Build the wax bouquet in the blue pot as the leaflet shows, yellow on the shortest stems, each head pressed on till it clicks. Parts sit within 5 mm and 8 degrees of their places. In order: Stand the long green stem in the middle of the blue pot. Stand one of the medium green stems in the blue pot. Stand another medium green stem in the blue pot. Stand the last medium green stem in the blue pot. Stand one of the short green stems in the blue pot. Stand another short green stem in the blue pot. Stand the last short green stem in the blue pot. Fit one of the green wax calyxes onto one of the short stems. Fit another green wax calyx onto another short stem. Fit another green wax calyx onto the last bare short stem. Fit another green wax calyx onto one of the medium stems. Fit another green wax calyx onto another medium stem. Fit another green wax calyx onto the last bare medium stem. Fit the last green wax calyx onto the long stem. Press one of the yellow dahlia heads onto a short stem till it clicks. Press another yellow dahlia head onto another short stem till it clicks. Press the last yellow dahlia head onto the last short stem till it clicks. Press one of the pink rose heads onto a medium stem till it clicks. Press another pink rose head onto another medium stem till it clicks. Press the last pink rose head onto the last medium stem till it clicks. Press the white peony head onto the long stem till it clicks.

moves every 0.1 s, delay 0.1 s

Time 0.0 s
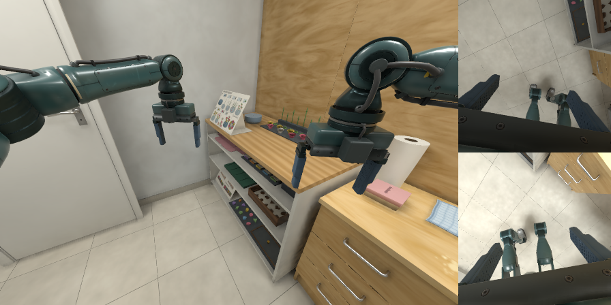C529 R550554311500600499599499486110e610510268 L460553362500600501599500485110e414512304 E508528

hold
R500498500 L500498500
R500494500e500494500 L500494500e500494500
R500489500e500488500 L500489500e500488500
R500484500e500483500 L500484500e500483500
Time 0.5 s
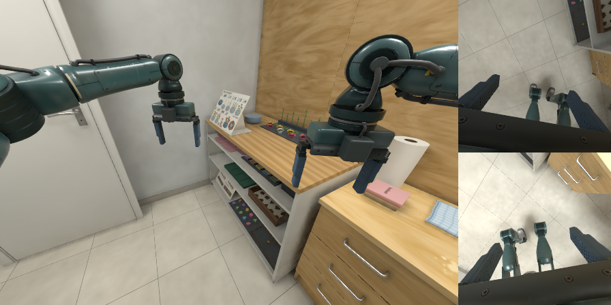C529 R550554311500600499599499486110e610510267 L460552362500600501599500485110e414511304 E508528

R500479500e500481500 L500479500e500481500
R500474500e499478500 L500474500e501478500
R500476500e499478500 L500475500e501478500
R500479500e500479500 L500478500e500479500
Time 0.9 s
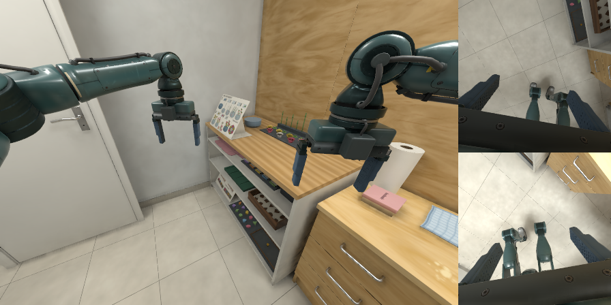C529 R550553311501600499599499486110e610509267 L460551362500600501599500485110e415511304 E508528

R500480500e500479500 L500481500e500479500
R500479500e500479500 L500481500e500479500
R500479500e500479500 L500479500e500479500
R500479500e500479500 L500478500e500479500
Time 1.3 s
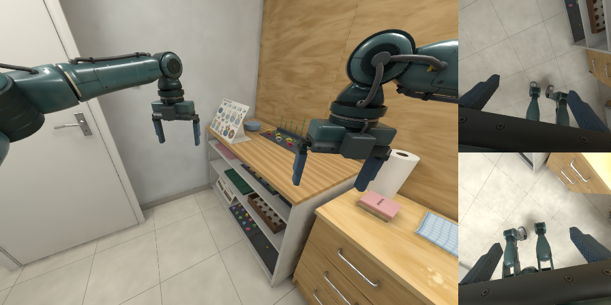C529 R550553311500600499599499486110e610509267 L460551362500600501599500485110e415511304 E508528

R500479500e500479500 L500478500e500479500
R500479500e500479500 L500479500e500479500
R500480500e500480500 L500481500e500480500
R500481500e500480500 L500481500e500480500
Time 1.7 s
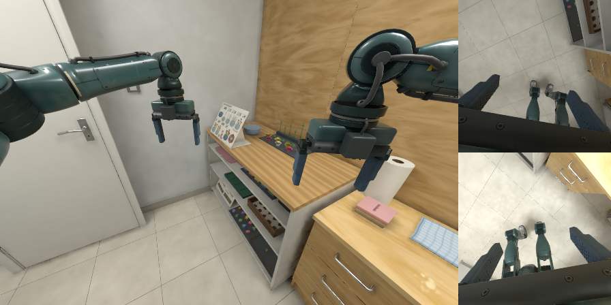C529 R550552311500600499599499486110e610509267 L460551362500600501599500485110e415511304 E508528

R500481500e500480500 L500480500e500480500
R500480500e500480500 L500479500e500480500
R500479500e500480500 L500480500e500480500
R500480500e500480500 L500481500e500480500
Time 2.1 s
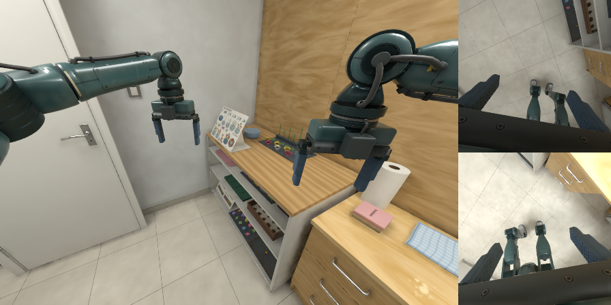C529 R550552311500600499599499486110e610509267 L460551362500600501599500485110e415511304 E508528

R500481500e500480500 L501481500e500481500
R500482500e500481500 L500482500e500481500
R500485500e501482500 L500485500e499482500
R500490500e501486501 L500490500e498486500
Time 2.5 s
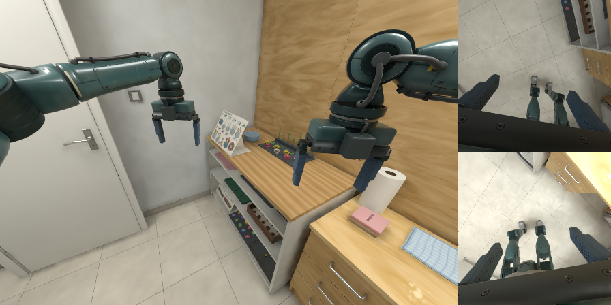C529 R550553311500600499599499486110e610509267 L460552362500600501599500485110e415511304 E508528

hold
hold
hold
L500498500
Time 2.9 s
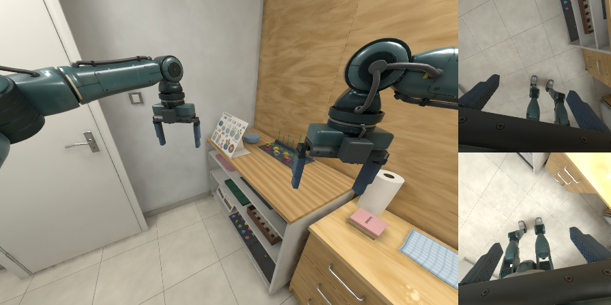C529 R550554311501600499599499486110e610510267 L460553362500600501599500485110e414512304 E508528

hold
R500499500
L503500498
L511500492
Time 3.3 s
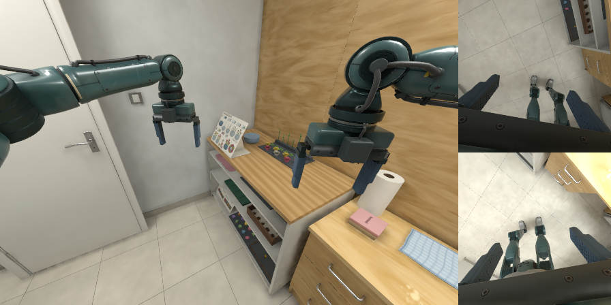C529 R550554311500600499599499486110e610510267 L460553362500600501599500485110e414512304 E508528

L522500483499500499500
L533499473498500498500e503501502
L540499463498501498500e504501503
L543499453498501499500e504501503
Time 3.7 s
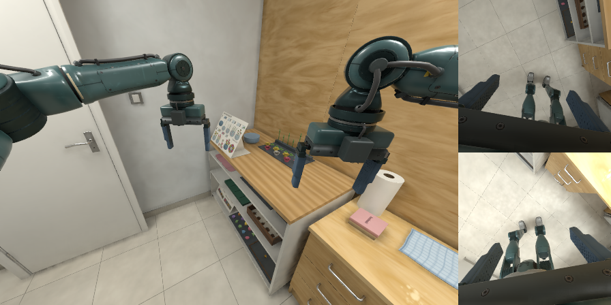C529 R550554311500600499599499486110e610510267 L473553351502600499599498485110e415512304 E508528

L543498444498500499500e505501503
L538498438498500500500e505502503
L530499436e505502503
L522499437499500501500e505502503
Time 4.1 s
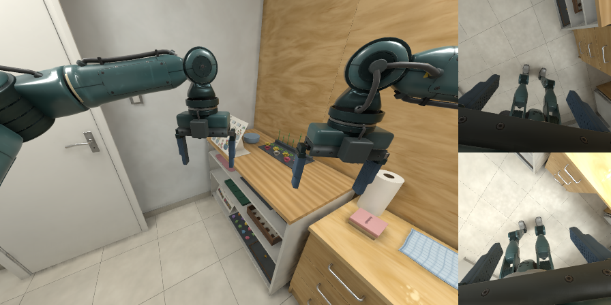C529 R550554311500600499599499486110e610510268 L489552325502600498599498484110e417512306 E508528

L514500441500500501500e505502503
L508501449501500501500e504502502
L503502459501499501500e503502502
L500502471e501501501
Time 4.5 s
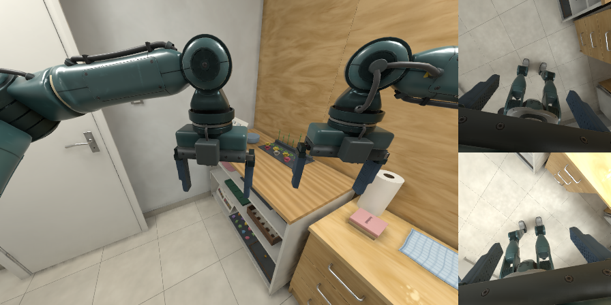C528 R550554311500600499599499486110e610510268 L493553303500600500599500485110e419512307 E508528

L499501483500500500500e501501501
L499500492
L500500498
hold
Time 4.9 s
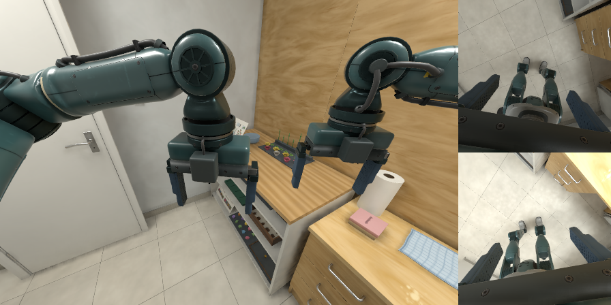C529 R550554311501600499599499486110e610510268 L493553299500600500599500485110e419513307 E508528

hold
hold
B502500500
B506501501
B510503503
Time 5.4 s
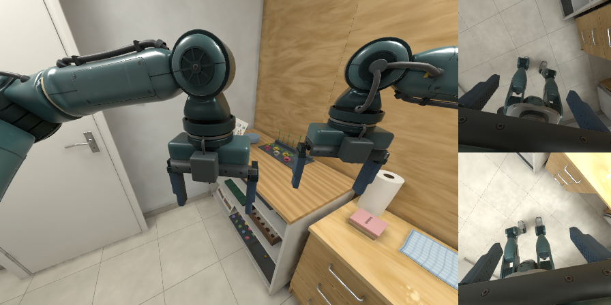C528 R550554311500600500599499486110e610510268 L493553299500600500599500485110e419513307 E508528

B515504504
B520505505
B525506506
B530507507
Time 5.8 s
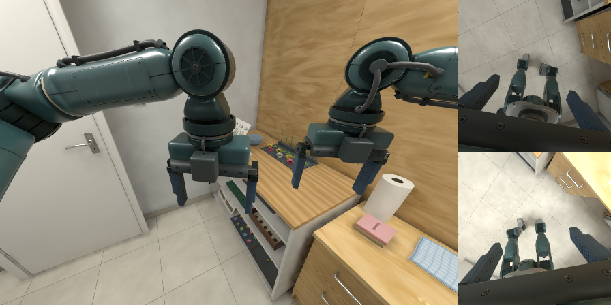C528 R550554311500600500599499486110e610510268 L493553299500600500599500485110e419513307 E508528

B534507508
B538509509
B542510510
B546511511
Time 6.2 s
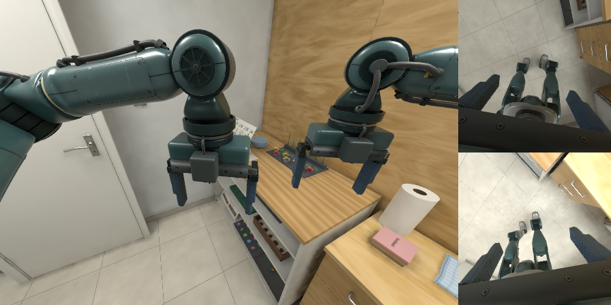C528 R550554311500600500599499486110e610510268 L493553299500600500599500485110e419513307 E508528

B549512512
B553513513
B556513513
B559514514
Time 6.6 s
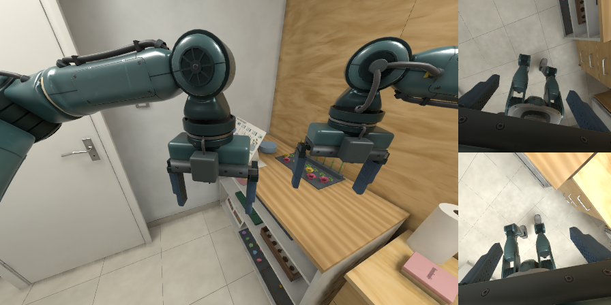C528 R550554311501600499599499486110e610510268 L493553299500600500599500485110e420513307 E508528

B561515515
B564515515
B566516516
B568517516
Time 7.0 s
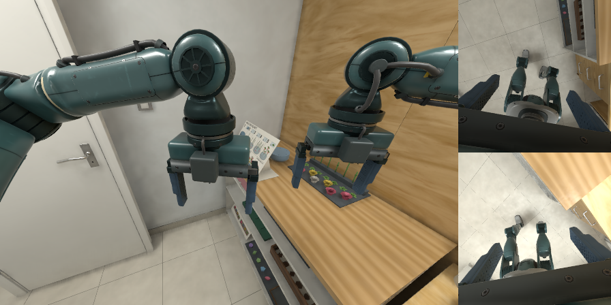C528 R550554311500600499599499486110e610510268 L493553299500600500599500485110e419513307 E508528

B569517517
B571517517
B572517517
B572518517
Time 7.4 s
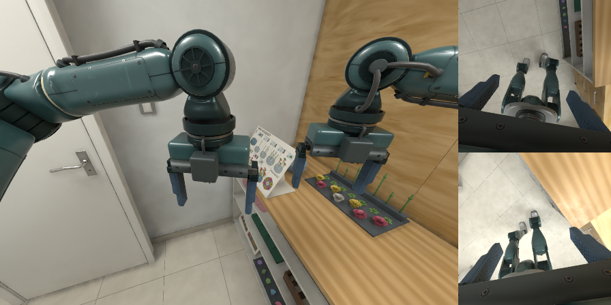C528 R550554311500600499599499486110e610510268 L493553299500600500599500485110e419513307 E508528

B573518518
B573518518
B572517517
B572517517
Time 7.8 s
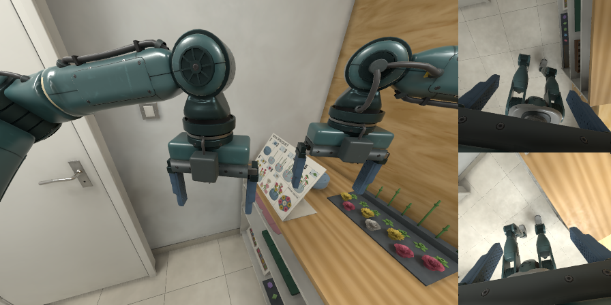C529 R550554311501600499599499486110e610510267 L493553299500600500599500485110e419513307 E508528

B571517517
B570517517
B568517516
B566516516
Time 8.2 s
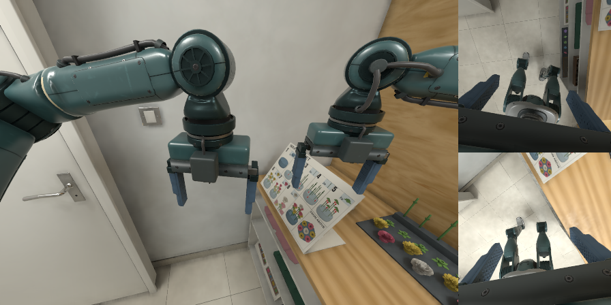C529 R550554311501600499599499486110e610510267 L493553299500600500599500485110e419513307 E508528

B564516515
B561515515
B558514514
B555513513
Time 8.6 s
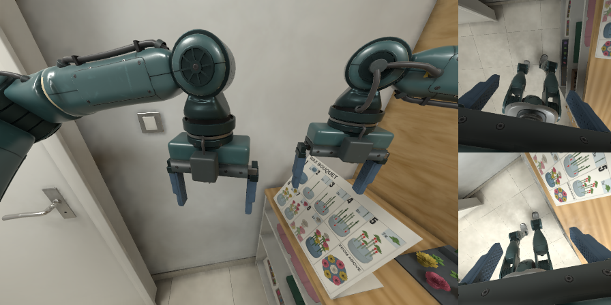C529 R550554311501600499599499486110e610510267 L493553299500600500599500485110e420513306 E508528

B553512512
B549512512
B545511511
B541510510
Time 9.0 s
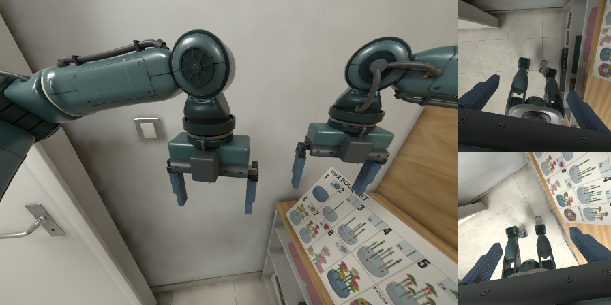C529 R550554311501600499599499486110e610510267 L493553299500600500599500485110e419513306 E508528

B537509509
B533508508
B529506507
B525505506
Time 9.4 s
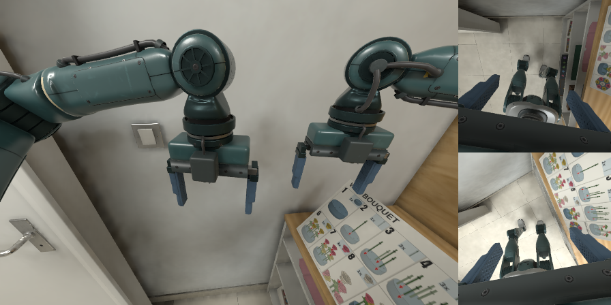C529 R550554311501600499599499486110e610510267 L493553299500600500599500485110e420513306 E508528

B520505505
B515504504
B510502502
B505501501
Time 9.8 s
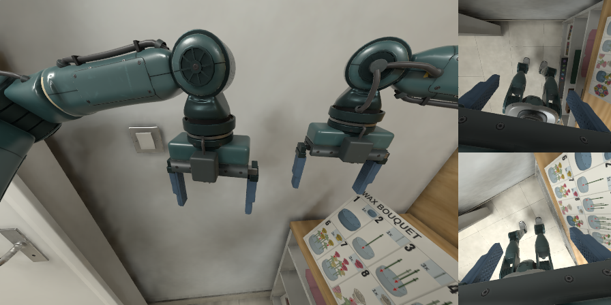C529 R550554311501600499599499486110e610510267 L493553299500600500599500485110e420513306 E508528

hold
hold
hold
hold
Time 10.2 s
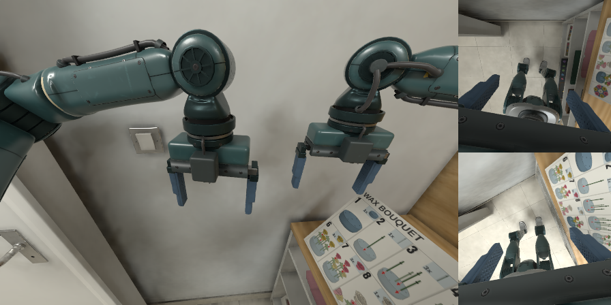C528 R550554311501600499599499486110e610510268 L493553299500600500599500485110e420513307 E508528

hold
E493502
E471507
E439515
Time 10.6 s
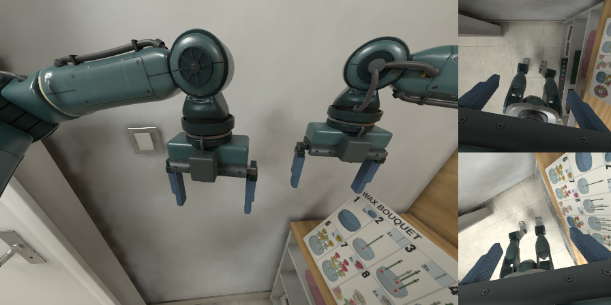C529 R547554313501600499599499489110e609510271 L490553299500600500599500489110e417513304 E506529

E405523
E379530
E364533
E362534
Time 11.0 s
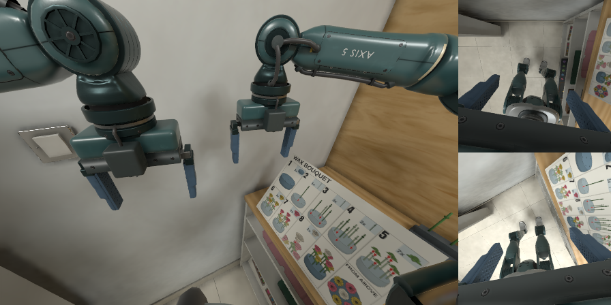C536 R503552326501600500594499535110e577507316 L459550288500600500594500534110e391510260 E480535

E374531
E399525
E435516
hold
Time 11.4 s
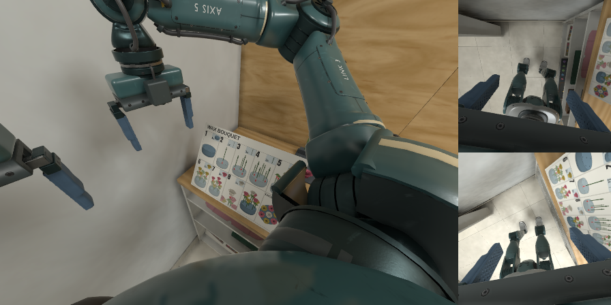C542 R458549318501600500567499574110e528504343 L436548264500600500568500574110e388507207 E453542

hold
hold
hold
hold
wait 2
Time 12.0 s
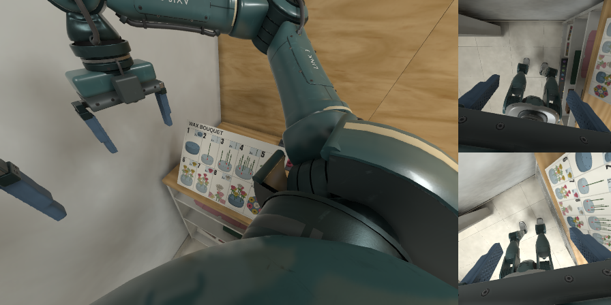C543 R454549316501600500564499577110e522504345 L434547261500600500564500577110e389507202 E450543

B497497500
B490489500
B483482500
B481479500
B484482500
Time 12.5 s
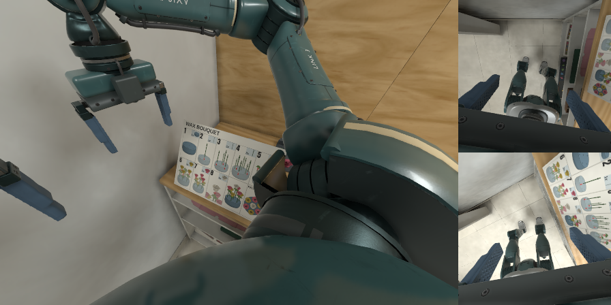C543 R454549316501600500564499577110e524504345 L434547261500600500564500577110e391507203 E450543

B491490500
hold
hold
hold
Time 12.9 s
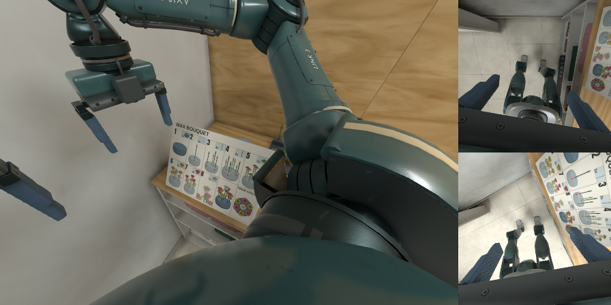C543 R454549316501600500564499577110e522504345 L434547261500600500564500577110e389507202 E450543

hold
hold
hold
hold
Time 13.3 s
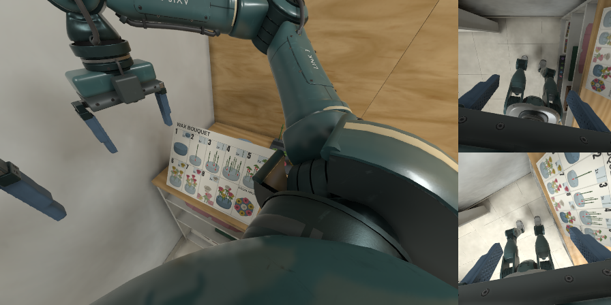C543 R454549316501600500564499577110e522504345 L434547261500600500564500577110e389507202 E450543

R500500501
R501499506500502501500
R501499513500504502500
R503498520500507503500
R505498528499510505500e519514508
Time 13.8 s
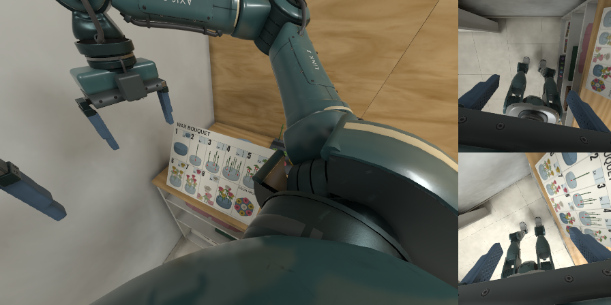C543 R454548320499600500567501574110e526506346 L434547261500600500564500577110e389507202 E450543

R508498537499513506500e524518509
R513500545500515506500e528519508
R518501551500518506500e532520506
R525503556500521506500e537522504
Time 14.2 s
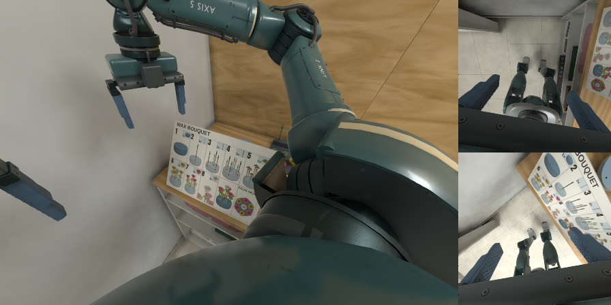C543 R459548337490600500580508559110e538514349 L434547261500600500564500577110e389507202 E450543

R534505560501523505500e540525502
R544508563501525505500e543526498
R553512563501527504500e547527493
R563516560501529502500e546527489
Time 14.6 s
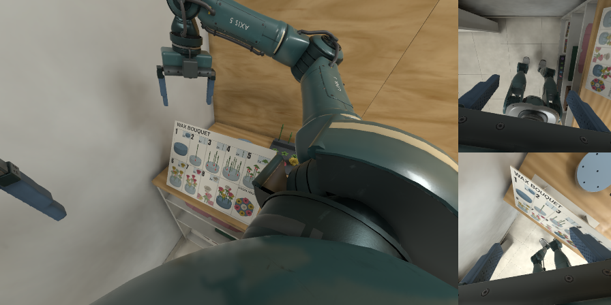C543 R475551363483598506595514527110e557525348 L434547261500600500564500577110e389507202 E450543

R573518556501530500500
R582520550501530499500
R588521541501530498500
R592522531501530497500
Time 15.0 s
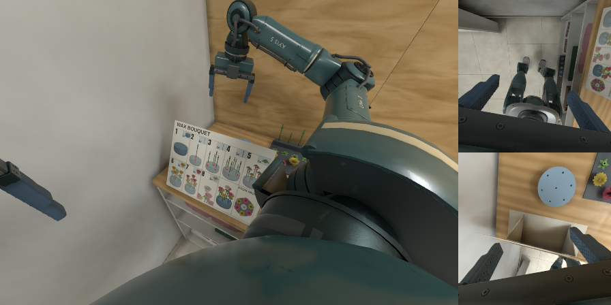C543 R509559386488598513597515483110e576536340 L434547261500600500564500577110e389507202 E450543

R593521521501529495500
R592520511500528494500
R588518502500526494500
R581515496500523494500
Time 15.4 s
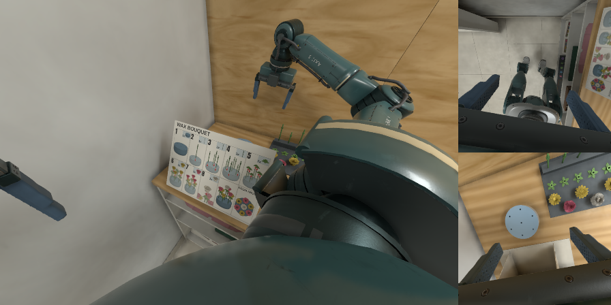C543 R549568393501599516582509444110e591543326 L434547261500600500564500577110e389507202 E450543

R572512491499521494500
R561510488499518495500
R550507488500515496500
R538505489500511496500
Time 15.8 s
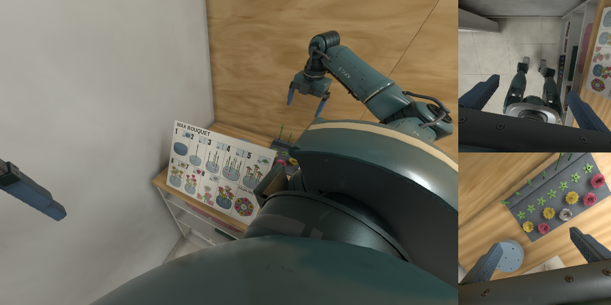C543 R579573389513598513563503422110e599545315 L434547261500600500564500577110e389507202 E450543

R525503492499507497500
R512502496
R504501498500501499500
hold
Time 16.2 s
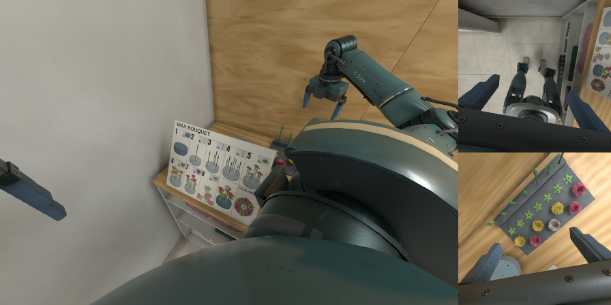C543 R588574386517598512555500417110e601545312 L434547261500600500564500577110e389507202 E450543

hold
hold
R499500501
R500500501500500500460
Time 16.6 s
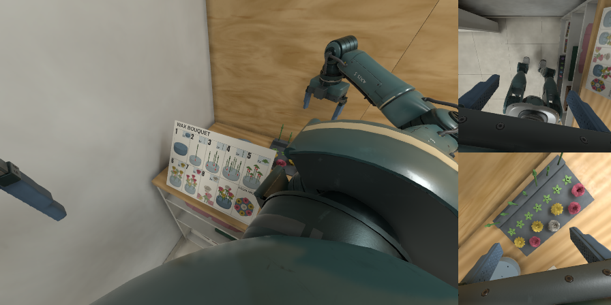C543 R588574386518598512555500417110e601545312 L434547261500600500564500577110e389507202 E450543

R507503504500500500460
R515507508500500500460e501494499
R526512514500500500460
R534515519500500500460
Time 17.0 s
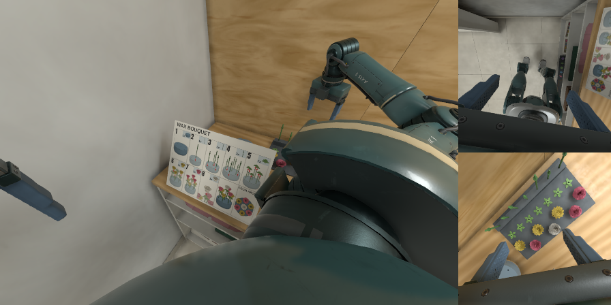C543 R594577390518598512555500417079e601543312 L434547261500600500564500577110e389507202 E450543

R539518521500500500460
R540519522500500500460
R539518521501500500461
R535516520e488501519
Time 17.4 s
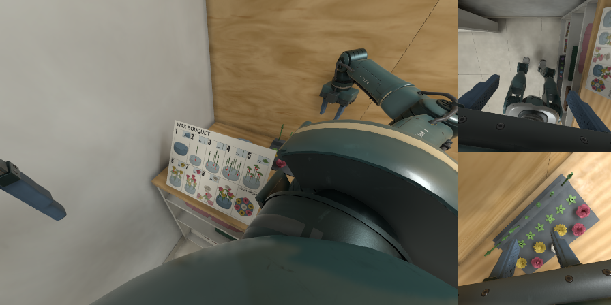C543 R611585398517598511555500417043e598541318 L434547261500600500564500577110e389507202 E450543

R528513516
R521509512
R513505507
hold
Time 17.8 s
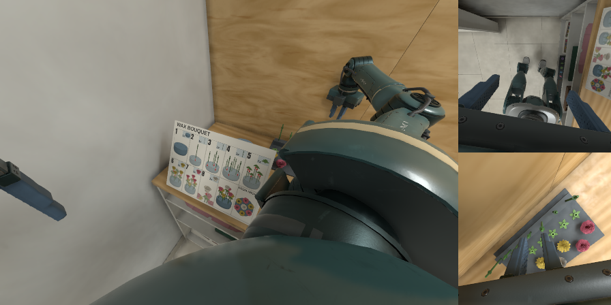C543 R621589403517598511555500417022e593541324 L434547261500600500564500577110e389507202 E450543

hold
hold
R502512493
R503524488
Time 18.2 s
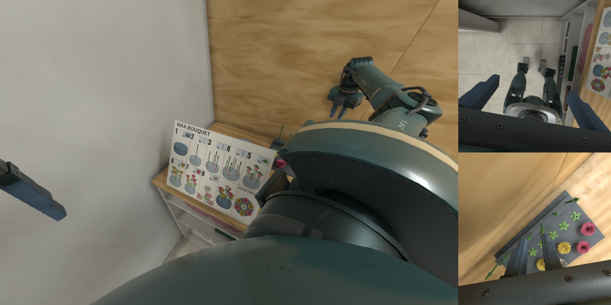C543 R621591402518598512555500417022e594542323 L434548261500600500564500577110e389507202 E450543

R502526490
R500521497
R499519500
R499519501e498507502
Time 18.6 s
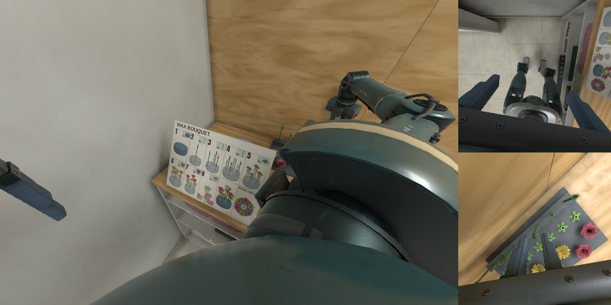C543 R622601400518598512555500417022e596544320 L434547261500600500564500577110e389507202 E450543

R499514500
R500508500
R500504499
hold
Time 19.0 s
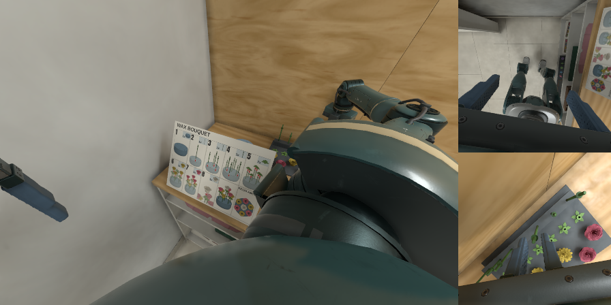C543 R622606400518598512555500417022e596546320 L434548261500600500564500577110e389508202 E450543

R500500500
R501500500499500500478
hold
R499500500500500500500
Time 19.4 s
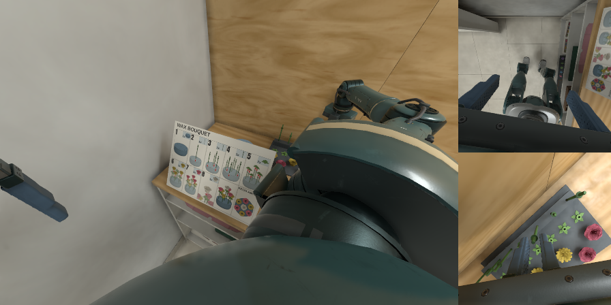C543 R622606400518598511555500417009e595546321 L434548261500600500564500577110e389508202 E450543

hold
hold
hold
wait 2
R500489500
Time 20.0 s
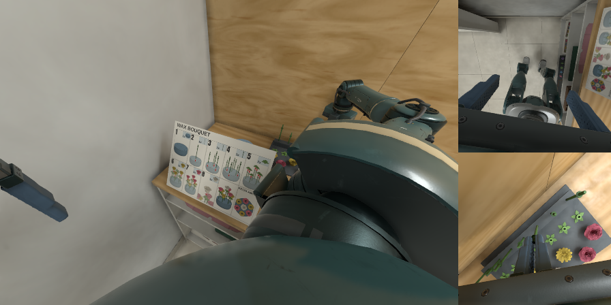C543 R622606400518598511555500417005e596546320 L434548261500600500564500577110e389508202 E450543

R500476500
R498464500
R493457498
R482458495e504497495
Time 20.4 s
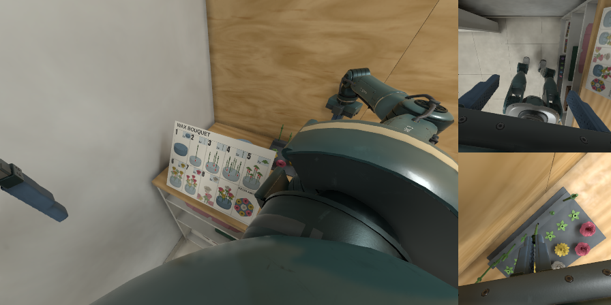C543 R620592400517598512555500417004e597543319 L434548261500600500564500577110e389507202 E450543

R469464492
R459473490
R454482489
R451489490
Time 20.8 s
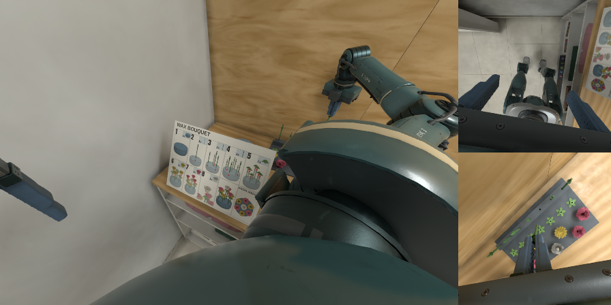C543 R604580396518598512555500417004e599542316 L434548261500600500564500577110e389507202 E450543

R449493491
R447496493e496503506
R447497495
R447497497
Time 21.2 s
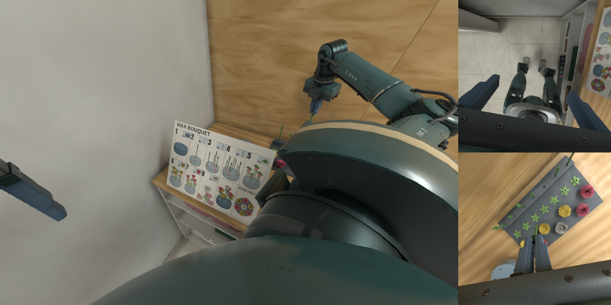C543 R582577393518598512555500417004e597542318 L434547261500600500564500577110e389507202 E450543

R447497499499500501500
R448497502
R449497504
R449497507
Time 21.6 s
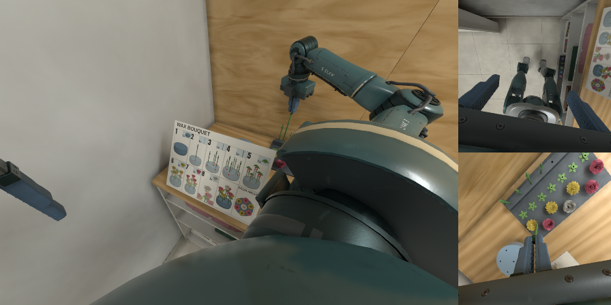C543 R559575394517598511555500416004e591540327 L434547261500600500564500577110e389507202 E450543

R449497509
R449498511
R450499513
R451502515
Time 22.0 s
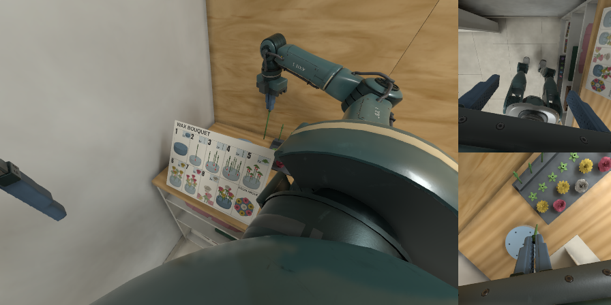C543 R537575399517598511555500416004e578538339 L434547261500600500564500577110e389507202 E450543

R453506515
R458513514500500500500e467496518 Le500500500
R465519512
R478520508500500501500
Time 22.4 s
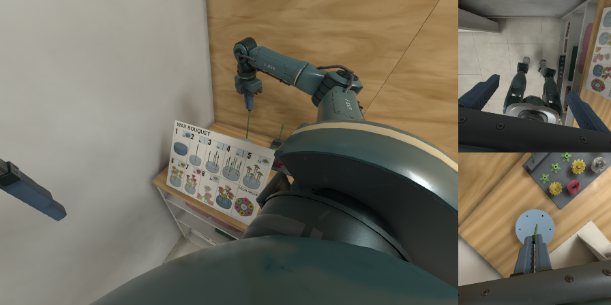C543 R519580405518598511555500416004e563537347 L434547261500600500564500577110e389507202 E450543

R490520504
R497512502
R499504500
hold
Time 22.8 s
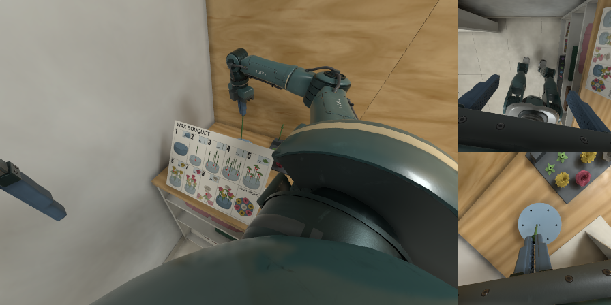C543 R516585406517598511555500416004e561538348 L434547261500600500564500577110e389507202 E450543

hold
R499510496
R497519493500501499500
R498519494
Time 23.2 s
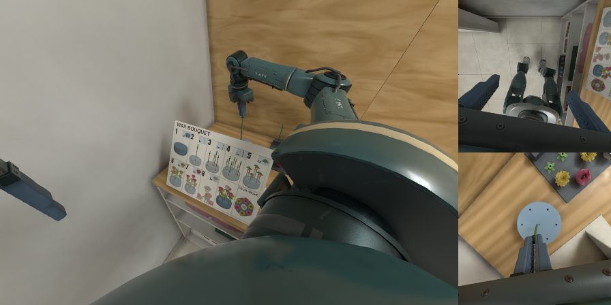C543 R515589404518598511554500416004e562539348 L434547261500600500564500577110e389507202 E450543

R499513498
R501509500499500500500
R501507501
R501506500
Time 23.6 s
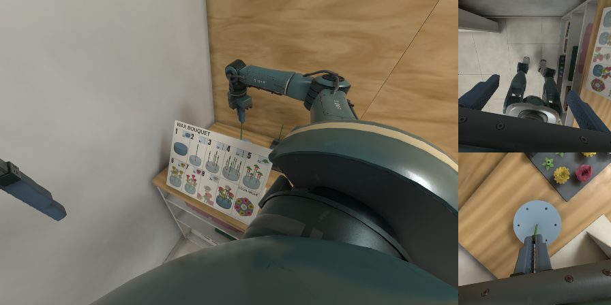C543 R515594404518598510554499416004e561539348 L434547261500600500564500577110e389507202 E450543

R500505500
hold
R500501500
hold
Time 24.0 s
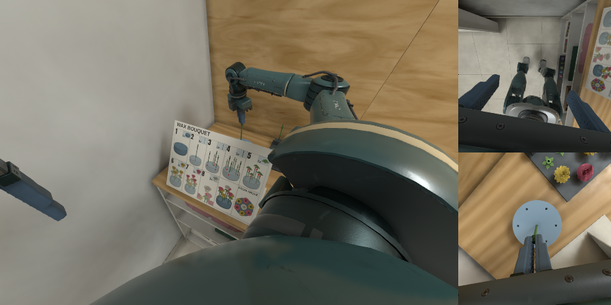C543 R515595404518598510554499416004e562540348 L434547261500600500564500577110e389507202 E450543

hold
R500508500
R500516500
R500518500
R500516500
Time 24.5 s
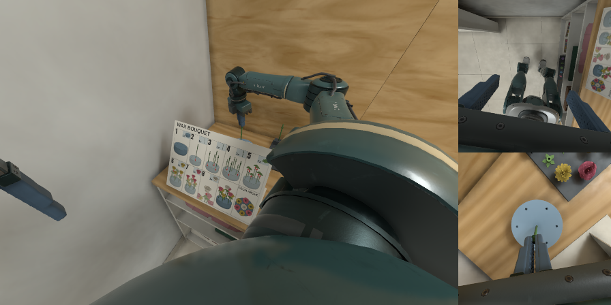C543 R515601403518598510554499416004e561541348 L434547261500600500564500577110e389507202 E450543

R499510500
R499506500500500500517
hold
hold
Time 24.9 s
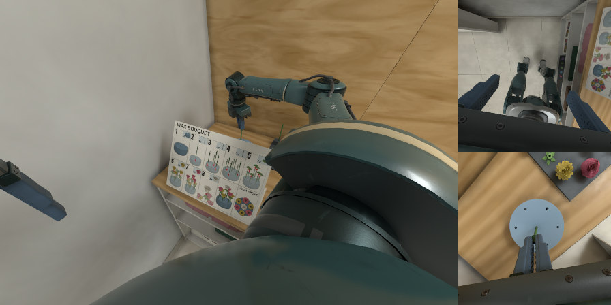C543 R515604404518598510554498416014e561542348 L434548261500600500564500577110e389507202 E450543

hold
R500497499
R500488499
R502478501501499500500
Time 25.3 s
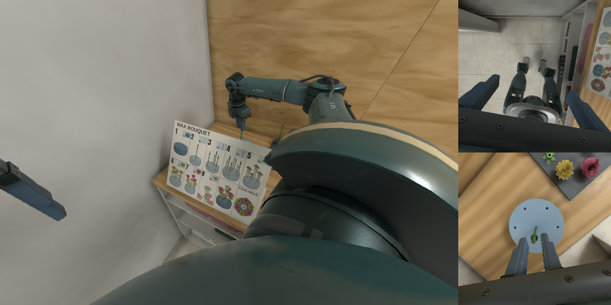C543 R515602403518598510554499416021e561541348 L434547261500600500564500577110e389507202 E450543

R513472505500496500500
R525471509500492501500
R537480513499490502500
R545492516499489501500
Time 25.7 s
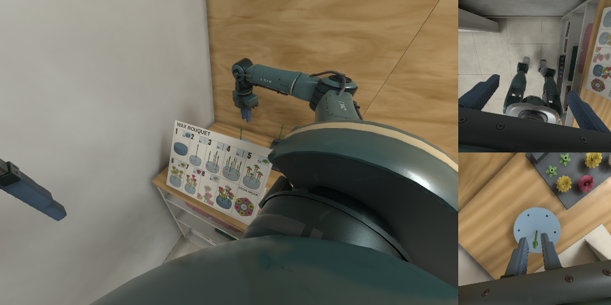C543 R525591407515598511562499422021e567539345 L434547261500600500564500577110e389507202 E450543

R548501517499488501500
R548506517499488501500
R548508517499488502500
R548509517500488502500
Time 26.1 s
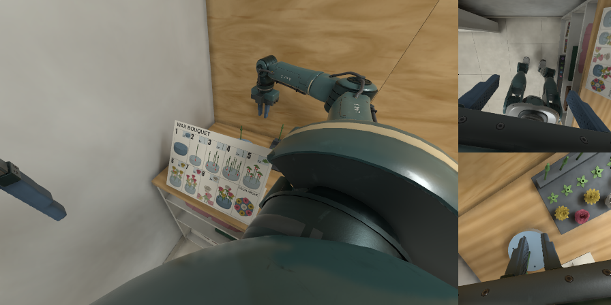C543 R546592414511599511575499434021e575539341 L434547261500600500564500577110e389507202 E450543

R547512517500488501500
R546514517499489501500
R541516515499489501500
R535518513499490500500
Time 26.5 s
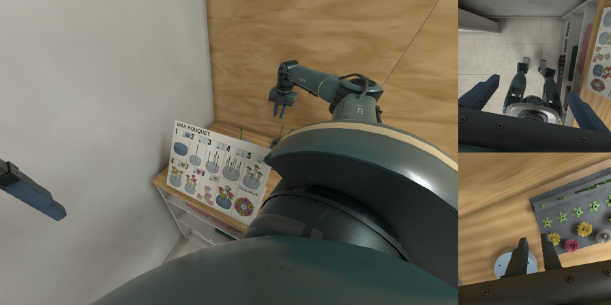C543 R566598421506599511585500448021e575540341 L434547261500600500564500577110e389507202 E450543

R525519509500492500500
R513517505500494500500
R506510502
hold
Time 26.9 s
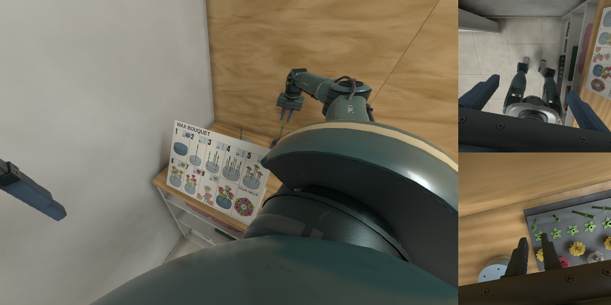C543 R573605423505599511590500456021e572541343 L434547261500600500564500577110e389507202 E450543

hold
hold
R500509504
R501518507
R500521505
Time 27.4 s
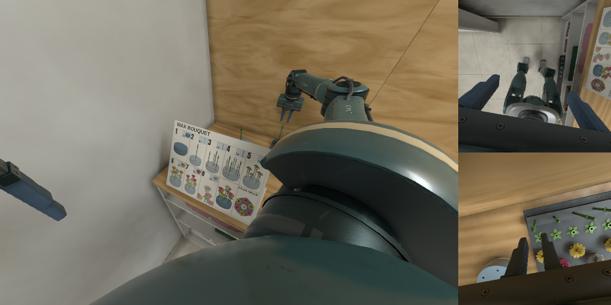C543 R573607425506599511590500456021e568543345 L434547261500600500564500577110e389507202 E450543

R500519502
R500514500
R500508500
R500504500
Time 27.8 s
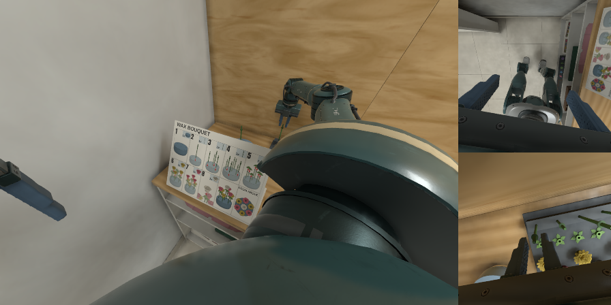C543 R573615425506599511590500456021e566545346 L434547261500600500564500577110e389507202 E450543

hold
hold
R500500500500500500478
hold
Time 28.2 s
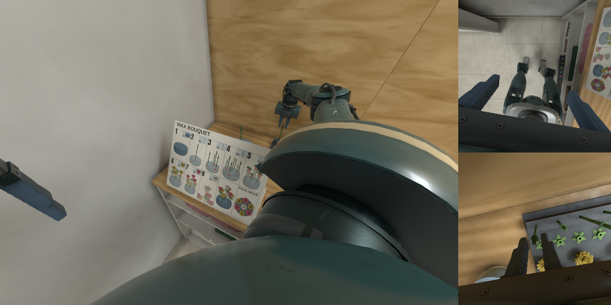C543 R573615425506599511590500456021e566546346 L434547261500600500564500577110e389507202 E450543

hold
hold
hold
hold
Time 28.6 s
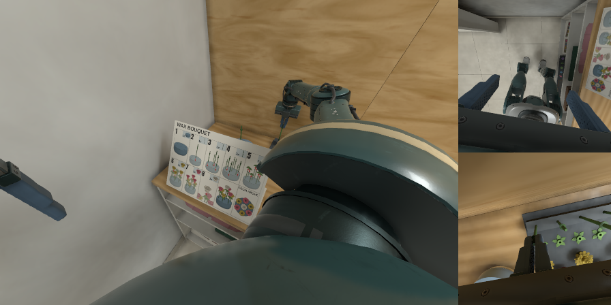C543 R573615425506599511590500456004e566546346 L434547261500600500564500577110e389507202 E450543

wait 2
R500489500
R500477500
R498465499
R495458499
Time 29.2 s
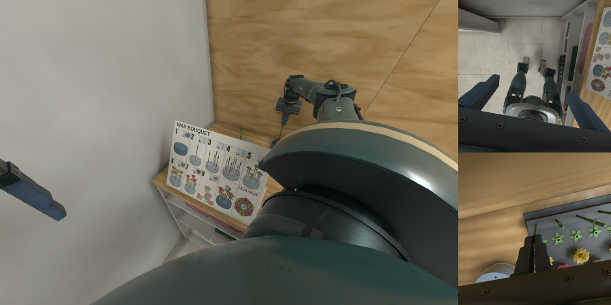C543 R573606425506599511590500456004e568543345 L434547261500600500564500577110e389507202 E450543

R486458497
R475463494
R464473492
R458483491
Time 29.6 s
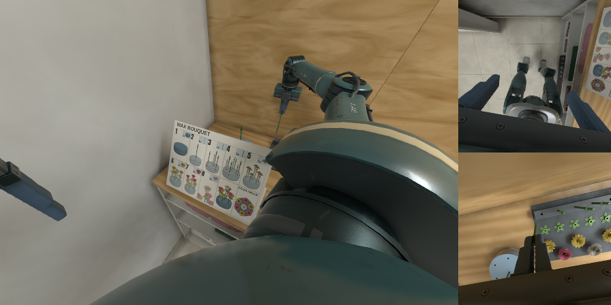C543 R563591423506599511590500456004e572539343 L434547261500600500564500577110e389507202 E450543

R453491490499500500500
R452496490
R452500490
R453503490499500500500
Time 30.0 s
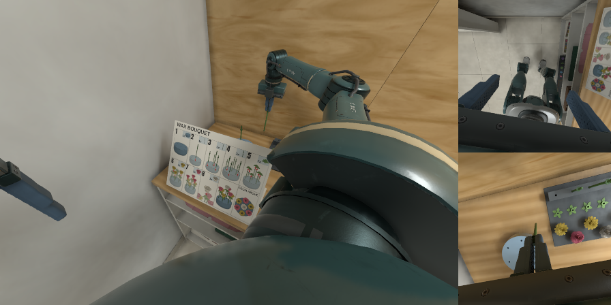C543 R542588419506599511590499455004e569539344 L434547261500600500564500577110e389507202 E450543

R456507491
R462511492500501500500
R474514494
R486515497
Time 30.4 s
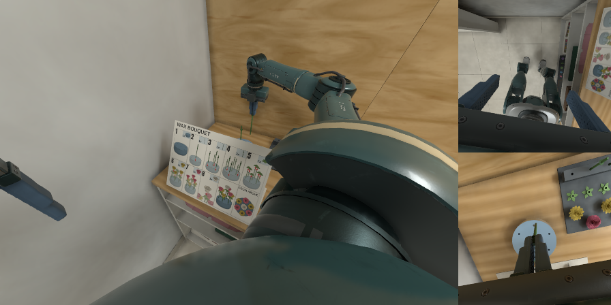C543 R527593416507599511589499455004e564540347 L434547261500600500564500577110e389507202 E450543

R495510499
R499504500
hold
hold
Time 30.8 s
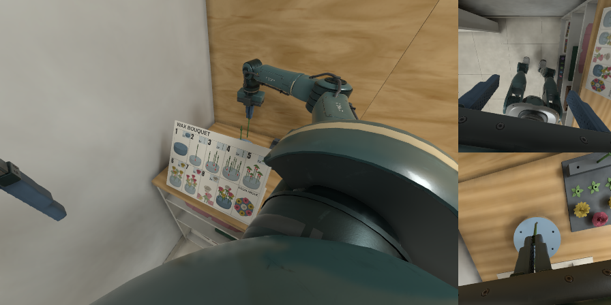C543 R525596416506599511589499455004e563541347 L434547261500600500564500577110e389507202 E450543

R500508498499500500500
R499515497
R499516498
R500512499
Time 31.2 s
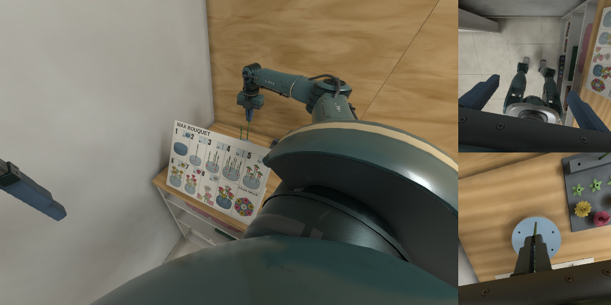C543 R525600415507599510589499455004e563542347 L434547261500600500564500577110e389507202 E450543

R500508501
R501506501
R500506500
R500505500
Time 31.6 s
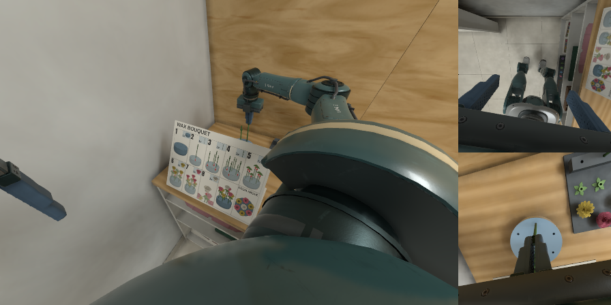C543 R525604415506599510589499455004e563543347 L434547261500600500564500577110e389507202 E450543

R500503500
hold
hold
hold
R500508500
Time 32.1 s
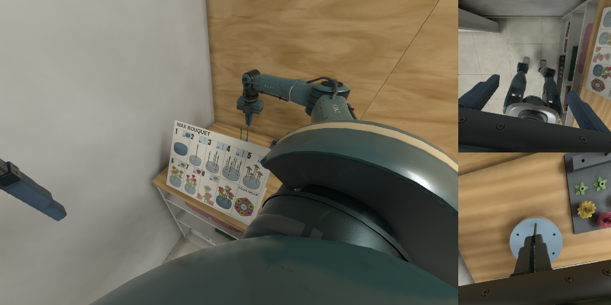C543 R525604415506599510589499455004e563543347 L434547261500600500564500577110e389507202 E450543

R500516500
R500518500
R500516500
R500511500
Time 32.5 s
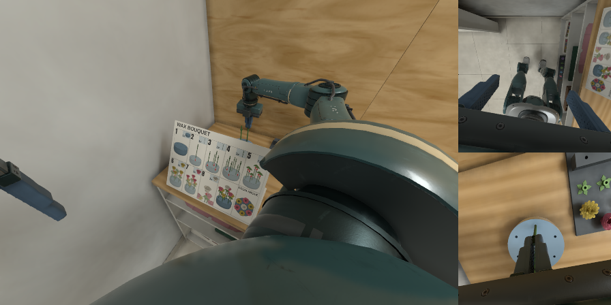C543 R525610415506599510589499455004e562544347 L434547261500600500564500577110e389507202 E450543

R500506500500500500518
hold
hold
hold
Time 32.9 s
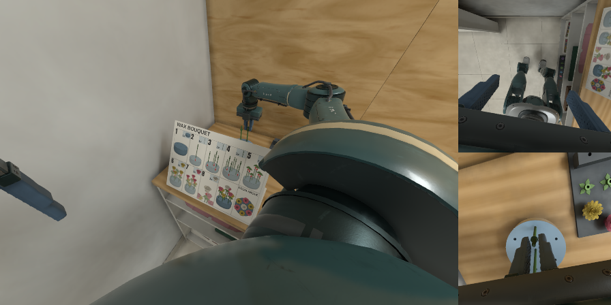C543 R525613415507599510589499455022e562545347 L434547261500600500564500577110e389507202 E450543

R500498500
R500489500
R502480500
R515475500500501500500
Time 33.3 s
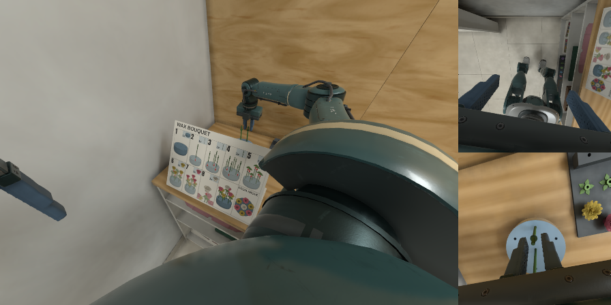C543 R525610415506599510589499455022e563544347 L434547261500600500564500577110e389507202 E450543

R531476499500503500500
R542483499500504500500
R548490499500504500500
R550495499500505500500
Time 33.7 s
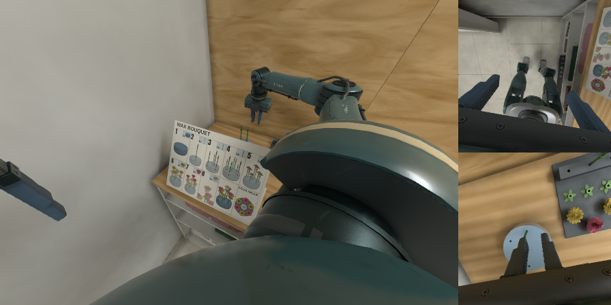C543 R539601415507599510587499451022e572541342 L434547261500600500564500577110e389507202 E450543

R550497499500505500500
R550498499500505500500
R550498499500505500500
R550499499500505500500
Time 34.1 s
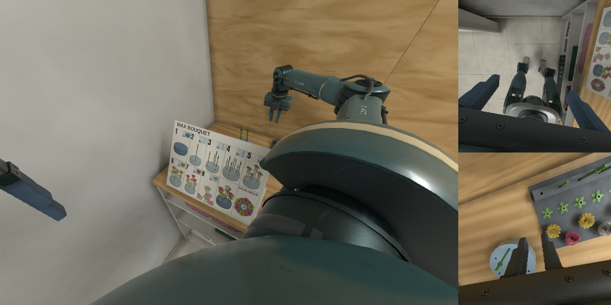C543 R561600414507599509583499445022e581539337 L434547261500600500564500577110e389507202 E450543

R550499499501504500500
R549501499501504500500
R549503499500505500500e505502495 Le500500500
R545507500500505500500
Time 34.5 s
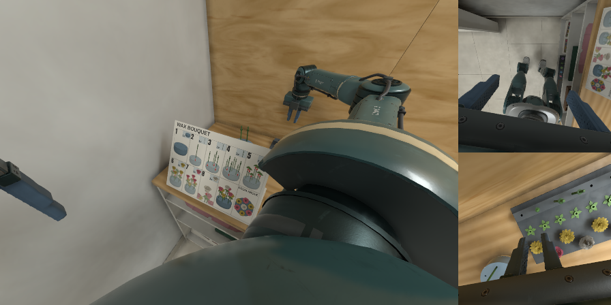C543 R583600413508599509579500439022e584538333 L434547261500600500564500577110e389507202 E450543

R539510500500504500500
R528513499500503499500
R516514500
R506510501500501500500
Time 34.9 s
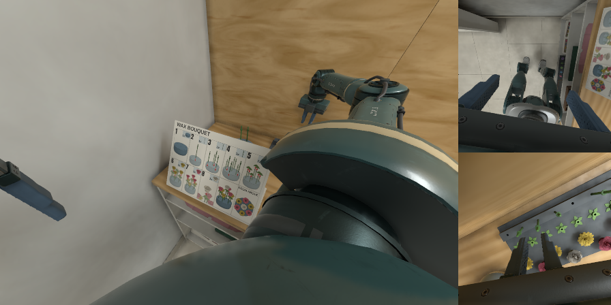C543 R598604413508599509576500435022e583539334 L434547261500600500564500577110e389507202 E450543

R502503500500501500500
R500500500
hold
hold
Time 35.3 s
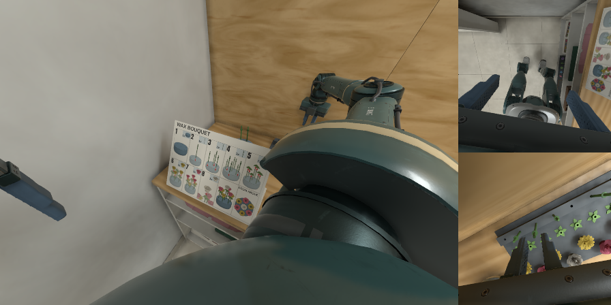C543 R599606413508599509575500434022e583539335 L434547261500600500564500577110e389507202 E450543

hold
hold
R499500500
hold
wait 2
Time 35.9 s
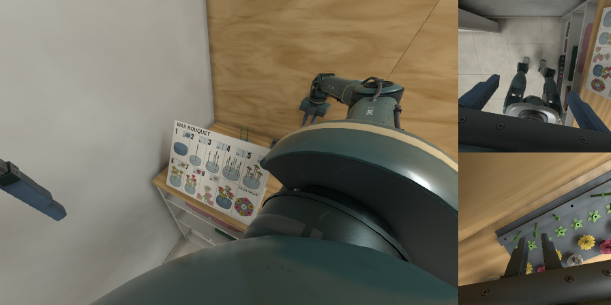C543 R598606413508599509575500434022e583539335 L434547261500600500564500577110e389507202 E450543

R499508499
R498516499
R498519499
R499518500
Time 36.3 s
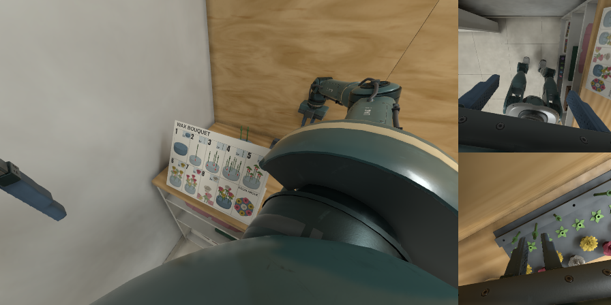C543 R598611413508599509575500434022e582540335 L434547261500600500564500577110e389507202 E450543

R499514500
R500508500
R501503500
R500501500
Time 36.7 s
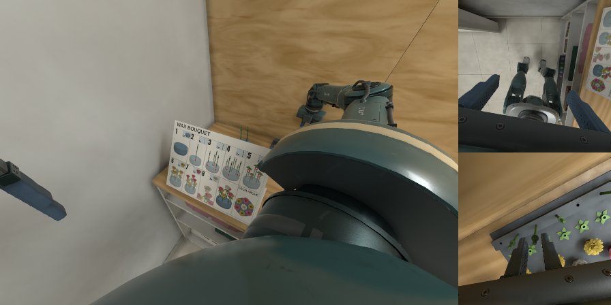C543 R598615413508599509575500434022e581540336 L434547261500600500564500577110e389507202 E450543

hold
R500500500500500500478
hold
hold
hold
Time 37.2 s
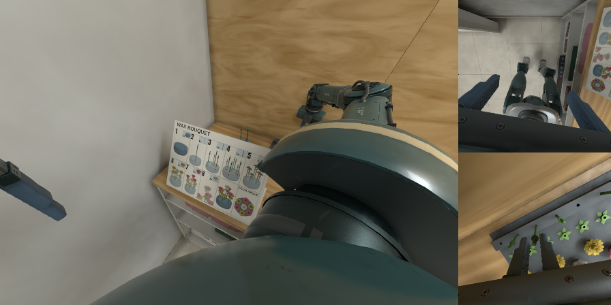C543 R598615413508599509575500434009e581540336 L434547261500600500564500577110e389507202 E450543

hold
hold
hold
hold
R499489500
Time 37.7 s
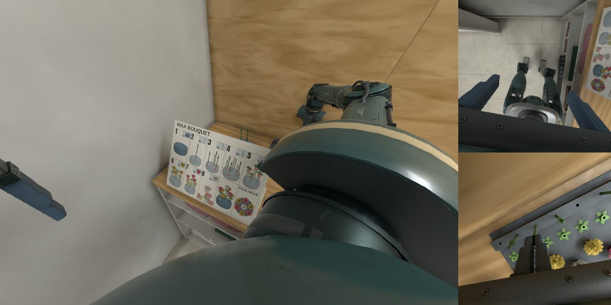C543 R598615413508599509575499434004e581540336 L434547261500600500564500577110e389507202 E450543

R500476500
R500462500
R500454500
R498450501
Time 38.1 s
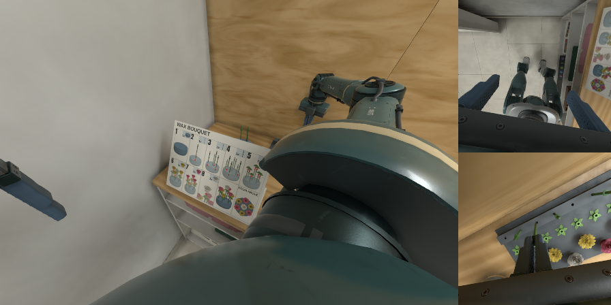C543 R597600413508599509575500434004e584538333 L434547261500600500564500577110e389507202 E450543

R492450502
R481456504500501499500
R469463507
R459472509
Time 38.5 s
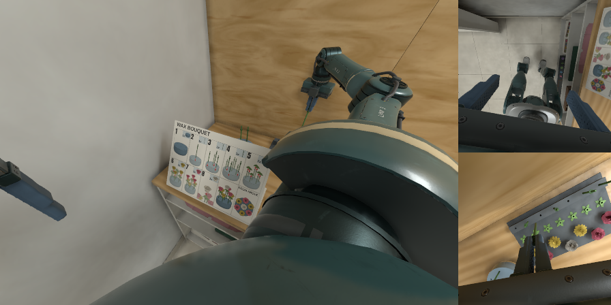C543 R589581415508599509574500433004e582537335 L434547261500600500564500577110e389507202 E450543

R453480510499501500500
R449487509
R448492508
R448496505
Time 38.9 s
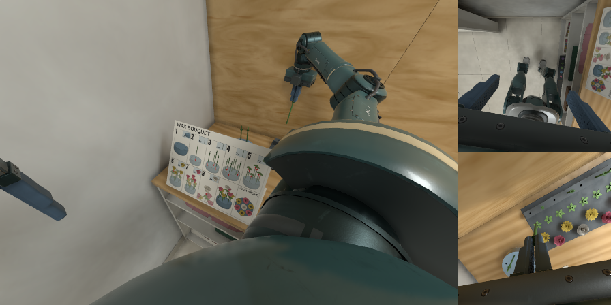C543 R568575419509599509574499433004e574538342 L434547261500600500564500577110e389507202 E450543

R448497503500501500500e482498511 Le500500500
R448497500
R448496497
R448497493499501500500
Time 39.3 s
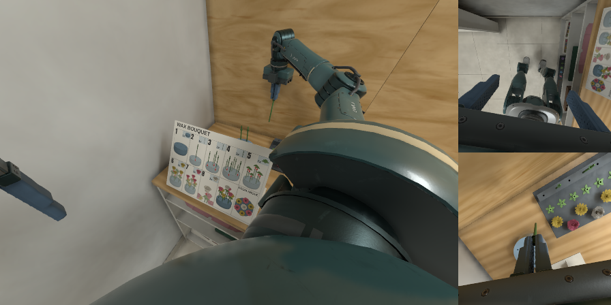C543 R546573419509599509573499432004e566538346 L434547261500600500564500577110e389507202 E450543

R448497491
R450498489
R450500486
R451505484
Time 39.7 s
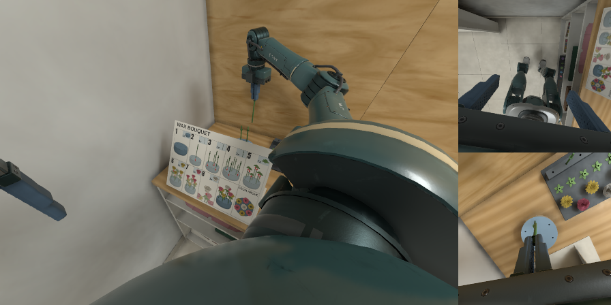C543 R523573414510599508572499431004e558538349 L434547261500600500564500577110e389507202 E450543

R452510483499501501500
R457519484
R463529485
R475536490500501500500
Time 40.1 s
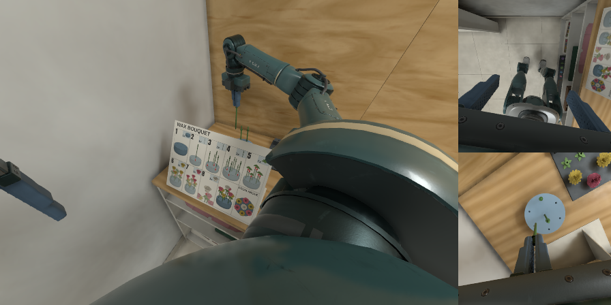C543 R505581407509599508572499430004e552541351 L434547261500600500564500577110e389507202 E450543

R486538495
R495533498
R499524499
R500512500
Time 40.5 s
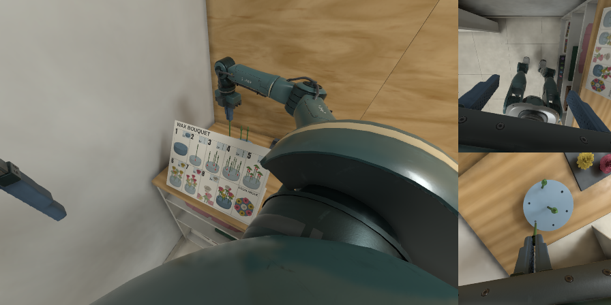C543 R501595406509599508571499430004e551545351 L434547261500600500564500577110e389507202 E450543

R500504500
hold
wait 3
R501499501
hold
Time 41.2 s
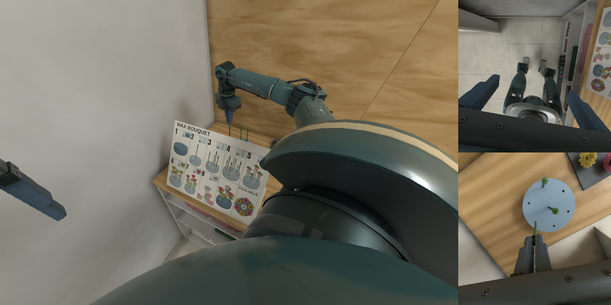C543 R501596406509599508571499430004e552545351 L434547261500600500564500577110e389507202 E450543

hold
hold
R498507500
R496514500
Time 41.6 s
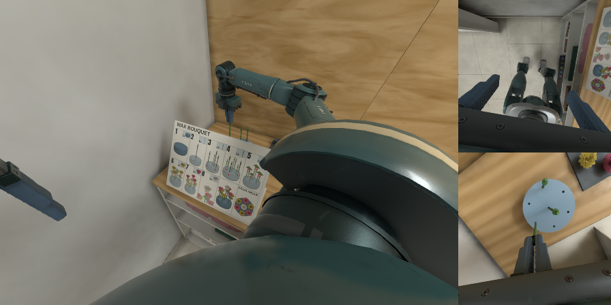C543 R501597406509599508571499430004e551546351 L434547261500600500564500577110e389507202 E450543

R497516500
R499512500
R500508500
R501507501
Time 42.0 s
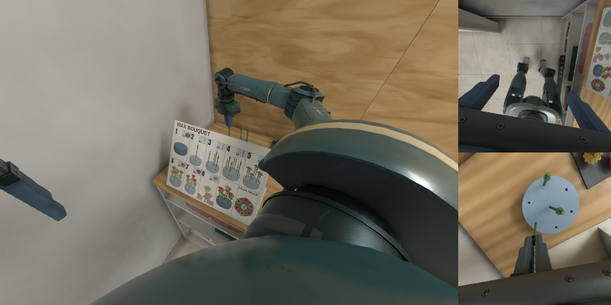C543 R500602406509599508571499430004e551547351 L434547261500600500564500577110e389507202 E450543

R501506501
R500505500
hold
hold
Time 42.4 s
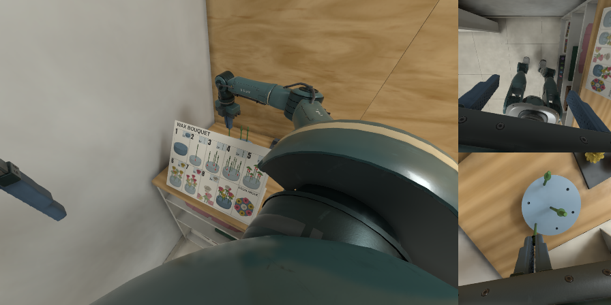C543 R501604406509599508571499430004e551548351 L434547261500600500564500577110e389507202 E450543

hold
R499508500
R499516500
R500519500
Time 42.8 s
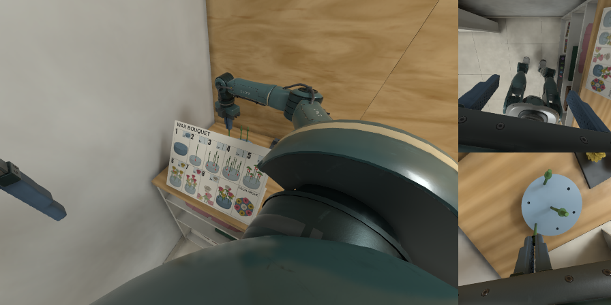C543 R500608406509599508571499430004e550549351 L434547261500600500564500577110e389507202 E450543

R500516500
R500511500
R500506500500501500517
hold
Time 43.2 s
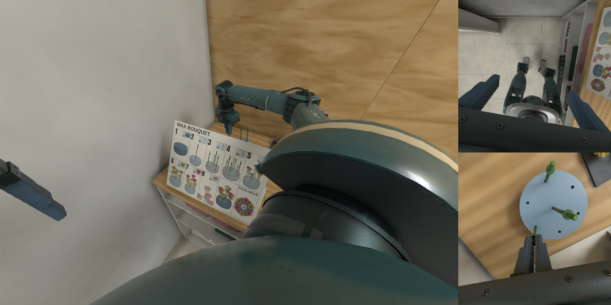C543 R500613406509599508571499430010e550551351 L434547261500600500564500577110e389507202 E450543

hold
hold
R500498500
R500489500
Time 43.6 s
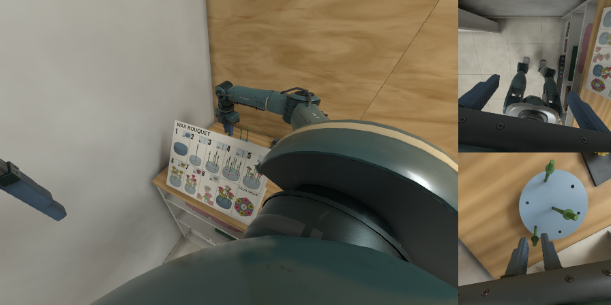C543 R500613406509599508571499429021e550551351 L434547261500600500564500577110e389507202 E450543

R501477500
R504464500500501499500e505485500
R509456499501502499500
R521457497501504499500
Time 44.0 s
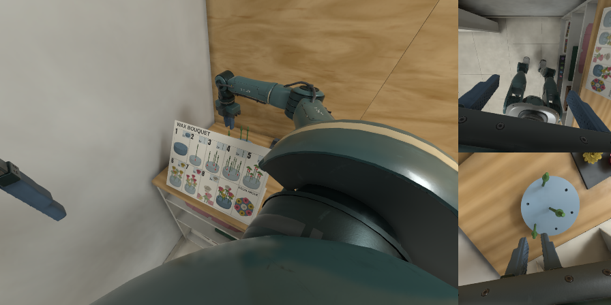C543 R502598406510599508570499428021e552545351 L434547261500600500564500577110e389507202 E450543

R534465496501504498500
R544477495501504498500
R550488494501504499500
R552496494501505499500
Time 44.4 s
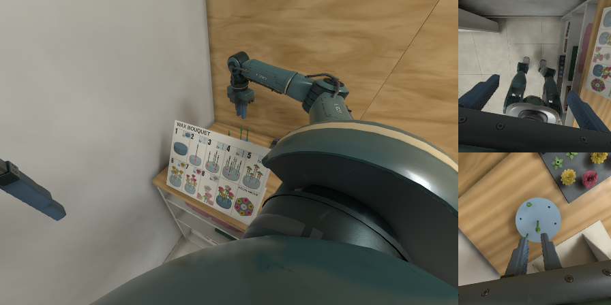C543 R520587404513599510565499424021e566541346 L434547261500600500564500577110e389507202 E450543

R552501494501505498500
R552504494501504498500
R553505494501504498500
R552505494501505498500
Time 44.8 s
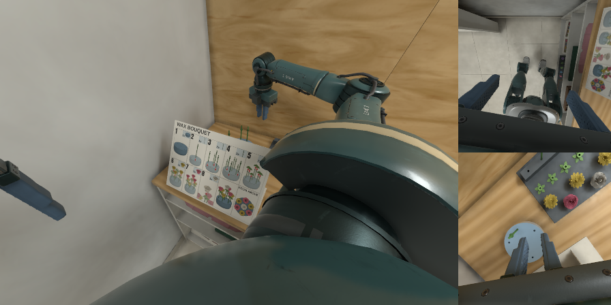C543 R543588401516598511560499420021e581538336 L434547261500600500564500577110e389507202 E450543

R552505494501505498500
R552505494501504499500
R552505494501504499500
R553505494501505498500e519495477
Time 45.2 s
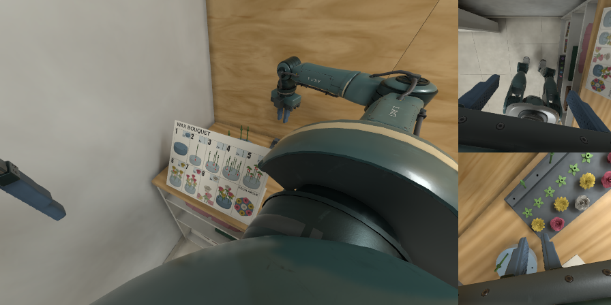C543 R566590398518598511554499416021e591534326 L434547261500600500564500577110e389507202 E450543

R553505494501505498500
R552506494501504498500
R552506493501504498500
R552505494502505498500
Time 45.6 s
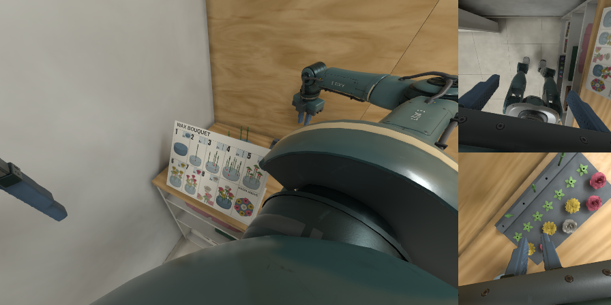C543 R588593395522597511549499413021e598532317 L434548261500600500564500577110e389507202 E450543

R553504494501505498500
R552505494501504498500e507502488
R552505494501504498500
R552505494501504498500
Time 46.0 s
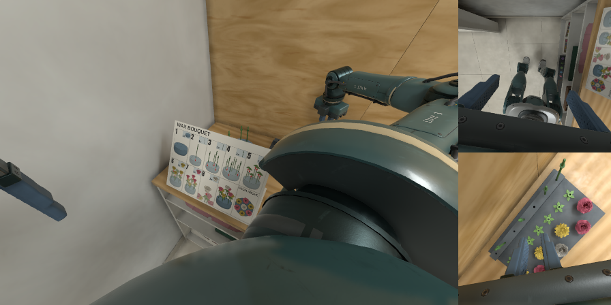C543 R611595393525596511543499410021e601531312 L434547261500600500564500577110e389507202 E450543

R553506494501505498500
R552508494501505498500
R551509494501504498500
R546512495501504498500e498513506
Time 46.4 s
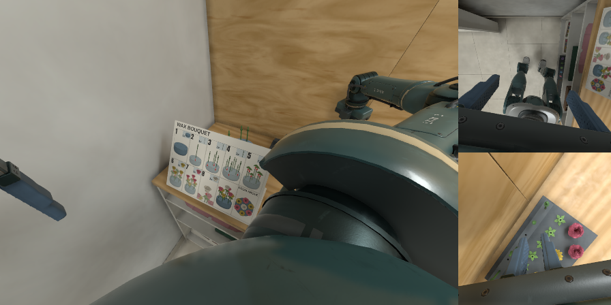C543 R634598390528595510536499407021e601532312 L434547261500600500564500577110e389507202 E450543

R540515496501504498500e496515508
R528517497501503499500
R516516499501502499500
R507510500
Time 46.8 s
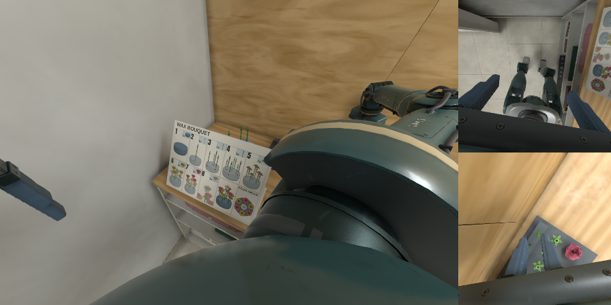C543 R647604388530595510532500405021e599538316 L434547261500600500564500577110e389507202 E450543

hold
hold
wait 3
R500501499
hold
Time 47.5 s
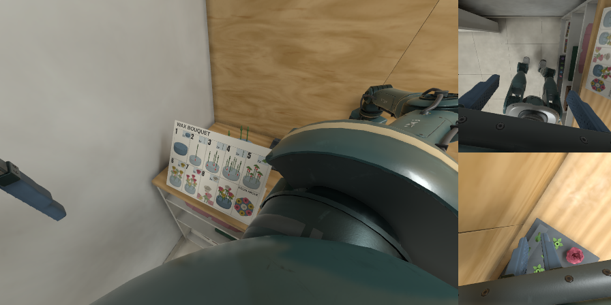C543 R648605388531595510532500405021e599538316 L434547261500600500564500577110e389507202 E450543

R499501500
hold
hold
R500500500
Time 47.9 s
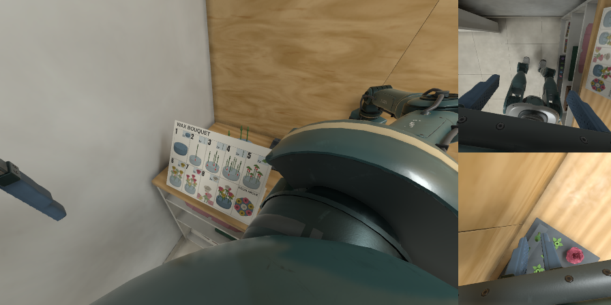C543 R647606388531595510532500405021e599538316 L434547261500600500564500577110e389507202 E450543

R500504499
R498511498
R498517498
R499519499
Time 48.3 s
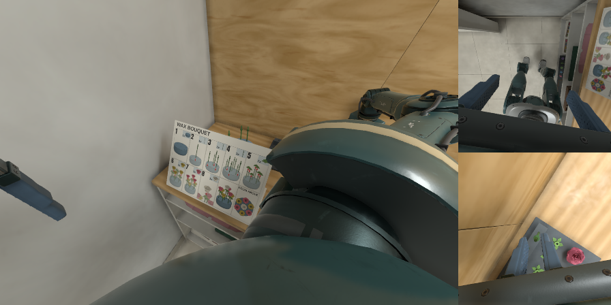C543 R647610387531595510532500405021e599540316 L434547261500600500564500577110e389507202 E450543

R500516500
R499510500
R499505500
R500502500
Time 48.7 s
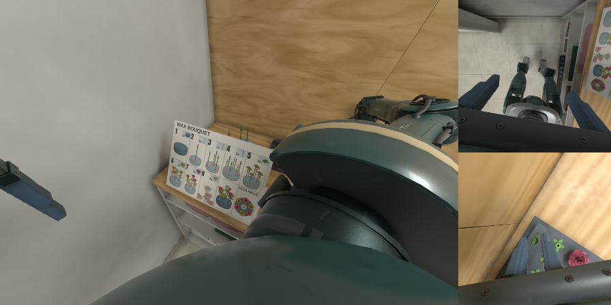C543 R647615387531595510532500405021e598541317 L434547261500600500564500577110e389507202 E450543

hold
hold
R500500500500500500478
hold
hold
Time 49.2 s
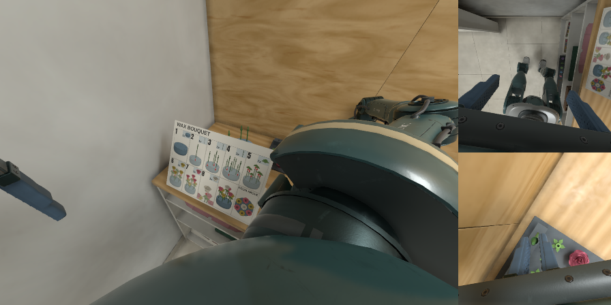C543 R647615387531595511532500405007e598542317 L434547261500600500564500577110e389507202 E450543

hold
hold
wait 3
R500489500
R500476500
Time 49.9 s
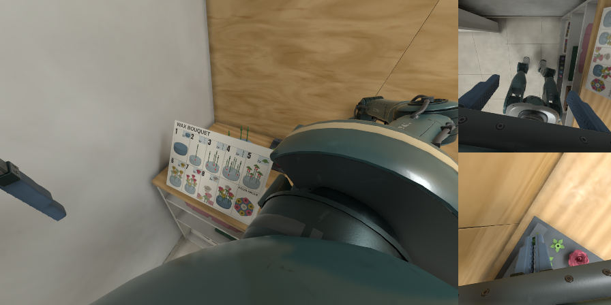C543 R647615387531595510532500405005e598541317 L434547261500600500564500577110e389507202 E450543

R497462499
R492455498
R479457495500501500500e509480480
R465466491500502500500e510482476
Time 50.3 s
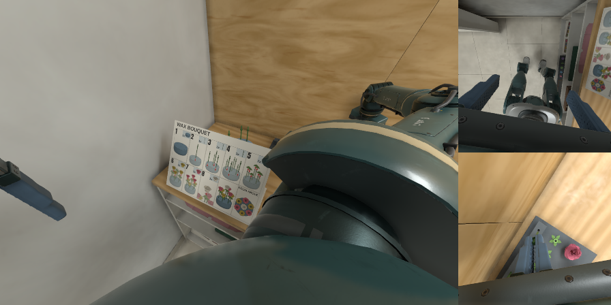C543 R644598387531595510532500405005e602532310 L434547261500600500564500577110e389507202 E450543

R455476489500502500500e508482478
R450485488499502500500e505485483
R447493489499502500500e503491488
R446497490499502501500
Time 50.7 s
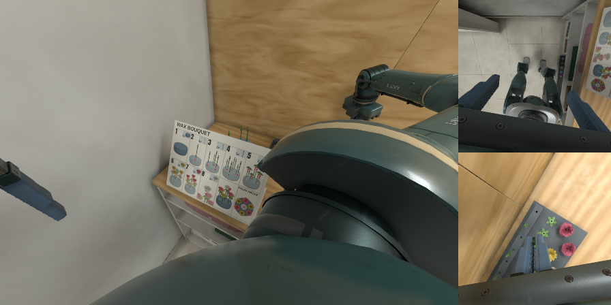C543 R624589383532594510529500404004e604526302 L434548261500600500564500577110e389507202 E450543

R446499491499502501500
R446500492499502500500
R446501494499502500500
R446501496499502501500e495505515
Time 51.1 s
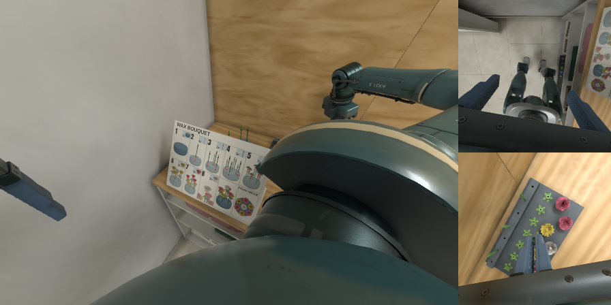C543 R601588379533594508526500404004e603523304 L434547261500600500564500577110e389507202 E450543

R446500498500502501500
R446500500500502500500
R446500501499502500500
R446500504499502500500
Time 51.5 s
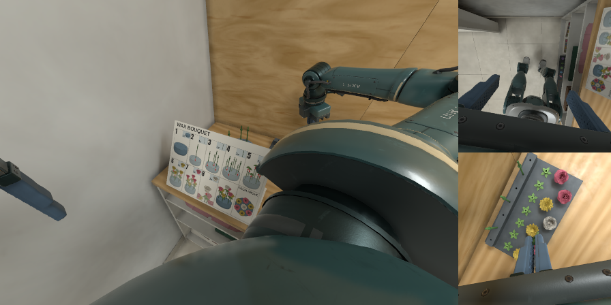C543 R578588379533594507523499403004e599526314 L434547261500600500564500577110e389507202 E450543

R447500506500502500500
R447499507500502500500
R448499509500502501500
R448500511500502501500
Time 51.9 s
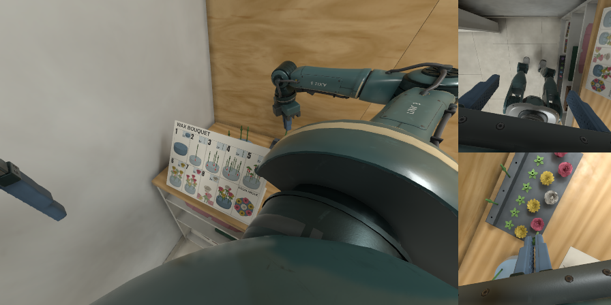C543 R554588382533594506520499402004e589532328 L434547261500600500564500577110e389507202 E450543

R448502512500502500500
R449504512
R453507512500501500500
R459510511500502500500
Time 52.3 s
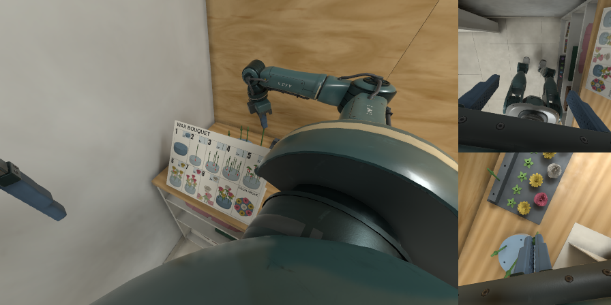C543 R532589387533594505518499402004e573542342 L434547261500600500564500577110e389507202 E450543

R472514508e475509514
R484515505
R493509502
R498504500
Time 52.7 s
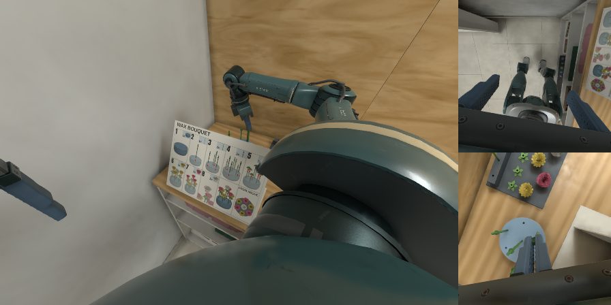C543 R521595390533594504516499401004e565545346 L434548261500600500564500577110e389507202 E450543

hold
hold
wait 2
R498508499
R496515499500501501500
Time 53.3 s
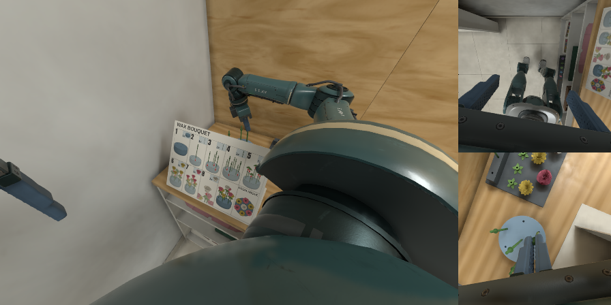C543 R521596390533594505516499401004e565545346 L434548261500600500564500577110e389507202 E450543

R497516499
R499512500
R501509500
R502507500
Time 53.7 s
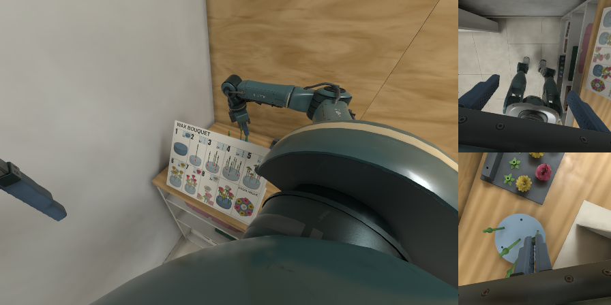C543 R520602389532594504516499401004e565546346 L434548261500600500564500577110e389507202 E450543

R501506500
R500505500
hold
hold
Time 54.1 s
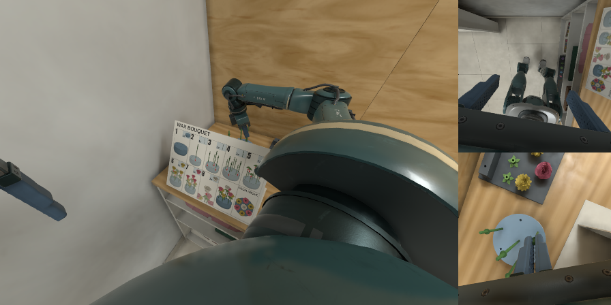C543 R520604389533594504516499401004e565546346 L434548261500600500564500577110e389507202 E450543

hold
hold
hold
R499499500
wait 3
R500508500
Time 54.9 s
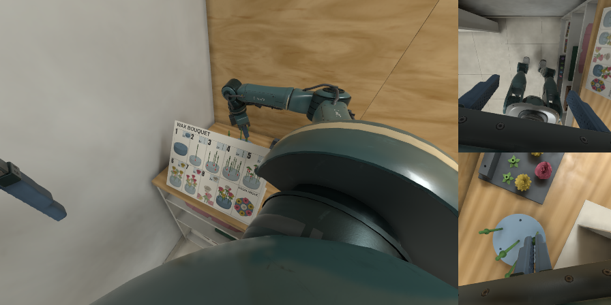C543 R520604389533594504516499401004e565546346 L434548261500600500564500577110e389507202 E450543

R499516500
R499519500
R500516500
R500511500
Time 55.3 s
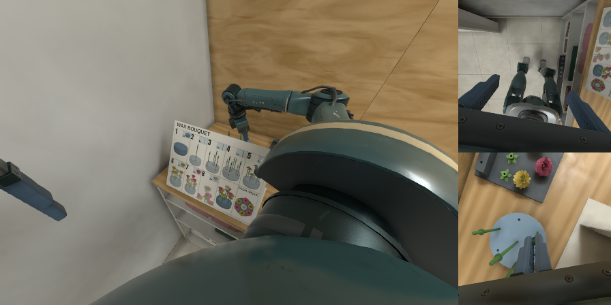C543 R520610389533594504516499401005e564548346 L434548261500600500564500577110e389507202 E450543

R500506500500500500517
hold
hold
hold
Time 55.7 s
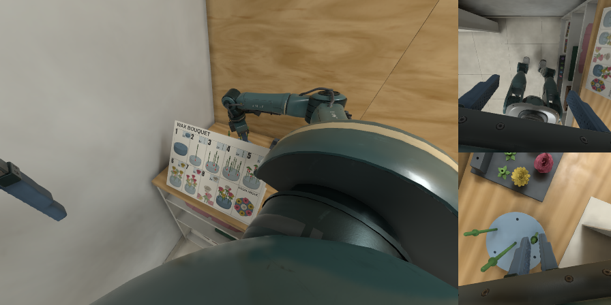C543 R520613389533594504516499401021e564549346 L434548261500600500564500577110e389507202 E450543

R501498500
R500489500
R502479501500499500500
R512472505500497501500
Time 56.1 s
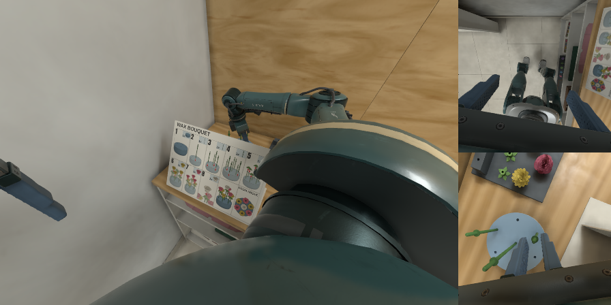C543 R520609389533594504516499401022e565547346 L434548261500600500564500577110e389507202 E450543

R523470510500495502500
R535479515499494503500
R543491519499492504500
R546500521499492504500
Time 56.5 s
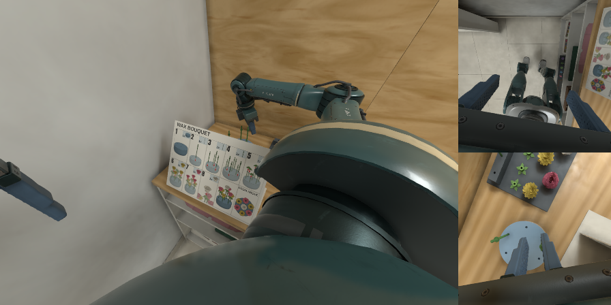C543 R532599395529596506523499403022e574542341 L434548261500600500564500577110e389507202 E450543

R546505520499492503500
R545507520500492503500
R545508520500492504500
R546508520499492504500
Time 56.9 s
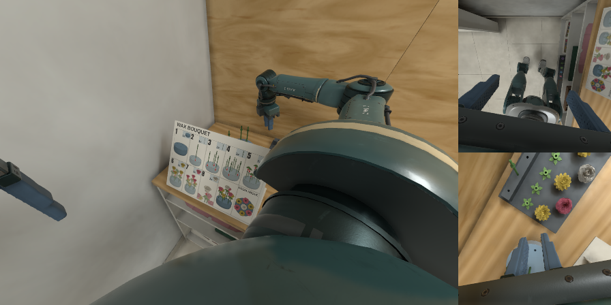C543 R552601403523597508535499406022e581538336 L434548261500600500564500577110e389507202 E450543

R546509520499492503500
R545510520499492503500
R544513519499492503500
R540516518499492503500
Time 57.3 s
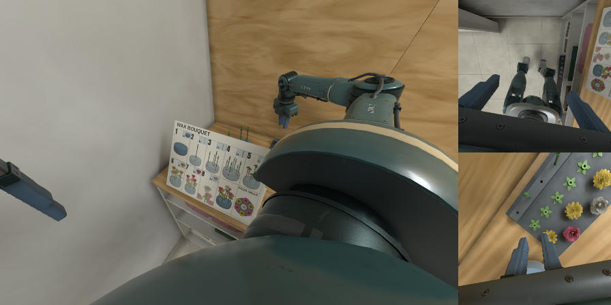C543 R572605412516598508546499411022e581538336 L434548261500600500564500577110e389507202 E450543

R534518515500493503500
R524518511500495502500
R513516506500496501500
R504511503
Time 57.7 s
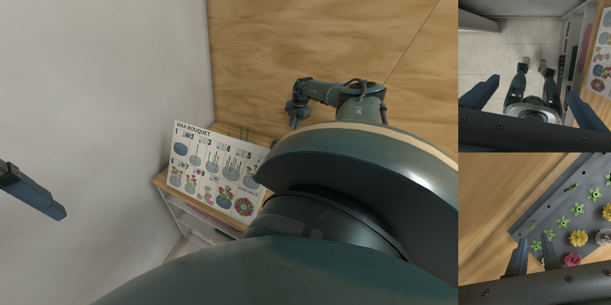C543 R585613417511599508554500416022e576542340 L434548261500600500564500577110e389507202 E450543

R501504501
hold
hold
R500508503
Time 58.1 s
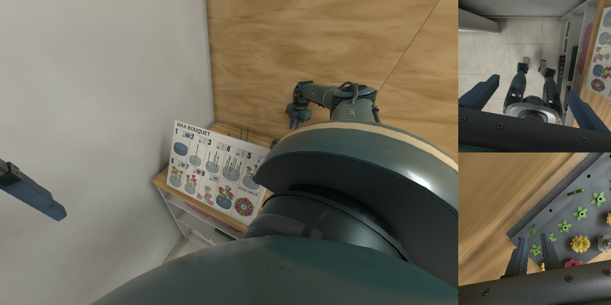C543 R586615418511599508555500417022e576543340 L434548261500600500564500577110e389507202 E450543

R500516505
R499519504
R500518502
R500513500
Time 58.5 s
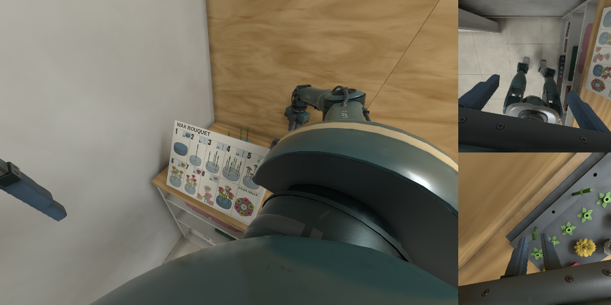C543 R586621419512599508555500416022e571548342 L434548261500600500564500577110e389507202 E450543

R500508500
R500504500
hold
hold
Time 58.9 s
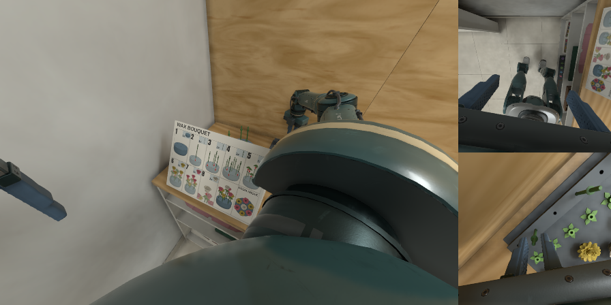C543 R586624419512599508555500417022e570549343 L434548261500600500564500577110e389507202 E450543

R500500500499500500478
hold
hold
hold
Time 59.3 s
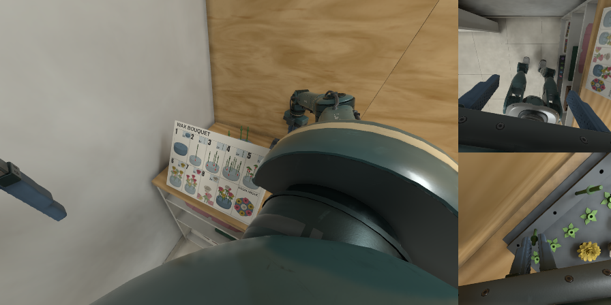C543 R586624419512599507555499417006e569549343 L434548261500600500564500577110e389507202 E450543

hold
hold
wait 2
R500489500
R500476501
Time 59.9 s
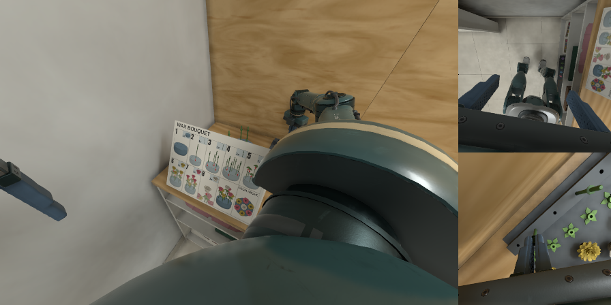C543 R586622419512599507555499416004e570548343 L434548261500600500564500577110e389507202 E450543

R498464501501497500500
R493458503501495500500
R481460507500491500500
R468469512499487500500
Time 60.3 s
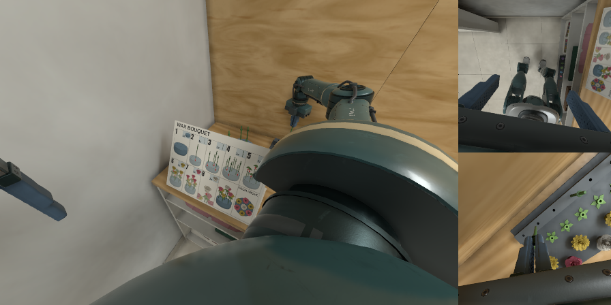C543 R582606421511599509561500421004e574543341 L434548261500600500564500577110e389507203 E450543

R458480514499485500500
R453489515499485500500
R450496513500486500500
R450501510500486500500e476501512
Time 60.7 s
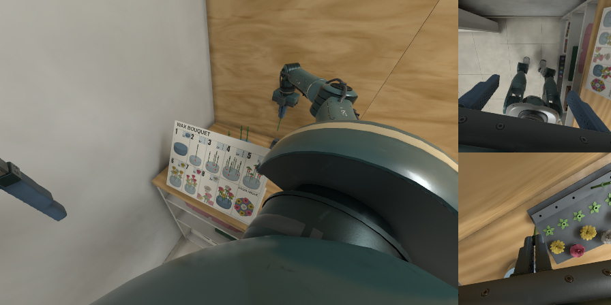C543 R562600427509599509577499436004e564544347 L434548261500600500564500577110e389507202 E450543

R450503506500485500500
R449503501500485500500
R449505496499486500500
R450505492499486500500
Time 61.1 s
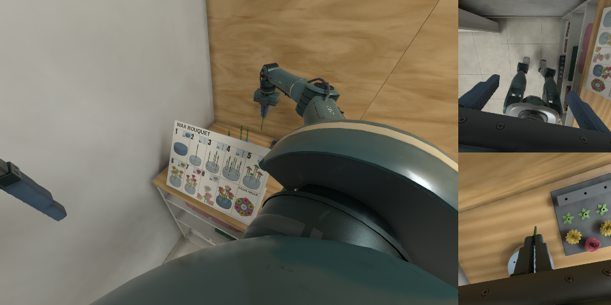C543 R540602428507599510589499454004e557545349 L434548261500600500564500577110e389507202 E450543

R450504488500485500500
R452504485500486500500
R456504484499487501500
R461503484499488501500
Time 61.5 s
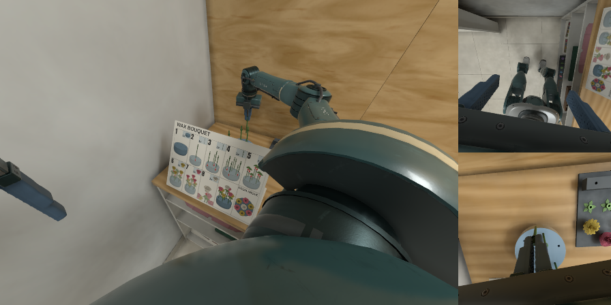C543 R519604422504599511597499474004e554547350 L434548261500600500564500577110e389507202 E450543

R470502487499490500500
R479502490500493500500
R488501495
R497500499500499500500
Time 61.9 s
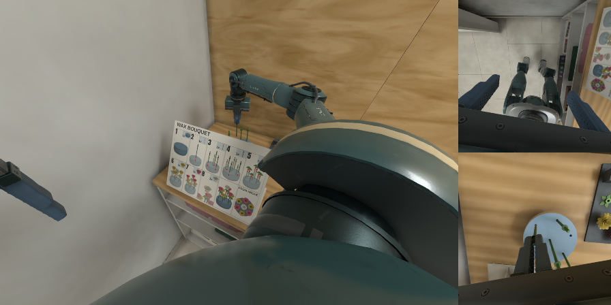C543 R510604418503599511599499485004e552547351 L434548261500600500564500577110e389507202 E450543

R500500500
hold
R500501500
R501507499
R502514498501500500500
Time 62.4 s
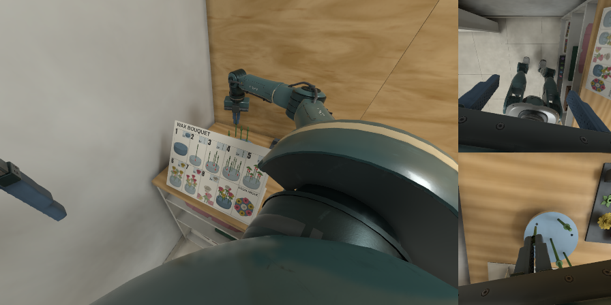C543 R510605418503599511599499485004e552548351 L434548261500600500564500577110e389507202 E450543

R502515499
R500512500
R499509501
R500507502
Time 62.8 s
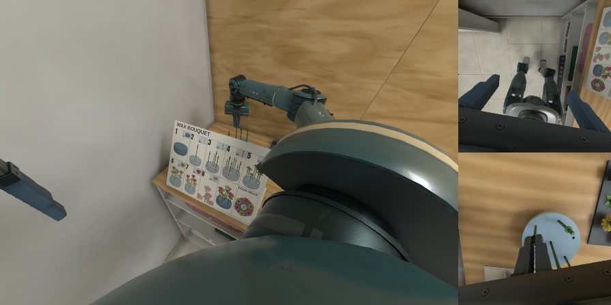C543 R510611417503599512599499485004e552549350 L434548261500600500564500577110e389507202 E450543

R501505501
R500505500
hold
R500501500
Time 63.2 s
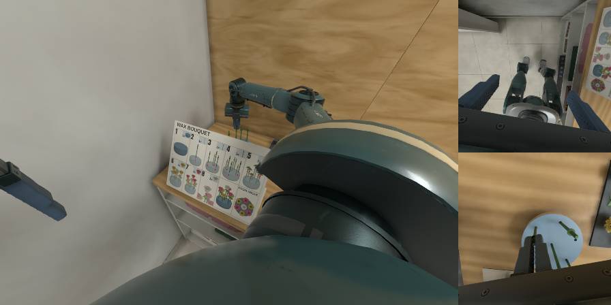C543 R510613417503599512599499485004e552550350 L434548261500600500564500577110e389507202 E450543

hold
hold
R500508500
R500516500
R500519500
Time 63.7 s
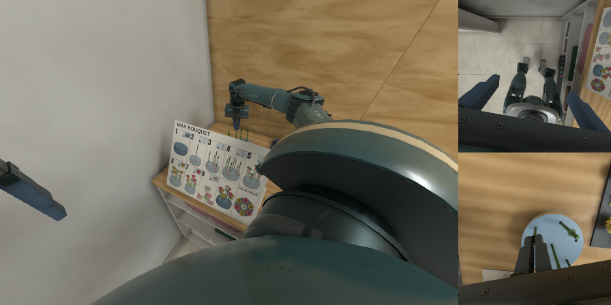C543 R510615417503599512599499485004e552551350 L434548261500600500564500577110e389507202 E450543

R499516500
R500511500
R500505500500500500517
R500502500
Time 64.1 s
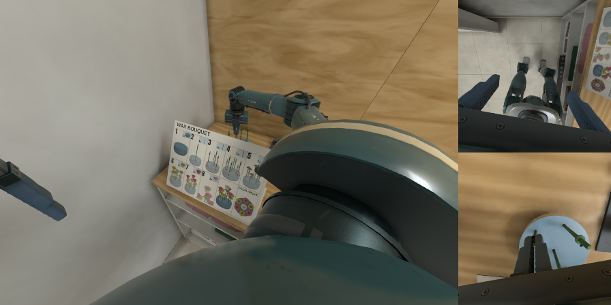C543 R510621417503599512599499485005e551553350 L434548261500600500564500577110e389507202 E450543

hold
hold
R500498500
R500489500
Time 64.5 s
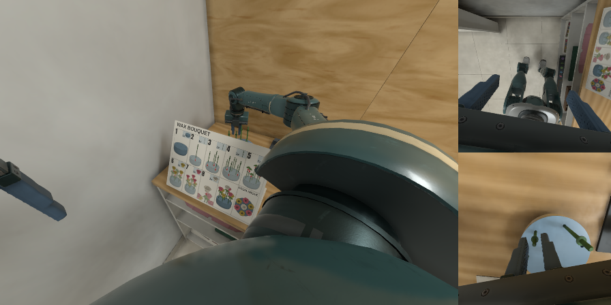C543 R510622417503599512599499485021e551553350 L434548261500600500564500577110e389507202 E450543

R501477500500501500500
R504464499501505500500
R509457499501509500500
R521459498502512499500
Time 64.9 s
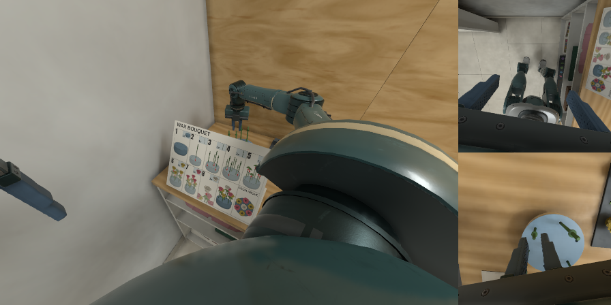C543 R511610417504599513598499480021e554548350 L434548261500600500564500577110e389507202 E450543

R534467497501514499500
R545478496501514500500
R550489495501514500500
R552499495501515499500
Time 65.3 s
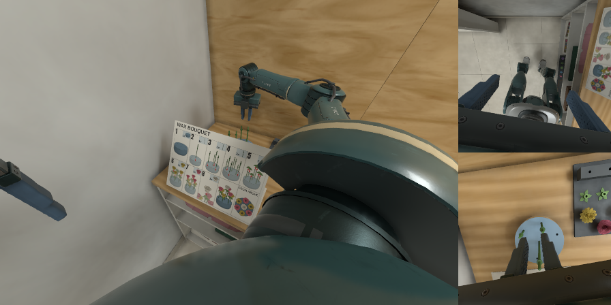C543 R527597416507599514592499461021e567543345 L434548261500600500564500577110e389507202 E450543

R552504495501515499500
R552506495501514499500
R552507495502514499500
R551507494502514499500
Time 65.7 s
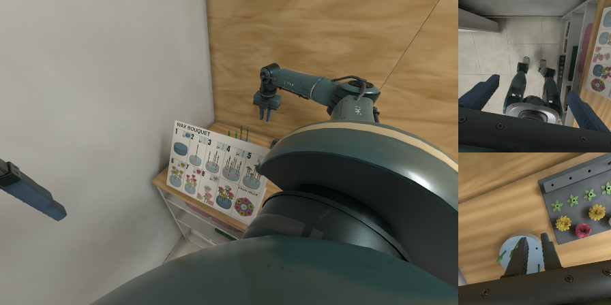C543 R550599414512598514581499441021e579539338 L434548261500600500564500577110e389507202 E450543

R552508494501514499500
R552508495501515499500
R552507495501515499500e514496488
R552507495501514499500
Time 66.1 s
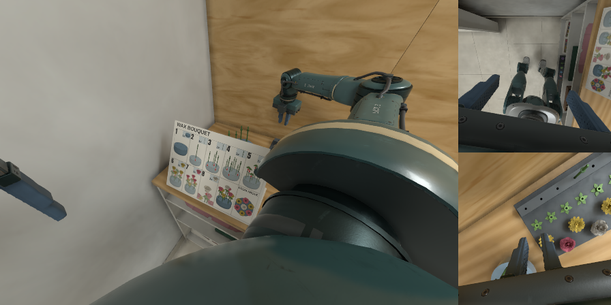C543 R573602411516598513566499425021e586536332 L434548261500600500564500577110e389507202 E450543

R551508495501514499500
R551511494501514498500
R550512495501514498500
R546514495501514499500
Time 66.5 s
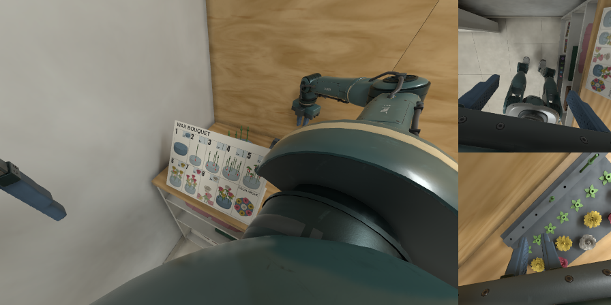C543 R595606408521597511549500413021e588534329 L434547261500600500564500577110e389507202 E450543

R539517496501512499500
R527519497500509499500
R515517498500507499500
R506510500
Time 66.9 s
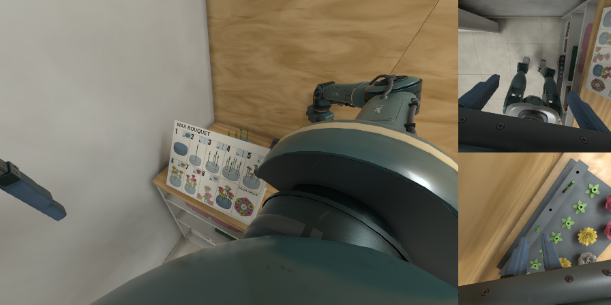C543 R610613407524597508534500406021e586536332 L434547261500600500564500577110e389507202 E450543

R502503500
hold
hold
R499507499
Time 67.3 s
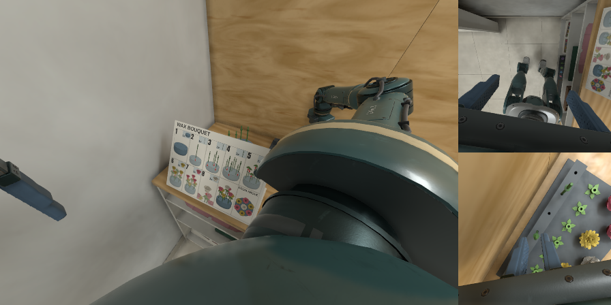C543 R611614407524597508532500405021e586537332 L434547261500600500564500577110e389507202 E450543

R498515499
R498519499
R499517500
R500512500
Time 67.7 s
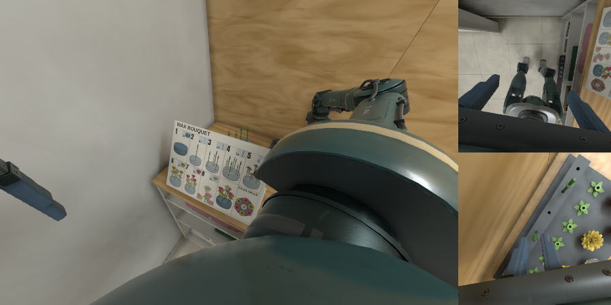C543 R610620406525597508532500405021e584538334 L434547261500600500564500577110e389507202 E450543

R500508500
hold
hold
R500500500
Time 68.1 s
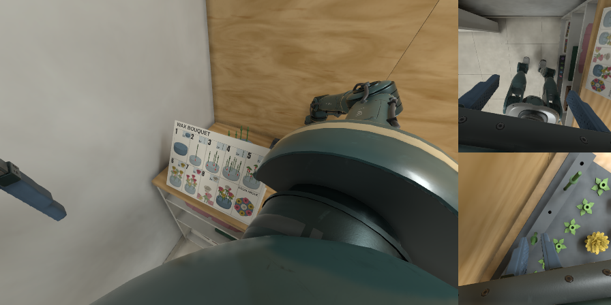C543 R610623406525597508532500405021e583539335 L434547261500600500564500577110e389507202 E450543

R500500500500500500478
hold
hold
hold
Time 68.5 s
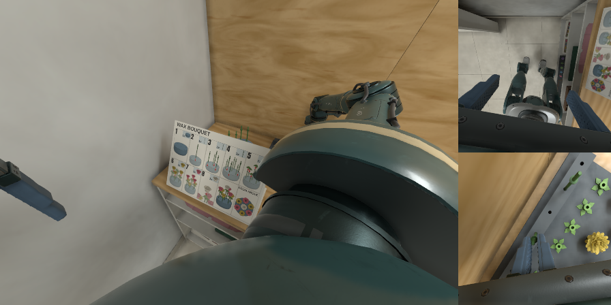C543 R610623406525597508532500405005e583539335 L434547261500600500564500577110e389507202 E450543

hold
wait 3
R500489500
R499476500
R497462500500502500500
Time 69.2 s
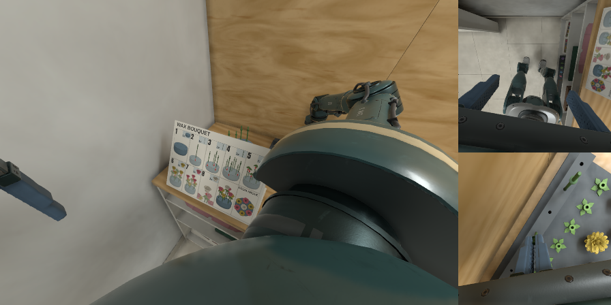C543 R610620406525597508532500405004e585537333 L434547261500600500564500577110e389507202 E450543

R492455499500503500500
R480458498500505500500
R466466498500507500500e506496494
R455476497499508500500
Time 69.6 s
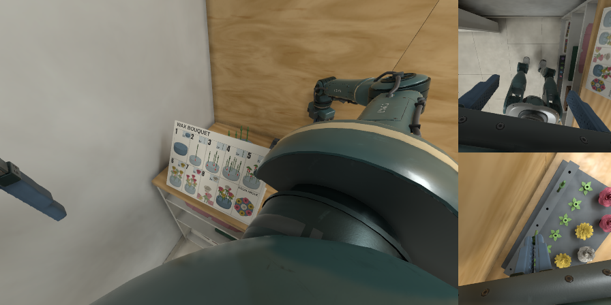C543 R604603406525597507526500404004e589533329 L434547261500600500564500577110e389507202 E450543

R450484497499509500500
R448492496499508500500
R447497496499508500500
R447499496499508501500
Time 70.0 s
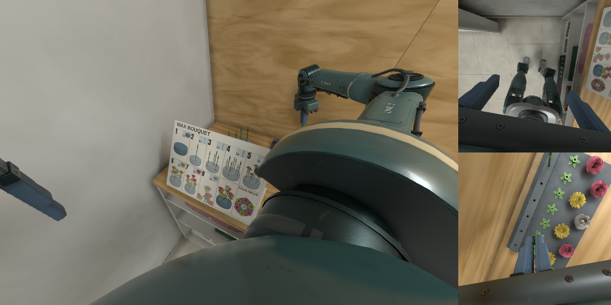C543 R582597405526597503514500401004e587534331 L434547261500600500564500577110e389507202 E450543

R447499496500508501500
R447499496500508500500
R447500496499509500500
R447502497499509501500
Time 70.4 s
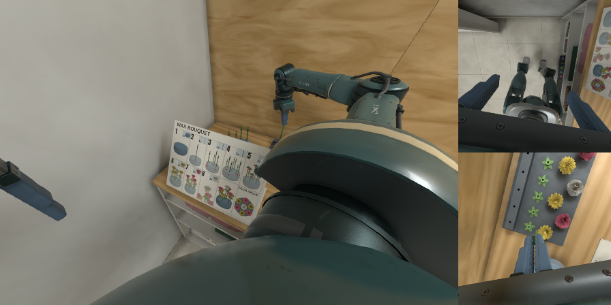C543 R559596403526597500502500400004e579539338 L434547261500600500564500577110e389507202 E450543

R448504497500508501500
R452507497500507500500
R458510497500506500500
R471514498500505500500
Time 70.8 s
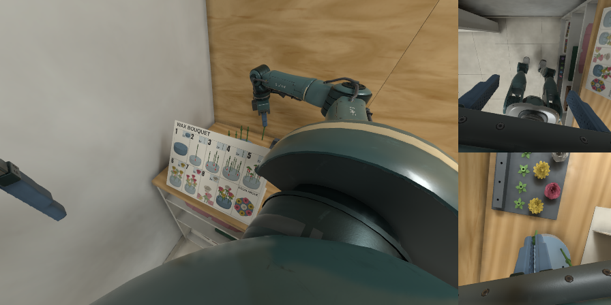C543 R537599402525597497490499401004e568544345 L434547261500600500564500577110e389507202 E450543

R483515499500504501500
R493510500
R498504500
hold
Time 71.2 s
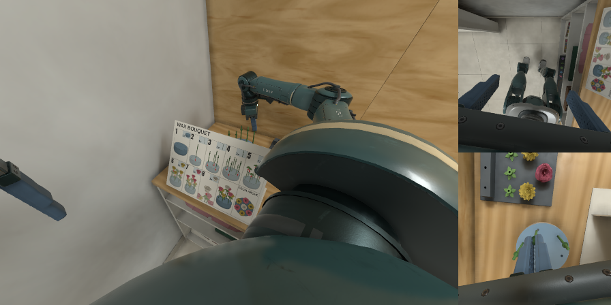C543 R531604401525597496485500401004e565546346 L434547261500600500564500577110e389507202 E450543

hold
R498508499500500499500
R496516498
R497516499
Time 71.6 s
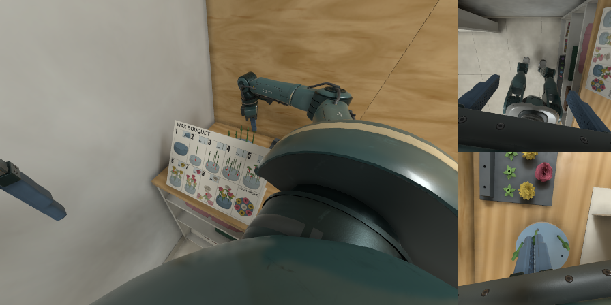C543 R530606401525597496485500401004e564547346 L434547261500600500564500577110e389507202 E450543

R499512500
R501509500
R502507499
R502505499
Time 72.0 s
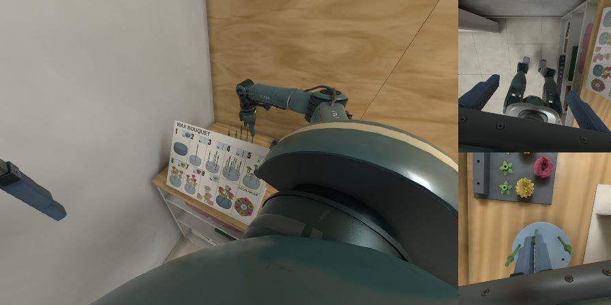C543 R530611401525597496485500401004e564548346 L434547261500600500564500577110e389507202 E450543

R500505500e499497501
hold
hold
hold
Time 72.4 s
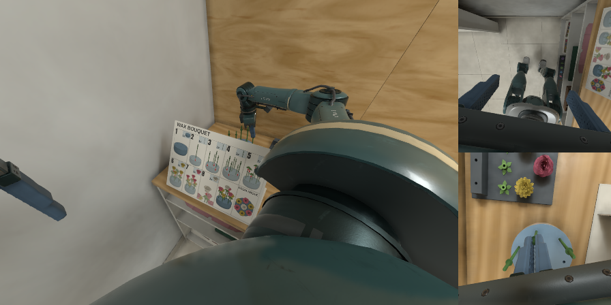C543 R530613401525597496485500401004e564547346 L434548261500600500564500577110e389507202 E450543

R500508500
R500516500
R500518500
R500516500
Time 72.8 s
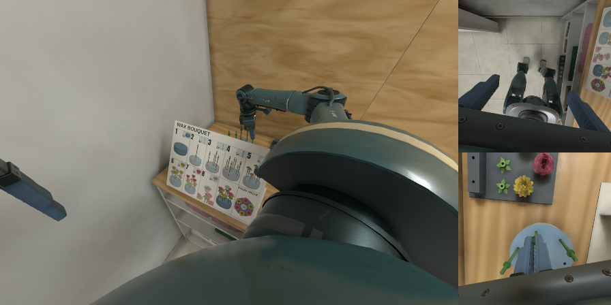C543 R530617401525597496485500401004e563549346 L434548261500600500564500577110e389507202 E450543

R500511500
R500506500500500500517
hold
hold
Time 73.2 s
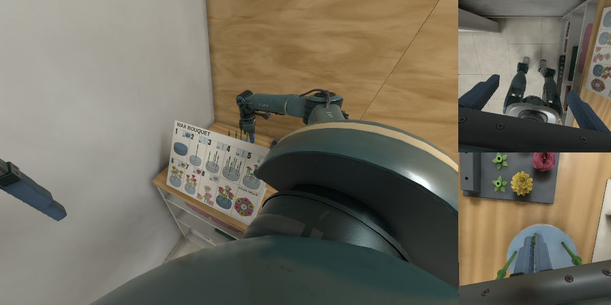C543 R530621401526597496485500401013e563550347 L434548261500600500564500577110e389507202 E450543

R500500500
R500498500
R500488500
R503478500
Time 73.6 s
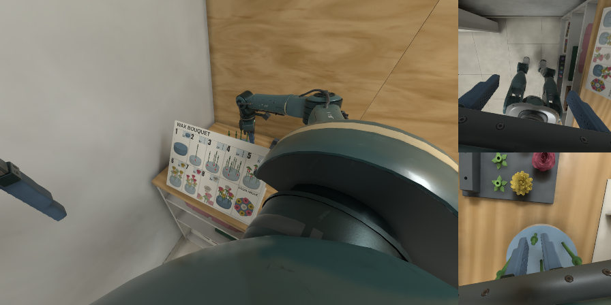C543 R530620401526597496485500401021e563549346 L434548261500600500564500577110e389507202 E450543

R519475499500498500500
R536477498500495500500
R548484497500494500500
R552491496500493500500
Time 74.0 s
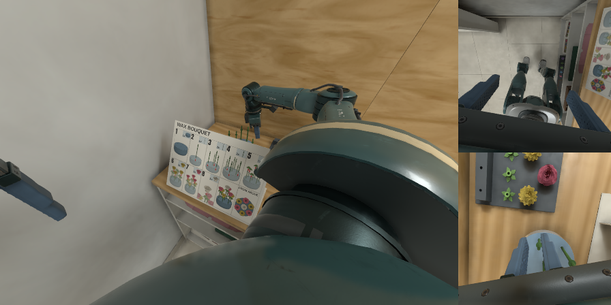C543 R541610400526597497490500401021e573543342 L434548261500600500564500577110e389507202 E450543

R554495497500493500500
R554498497500493500500
R555499497500493500500
R555499497500494500500
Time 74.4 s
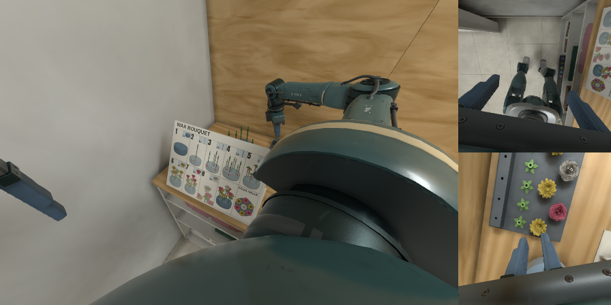C543 R564609399526597500500500400021e585535333 L434548261500600500564500577110e389507202 E450543

R554499497500494500500
R554499497500493500500e515490482
R554498496500493499500
R554499497501493499500
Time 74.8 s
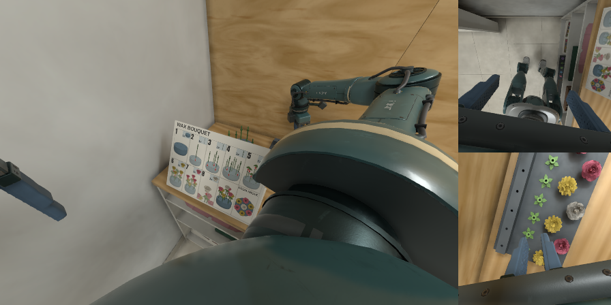C543 R588608397525597502510499401021e591530326 L434547261500600500564500577110e389507202 E450543

R555499497501493500500
R555499497500493500500
R554501497500493500500
R554503497500493500500
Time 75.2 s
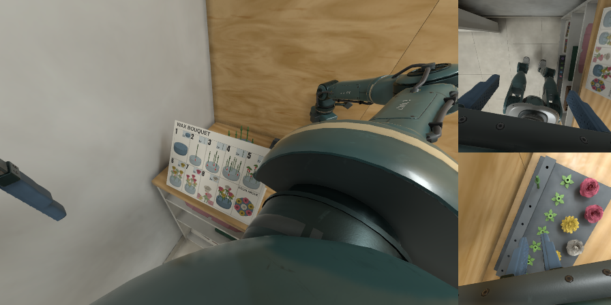C543 R612607396525597505521500402021e594528322 L434547261500600500564500577110e389507202 E450543

R550506497501494500500
R543510498501494499500
R530515498500495499500
R517516499500497500500
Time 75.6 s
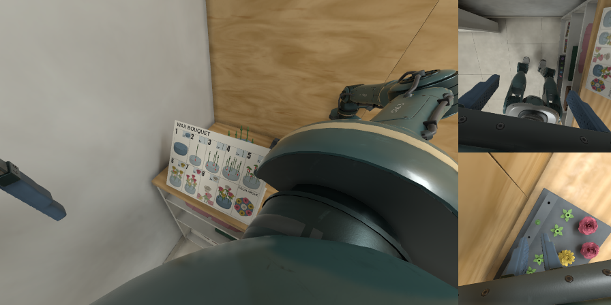C543 R632610394525597508530500405021e593533324 L434547261500600500564500577110e389507202 E450543

R508510500
R503503500
hold
hold
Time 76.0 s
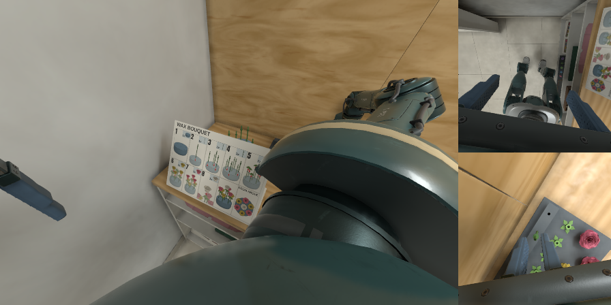C543 R635614394524597508531500405021e592535326 L434547261500600500564500577110e389507202 E450543

R497508500
R496515499
R497518499
R499517499
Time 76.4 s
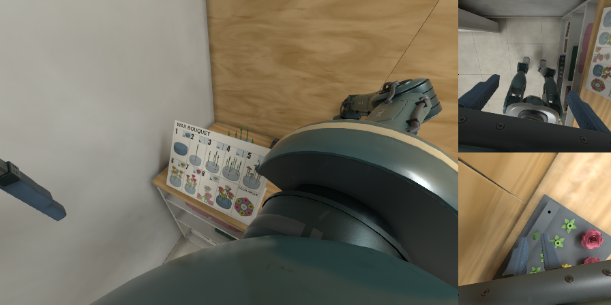C543 R635619394524597508531500405021e591536327 L434547261500600500564500577110e389507202 E450543

R499513500
R500507500
R501503500
hold
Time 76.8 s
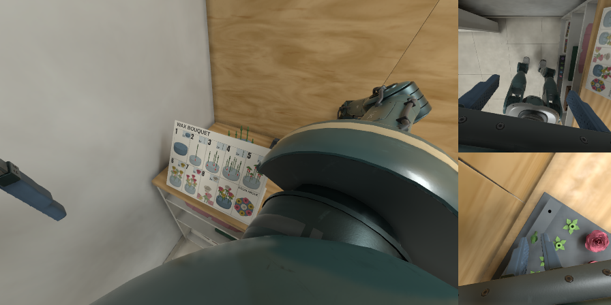C543 R634623394524597508532500405021e589538328 L434547261500600500564500577110e389507202 E450543

hold
R500500500500500500478
R500500500
hold
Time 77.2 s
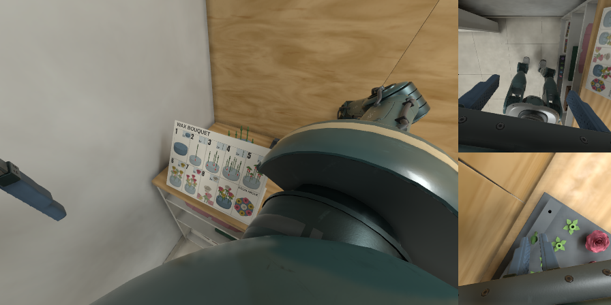C543 R634623394524597508532500405008e589538329 L434547261500600500564500577110e389507202 E450543

hold
hold
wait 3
R500489500e506497493
R500476500e510491488
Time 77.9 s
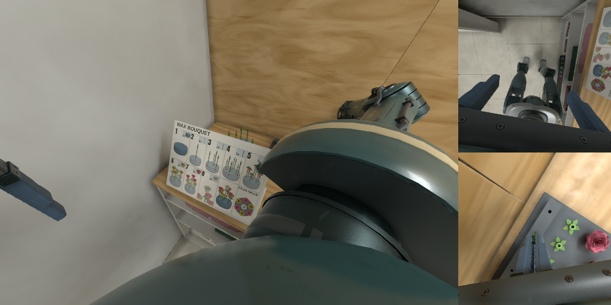C543 R634622394524597508532500405005e590538327 L434547261500600500564500577110e389507202 E450543

R500463499500503500500e511486486
R499456499500507500500
R495455495500512500500
R488459490499516500500
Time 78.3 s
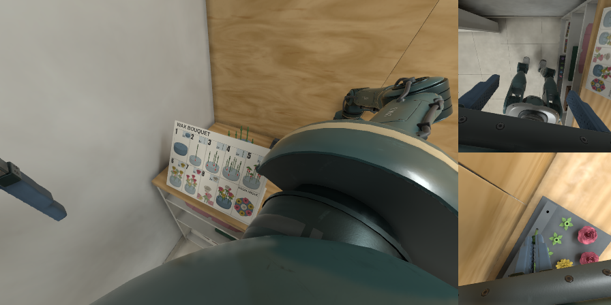C543 R634606393525597507524500403005e595531322 L434548261500600500564500577110e389507202 E450543

R479466483499518500500
R472475477500518501500
R467484474500518501500
R463491472499519501500e506482480
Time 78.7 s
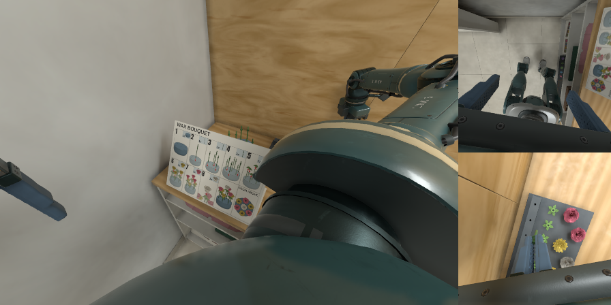C543 R624593386526597501499501400004e598519312 L434548261500600500564500577110e389507202 E450543

R461497472499519501500e504486483
R461500473499518501500e502488487
R460503474499518501500e501490491
R459505475499519501500
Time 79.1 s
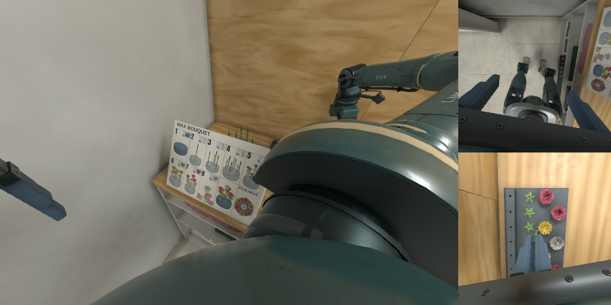C543 R608591374525597494472501404004e599514306 L434547261500600500564500577110e389507202 E450543

R458507478499519501500
R457507480499519501500
R456506483499519501500
R456506486499518501500
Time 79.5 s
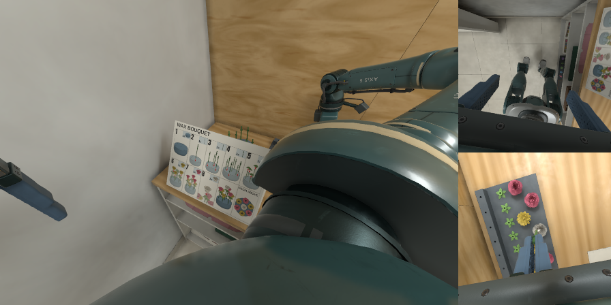C543 R590594366522597487446501416004e598511307 L434548261500600500564500577110e389507202 E450543

R455506490500518501500e496506512
R455506493500519500500e496510515
R454505498500519500500
R455505502500518501500
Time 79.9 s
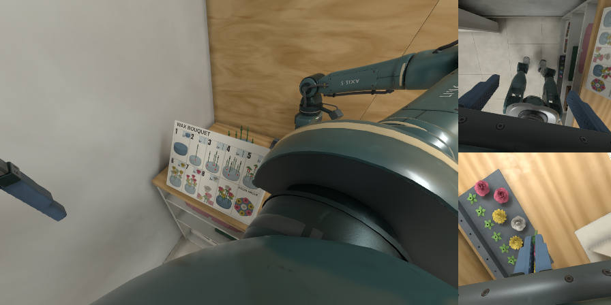C543 R570596362518597482425501434004e596514313 L434547261500600500564500577110e389507202 E450543

R455506506500518501500
R455506509500518500500
R457505513500518500500
R458505516500519500500
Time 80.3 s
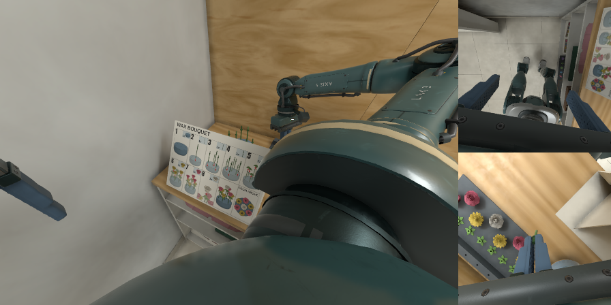C543 R550599365512597478410501456004e590523325 L434548261500600500564500577110e389507202 E450543

R458505519500519501500
R459505521500518501500
R460505522500518500500
R461505524500518500500
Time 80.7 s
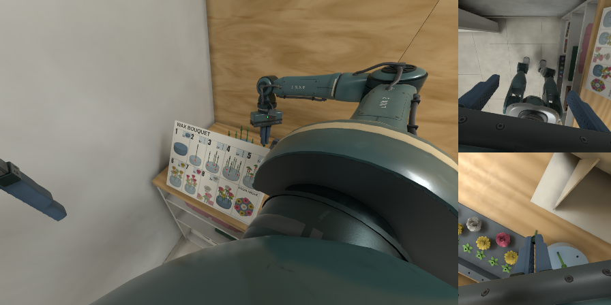C543 R532601373505597476402501483004e581536336 L434548261500600500564500577110e389507202 E450543

R462504525501518500500
R462504525501518500500
R465504524500517500500
R469504522500515500500e468516514
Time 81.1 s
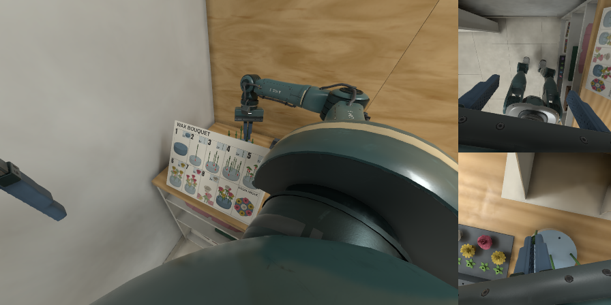C543 R515603384499597475400501510004e567550345 L434548261500600500564500577110e389507202 E450543

R476503518501511500500
R483502513501508500500
R491501507
R497500502500502500500
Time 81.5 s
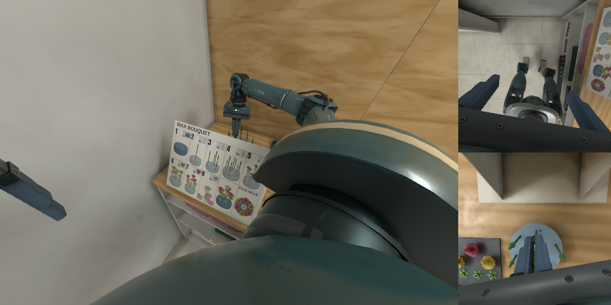C543 R506604391495597476403502525004e558553348 L434547261500600500564500577110e389507202 E450543

R500500500
hold
hold
hold
R500508502
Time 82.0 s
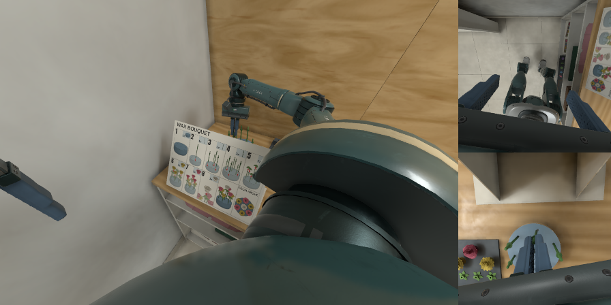C543 R506604391495597476404502526004e558553348 L434547261500600500564500577110e389507202 E450543

R500515504
R499516503
R500512501
R500508499
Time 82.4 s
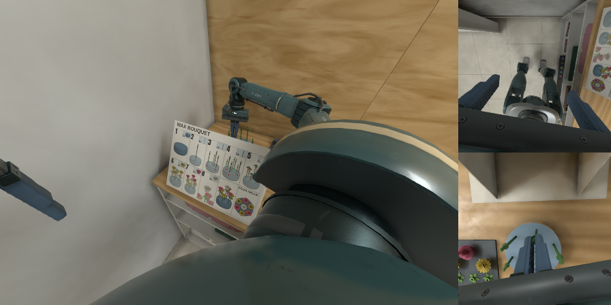C543 R506610392495597476403502526004e557555348 L434547261500600500564500577110e389507202 E450543

R499506499
R500506499
R500505500
R500503500
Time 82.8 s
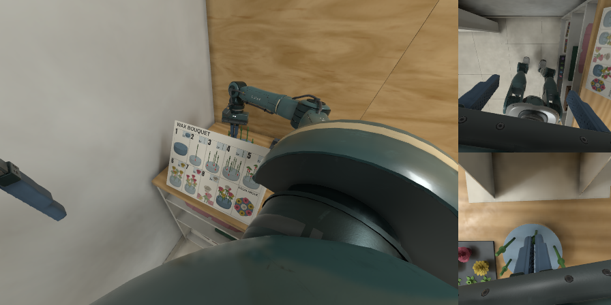C543 R506612392495597476403502526004e557555348 L434547261500600500564500577110e389507202 E450543

hold
hold
hold
R500508501
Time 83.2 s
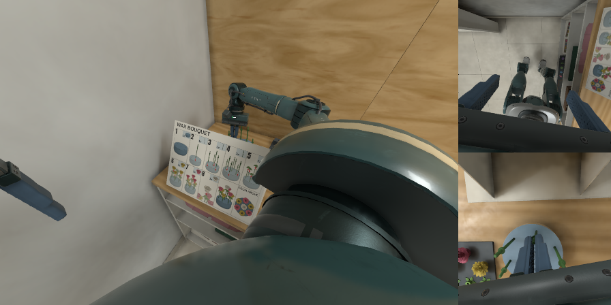C543 R506613392495597476403502526004e557555348 L434547261500600500564500577110e389507202 E450543

R500516501
R500518500
R500516500
R500511500
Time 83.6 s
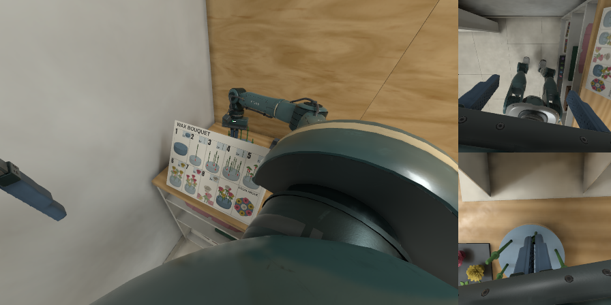C543 R506620392495597476403502526004e556558348 L434547261500600500564500577110e389507202 E450543

R500506500500500500517
hold
hold
hold
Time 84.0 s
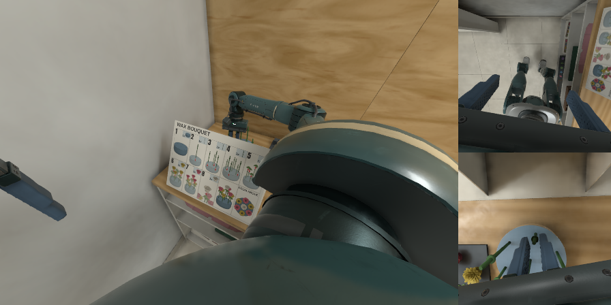C543 R506621392495597476403502526021e556558347 L434547261500600500564500577110e389507202 E450543

R500498500
R500489500
R500477500500499500500
R501463500500495500500
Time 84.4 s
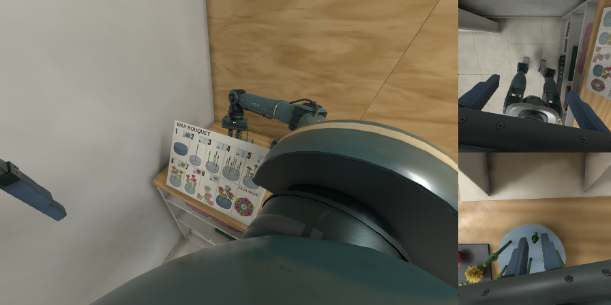C543 R506616392495597476403502525021e556557348 L434547261500600500564500577110e389507202 E450543

R504454500500490500500
R512453503501486500500
R523459506501485500500
R537473510500485500500
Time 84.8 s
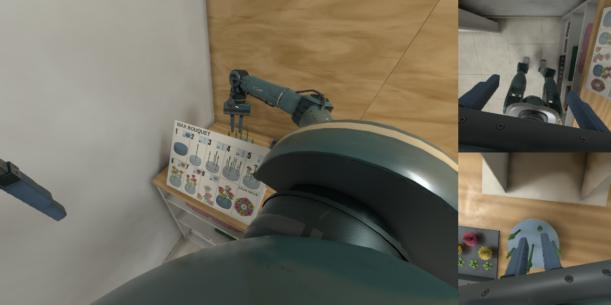C543 R511597393500597476400501507021e558550348 L434547261500600500564500577110e389507202 E450543

R547488513500485500500
R551501514500484500500
R551509513500484500500
R550514511500485500500
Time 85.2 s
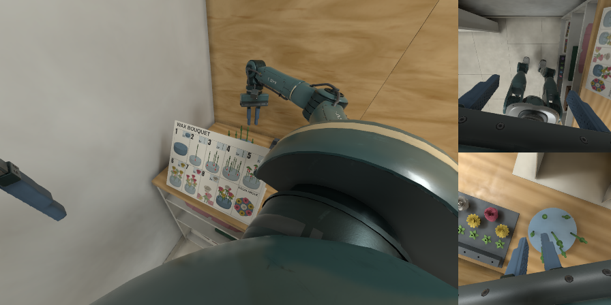C543 R532596399505597476401501484021e565547346 L434547261500600500564500577110e389507202 E450543

R550516510500485500500
R550517508501484500500
R550518506501484499506
R551518504500485499500
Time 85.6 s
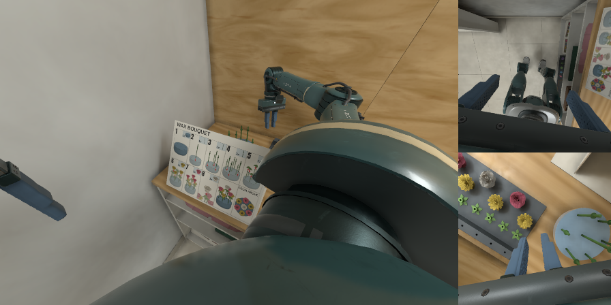C543 R554603402510597478408501462022e571545343 L434547261500600500564500577110e389507202 E450543

R550517502500485500500
R550518499501484500500
R550518496501484500500
R550518493500485500500
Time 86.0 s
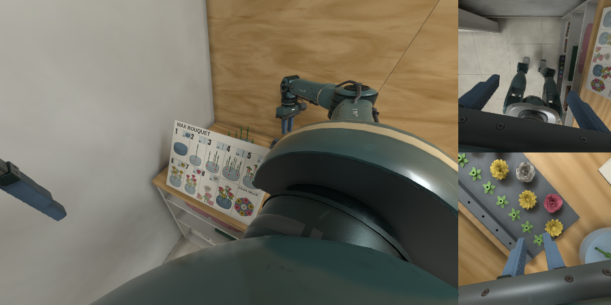C543 R576611402515597481419501441027e577542339 L434547261500600500564500577110e389507202 E450543

R549517490500485500500
R548517487501484500500
R548517485501484500500
R546518482500485500500
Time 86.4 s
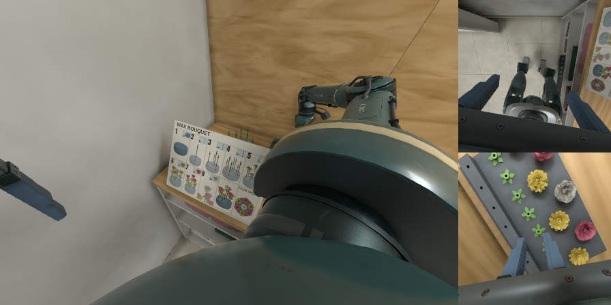C543 R598618396519597485435501424027e582536335 L434547261500600500564500577110e389507202 E450543

R545518480500485500500
R545517478500485500500
R545517477500485500500
R544517476500485500500
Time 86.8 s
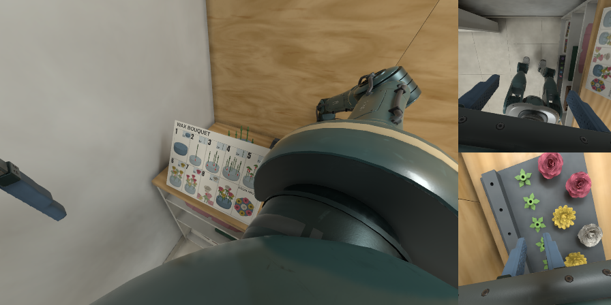C543 R618625387522597489454500411027e585532333 L434547261500600500564500577110e389507202 E450543

R542516475500485500500
R540515475500485500500
R535514478500487500500
R527511483500490500500e504508497
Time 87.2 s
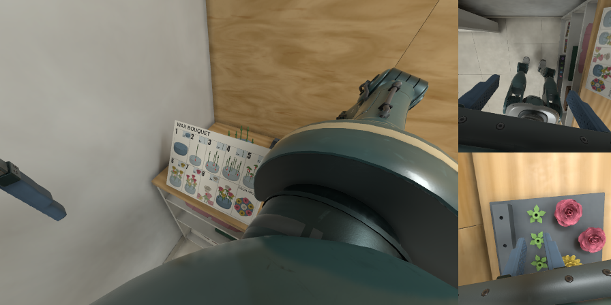C543 R635632376523597493474500403027e586533332 L434547261500600500564500577110e389507202 E450543

R520508487500493500500
R511505492500496500500
hold
R500500500500500499500
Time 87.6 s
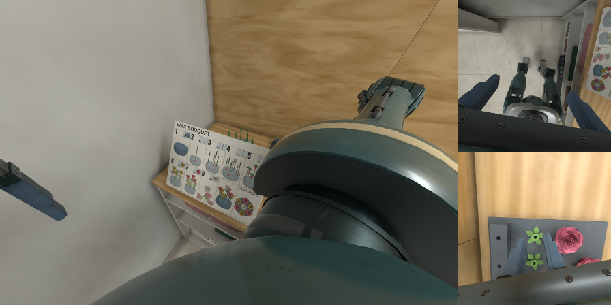C543 R640634373523597495481500402027e587536331 L434548261500600500564500577110e389507202 E450543

hold
hold
hold
hold
R499508500
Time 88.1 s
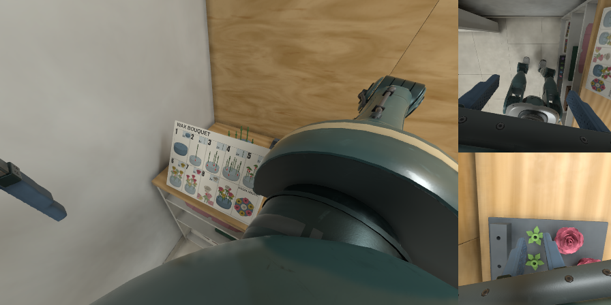C543 R640634373524597495481500402027e587535331 L434548261500600500564500577110e389507202 E450543

R499516501
R499520501
R500519501
R500514500
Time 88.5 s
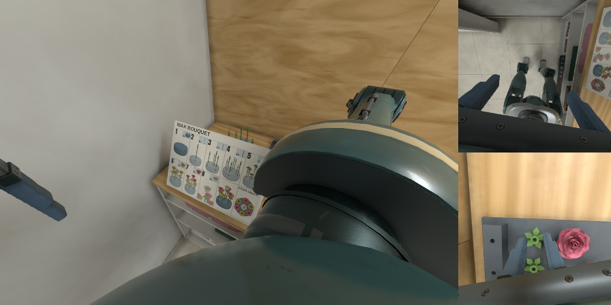C543 R640642373524597495481500402027e583543334 L434548261500600500564500577110e389507202 E450543

R500509500
hold
hold
hold
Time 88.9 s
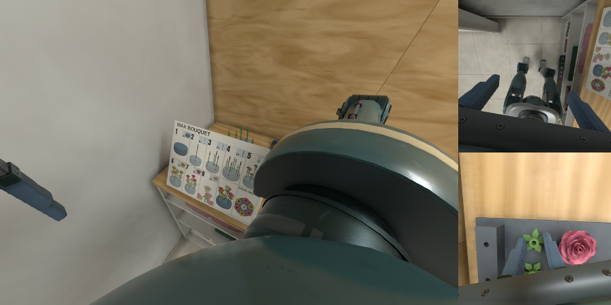C543 R640644373524597495481500402027e582546335 L434548261500600500564500577110e389507202 E450543

R500500500500500500472
hold
hold
hold
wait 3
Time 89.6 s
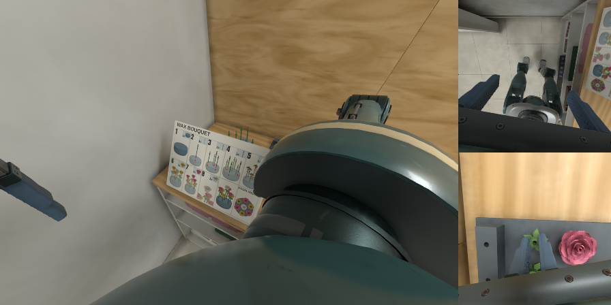C543 R640644373524597495481500402013e582546335 L434548261500600500564500577110e389507202 E450543

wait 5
R500501499
hold
hold
hold
R499490500
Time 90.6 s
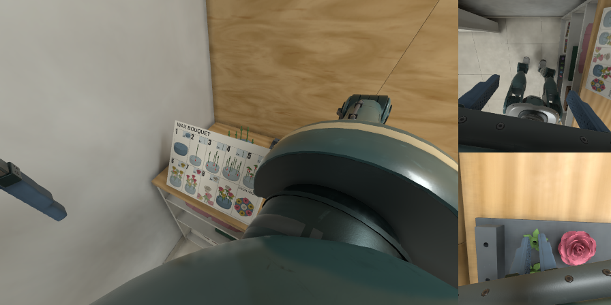C543 R640644373524597496481500402013e582546335 L434548261500600500564500577110e389507202 E450543

R496479502
R488471507
R478470513
R470472518500499500500
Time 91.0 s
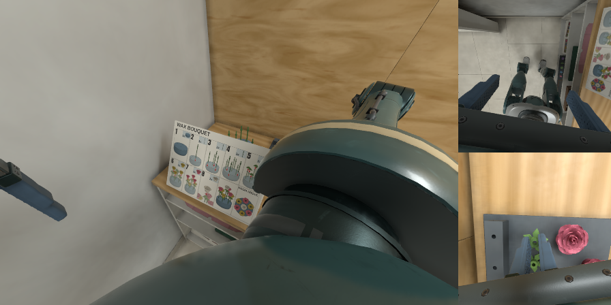C543 R636635375524597496480500402013e587533330 L434548261500600500564500577110e389507202 E450543

R463476522
R457481524500499500500
R454485524499499500500
R452487523
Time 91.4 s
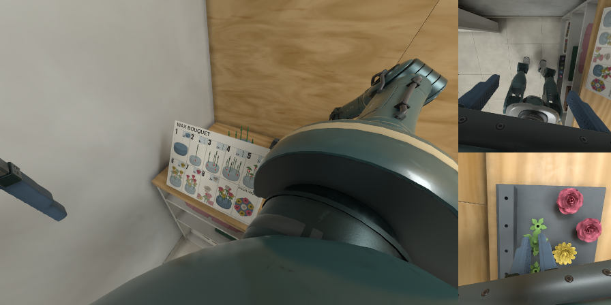C543 R619625385524597496482500402013e587527330 L434548261500600500564500577110e389507202 E450543

R452489521500499500500
R452489519
R451489518500499500500
R450489515
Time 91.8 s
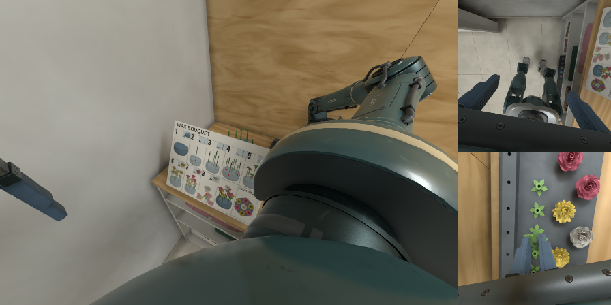C543 R599620394525597496482500402013e585529332 L434548261500600500564500577110e389507202 E450543

R449489513
R449489511500499500500
R449489509
R448489506
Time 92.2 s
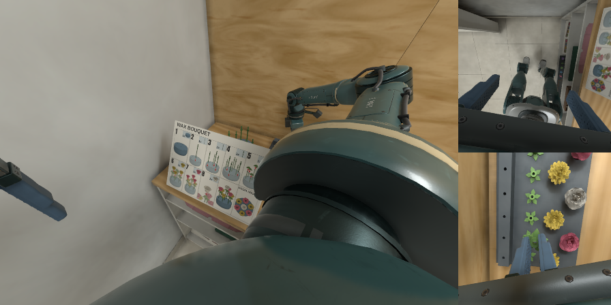C543 R576616399525597496483500401013e582534336 L434548261500600500564500577110e389507202 E450543

R448489505
R448489503500499500500
R449490501
R451490500
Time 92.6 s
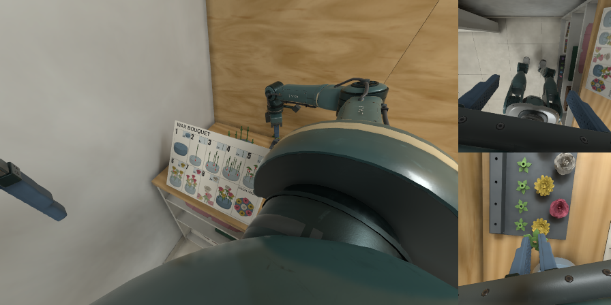C543 R553611401525597496484500401013e576544340 L434548261500600500564500577110e389507202 E450543

R455491500
R462493500
R471495499500499499500
R482496499
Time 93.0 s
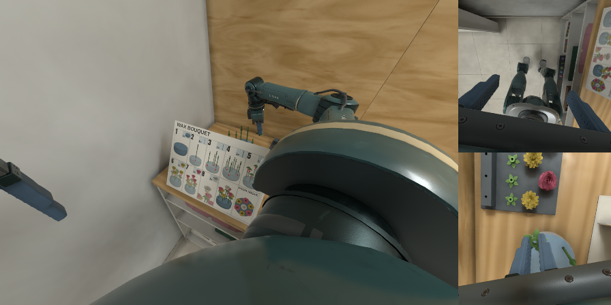C543 R535608401525597496484500401013e567551344 L434548261500600500564500577110e389507202 E450543

hold
hold
hold
hold
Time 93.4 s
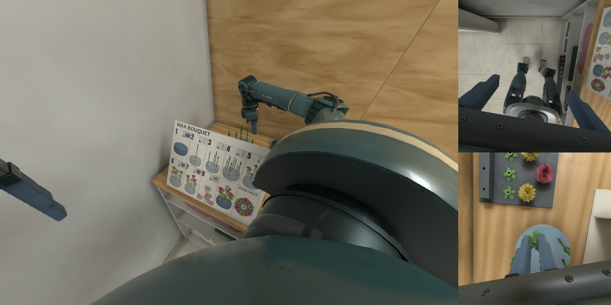C543 R532607401526596496485500401013e566552345 L434548261500600500564500577110e389507202 E450543

R496512500
R493522500
R495521499
R499514500
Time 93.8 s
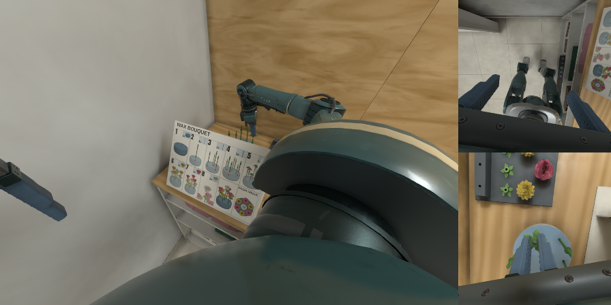C543 R530613401526596496485500401013e564554345 L434548261500600500564500577110e389507202 E450543

R502510499
R503508499
R503505499
hold
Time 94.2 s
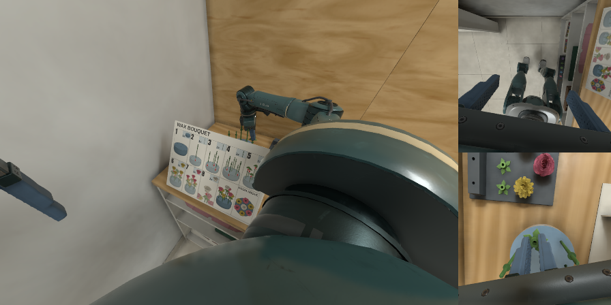C543 R531617400526596496485500401013e564555345 L434548261500600500564500577110e389507202 E450543

R500500500
hold
hold
hold
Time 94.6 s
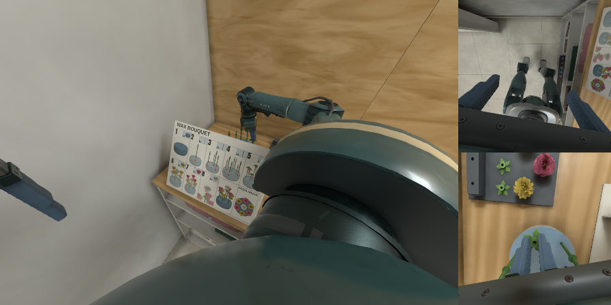C543 R531617400526596496485500401013e565555345 L434548261500600500564500577110e389507202 E450543

R498507501
R498513501
R499512500
R500506500500500501515
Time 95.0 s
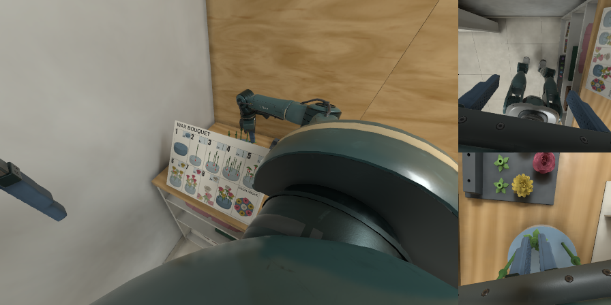C543 R531621400526596496485500401013e563557345 L434548261500600500564500577110e389507202 E450543

hold
R500501500
hold
R500499500
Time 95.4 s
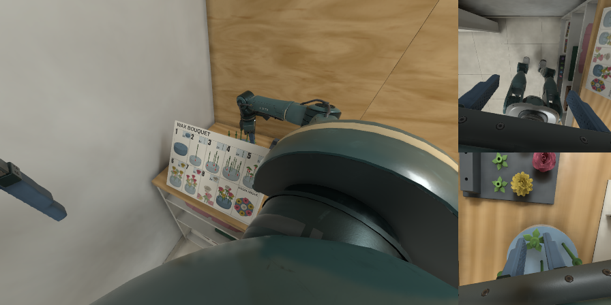C543 R531621400525597496485500401028e563557345 L434548261500600500564500577110e389507202 E450543

R500489500
R503479500
R518478496500499500500
R535484492500498501500
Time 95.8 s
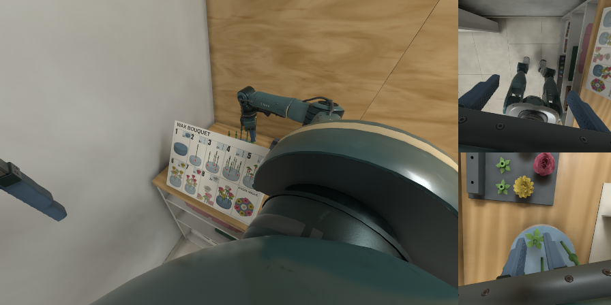C543 R534615400525597496486500401028e567553344 L434548261500600500564500577110e390507202 E450543

R545493490500498502500
R549501489500497502500
R550506489500497502500
R550508489500497502500
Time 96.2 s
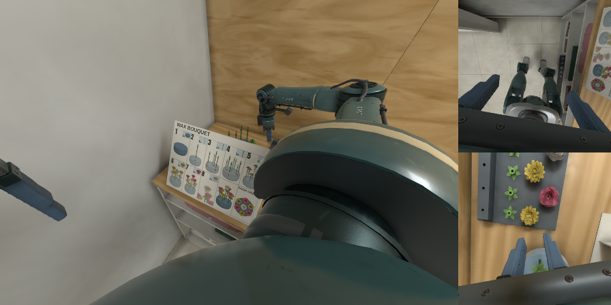C543 R554614395523597498490500401028e580536337 L434548261500600500564500577110e389507202 E450543

R550509489500497502500e515468483
R550509489500497502500e512476485
R551509490500497502500e510481486
R551509490500497502500
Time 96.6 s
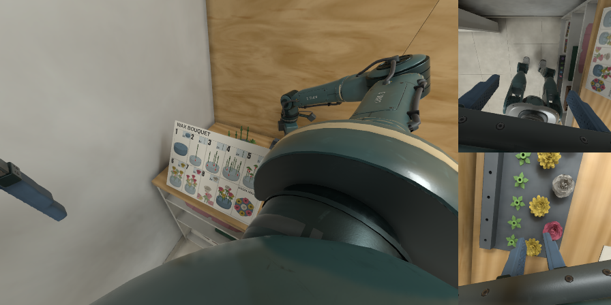C543 R577618390520598499495500400028e586525330 L434548261500600500564500577110e389507202 E450543

R550509489500497502500
R550509489500497502500
R551510489500497502500
R551511489500497502500
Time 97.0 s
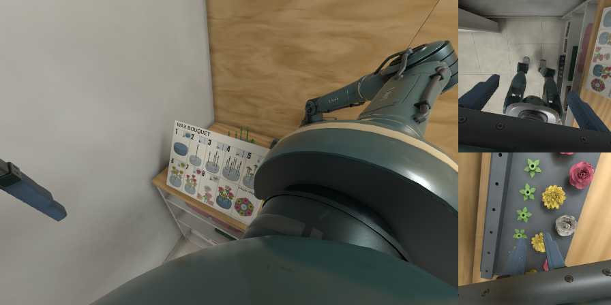C543 R599622386517599499499500400028e589521326 L434548261500600500564500577110e389507202 E450543

R550512490501496502500
R548513490501496502500
R544516490500497502500
R539519491
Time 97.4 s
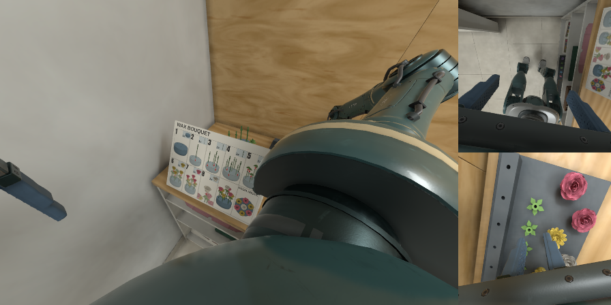C543 R620627381513599501504500400028e591526326 L434548261500600500564500577110e389507202 E450543

R526520494500498501500
R515518497
R507511499500499500500
hold
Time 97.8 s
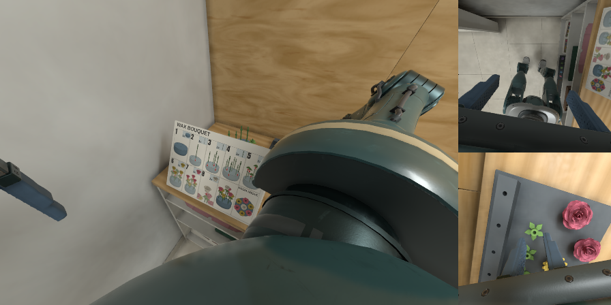C543 R627634379512599501507500400028e589534328 L434548261500600500564500577110e389507202 E450543

hold
hold
R500509500
R500517500
R499521501
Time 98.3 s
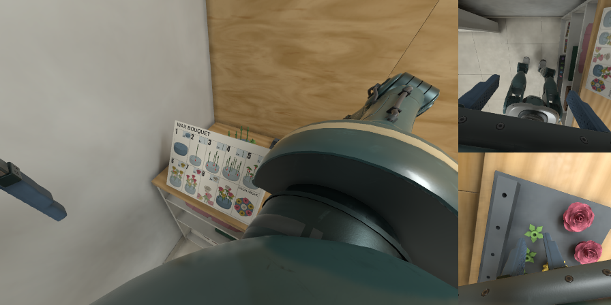C543 R628637379512599501507500400028e588537330 L434548261500600500564500577110e389507202 E450543

R500519501
R500514500
R500508500
R501504500
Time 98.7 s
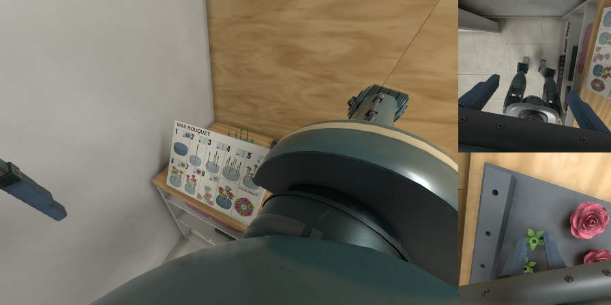C543 R628644380512599501507500400028e584542334 L434548261500600500564500577110e389507202 E450543

hold
hold
R499500500500500500472
hold
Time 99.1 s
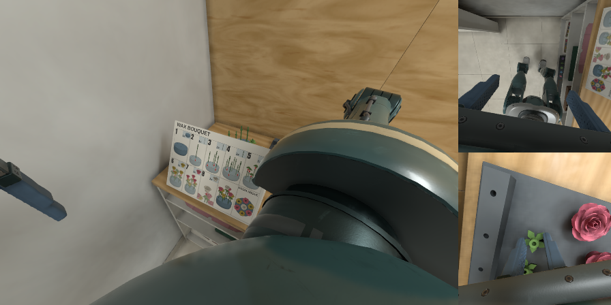C543 R628644380512599501507500400028e583542334 L434548261500600500564500577110e389507202 E450543

hold
hold
hold
hold
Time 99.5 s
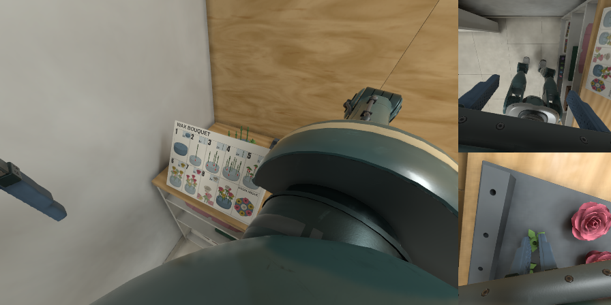C543 R627644380512599501507500400014e584542334 L434548261500600500564500577110e389507202 E450543

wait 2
R499489500
R496476502500498500500e512478489 Le500500500
R486467509500492500500
R474464517500487500500
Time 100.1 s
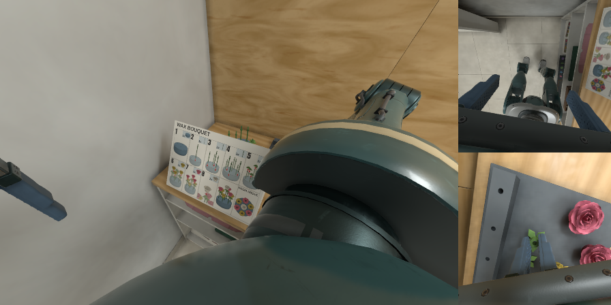C543 R625636381512599501512500401014e587534330 L434548261500600500564500577110e389507202 E450543

R463467525500485500500
R458473527500484500500
R455479528500484500500
R454482528500484501500
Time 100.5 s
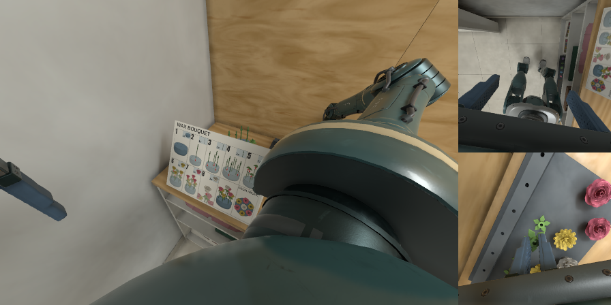C543 R608624392512599504534500406014e588528329 L434548261500600500564500577110e389507202 E450543

R453484527500484501500
R452485525500484500500
R451484523500484500500
R450484522500484500500
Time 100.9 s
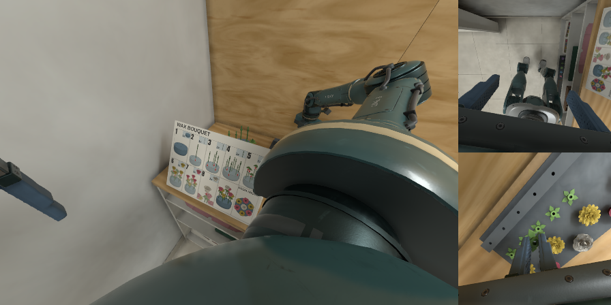C543 R587617403510599506556499417014e585530332 L434548261500600500564500577110e389507202 E450543

R450484521500484500500
R450485519500484500500
R449485517501484500500
R448485515501484500500
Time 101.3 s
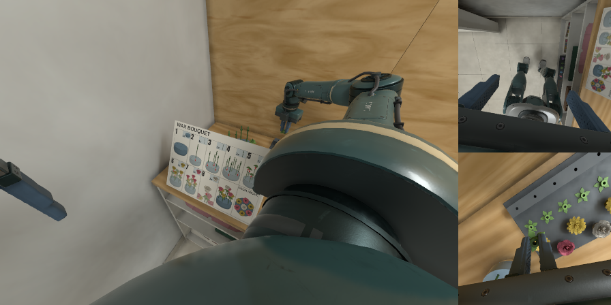C543 R565610412509599508574499433014e580538337 L434548261500600500564500577110e389507202 E450543

R448484513500484500500
R448485511500485500500
R447486509500485500500e473514516
R446486508500484500500e470511515
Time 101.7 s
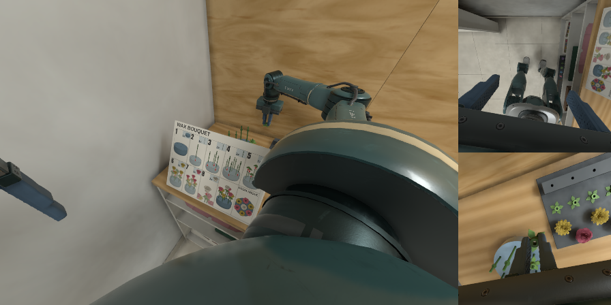C543 R542604417506599509588499452014e570546343 L434548261500600500564500577110e389507202 E450543

R445487507501484500500
R446493506500485500500
R450502505500486500500
R457510504500487500500
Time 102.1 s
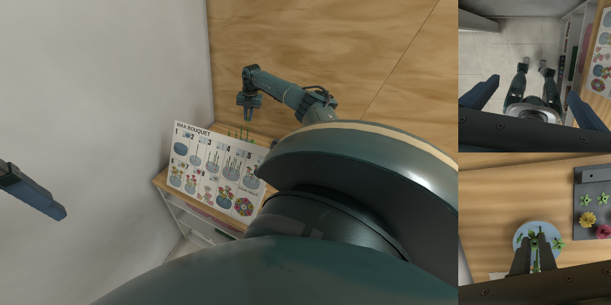C543 R519601419504599510596499473014e555550349 L434548261500600500564500577110e389507202 E450543

R472517503501489500500
R486519501501492500500
R496513500
hold
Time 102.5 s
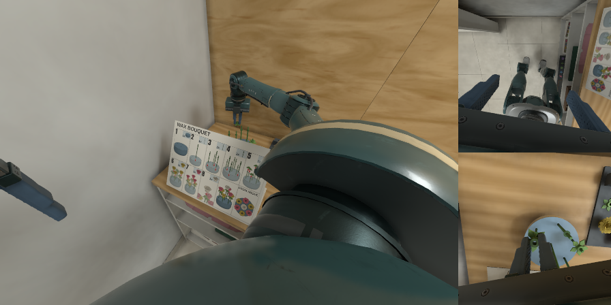C543 R510608420503599511599499485014e549553350 L434548261500600500564500577110e389507202 E450543

hold
R500500500
R500502499
R499511494
R498519490
R498519493
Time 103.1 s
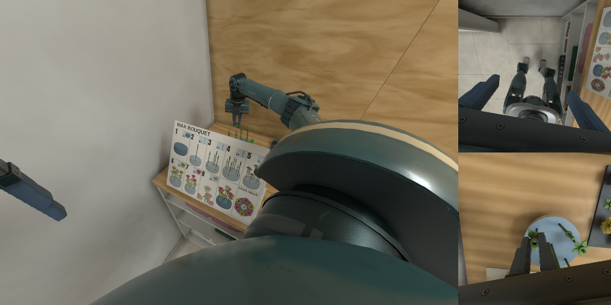C543 R510611418503599512599499485014e551555350 L434548261500600500564500577110e389507202 E450543

R499513498
R500510501
R501508503
R501505502
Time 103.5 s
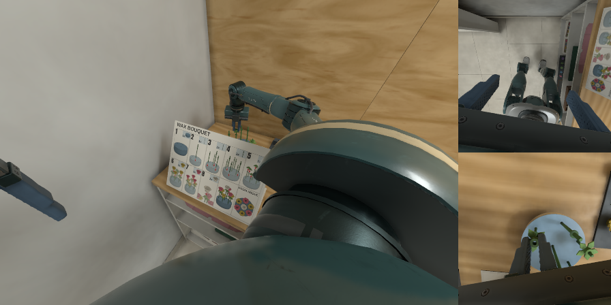C543 R510617418503599511599499485014e550556349 L434548261500600500564500577110e389507202 E450543

hold
hold
hold
R500507500
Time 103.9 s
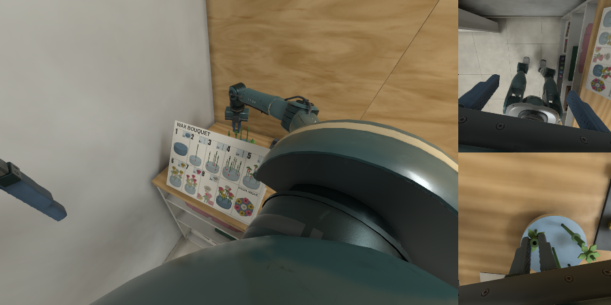C543 R510617418503599511599499485014e550556349 L434548261500600500564500577110e389507202 E450543

R500513499
R499512499
R500506500500500500514
R500502500
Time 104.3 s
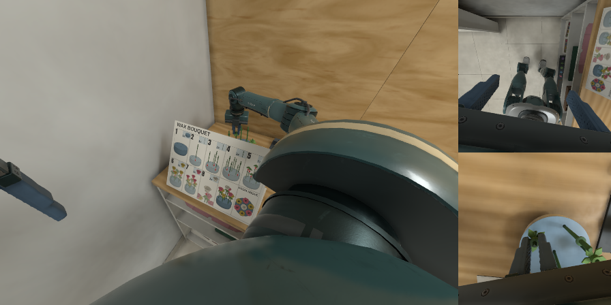C543 R510622418503599511599499485018e550558349 L434548261500600500564500577110e389507202 E450543

hold
hold
R500498500
R500489500
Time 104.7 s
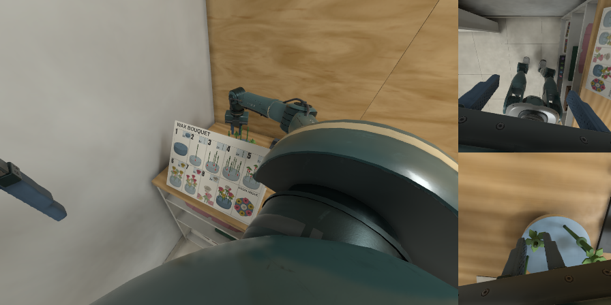C543 R510622417503599511599499485028e550558349 L434548261500600500564500577110e389507202 E450543

R501477500500501500500
R504464498499504500500
R510457496499508500500
R523461493498511500500
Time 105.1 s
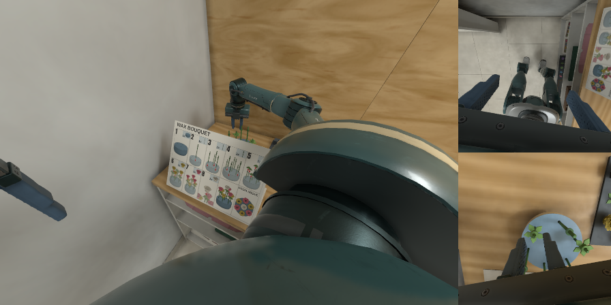C543 R512608417504599511598499479028e553553349 L434548261500600500564500577110e389507202 E450543

R536472489498513501500
R545487486498513501500
R549500485498513501500
R549509485498513501500
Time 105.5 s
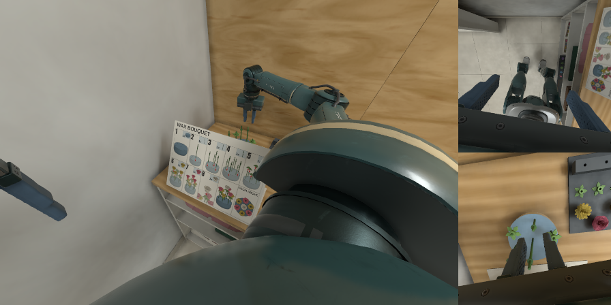C543 R530601411504600508592499460028e569546344 L434548261500600500564500577110e389507202 E450543

R548513485498513501500
R548515485498513501500
R548515485499513501500
R548515486499513501500
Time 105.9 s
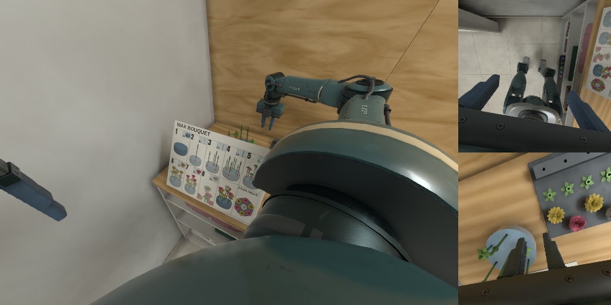C543 R551607405504600505582499443028e581536336 L434548261500600500564500577110e389507202 E450543

R548516486498513501500
R548516486498513501500
R548516485499513501500
R548515485499513501500
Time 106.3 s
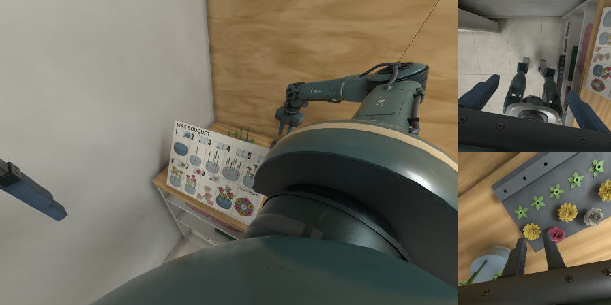C543 R572613398503600503569500428028e587528330 L434548261500600500564500577110e389507202 E450543

R549515485499513501500
R548516486499513501500
R548517486499513501500
R547518487499513501500
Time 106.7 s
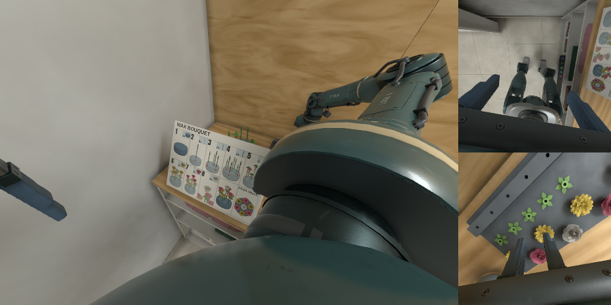C543 R594620392502600501554500416028e589526327 L434548261500600500564500577110e389507202 E450543

R546520487500512501500
R541522488500512501500
R535523489499511501500
R523522492499508501500
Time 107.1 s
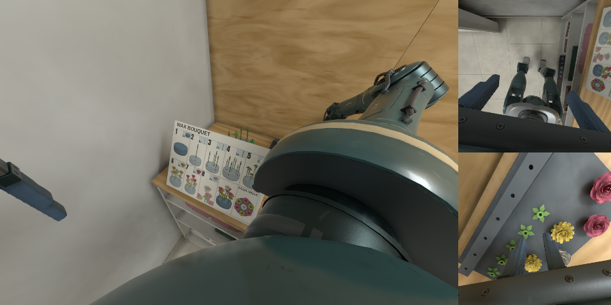C543 R612629387500600500538500407028e588531329 L434548261500600500564500577110e389507202 E450543

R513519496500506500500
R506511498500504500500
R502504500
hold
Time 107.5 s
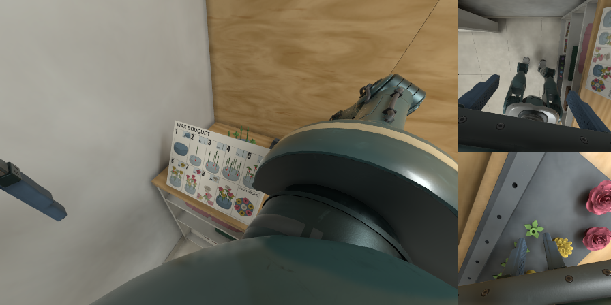C543 R615634385500600500532500405028e586536331 L434548261500600500564500577110e389507202 E450543

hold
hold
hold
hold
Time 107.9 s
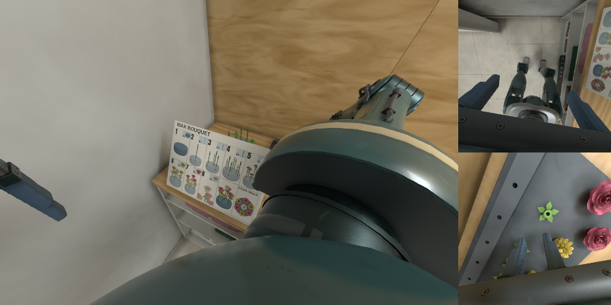C543 R615634386500600500532500405028e586536331 L434548261500600500564500577110e389507202 E450543

hold
hold
R497493498
R493485497
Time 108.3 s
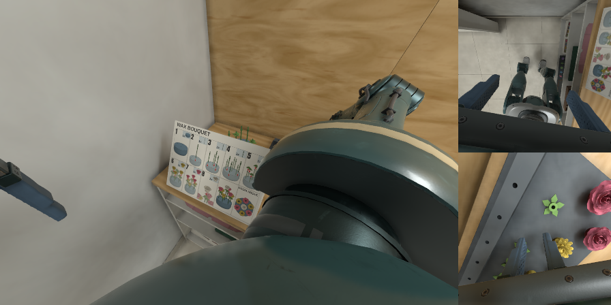C543 R615633385500600500532500405028e587535331 L434548261500600500564500577110e389507202 E450543

R490478496e512481485
R488475496500499500500
R490478497
R493484498
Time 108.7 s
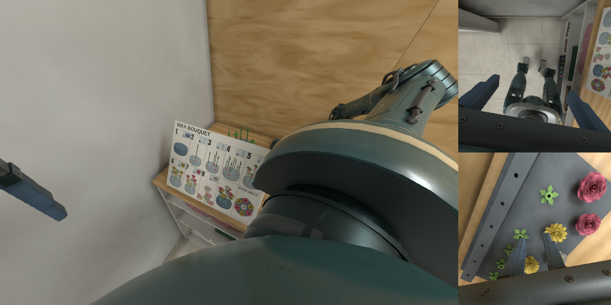C543 R610624384500600500533500405028e591526325 L434548261500600500564500577110e389507202 E450543

R496492499
R498498500
hold
hold
R510500497501498498500
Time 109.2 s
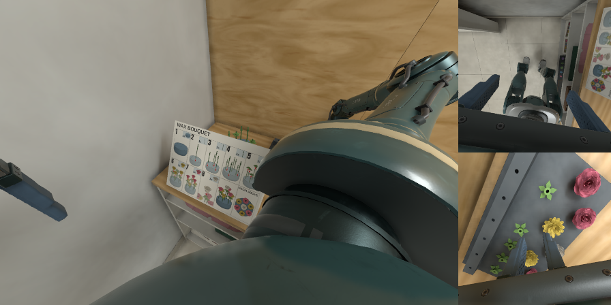C543 R609622384500600500533500405028e592525324 L434548261500600500564500577110e389507202 E450543

R521501493502494495500
R532503490503491492500
R537507490504489490500
R532517492505489490500
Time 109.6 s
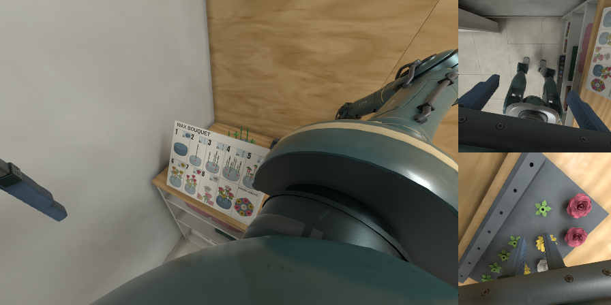C543 R622623380510599505544500410028e593523322 L434548261500600500564500577110e389507202 E450543

R522526495505490491500
R511527498504492493500
R504521500503494495500
R501511500502497497500
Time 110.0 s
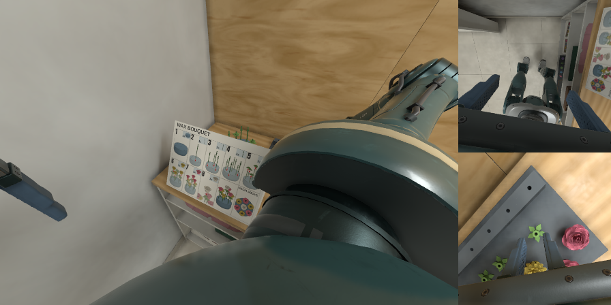C543 R628634379519597512555500417028e592528324 L434548261500600500564500577110e389507202 E450543

hold
hold
R500500500
R500502500
R500508499
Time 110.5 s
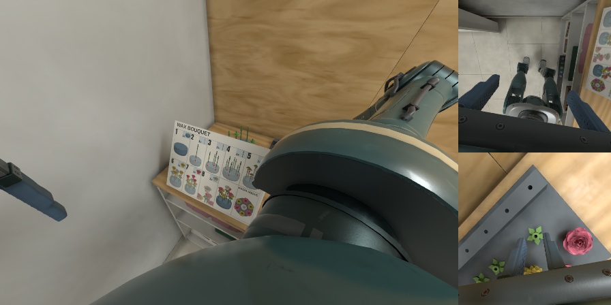C543 R628634379520597513556500417028e592528324 L434548261500600500564500577110e389507202 E450543

R500516499
R500520499
R500519500
R500514500
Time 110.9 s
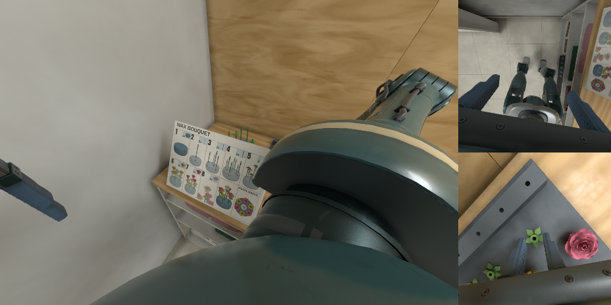C543 R628641378520597513556500417028e590534327 L434548261500600500564500577110e389507202 E450543

R500508501
R500504500
hold
hold
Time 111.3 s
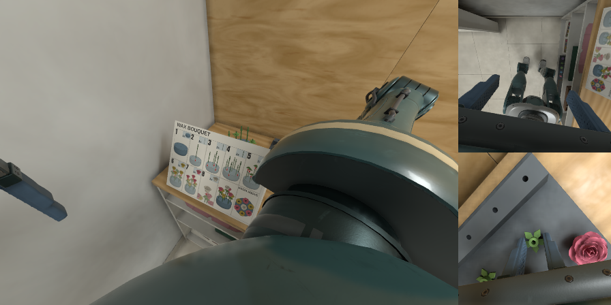C543 R628644378520597514556500417027e590535328 L434548261500600500564500577110e389507202 E450543

R500501500500500500472
hold
hold
hold
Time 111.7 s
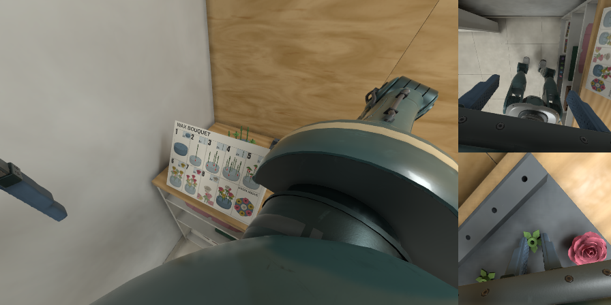C543 R628644378520597514556500417014e590535328 L434548261500600500564500577110e389507202 E450543

hold
hold
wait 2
R498490501
R494479503500501501500
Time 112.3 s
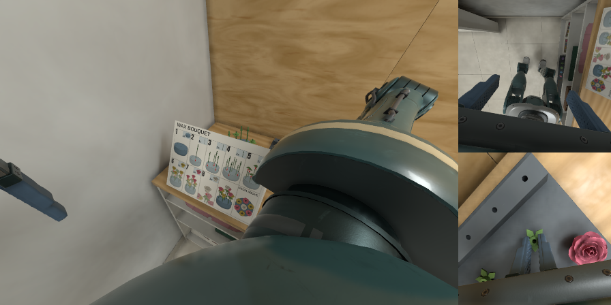C543 R627643378520597513556500417013e590534327 L434548261500600500564500577110e389507202 E450543

R485472511500503500500
R472471519500505500500
R464473524500506500500
R461475525500506500500
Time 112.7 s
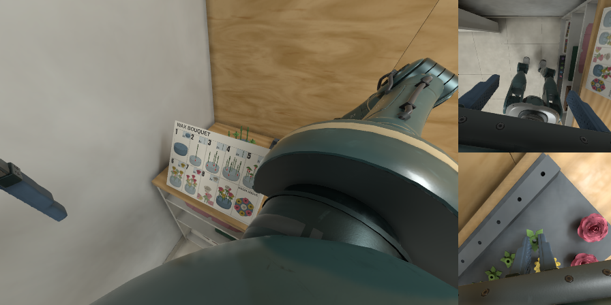C543 R617631385521597512550500414013e590526327 L434548261500600500564500577110e389507202 E450543

R460477524500506500500
R459478524500506500500e496501505
R457480523500506500500e496504505
R456480521500506500500e495506507
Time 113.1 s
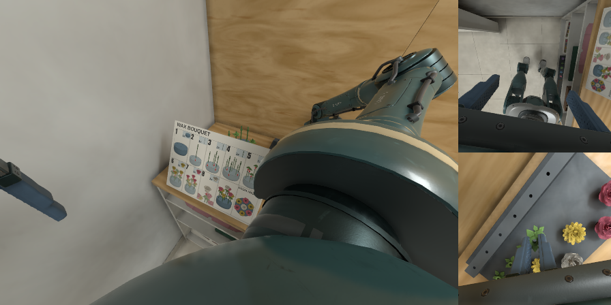C543 R599621396523597510542500409013e587525329 L434548261500600500564500577110e389507202 E450543

R456480519500506500500e494508508
R455480516500506500500e494510508
R454479513500507500500e493513510
R454479511500507500500
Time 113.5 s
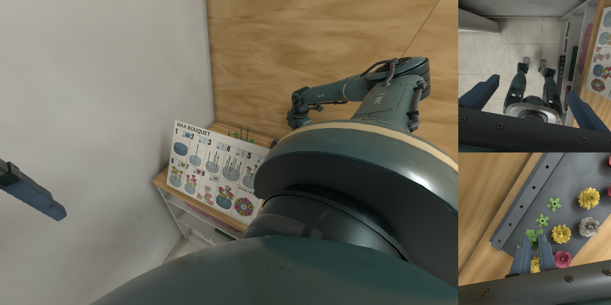C543 R579613403524597508533500405013e585529332 L434548261500600500564500577110e389507202 E450543

R453479507500506500500
R452479504500506500500
R453479500500506500500
R453479497499506500500
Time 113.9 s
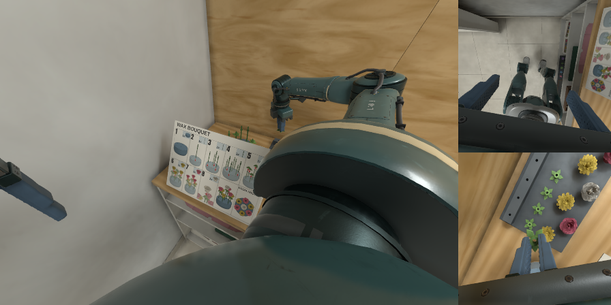C543 R559603405525597506523500403013e580536337 L434548261500600500564500577110e389507202 E450543

R453480494499506500500
R453480492500506500500
R453481490500506500500
R453482487500506500500
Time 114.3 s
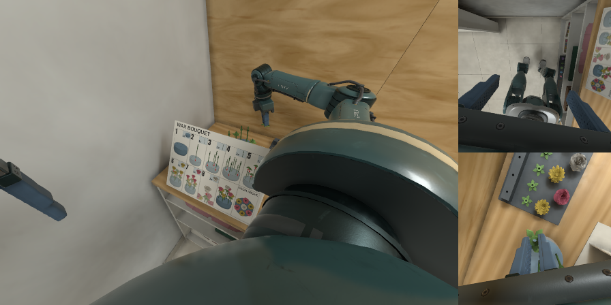C543 R538595402525597503514499401013e572546342 L434548261500600500564500577110e389507202 E450543

R452486485499507499500
R452490484499507499500e469512513
R453502483500506500500e472508511
R457514484500506500500e477504508
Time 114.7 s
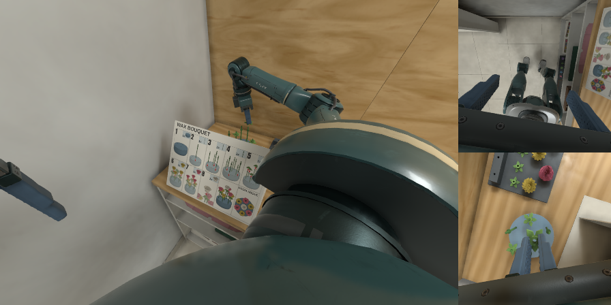C543 R517591395526597501504499400013e560551348 L434548261500600500564500577110e389507202 E450543

R470528488499506500500e483506505
R483535494499505501500
R493533497500504501500
R498524499500503500500
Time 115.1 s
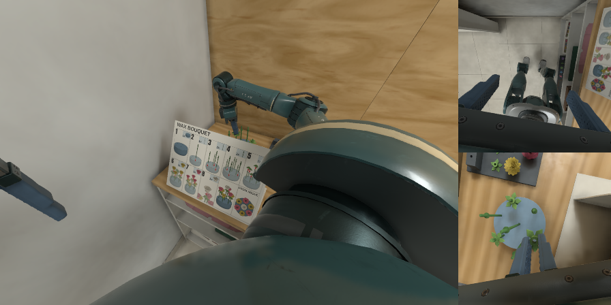C543 R508604391526597498497499400013e554555349 L434548261500600500564500577110e389507202 E450543

R500513500
hold
hold
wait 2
R495511501
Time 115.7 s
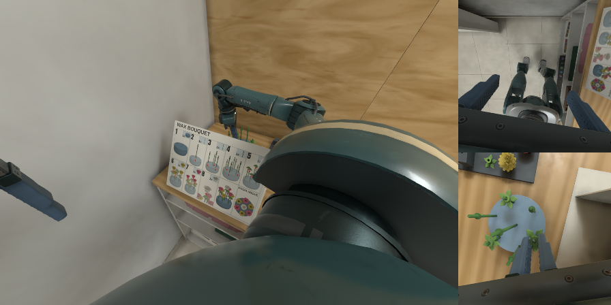C543 R508607391526596498495499400013e554556348 L434548261500600500564500577110e389507202 E450543

R490521502
R492521501
R498514500
R503510500
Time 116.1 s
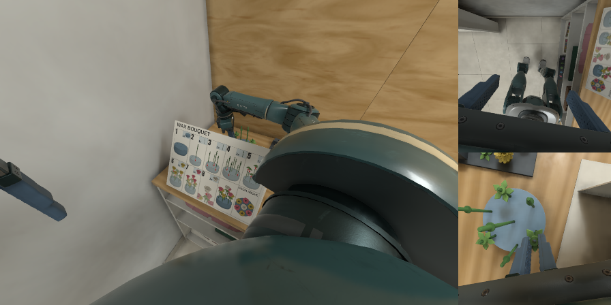C543 R505615392527596497495499400013e551559348 L434548261500600500564500577110e389507202 E450543

R504508500
R502505500
hold
hold
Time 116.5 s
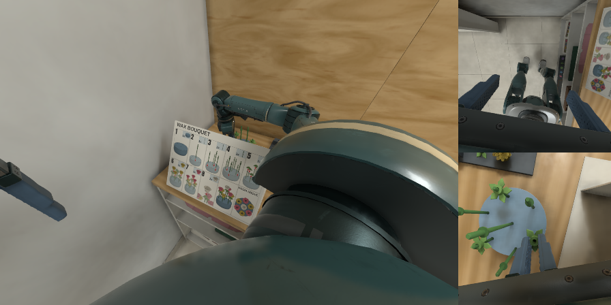C543 R506617392526596498495499400013e552559348 L434548261500600500564500577110e389507202 E450543

hold
R499507500
R498513500
R499512500
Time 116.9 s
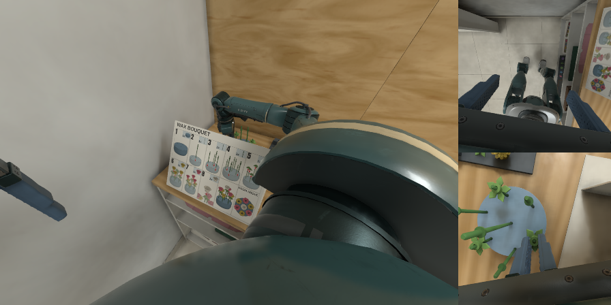C543 R506620392527596497495499400013e551560348 L434548261500600500564500577110e389507202 E450543

R499506501501500500515
hold
hold
hold
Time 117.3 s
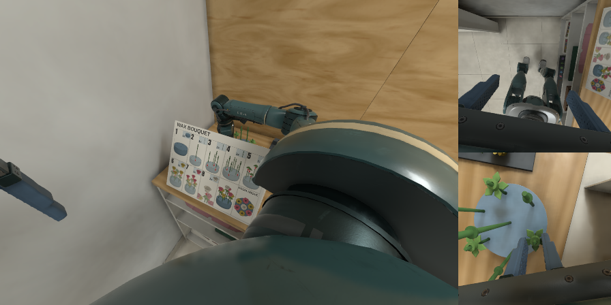C543 R506622392527596498496500400028e551561348 L434548261500600500564500577110e389507202 E450543

R501499500
R501489500
R501477500
R504463500500500502500
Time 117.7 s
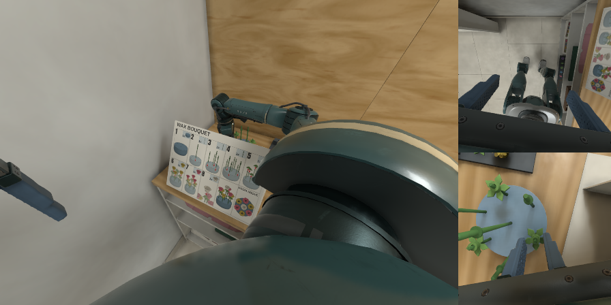C543 R506617392526596498496499400028e552559348 L434548261500600500564500577110e389507202 E450543

R510456499500499503500
R524461499500499503500
R539472500500498503500
R548488500500498503500
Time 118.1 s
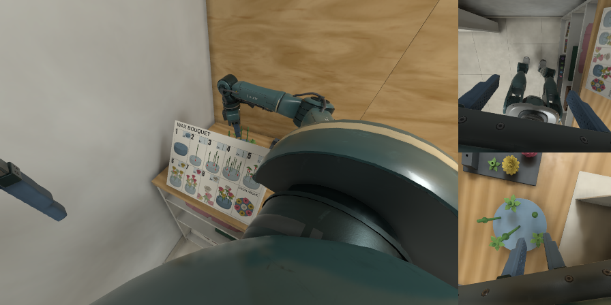C543 R516601392522598499497500400028e563551346 L434548261500600500564500577110e389507202 E450543

R552500500500499503500
R552509500500499503500
R551512500500498504500
R551514500499498504500
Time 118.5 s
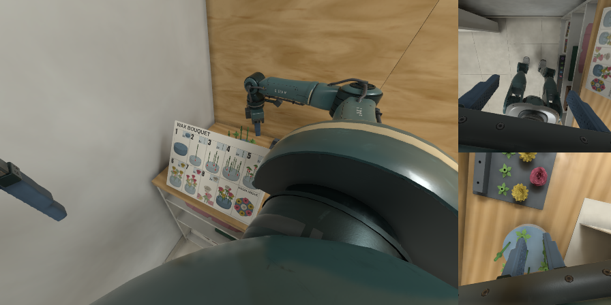C543 R538603392517599500500500400028e580538337 L434548261500600500564500577110e389507202 E450543

R551515500500499503500
R551516500500499503500
R551515500500499504500
R551515501500499504500
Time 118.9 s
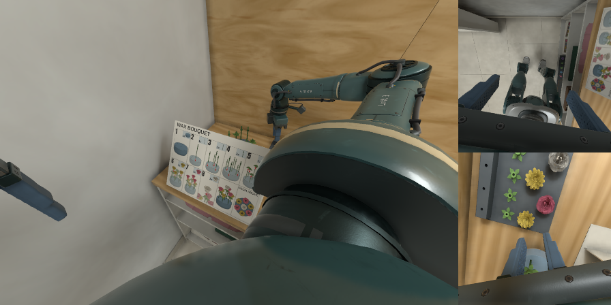C543 R561610392512599500502499400028e587527330 L434548261500600500564500577110e389507202 E450543

R551515501500498503500
R551516500500498503500
R550518500500499504500
R549521500500499504500
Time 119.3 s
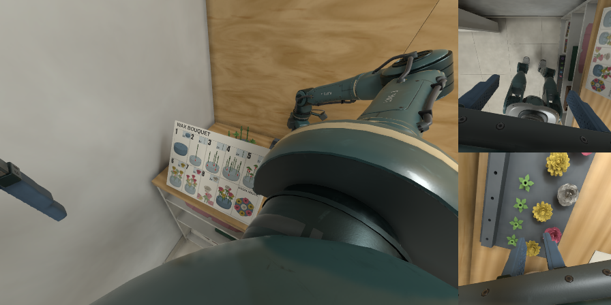C543 R583617392506600500504499400028e589524327 L434548261500600500564500577110e389507202 E450543

R546524501501498503500
R540528501501498503500
R531531500500499503500
R519528500
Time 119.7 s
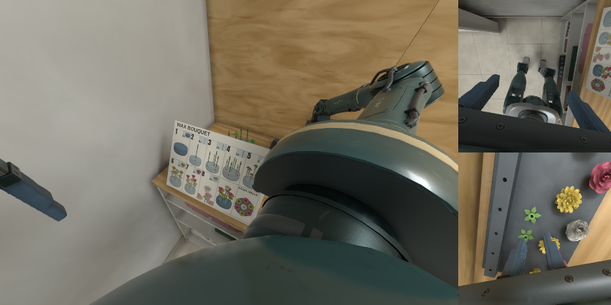C543 R600628392501600500506500400028e587532330 L434548261500600500564500577110e389507202 E450543

R509523500500499501500
R503513500
hold
R500500499
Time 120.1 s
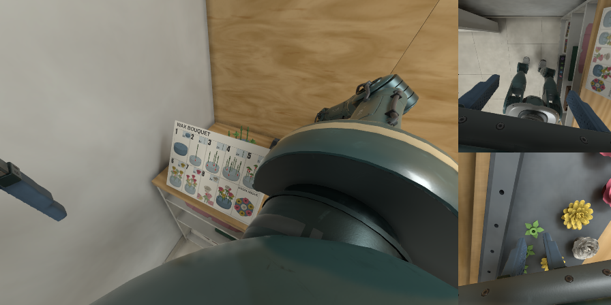C543 R603634392500600500507500400028e585536333 L434548261500600500564500577110e389507202 E450543

hold
R500501500
R500509501
R500517502
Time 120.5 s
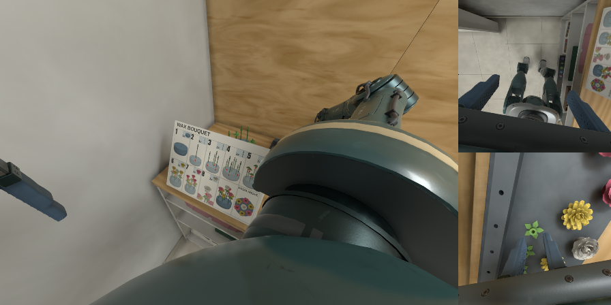C543 R603636392500600500507500400028e585537333 L434548261500600500564500577110e389507202 E450543

R500521502
R501520501
R501515500
R500509500
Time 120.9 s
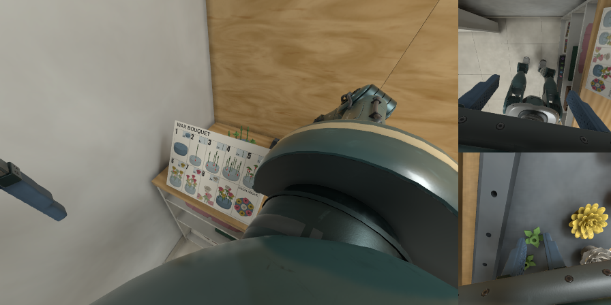C543 R603644392500600500507500400028e581543336 L434548261500600500564500577110e389507202 E450543

hold
hold
hold
R500500500500500500472
hold
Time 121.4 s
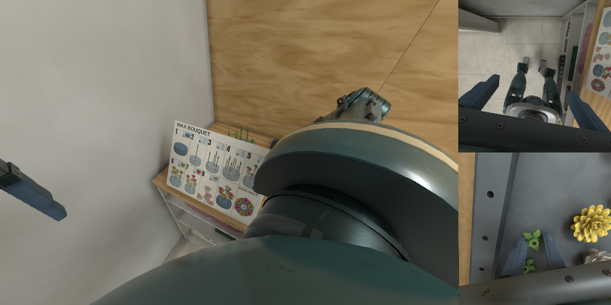C543 R603645392500600500507500400026e580544337 L434548261500600500564500577110e389507202 E450543

hold
hold
hold
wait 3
R499489500
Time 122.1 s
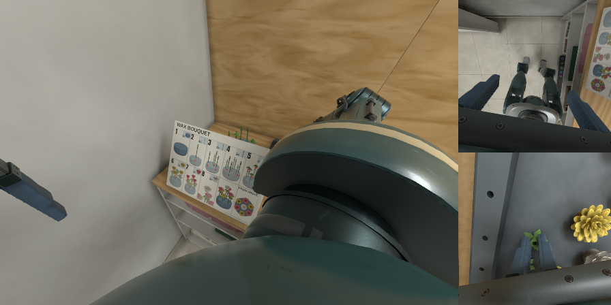C543 R603645392500600500507500400013e580544337 L434548261500600500564500577110e389507202 E450543

R495478501
R484470505
R472468509500499500500
R464468512500498500500
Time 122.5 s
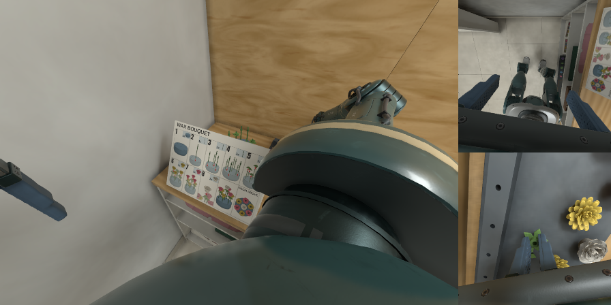C543 R598635394500600500507500400013e585536333 L434548261500600500564500577110e389507202 E450543

R461470512499498500500
R460471513e502499498
R459473513500498500500
R458474514
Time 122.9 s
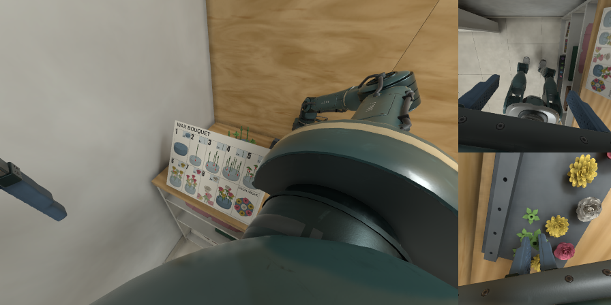C543 R581622399500600500509500400013e586534332 L434548261500600500564500577110e389507202 E450543

R458475513500498499500
R458475513
R458475513500498500500
R458475513
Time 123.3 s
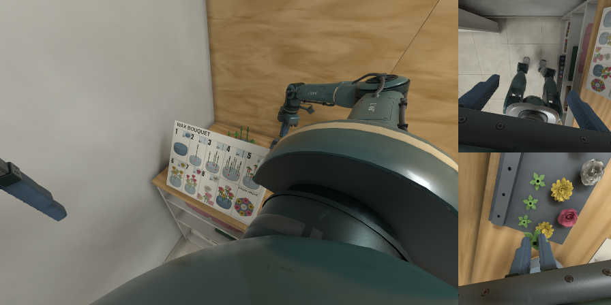C543 R563611405501600500512500401013e582537336 L434548261500600500564500577110e389507202 E450543

R458476513499498500500
R458476514
R458478514500499500500
R459482513
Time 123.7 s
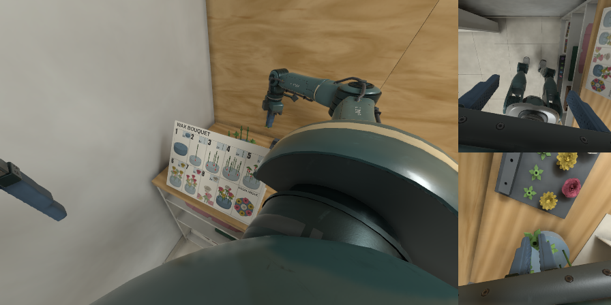C543 R544601411501600499514499401013e571543343 L434548261500600500564500577110e389507202 E450543

R463488512500498499500
R472498509
R482507506
R492507503
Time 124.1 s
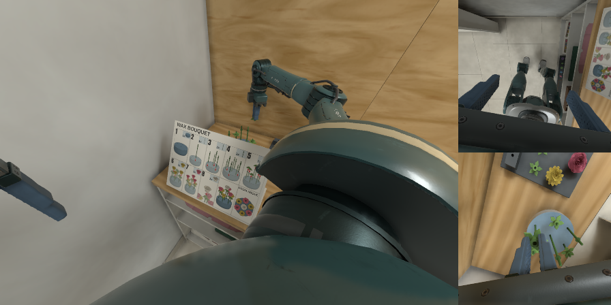C543 R530597415502600499516498401013e560546348 L434548261500600500564500577110e390507202 E450543

hold
hold
hold
R492511497
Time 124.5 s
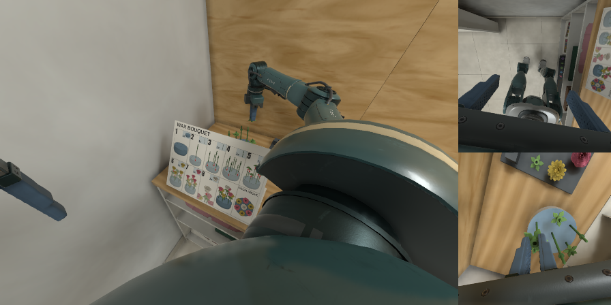C543 R529599416502600499516499401013e559547348 L434548261500600500564500577110e389507202 E450543

R485522495
R488521496
R496514499e500501499
R501510500e501499499
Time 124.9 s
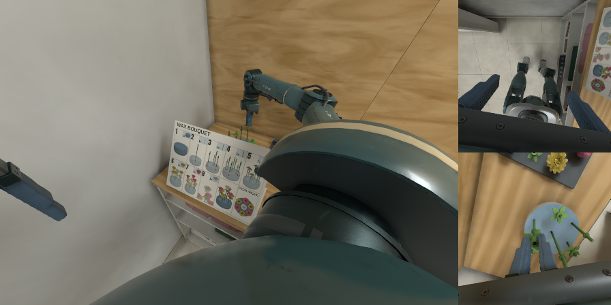C543 R525607414502600499516499401013e559549348 L434548261500600500564500577110e389507202 E450543

R503508500500500501500
R502505500
R501502500
hold
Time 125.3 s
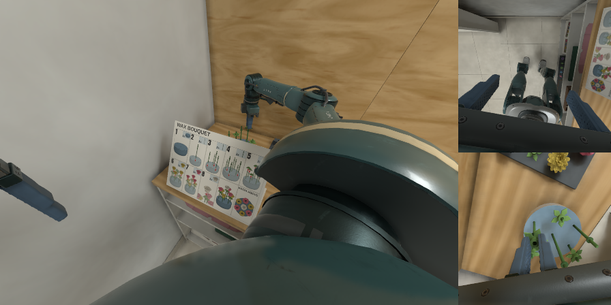C543 R525609414501600499516499401013e559549348 L434548261500600500564500577110e389507202 E450543

hold
R499507500
R498513500
R498511500
R500506500500500500514
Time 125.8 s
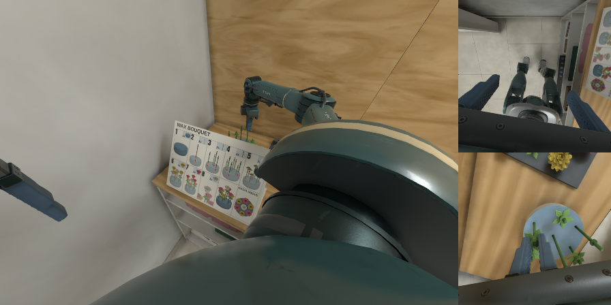C543 R525613414501600499516499401013e558550348 L434548261500600500564500577110e389507202 E450543

hold
R500501500
hold
R500498500
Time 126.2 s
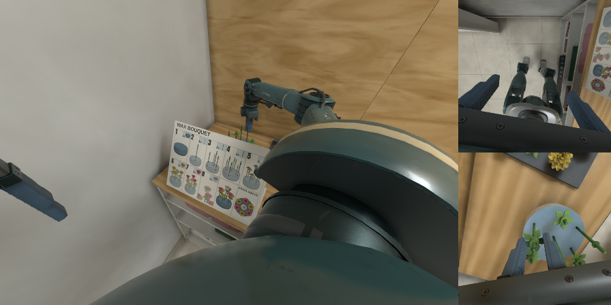C543 R525613415501600499516499401027e558550348 L434548261500600500564500577110e389507202 E450543

R500489500
R502479500
R514475496500497500500
R528478493500495500500
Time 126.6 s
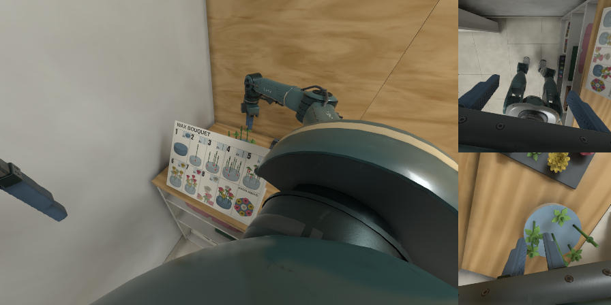C543 R527606414501600499518499402027e561548347 L434548261500600500564500577110e389507202 E450543

R540491490500493500500
R545506489500492500500
R547515488500492500500
R546519488500492500500
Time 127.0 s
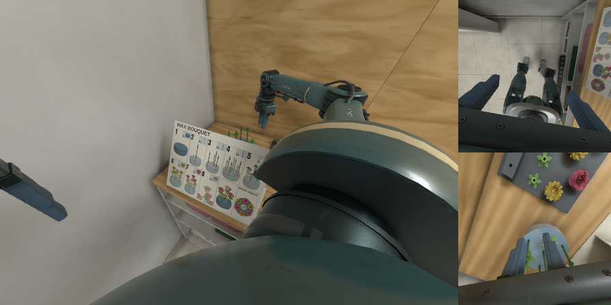C543 R546607409501600500529499404027e575542341 L434548261500600500564500577110e389507202 E450543

R546521488500492500500
R545522489500492501500
R544522489500492501500
R545522489500492500500
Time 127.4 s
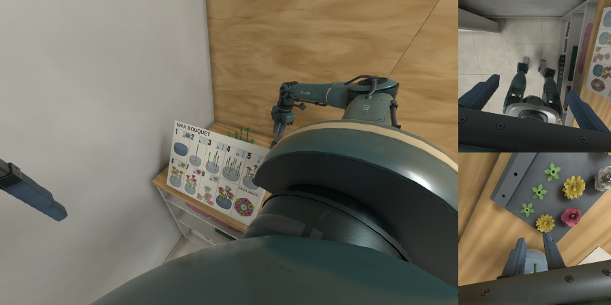C543 R566616404500600500540500409027e582537335 L434548261500600500564500577110e389507202 E450543

R544524489500492500500
R543526490500493500500
R538527491501493500500
R531527492501493500500
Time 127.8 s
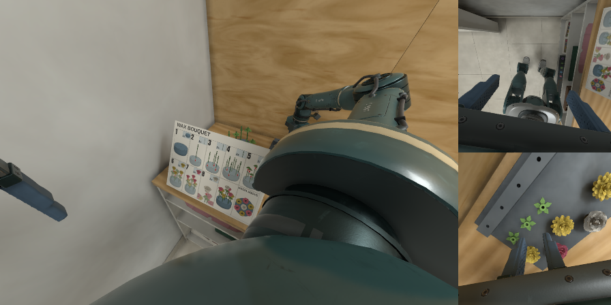C543 R584627400500600500551500414027e584535334 L434548261500600500564500577110e389507202 E450543

R521524494500495500500
R512520497500496500500
R505511499
hold
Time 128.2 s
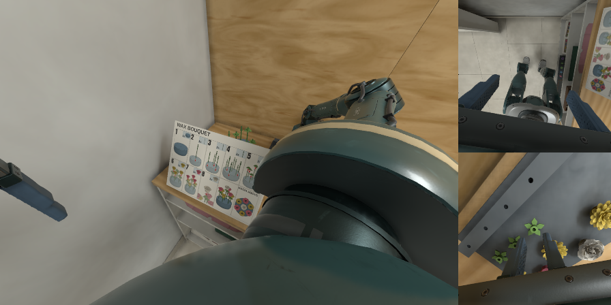C543 R590635398500600500556500417027e582539335 L434548261500600500564500577110e389507202 E450543

hold
R500500500
R500502500
R500509501
R501517502
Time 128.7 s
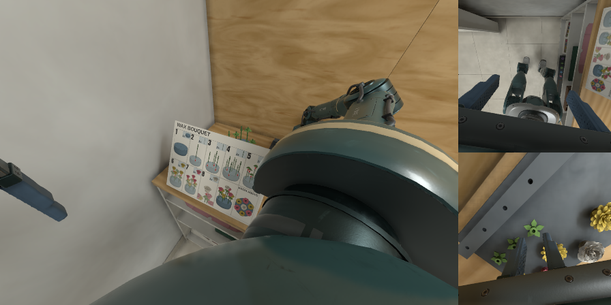C543 R591635398500600500556500417027e582540336 L434548261500600500564500577110e389507202 E450543

R501521501
R500520501
R500514500
R500509500
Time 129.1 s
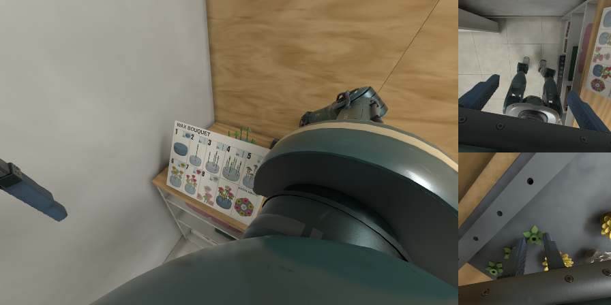C543 R591644398500600500556500417027e578546338 L434548261500600500564500577110e389507202 E450543

R500504500
hold
hold
R500500500500500500472
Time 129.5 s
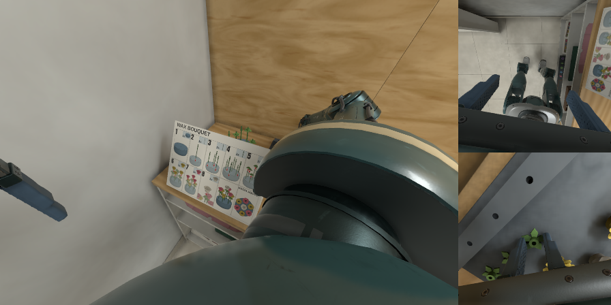C543 R591645398500600500556500417027e578547338 L434548261500600500564500577110e389507202 E450543

hold
hold
hold
hold
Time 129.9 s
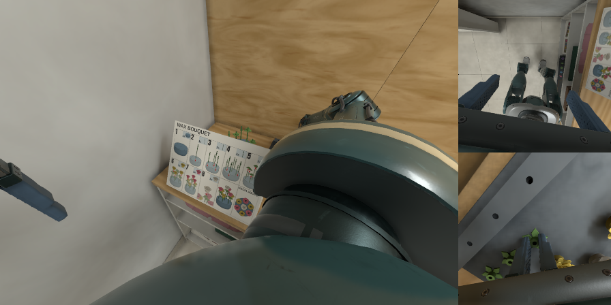C543 R591645398500600500556500417013e578547338 L434548261500600500564500577110e389507202 E450543

hold
R498488502
R495477505
R485470514
R473469523499499500500
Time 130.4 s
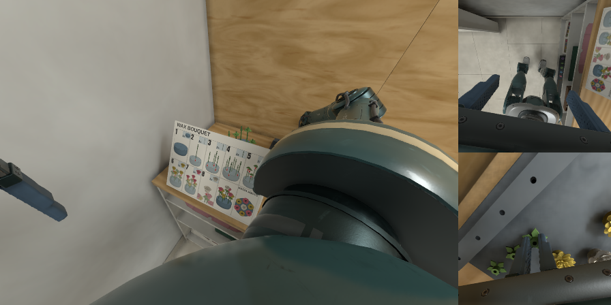C543 R589639400500600500556500417013e579543338 L434548261500600500564500577110e389507202 E450543

R467470528499498500500
R464472530500498500500
R461473529
R459474527500499499500
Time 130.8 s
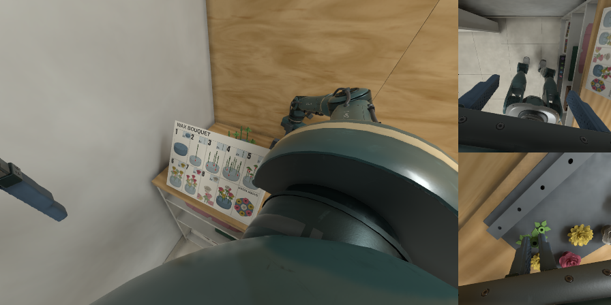C543 R574626412500600500558500418013e572547342 L434548261500600500564500577110e389507202 E450543

R457474523500498499500e469501516
R455474519
R454472514501499500500
R453474508500498500500
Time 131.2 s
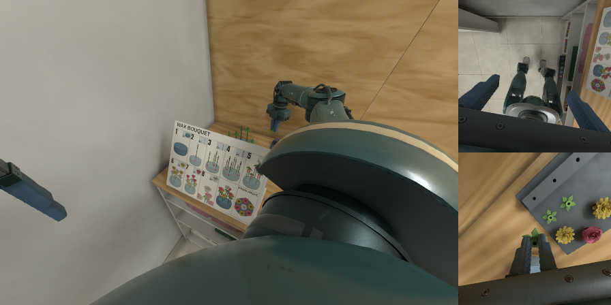C543 R555614422501600500559499419013e559546348 L434548261500600500564500577110e389507202 E450543

R452474501
R451474495500499500500
R453474490500499500500
R453475485500498500500
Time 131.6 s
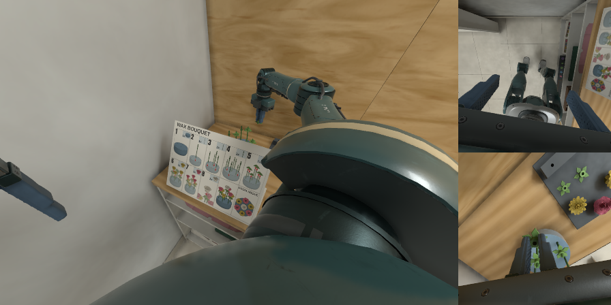C543 R534603422501600500561499420013e556543350 L434548261500600500564500577110e389507202 E450543

R453478481
R454483478499499500500
R456492477499498500500
R461501479
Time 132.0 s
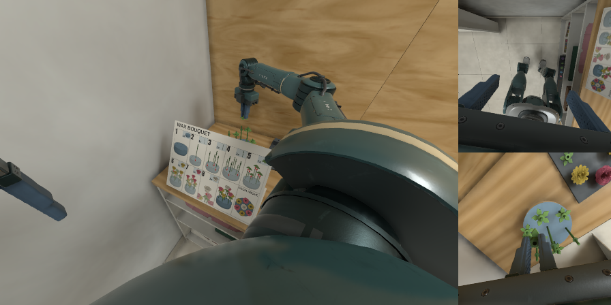C543 R514594413501600500562499422013e554541350 L434548261500600500564500577110e389507202 E450543

R474511485
R487516492
R495512497
hold
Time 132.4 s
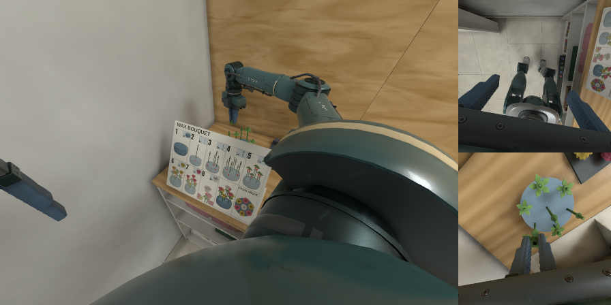C543 R504599408502600500563499422013e552543351 L434548261500600500564500577110e389507202 E450543

hold
hold
hold
R493510496
R486520493
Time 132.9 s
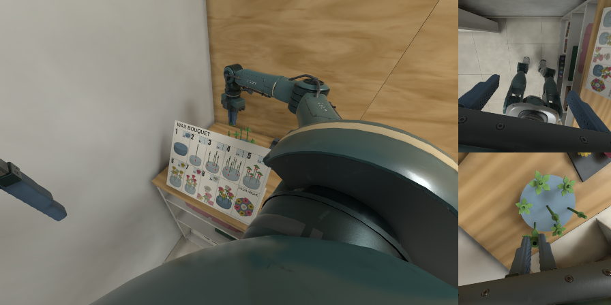C543 R504600408501600500563499422013e552543351 L434548261500600500564500577110e389507202 E450543

R489520494
R497514499
R502510501
R502508501
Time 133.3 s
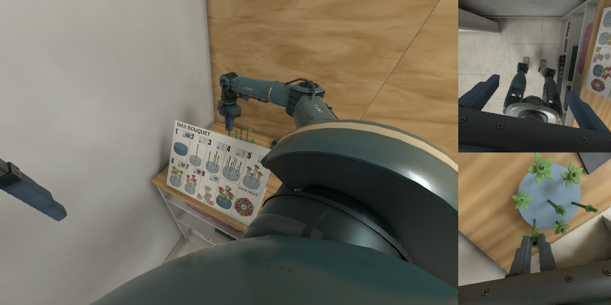C543 R501607406501600500563499423013e551545351 L434548261500600500564500577110e389507202 E450543

R501505501
hold
hold
hold
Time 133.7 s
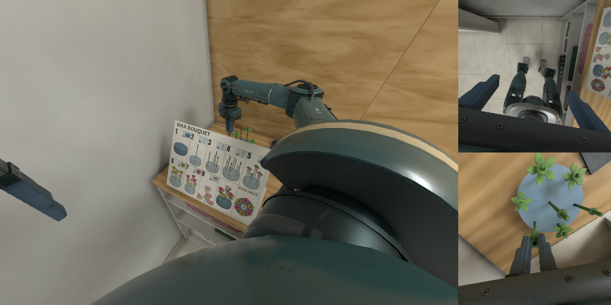C543 R501609406501600500563499422013e551546351 L434548261500600500564500577110e389507202 E450543

R500506499
R499513499
R499512500
R499506501500500500515
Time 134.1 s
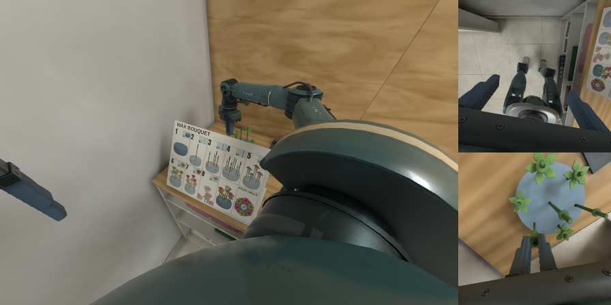C543 R501613406501600500563499422013e550547351 L434548261500600500564500577110e389507202 E450543

hold
hold
hold
R500499500
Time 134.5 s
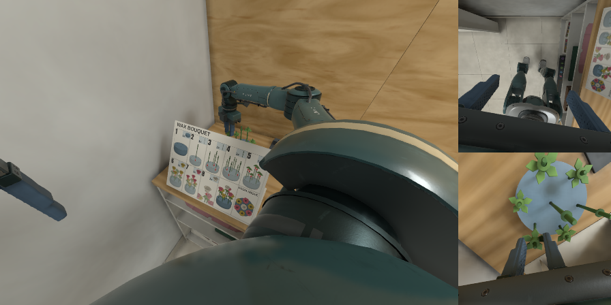C543 R501613406502600500563499423028e550547351 L434548261500600500564500577110e389507202 E450543

R500489500
R501477500
R504464499
R510457499
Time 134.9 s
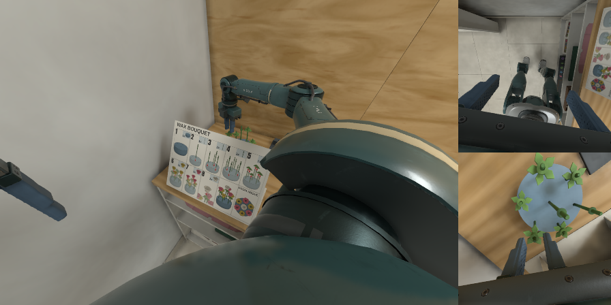C543 R501604406501600500563499423028e552545351 L434548261500600500564500577110e389507202 E450543

R525463500500501500500
R539475499
R548492499500501500500
R551505499500502500500
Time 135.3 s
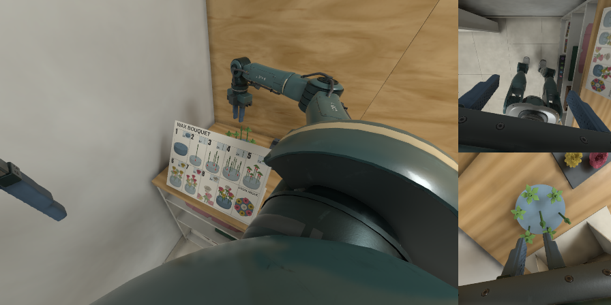C543 R516593406501600500562499422028e563541347 L434548261500600500564500577110e389507202 E450543

R551514499
R550518499500501500500
R549520499500502501500
R549520500
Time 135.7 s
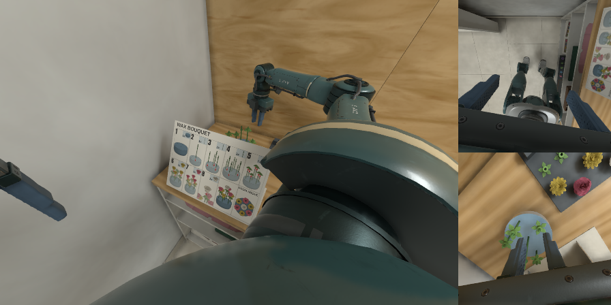C543 R538600405501600500560500420028e576540340 L434548261500600500564500577110e389507202 E450543

R549520500500501500500
R548521499500502500500
R547524499
R546526500500502500500
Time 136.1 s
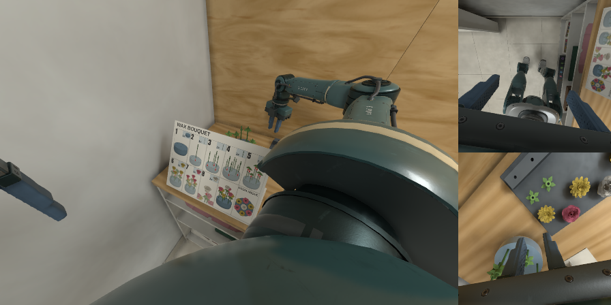C543 R559609405500600500558500419028e583538335 L434548261500600500564500577110e389507202 E450543

R542531500
R537536499500501500500
R528539500500501500500
R520538500500502500500
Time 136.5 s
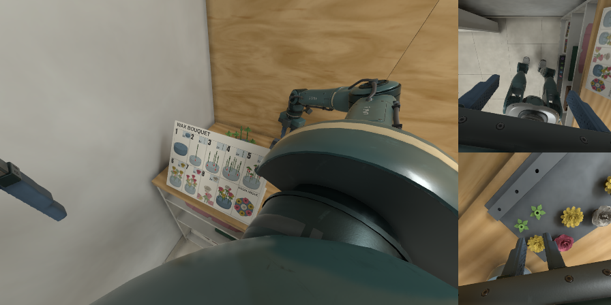C543 R575624404500600500557500418028e582540336 L434548261500600500564500577110e389507202 E450543

R511532500
R505524500
R501513500
hold
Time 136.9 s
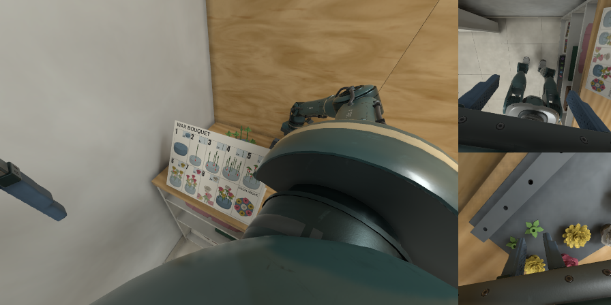C543 R579635404500600500556500417028e578543339 L434548261500600500564500577110e389507202 E450543

hold
hold
hold
R500509501
R500518502
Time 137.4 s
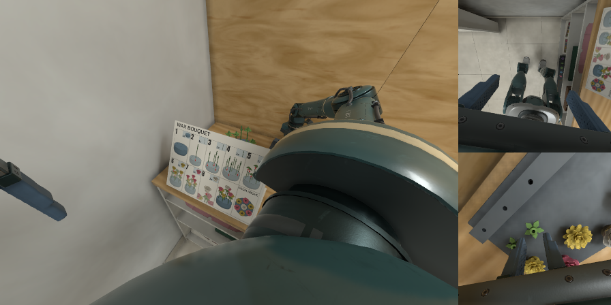C543 R579636405500600500556500417028e577544339 L434548261500600500564500577110e389507202 E450543

R500521501
R500519500
R500514500
R500509500
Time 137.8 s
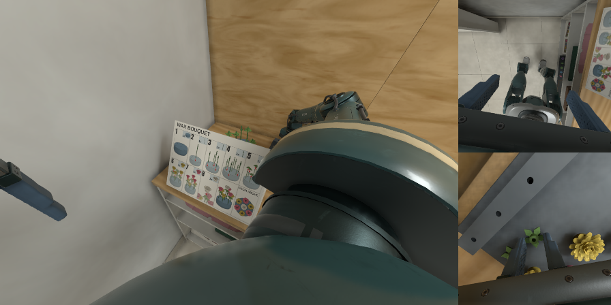C543 R579644405500600500556500417028e573549342 L434548261500600500564500577110e389507202 E450543

R500504500500501500500
hold
R500500500
R500500500500500500472
hold
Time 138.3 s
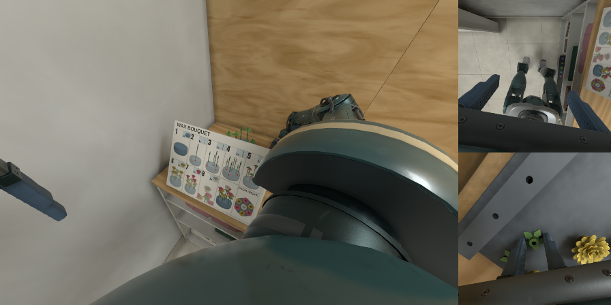C543 R579645405500600500556500417028e572550342 L434548261500600500564500577110e389507202 E450543

hold
hold
hold
hold
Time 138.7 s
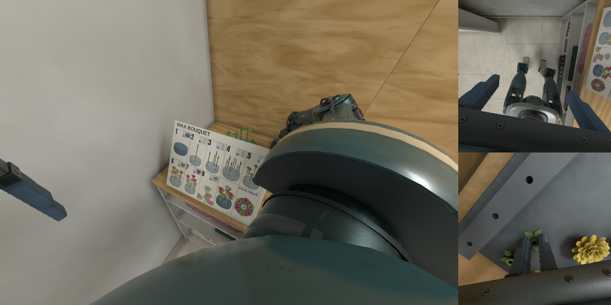C543 R579645405500600500556500417013e572550342 L434548261500600500564500577110e389507202 E450543

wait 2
R498489500
R495477499
R486467496
R474462493
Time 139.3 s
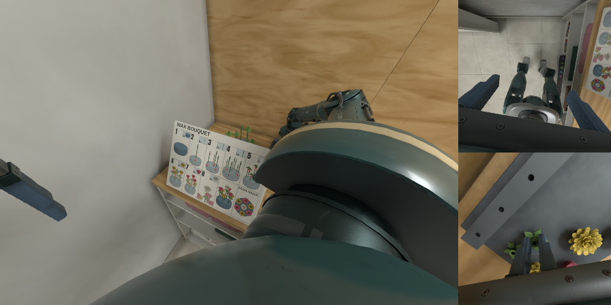C543 R576637404500600500555500417013e577544339 L434548261500600500564500577110e389507202 E450543

R467461492
R464463491
R462465491
R460465490499500499500
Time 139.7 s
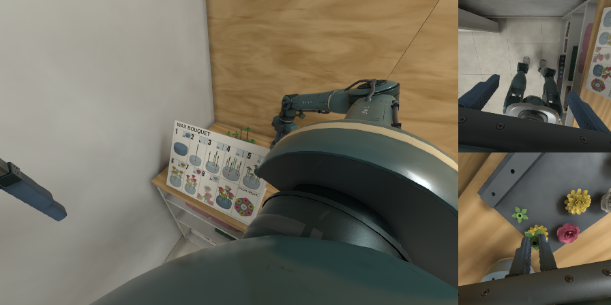C543 R560620401500600500555500417013e583538334 L434548261500600500564500577110e389507202 E450543

R460466490
R460467490
R459467490
R459469490
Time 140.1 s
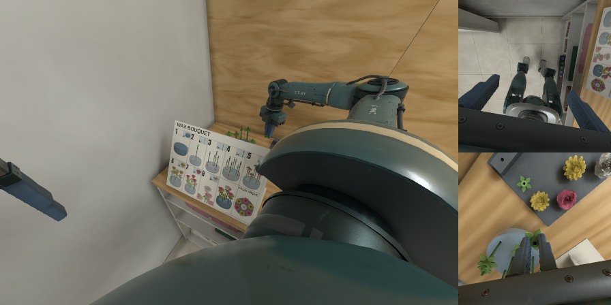C543 R542606396501600500555499417013e583538335 L434548261500600500564500577110e389507202 E450543

R461473490
R464479491499500499500
R472492493
R481503496
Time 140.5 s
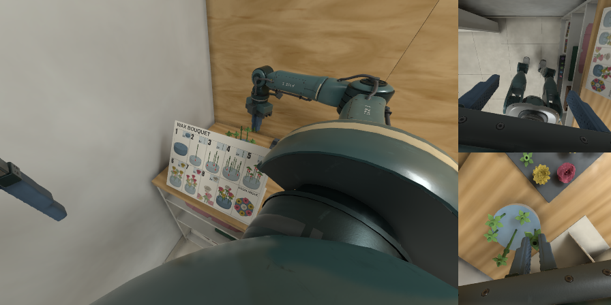C543 R527597393502600499555498416013e578539339 L434548261500600500564500577110e389507202 E450543

R491505498
hold
hold
R500500500
R498502499
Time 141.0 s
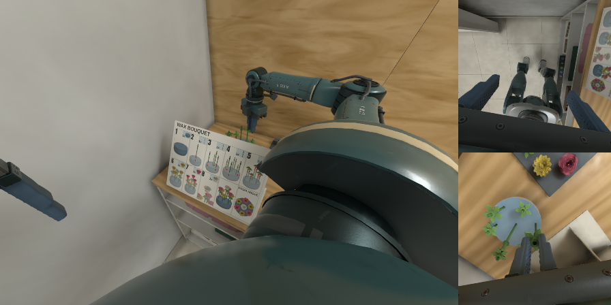C543 R525598392502600499555498416013e577540340 L434548261500600500564500577110e389507202 E450543

R491512495
R485521491
R489520493
R497514497
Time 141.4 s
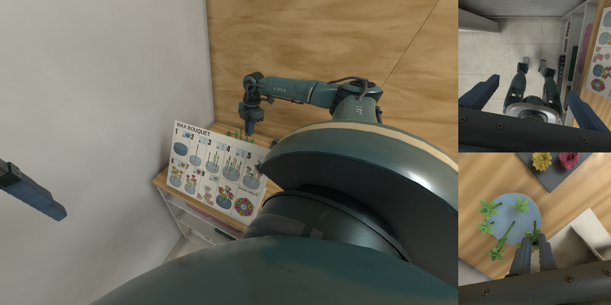C543 R521604390502600499555498417013e575541341 L434548261500600500564500577110e389507202 E450543

R502510500
R502508501
R501505501
hold
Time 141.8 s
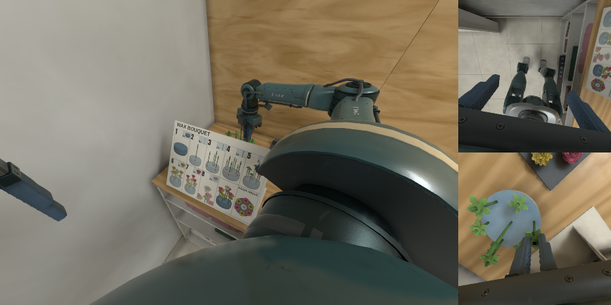C543 R521608390502600499555498417013e575541341 L434548261500600500564500577110e389507202 E450543

hold
hold
R500506500
R499512500
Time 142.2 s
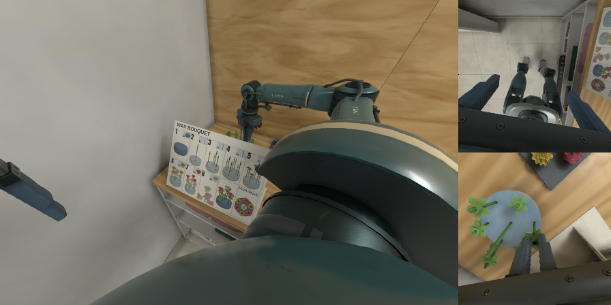C543 R521610390502600499555498417013e575541341 L434548261500600500564500577110e389507202 E450543

R499512500
R499507500500501500514
hold
hold
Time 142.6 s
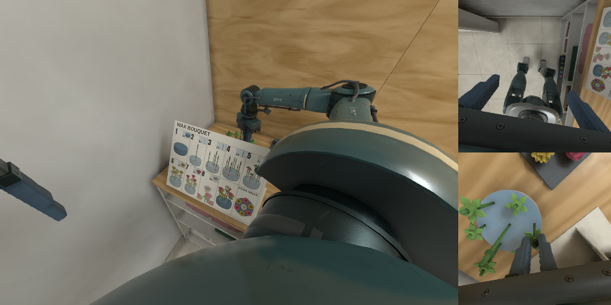C543 R521613390502600499554498416022e574542341 L434548261500600500564500577110e389507202 E450543

hold
R500498500
R501488500
R503480501
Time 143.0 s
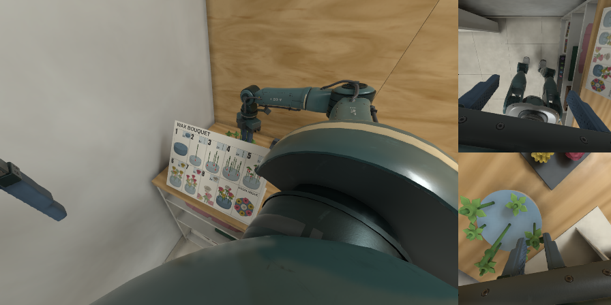C543 R521611390502600499554498416027e575542341 L434548261500600500564500577110e389507202 E450543

R517485508
R533496516500499501500
R543509520
R544519521
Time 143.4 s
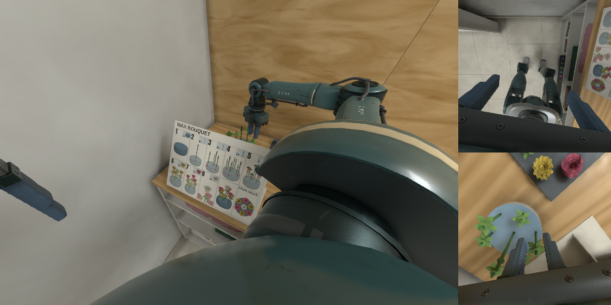C543 R533609395501600499555498417027e579540338 L434548261500600500564500577110e389507202 E450543

R544524521501500500500
R544526521
R543527521501500501500
R540529520
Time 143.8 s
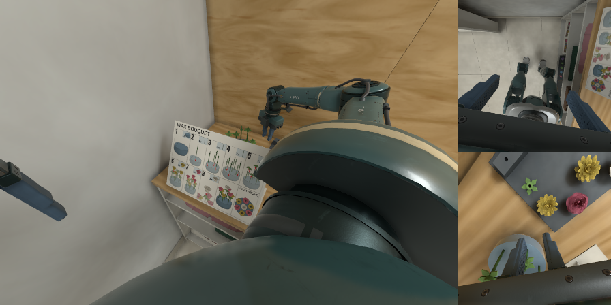C543 R552620404500600499555499417027e579541338 L434548261500600500564500577110e389507202 E450543

R536530517
R530530514
R520526510
R511522506e487510506
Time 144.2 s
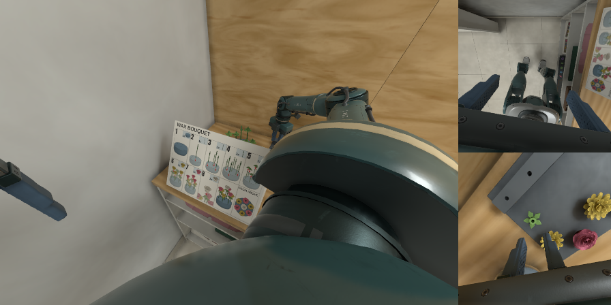C543 R565632410500600499555499417027e573547342 L434548261500600500564500577110e389507202 E450543

R504512502501500500500e493502505
R500503501e498500502
R500500500
hold
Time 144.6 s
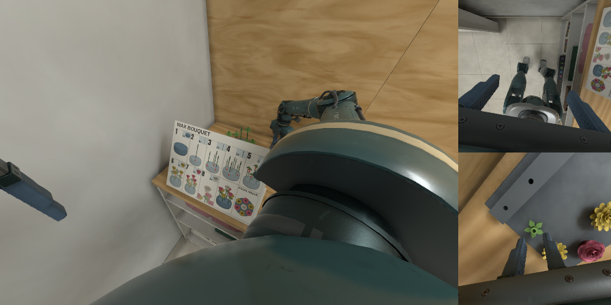C543 R566635411500600500555500417027e571548343 L434548261500600500564500577110e389507202 E450543

R500502500
R501509501
R501517501
R500520501
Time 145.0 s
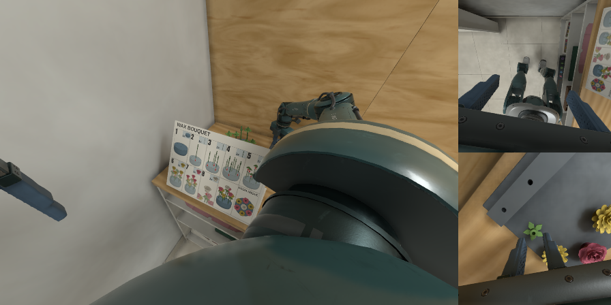C543 R566639411500600500556500417027e569550344 L434548261500600500564500577110e389507202 E450543

R500519501
R500514500
R500509500
R500504500
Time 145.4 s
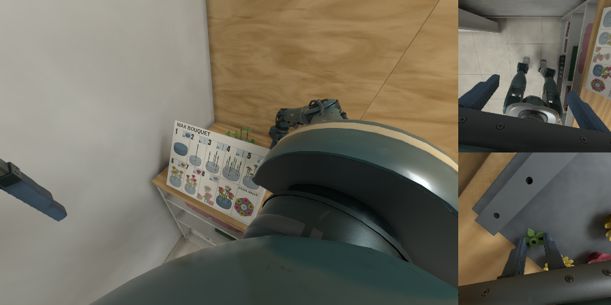C543 R567645411500600500556500417027e565555345 L434548261500600500564500577110e389507202 E450543

hold
hold
R500500500500500500472
R500500500
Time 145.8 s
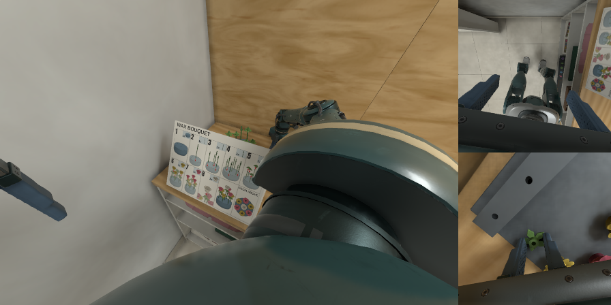C543 R566645411500600500556500417021e565555345 L434548261500600500564500577110e389507202 E450543

hold
hold
hold
hold
R499489500
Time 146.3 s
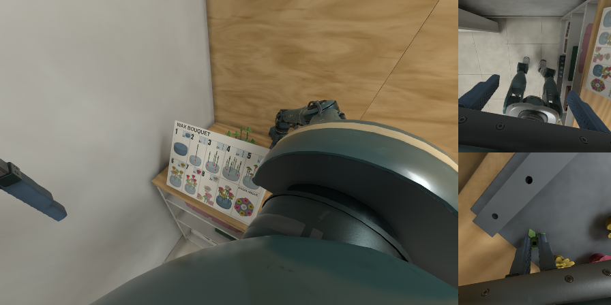C543 R566645411500600500556500417013e565555345 L434548261500600500564500577110e389507202 E450543

R496476500
R487465498
R478459497
R471457497
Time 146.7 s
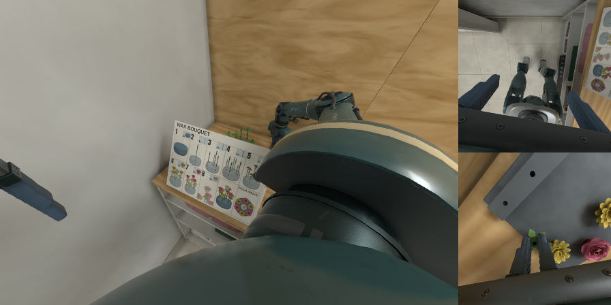C543 R561632411500600501556500417013e572546342 L434548261500600500564500577110e389507202 E450543

R468458496
R466459495499500499500
R466459495
R465460496
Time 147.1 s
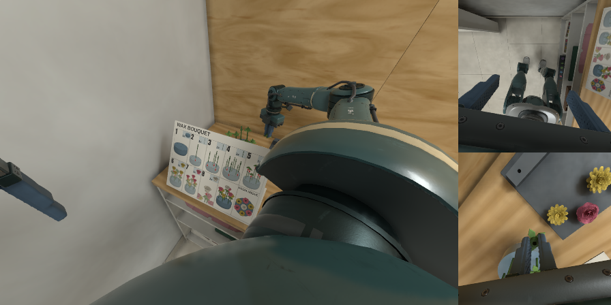C543 R547614409501600500555500417013e574542341 L434548261500600500564500577110e389507202 E450543

R464460496
R463461496
R464462495
R465466495
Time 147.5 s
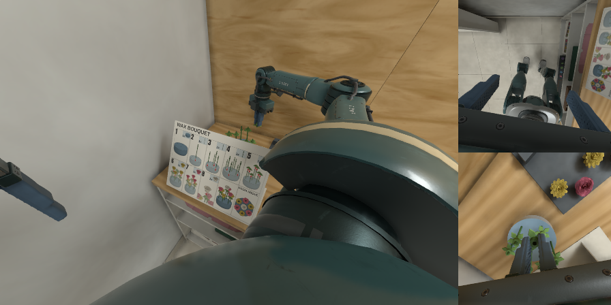C543 R531597407501600500555500417013e571541343 L434548261500600500564500577110e389507202 E450543

R468473496500501499500
R474487497
R481499498
hold
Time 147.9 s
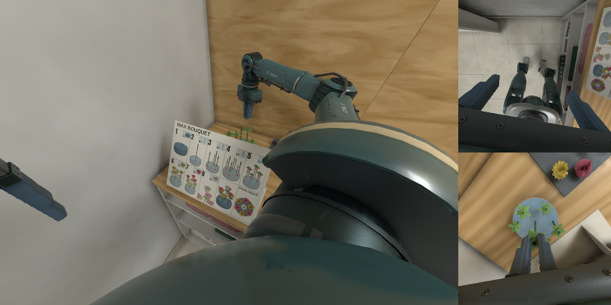C543 R519590406502600500554499416013e564541347 L434548261500600500564500577110e389507202 E450543

R498502500
R500501500
hold
R499502499
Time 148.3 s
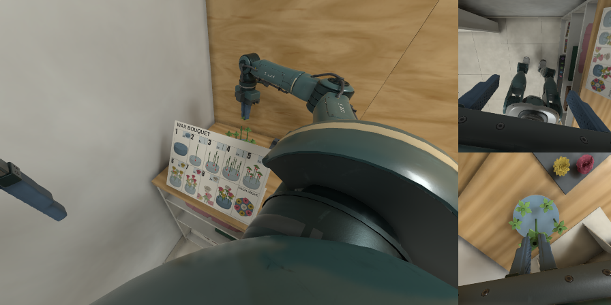C543 R519590406502600500554499416013e564541347 L434548261500600500564500577110e389507202 E450543

R493511495
R487520492499500500500e499500501
R490520494
R496514498
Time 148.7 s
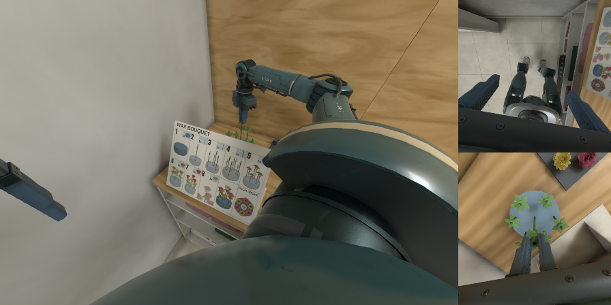C543 R515597403502600499554498416013e563541347 L434548261500600500564500577110e389507202 E450543

R501510500
R503508501
R502505501
hold
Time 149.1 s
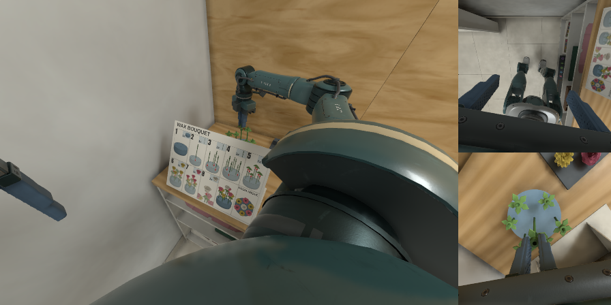C543 R516600404502600499554498416013e564542347 L434548261500600500564500577110e389507202 E450543

hold
hold
hold
R499507499
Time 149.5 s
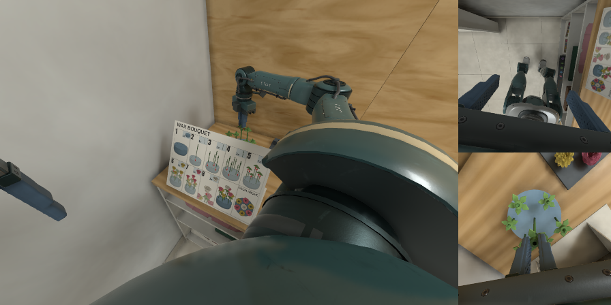C543 R516600404502600499554498416013e564542347 L434548261500600500564500577110e389507202 E450543

R499513499
R499512499
R499506500500500500515
R500502500
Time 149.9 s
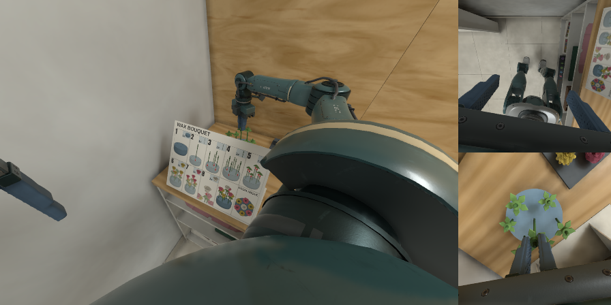C543 R515604403502600499555498416015e563543347 L434548261500600500564500577110e389507202 E450543

hold
hold
R500499500
R500490500
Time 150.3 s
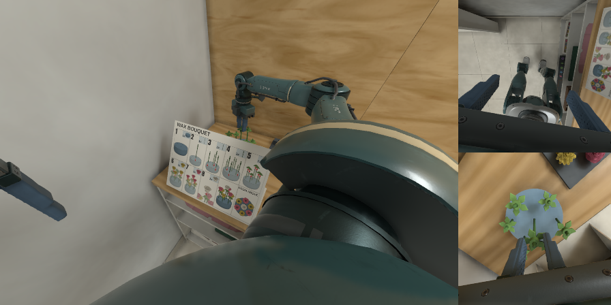C543 R515604403502600499555498416028e563543347 L434548261500600500564500577110e389507202 E450543

R502479500500499500500
R513474498501496500500
R526477496501493500500
R538493496500490501500
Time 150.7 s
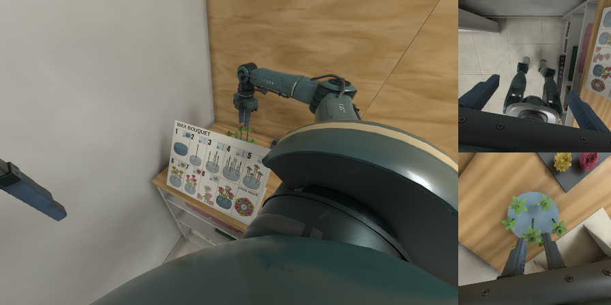C543 R521595402502600500559499419028e568541345 L434548261500600500564500577110e389507202 E450543

R544511495500489501535
R546522494500488500500
R544525494500488500500
R541528495500488500500
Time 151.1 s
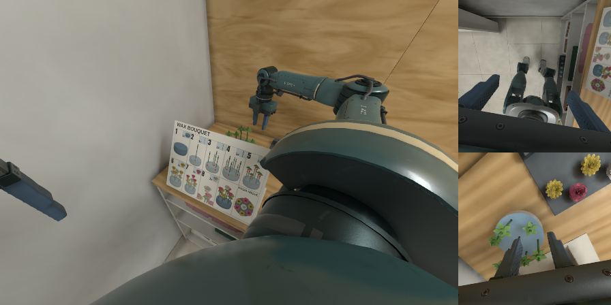C543 R540602400501600500573500431050e580539337 L434548261500600500564500577110e389507202 E450543

R539531495500489500500
R535535496500489500500
R530539497500489501500
R522541498500489501500
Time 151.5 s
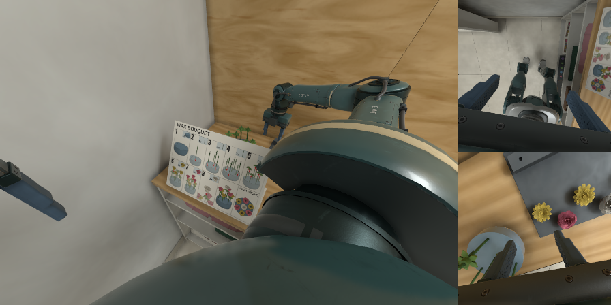C543 R555617398500600500583500445063e584538333 L434548261500600500564500577110e389507202 E450543

R515539499500490500500
R507532499501492500500
R502523499501495500500
R501512499500497500500
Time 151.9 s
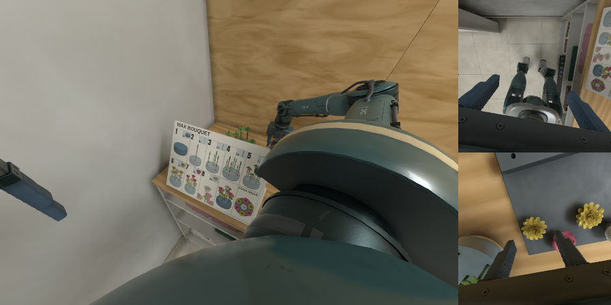C543 R560631397500600500589500455063e582539335 L434548261500600500564500577110e389507202 E450543

hold
R500500500
hold
hold
hold
R499500500
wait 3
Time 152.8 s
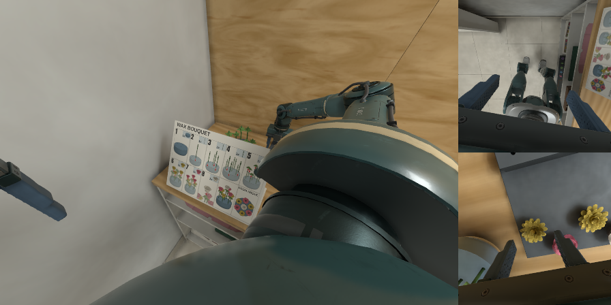C543 R560632397500600500590500456063e582540336 L434548261500600500564500577110e389507202 E450543

R499510502
R499519502
R499523501
R500520500
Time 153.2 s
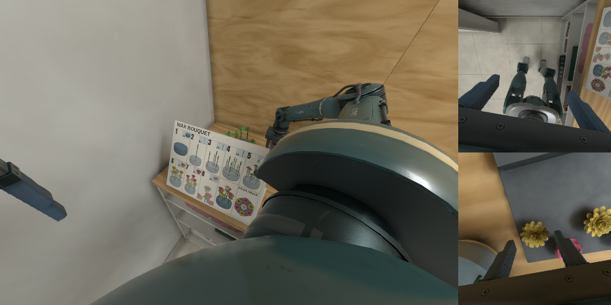C543 R559639398500600500590500456063e579542338 L434548261500600500564500577110e389507202 E450543

R500514500
R500509500
hold
hold
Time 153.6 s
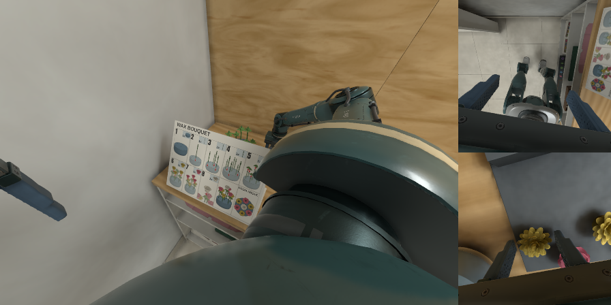C543 R559643398500600500590500456063e577544339 L434548261500600500564500577110e389507202 E450543

R500500500500501500460
R500500500500501500460
R500500500500500500460
hold
hold
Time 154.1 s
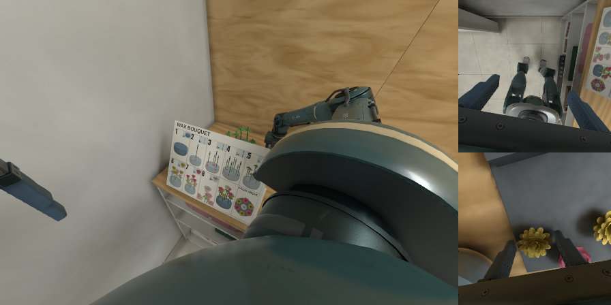C543 R559643398500600500590500456063e577544339 L434548261500600500564500577110e389507202 E450543

hold
R500500500500500500460
R500500500500500500490
R500500500500500500490
R500500500500500500490
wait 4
R500489501
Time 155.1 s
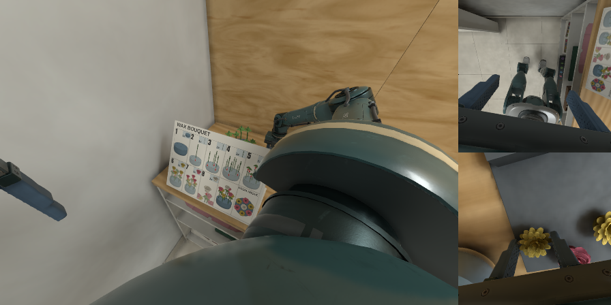C543 R559643398500600500590500456051e577544339 L434548261500600500564500577110e389507202 E450543

R499477503
R494467509500502500500
R489462516500503500500
R484461523500504499500
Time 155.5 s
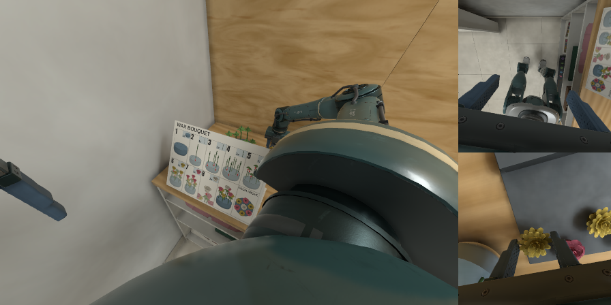C543 R557632401500600500589500454051e579541338 L434548261500600500564500577110e389507202 E450543

R481463527500504499500
R477465528499504500500
R474466527500504500500e473501518
R471468524500504499500
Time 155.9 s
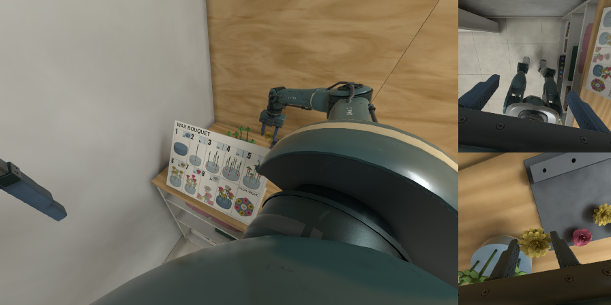C543 R548616412500600499586500449051e569543344 L434548261500600500564500577110e389507202 E450543

R468468521500504499500
R464470515500503499500
R461471511500503500500
R457476506500504500500
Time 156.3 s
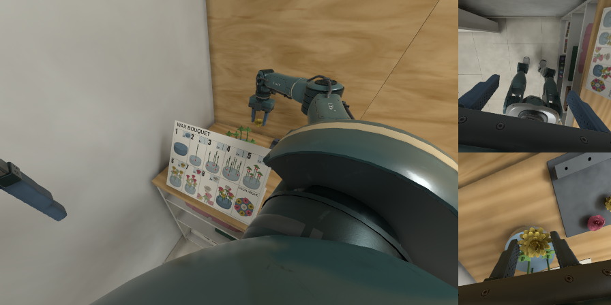C543 R534603420501600499583499444051e555541350 L434548261500600500564500577110e389507202 E450543

R456483502500504500500
R460499499500504499500
R467514498500503500500
R481522499500503500500
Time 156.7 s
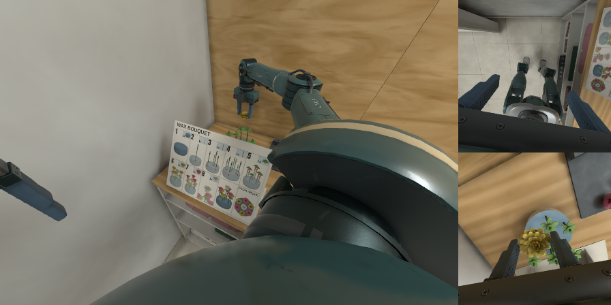C543 R516599421502600499579498439051e544541353 L434548261500600500564500577110e389507202 E450543

R492521500
R498512500
hold
hold
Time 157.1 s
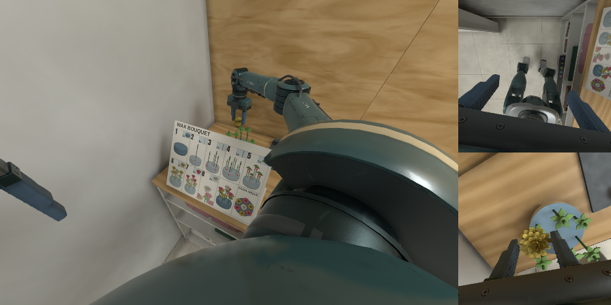C543 R512605421502600499578498438051e542544353 L434548261500600500564500577110e389507202 E450543

hold
hold
R501500500
hold
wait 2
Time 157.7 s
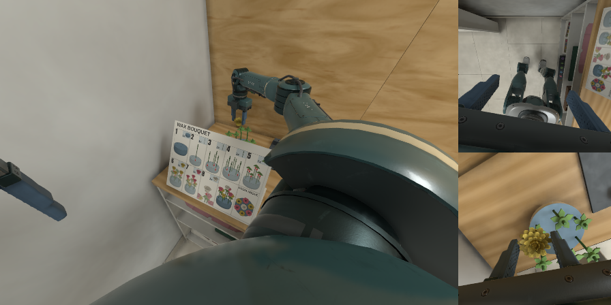C543 R513605421501600499578498438051e542544353 L434548261500600500564500577110e389507202 E450543

R495511493
R490520487
R493519490
R499513497
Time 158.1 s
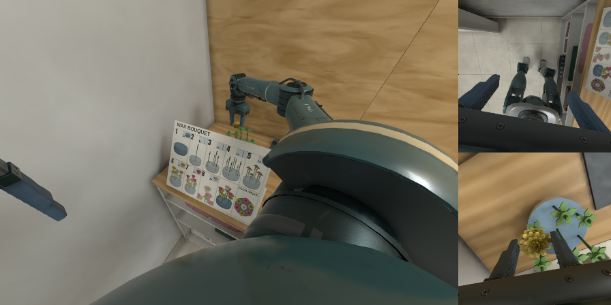C543 R510612417502600500578498438051e545546352 L434548261500600500564500577110e389507202 E450543

R501510501
R501508502
R501505501
hold
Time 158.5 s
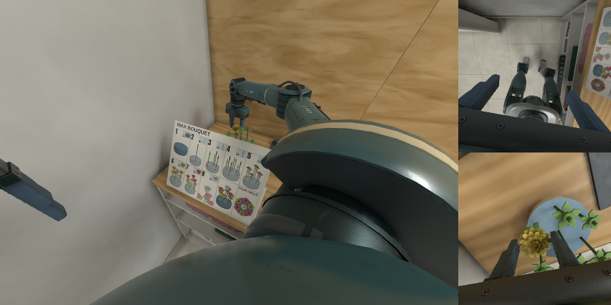C543 R510614418501600500578499438051e544547353 L434548261500600501564500577110e389507203 E450543

hold
R501498500
R502489501
R506479506
R509475510
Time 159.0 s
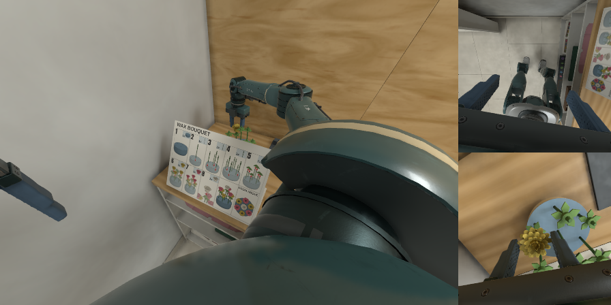C543 R511611418501600499578498438051e544545352 L434548261500600500564500577110e389507202 E450543

R507484508
hold
hold
hold
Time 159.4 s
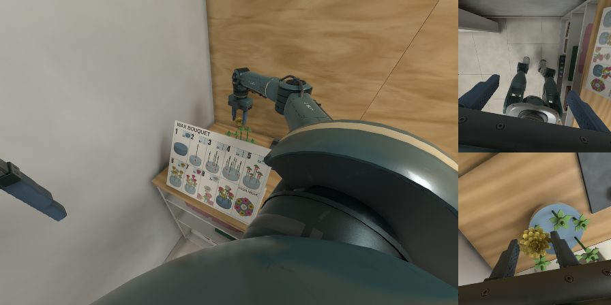C543 R513605421501600499578498438051e543544353 L434548261500600500564500577110e389507202 E450543

hold
hold
R494510493
R489520487
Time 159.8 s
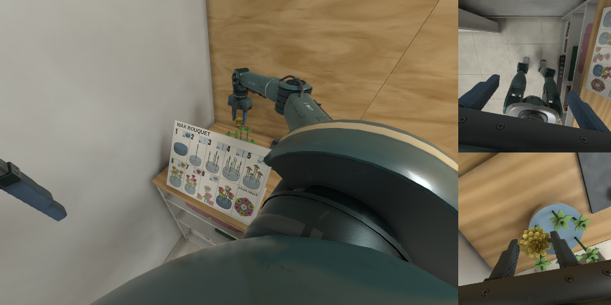C543 R512607420502600499578498438051e544544353 L434548261500600500564500577110e389507202 E450543

R492519491
R498513498
R500510501
R501509501
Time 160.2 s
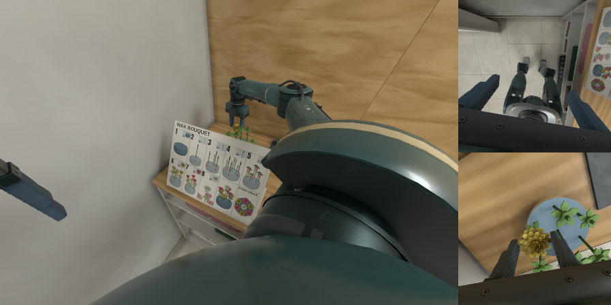C543 R510614417502600499578498438051e544547352 L434548261500600500564500577110e389507202 E450543

R501505501500501500500
hold
hold
R500504499
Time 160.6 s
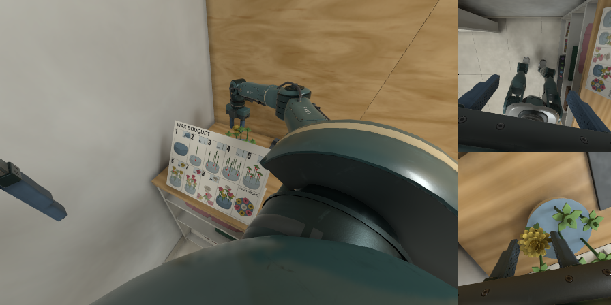C543 R511615418502600499578498437051e544547352 L434548261500600500564500577110e389507202 E450543

R499508499
R499511499
R501513500
R501514500
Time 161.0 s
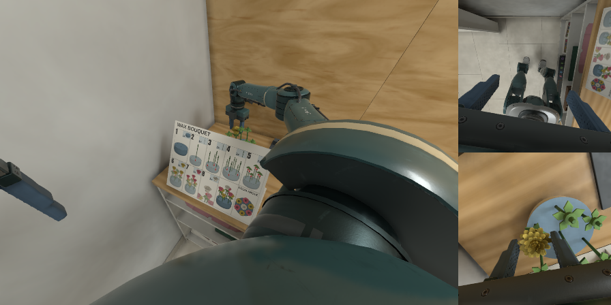C543 R510617418501600500578499437051e543548353 L434548261500600501564500577110e389507203 E450543

hold
R502507500
R502500500
R502496500
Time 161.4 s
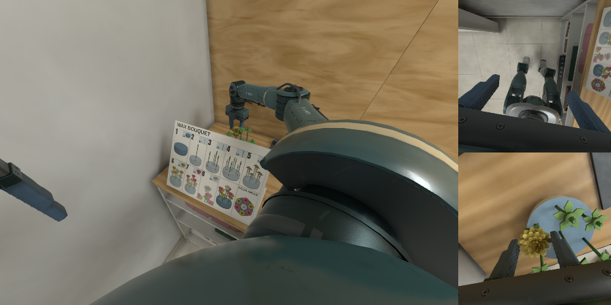C543 R510616417501600500578499437051e544548352 L434548261500600500564500577110e389507202 E450543

R502493500
R501493499
hold
R501500500
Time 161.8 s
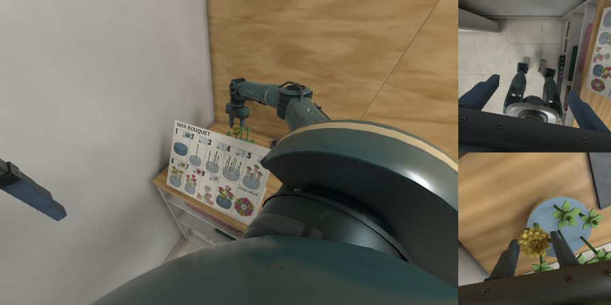C543 R510614417501600500578499437051e545547352 L434548261500600500564500577110e389507202 E450543

hold
hold
R501503500
R501506500
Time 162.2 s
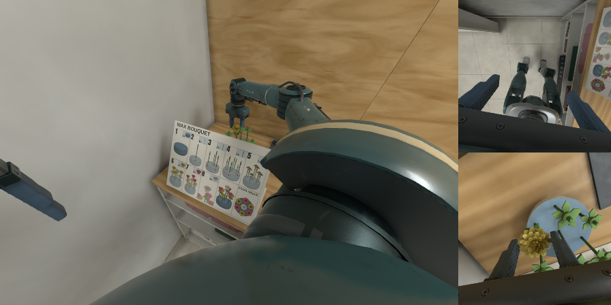C543 R510615418501600500578499437051e544547352 L434548261500600500564500577110e389507202 E450543

R501506500
R501504500500500499512
hold
hold
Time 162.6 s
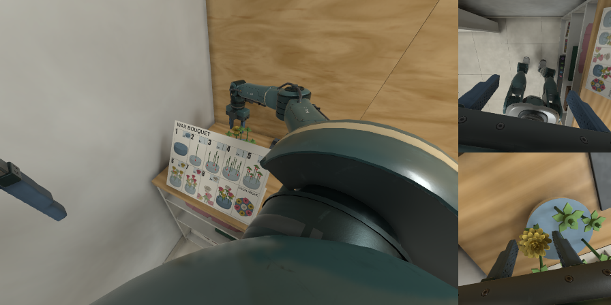C543 R511616418502600499578499437063e544548352 L434548261500600500564500577110e389507202 E450543

R499500500
R499498500
R499489499
R501477499
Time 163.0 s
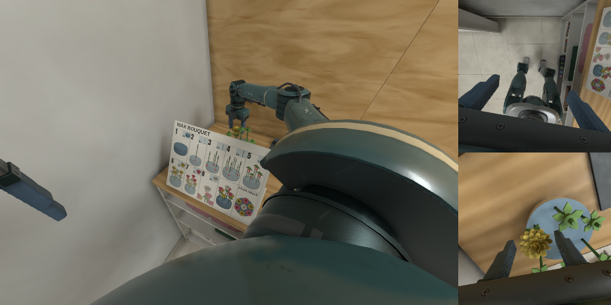C543 R510615417502600499578498437063e544547352 L434548261500600500564500577110e389507202 E450543

R504464499500506500500
R508456497499511500500
R520458491499515500500
R533466486500517500500
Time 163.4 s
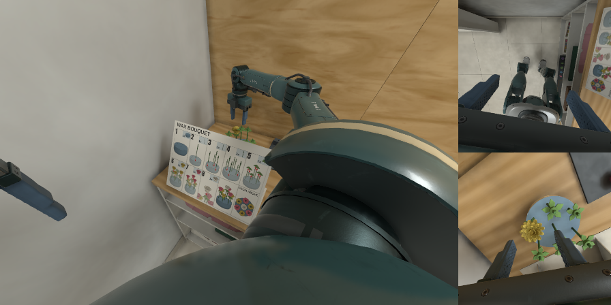C543 R515598416502600499568498427063e552541351 L434548261500600500564500577110e390507202 E450543

R543479482500518501500
R547491480500518501500
R548500479499518500500
R548504479499517500500
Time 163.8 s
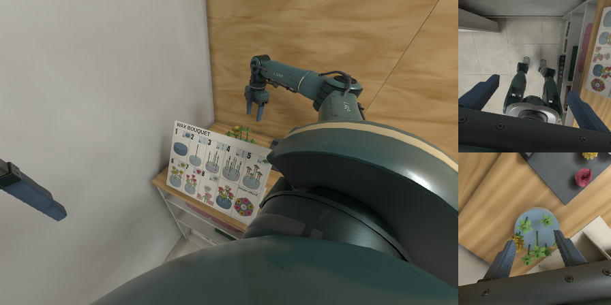C543 R534592407501600499545499411063e572539343 L434548261500600500564500577110e389507202 E450543

R548507479500517500500
R548508479500518500500
R548508480499518500500e531501472 Le500500500
R548509480499518500500
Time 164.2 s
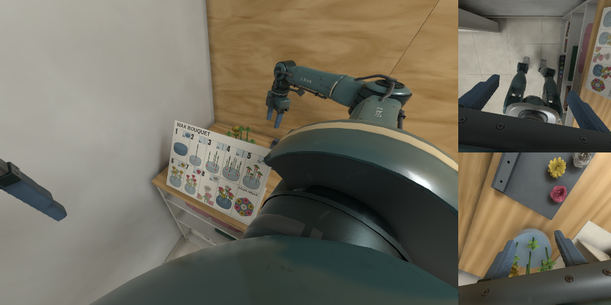C543 R555595398501600499520499402063e587538331 L434548261500600500564500577110e389507202 E450543

R547513480500517501500
R546517480500517500500
R542523482500518500500
R538530485500518500500e513502481
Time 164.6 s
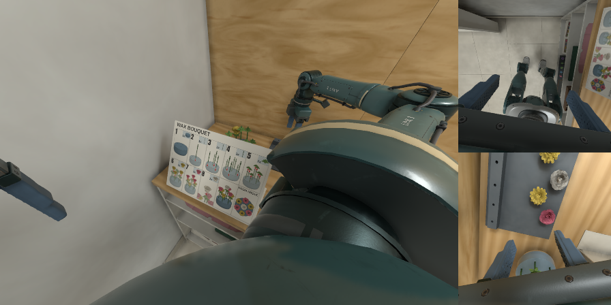C543 R575603390500600500494500400063e597538319 L434548261500600500564500577110e389507202 E450543

R529539489499518500500e508504489
R518545493500517501500e502504498
R509546496500516500500e497504505 Le499500500
R503543498500515500500e493506511
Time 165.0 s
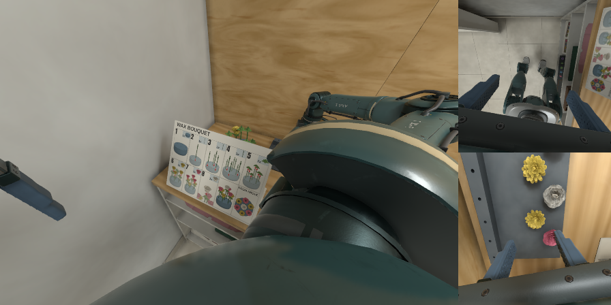C543 R584621386500600499468499405063e598540317 L434547261500600500564500577110e389507202 E450543

R500534501500512500500e492504512
R500525500500508500500e494504508
R500513500500504500500e497503504
Re499500501
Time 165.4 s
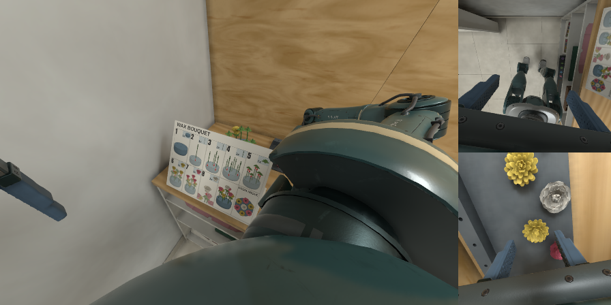C543 R584632386500600500456500410063e596541321 L434548261500600500564500577110e389507202 E450543

hold
hold
hold
hold
R499509499
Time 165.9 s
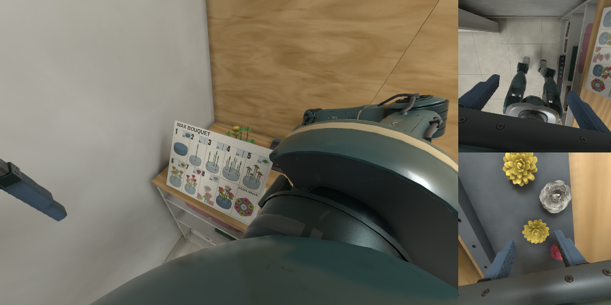C543 R584632386500600500456500410063e596541321 L434548261500600500564500577110e389507202 E450543

R498519498
R498522499
R499519500
R500514500
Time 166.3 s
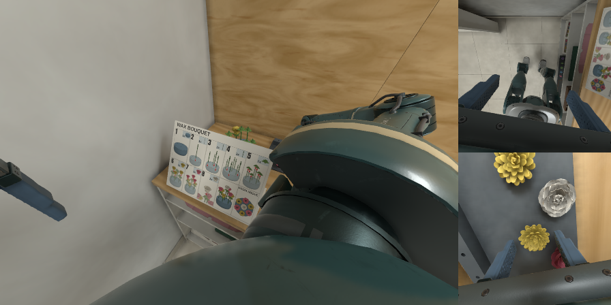C543 R584641385500600500456500410063e593542325 L434548261500600500564500577110e389507202 E450543

R500509500e495498506
Re497497504
R500501500
hold
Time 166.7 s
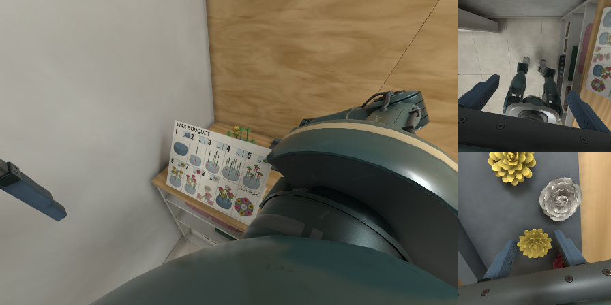C543 R584643385500600500456500410063e591541327 L434547261500600500564500577110e389507202 E450543

R500500500500500500460
R500500500500500500460
R500500500500500500460
R500500500500500500460
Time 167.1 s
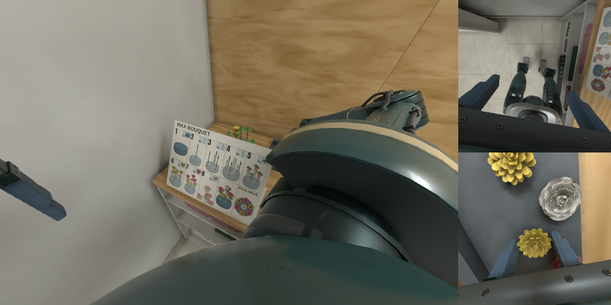C543 R584643385500600500456500410051e591541327 L434547261500600500564500577110e389507202 E450543

R500500500500500500490
R500500500500500500490
R500500500500500500490
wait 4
R498489500
R494476502
R484466505500498500500
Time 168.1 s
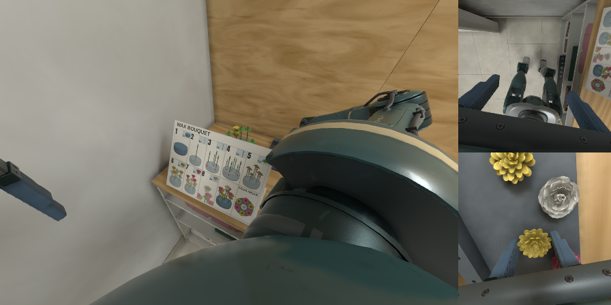C543 R583638386500600500456500410051e593540324 L434547261500600500564500577110e389507202 E450543

R473462508500496499500
R464462510500495499500
R459464512499495500500
R457466513499495500500
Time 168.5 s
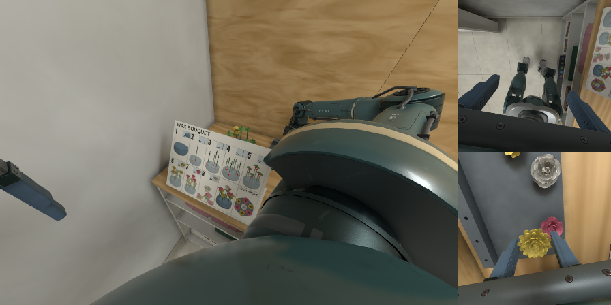C543 R568622390500600500462500407051e593539325 L434547261500600500564500577110e389507202 E450543

R457467513500495499500
R456468513500495499500
R456470513499495500500
R458474512499495500500
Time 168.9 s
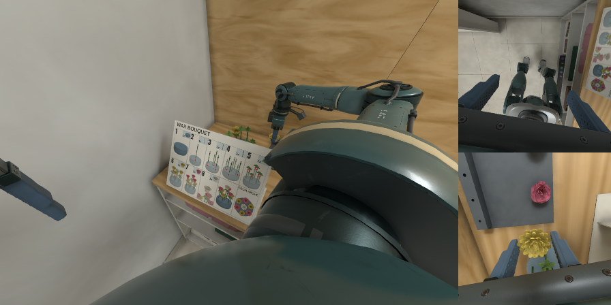C543 R549608396501600499469500405051e586539332 L434547261500600500564500577110e389507202 E450543

R462480511500496500500
R470493509500497500500
R480504506500498500500
R490506503
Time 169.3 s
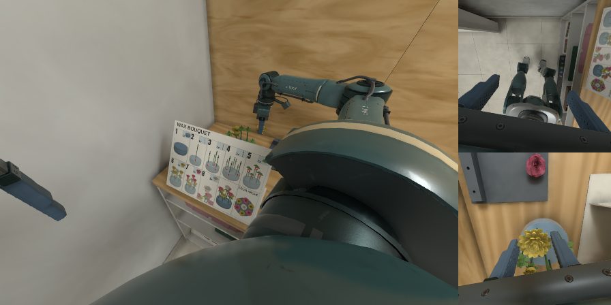C543 R536604400502600499474499404051e578540339 L434547261500600500564500577110e389507202 E450543

hold
hold
R500500500500499500500
R500500500
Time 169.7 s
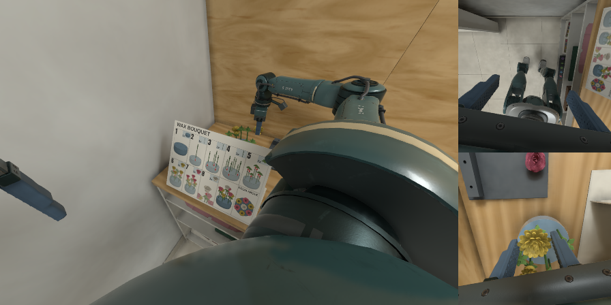C543 R535604400502600499474499403051e577540339 L434547261500600500564500577110e389507202 E450543

hold
R499502500
R490511502
R482521504
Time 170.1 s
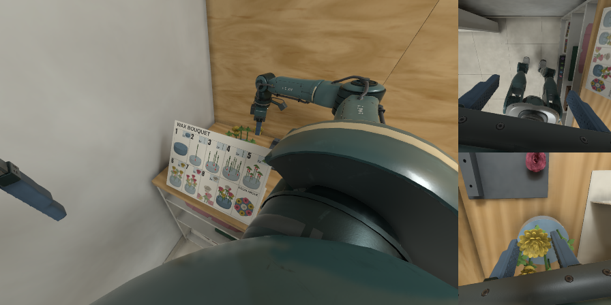C543 R533606400501600499475499403051e576540340 L434547261500600500564500577110e389507203 E450543

R486520503
R495513501
R501507499
R502505499
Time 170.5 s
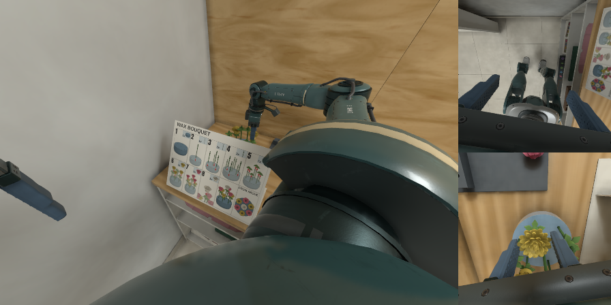C543 R530613401502600499475499403051e572541342 L434547261500600500564500577110e389507202 E450543

R501505500
R501505500
R501503499
hold
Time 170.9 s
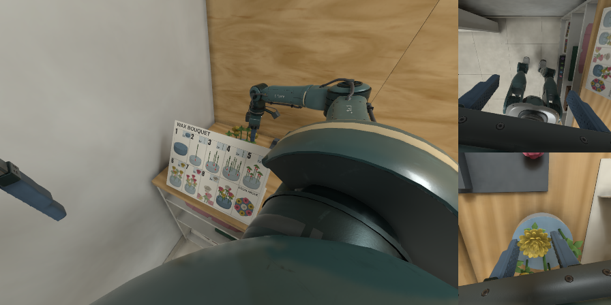C543 R531615401502600499475499403051e573541342 L434547261500600500564500577110e389507202 E450543

hold
hold
R499504501
R498509501
R499511500
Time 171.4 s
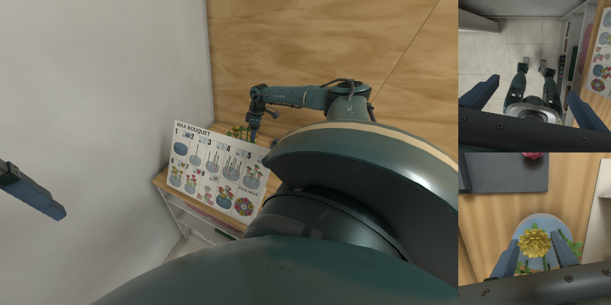C543 R530616401501600499475500403051e572542343 L434547261500600500564500577110e389507202 E450543

R501513499
R501514500
R501512500
R501507500
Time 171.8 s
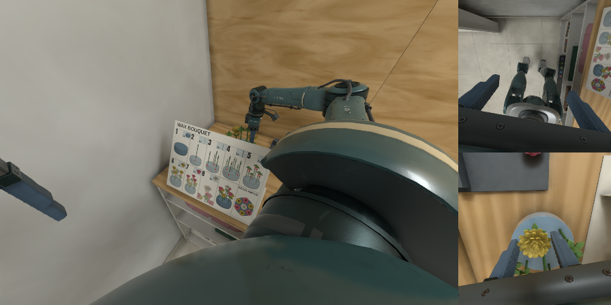C543 R530616402501600500475500403051e572542344 L434548261500600501564500577110e389508203 E450543

R501500500
R501496500
R501493500
R500493499
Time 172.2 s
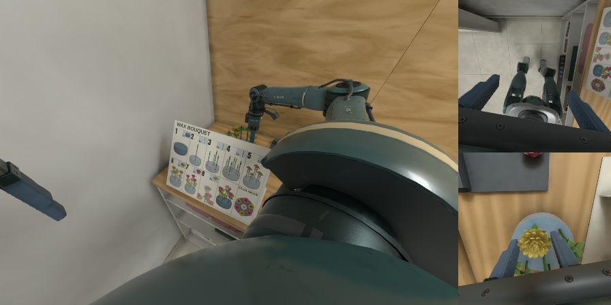C543 R530615401501600499475499403051e572541342 L434547261500600500564500577110e389507202 E450543

hold
R501500500
hold
hold
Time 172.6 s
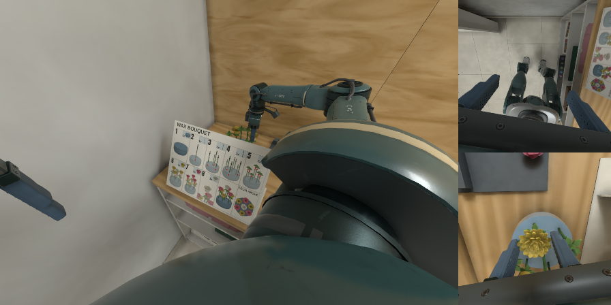C543 R530614401501600499475499403051e573541342 L434547261500600500564500577110e389507202 E450543

hold
R500503500500501499500
R500506500
R500506500
R500504500500500500512
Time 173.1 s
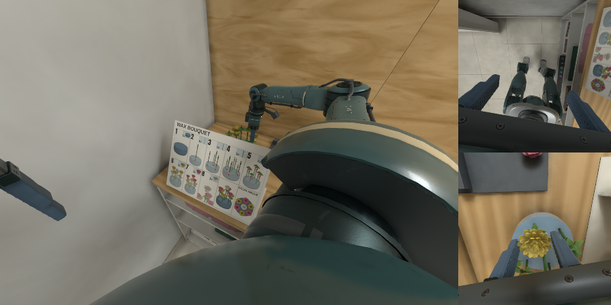C543 R530616401502600499474500403051e572542342 L434547261500600500564500577110e389507202 E450543

hold
hold
hold
R500498500
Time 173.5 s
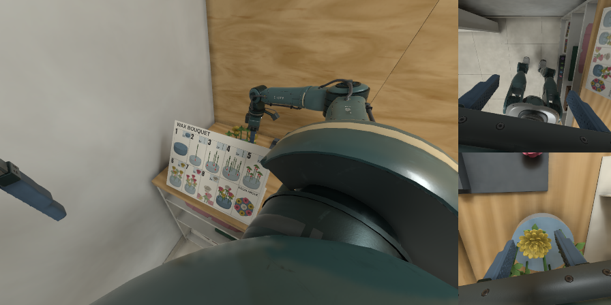C543 R530616401502600499474500403063e572542342 L434547261500600500564500577110e389507202 E450543

R500489500
R502478499
R514473495
R528474491500502500500
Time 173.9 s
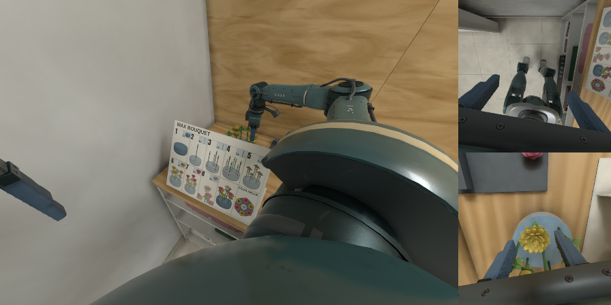C543 R531610400502600499474500403063e576540340 L434547261500600500564500577110e389507202 E450543

R539486487500503500500
R546500484500503500500
R548509483500503500500
R547512483500503501500e527497473
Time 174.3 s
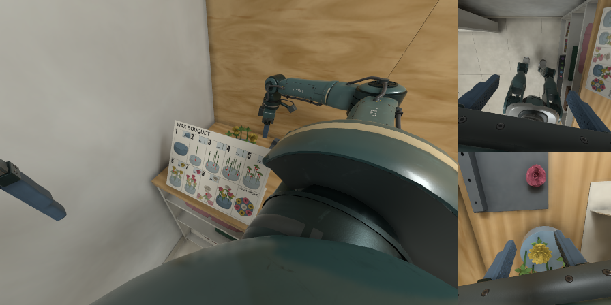C543 R549606394502600500470500405063e588537330 L434547261500600500564500577110e389507202 E450543

R547514483500503501500
R548516484500504500500
R548516484500504500500
R547516483500503500500
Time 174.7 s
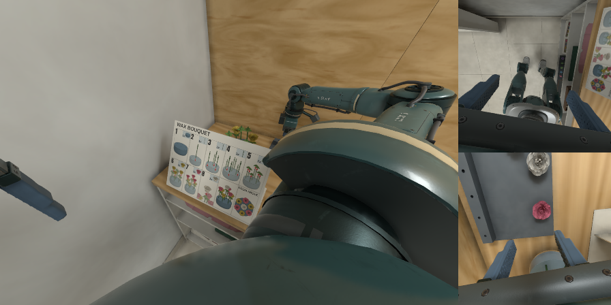C543 R569612387501600500465500406063e597536319 L434547261500600500564500577110e389507202 E450543

R547516484500503500500e513501479
R547516484500503500500
R546518484500503500500
R545519484500504500500
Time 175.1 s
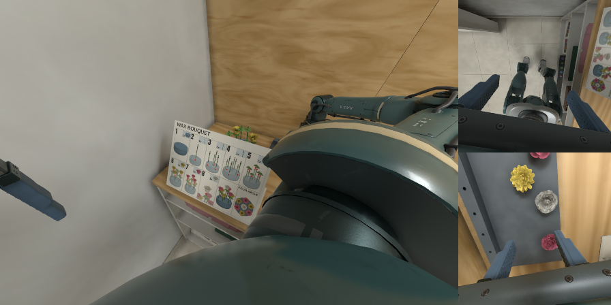C543 R590619380500600500461500408063e602536310 L434547261500600500564500577110e389507202 E450543

R541521487500503500500e505507491
R535523489500503500500
R523522493
R513518495500502500500
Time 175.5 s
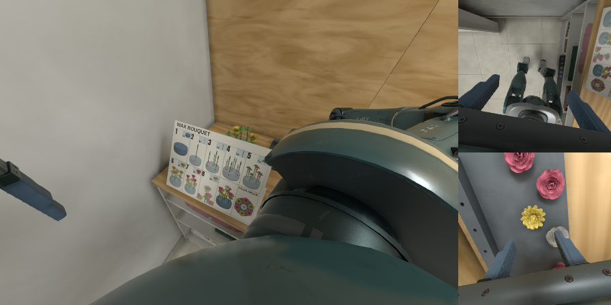C543 R607628374500600499457500410063e603539308 L434547261500600500564500577110e389507202 E450543

R505510498
hold
hold
hold
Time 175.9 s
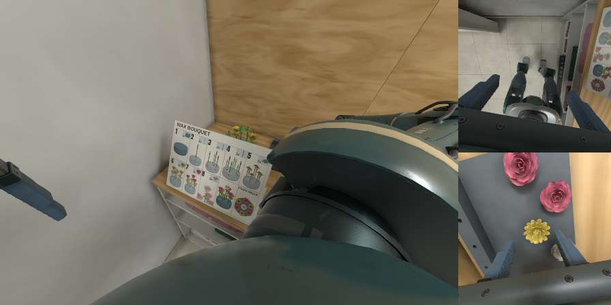C543 R609632373500600500456500410063e603540308 L434548261500600500564500577110e389507202 E450543

hold
R499510498
R498519497
R498521498
R499519500e497510504
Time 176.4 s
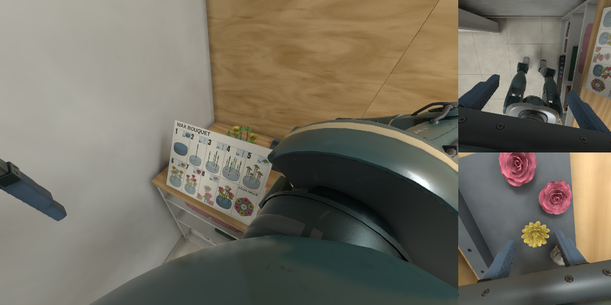C543 R608637372500600500456500410063e602542310 L434548261500600500564500577110e389507202 E450543

R500514500
R500509500
hold
hold
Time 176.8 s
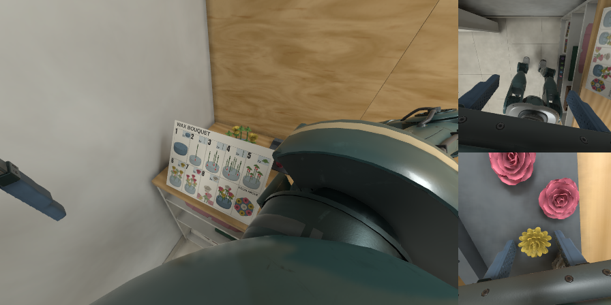C543 R608642372500600500456500410063e601544311 L434547261500600500564500577110e389507202 E450543

R500500500
R500500500500500500460
R500500500500500500460
R500500500500500500460
R500500500500500500460
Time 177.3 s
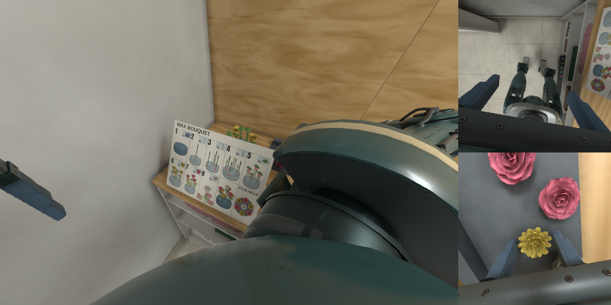C543 R608642372500600500456500410053e601544311 L434547261500600500564500577110e389507202 E450543

R500500500500500500490
R500500500500500500490
R500500500500500500490
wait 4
R499489500
R497478500500502500500
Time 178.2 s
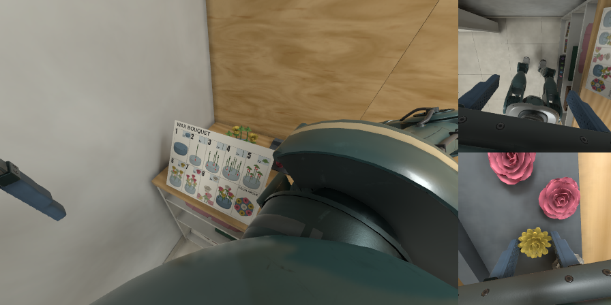C543 R608641372500600500456500410051e601543311 L434547261500600500564500577110e389507202 E450543

R490471501500509500500
R480469503500515500500
R472472504500518500500
R467476504500519501500e500490500
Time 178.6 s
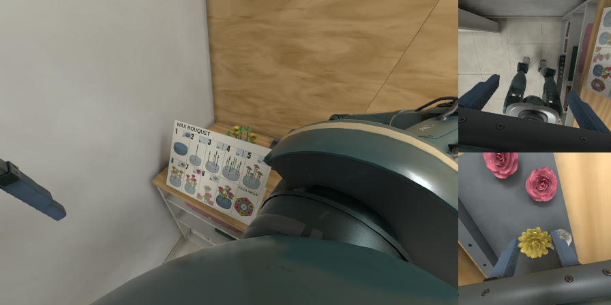C543 R600628374500600501439501420051e603536308 L434547261500600500564500577110e389507202 E450543

R464480505499519501500e499494501
R463482505499519500500e497496506
R462484506500519500500e496496508
R462486506500519500500e495498510
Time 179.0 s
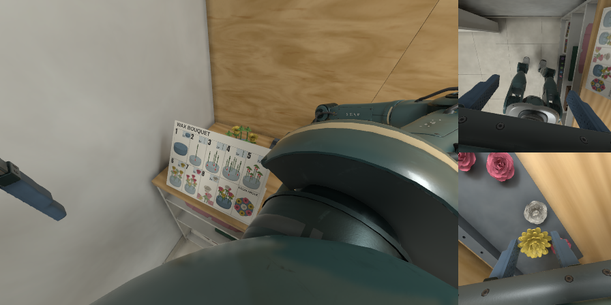C543 R584620376501600501419501441051e602534310 L434547261500600500564500577110e389507202 E450543

R461486506500519501500
R461487505499519501500
R461487505499519500500
R461487506500519500500
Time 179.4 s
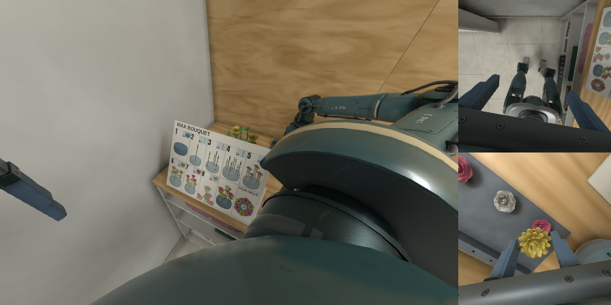C543 R567614379500600500406501466051e599533315 L434548261500600500564500577110e389507202 E450543

R461487506500519500500
R461487505500519500500
R461487505500519500500e487508519
R462487506499519500500
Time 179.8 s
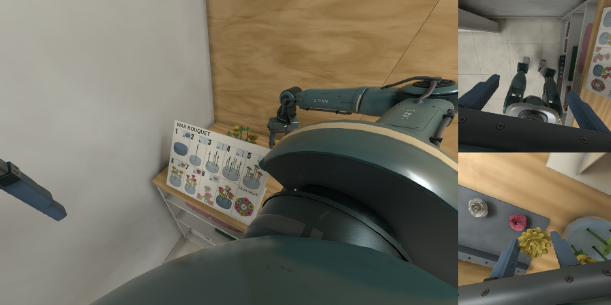C543 R550609381501600501400501494051e594535323 L434548261500600500564500577110e389507202 E450543

R461486506499519501500
R461487505500519500500
R461487505500519500500
R461487506500519500500
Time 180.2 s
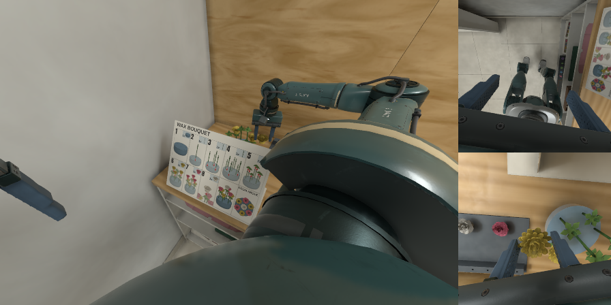C543 R533603384501600500403501523051e586537332 L434547261500600500564500577110e389507202 E450543

R461488506500519500500
R460490506500519500500
R460493506499519500500
R460496506499519500500
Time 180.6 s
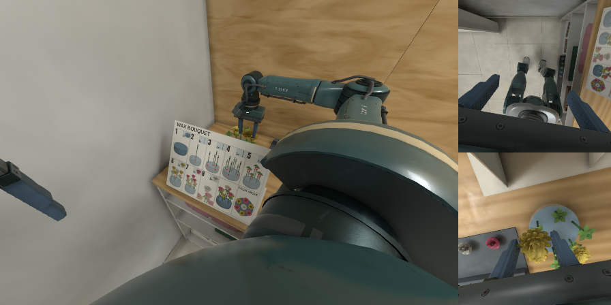C543 R516599386502600500413502549051e575540341 L434547261500600500564500577110e389507202 E450543

R465504505500517500500
R471512505501515500500
R482516503500513501500
R491515501500509501500
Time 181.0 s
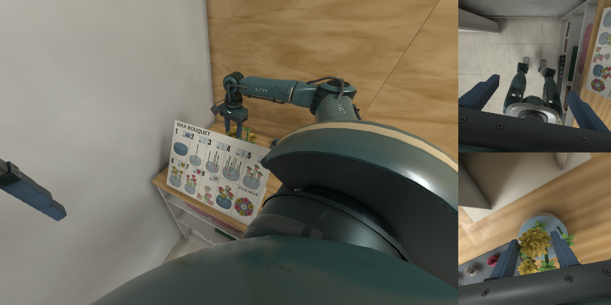C543 R503603388502600500427502568051e565543346 L434547261500600500564500577110e389507202 E450543

R498510500500505500500
hold
R500500500
hold
R501501501
R505511508
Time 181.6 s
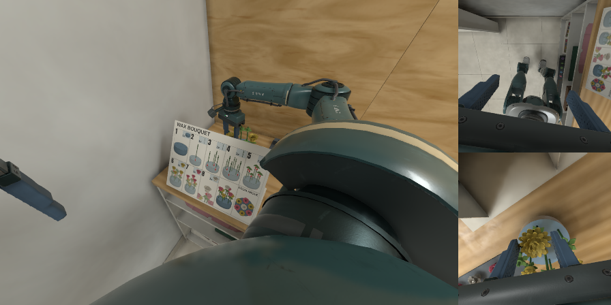C543 R502605388502600500430501571051e564543347 L434547261500600500564500577110e389507202 E450543

R510520514
R508519510
R502513503
R499507500
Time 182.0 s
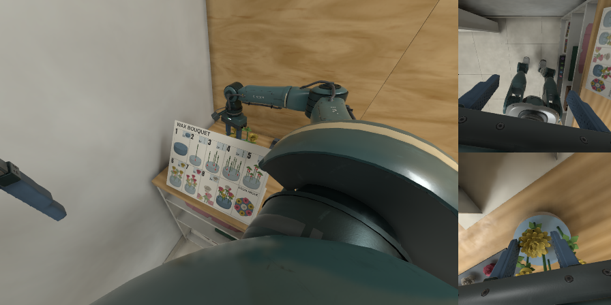C543 R505612392502600499430502571051e563545347 L434547261500600500564500577110e389507202 E450543

R499505500
R499505499
R499506499
hold
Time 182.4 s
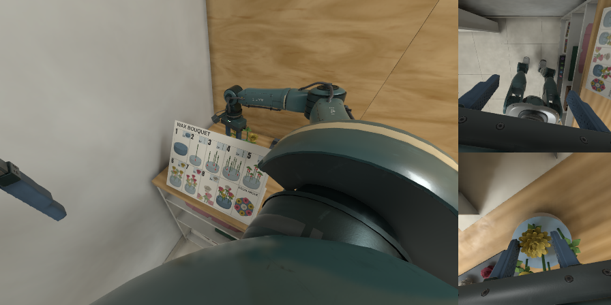C543 R505614392502600500430501571051e563545347 L434547261500600500564500577110e389507203 E450543

hold
hold
R500498499
R500490498e502494500
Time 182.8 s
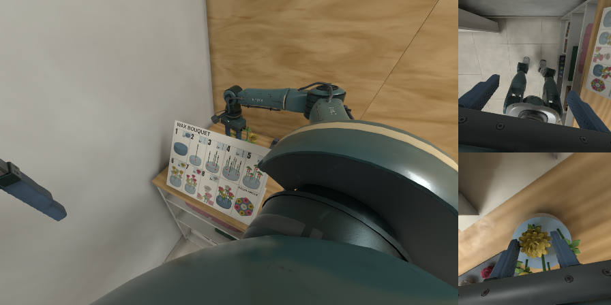C543 R505614392502600500430502571051e563545347 L434548261500600500564500577110e389507203 E450543

R495479495
R492475490
R494484491
R498495497
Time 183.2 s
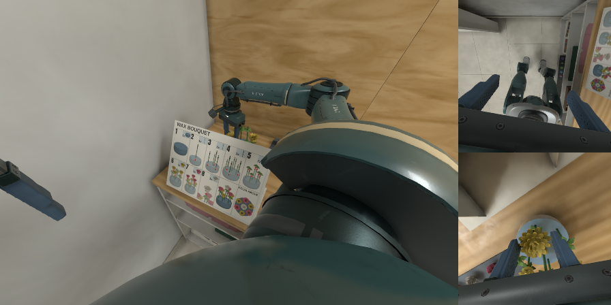C543 R502605389502600500430501571051e563543347 L434547261500600500564500577110e389507203 E450543

hold
hold
hold
hold
R499500500
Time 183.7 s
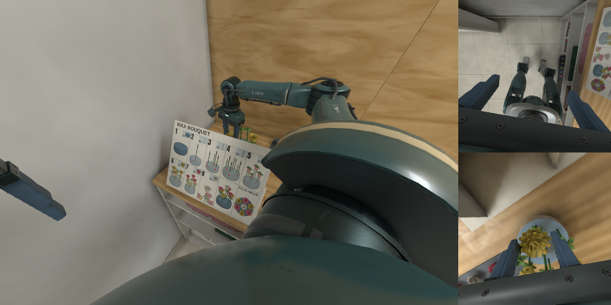C543 R502605389502600500430501571051e563543347 L434547261500600500564500577110e389507202 E450543

hold
hold
hold
R506511506
R512520511
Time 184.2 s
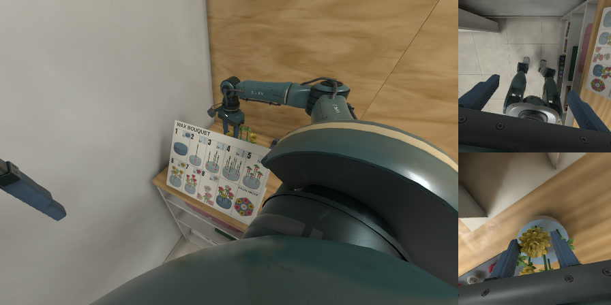C543 R502606389502600500430501571051e563543347 L434547261500600500564500577110e389507202 E450543

R510519509
R503513503
R499508500
R499505499
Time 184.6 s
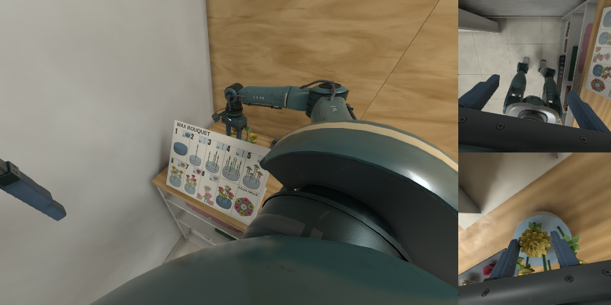C543 R505613392502600500430502571051e563544347 L434547261500600500564500577110e389507202 E450543

R499504499
R499505499
hold
hold
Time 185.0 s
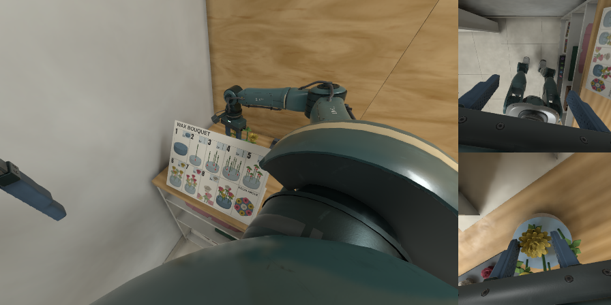C543 R505614392502600500430501571051e563545348 L434547261500600500564500577110e389507203 E450543

hold
R500498500
R499490499
R495479495
R492475490
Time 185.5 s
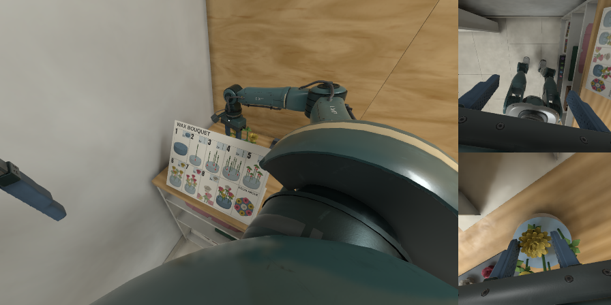C543 R504611391502600500430502571051e563544347 L434547261500600500564500577110e389507202 E450543

R494483492
hold
R500500500
hold
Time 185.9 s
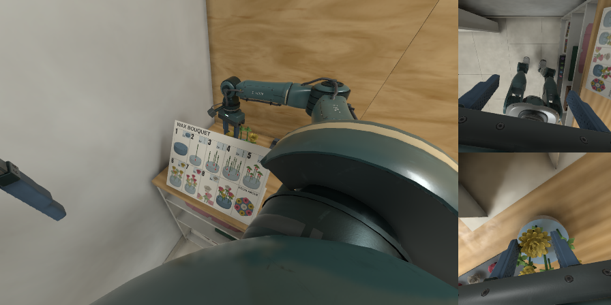C543 R502605389502600500430501571051e563543347 L434547261500600500564500577110e389507202 E450543

R501501501
R506511507
R511521512
R508520509
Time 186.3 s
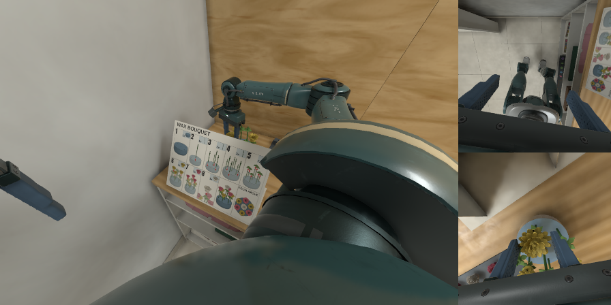C543 R504608391502600500430502571051e563544347 L434547261500600500564500577110e389507203 E450543

R502512503
R499507500
R499505500
R499505500
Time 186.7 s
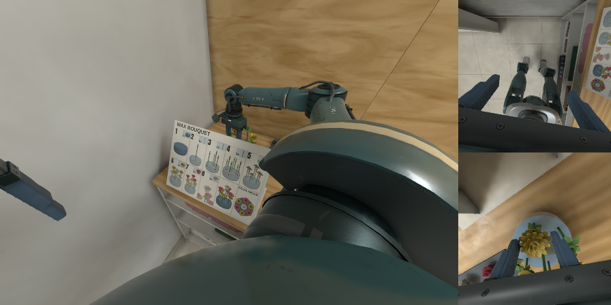C543 R505613392502600500430502571051e563545347 L434547261500600500564500577110e389507202 E450543

R499505499
R500506499
hold
hold
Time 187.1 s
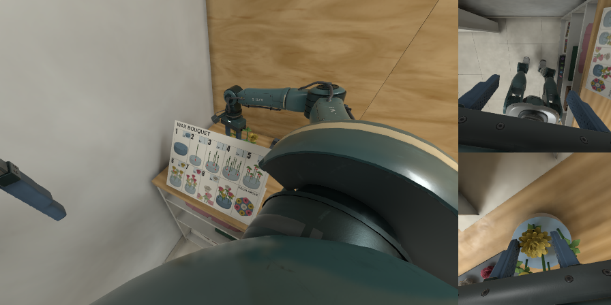C543 R505614392502600500430501571051e562545348 L434547261500600500564500577110e389507203 E450543

R501501500
R501498500
R500497500
hold
hold
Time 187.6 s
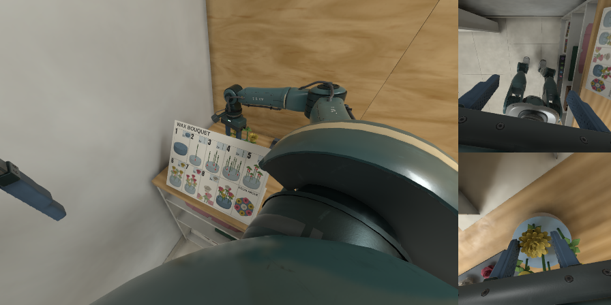C543 R505613392502600500430502571051e563545347 L434547261500600500564500577110e389507202 E450543

hold
hold
hold
hold
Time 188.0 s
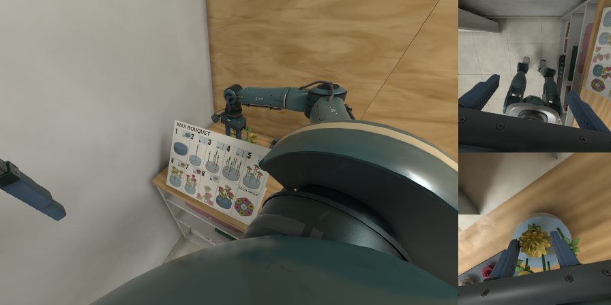C543 R505613392502600500430502571051e563545347 L434547261500600500564500577110e389507202 E450543

R502500500
R503501500
R502502500
R500504500
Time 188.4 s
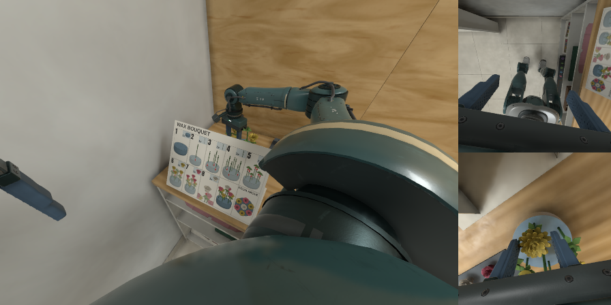C543 R506613392502600500430501571051e563545347 L434547261500600500564500577110e389507202 E450543

R499505499
R499505499
R499503500
hold
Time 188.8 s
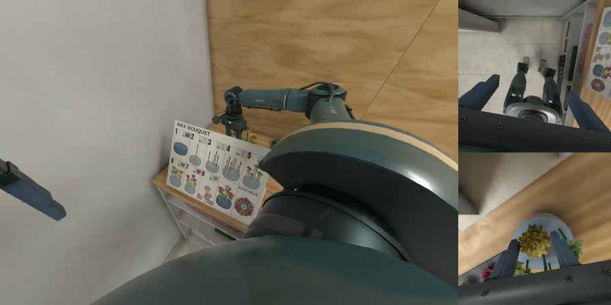C543 R505615392502600500430502571051e563545347 L434547261500600500564500577110e389507202 E450543

hold
hold
R501504500
R501509500
R501511500
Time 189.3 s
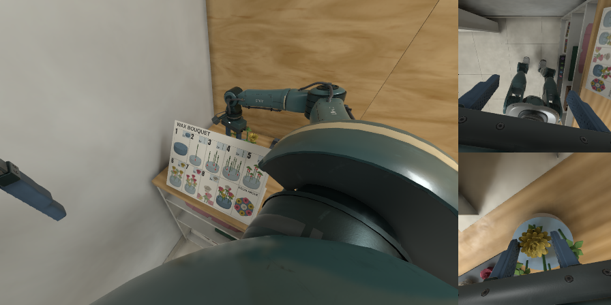C543 R506616392502600500430501571051e563545347 L434547261500600500564500577110e389507202 E450543

R500514500
R501515500
R501513500
R502508500
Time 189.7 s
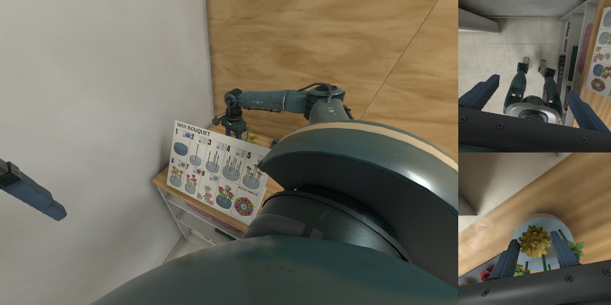C543 R505616393501600500430501571051e562546348 L434548261500600501564500577110e389508203 E450543

R502501500
R501497500
R500494500
R500493500
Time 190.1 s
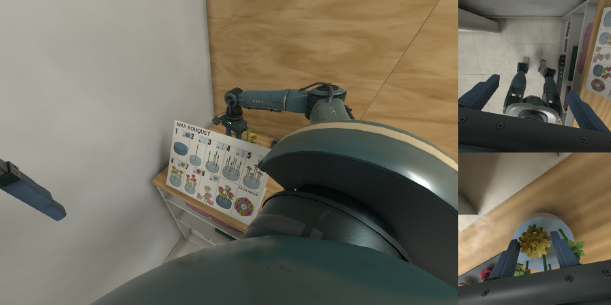C543 R506615392502600500430502571051e563545347 L434547261500600500564500577110e389507202 E450543

hold
hold
hold
R500503500
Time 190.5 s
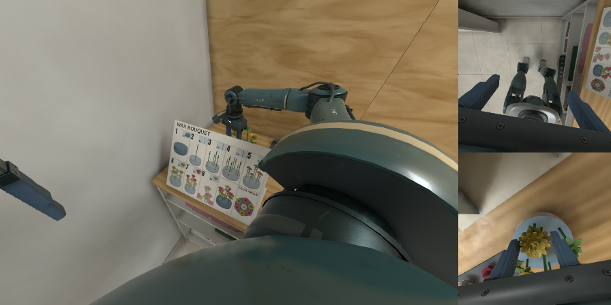C543 R506614392502600500430501571051e563545347 L434547261500600500564500577110e389507202 E450543

R500506500
R500506500
R500504500500500500511
R500502500
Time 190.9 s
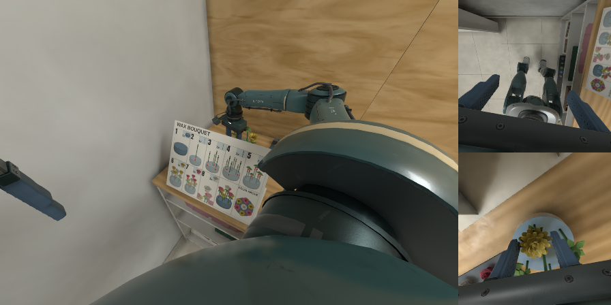C543 R506616392502600500430501571051e563545347 L434547261500600500564500577110e389507202 E450543

hold
hold
R500498500
R500488500
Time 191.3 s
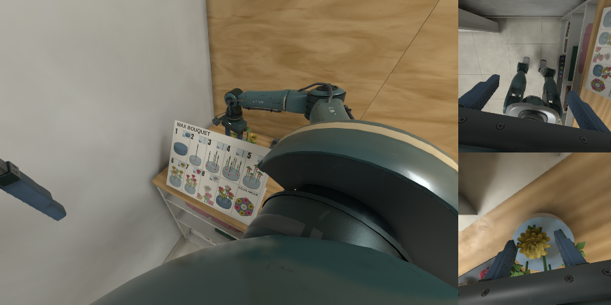C543 R506616392502600500430502571062e563545347 L434547261500600500564500577110e389507202 E450543

R501476500500499500500
R504463499500494500500
R511457498500489500500
R527466495500486500500
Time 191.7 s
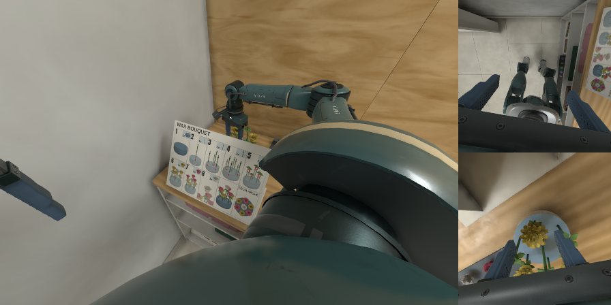C543 R507604392502600500426501567062e566542346 L434547261500600500564500577110e389507202 E450543

R542482492500485500500
R550500491500484500500
R550513491500484500500
R549521491500484500500
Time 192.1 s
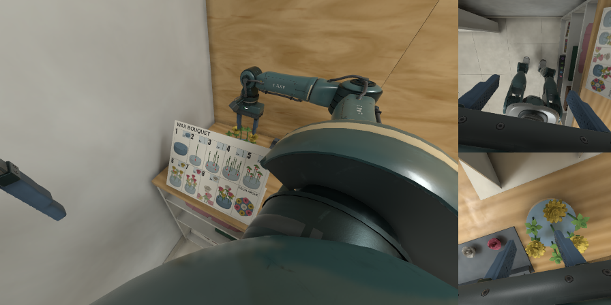C543 R525599389502600500412501548062e581538336 L434547261500600500564500577110e389507202 E450543

R548524491500484501500e528494475
R548526491500484501500e525495475
R547527492500484500500e520496478
R544530492500484500500
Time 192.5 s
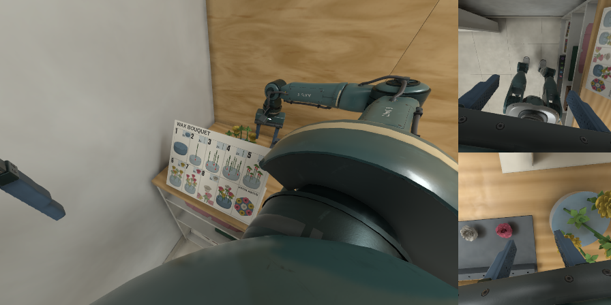C543 R546609385500600500403500526062e592536326 L434547261500600500564500577110e389507202 E450543

R542533493500484500500
R536534494501485500500
R527534495501487500500
R517530497500490500500
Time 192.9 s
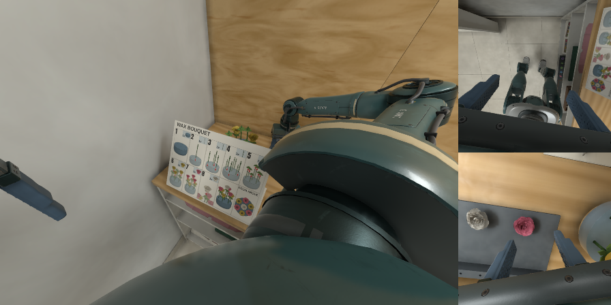C543 R563624381500600500400500503062e594535322 L434547261500600500564500577110e389507202 E450543

R507524499500492500500
R503513499
hold
R500500500500500500500
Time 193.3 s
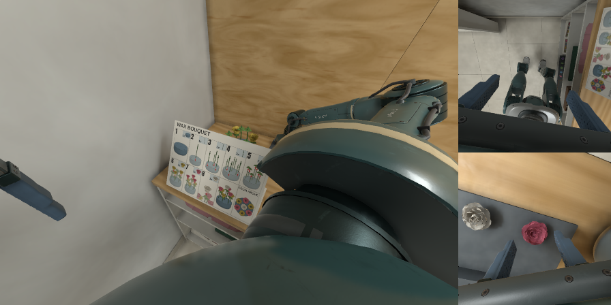C543 R567632381500600500400500493062e593535324 L434547261500600500564500577110e389507202 E450543

hold
hold
R500509502
R499519503
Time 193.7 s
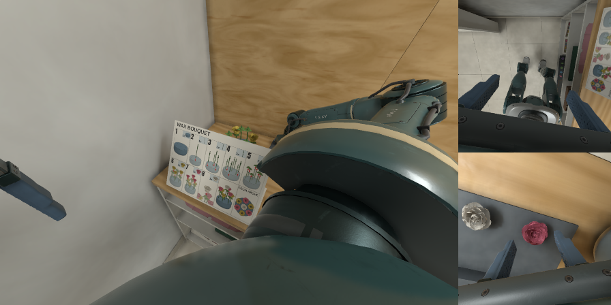C543 R566632381500600500400500493062e592536325 L434547261500600500564500577110e389507202 E450543

R499523503
R500520501
R501514500
R500508500
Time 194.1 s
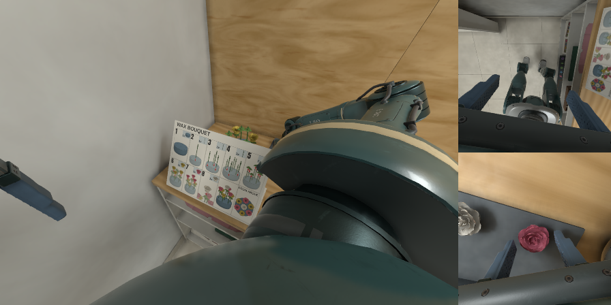C543 R567641381500600500400500493062e589538329 L434547261500600500564500577110e389507202 E450543

R499504500
hold
hold
R500500500500500500460
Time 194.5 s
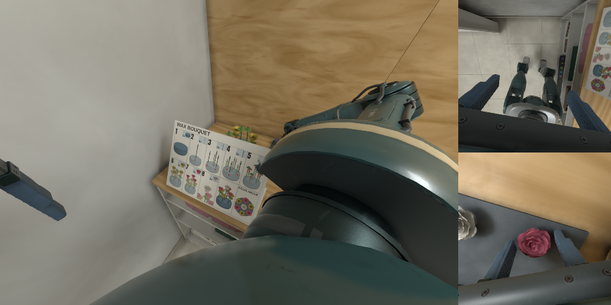C543 R566643382500600500400500493062e588538330 L434547261500600500564500577110e389507202 E450543

R501500500500500500460
R500500500500500500460
R500500500500500500490
R500500500500500500490
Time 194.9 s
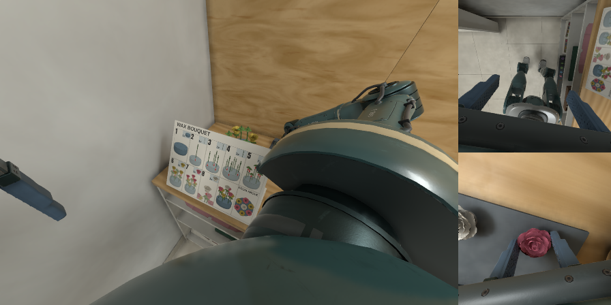C543 R566643382500600500400500493051e588538330 L434547261500600500564500577110e389507202 E450543

R500500500500500500490
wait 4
R500488501
R498475502e511498489
R492464506
R484458511
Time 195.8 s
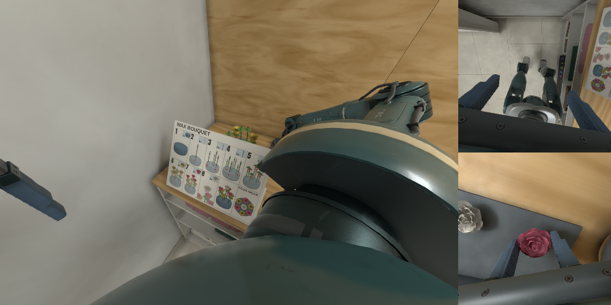C543 R565633383500600500400500493051e591537326 L434547261500600500564500577110e389507203 E450543

R477456515
R473457519499500499500
R470460521
R468462522500500499500
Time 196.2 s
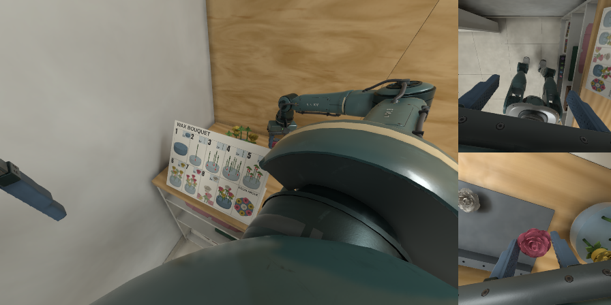C543 R553615391501600500400501494051e589537329 L434547261500600500564500577110e389507202 E450543

R467463523
R466464523
R465465524
R465468525500500499500
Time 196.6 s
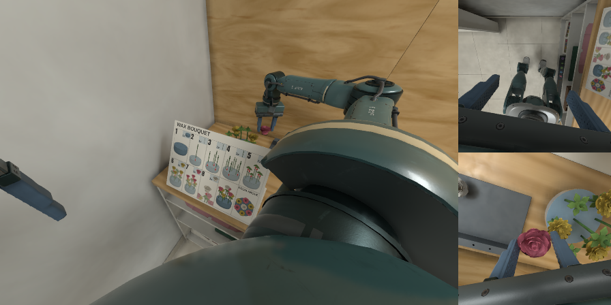C543 R538599401501600500400501494051e579539338 L434547261500600500564500577110e389507202 E450543

R465476524
R467486522
R478502516
R489513508e487500507
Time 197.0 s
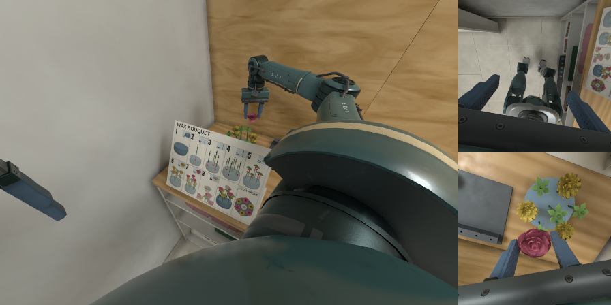C543 R525593410502600499400502494051e564541347 L434547261500600500564500577110e390507202 E450543

R496512503
hold
hold
hold
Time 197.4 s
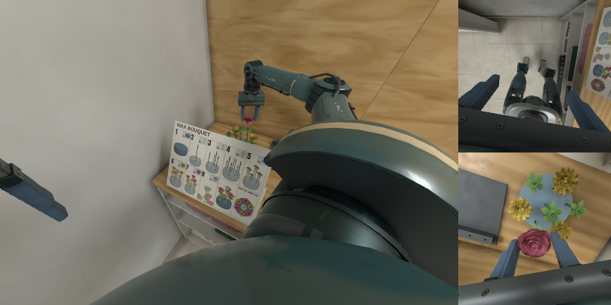C543 R524597411502600500400502494051e563541347 L434548261500600500564500577110e389508202 E450543

R501511508
R502521515
R501521512
R500513504
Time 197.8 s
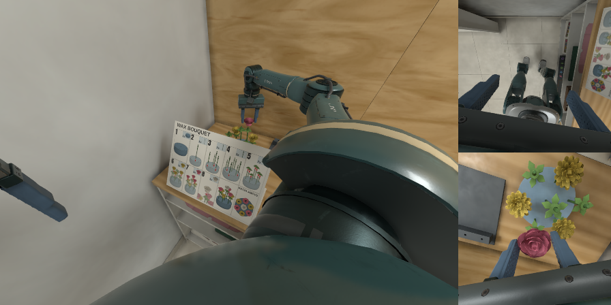C543 R525603415502600499400502494051e559543349 L434548261500600500564500577110e389508202 E450543

R500507499
R500505498
R500505499
R500504499
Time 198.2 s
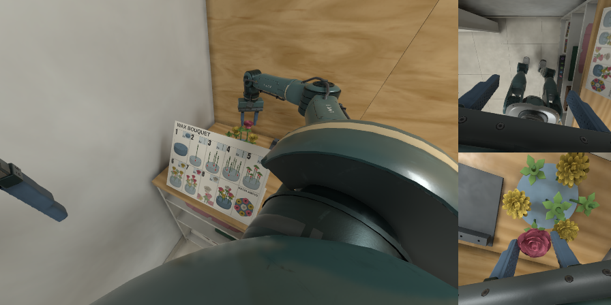C543 R525606415502600500400502493051e559544349 L434548261500600500564500577110e389508202 E450543

R500502499
hold
hold
R500505501
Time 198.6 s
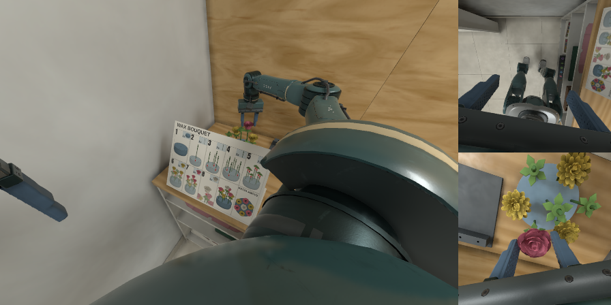C543 R525607414502600500400502493051e559544349 L434548261500600500564500577110e389508202 E450543

R500509502
R500511501
R501514500
hold
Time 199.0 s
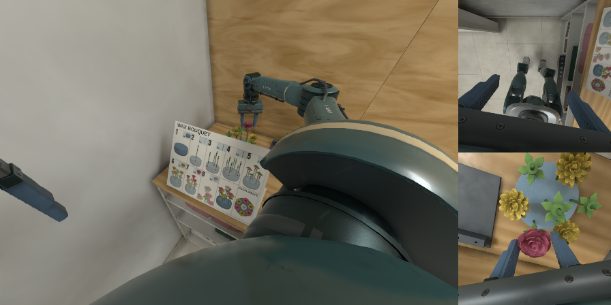C543 R524608416502600501400502493051e558545350 L434548261500600501564500577110e389508203 E450543

hold
R502507501
R502501501
R502497501
R502493500
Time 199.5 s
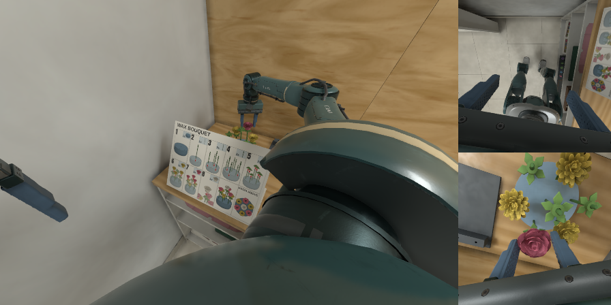C543 R525608415502600500400502493051e559544349 L434548261500600500564500577110e389508202 E450543

R501493499
hold
hold
hold
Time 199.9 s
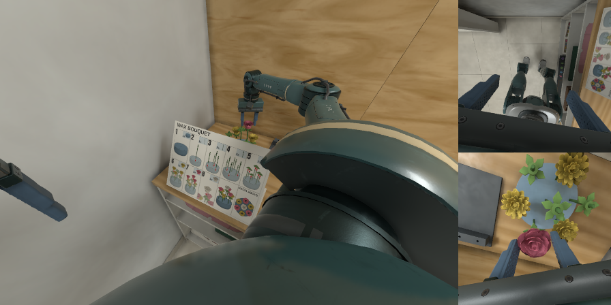C543 R525606415502600500400502493051e559544349 L434548261500600500564500577110e389508202 E450543

hold
R501503500
R501506500
R500506500
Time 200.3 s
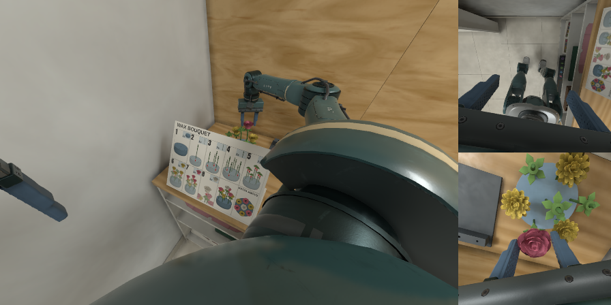C543 R525607415502600500400502493051e559544349 L434548261500600500564500577110e389508202 E450543

R500504500500501499512
R501502500
hold
hold
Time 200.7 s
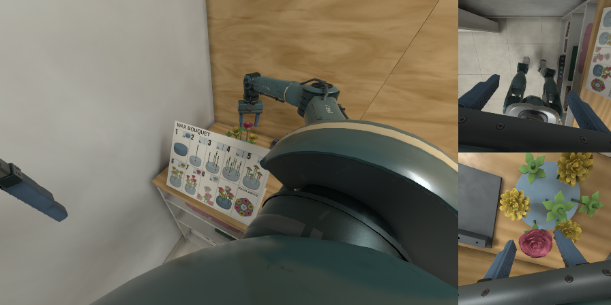C543 R525608415502600500400502494063e559544349 L434548261500600500564500577110e389508202 E450543

R499498500
R500489500
R501478499500499500500
R508468495500495500500
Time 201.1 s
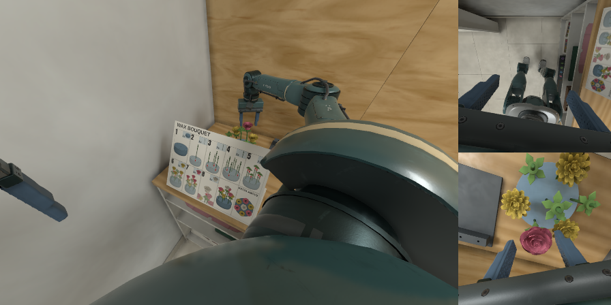C543 R525603415502600500400502494063e559543349 L434548261500600500564500577110e389508202 E450543

R516464489500492500500
R529474482500490500500
R538488476500488500500
R543501474500487500500
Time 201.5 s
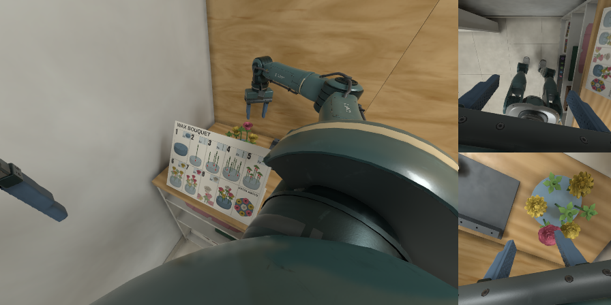C543 R536592408502600501402502479063e573540342 L434548261500600500564500577110e389508202 E450543

R543509473500487500500e540497471
R542514473499487500500e536499470
R542515473499488501500e533498470
R541515474500488501500e530496468
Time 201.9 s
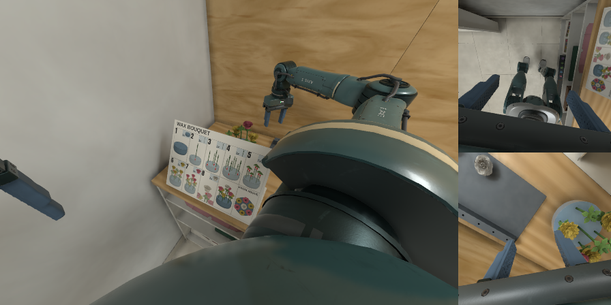C543 R555596396502600501408502461063e589537329 L434547261500600500564500577110e389507202 E450543

R541516474500487500500e526496468
R541516474500487500500e523496468
R541515474500488500500e521497467
R542515474500488500500e518499469
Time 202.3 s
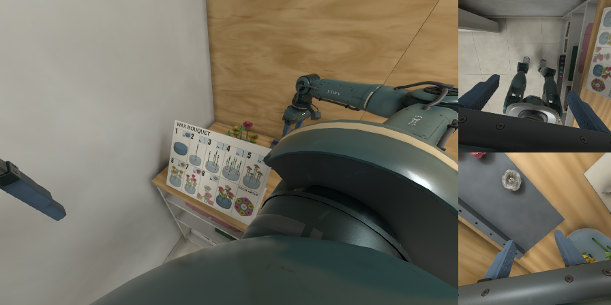C543 R573603384501600501417501444063e600536315 L434547261500600500564500577110e389507202 E450543

R542516474500488500500
R542516474500487500500
R541516474499487500500
R541517474499488500500e509501474
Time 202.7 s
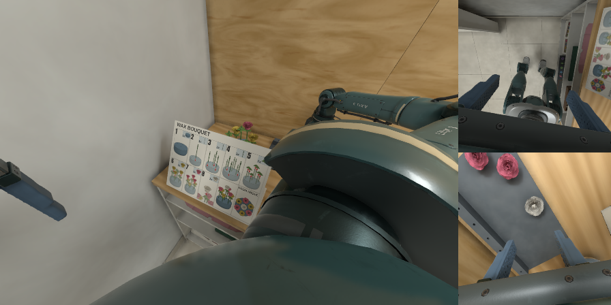C543 R591610373500600500430501429063e605535302 L434548261500600500564500577110e389507202 E450543

R541518475500488500500e508506475
R540521476500487500500e507508475
R537525477500487500500
R531529481500489500500
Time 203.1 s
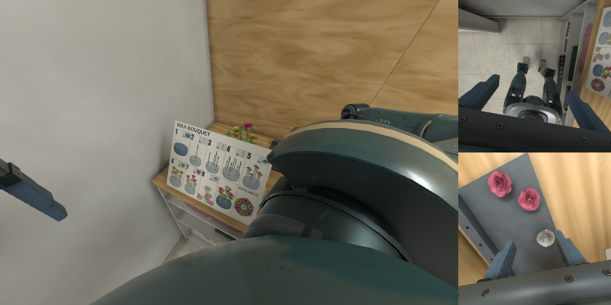C543 R608620362500600500444500417063e608539292 L434548261500600501564500577110e389508202 E450543

R525530485500490500500
R515526491500492499500
R507521495500494499500
R502512499
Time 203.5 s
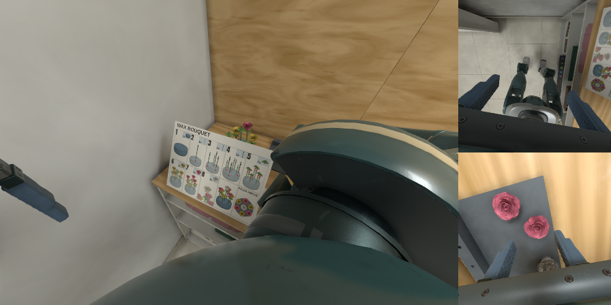C543 R615632357500600500455500411063e608543291 L434548261500600500564500577110e389508202 E450543

R501504500500499500500
hold
hold
R499509497e500507498
R498518495
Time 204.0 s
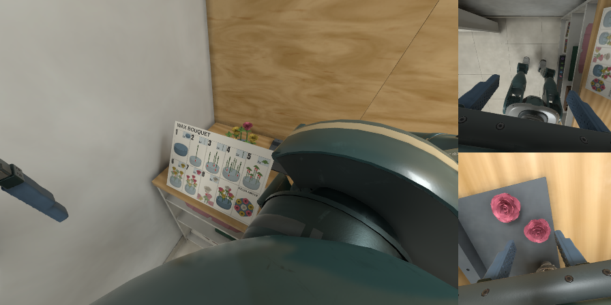C543 R616633357500600500456500410063e608544291 L434548261500600500564500577110e389508202 E450543

R498521497
R499519499
R500514500
R500509500
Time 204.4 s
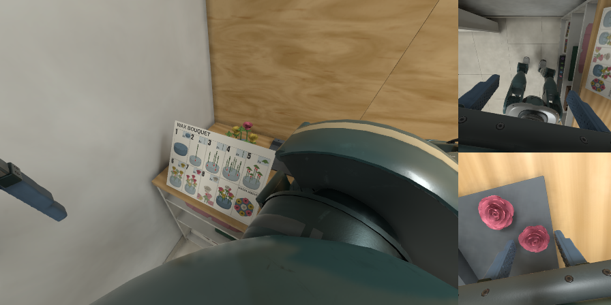C543 R615641356500600499456500410063e608548292 L434548261500600500564500577110e389508202 E450543

hold
hold
hold
R500500500500500500460
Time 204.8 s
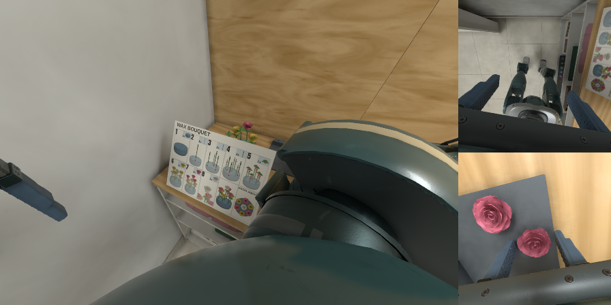C543 R615643356500600500456500410063e608548293 L434548261500600500564500577110e389508202 E450543

R500500500500500500460
R500500500500500500460
R500500500500500500460
R500500500500500500490
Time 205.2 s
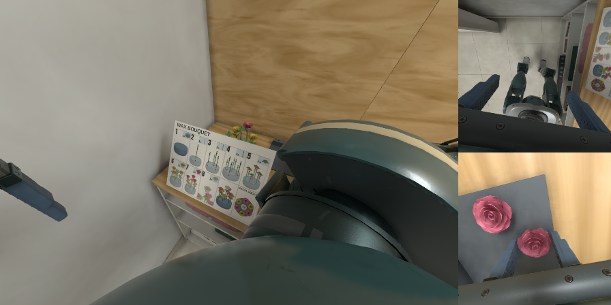C543 R615643356500600500456500410051e608548293 L434548261500600500564500577110e389508202 E450543

R500500500500500500490
R500500500500500500490
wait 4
R498489501
R494478502
R483471505e502486497
R470469510e501487499
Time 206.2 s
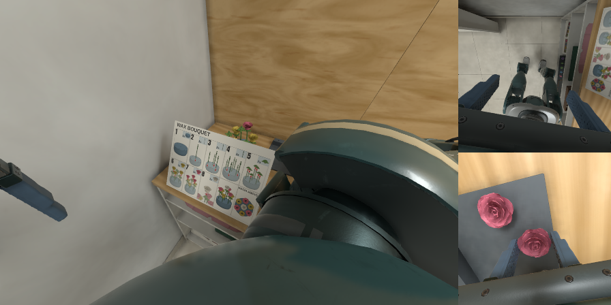C543 R613637356500600500456500410051e608544291 L434548261500600500564500577110e389508202 E450543

R461470513e500486506
R457473514e498489511
R455475515e497493515
R455477516500500500500e495494518 Le500498500
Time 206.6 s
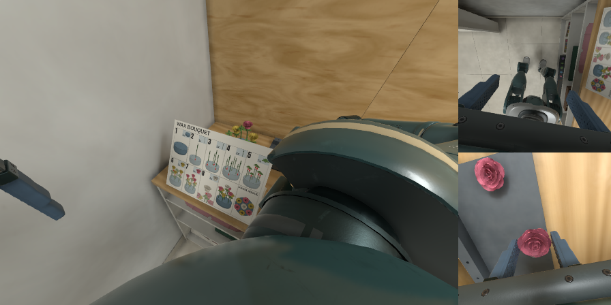C543 R596624362501600500456500410051e608539295 L434547261500600500564500577110e389507202 E450543

R454478516e494497520
R455477515e492498523
R455477515e491499524
R455478515499500499500e489501527
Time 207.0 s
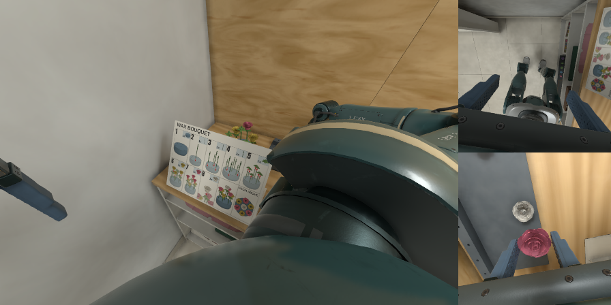C543 R576614369501600500456500410051e604538305 L434548261500600500564500577110e389507202 E450543

R455477516
R455477516
R455478515
R455478515
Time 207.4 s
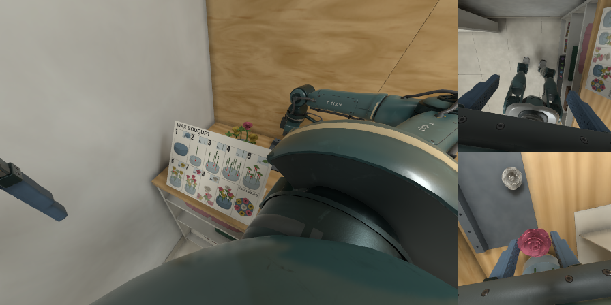C543 R556604376502600499456500410051e598538318 L434548261500600500564500577110e389507202 E450543

R455479515
R455481515
R456485515
R460490514
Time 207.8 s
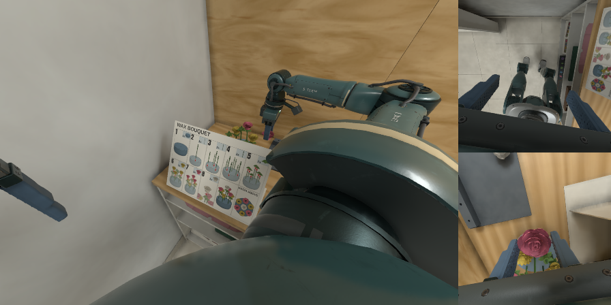C543 R537596383502600499456500410051e587538331 L434548261500600500564500577110e389507202 E450543

R471500510500500499500
R482508507
R492507503
hold
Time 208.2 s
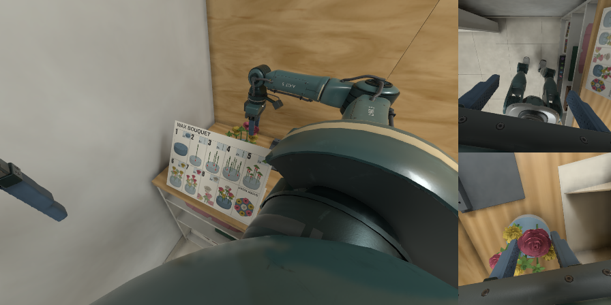C543 R525596387503600499456501410051e580539337 L434548261500600500564500577110e389507202 E450543

hold
R500500500
hold
R494506503
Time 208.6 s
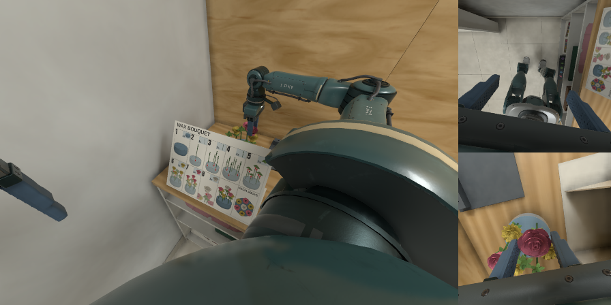C543 R525596387503600499456501410051e580539337 L434548261500600500564500577110e389507202 E450543

R485517508500500501500
R484521509
R491516504
R499509500
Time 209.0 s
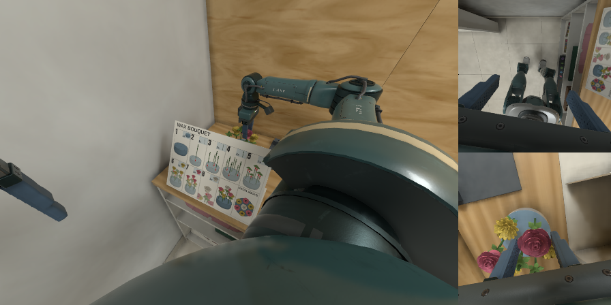C543 R520604390502600499456500410051e575540340 L434548261500600500564500577110e389507202 E450543

R501505499
R501505499
R501505499
R501504500
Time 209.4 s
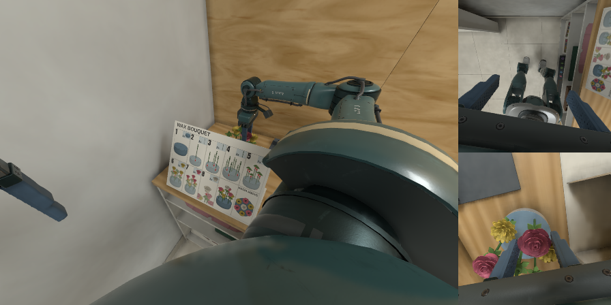C543 R521606389502600500456500410051e576540340 L434548261500600500564500577110e389507202 E450543

R501502500
hold
hold
R500504500
R499508501
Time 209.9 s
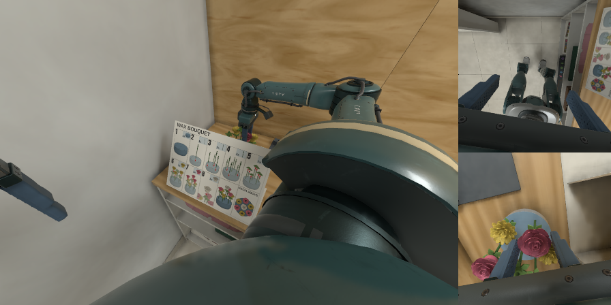C543 R521607389502600500456500410051e575540340 L434548261500600500564500577110e389507202 E450543

R499511501
R500514500
R501515500
R502513500
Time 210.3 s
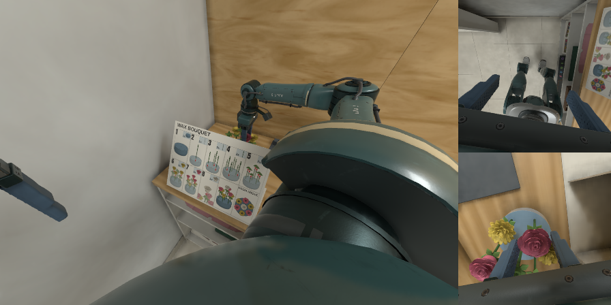C543 R520608391501600501456501410051e575541342 L434548261500600501564500577110e389508203 E450543

R503507500
R503501500
R502497500
R501494499
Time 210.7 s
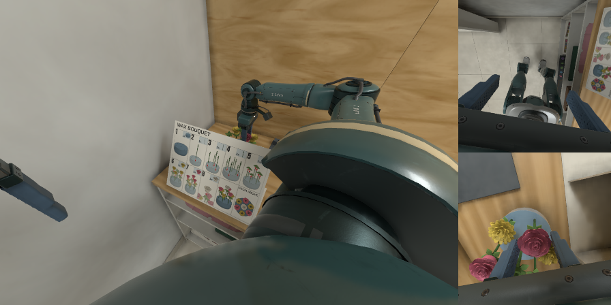C543 R520607390502600500456500410051e575540340 L434548261500600500564500577110e389507202 E450543

R500493499
hold
hold
hold
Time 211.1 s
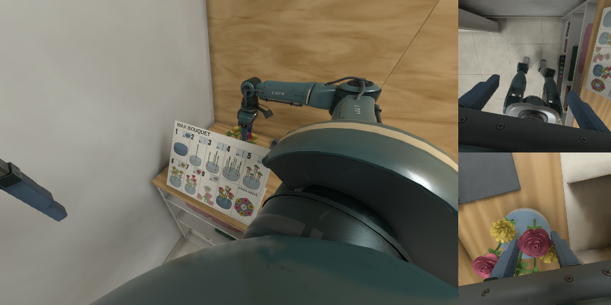C543 R520606390502600500456500410051e576540340 L434548261500600500564500577110e389507202 E450543

R500503500
R500506500
R500506500
R500504500500500500511
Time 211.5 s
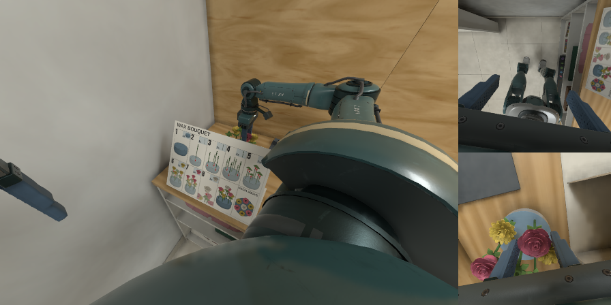C543 R520607390502600500456500410051e575540341 L434548261500600500564500577110e389507202 E450543

hold
hold
R500501501
R500499501
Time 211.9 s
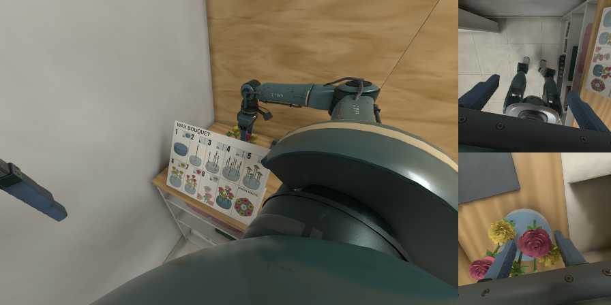C543 R520608390502600500456500410062e575541341 L434548261500600500564500577110e389507202 E450543

R500489500
R503478499
R514473496499500499500
R527474493
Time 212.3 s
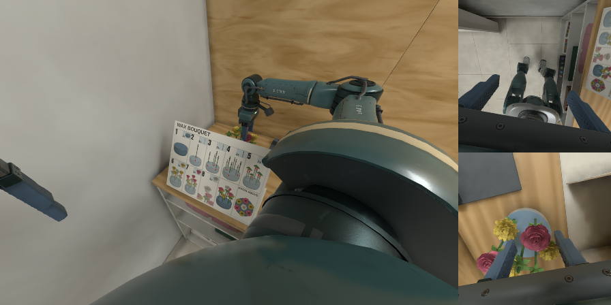C543 R523600389502600499456500410062e577539339 L434548261500600500564500577110e389507202 E450543

R540485489e527498479
R547498487500500499500e531500474
R549508487e529500472
R549512488499500499500e526499473
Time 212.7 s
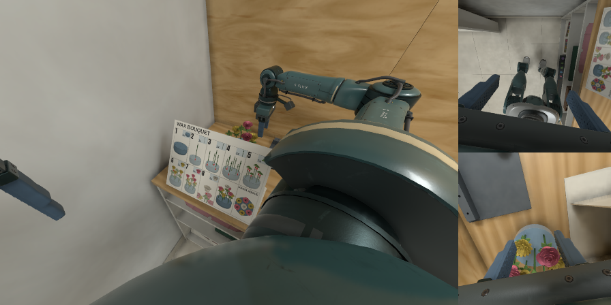C543 R542597384503600499456500410062e590538328 L434547261500600500564500577110e389507202 E450543

R549514487499500498500
R549515487
R548515487499500499500
R548515488499500499500e515499475
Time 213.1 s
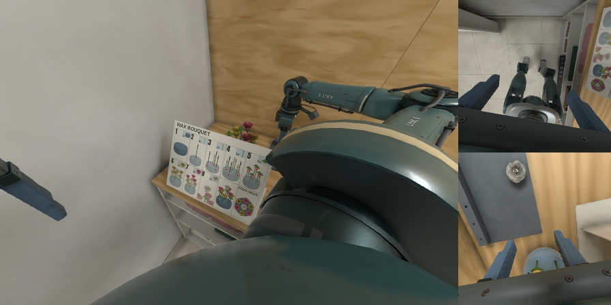C543 R563604378505600497456500410062e599537316 L434548261500600500564500577110e389507202 E450543

R548515488e514500474
R548515488500500499500e512498475
R548515488500500498500e510497477
R548515488e508501481
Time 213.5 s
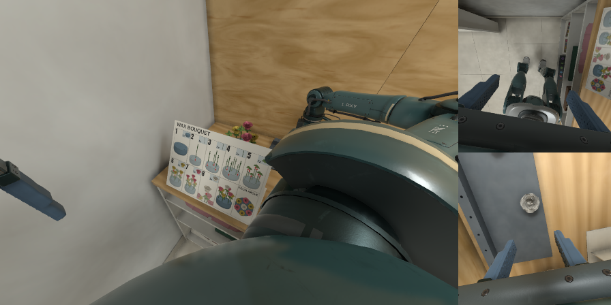C543 R584610373507600497456500410062e604536305 L434547261500600500564500577110e389507202 E450543

R548514488499500499500e507501481
R549515487e506501483
R548515487500500498500e505503485
R548516488e504505489
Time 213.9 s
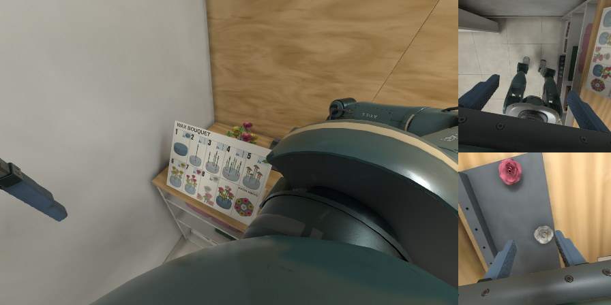C543 R605617367508600496456500410062e607538298 L434548261500600500564500577110e389508202 E450543

R548517489499500498500e502506493
R546519489e501508496 Le501501500
R541521489e500510498
R536522491500500499500e499511501
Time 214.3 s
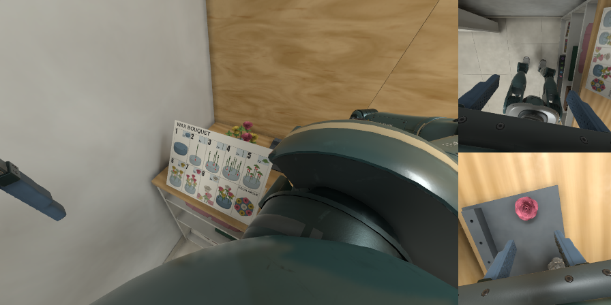C543 R625625362510599495456499410062e607541296 L434547261500600500564500577110e389507202 E450543

R524521494e498511503
R513518497500500499500e498510503
R505510499e499505501
R501503500
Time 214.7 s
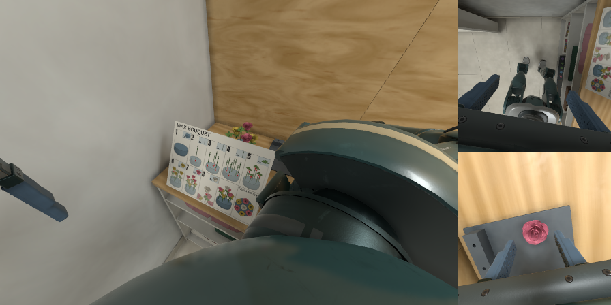C543 R632632360510599495456500410062e606546298 L434548261500600500564500577110e389507202 E450543

hold
R500500500
R500502500
R500509500
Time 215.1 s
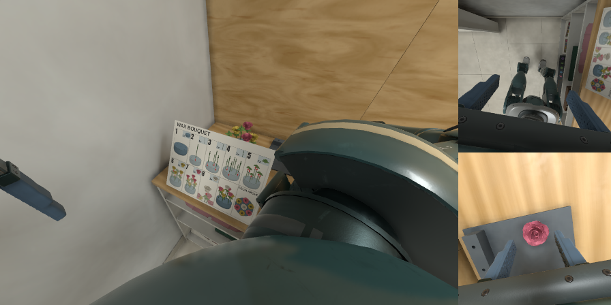C543 R632632360511599495456500410062e607545298 L434547261500600500564500577110e389507202 E450543

R500517499
R500520499
R500519500
R499514501
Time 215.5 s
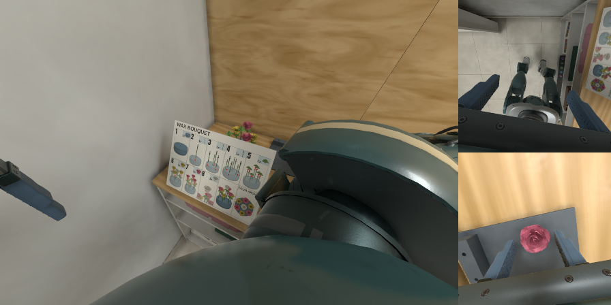C543 R633640359511599495456500410062e605549300 L434547261500600500564500577110e389507202 E450543

R500509500
R500504500
hold
R500500500
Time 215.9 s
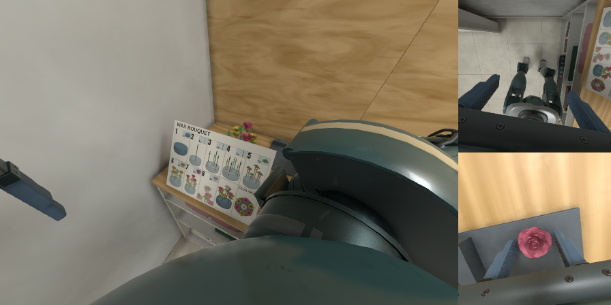C543 R632642360511599495456500410062e605551301 L434547261500600500564500577110e389507202 E450543

R500500500500501500460
R500500500500501500460
R500500500500500500460
R500500500500500500460
R500500500500500500490
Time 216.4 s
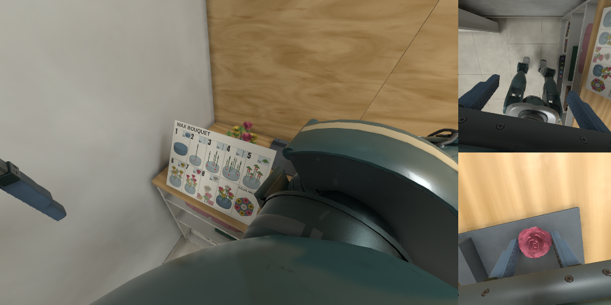C543 R633642360511599495456500410051e605551301 L434547261500600500564500577110e389507202 E450543

R500500500500500500490
R500500500500500500490
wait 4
R499489500
R497477501e504488492
R486468504e505484493
R474465508e504481495
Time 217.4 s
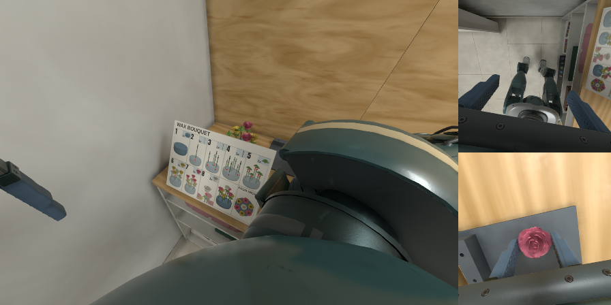C543 R631636360511599495455500410051e606546298 L434547261500600500564500577110e389507202 E450543

R464468512
R458473514
R455477515
R454481515499500500500e496493513
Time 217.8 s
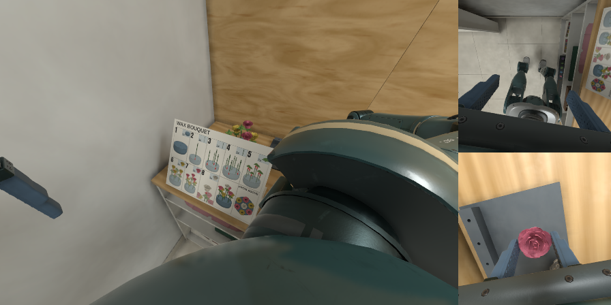C543 R615621366511599495455500410051e606537300 L434546261500600500564500577110e390506202 E450543

R452483516e495498514
R452484517e493498518
R452484516e492498519
R452483516e491500520
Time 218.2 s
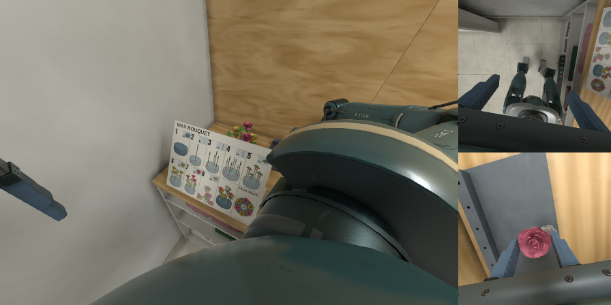C543 R595615373511599494455500411051e603537307 L434548261500600500564500577110e389507202 E450543

R452484516e489500522
R453484516e486500526
R453484516e484501527
R453484516500500499500e482503528
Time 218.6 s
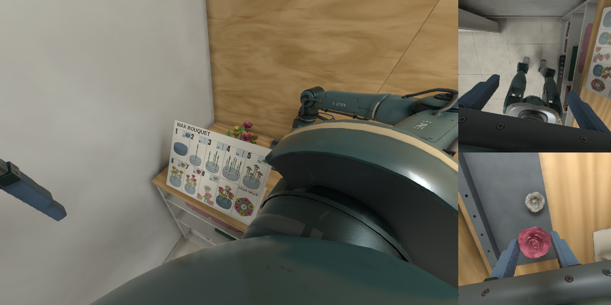C543 R574608380511599494455500411051e598537318 L434547261500600500564500577110e389507202 E450543

R453484516e480504528
R453484516
R452484516
R453484516
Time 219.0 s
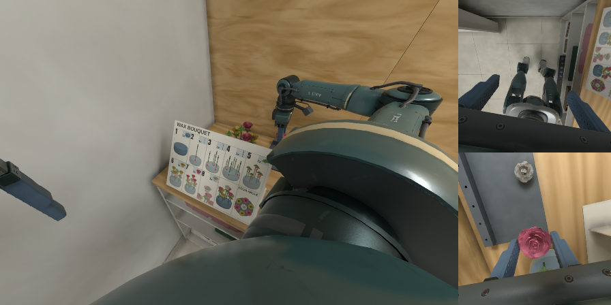C543 R553601387512599495455501411051e588539330 L434547261500600500564500577110e389507202 E450543

R453484516
R453484516
R452484516
R452485517
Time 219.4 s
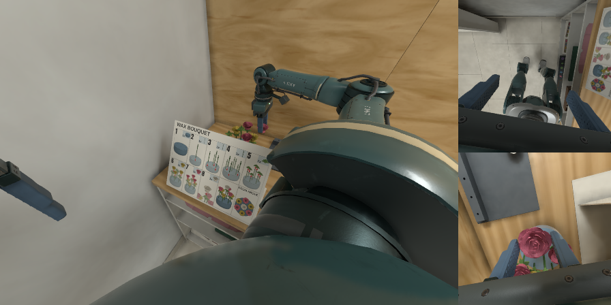C543 R532594394512599494455501411051e573539342 L434547261500600500564500577110e389507202 E450543

R452488517
R452492516500500500500e454496520 Le500500500
R455500515
R462508513
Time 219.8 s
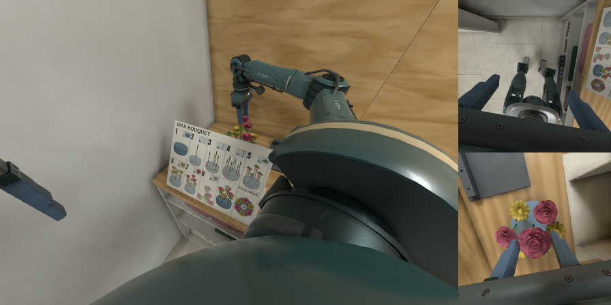C543 R511590401513599494455500411051e554538350 L434547261500600500564500577110e389507202 E450543

R476516509
R489519505
R497512502
R499504500
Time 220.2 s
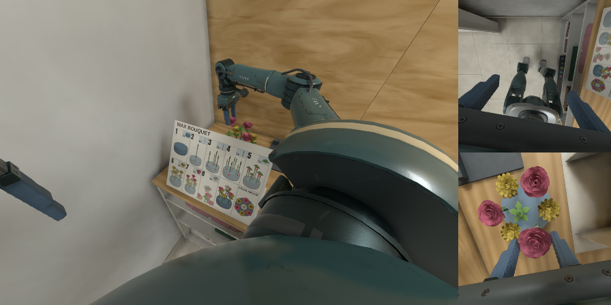C543 R502596405513599494455501411051e546540352 L434547261500600500564500577110e389507202 E450543

hold
hold
R496511503
R493520506
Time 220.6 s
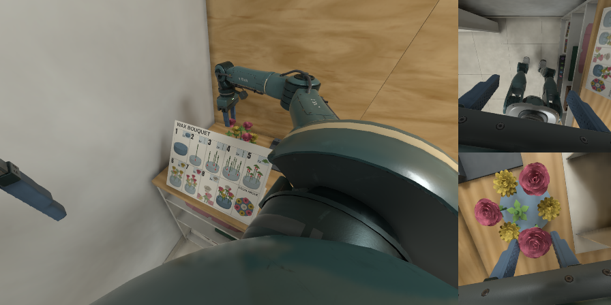C543 R501598405512599495455501411051e545541353 L434547261500600500564500577110e389507202 E450543

R494519505
R498512502500500500500
R501507500
R501506499
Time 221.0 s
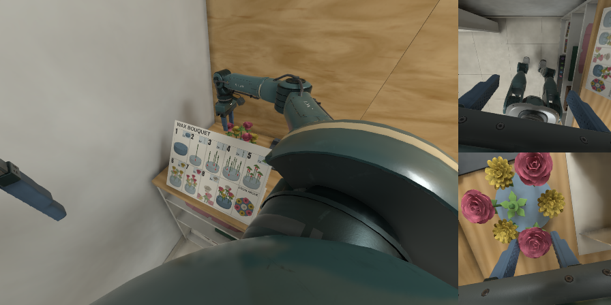C543 R500605406513599494455501411051e542543353 L434547261500600500564500577110e389507202 E450543

R502505499
R502504499
R501503499
hold
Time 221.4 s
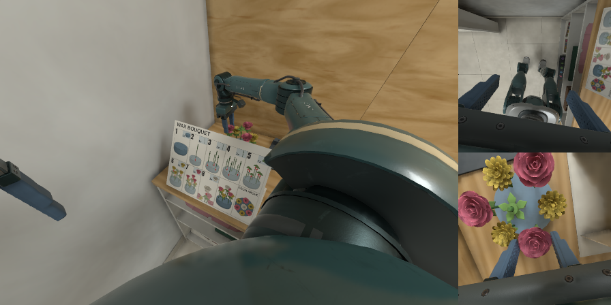C543 R501606406513599495455501411051e543544353 L434547261500600500564500577110e389507202 E450543

hold
hold
R500504501
R499508501
R499512500
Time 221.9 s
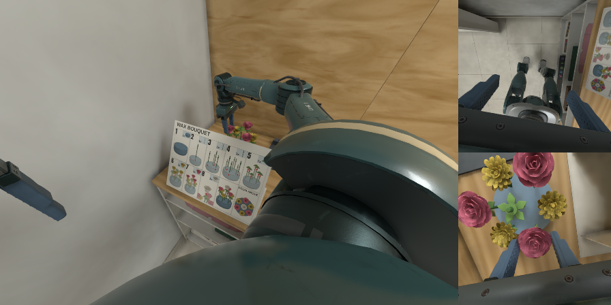C543 R501607406512599495455501411051e543544353 L434547261500600500564500577110e389507202 E450543

R500515500
R501516500
hold
R501509500
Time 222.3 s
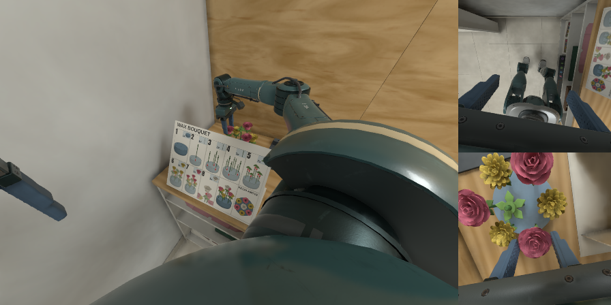C543 R500608407512599495455501411051e542544354 L434548261500600501564500577110e389507203 E450543

R502503500
R502498500
R501495500
R500495500
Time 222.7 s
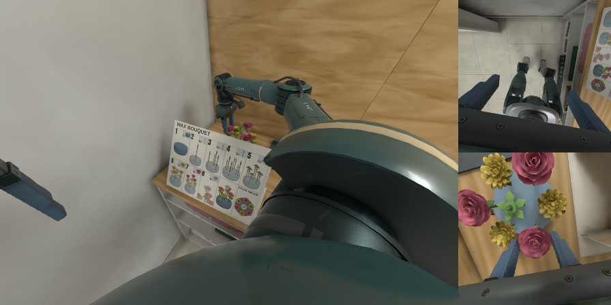C543 R501607406512599495455501411051e543544352 L434547261500600500564500577110e389507202 E450543

hold
R500499500
hold
hold
hold
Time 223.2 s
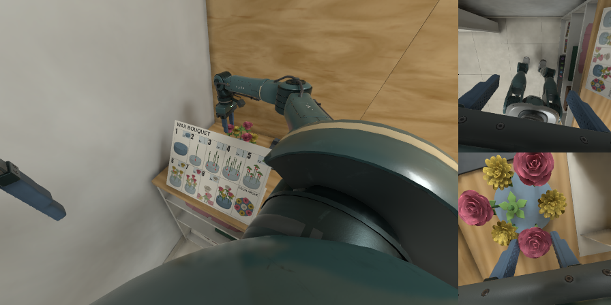C543 R501606406512599495455501411051e543544353 L434547261500600500564500577110e389507202 E450543

R500503500
R500506500
R500506500
R500504500500500500512
hold
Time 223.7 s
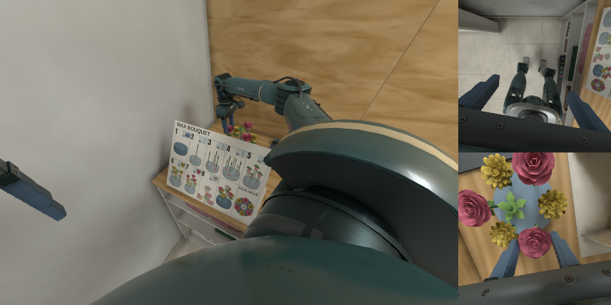C543 R501607406512599495455501411051e543544353 L434547261500600500564500577110e389507202 E450543

R500502500
hold
R500498500
R500488500
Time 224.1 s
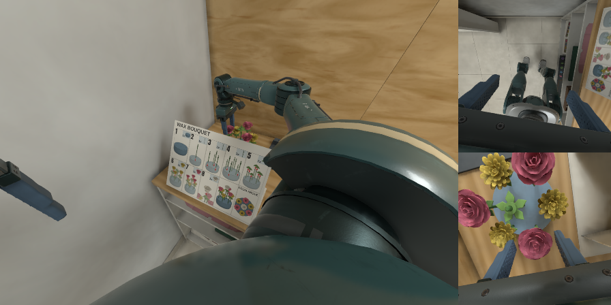C543 R501608406512599494455501411063e543544353 L434547261500600500564500577110e389507202 E450543

R502478499
R514471494
R527470489500500501500
R539480484501500502500
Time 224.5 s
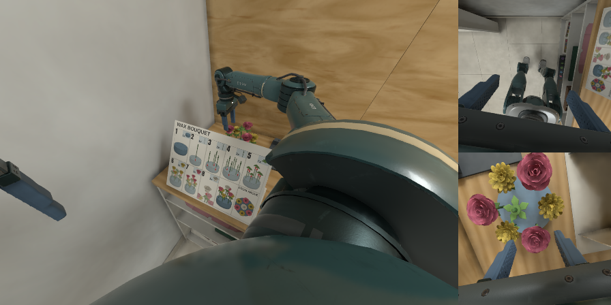C543 R505598404512599495455501411063e551541351 L434547261500600500564500577110e390507202 E450543

R547493480
R550502479500500501500
R549506479500500502500
R549508479
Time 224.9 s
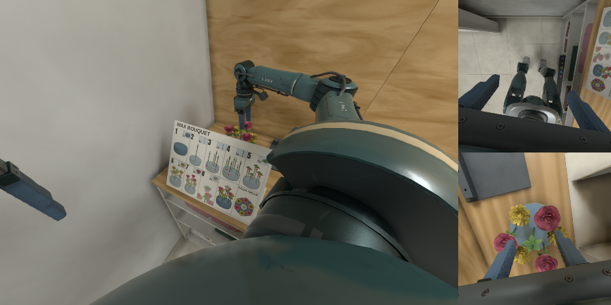C543 R524595396510599496455501411063e573540342 L434547261500600500564500577110e389507202 E450543

R549508479500500501500
R549509479500500502500e539497467
R549509479501500502500e536498465
R549509479e533500464
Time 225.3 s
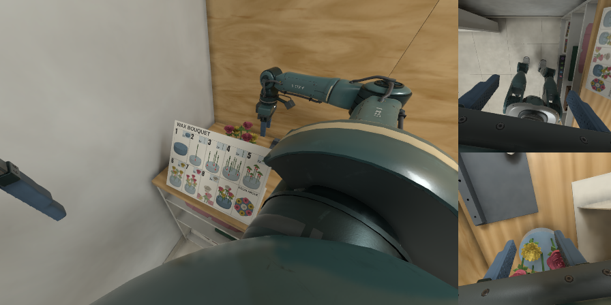C543 R546598387507600497455500410063e590538327 L434547261500600500564500577110e390507202 E450543

R549508480500500501500
R549510480500499502500
R548512480501500502500
R547515480e518500465
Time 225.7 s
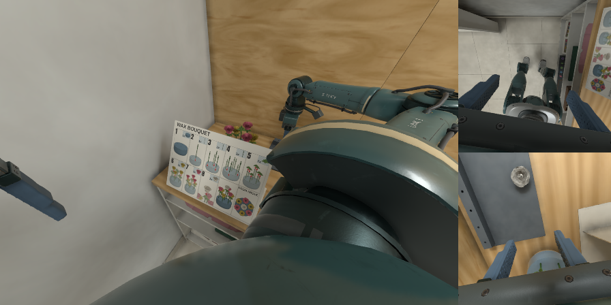C543 R567603378504600498456500410063e601537311 L434548261500600500564500577110e389507202 E450543

R545521481500500501500
R539529484501500502500
R533536487501500502500
R523540491e502509493 Le500500500
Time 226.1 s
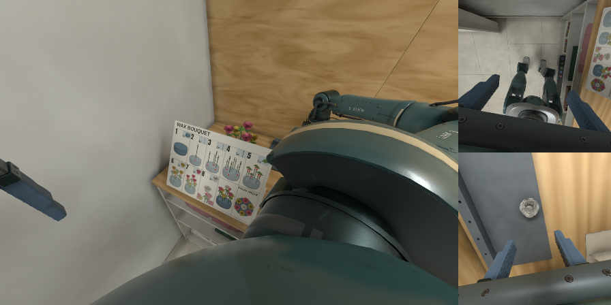C543 R586614370502600499456500410063e606538301 L434547261500600500564500577110e389507202 E450543

R512541495501500501500e499511501
R504534499e498510505
R501525500
R500513500
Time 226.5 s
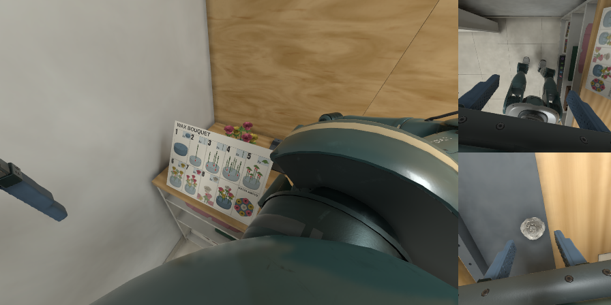C543 R591630368500600500456500410063e605542302 L434548261500600500564500577110e389507202 E450543

hold
R500500500500500501500
hold
R500500500500500500500
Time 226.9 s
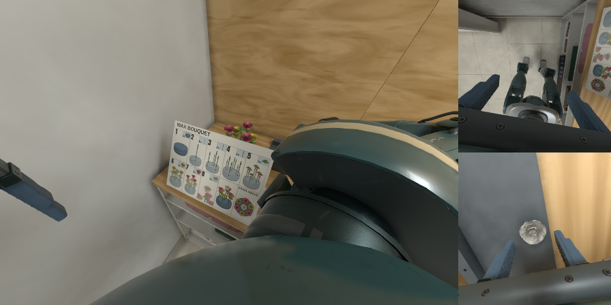C543 R591632368500600500456500410063e605543303 L434548261500600500564500577110e389507202 E450543

R500501500
R500510502
R500519503
R500522503
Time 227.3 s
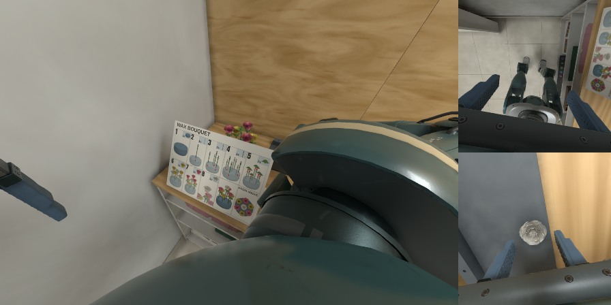C543 R591635368500600500456500410063e604544305 L434548261500600500564500577110e389507202 E450543

R500520501e496508509
R500514500e498507504
R500509500
R500504500
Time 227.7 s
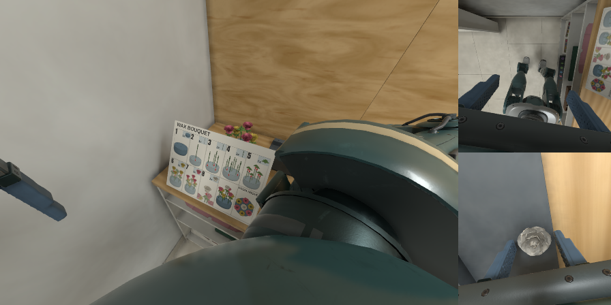C543 R591642369500600500456500410063e603545307 L434547261500600500564500577110e389507202 E450543

hold
hold
R500500500500500500460
R500500500500500500460
R500500500500500500460
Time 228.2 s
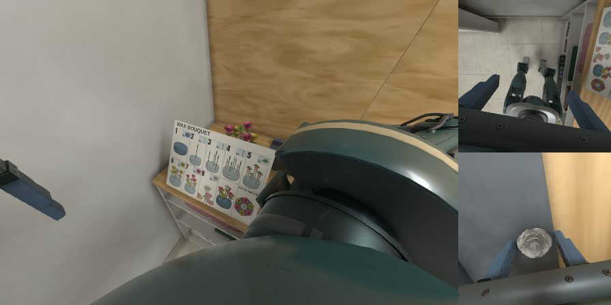C543 R591642369500600500456500410058e603545307 L434547261500600500564500577110e389507202 E450543

R500500500500500500460
R500500500500500500490
R500500500500500500490
R500500500500500500490
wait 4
R499489500
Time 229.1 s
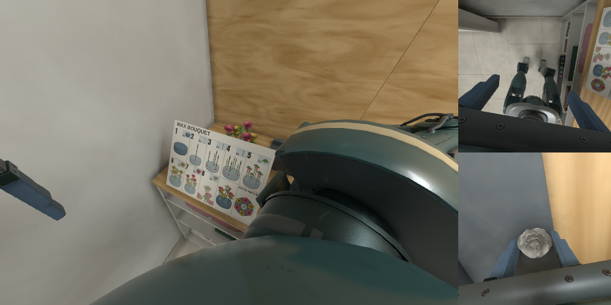C543 R591642369500600500456500410051e603545307 L434547261500600500564500577110e389507202 E450543

R495477502
R485468507
R474465512e499494503
R466465515e496495510
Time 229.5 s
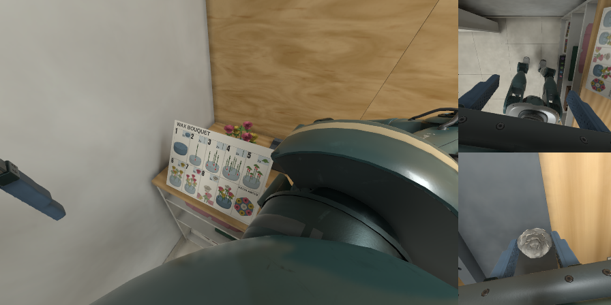C543 R585630372500600500456500410051e604542307 L434547261500600500564500577110e389507202 E450543

R462466517e493495516
R461468517499500499500e490499520
R461469518
R460469519
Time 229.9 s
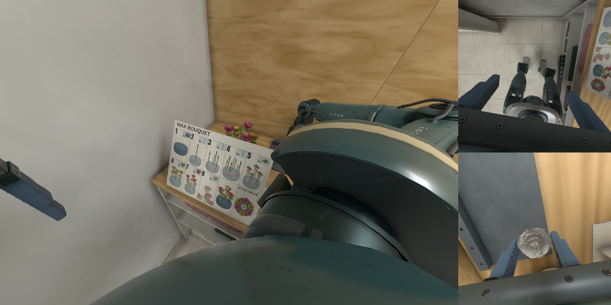C543 R568616379501600500456500410051e600541315 L434548261500600500564500577110e389507202 E450543

R460470518
R459470518500501500500
R460470518
R460470518
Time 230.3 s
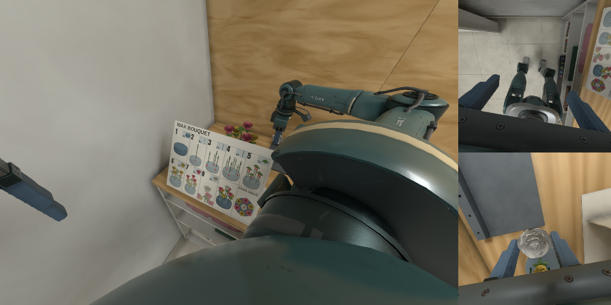C543 R550603387501600500455500411051e592540326 L434548261500600500564500577110e389507202 E450543

R460470518
R459470519
R459472519500500499500
R460477518
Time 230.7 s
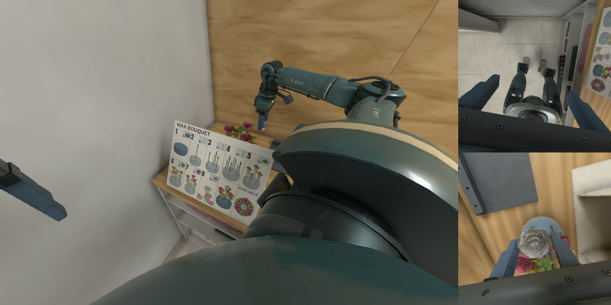C543 R532590396502600500455500411051e579539338 L434548261500600500564500577110e389507202 E450543

R464483516
R473494512500500500500
R482504508
R492506505
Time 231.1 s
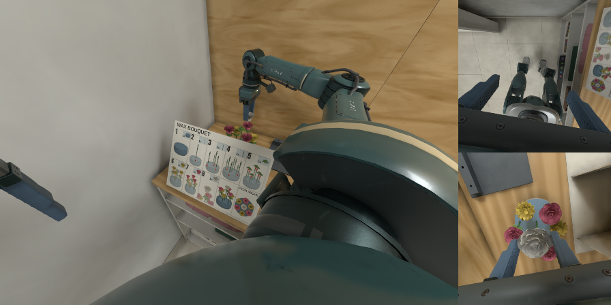C543 R520587401502600499455500411051e568538345 L434548261500600500564500577110e389507202 E450543

hold
R500500500
hold
R498502500
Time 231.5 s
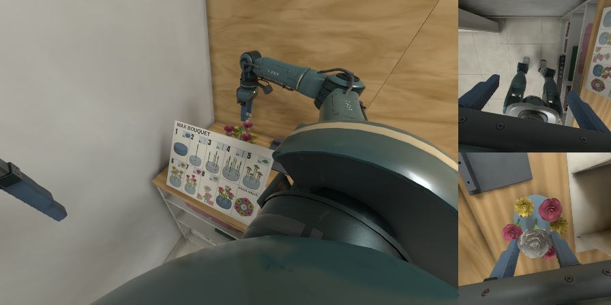C543 R519588402502600500455501411051e567538345 L434548261500600500564500577110e389507202 E450543

R491511504
R485520508
R488519507
R495513502
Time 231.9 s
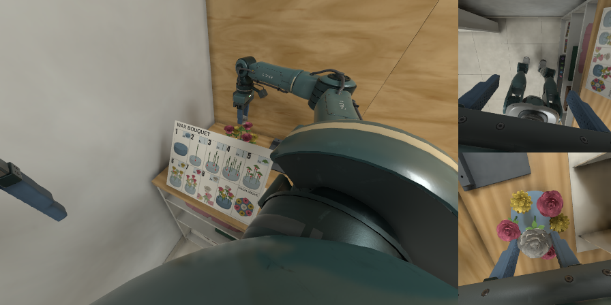C543 R515594404502600499455501411051e563539347 L434548261500600500564500577110e390507202 E450543

R500507499
R502505499
R501505499
R501505499
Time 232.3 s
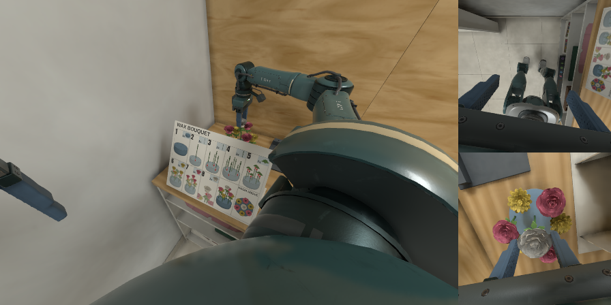C543 R515597403502600500455501411051e563540347 L434548261500600500564500577110e389507202 E450543

hold
hold
hold
hold
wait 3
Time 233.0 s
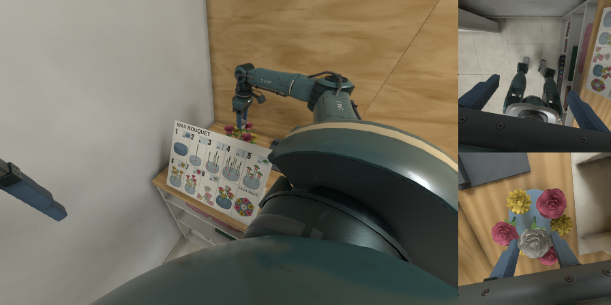C543 R515598403502600500455501411051e564540347 L434548261500600500564500577110e389507202 E450543

R500504501
R499508502
R499511501e499499501
R501513500e500499501
R501514500
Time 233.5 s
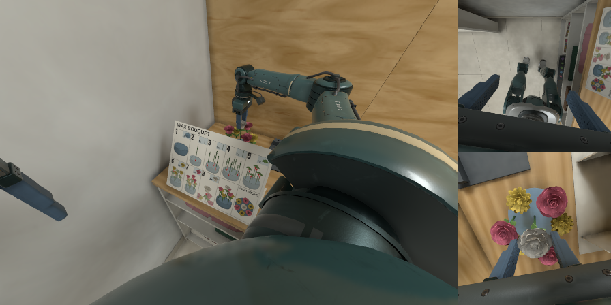C543 R515599404501600500455501411051e563540348 L434548261500600501564500577110e389508203 E450543

hold
R502507500
R503500500
R502496500
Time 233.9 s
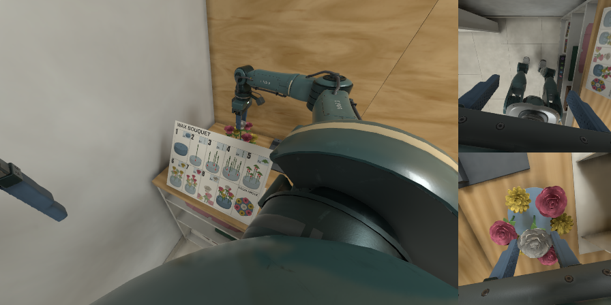C543 R515599404501600500455501411051e563539347 L434548261500600500564500577110e389507203 E450543

R501493500
R500493500
hold
hold
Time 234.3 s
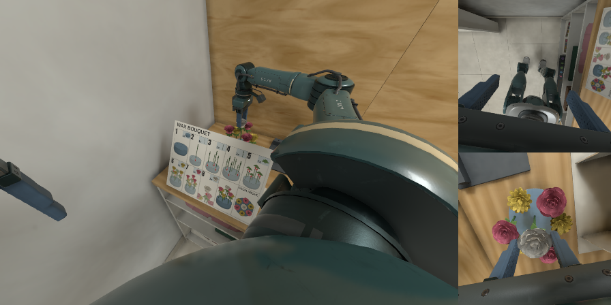C543 R515597404502600500455501411051e563539347 L434548261500600500564500577110e389507202 E450543

hold
hold
R500503499
R500506500
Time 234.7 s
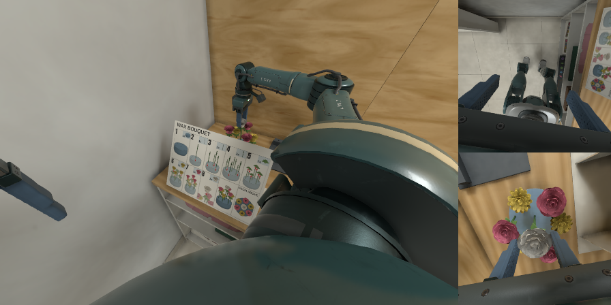C543 R515597404502600500455501411051e563539347 L434548261500600500564500577110e389507202 E450543

R501506500
R501504500500500500511
hold
hold
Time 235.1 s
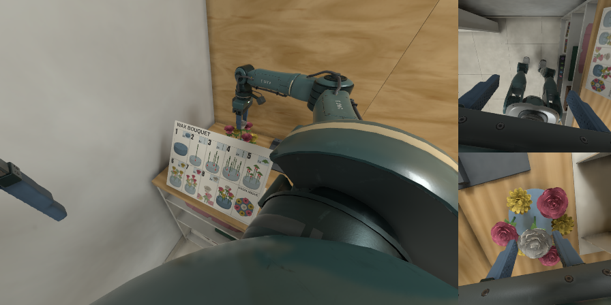C543 R515599404502600500455501411062e563539347 L434548261500600500564500577110e389507202 E450543

hold
R499499500500500500540
R499490500500500500540
R498480501500500500538
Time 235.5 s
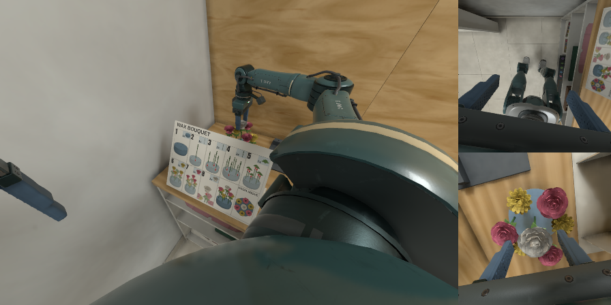C543 R515597404502600500455501411080e563539347 L434548261500600500564500577110e389507202 E450543

R488473506
R476470512
R469469515
R469469516
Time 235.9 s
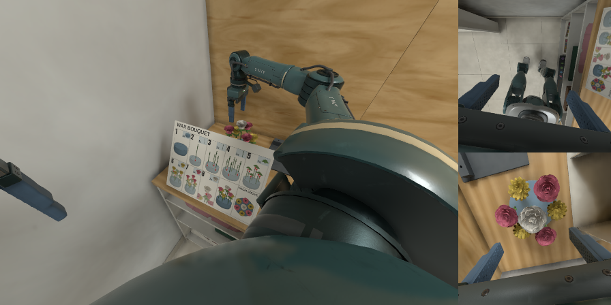C543 R506585408502600500455500411109e553536351 L434548261500600500564500577110e389507202 E450543

R471471515
R473474513
R478480511
R485485508
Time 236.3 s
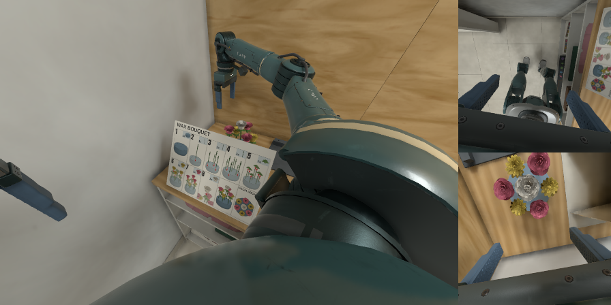C543 R495573414502600500455500411109e536531353 L434548261500600500564500577110e389507202 E450543

R493493504
hold
hold
hold
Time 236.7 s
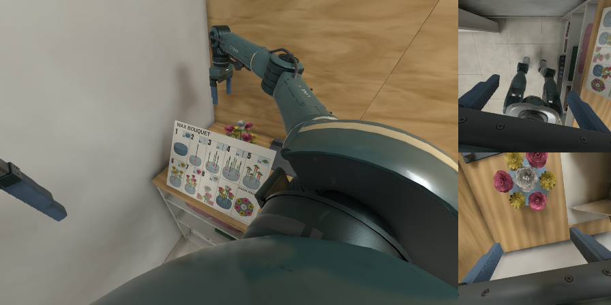C543 R493572415502600500455501411109e532530353 L434548261500600500564500577110e389507202 E450543

R500500500
hold
hold
hold
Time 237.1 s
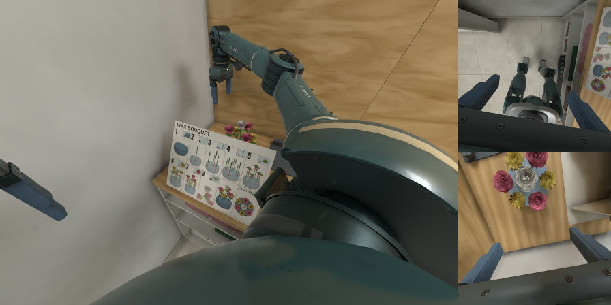C543 R493572415502600500455501411109e532530353 L434548261500600500564500577110e389507202 E450543

hold
hold
hold
hold
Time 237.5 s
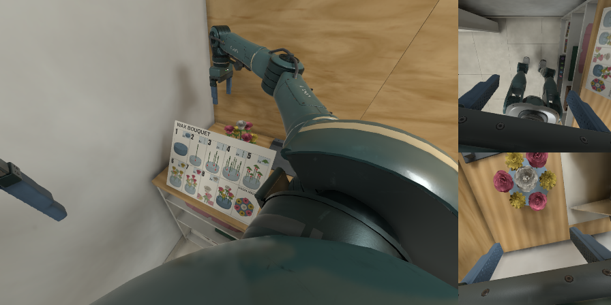C543 R493572415502600500455501411109e532530353 L434548261500600500564500577110e389507202 E450543

done
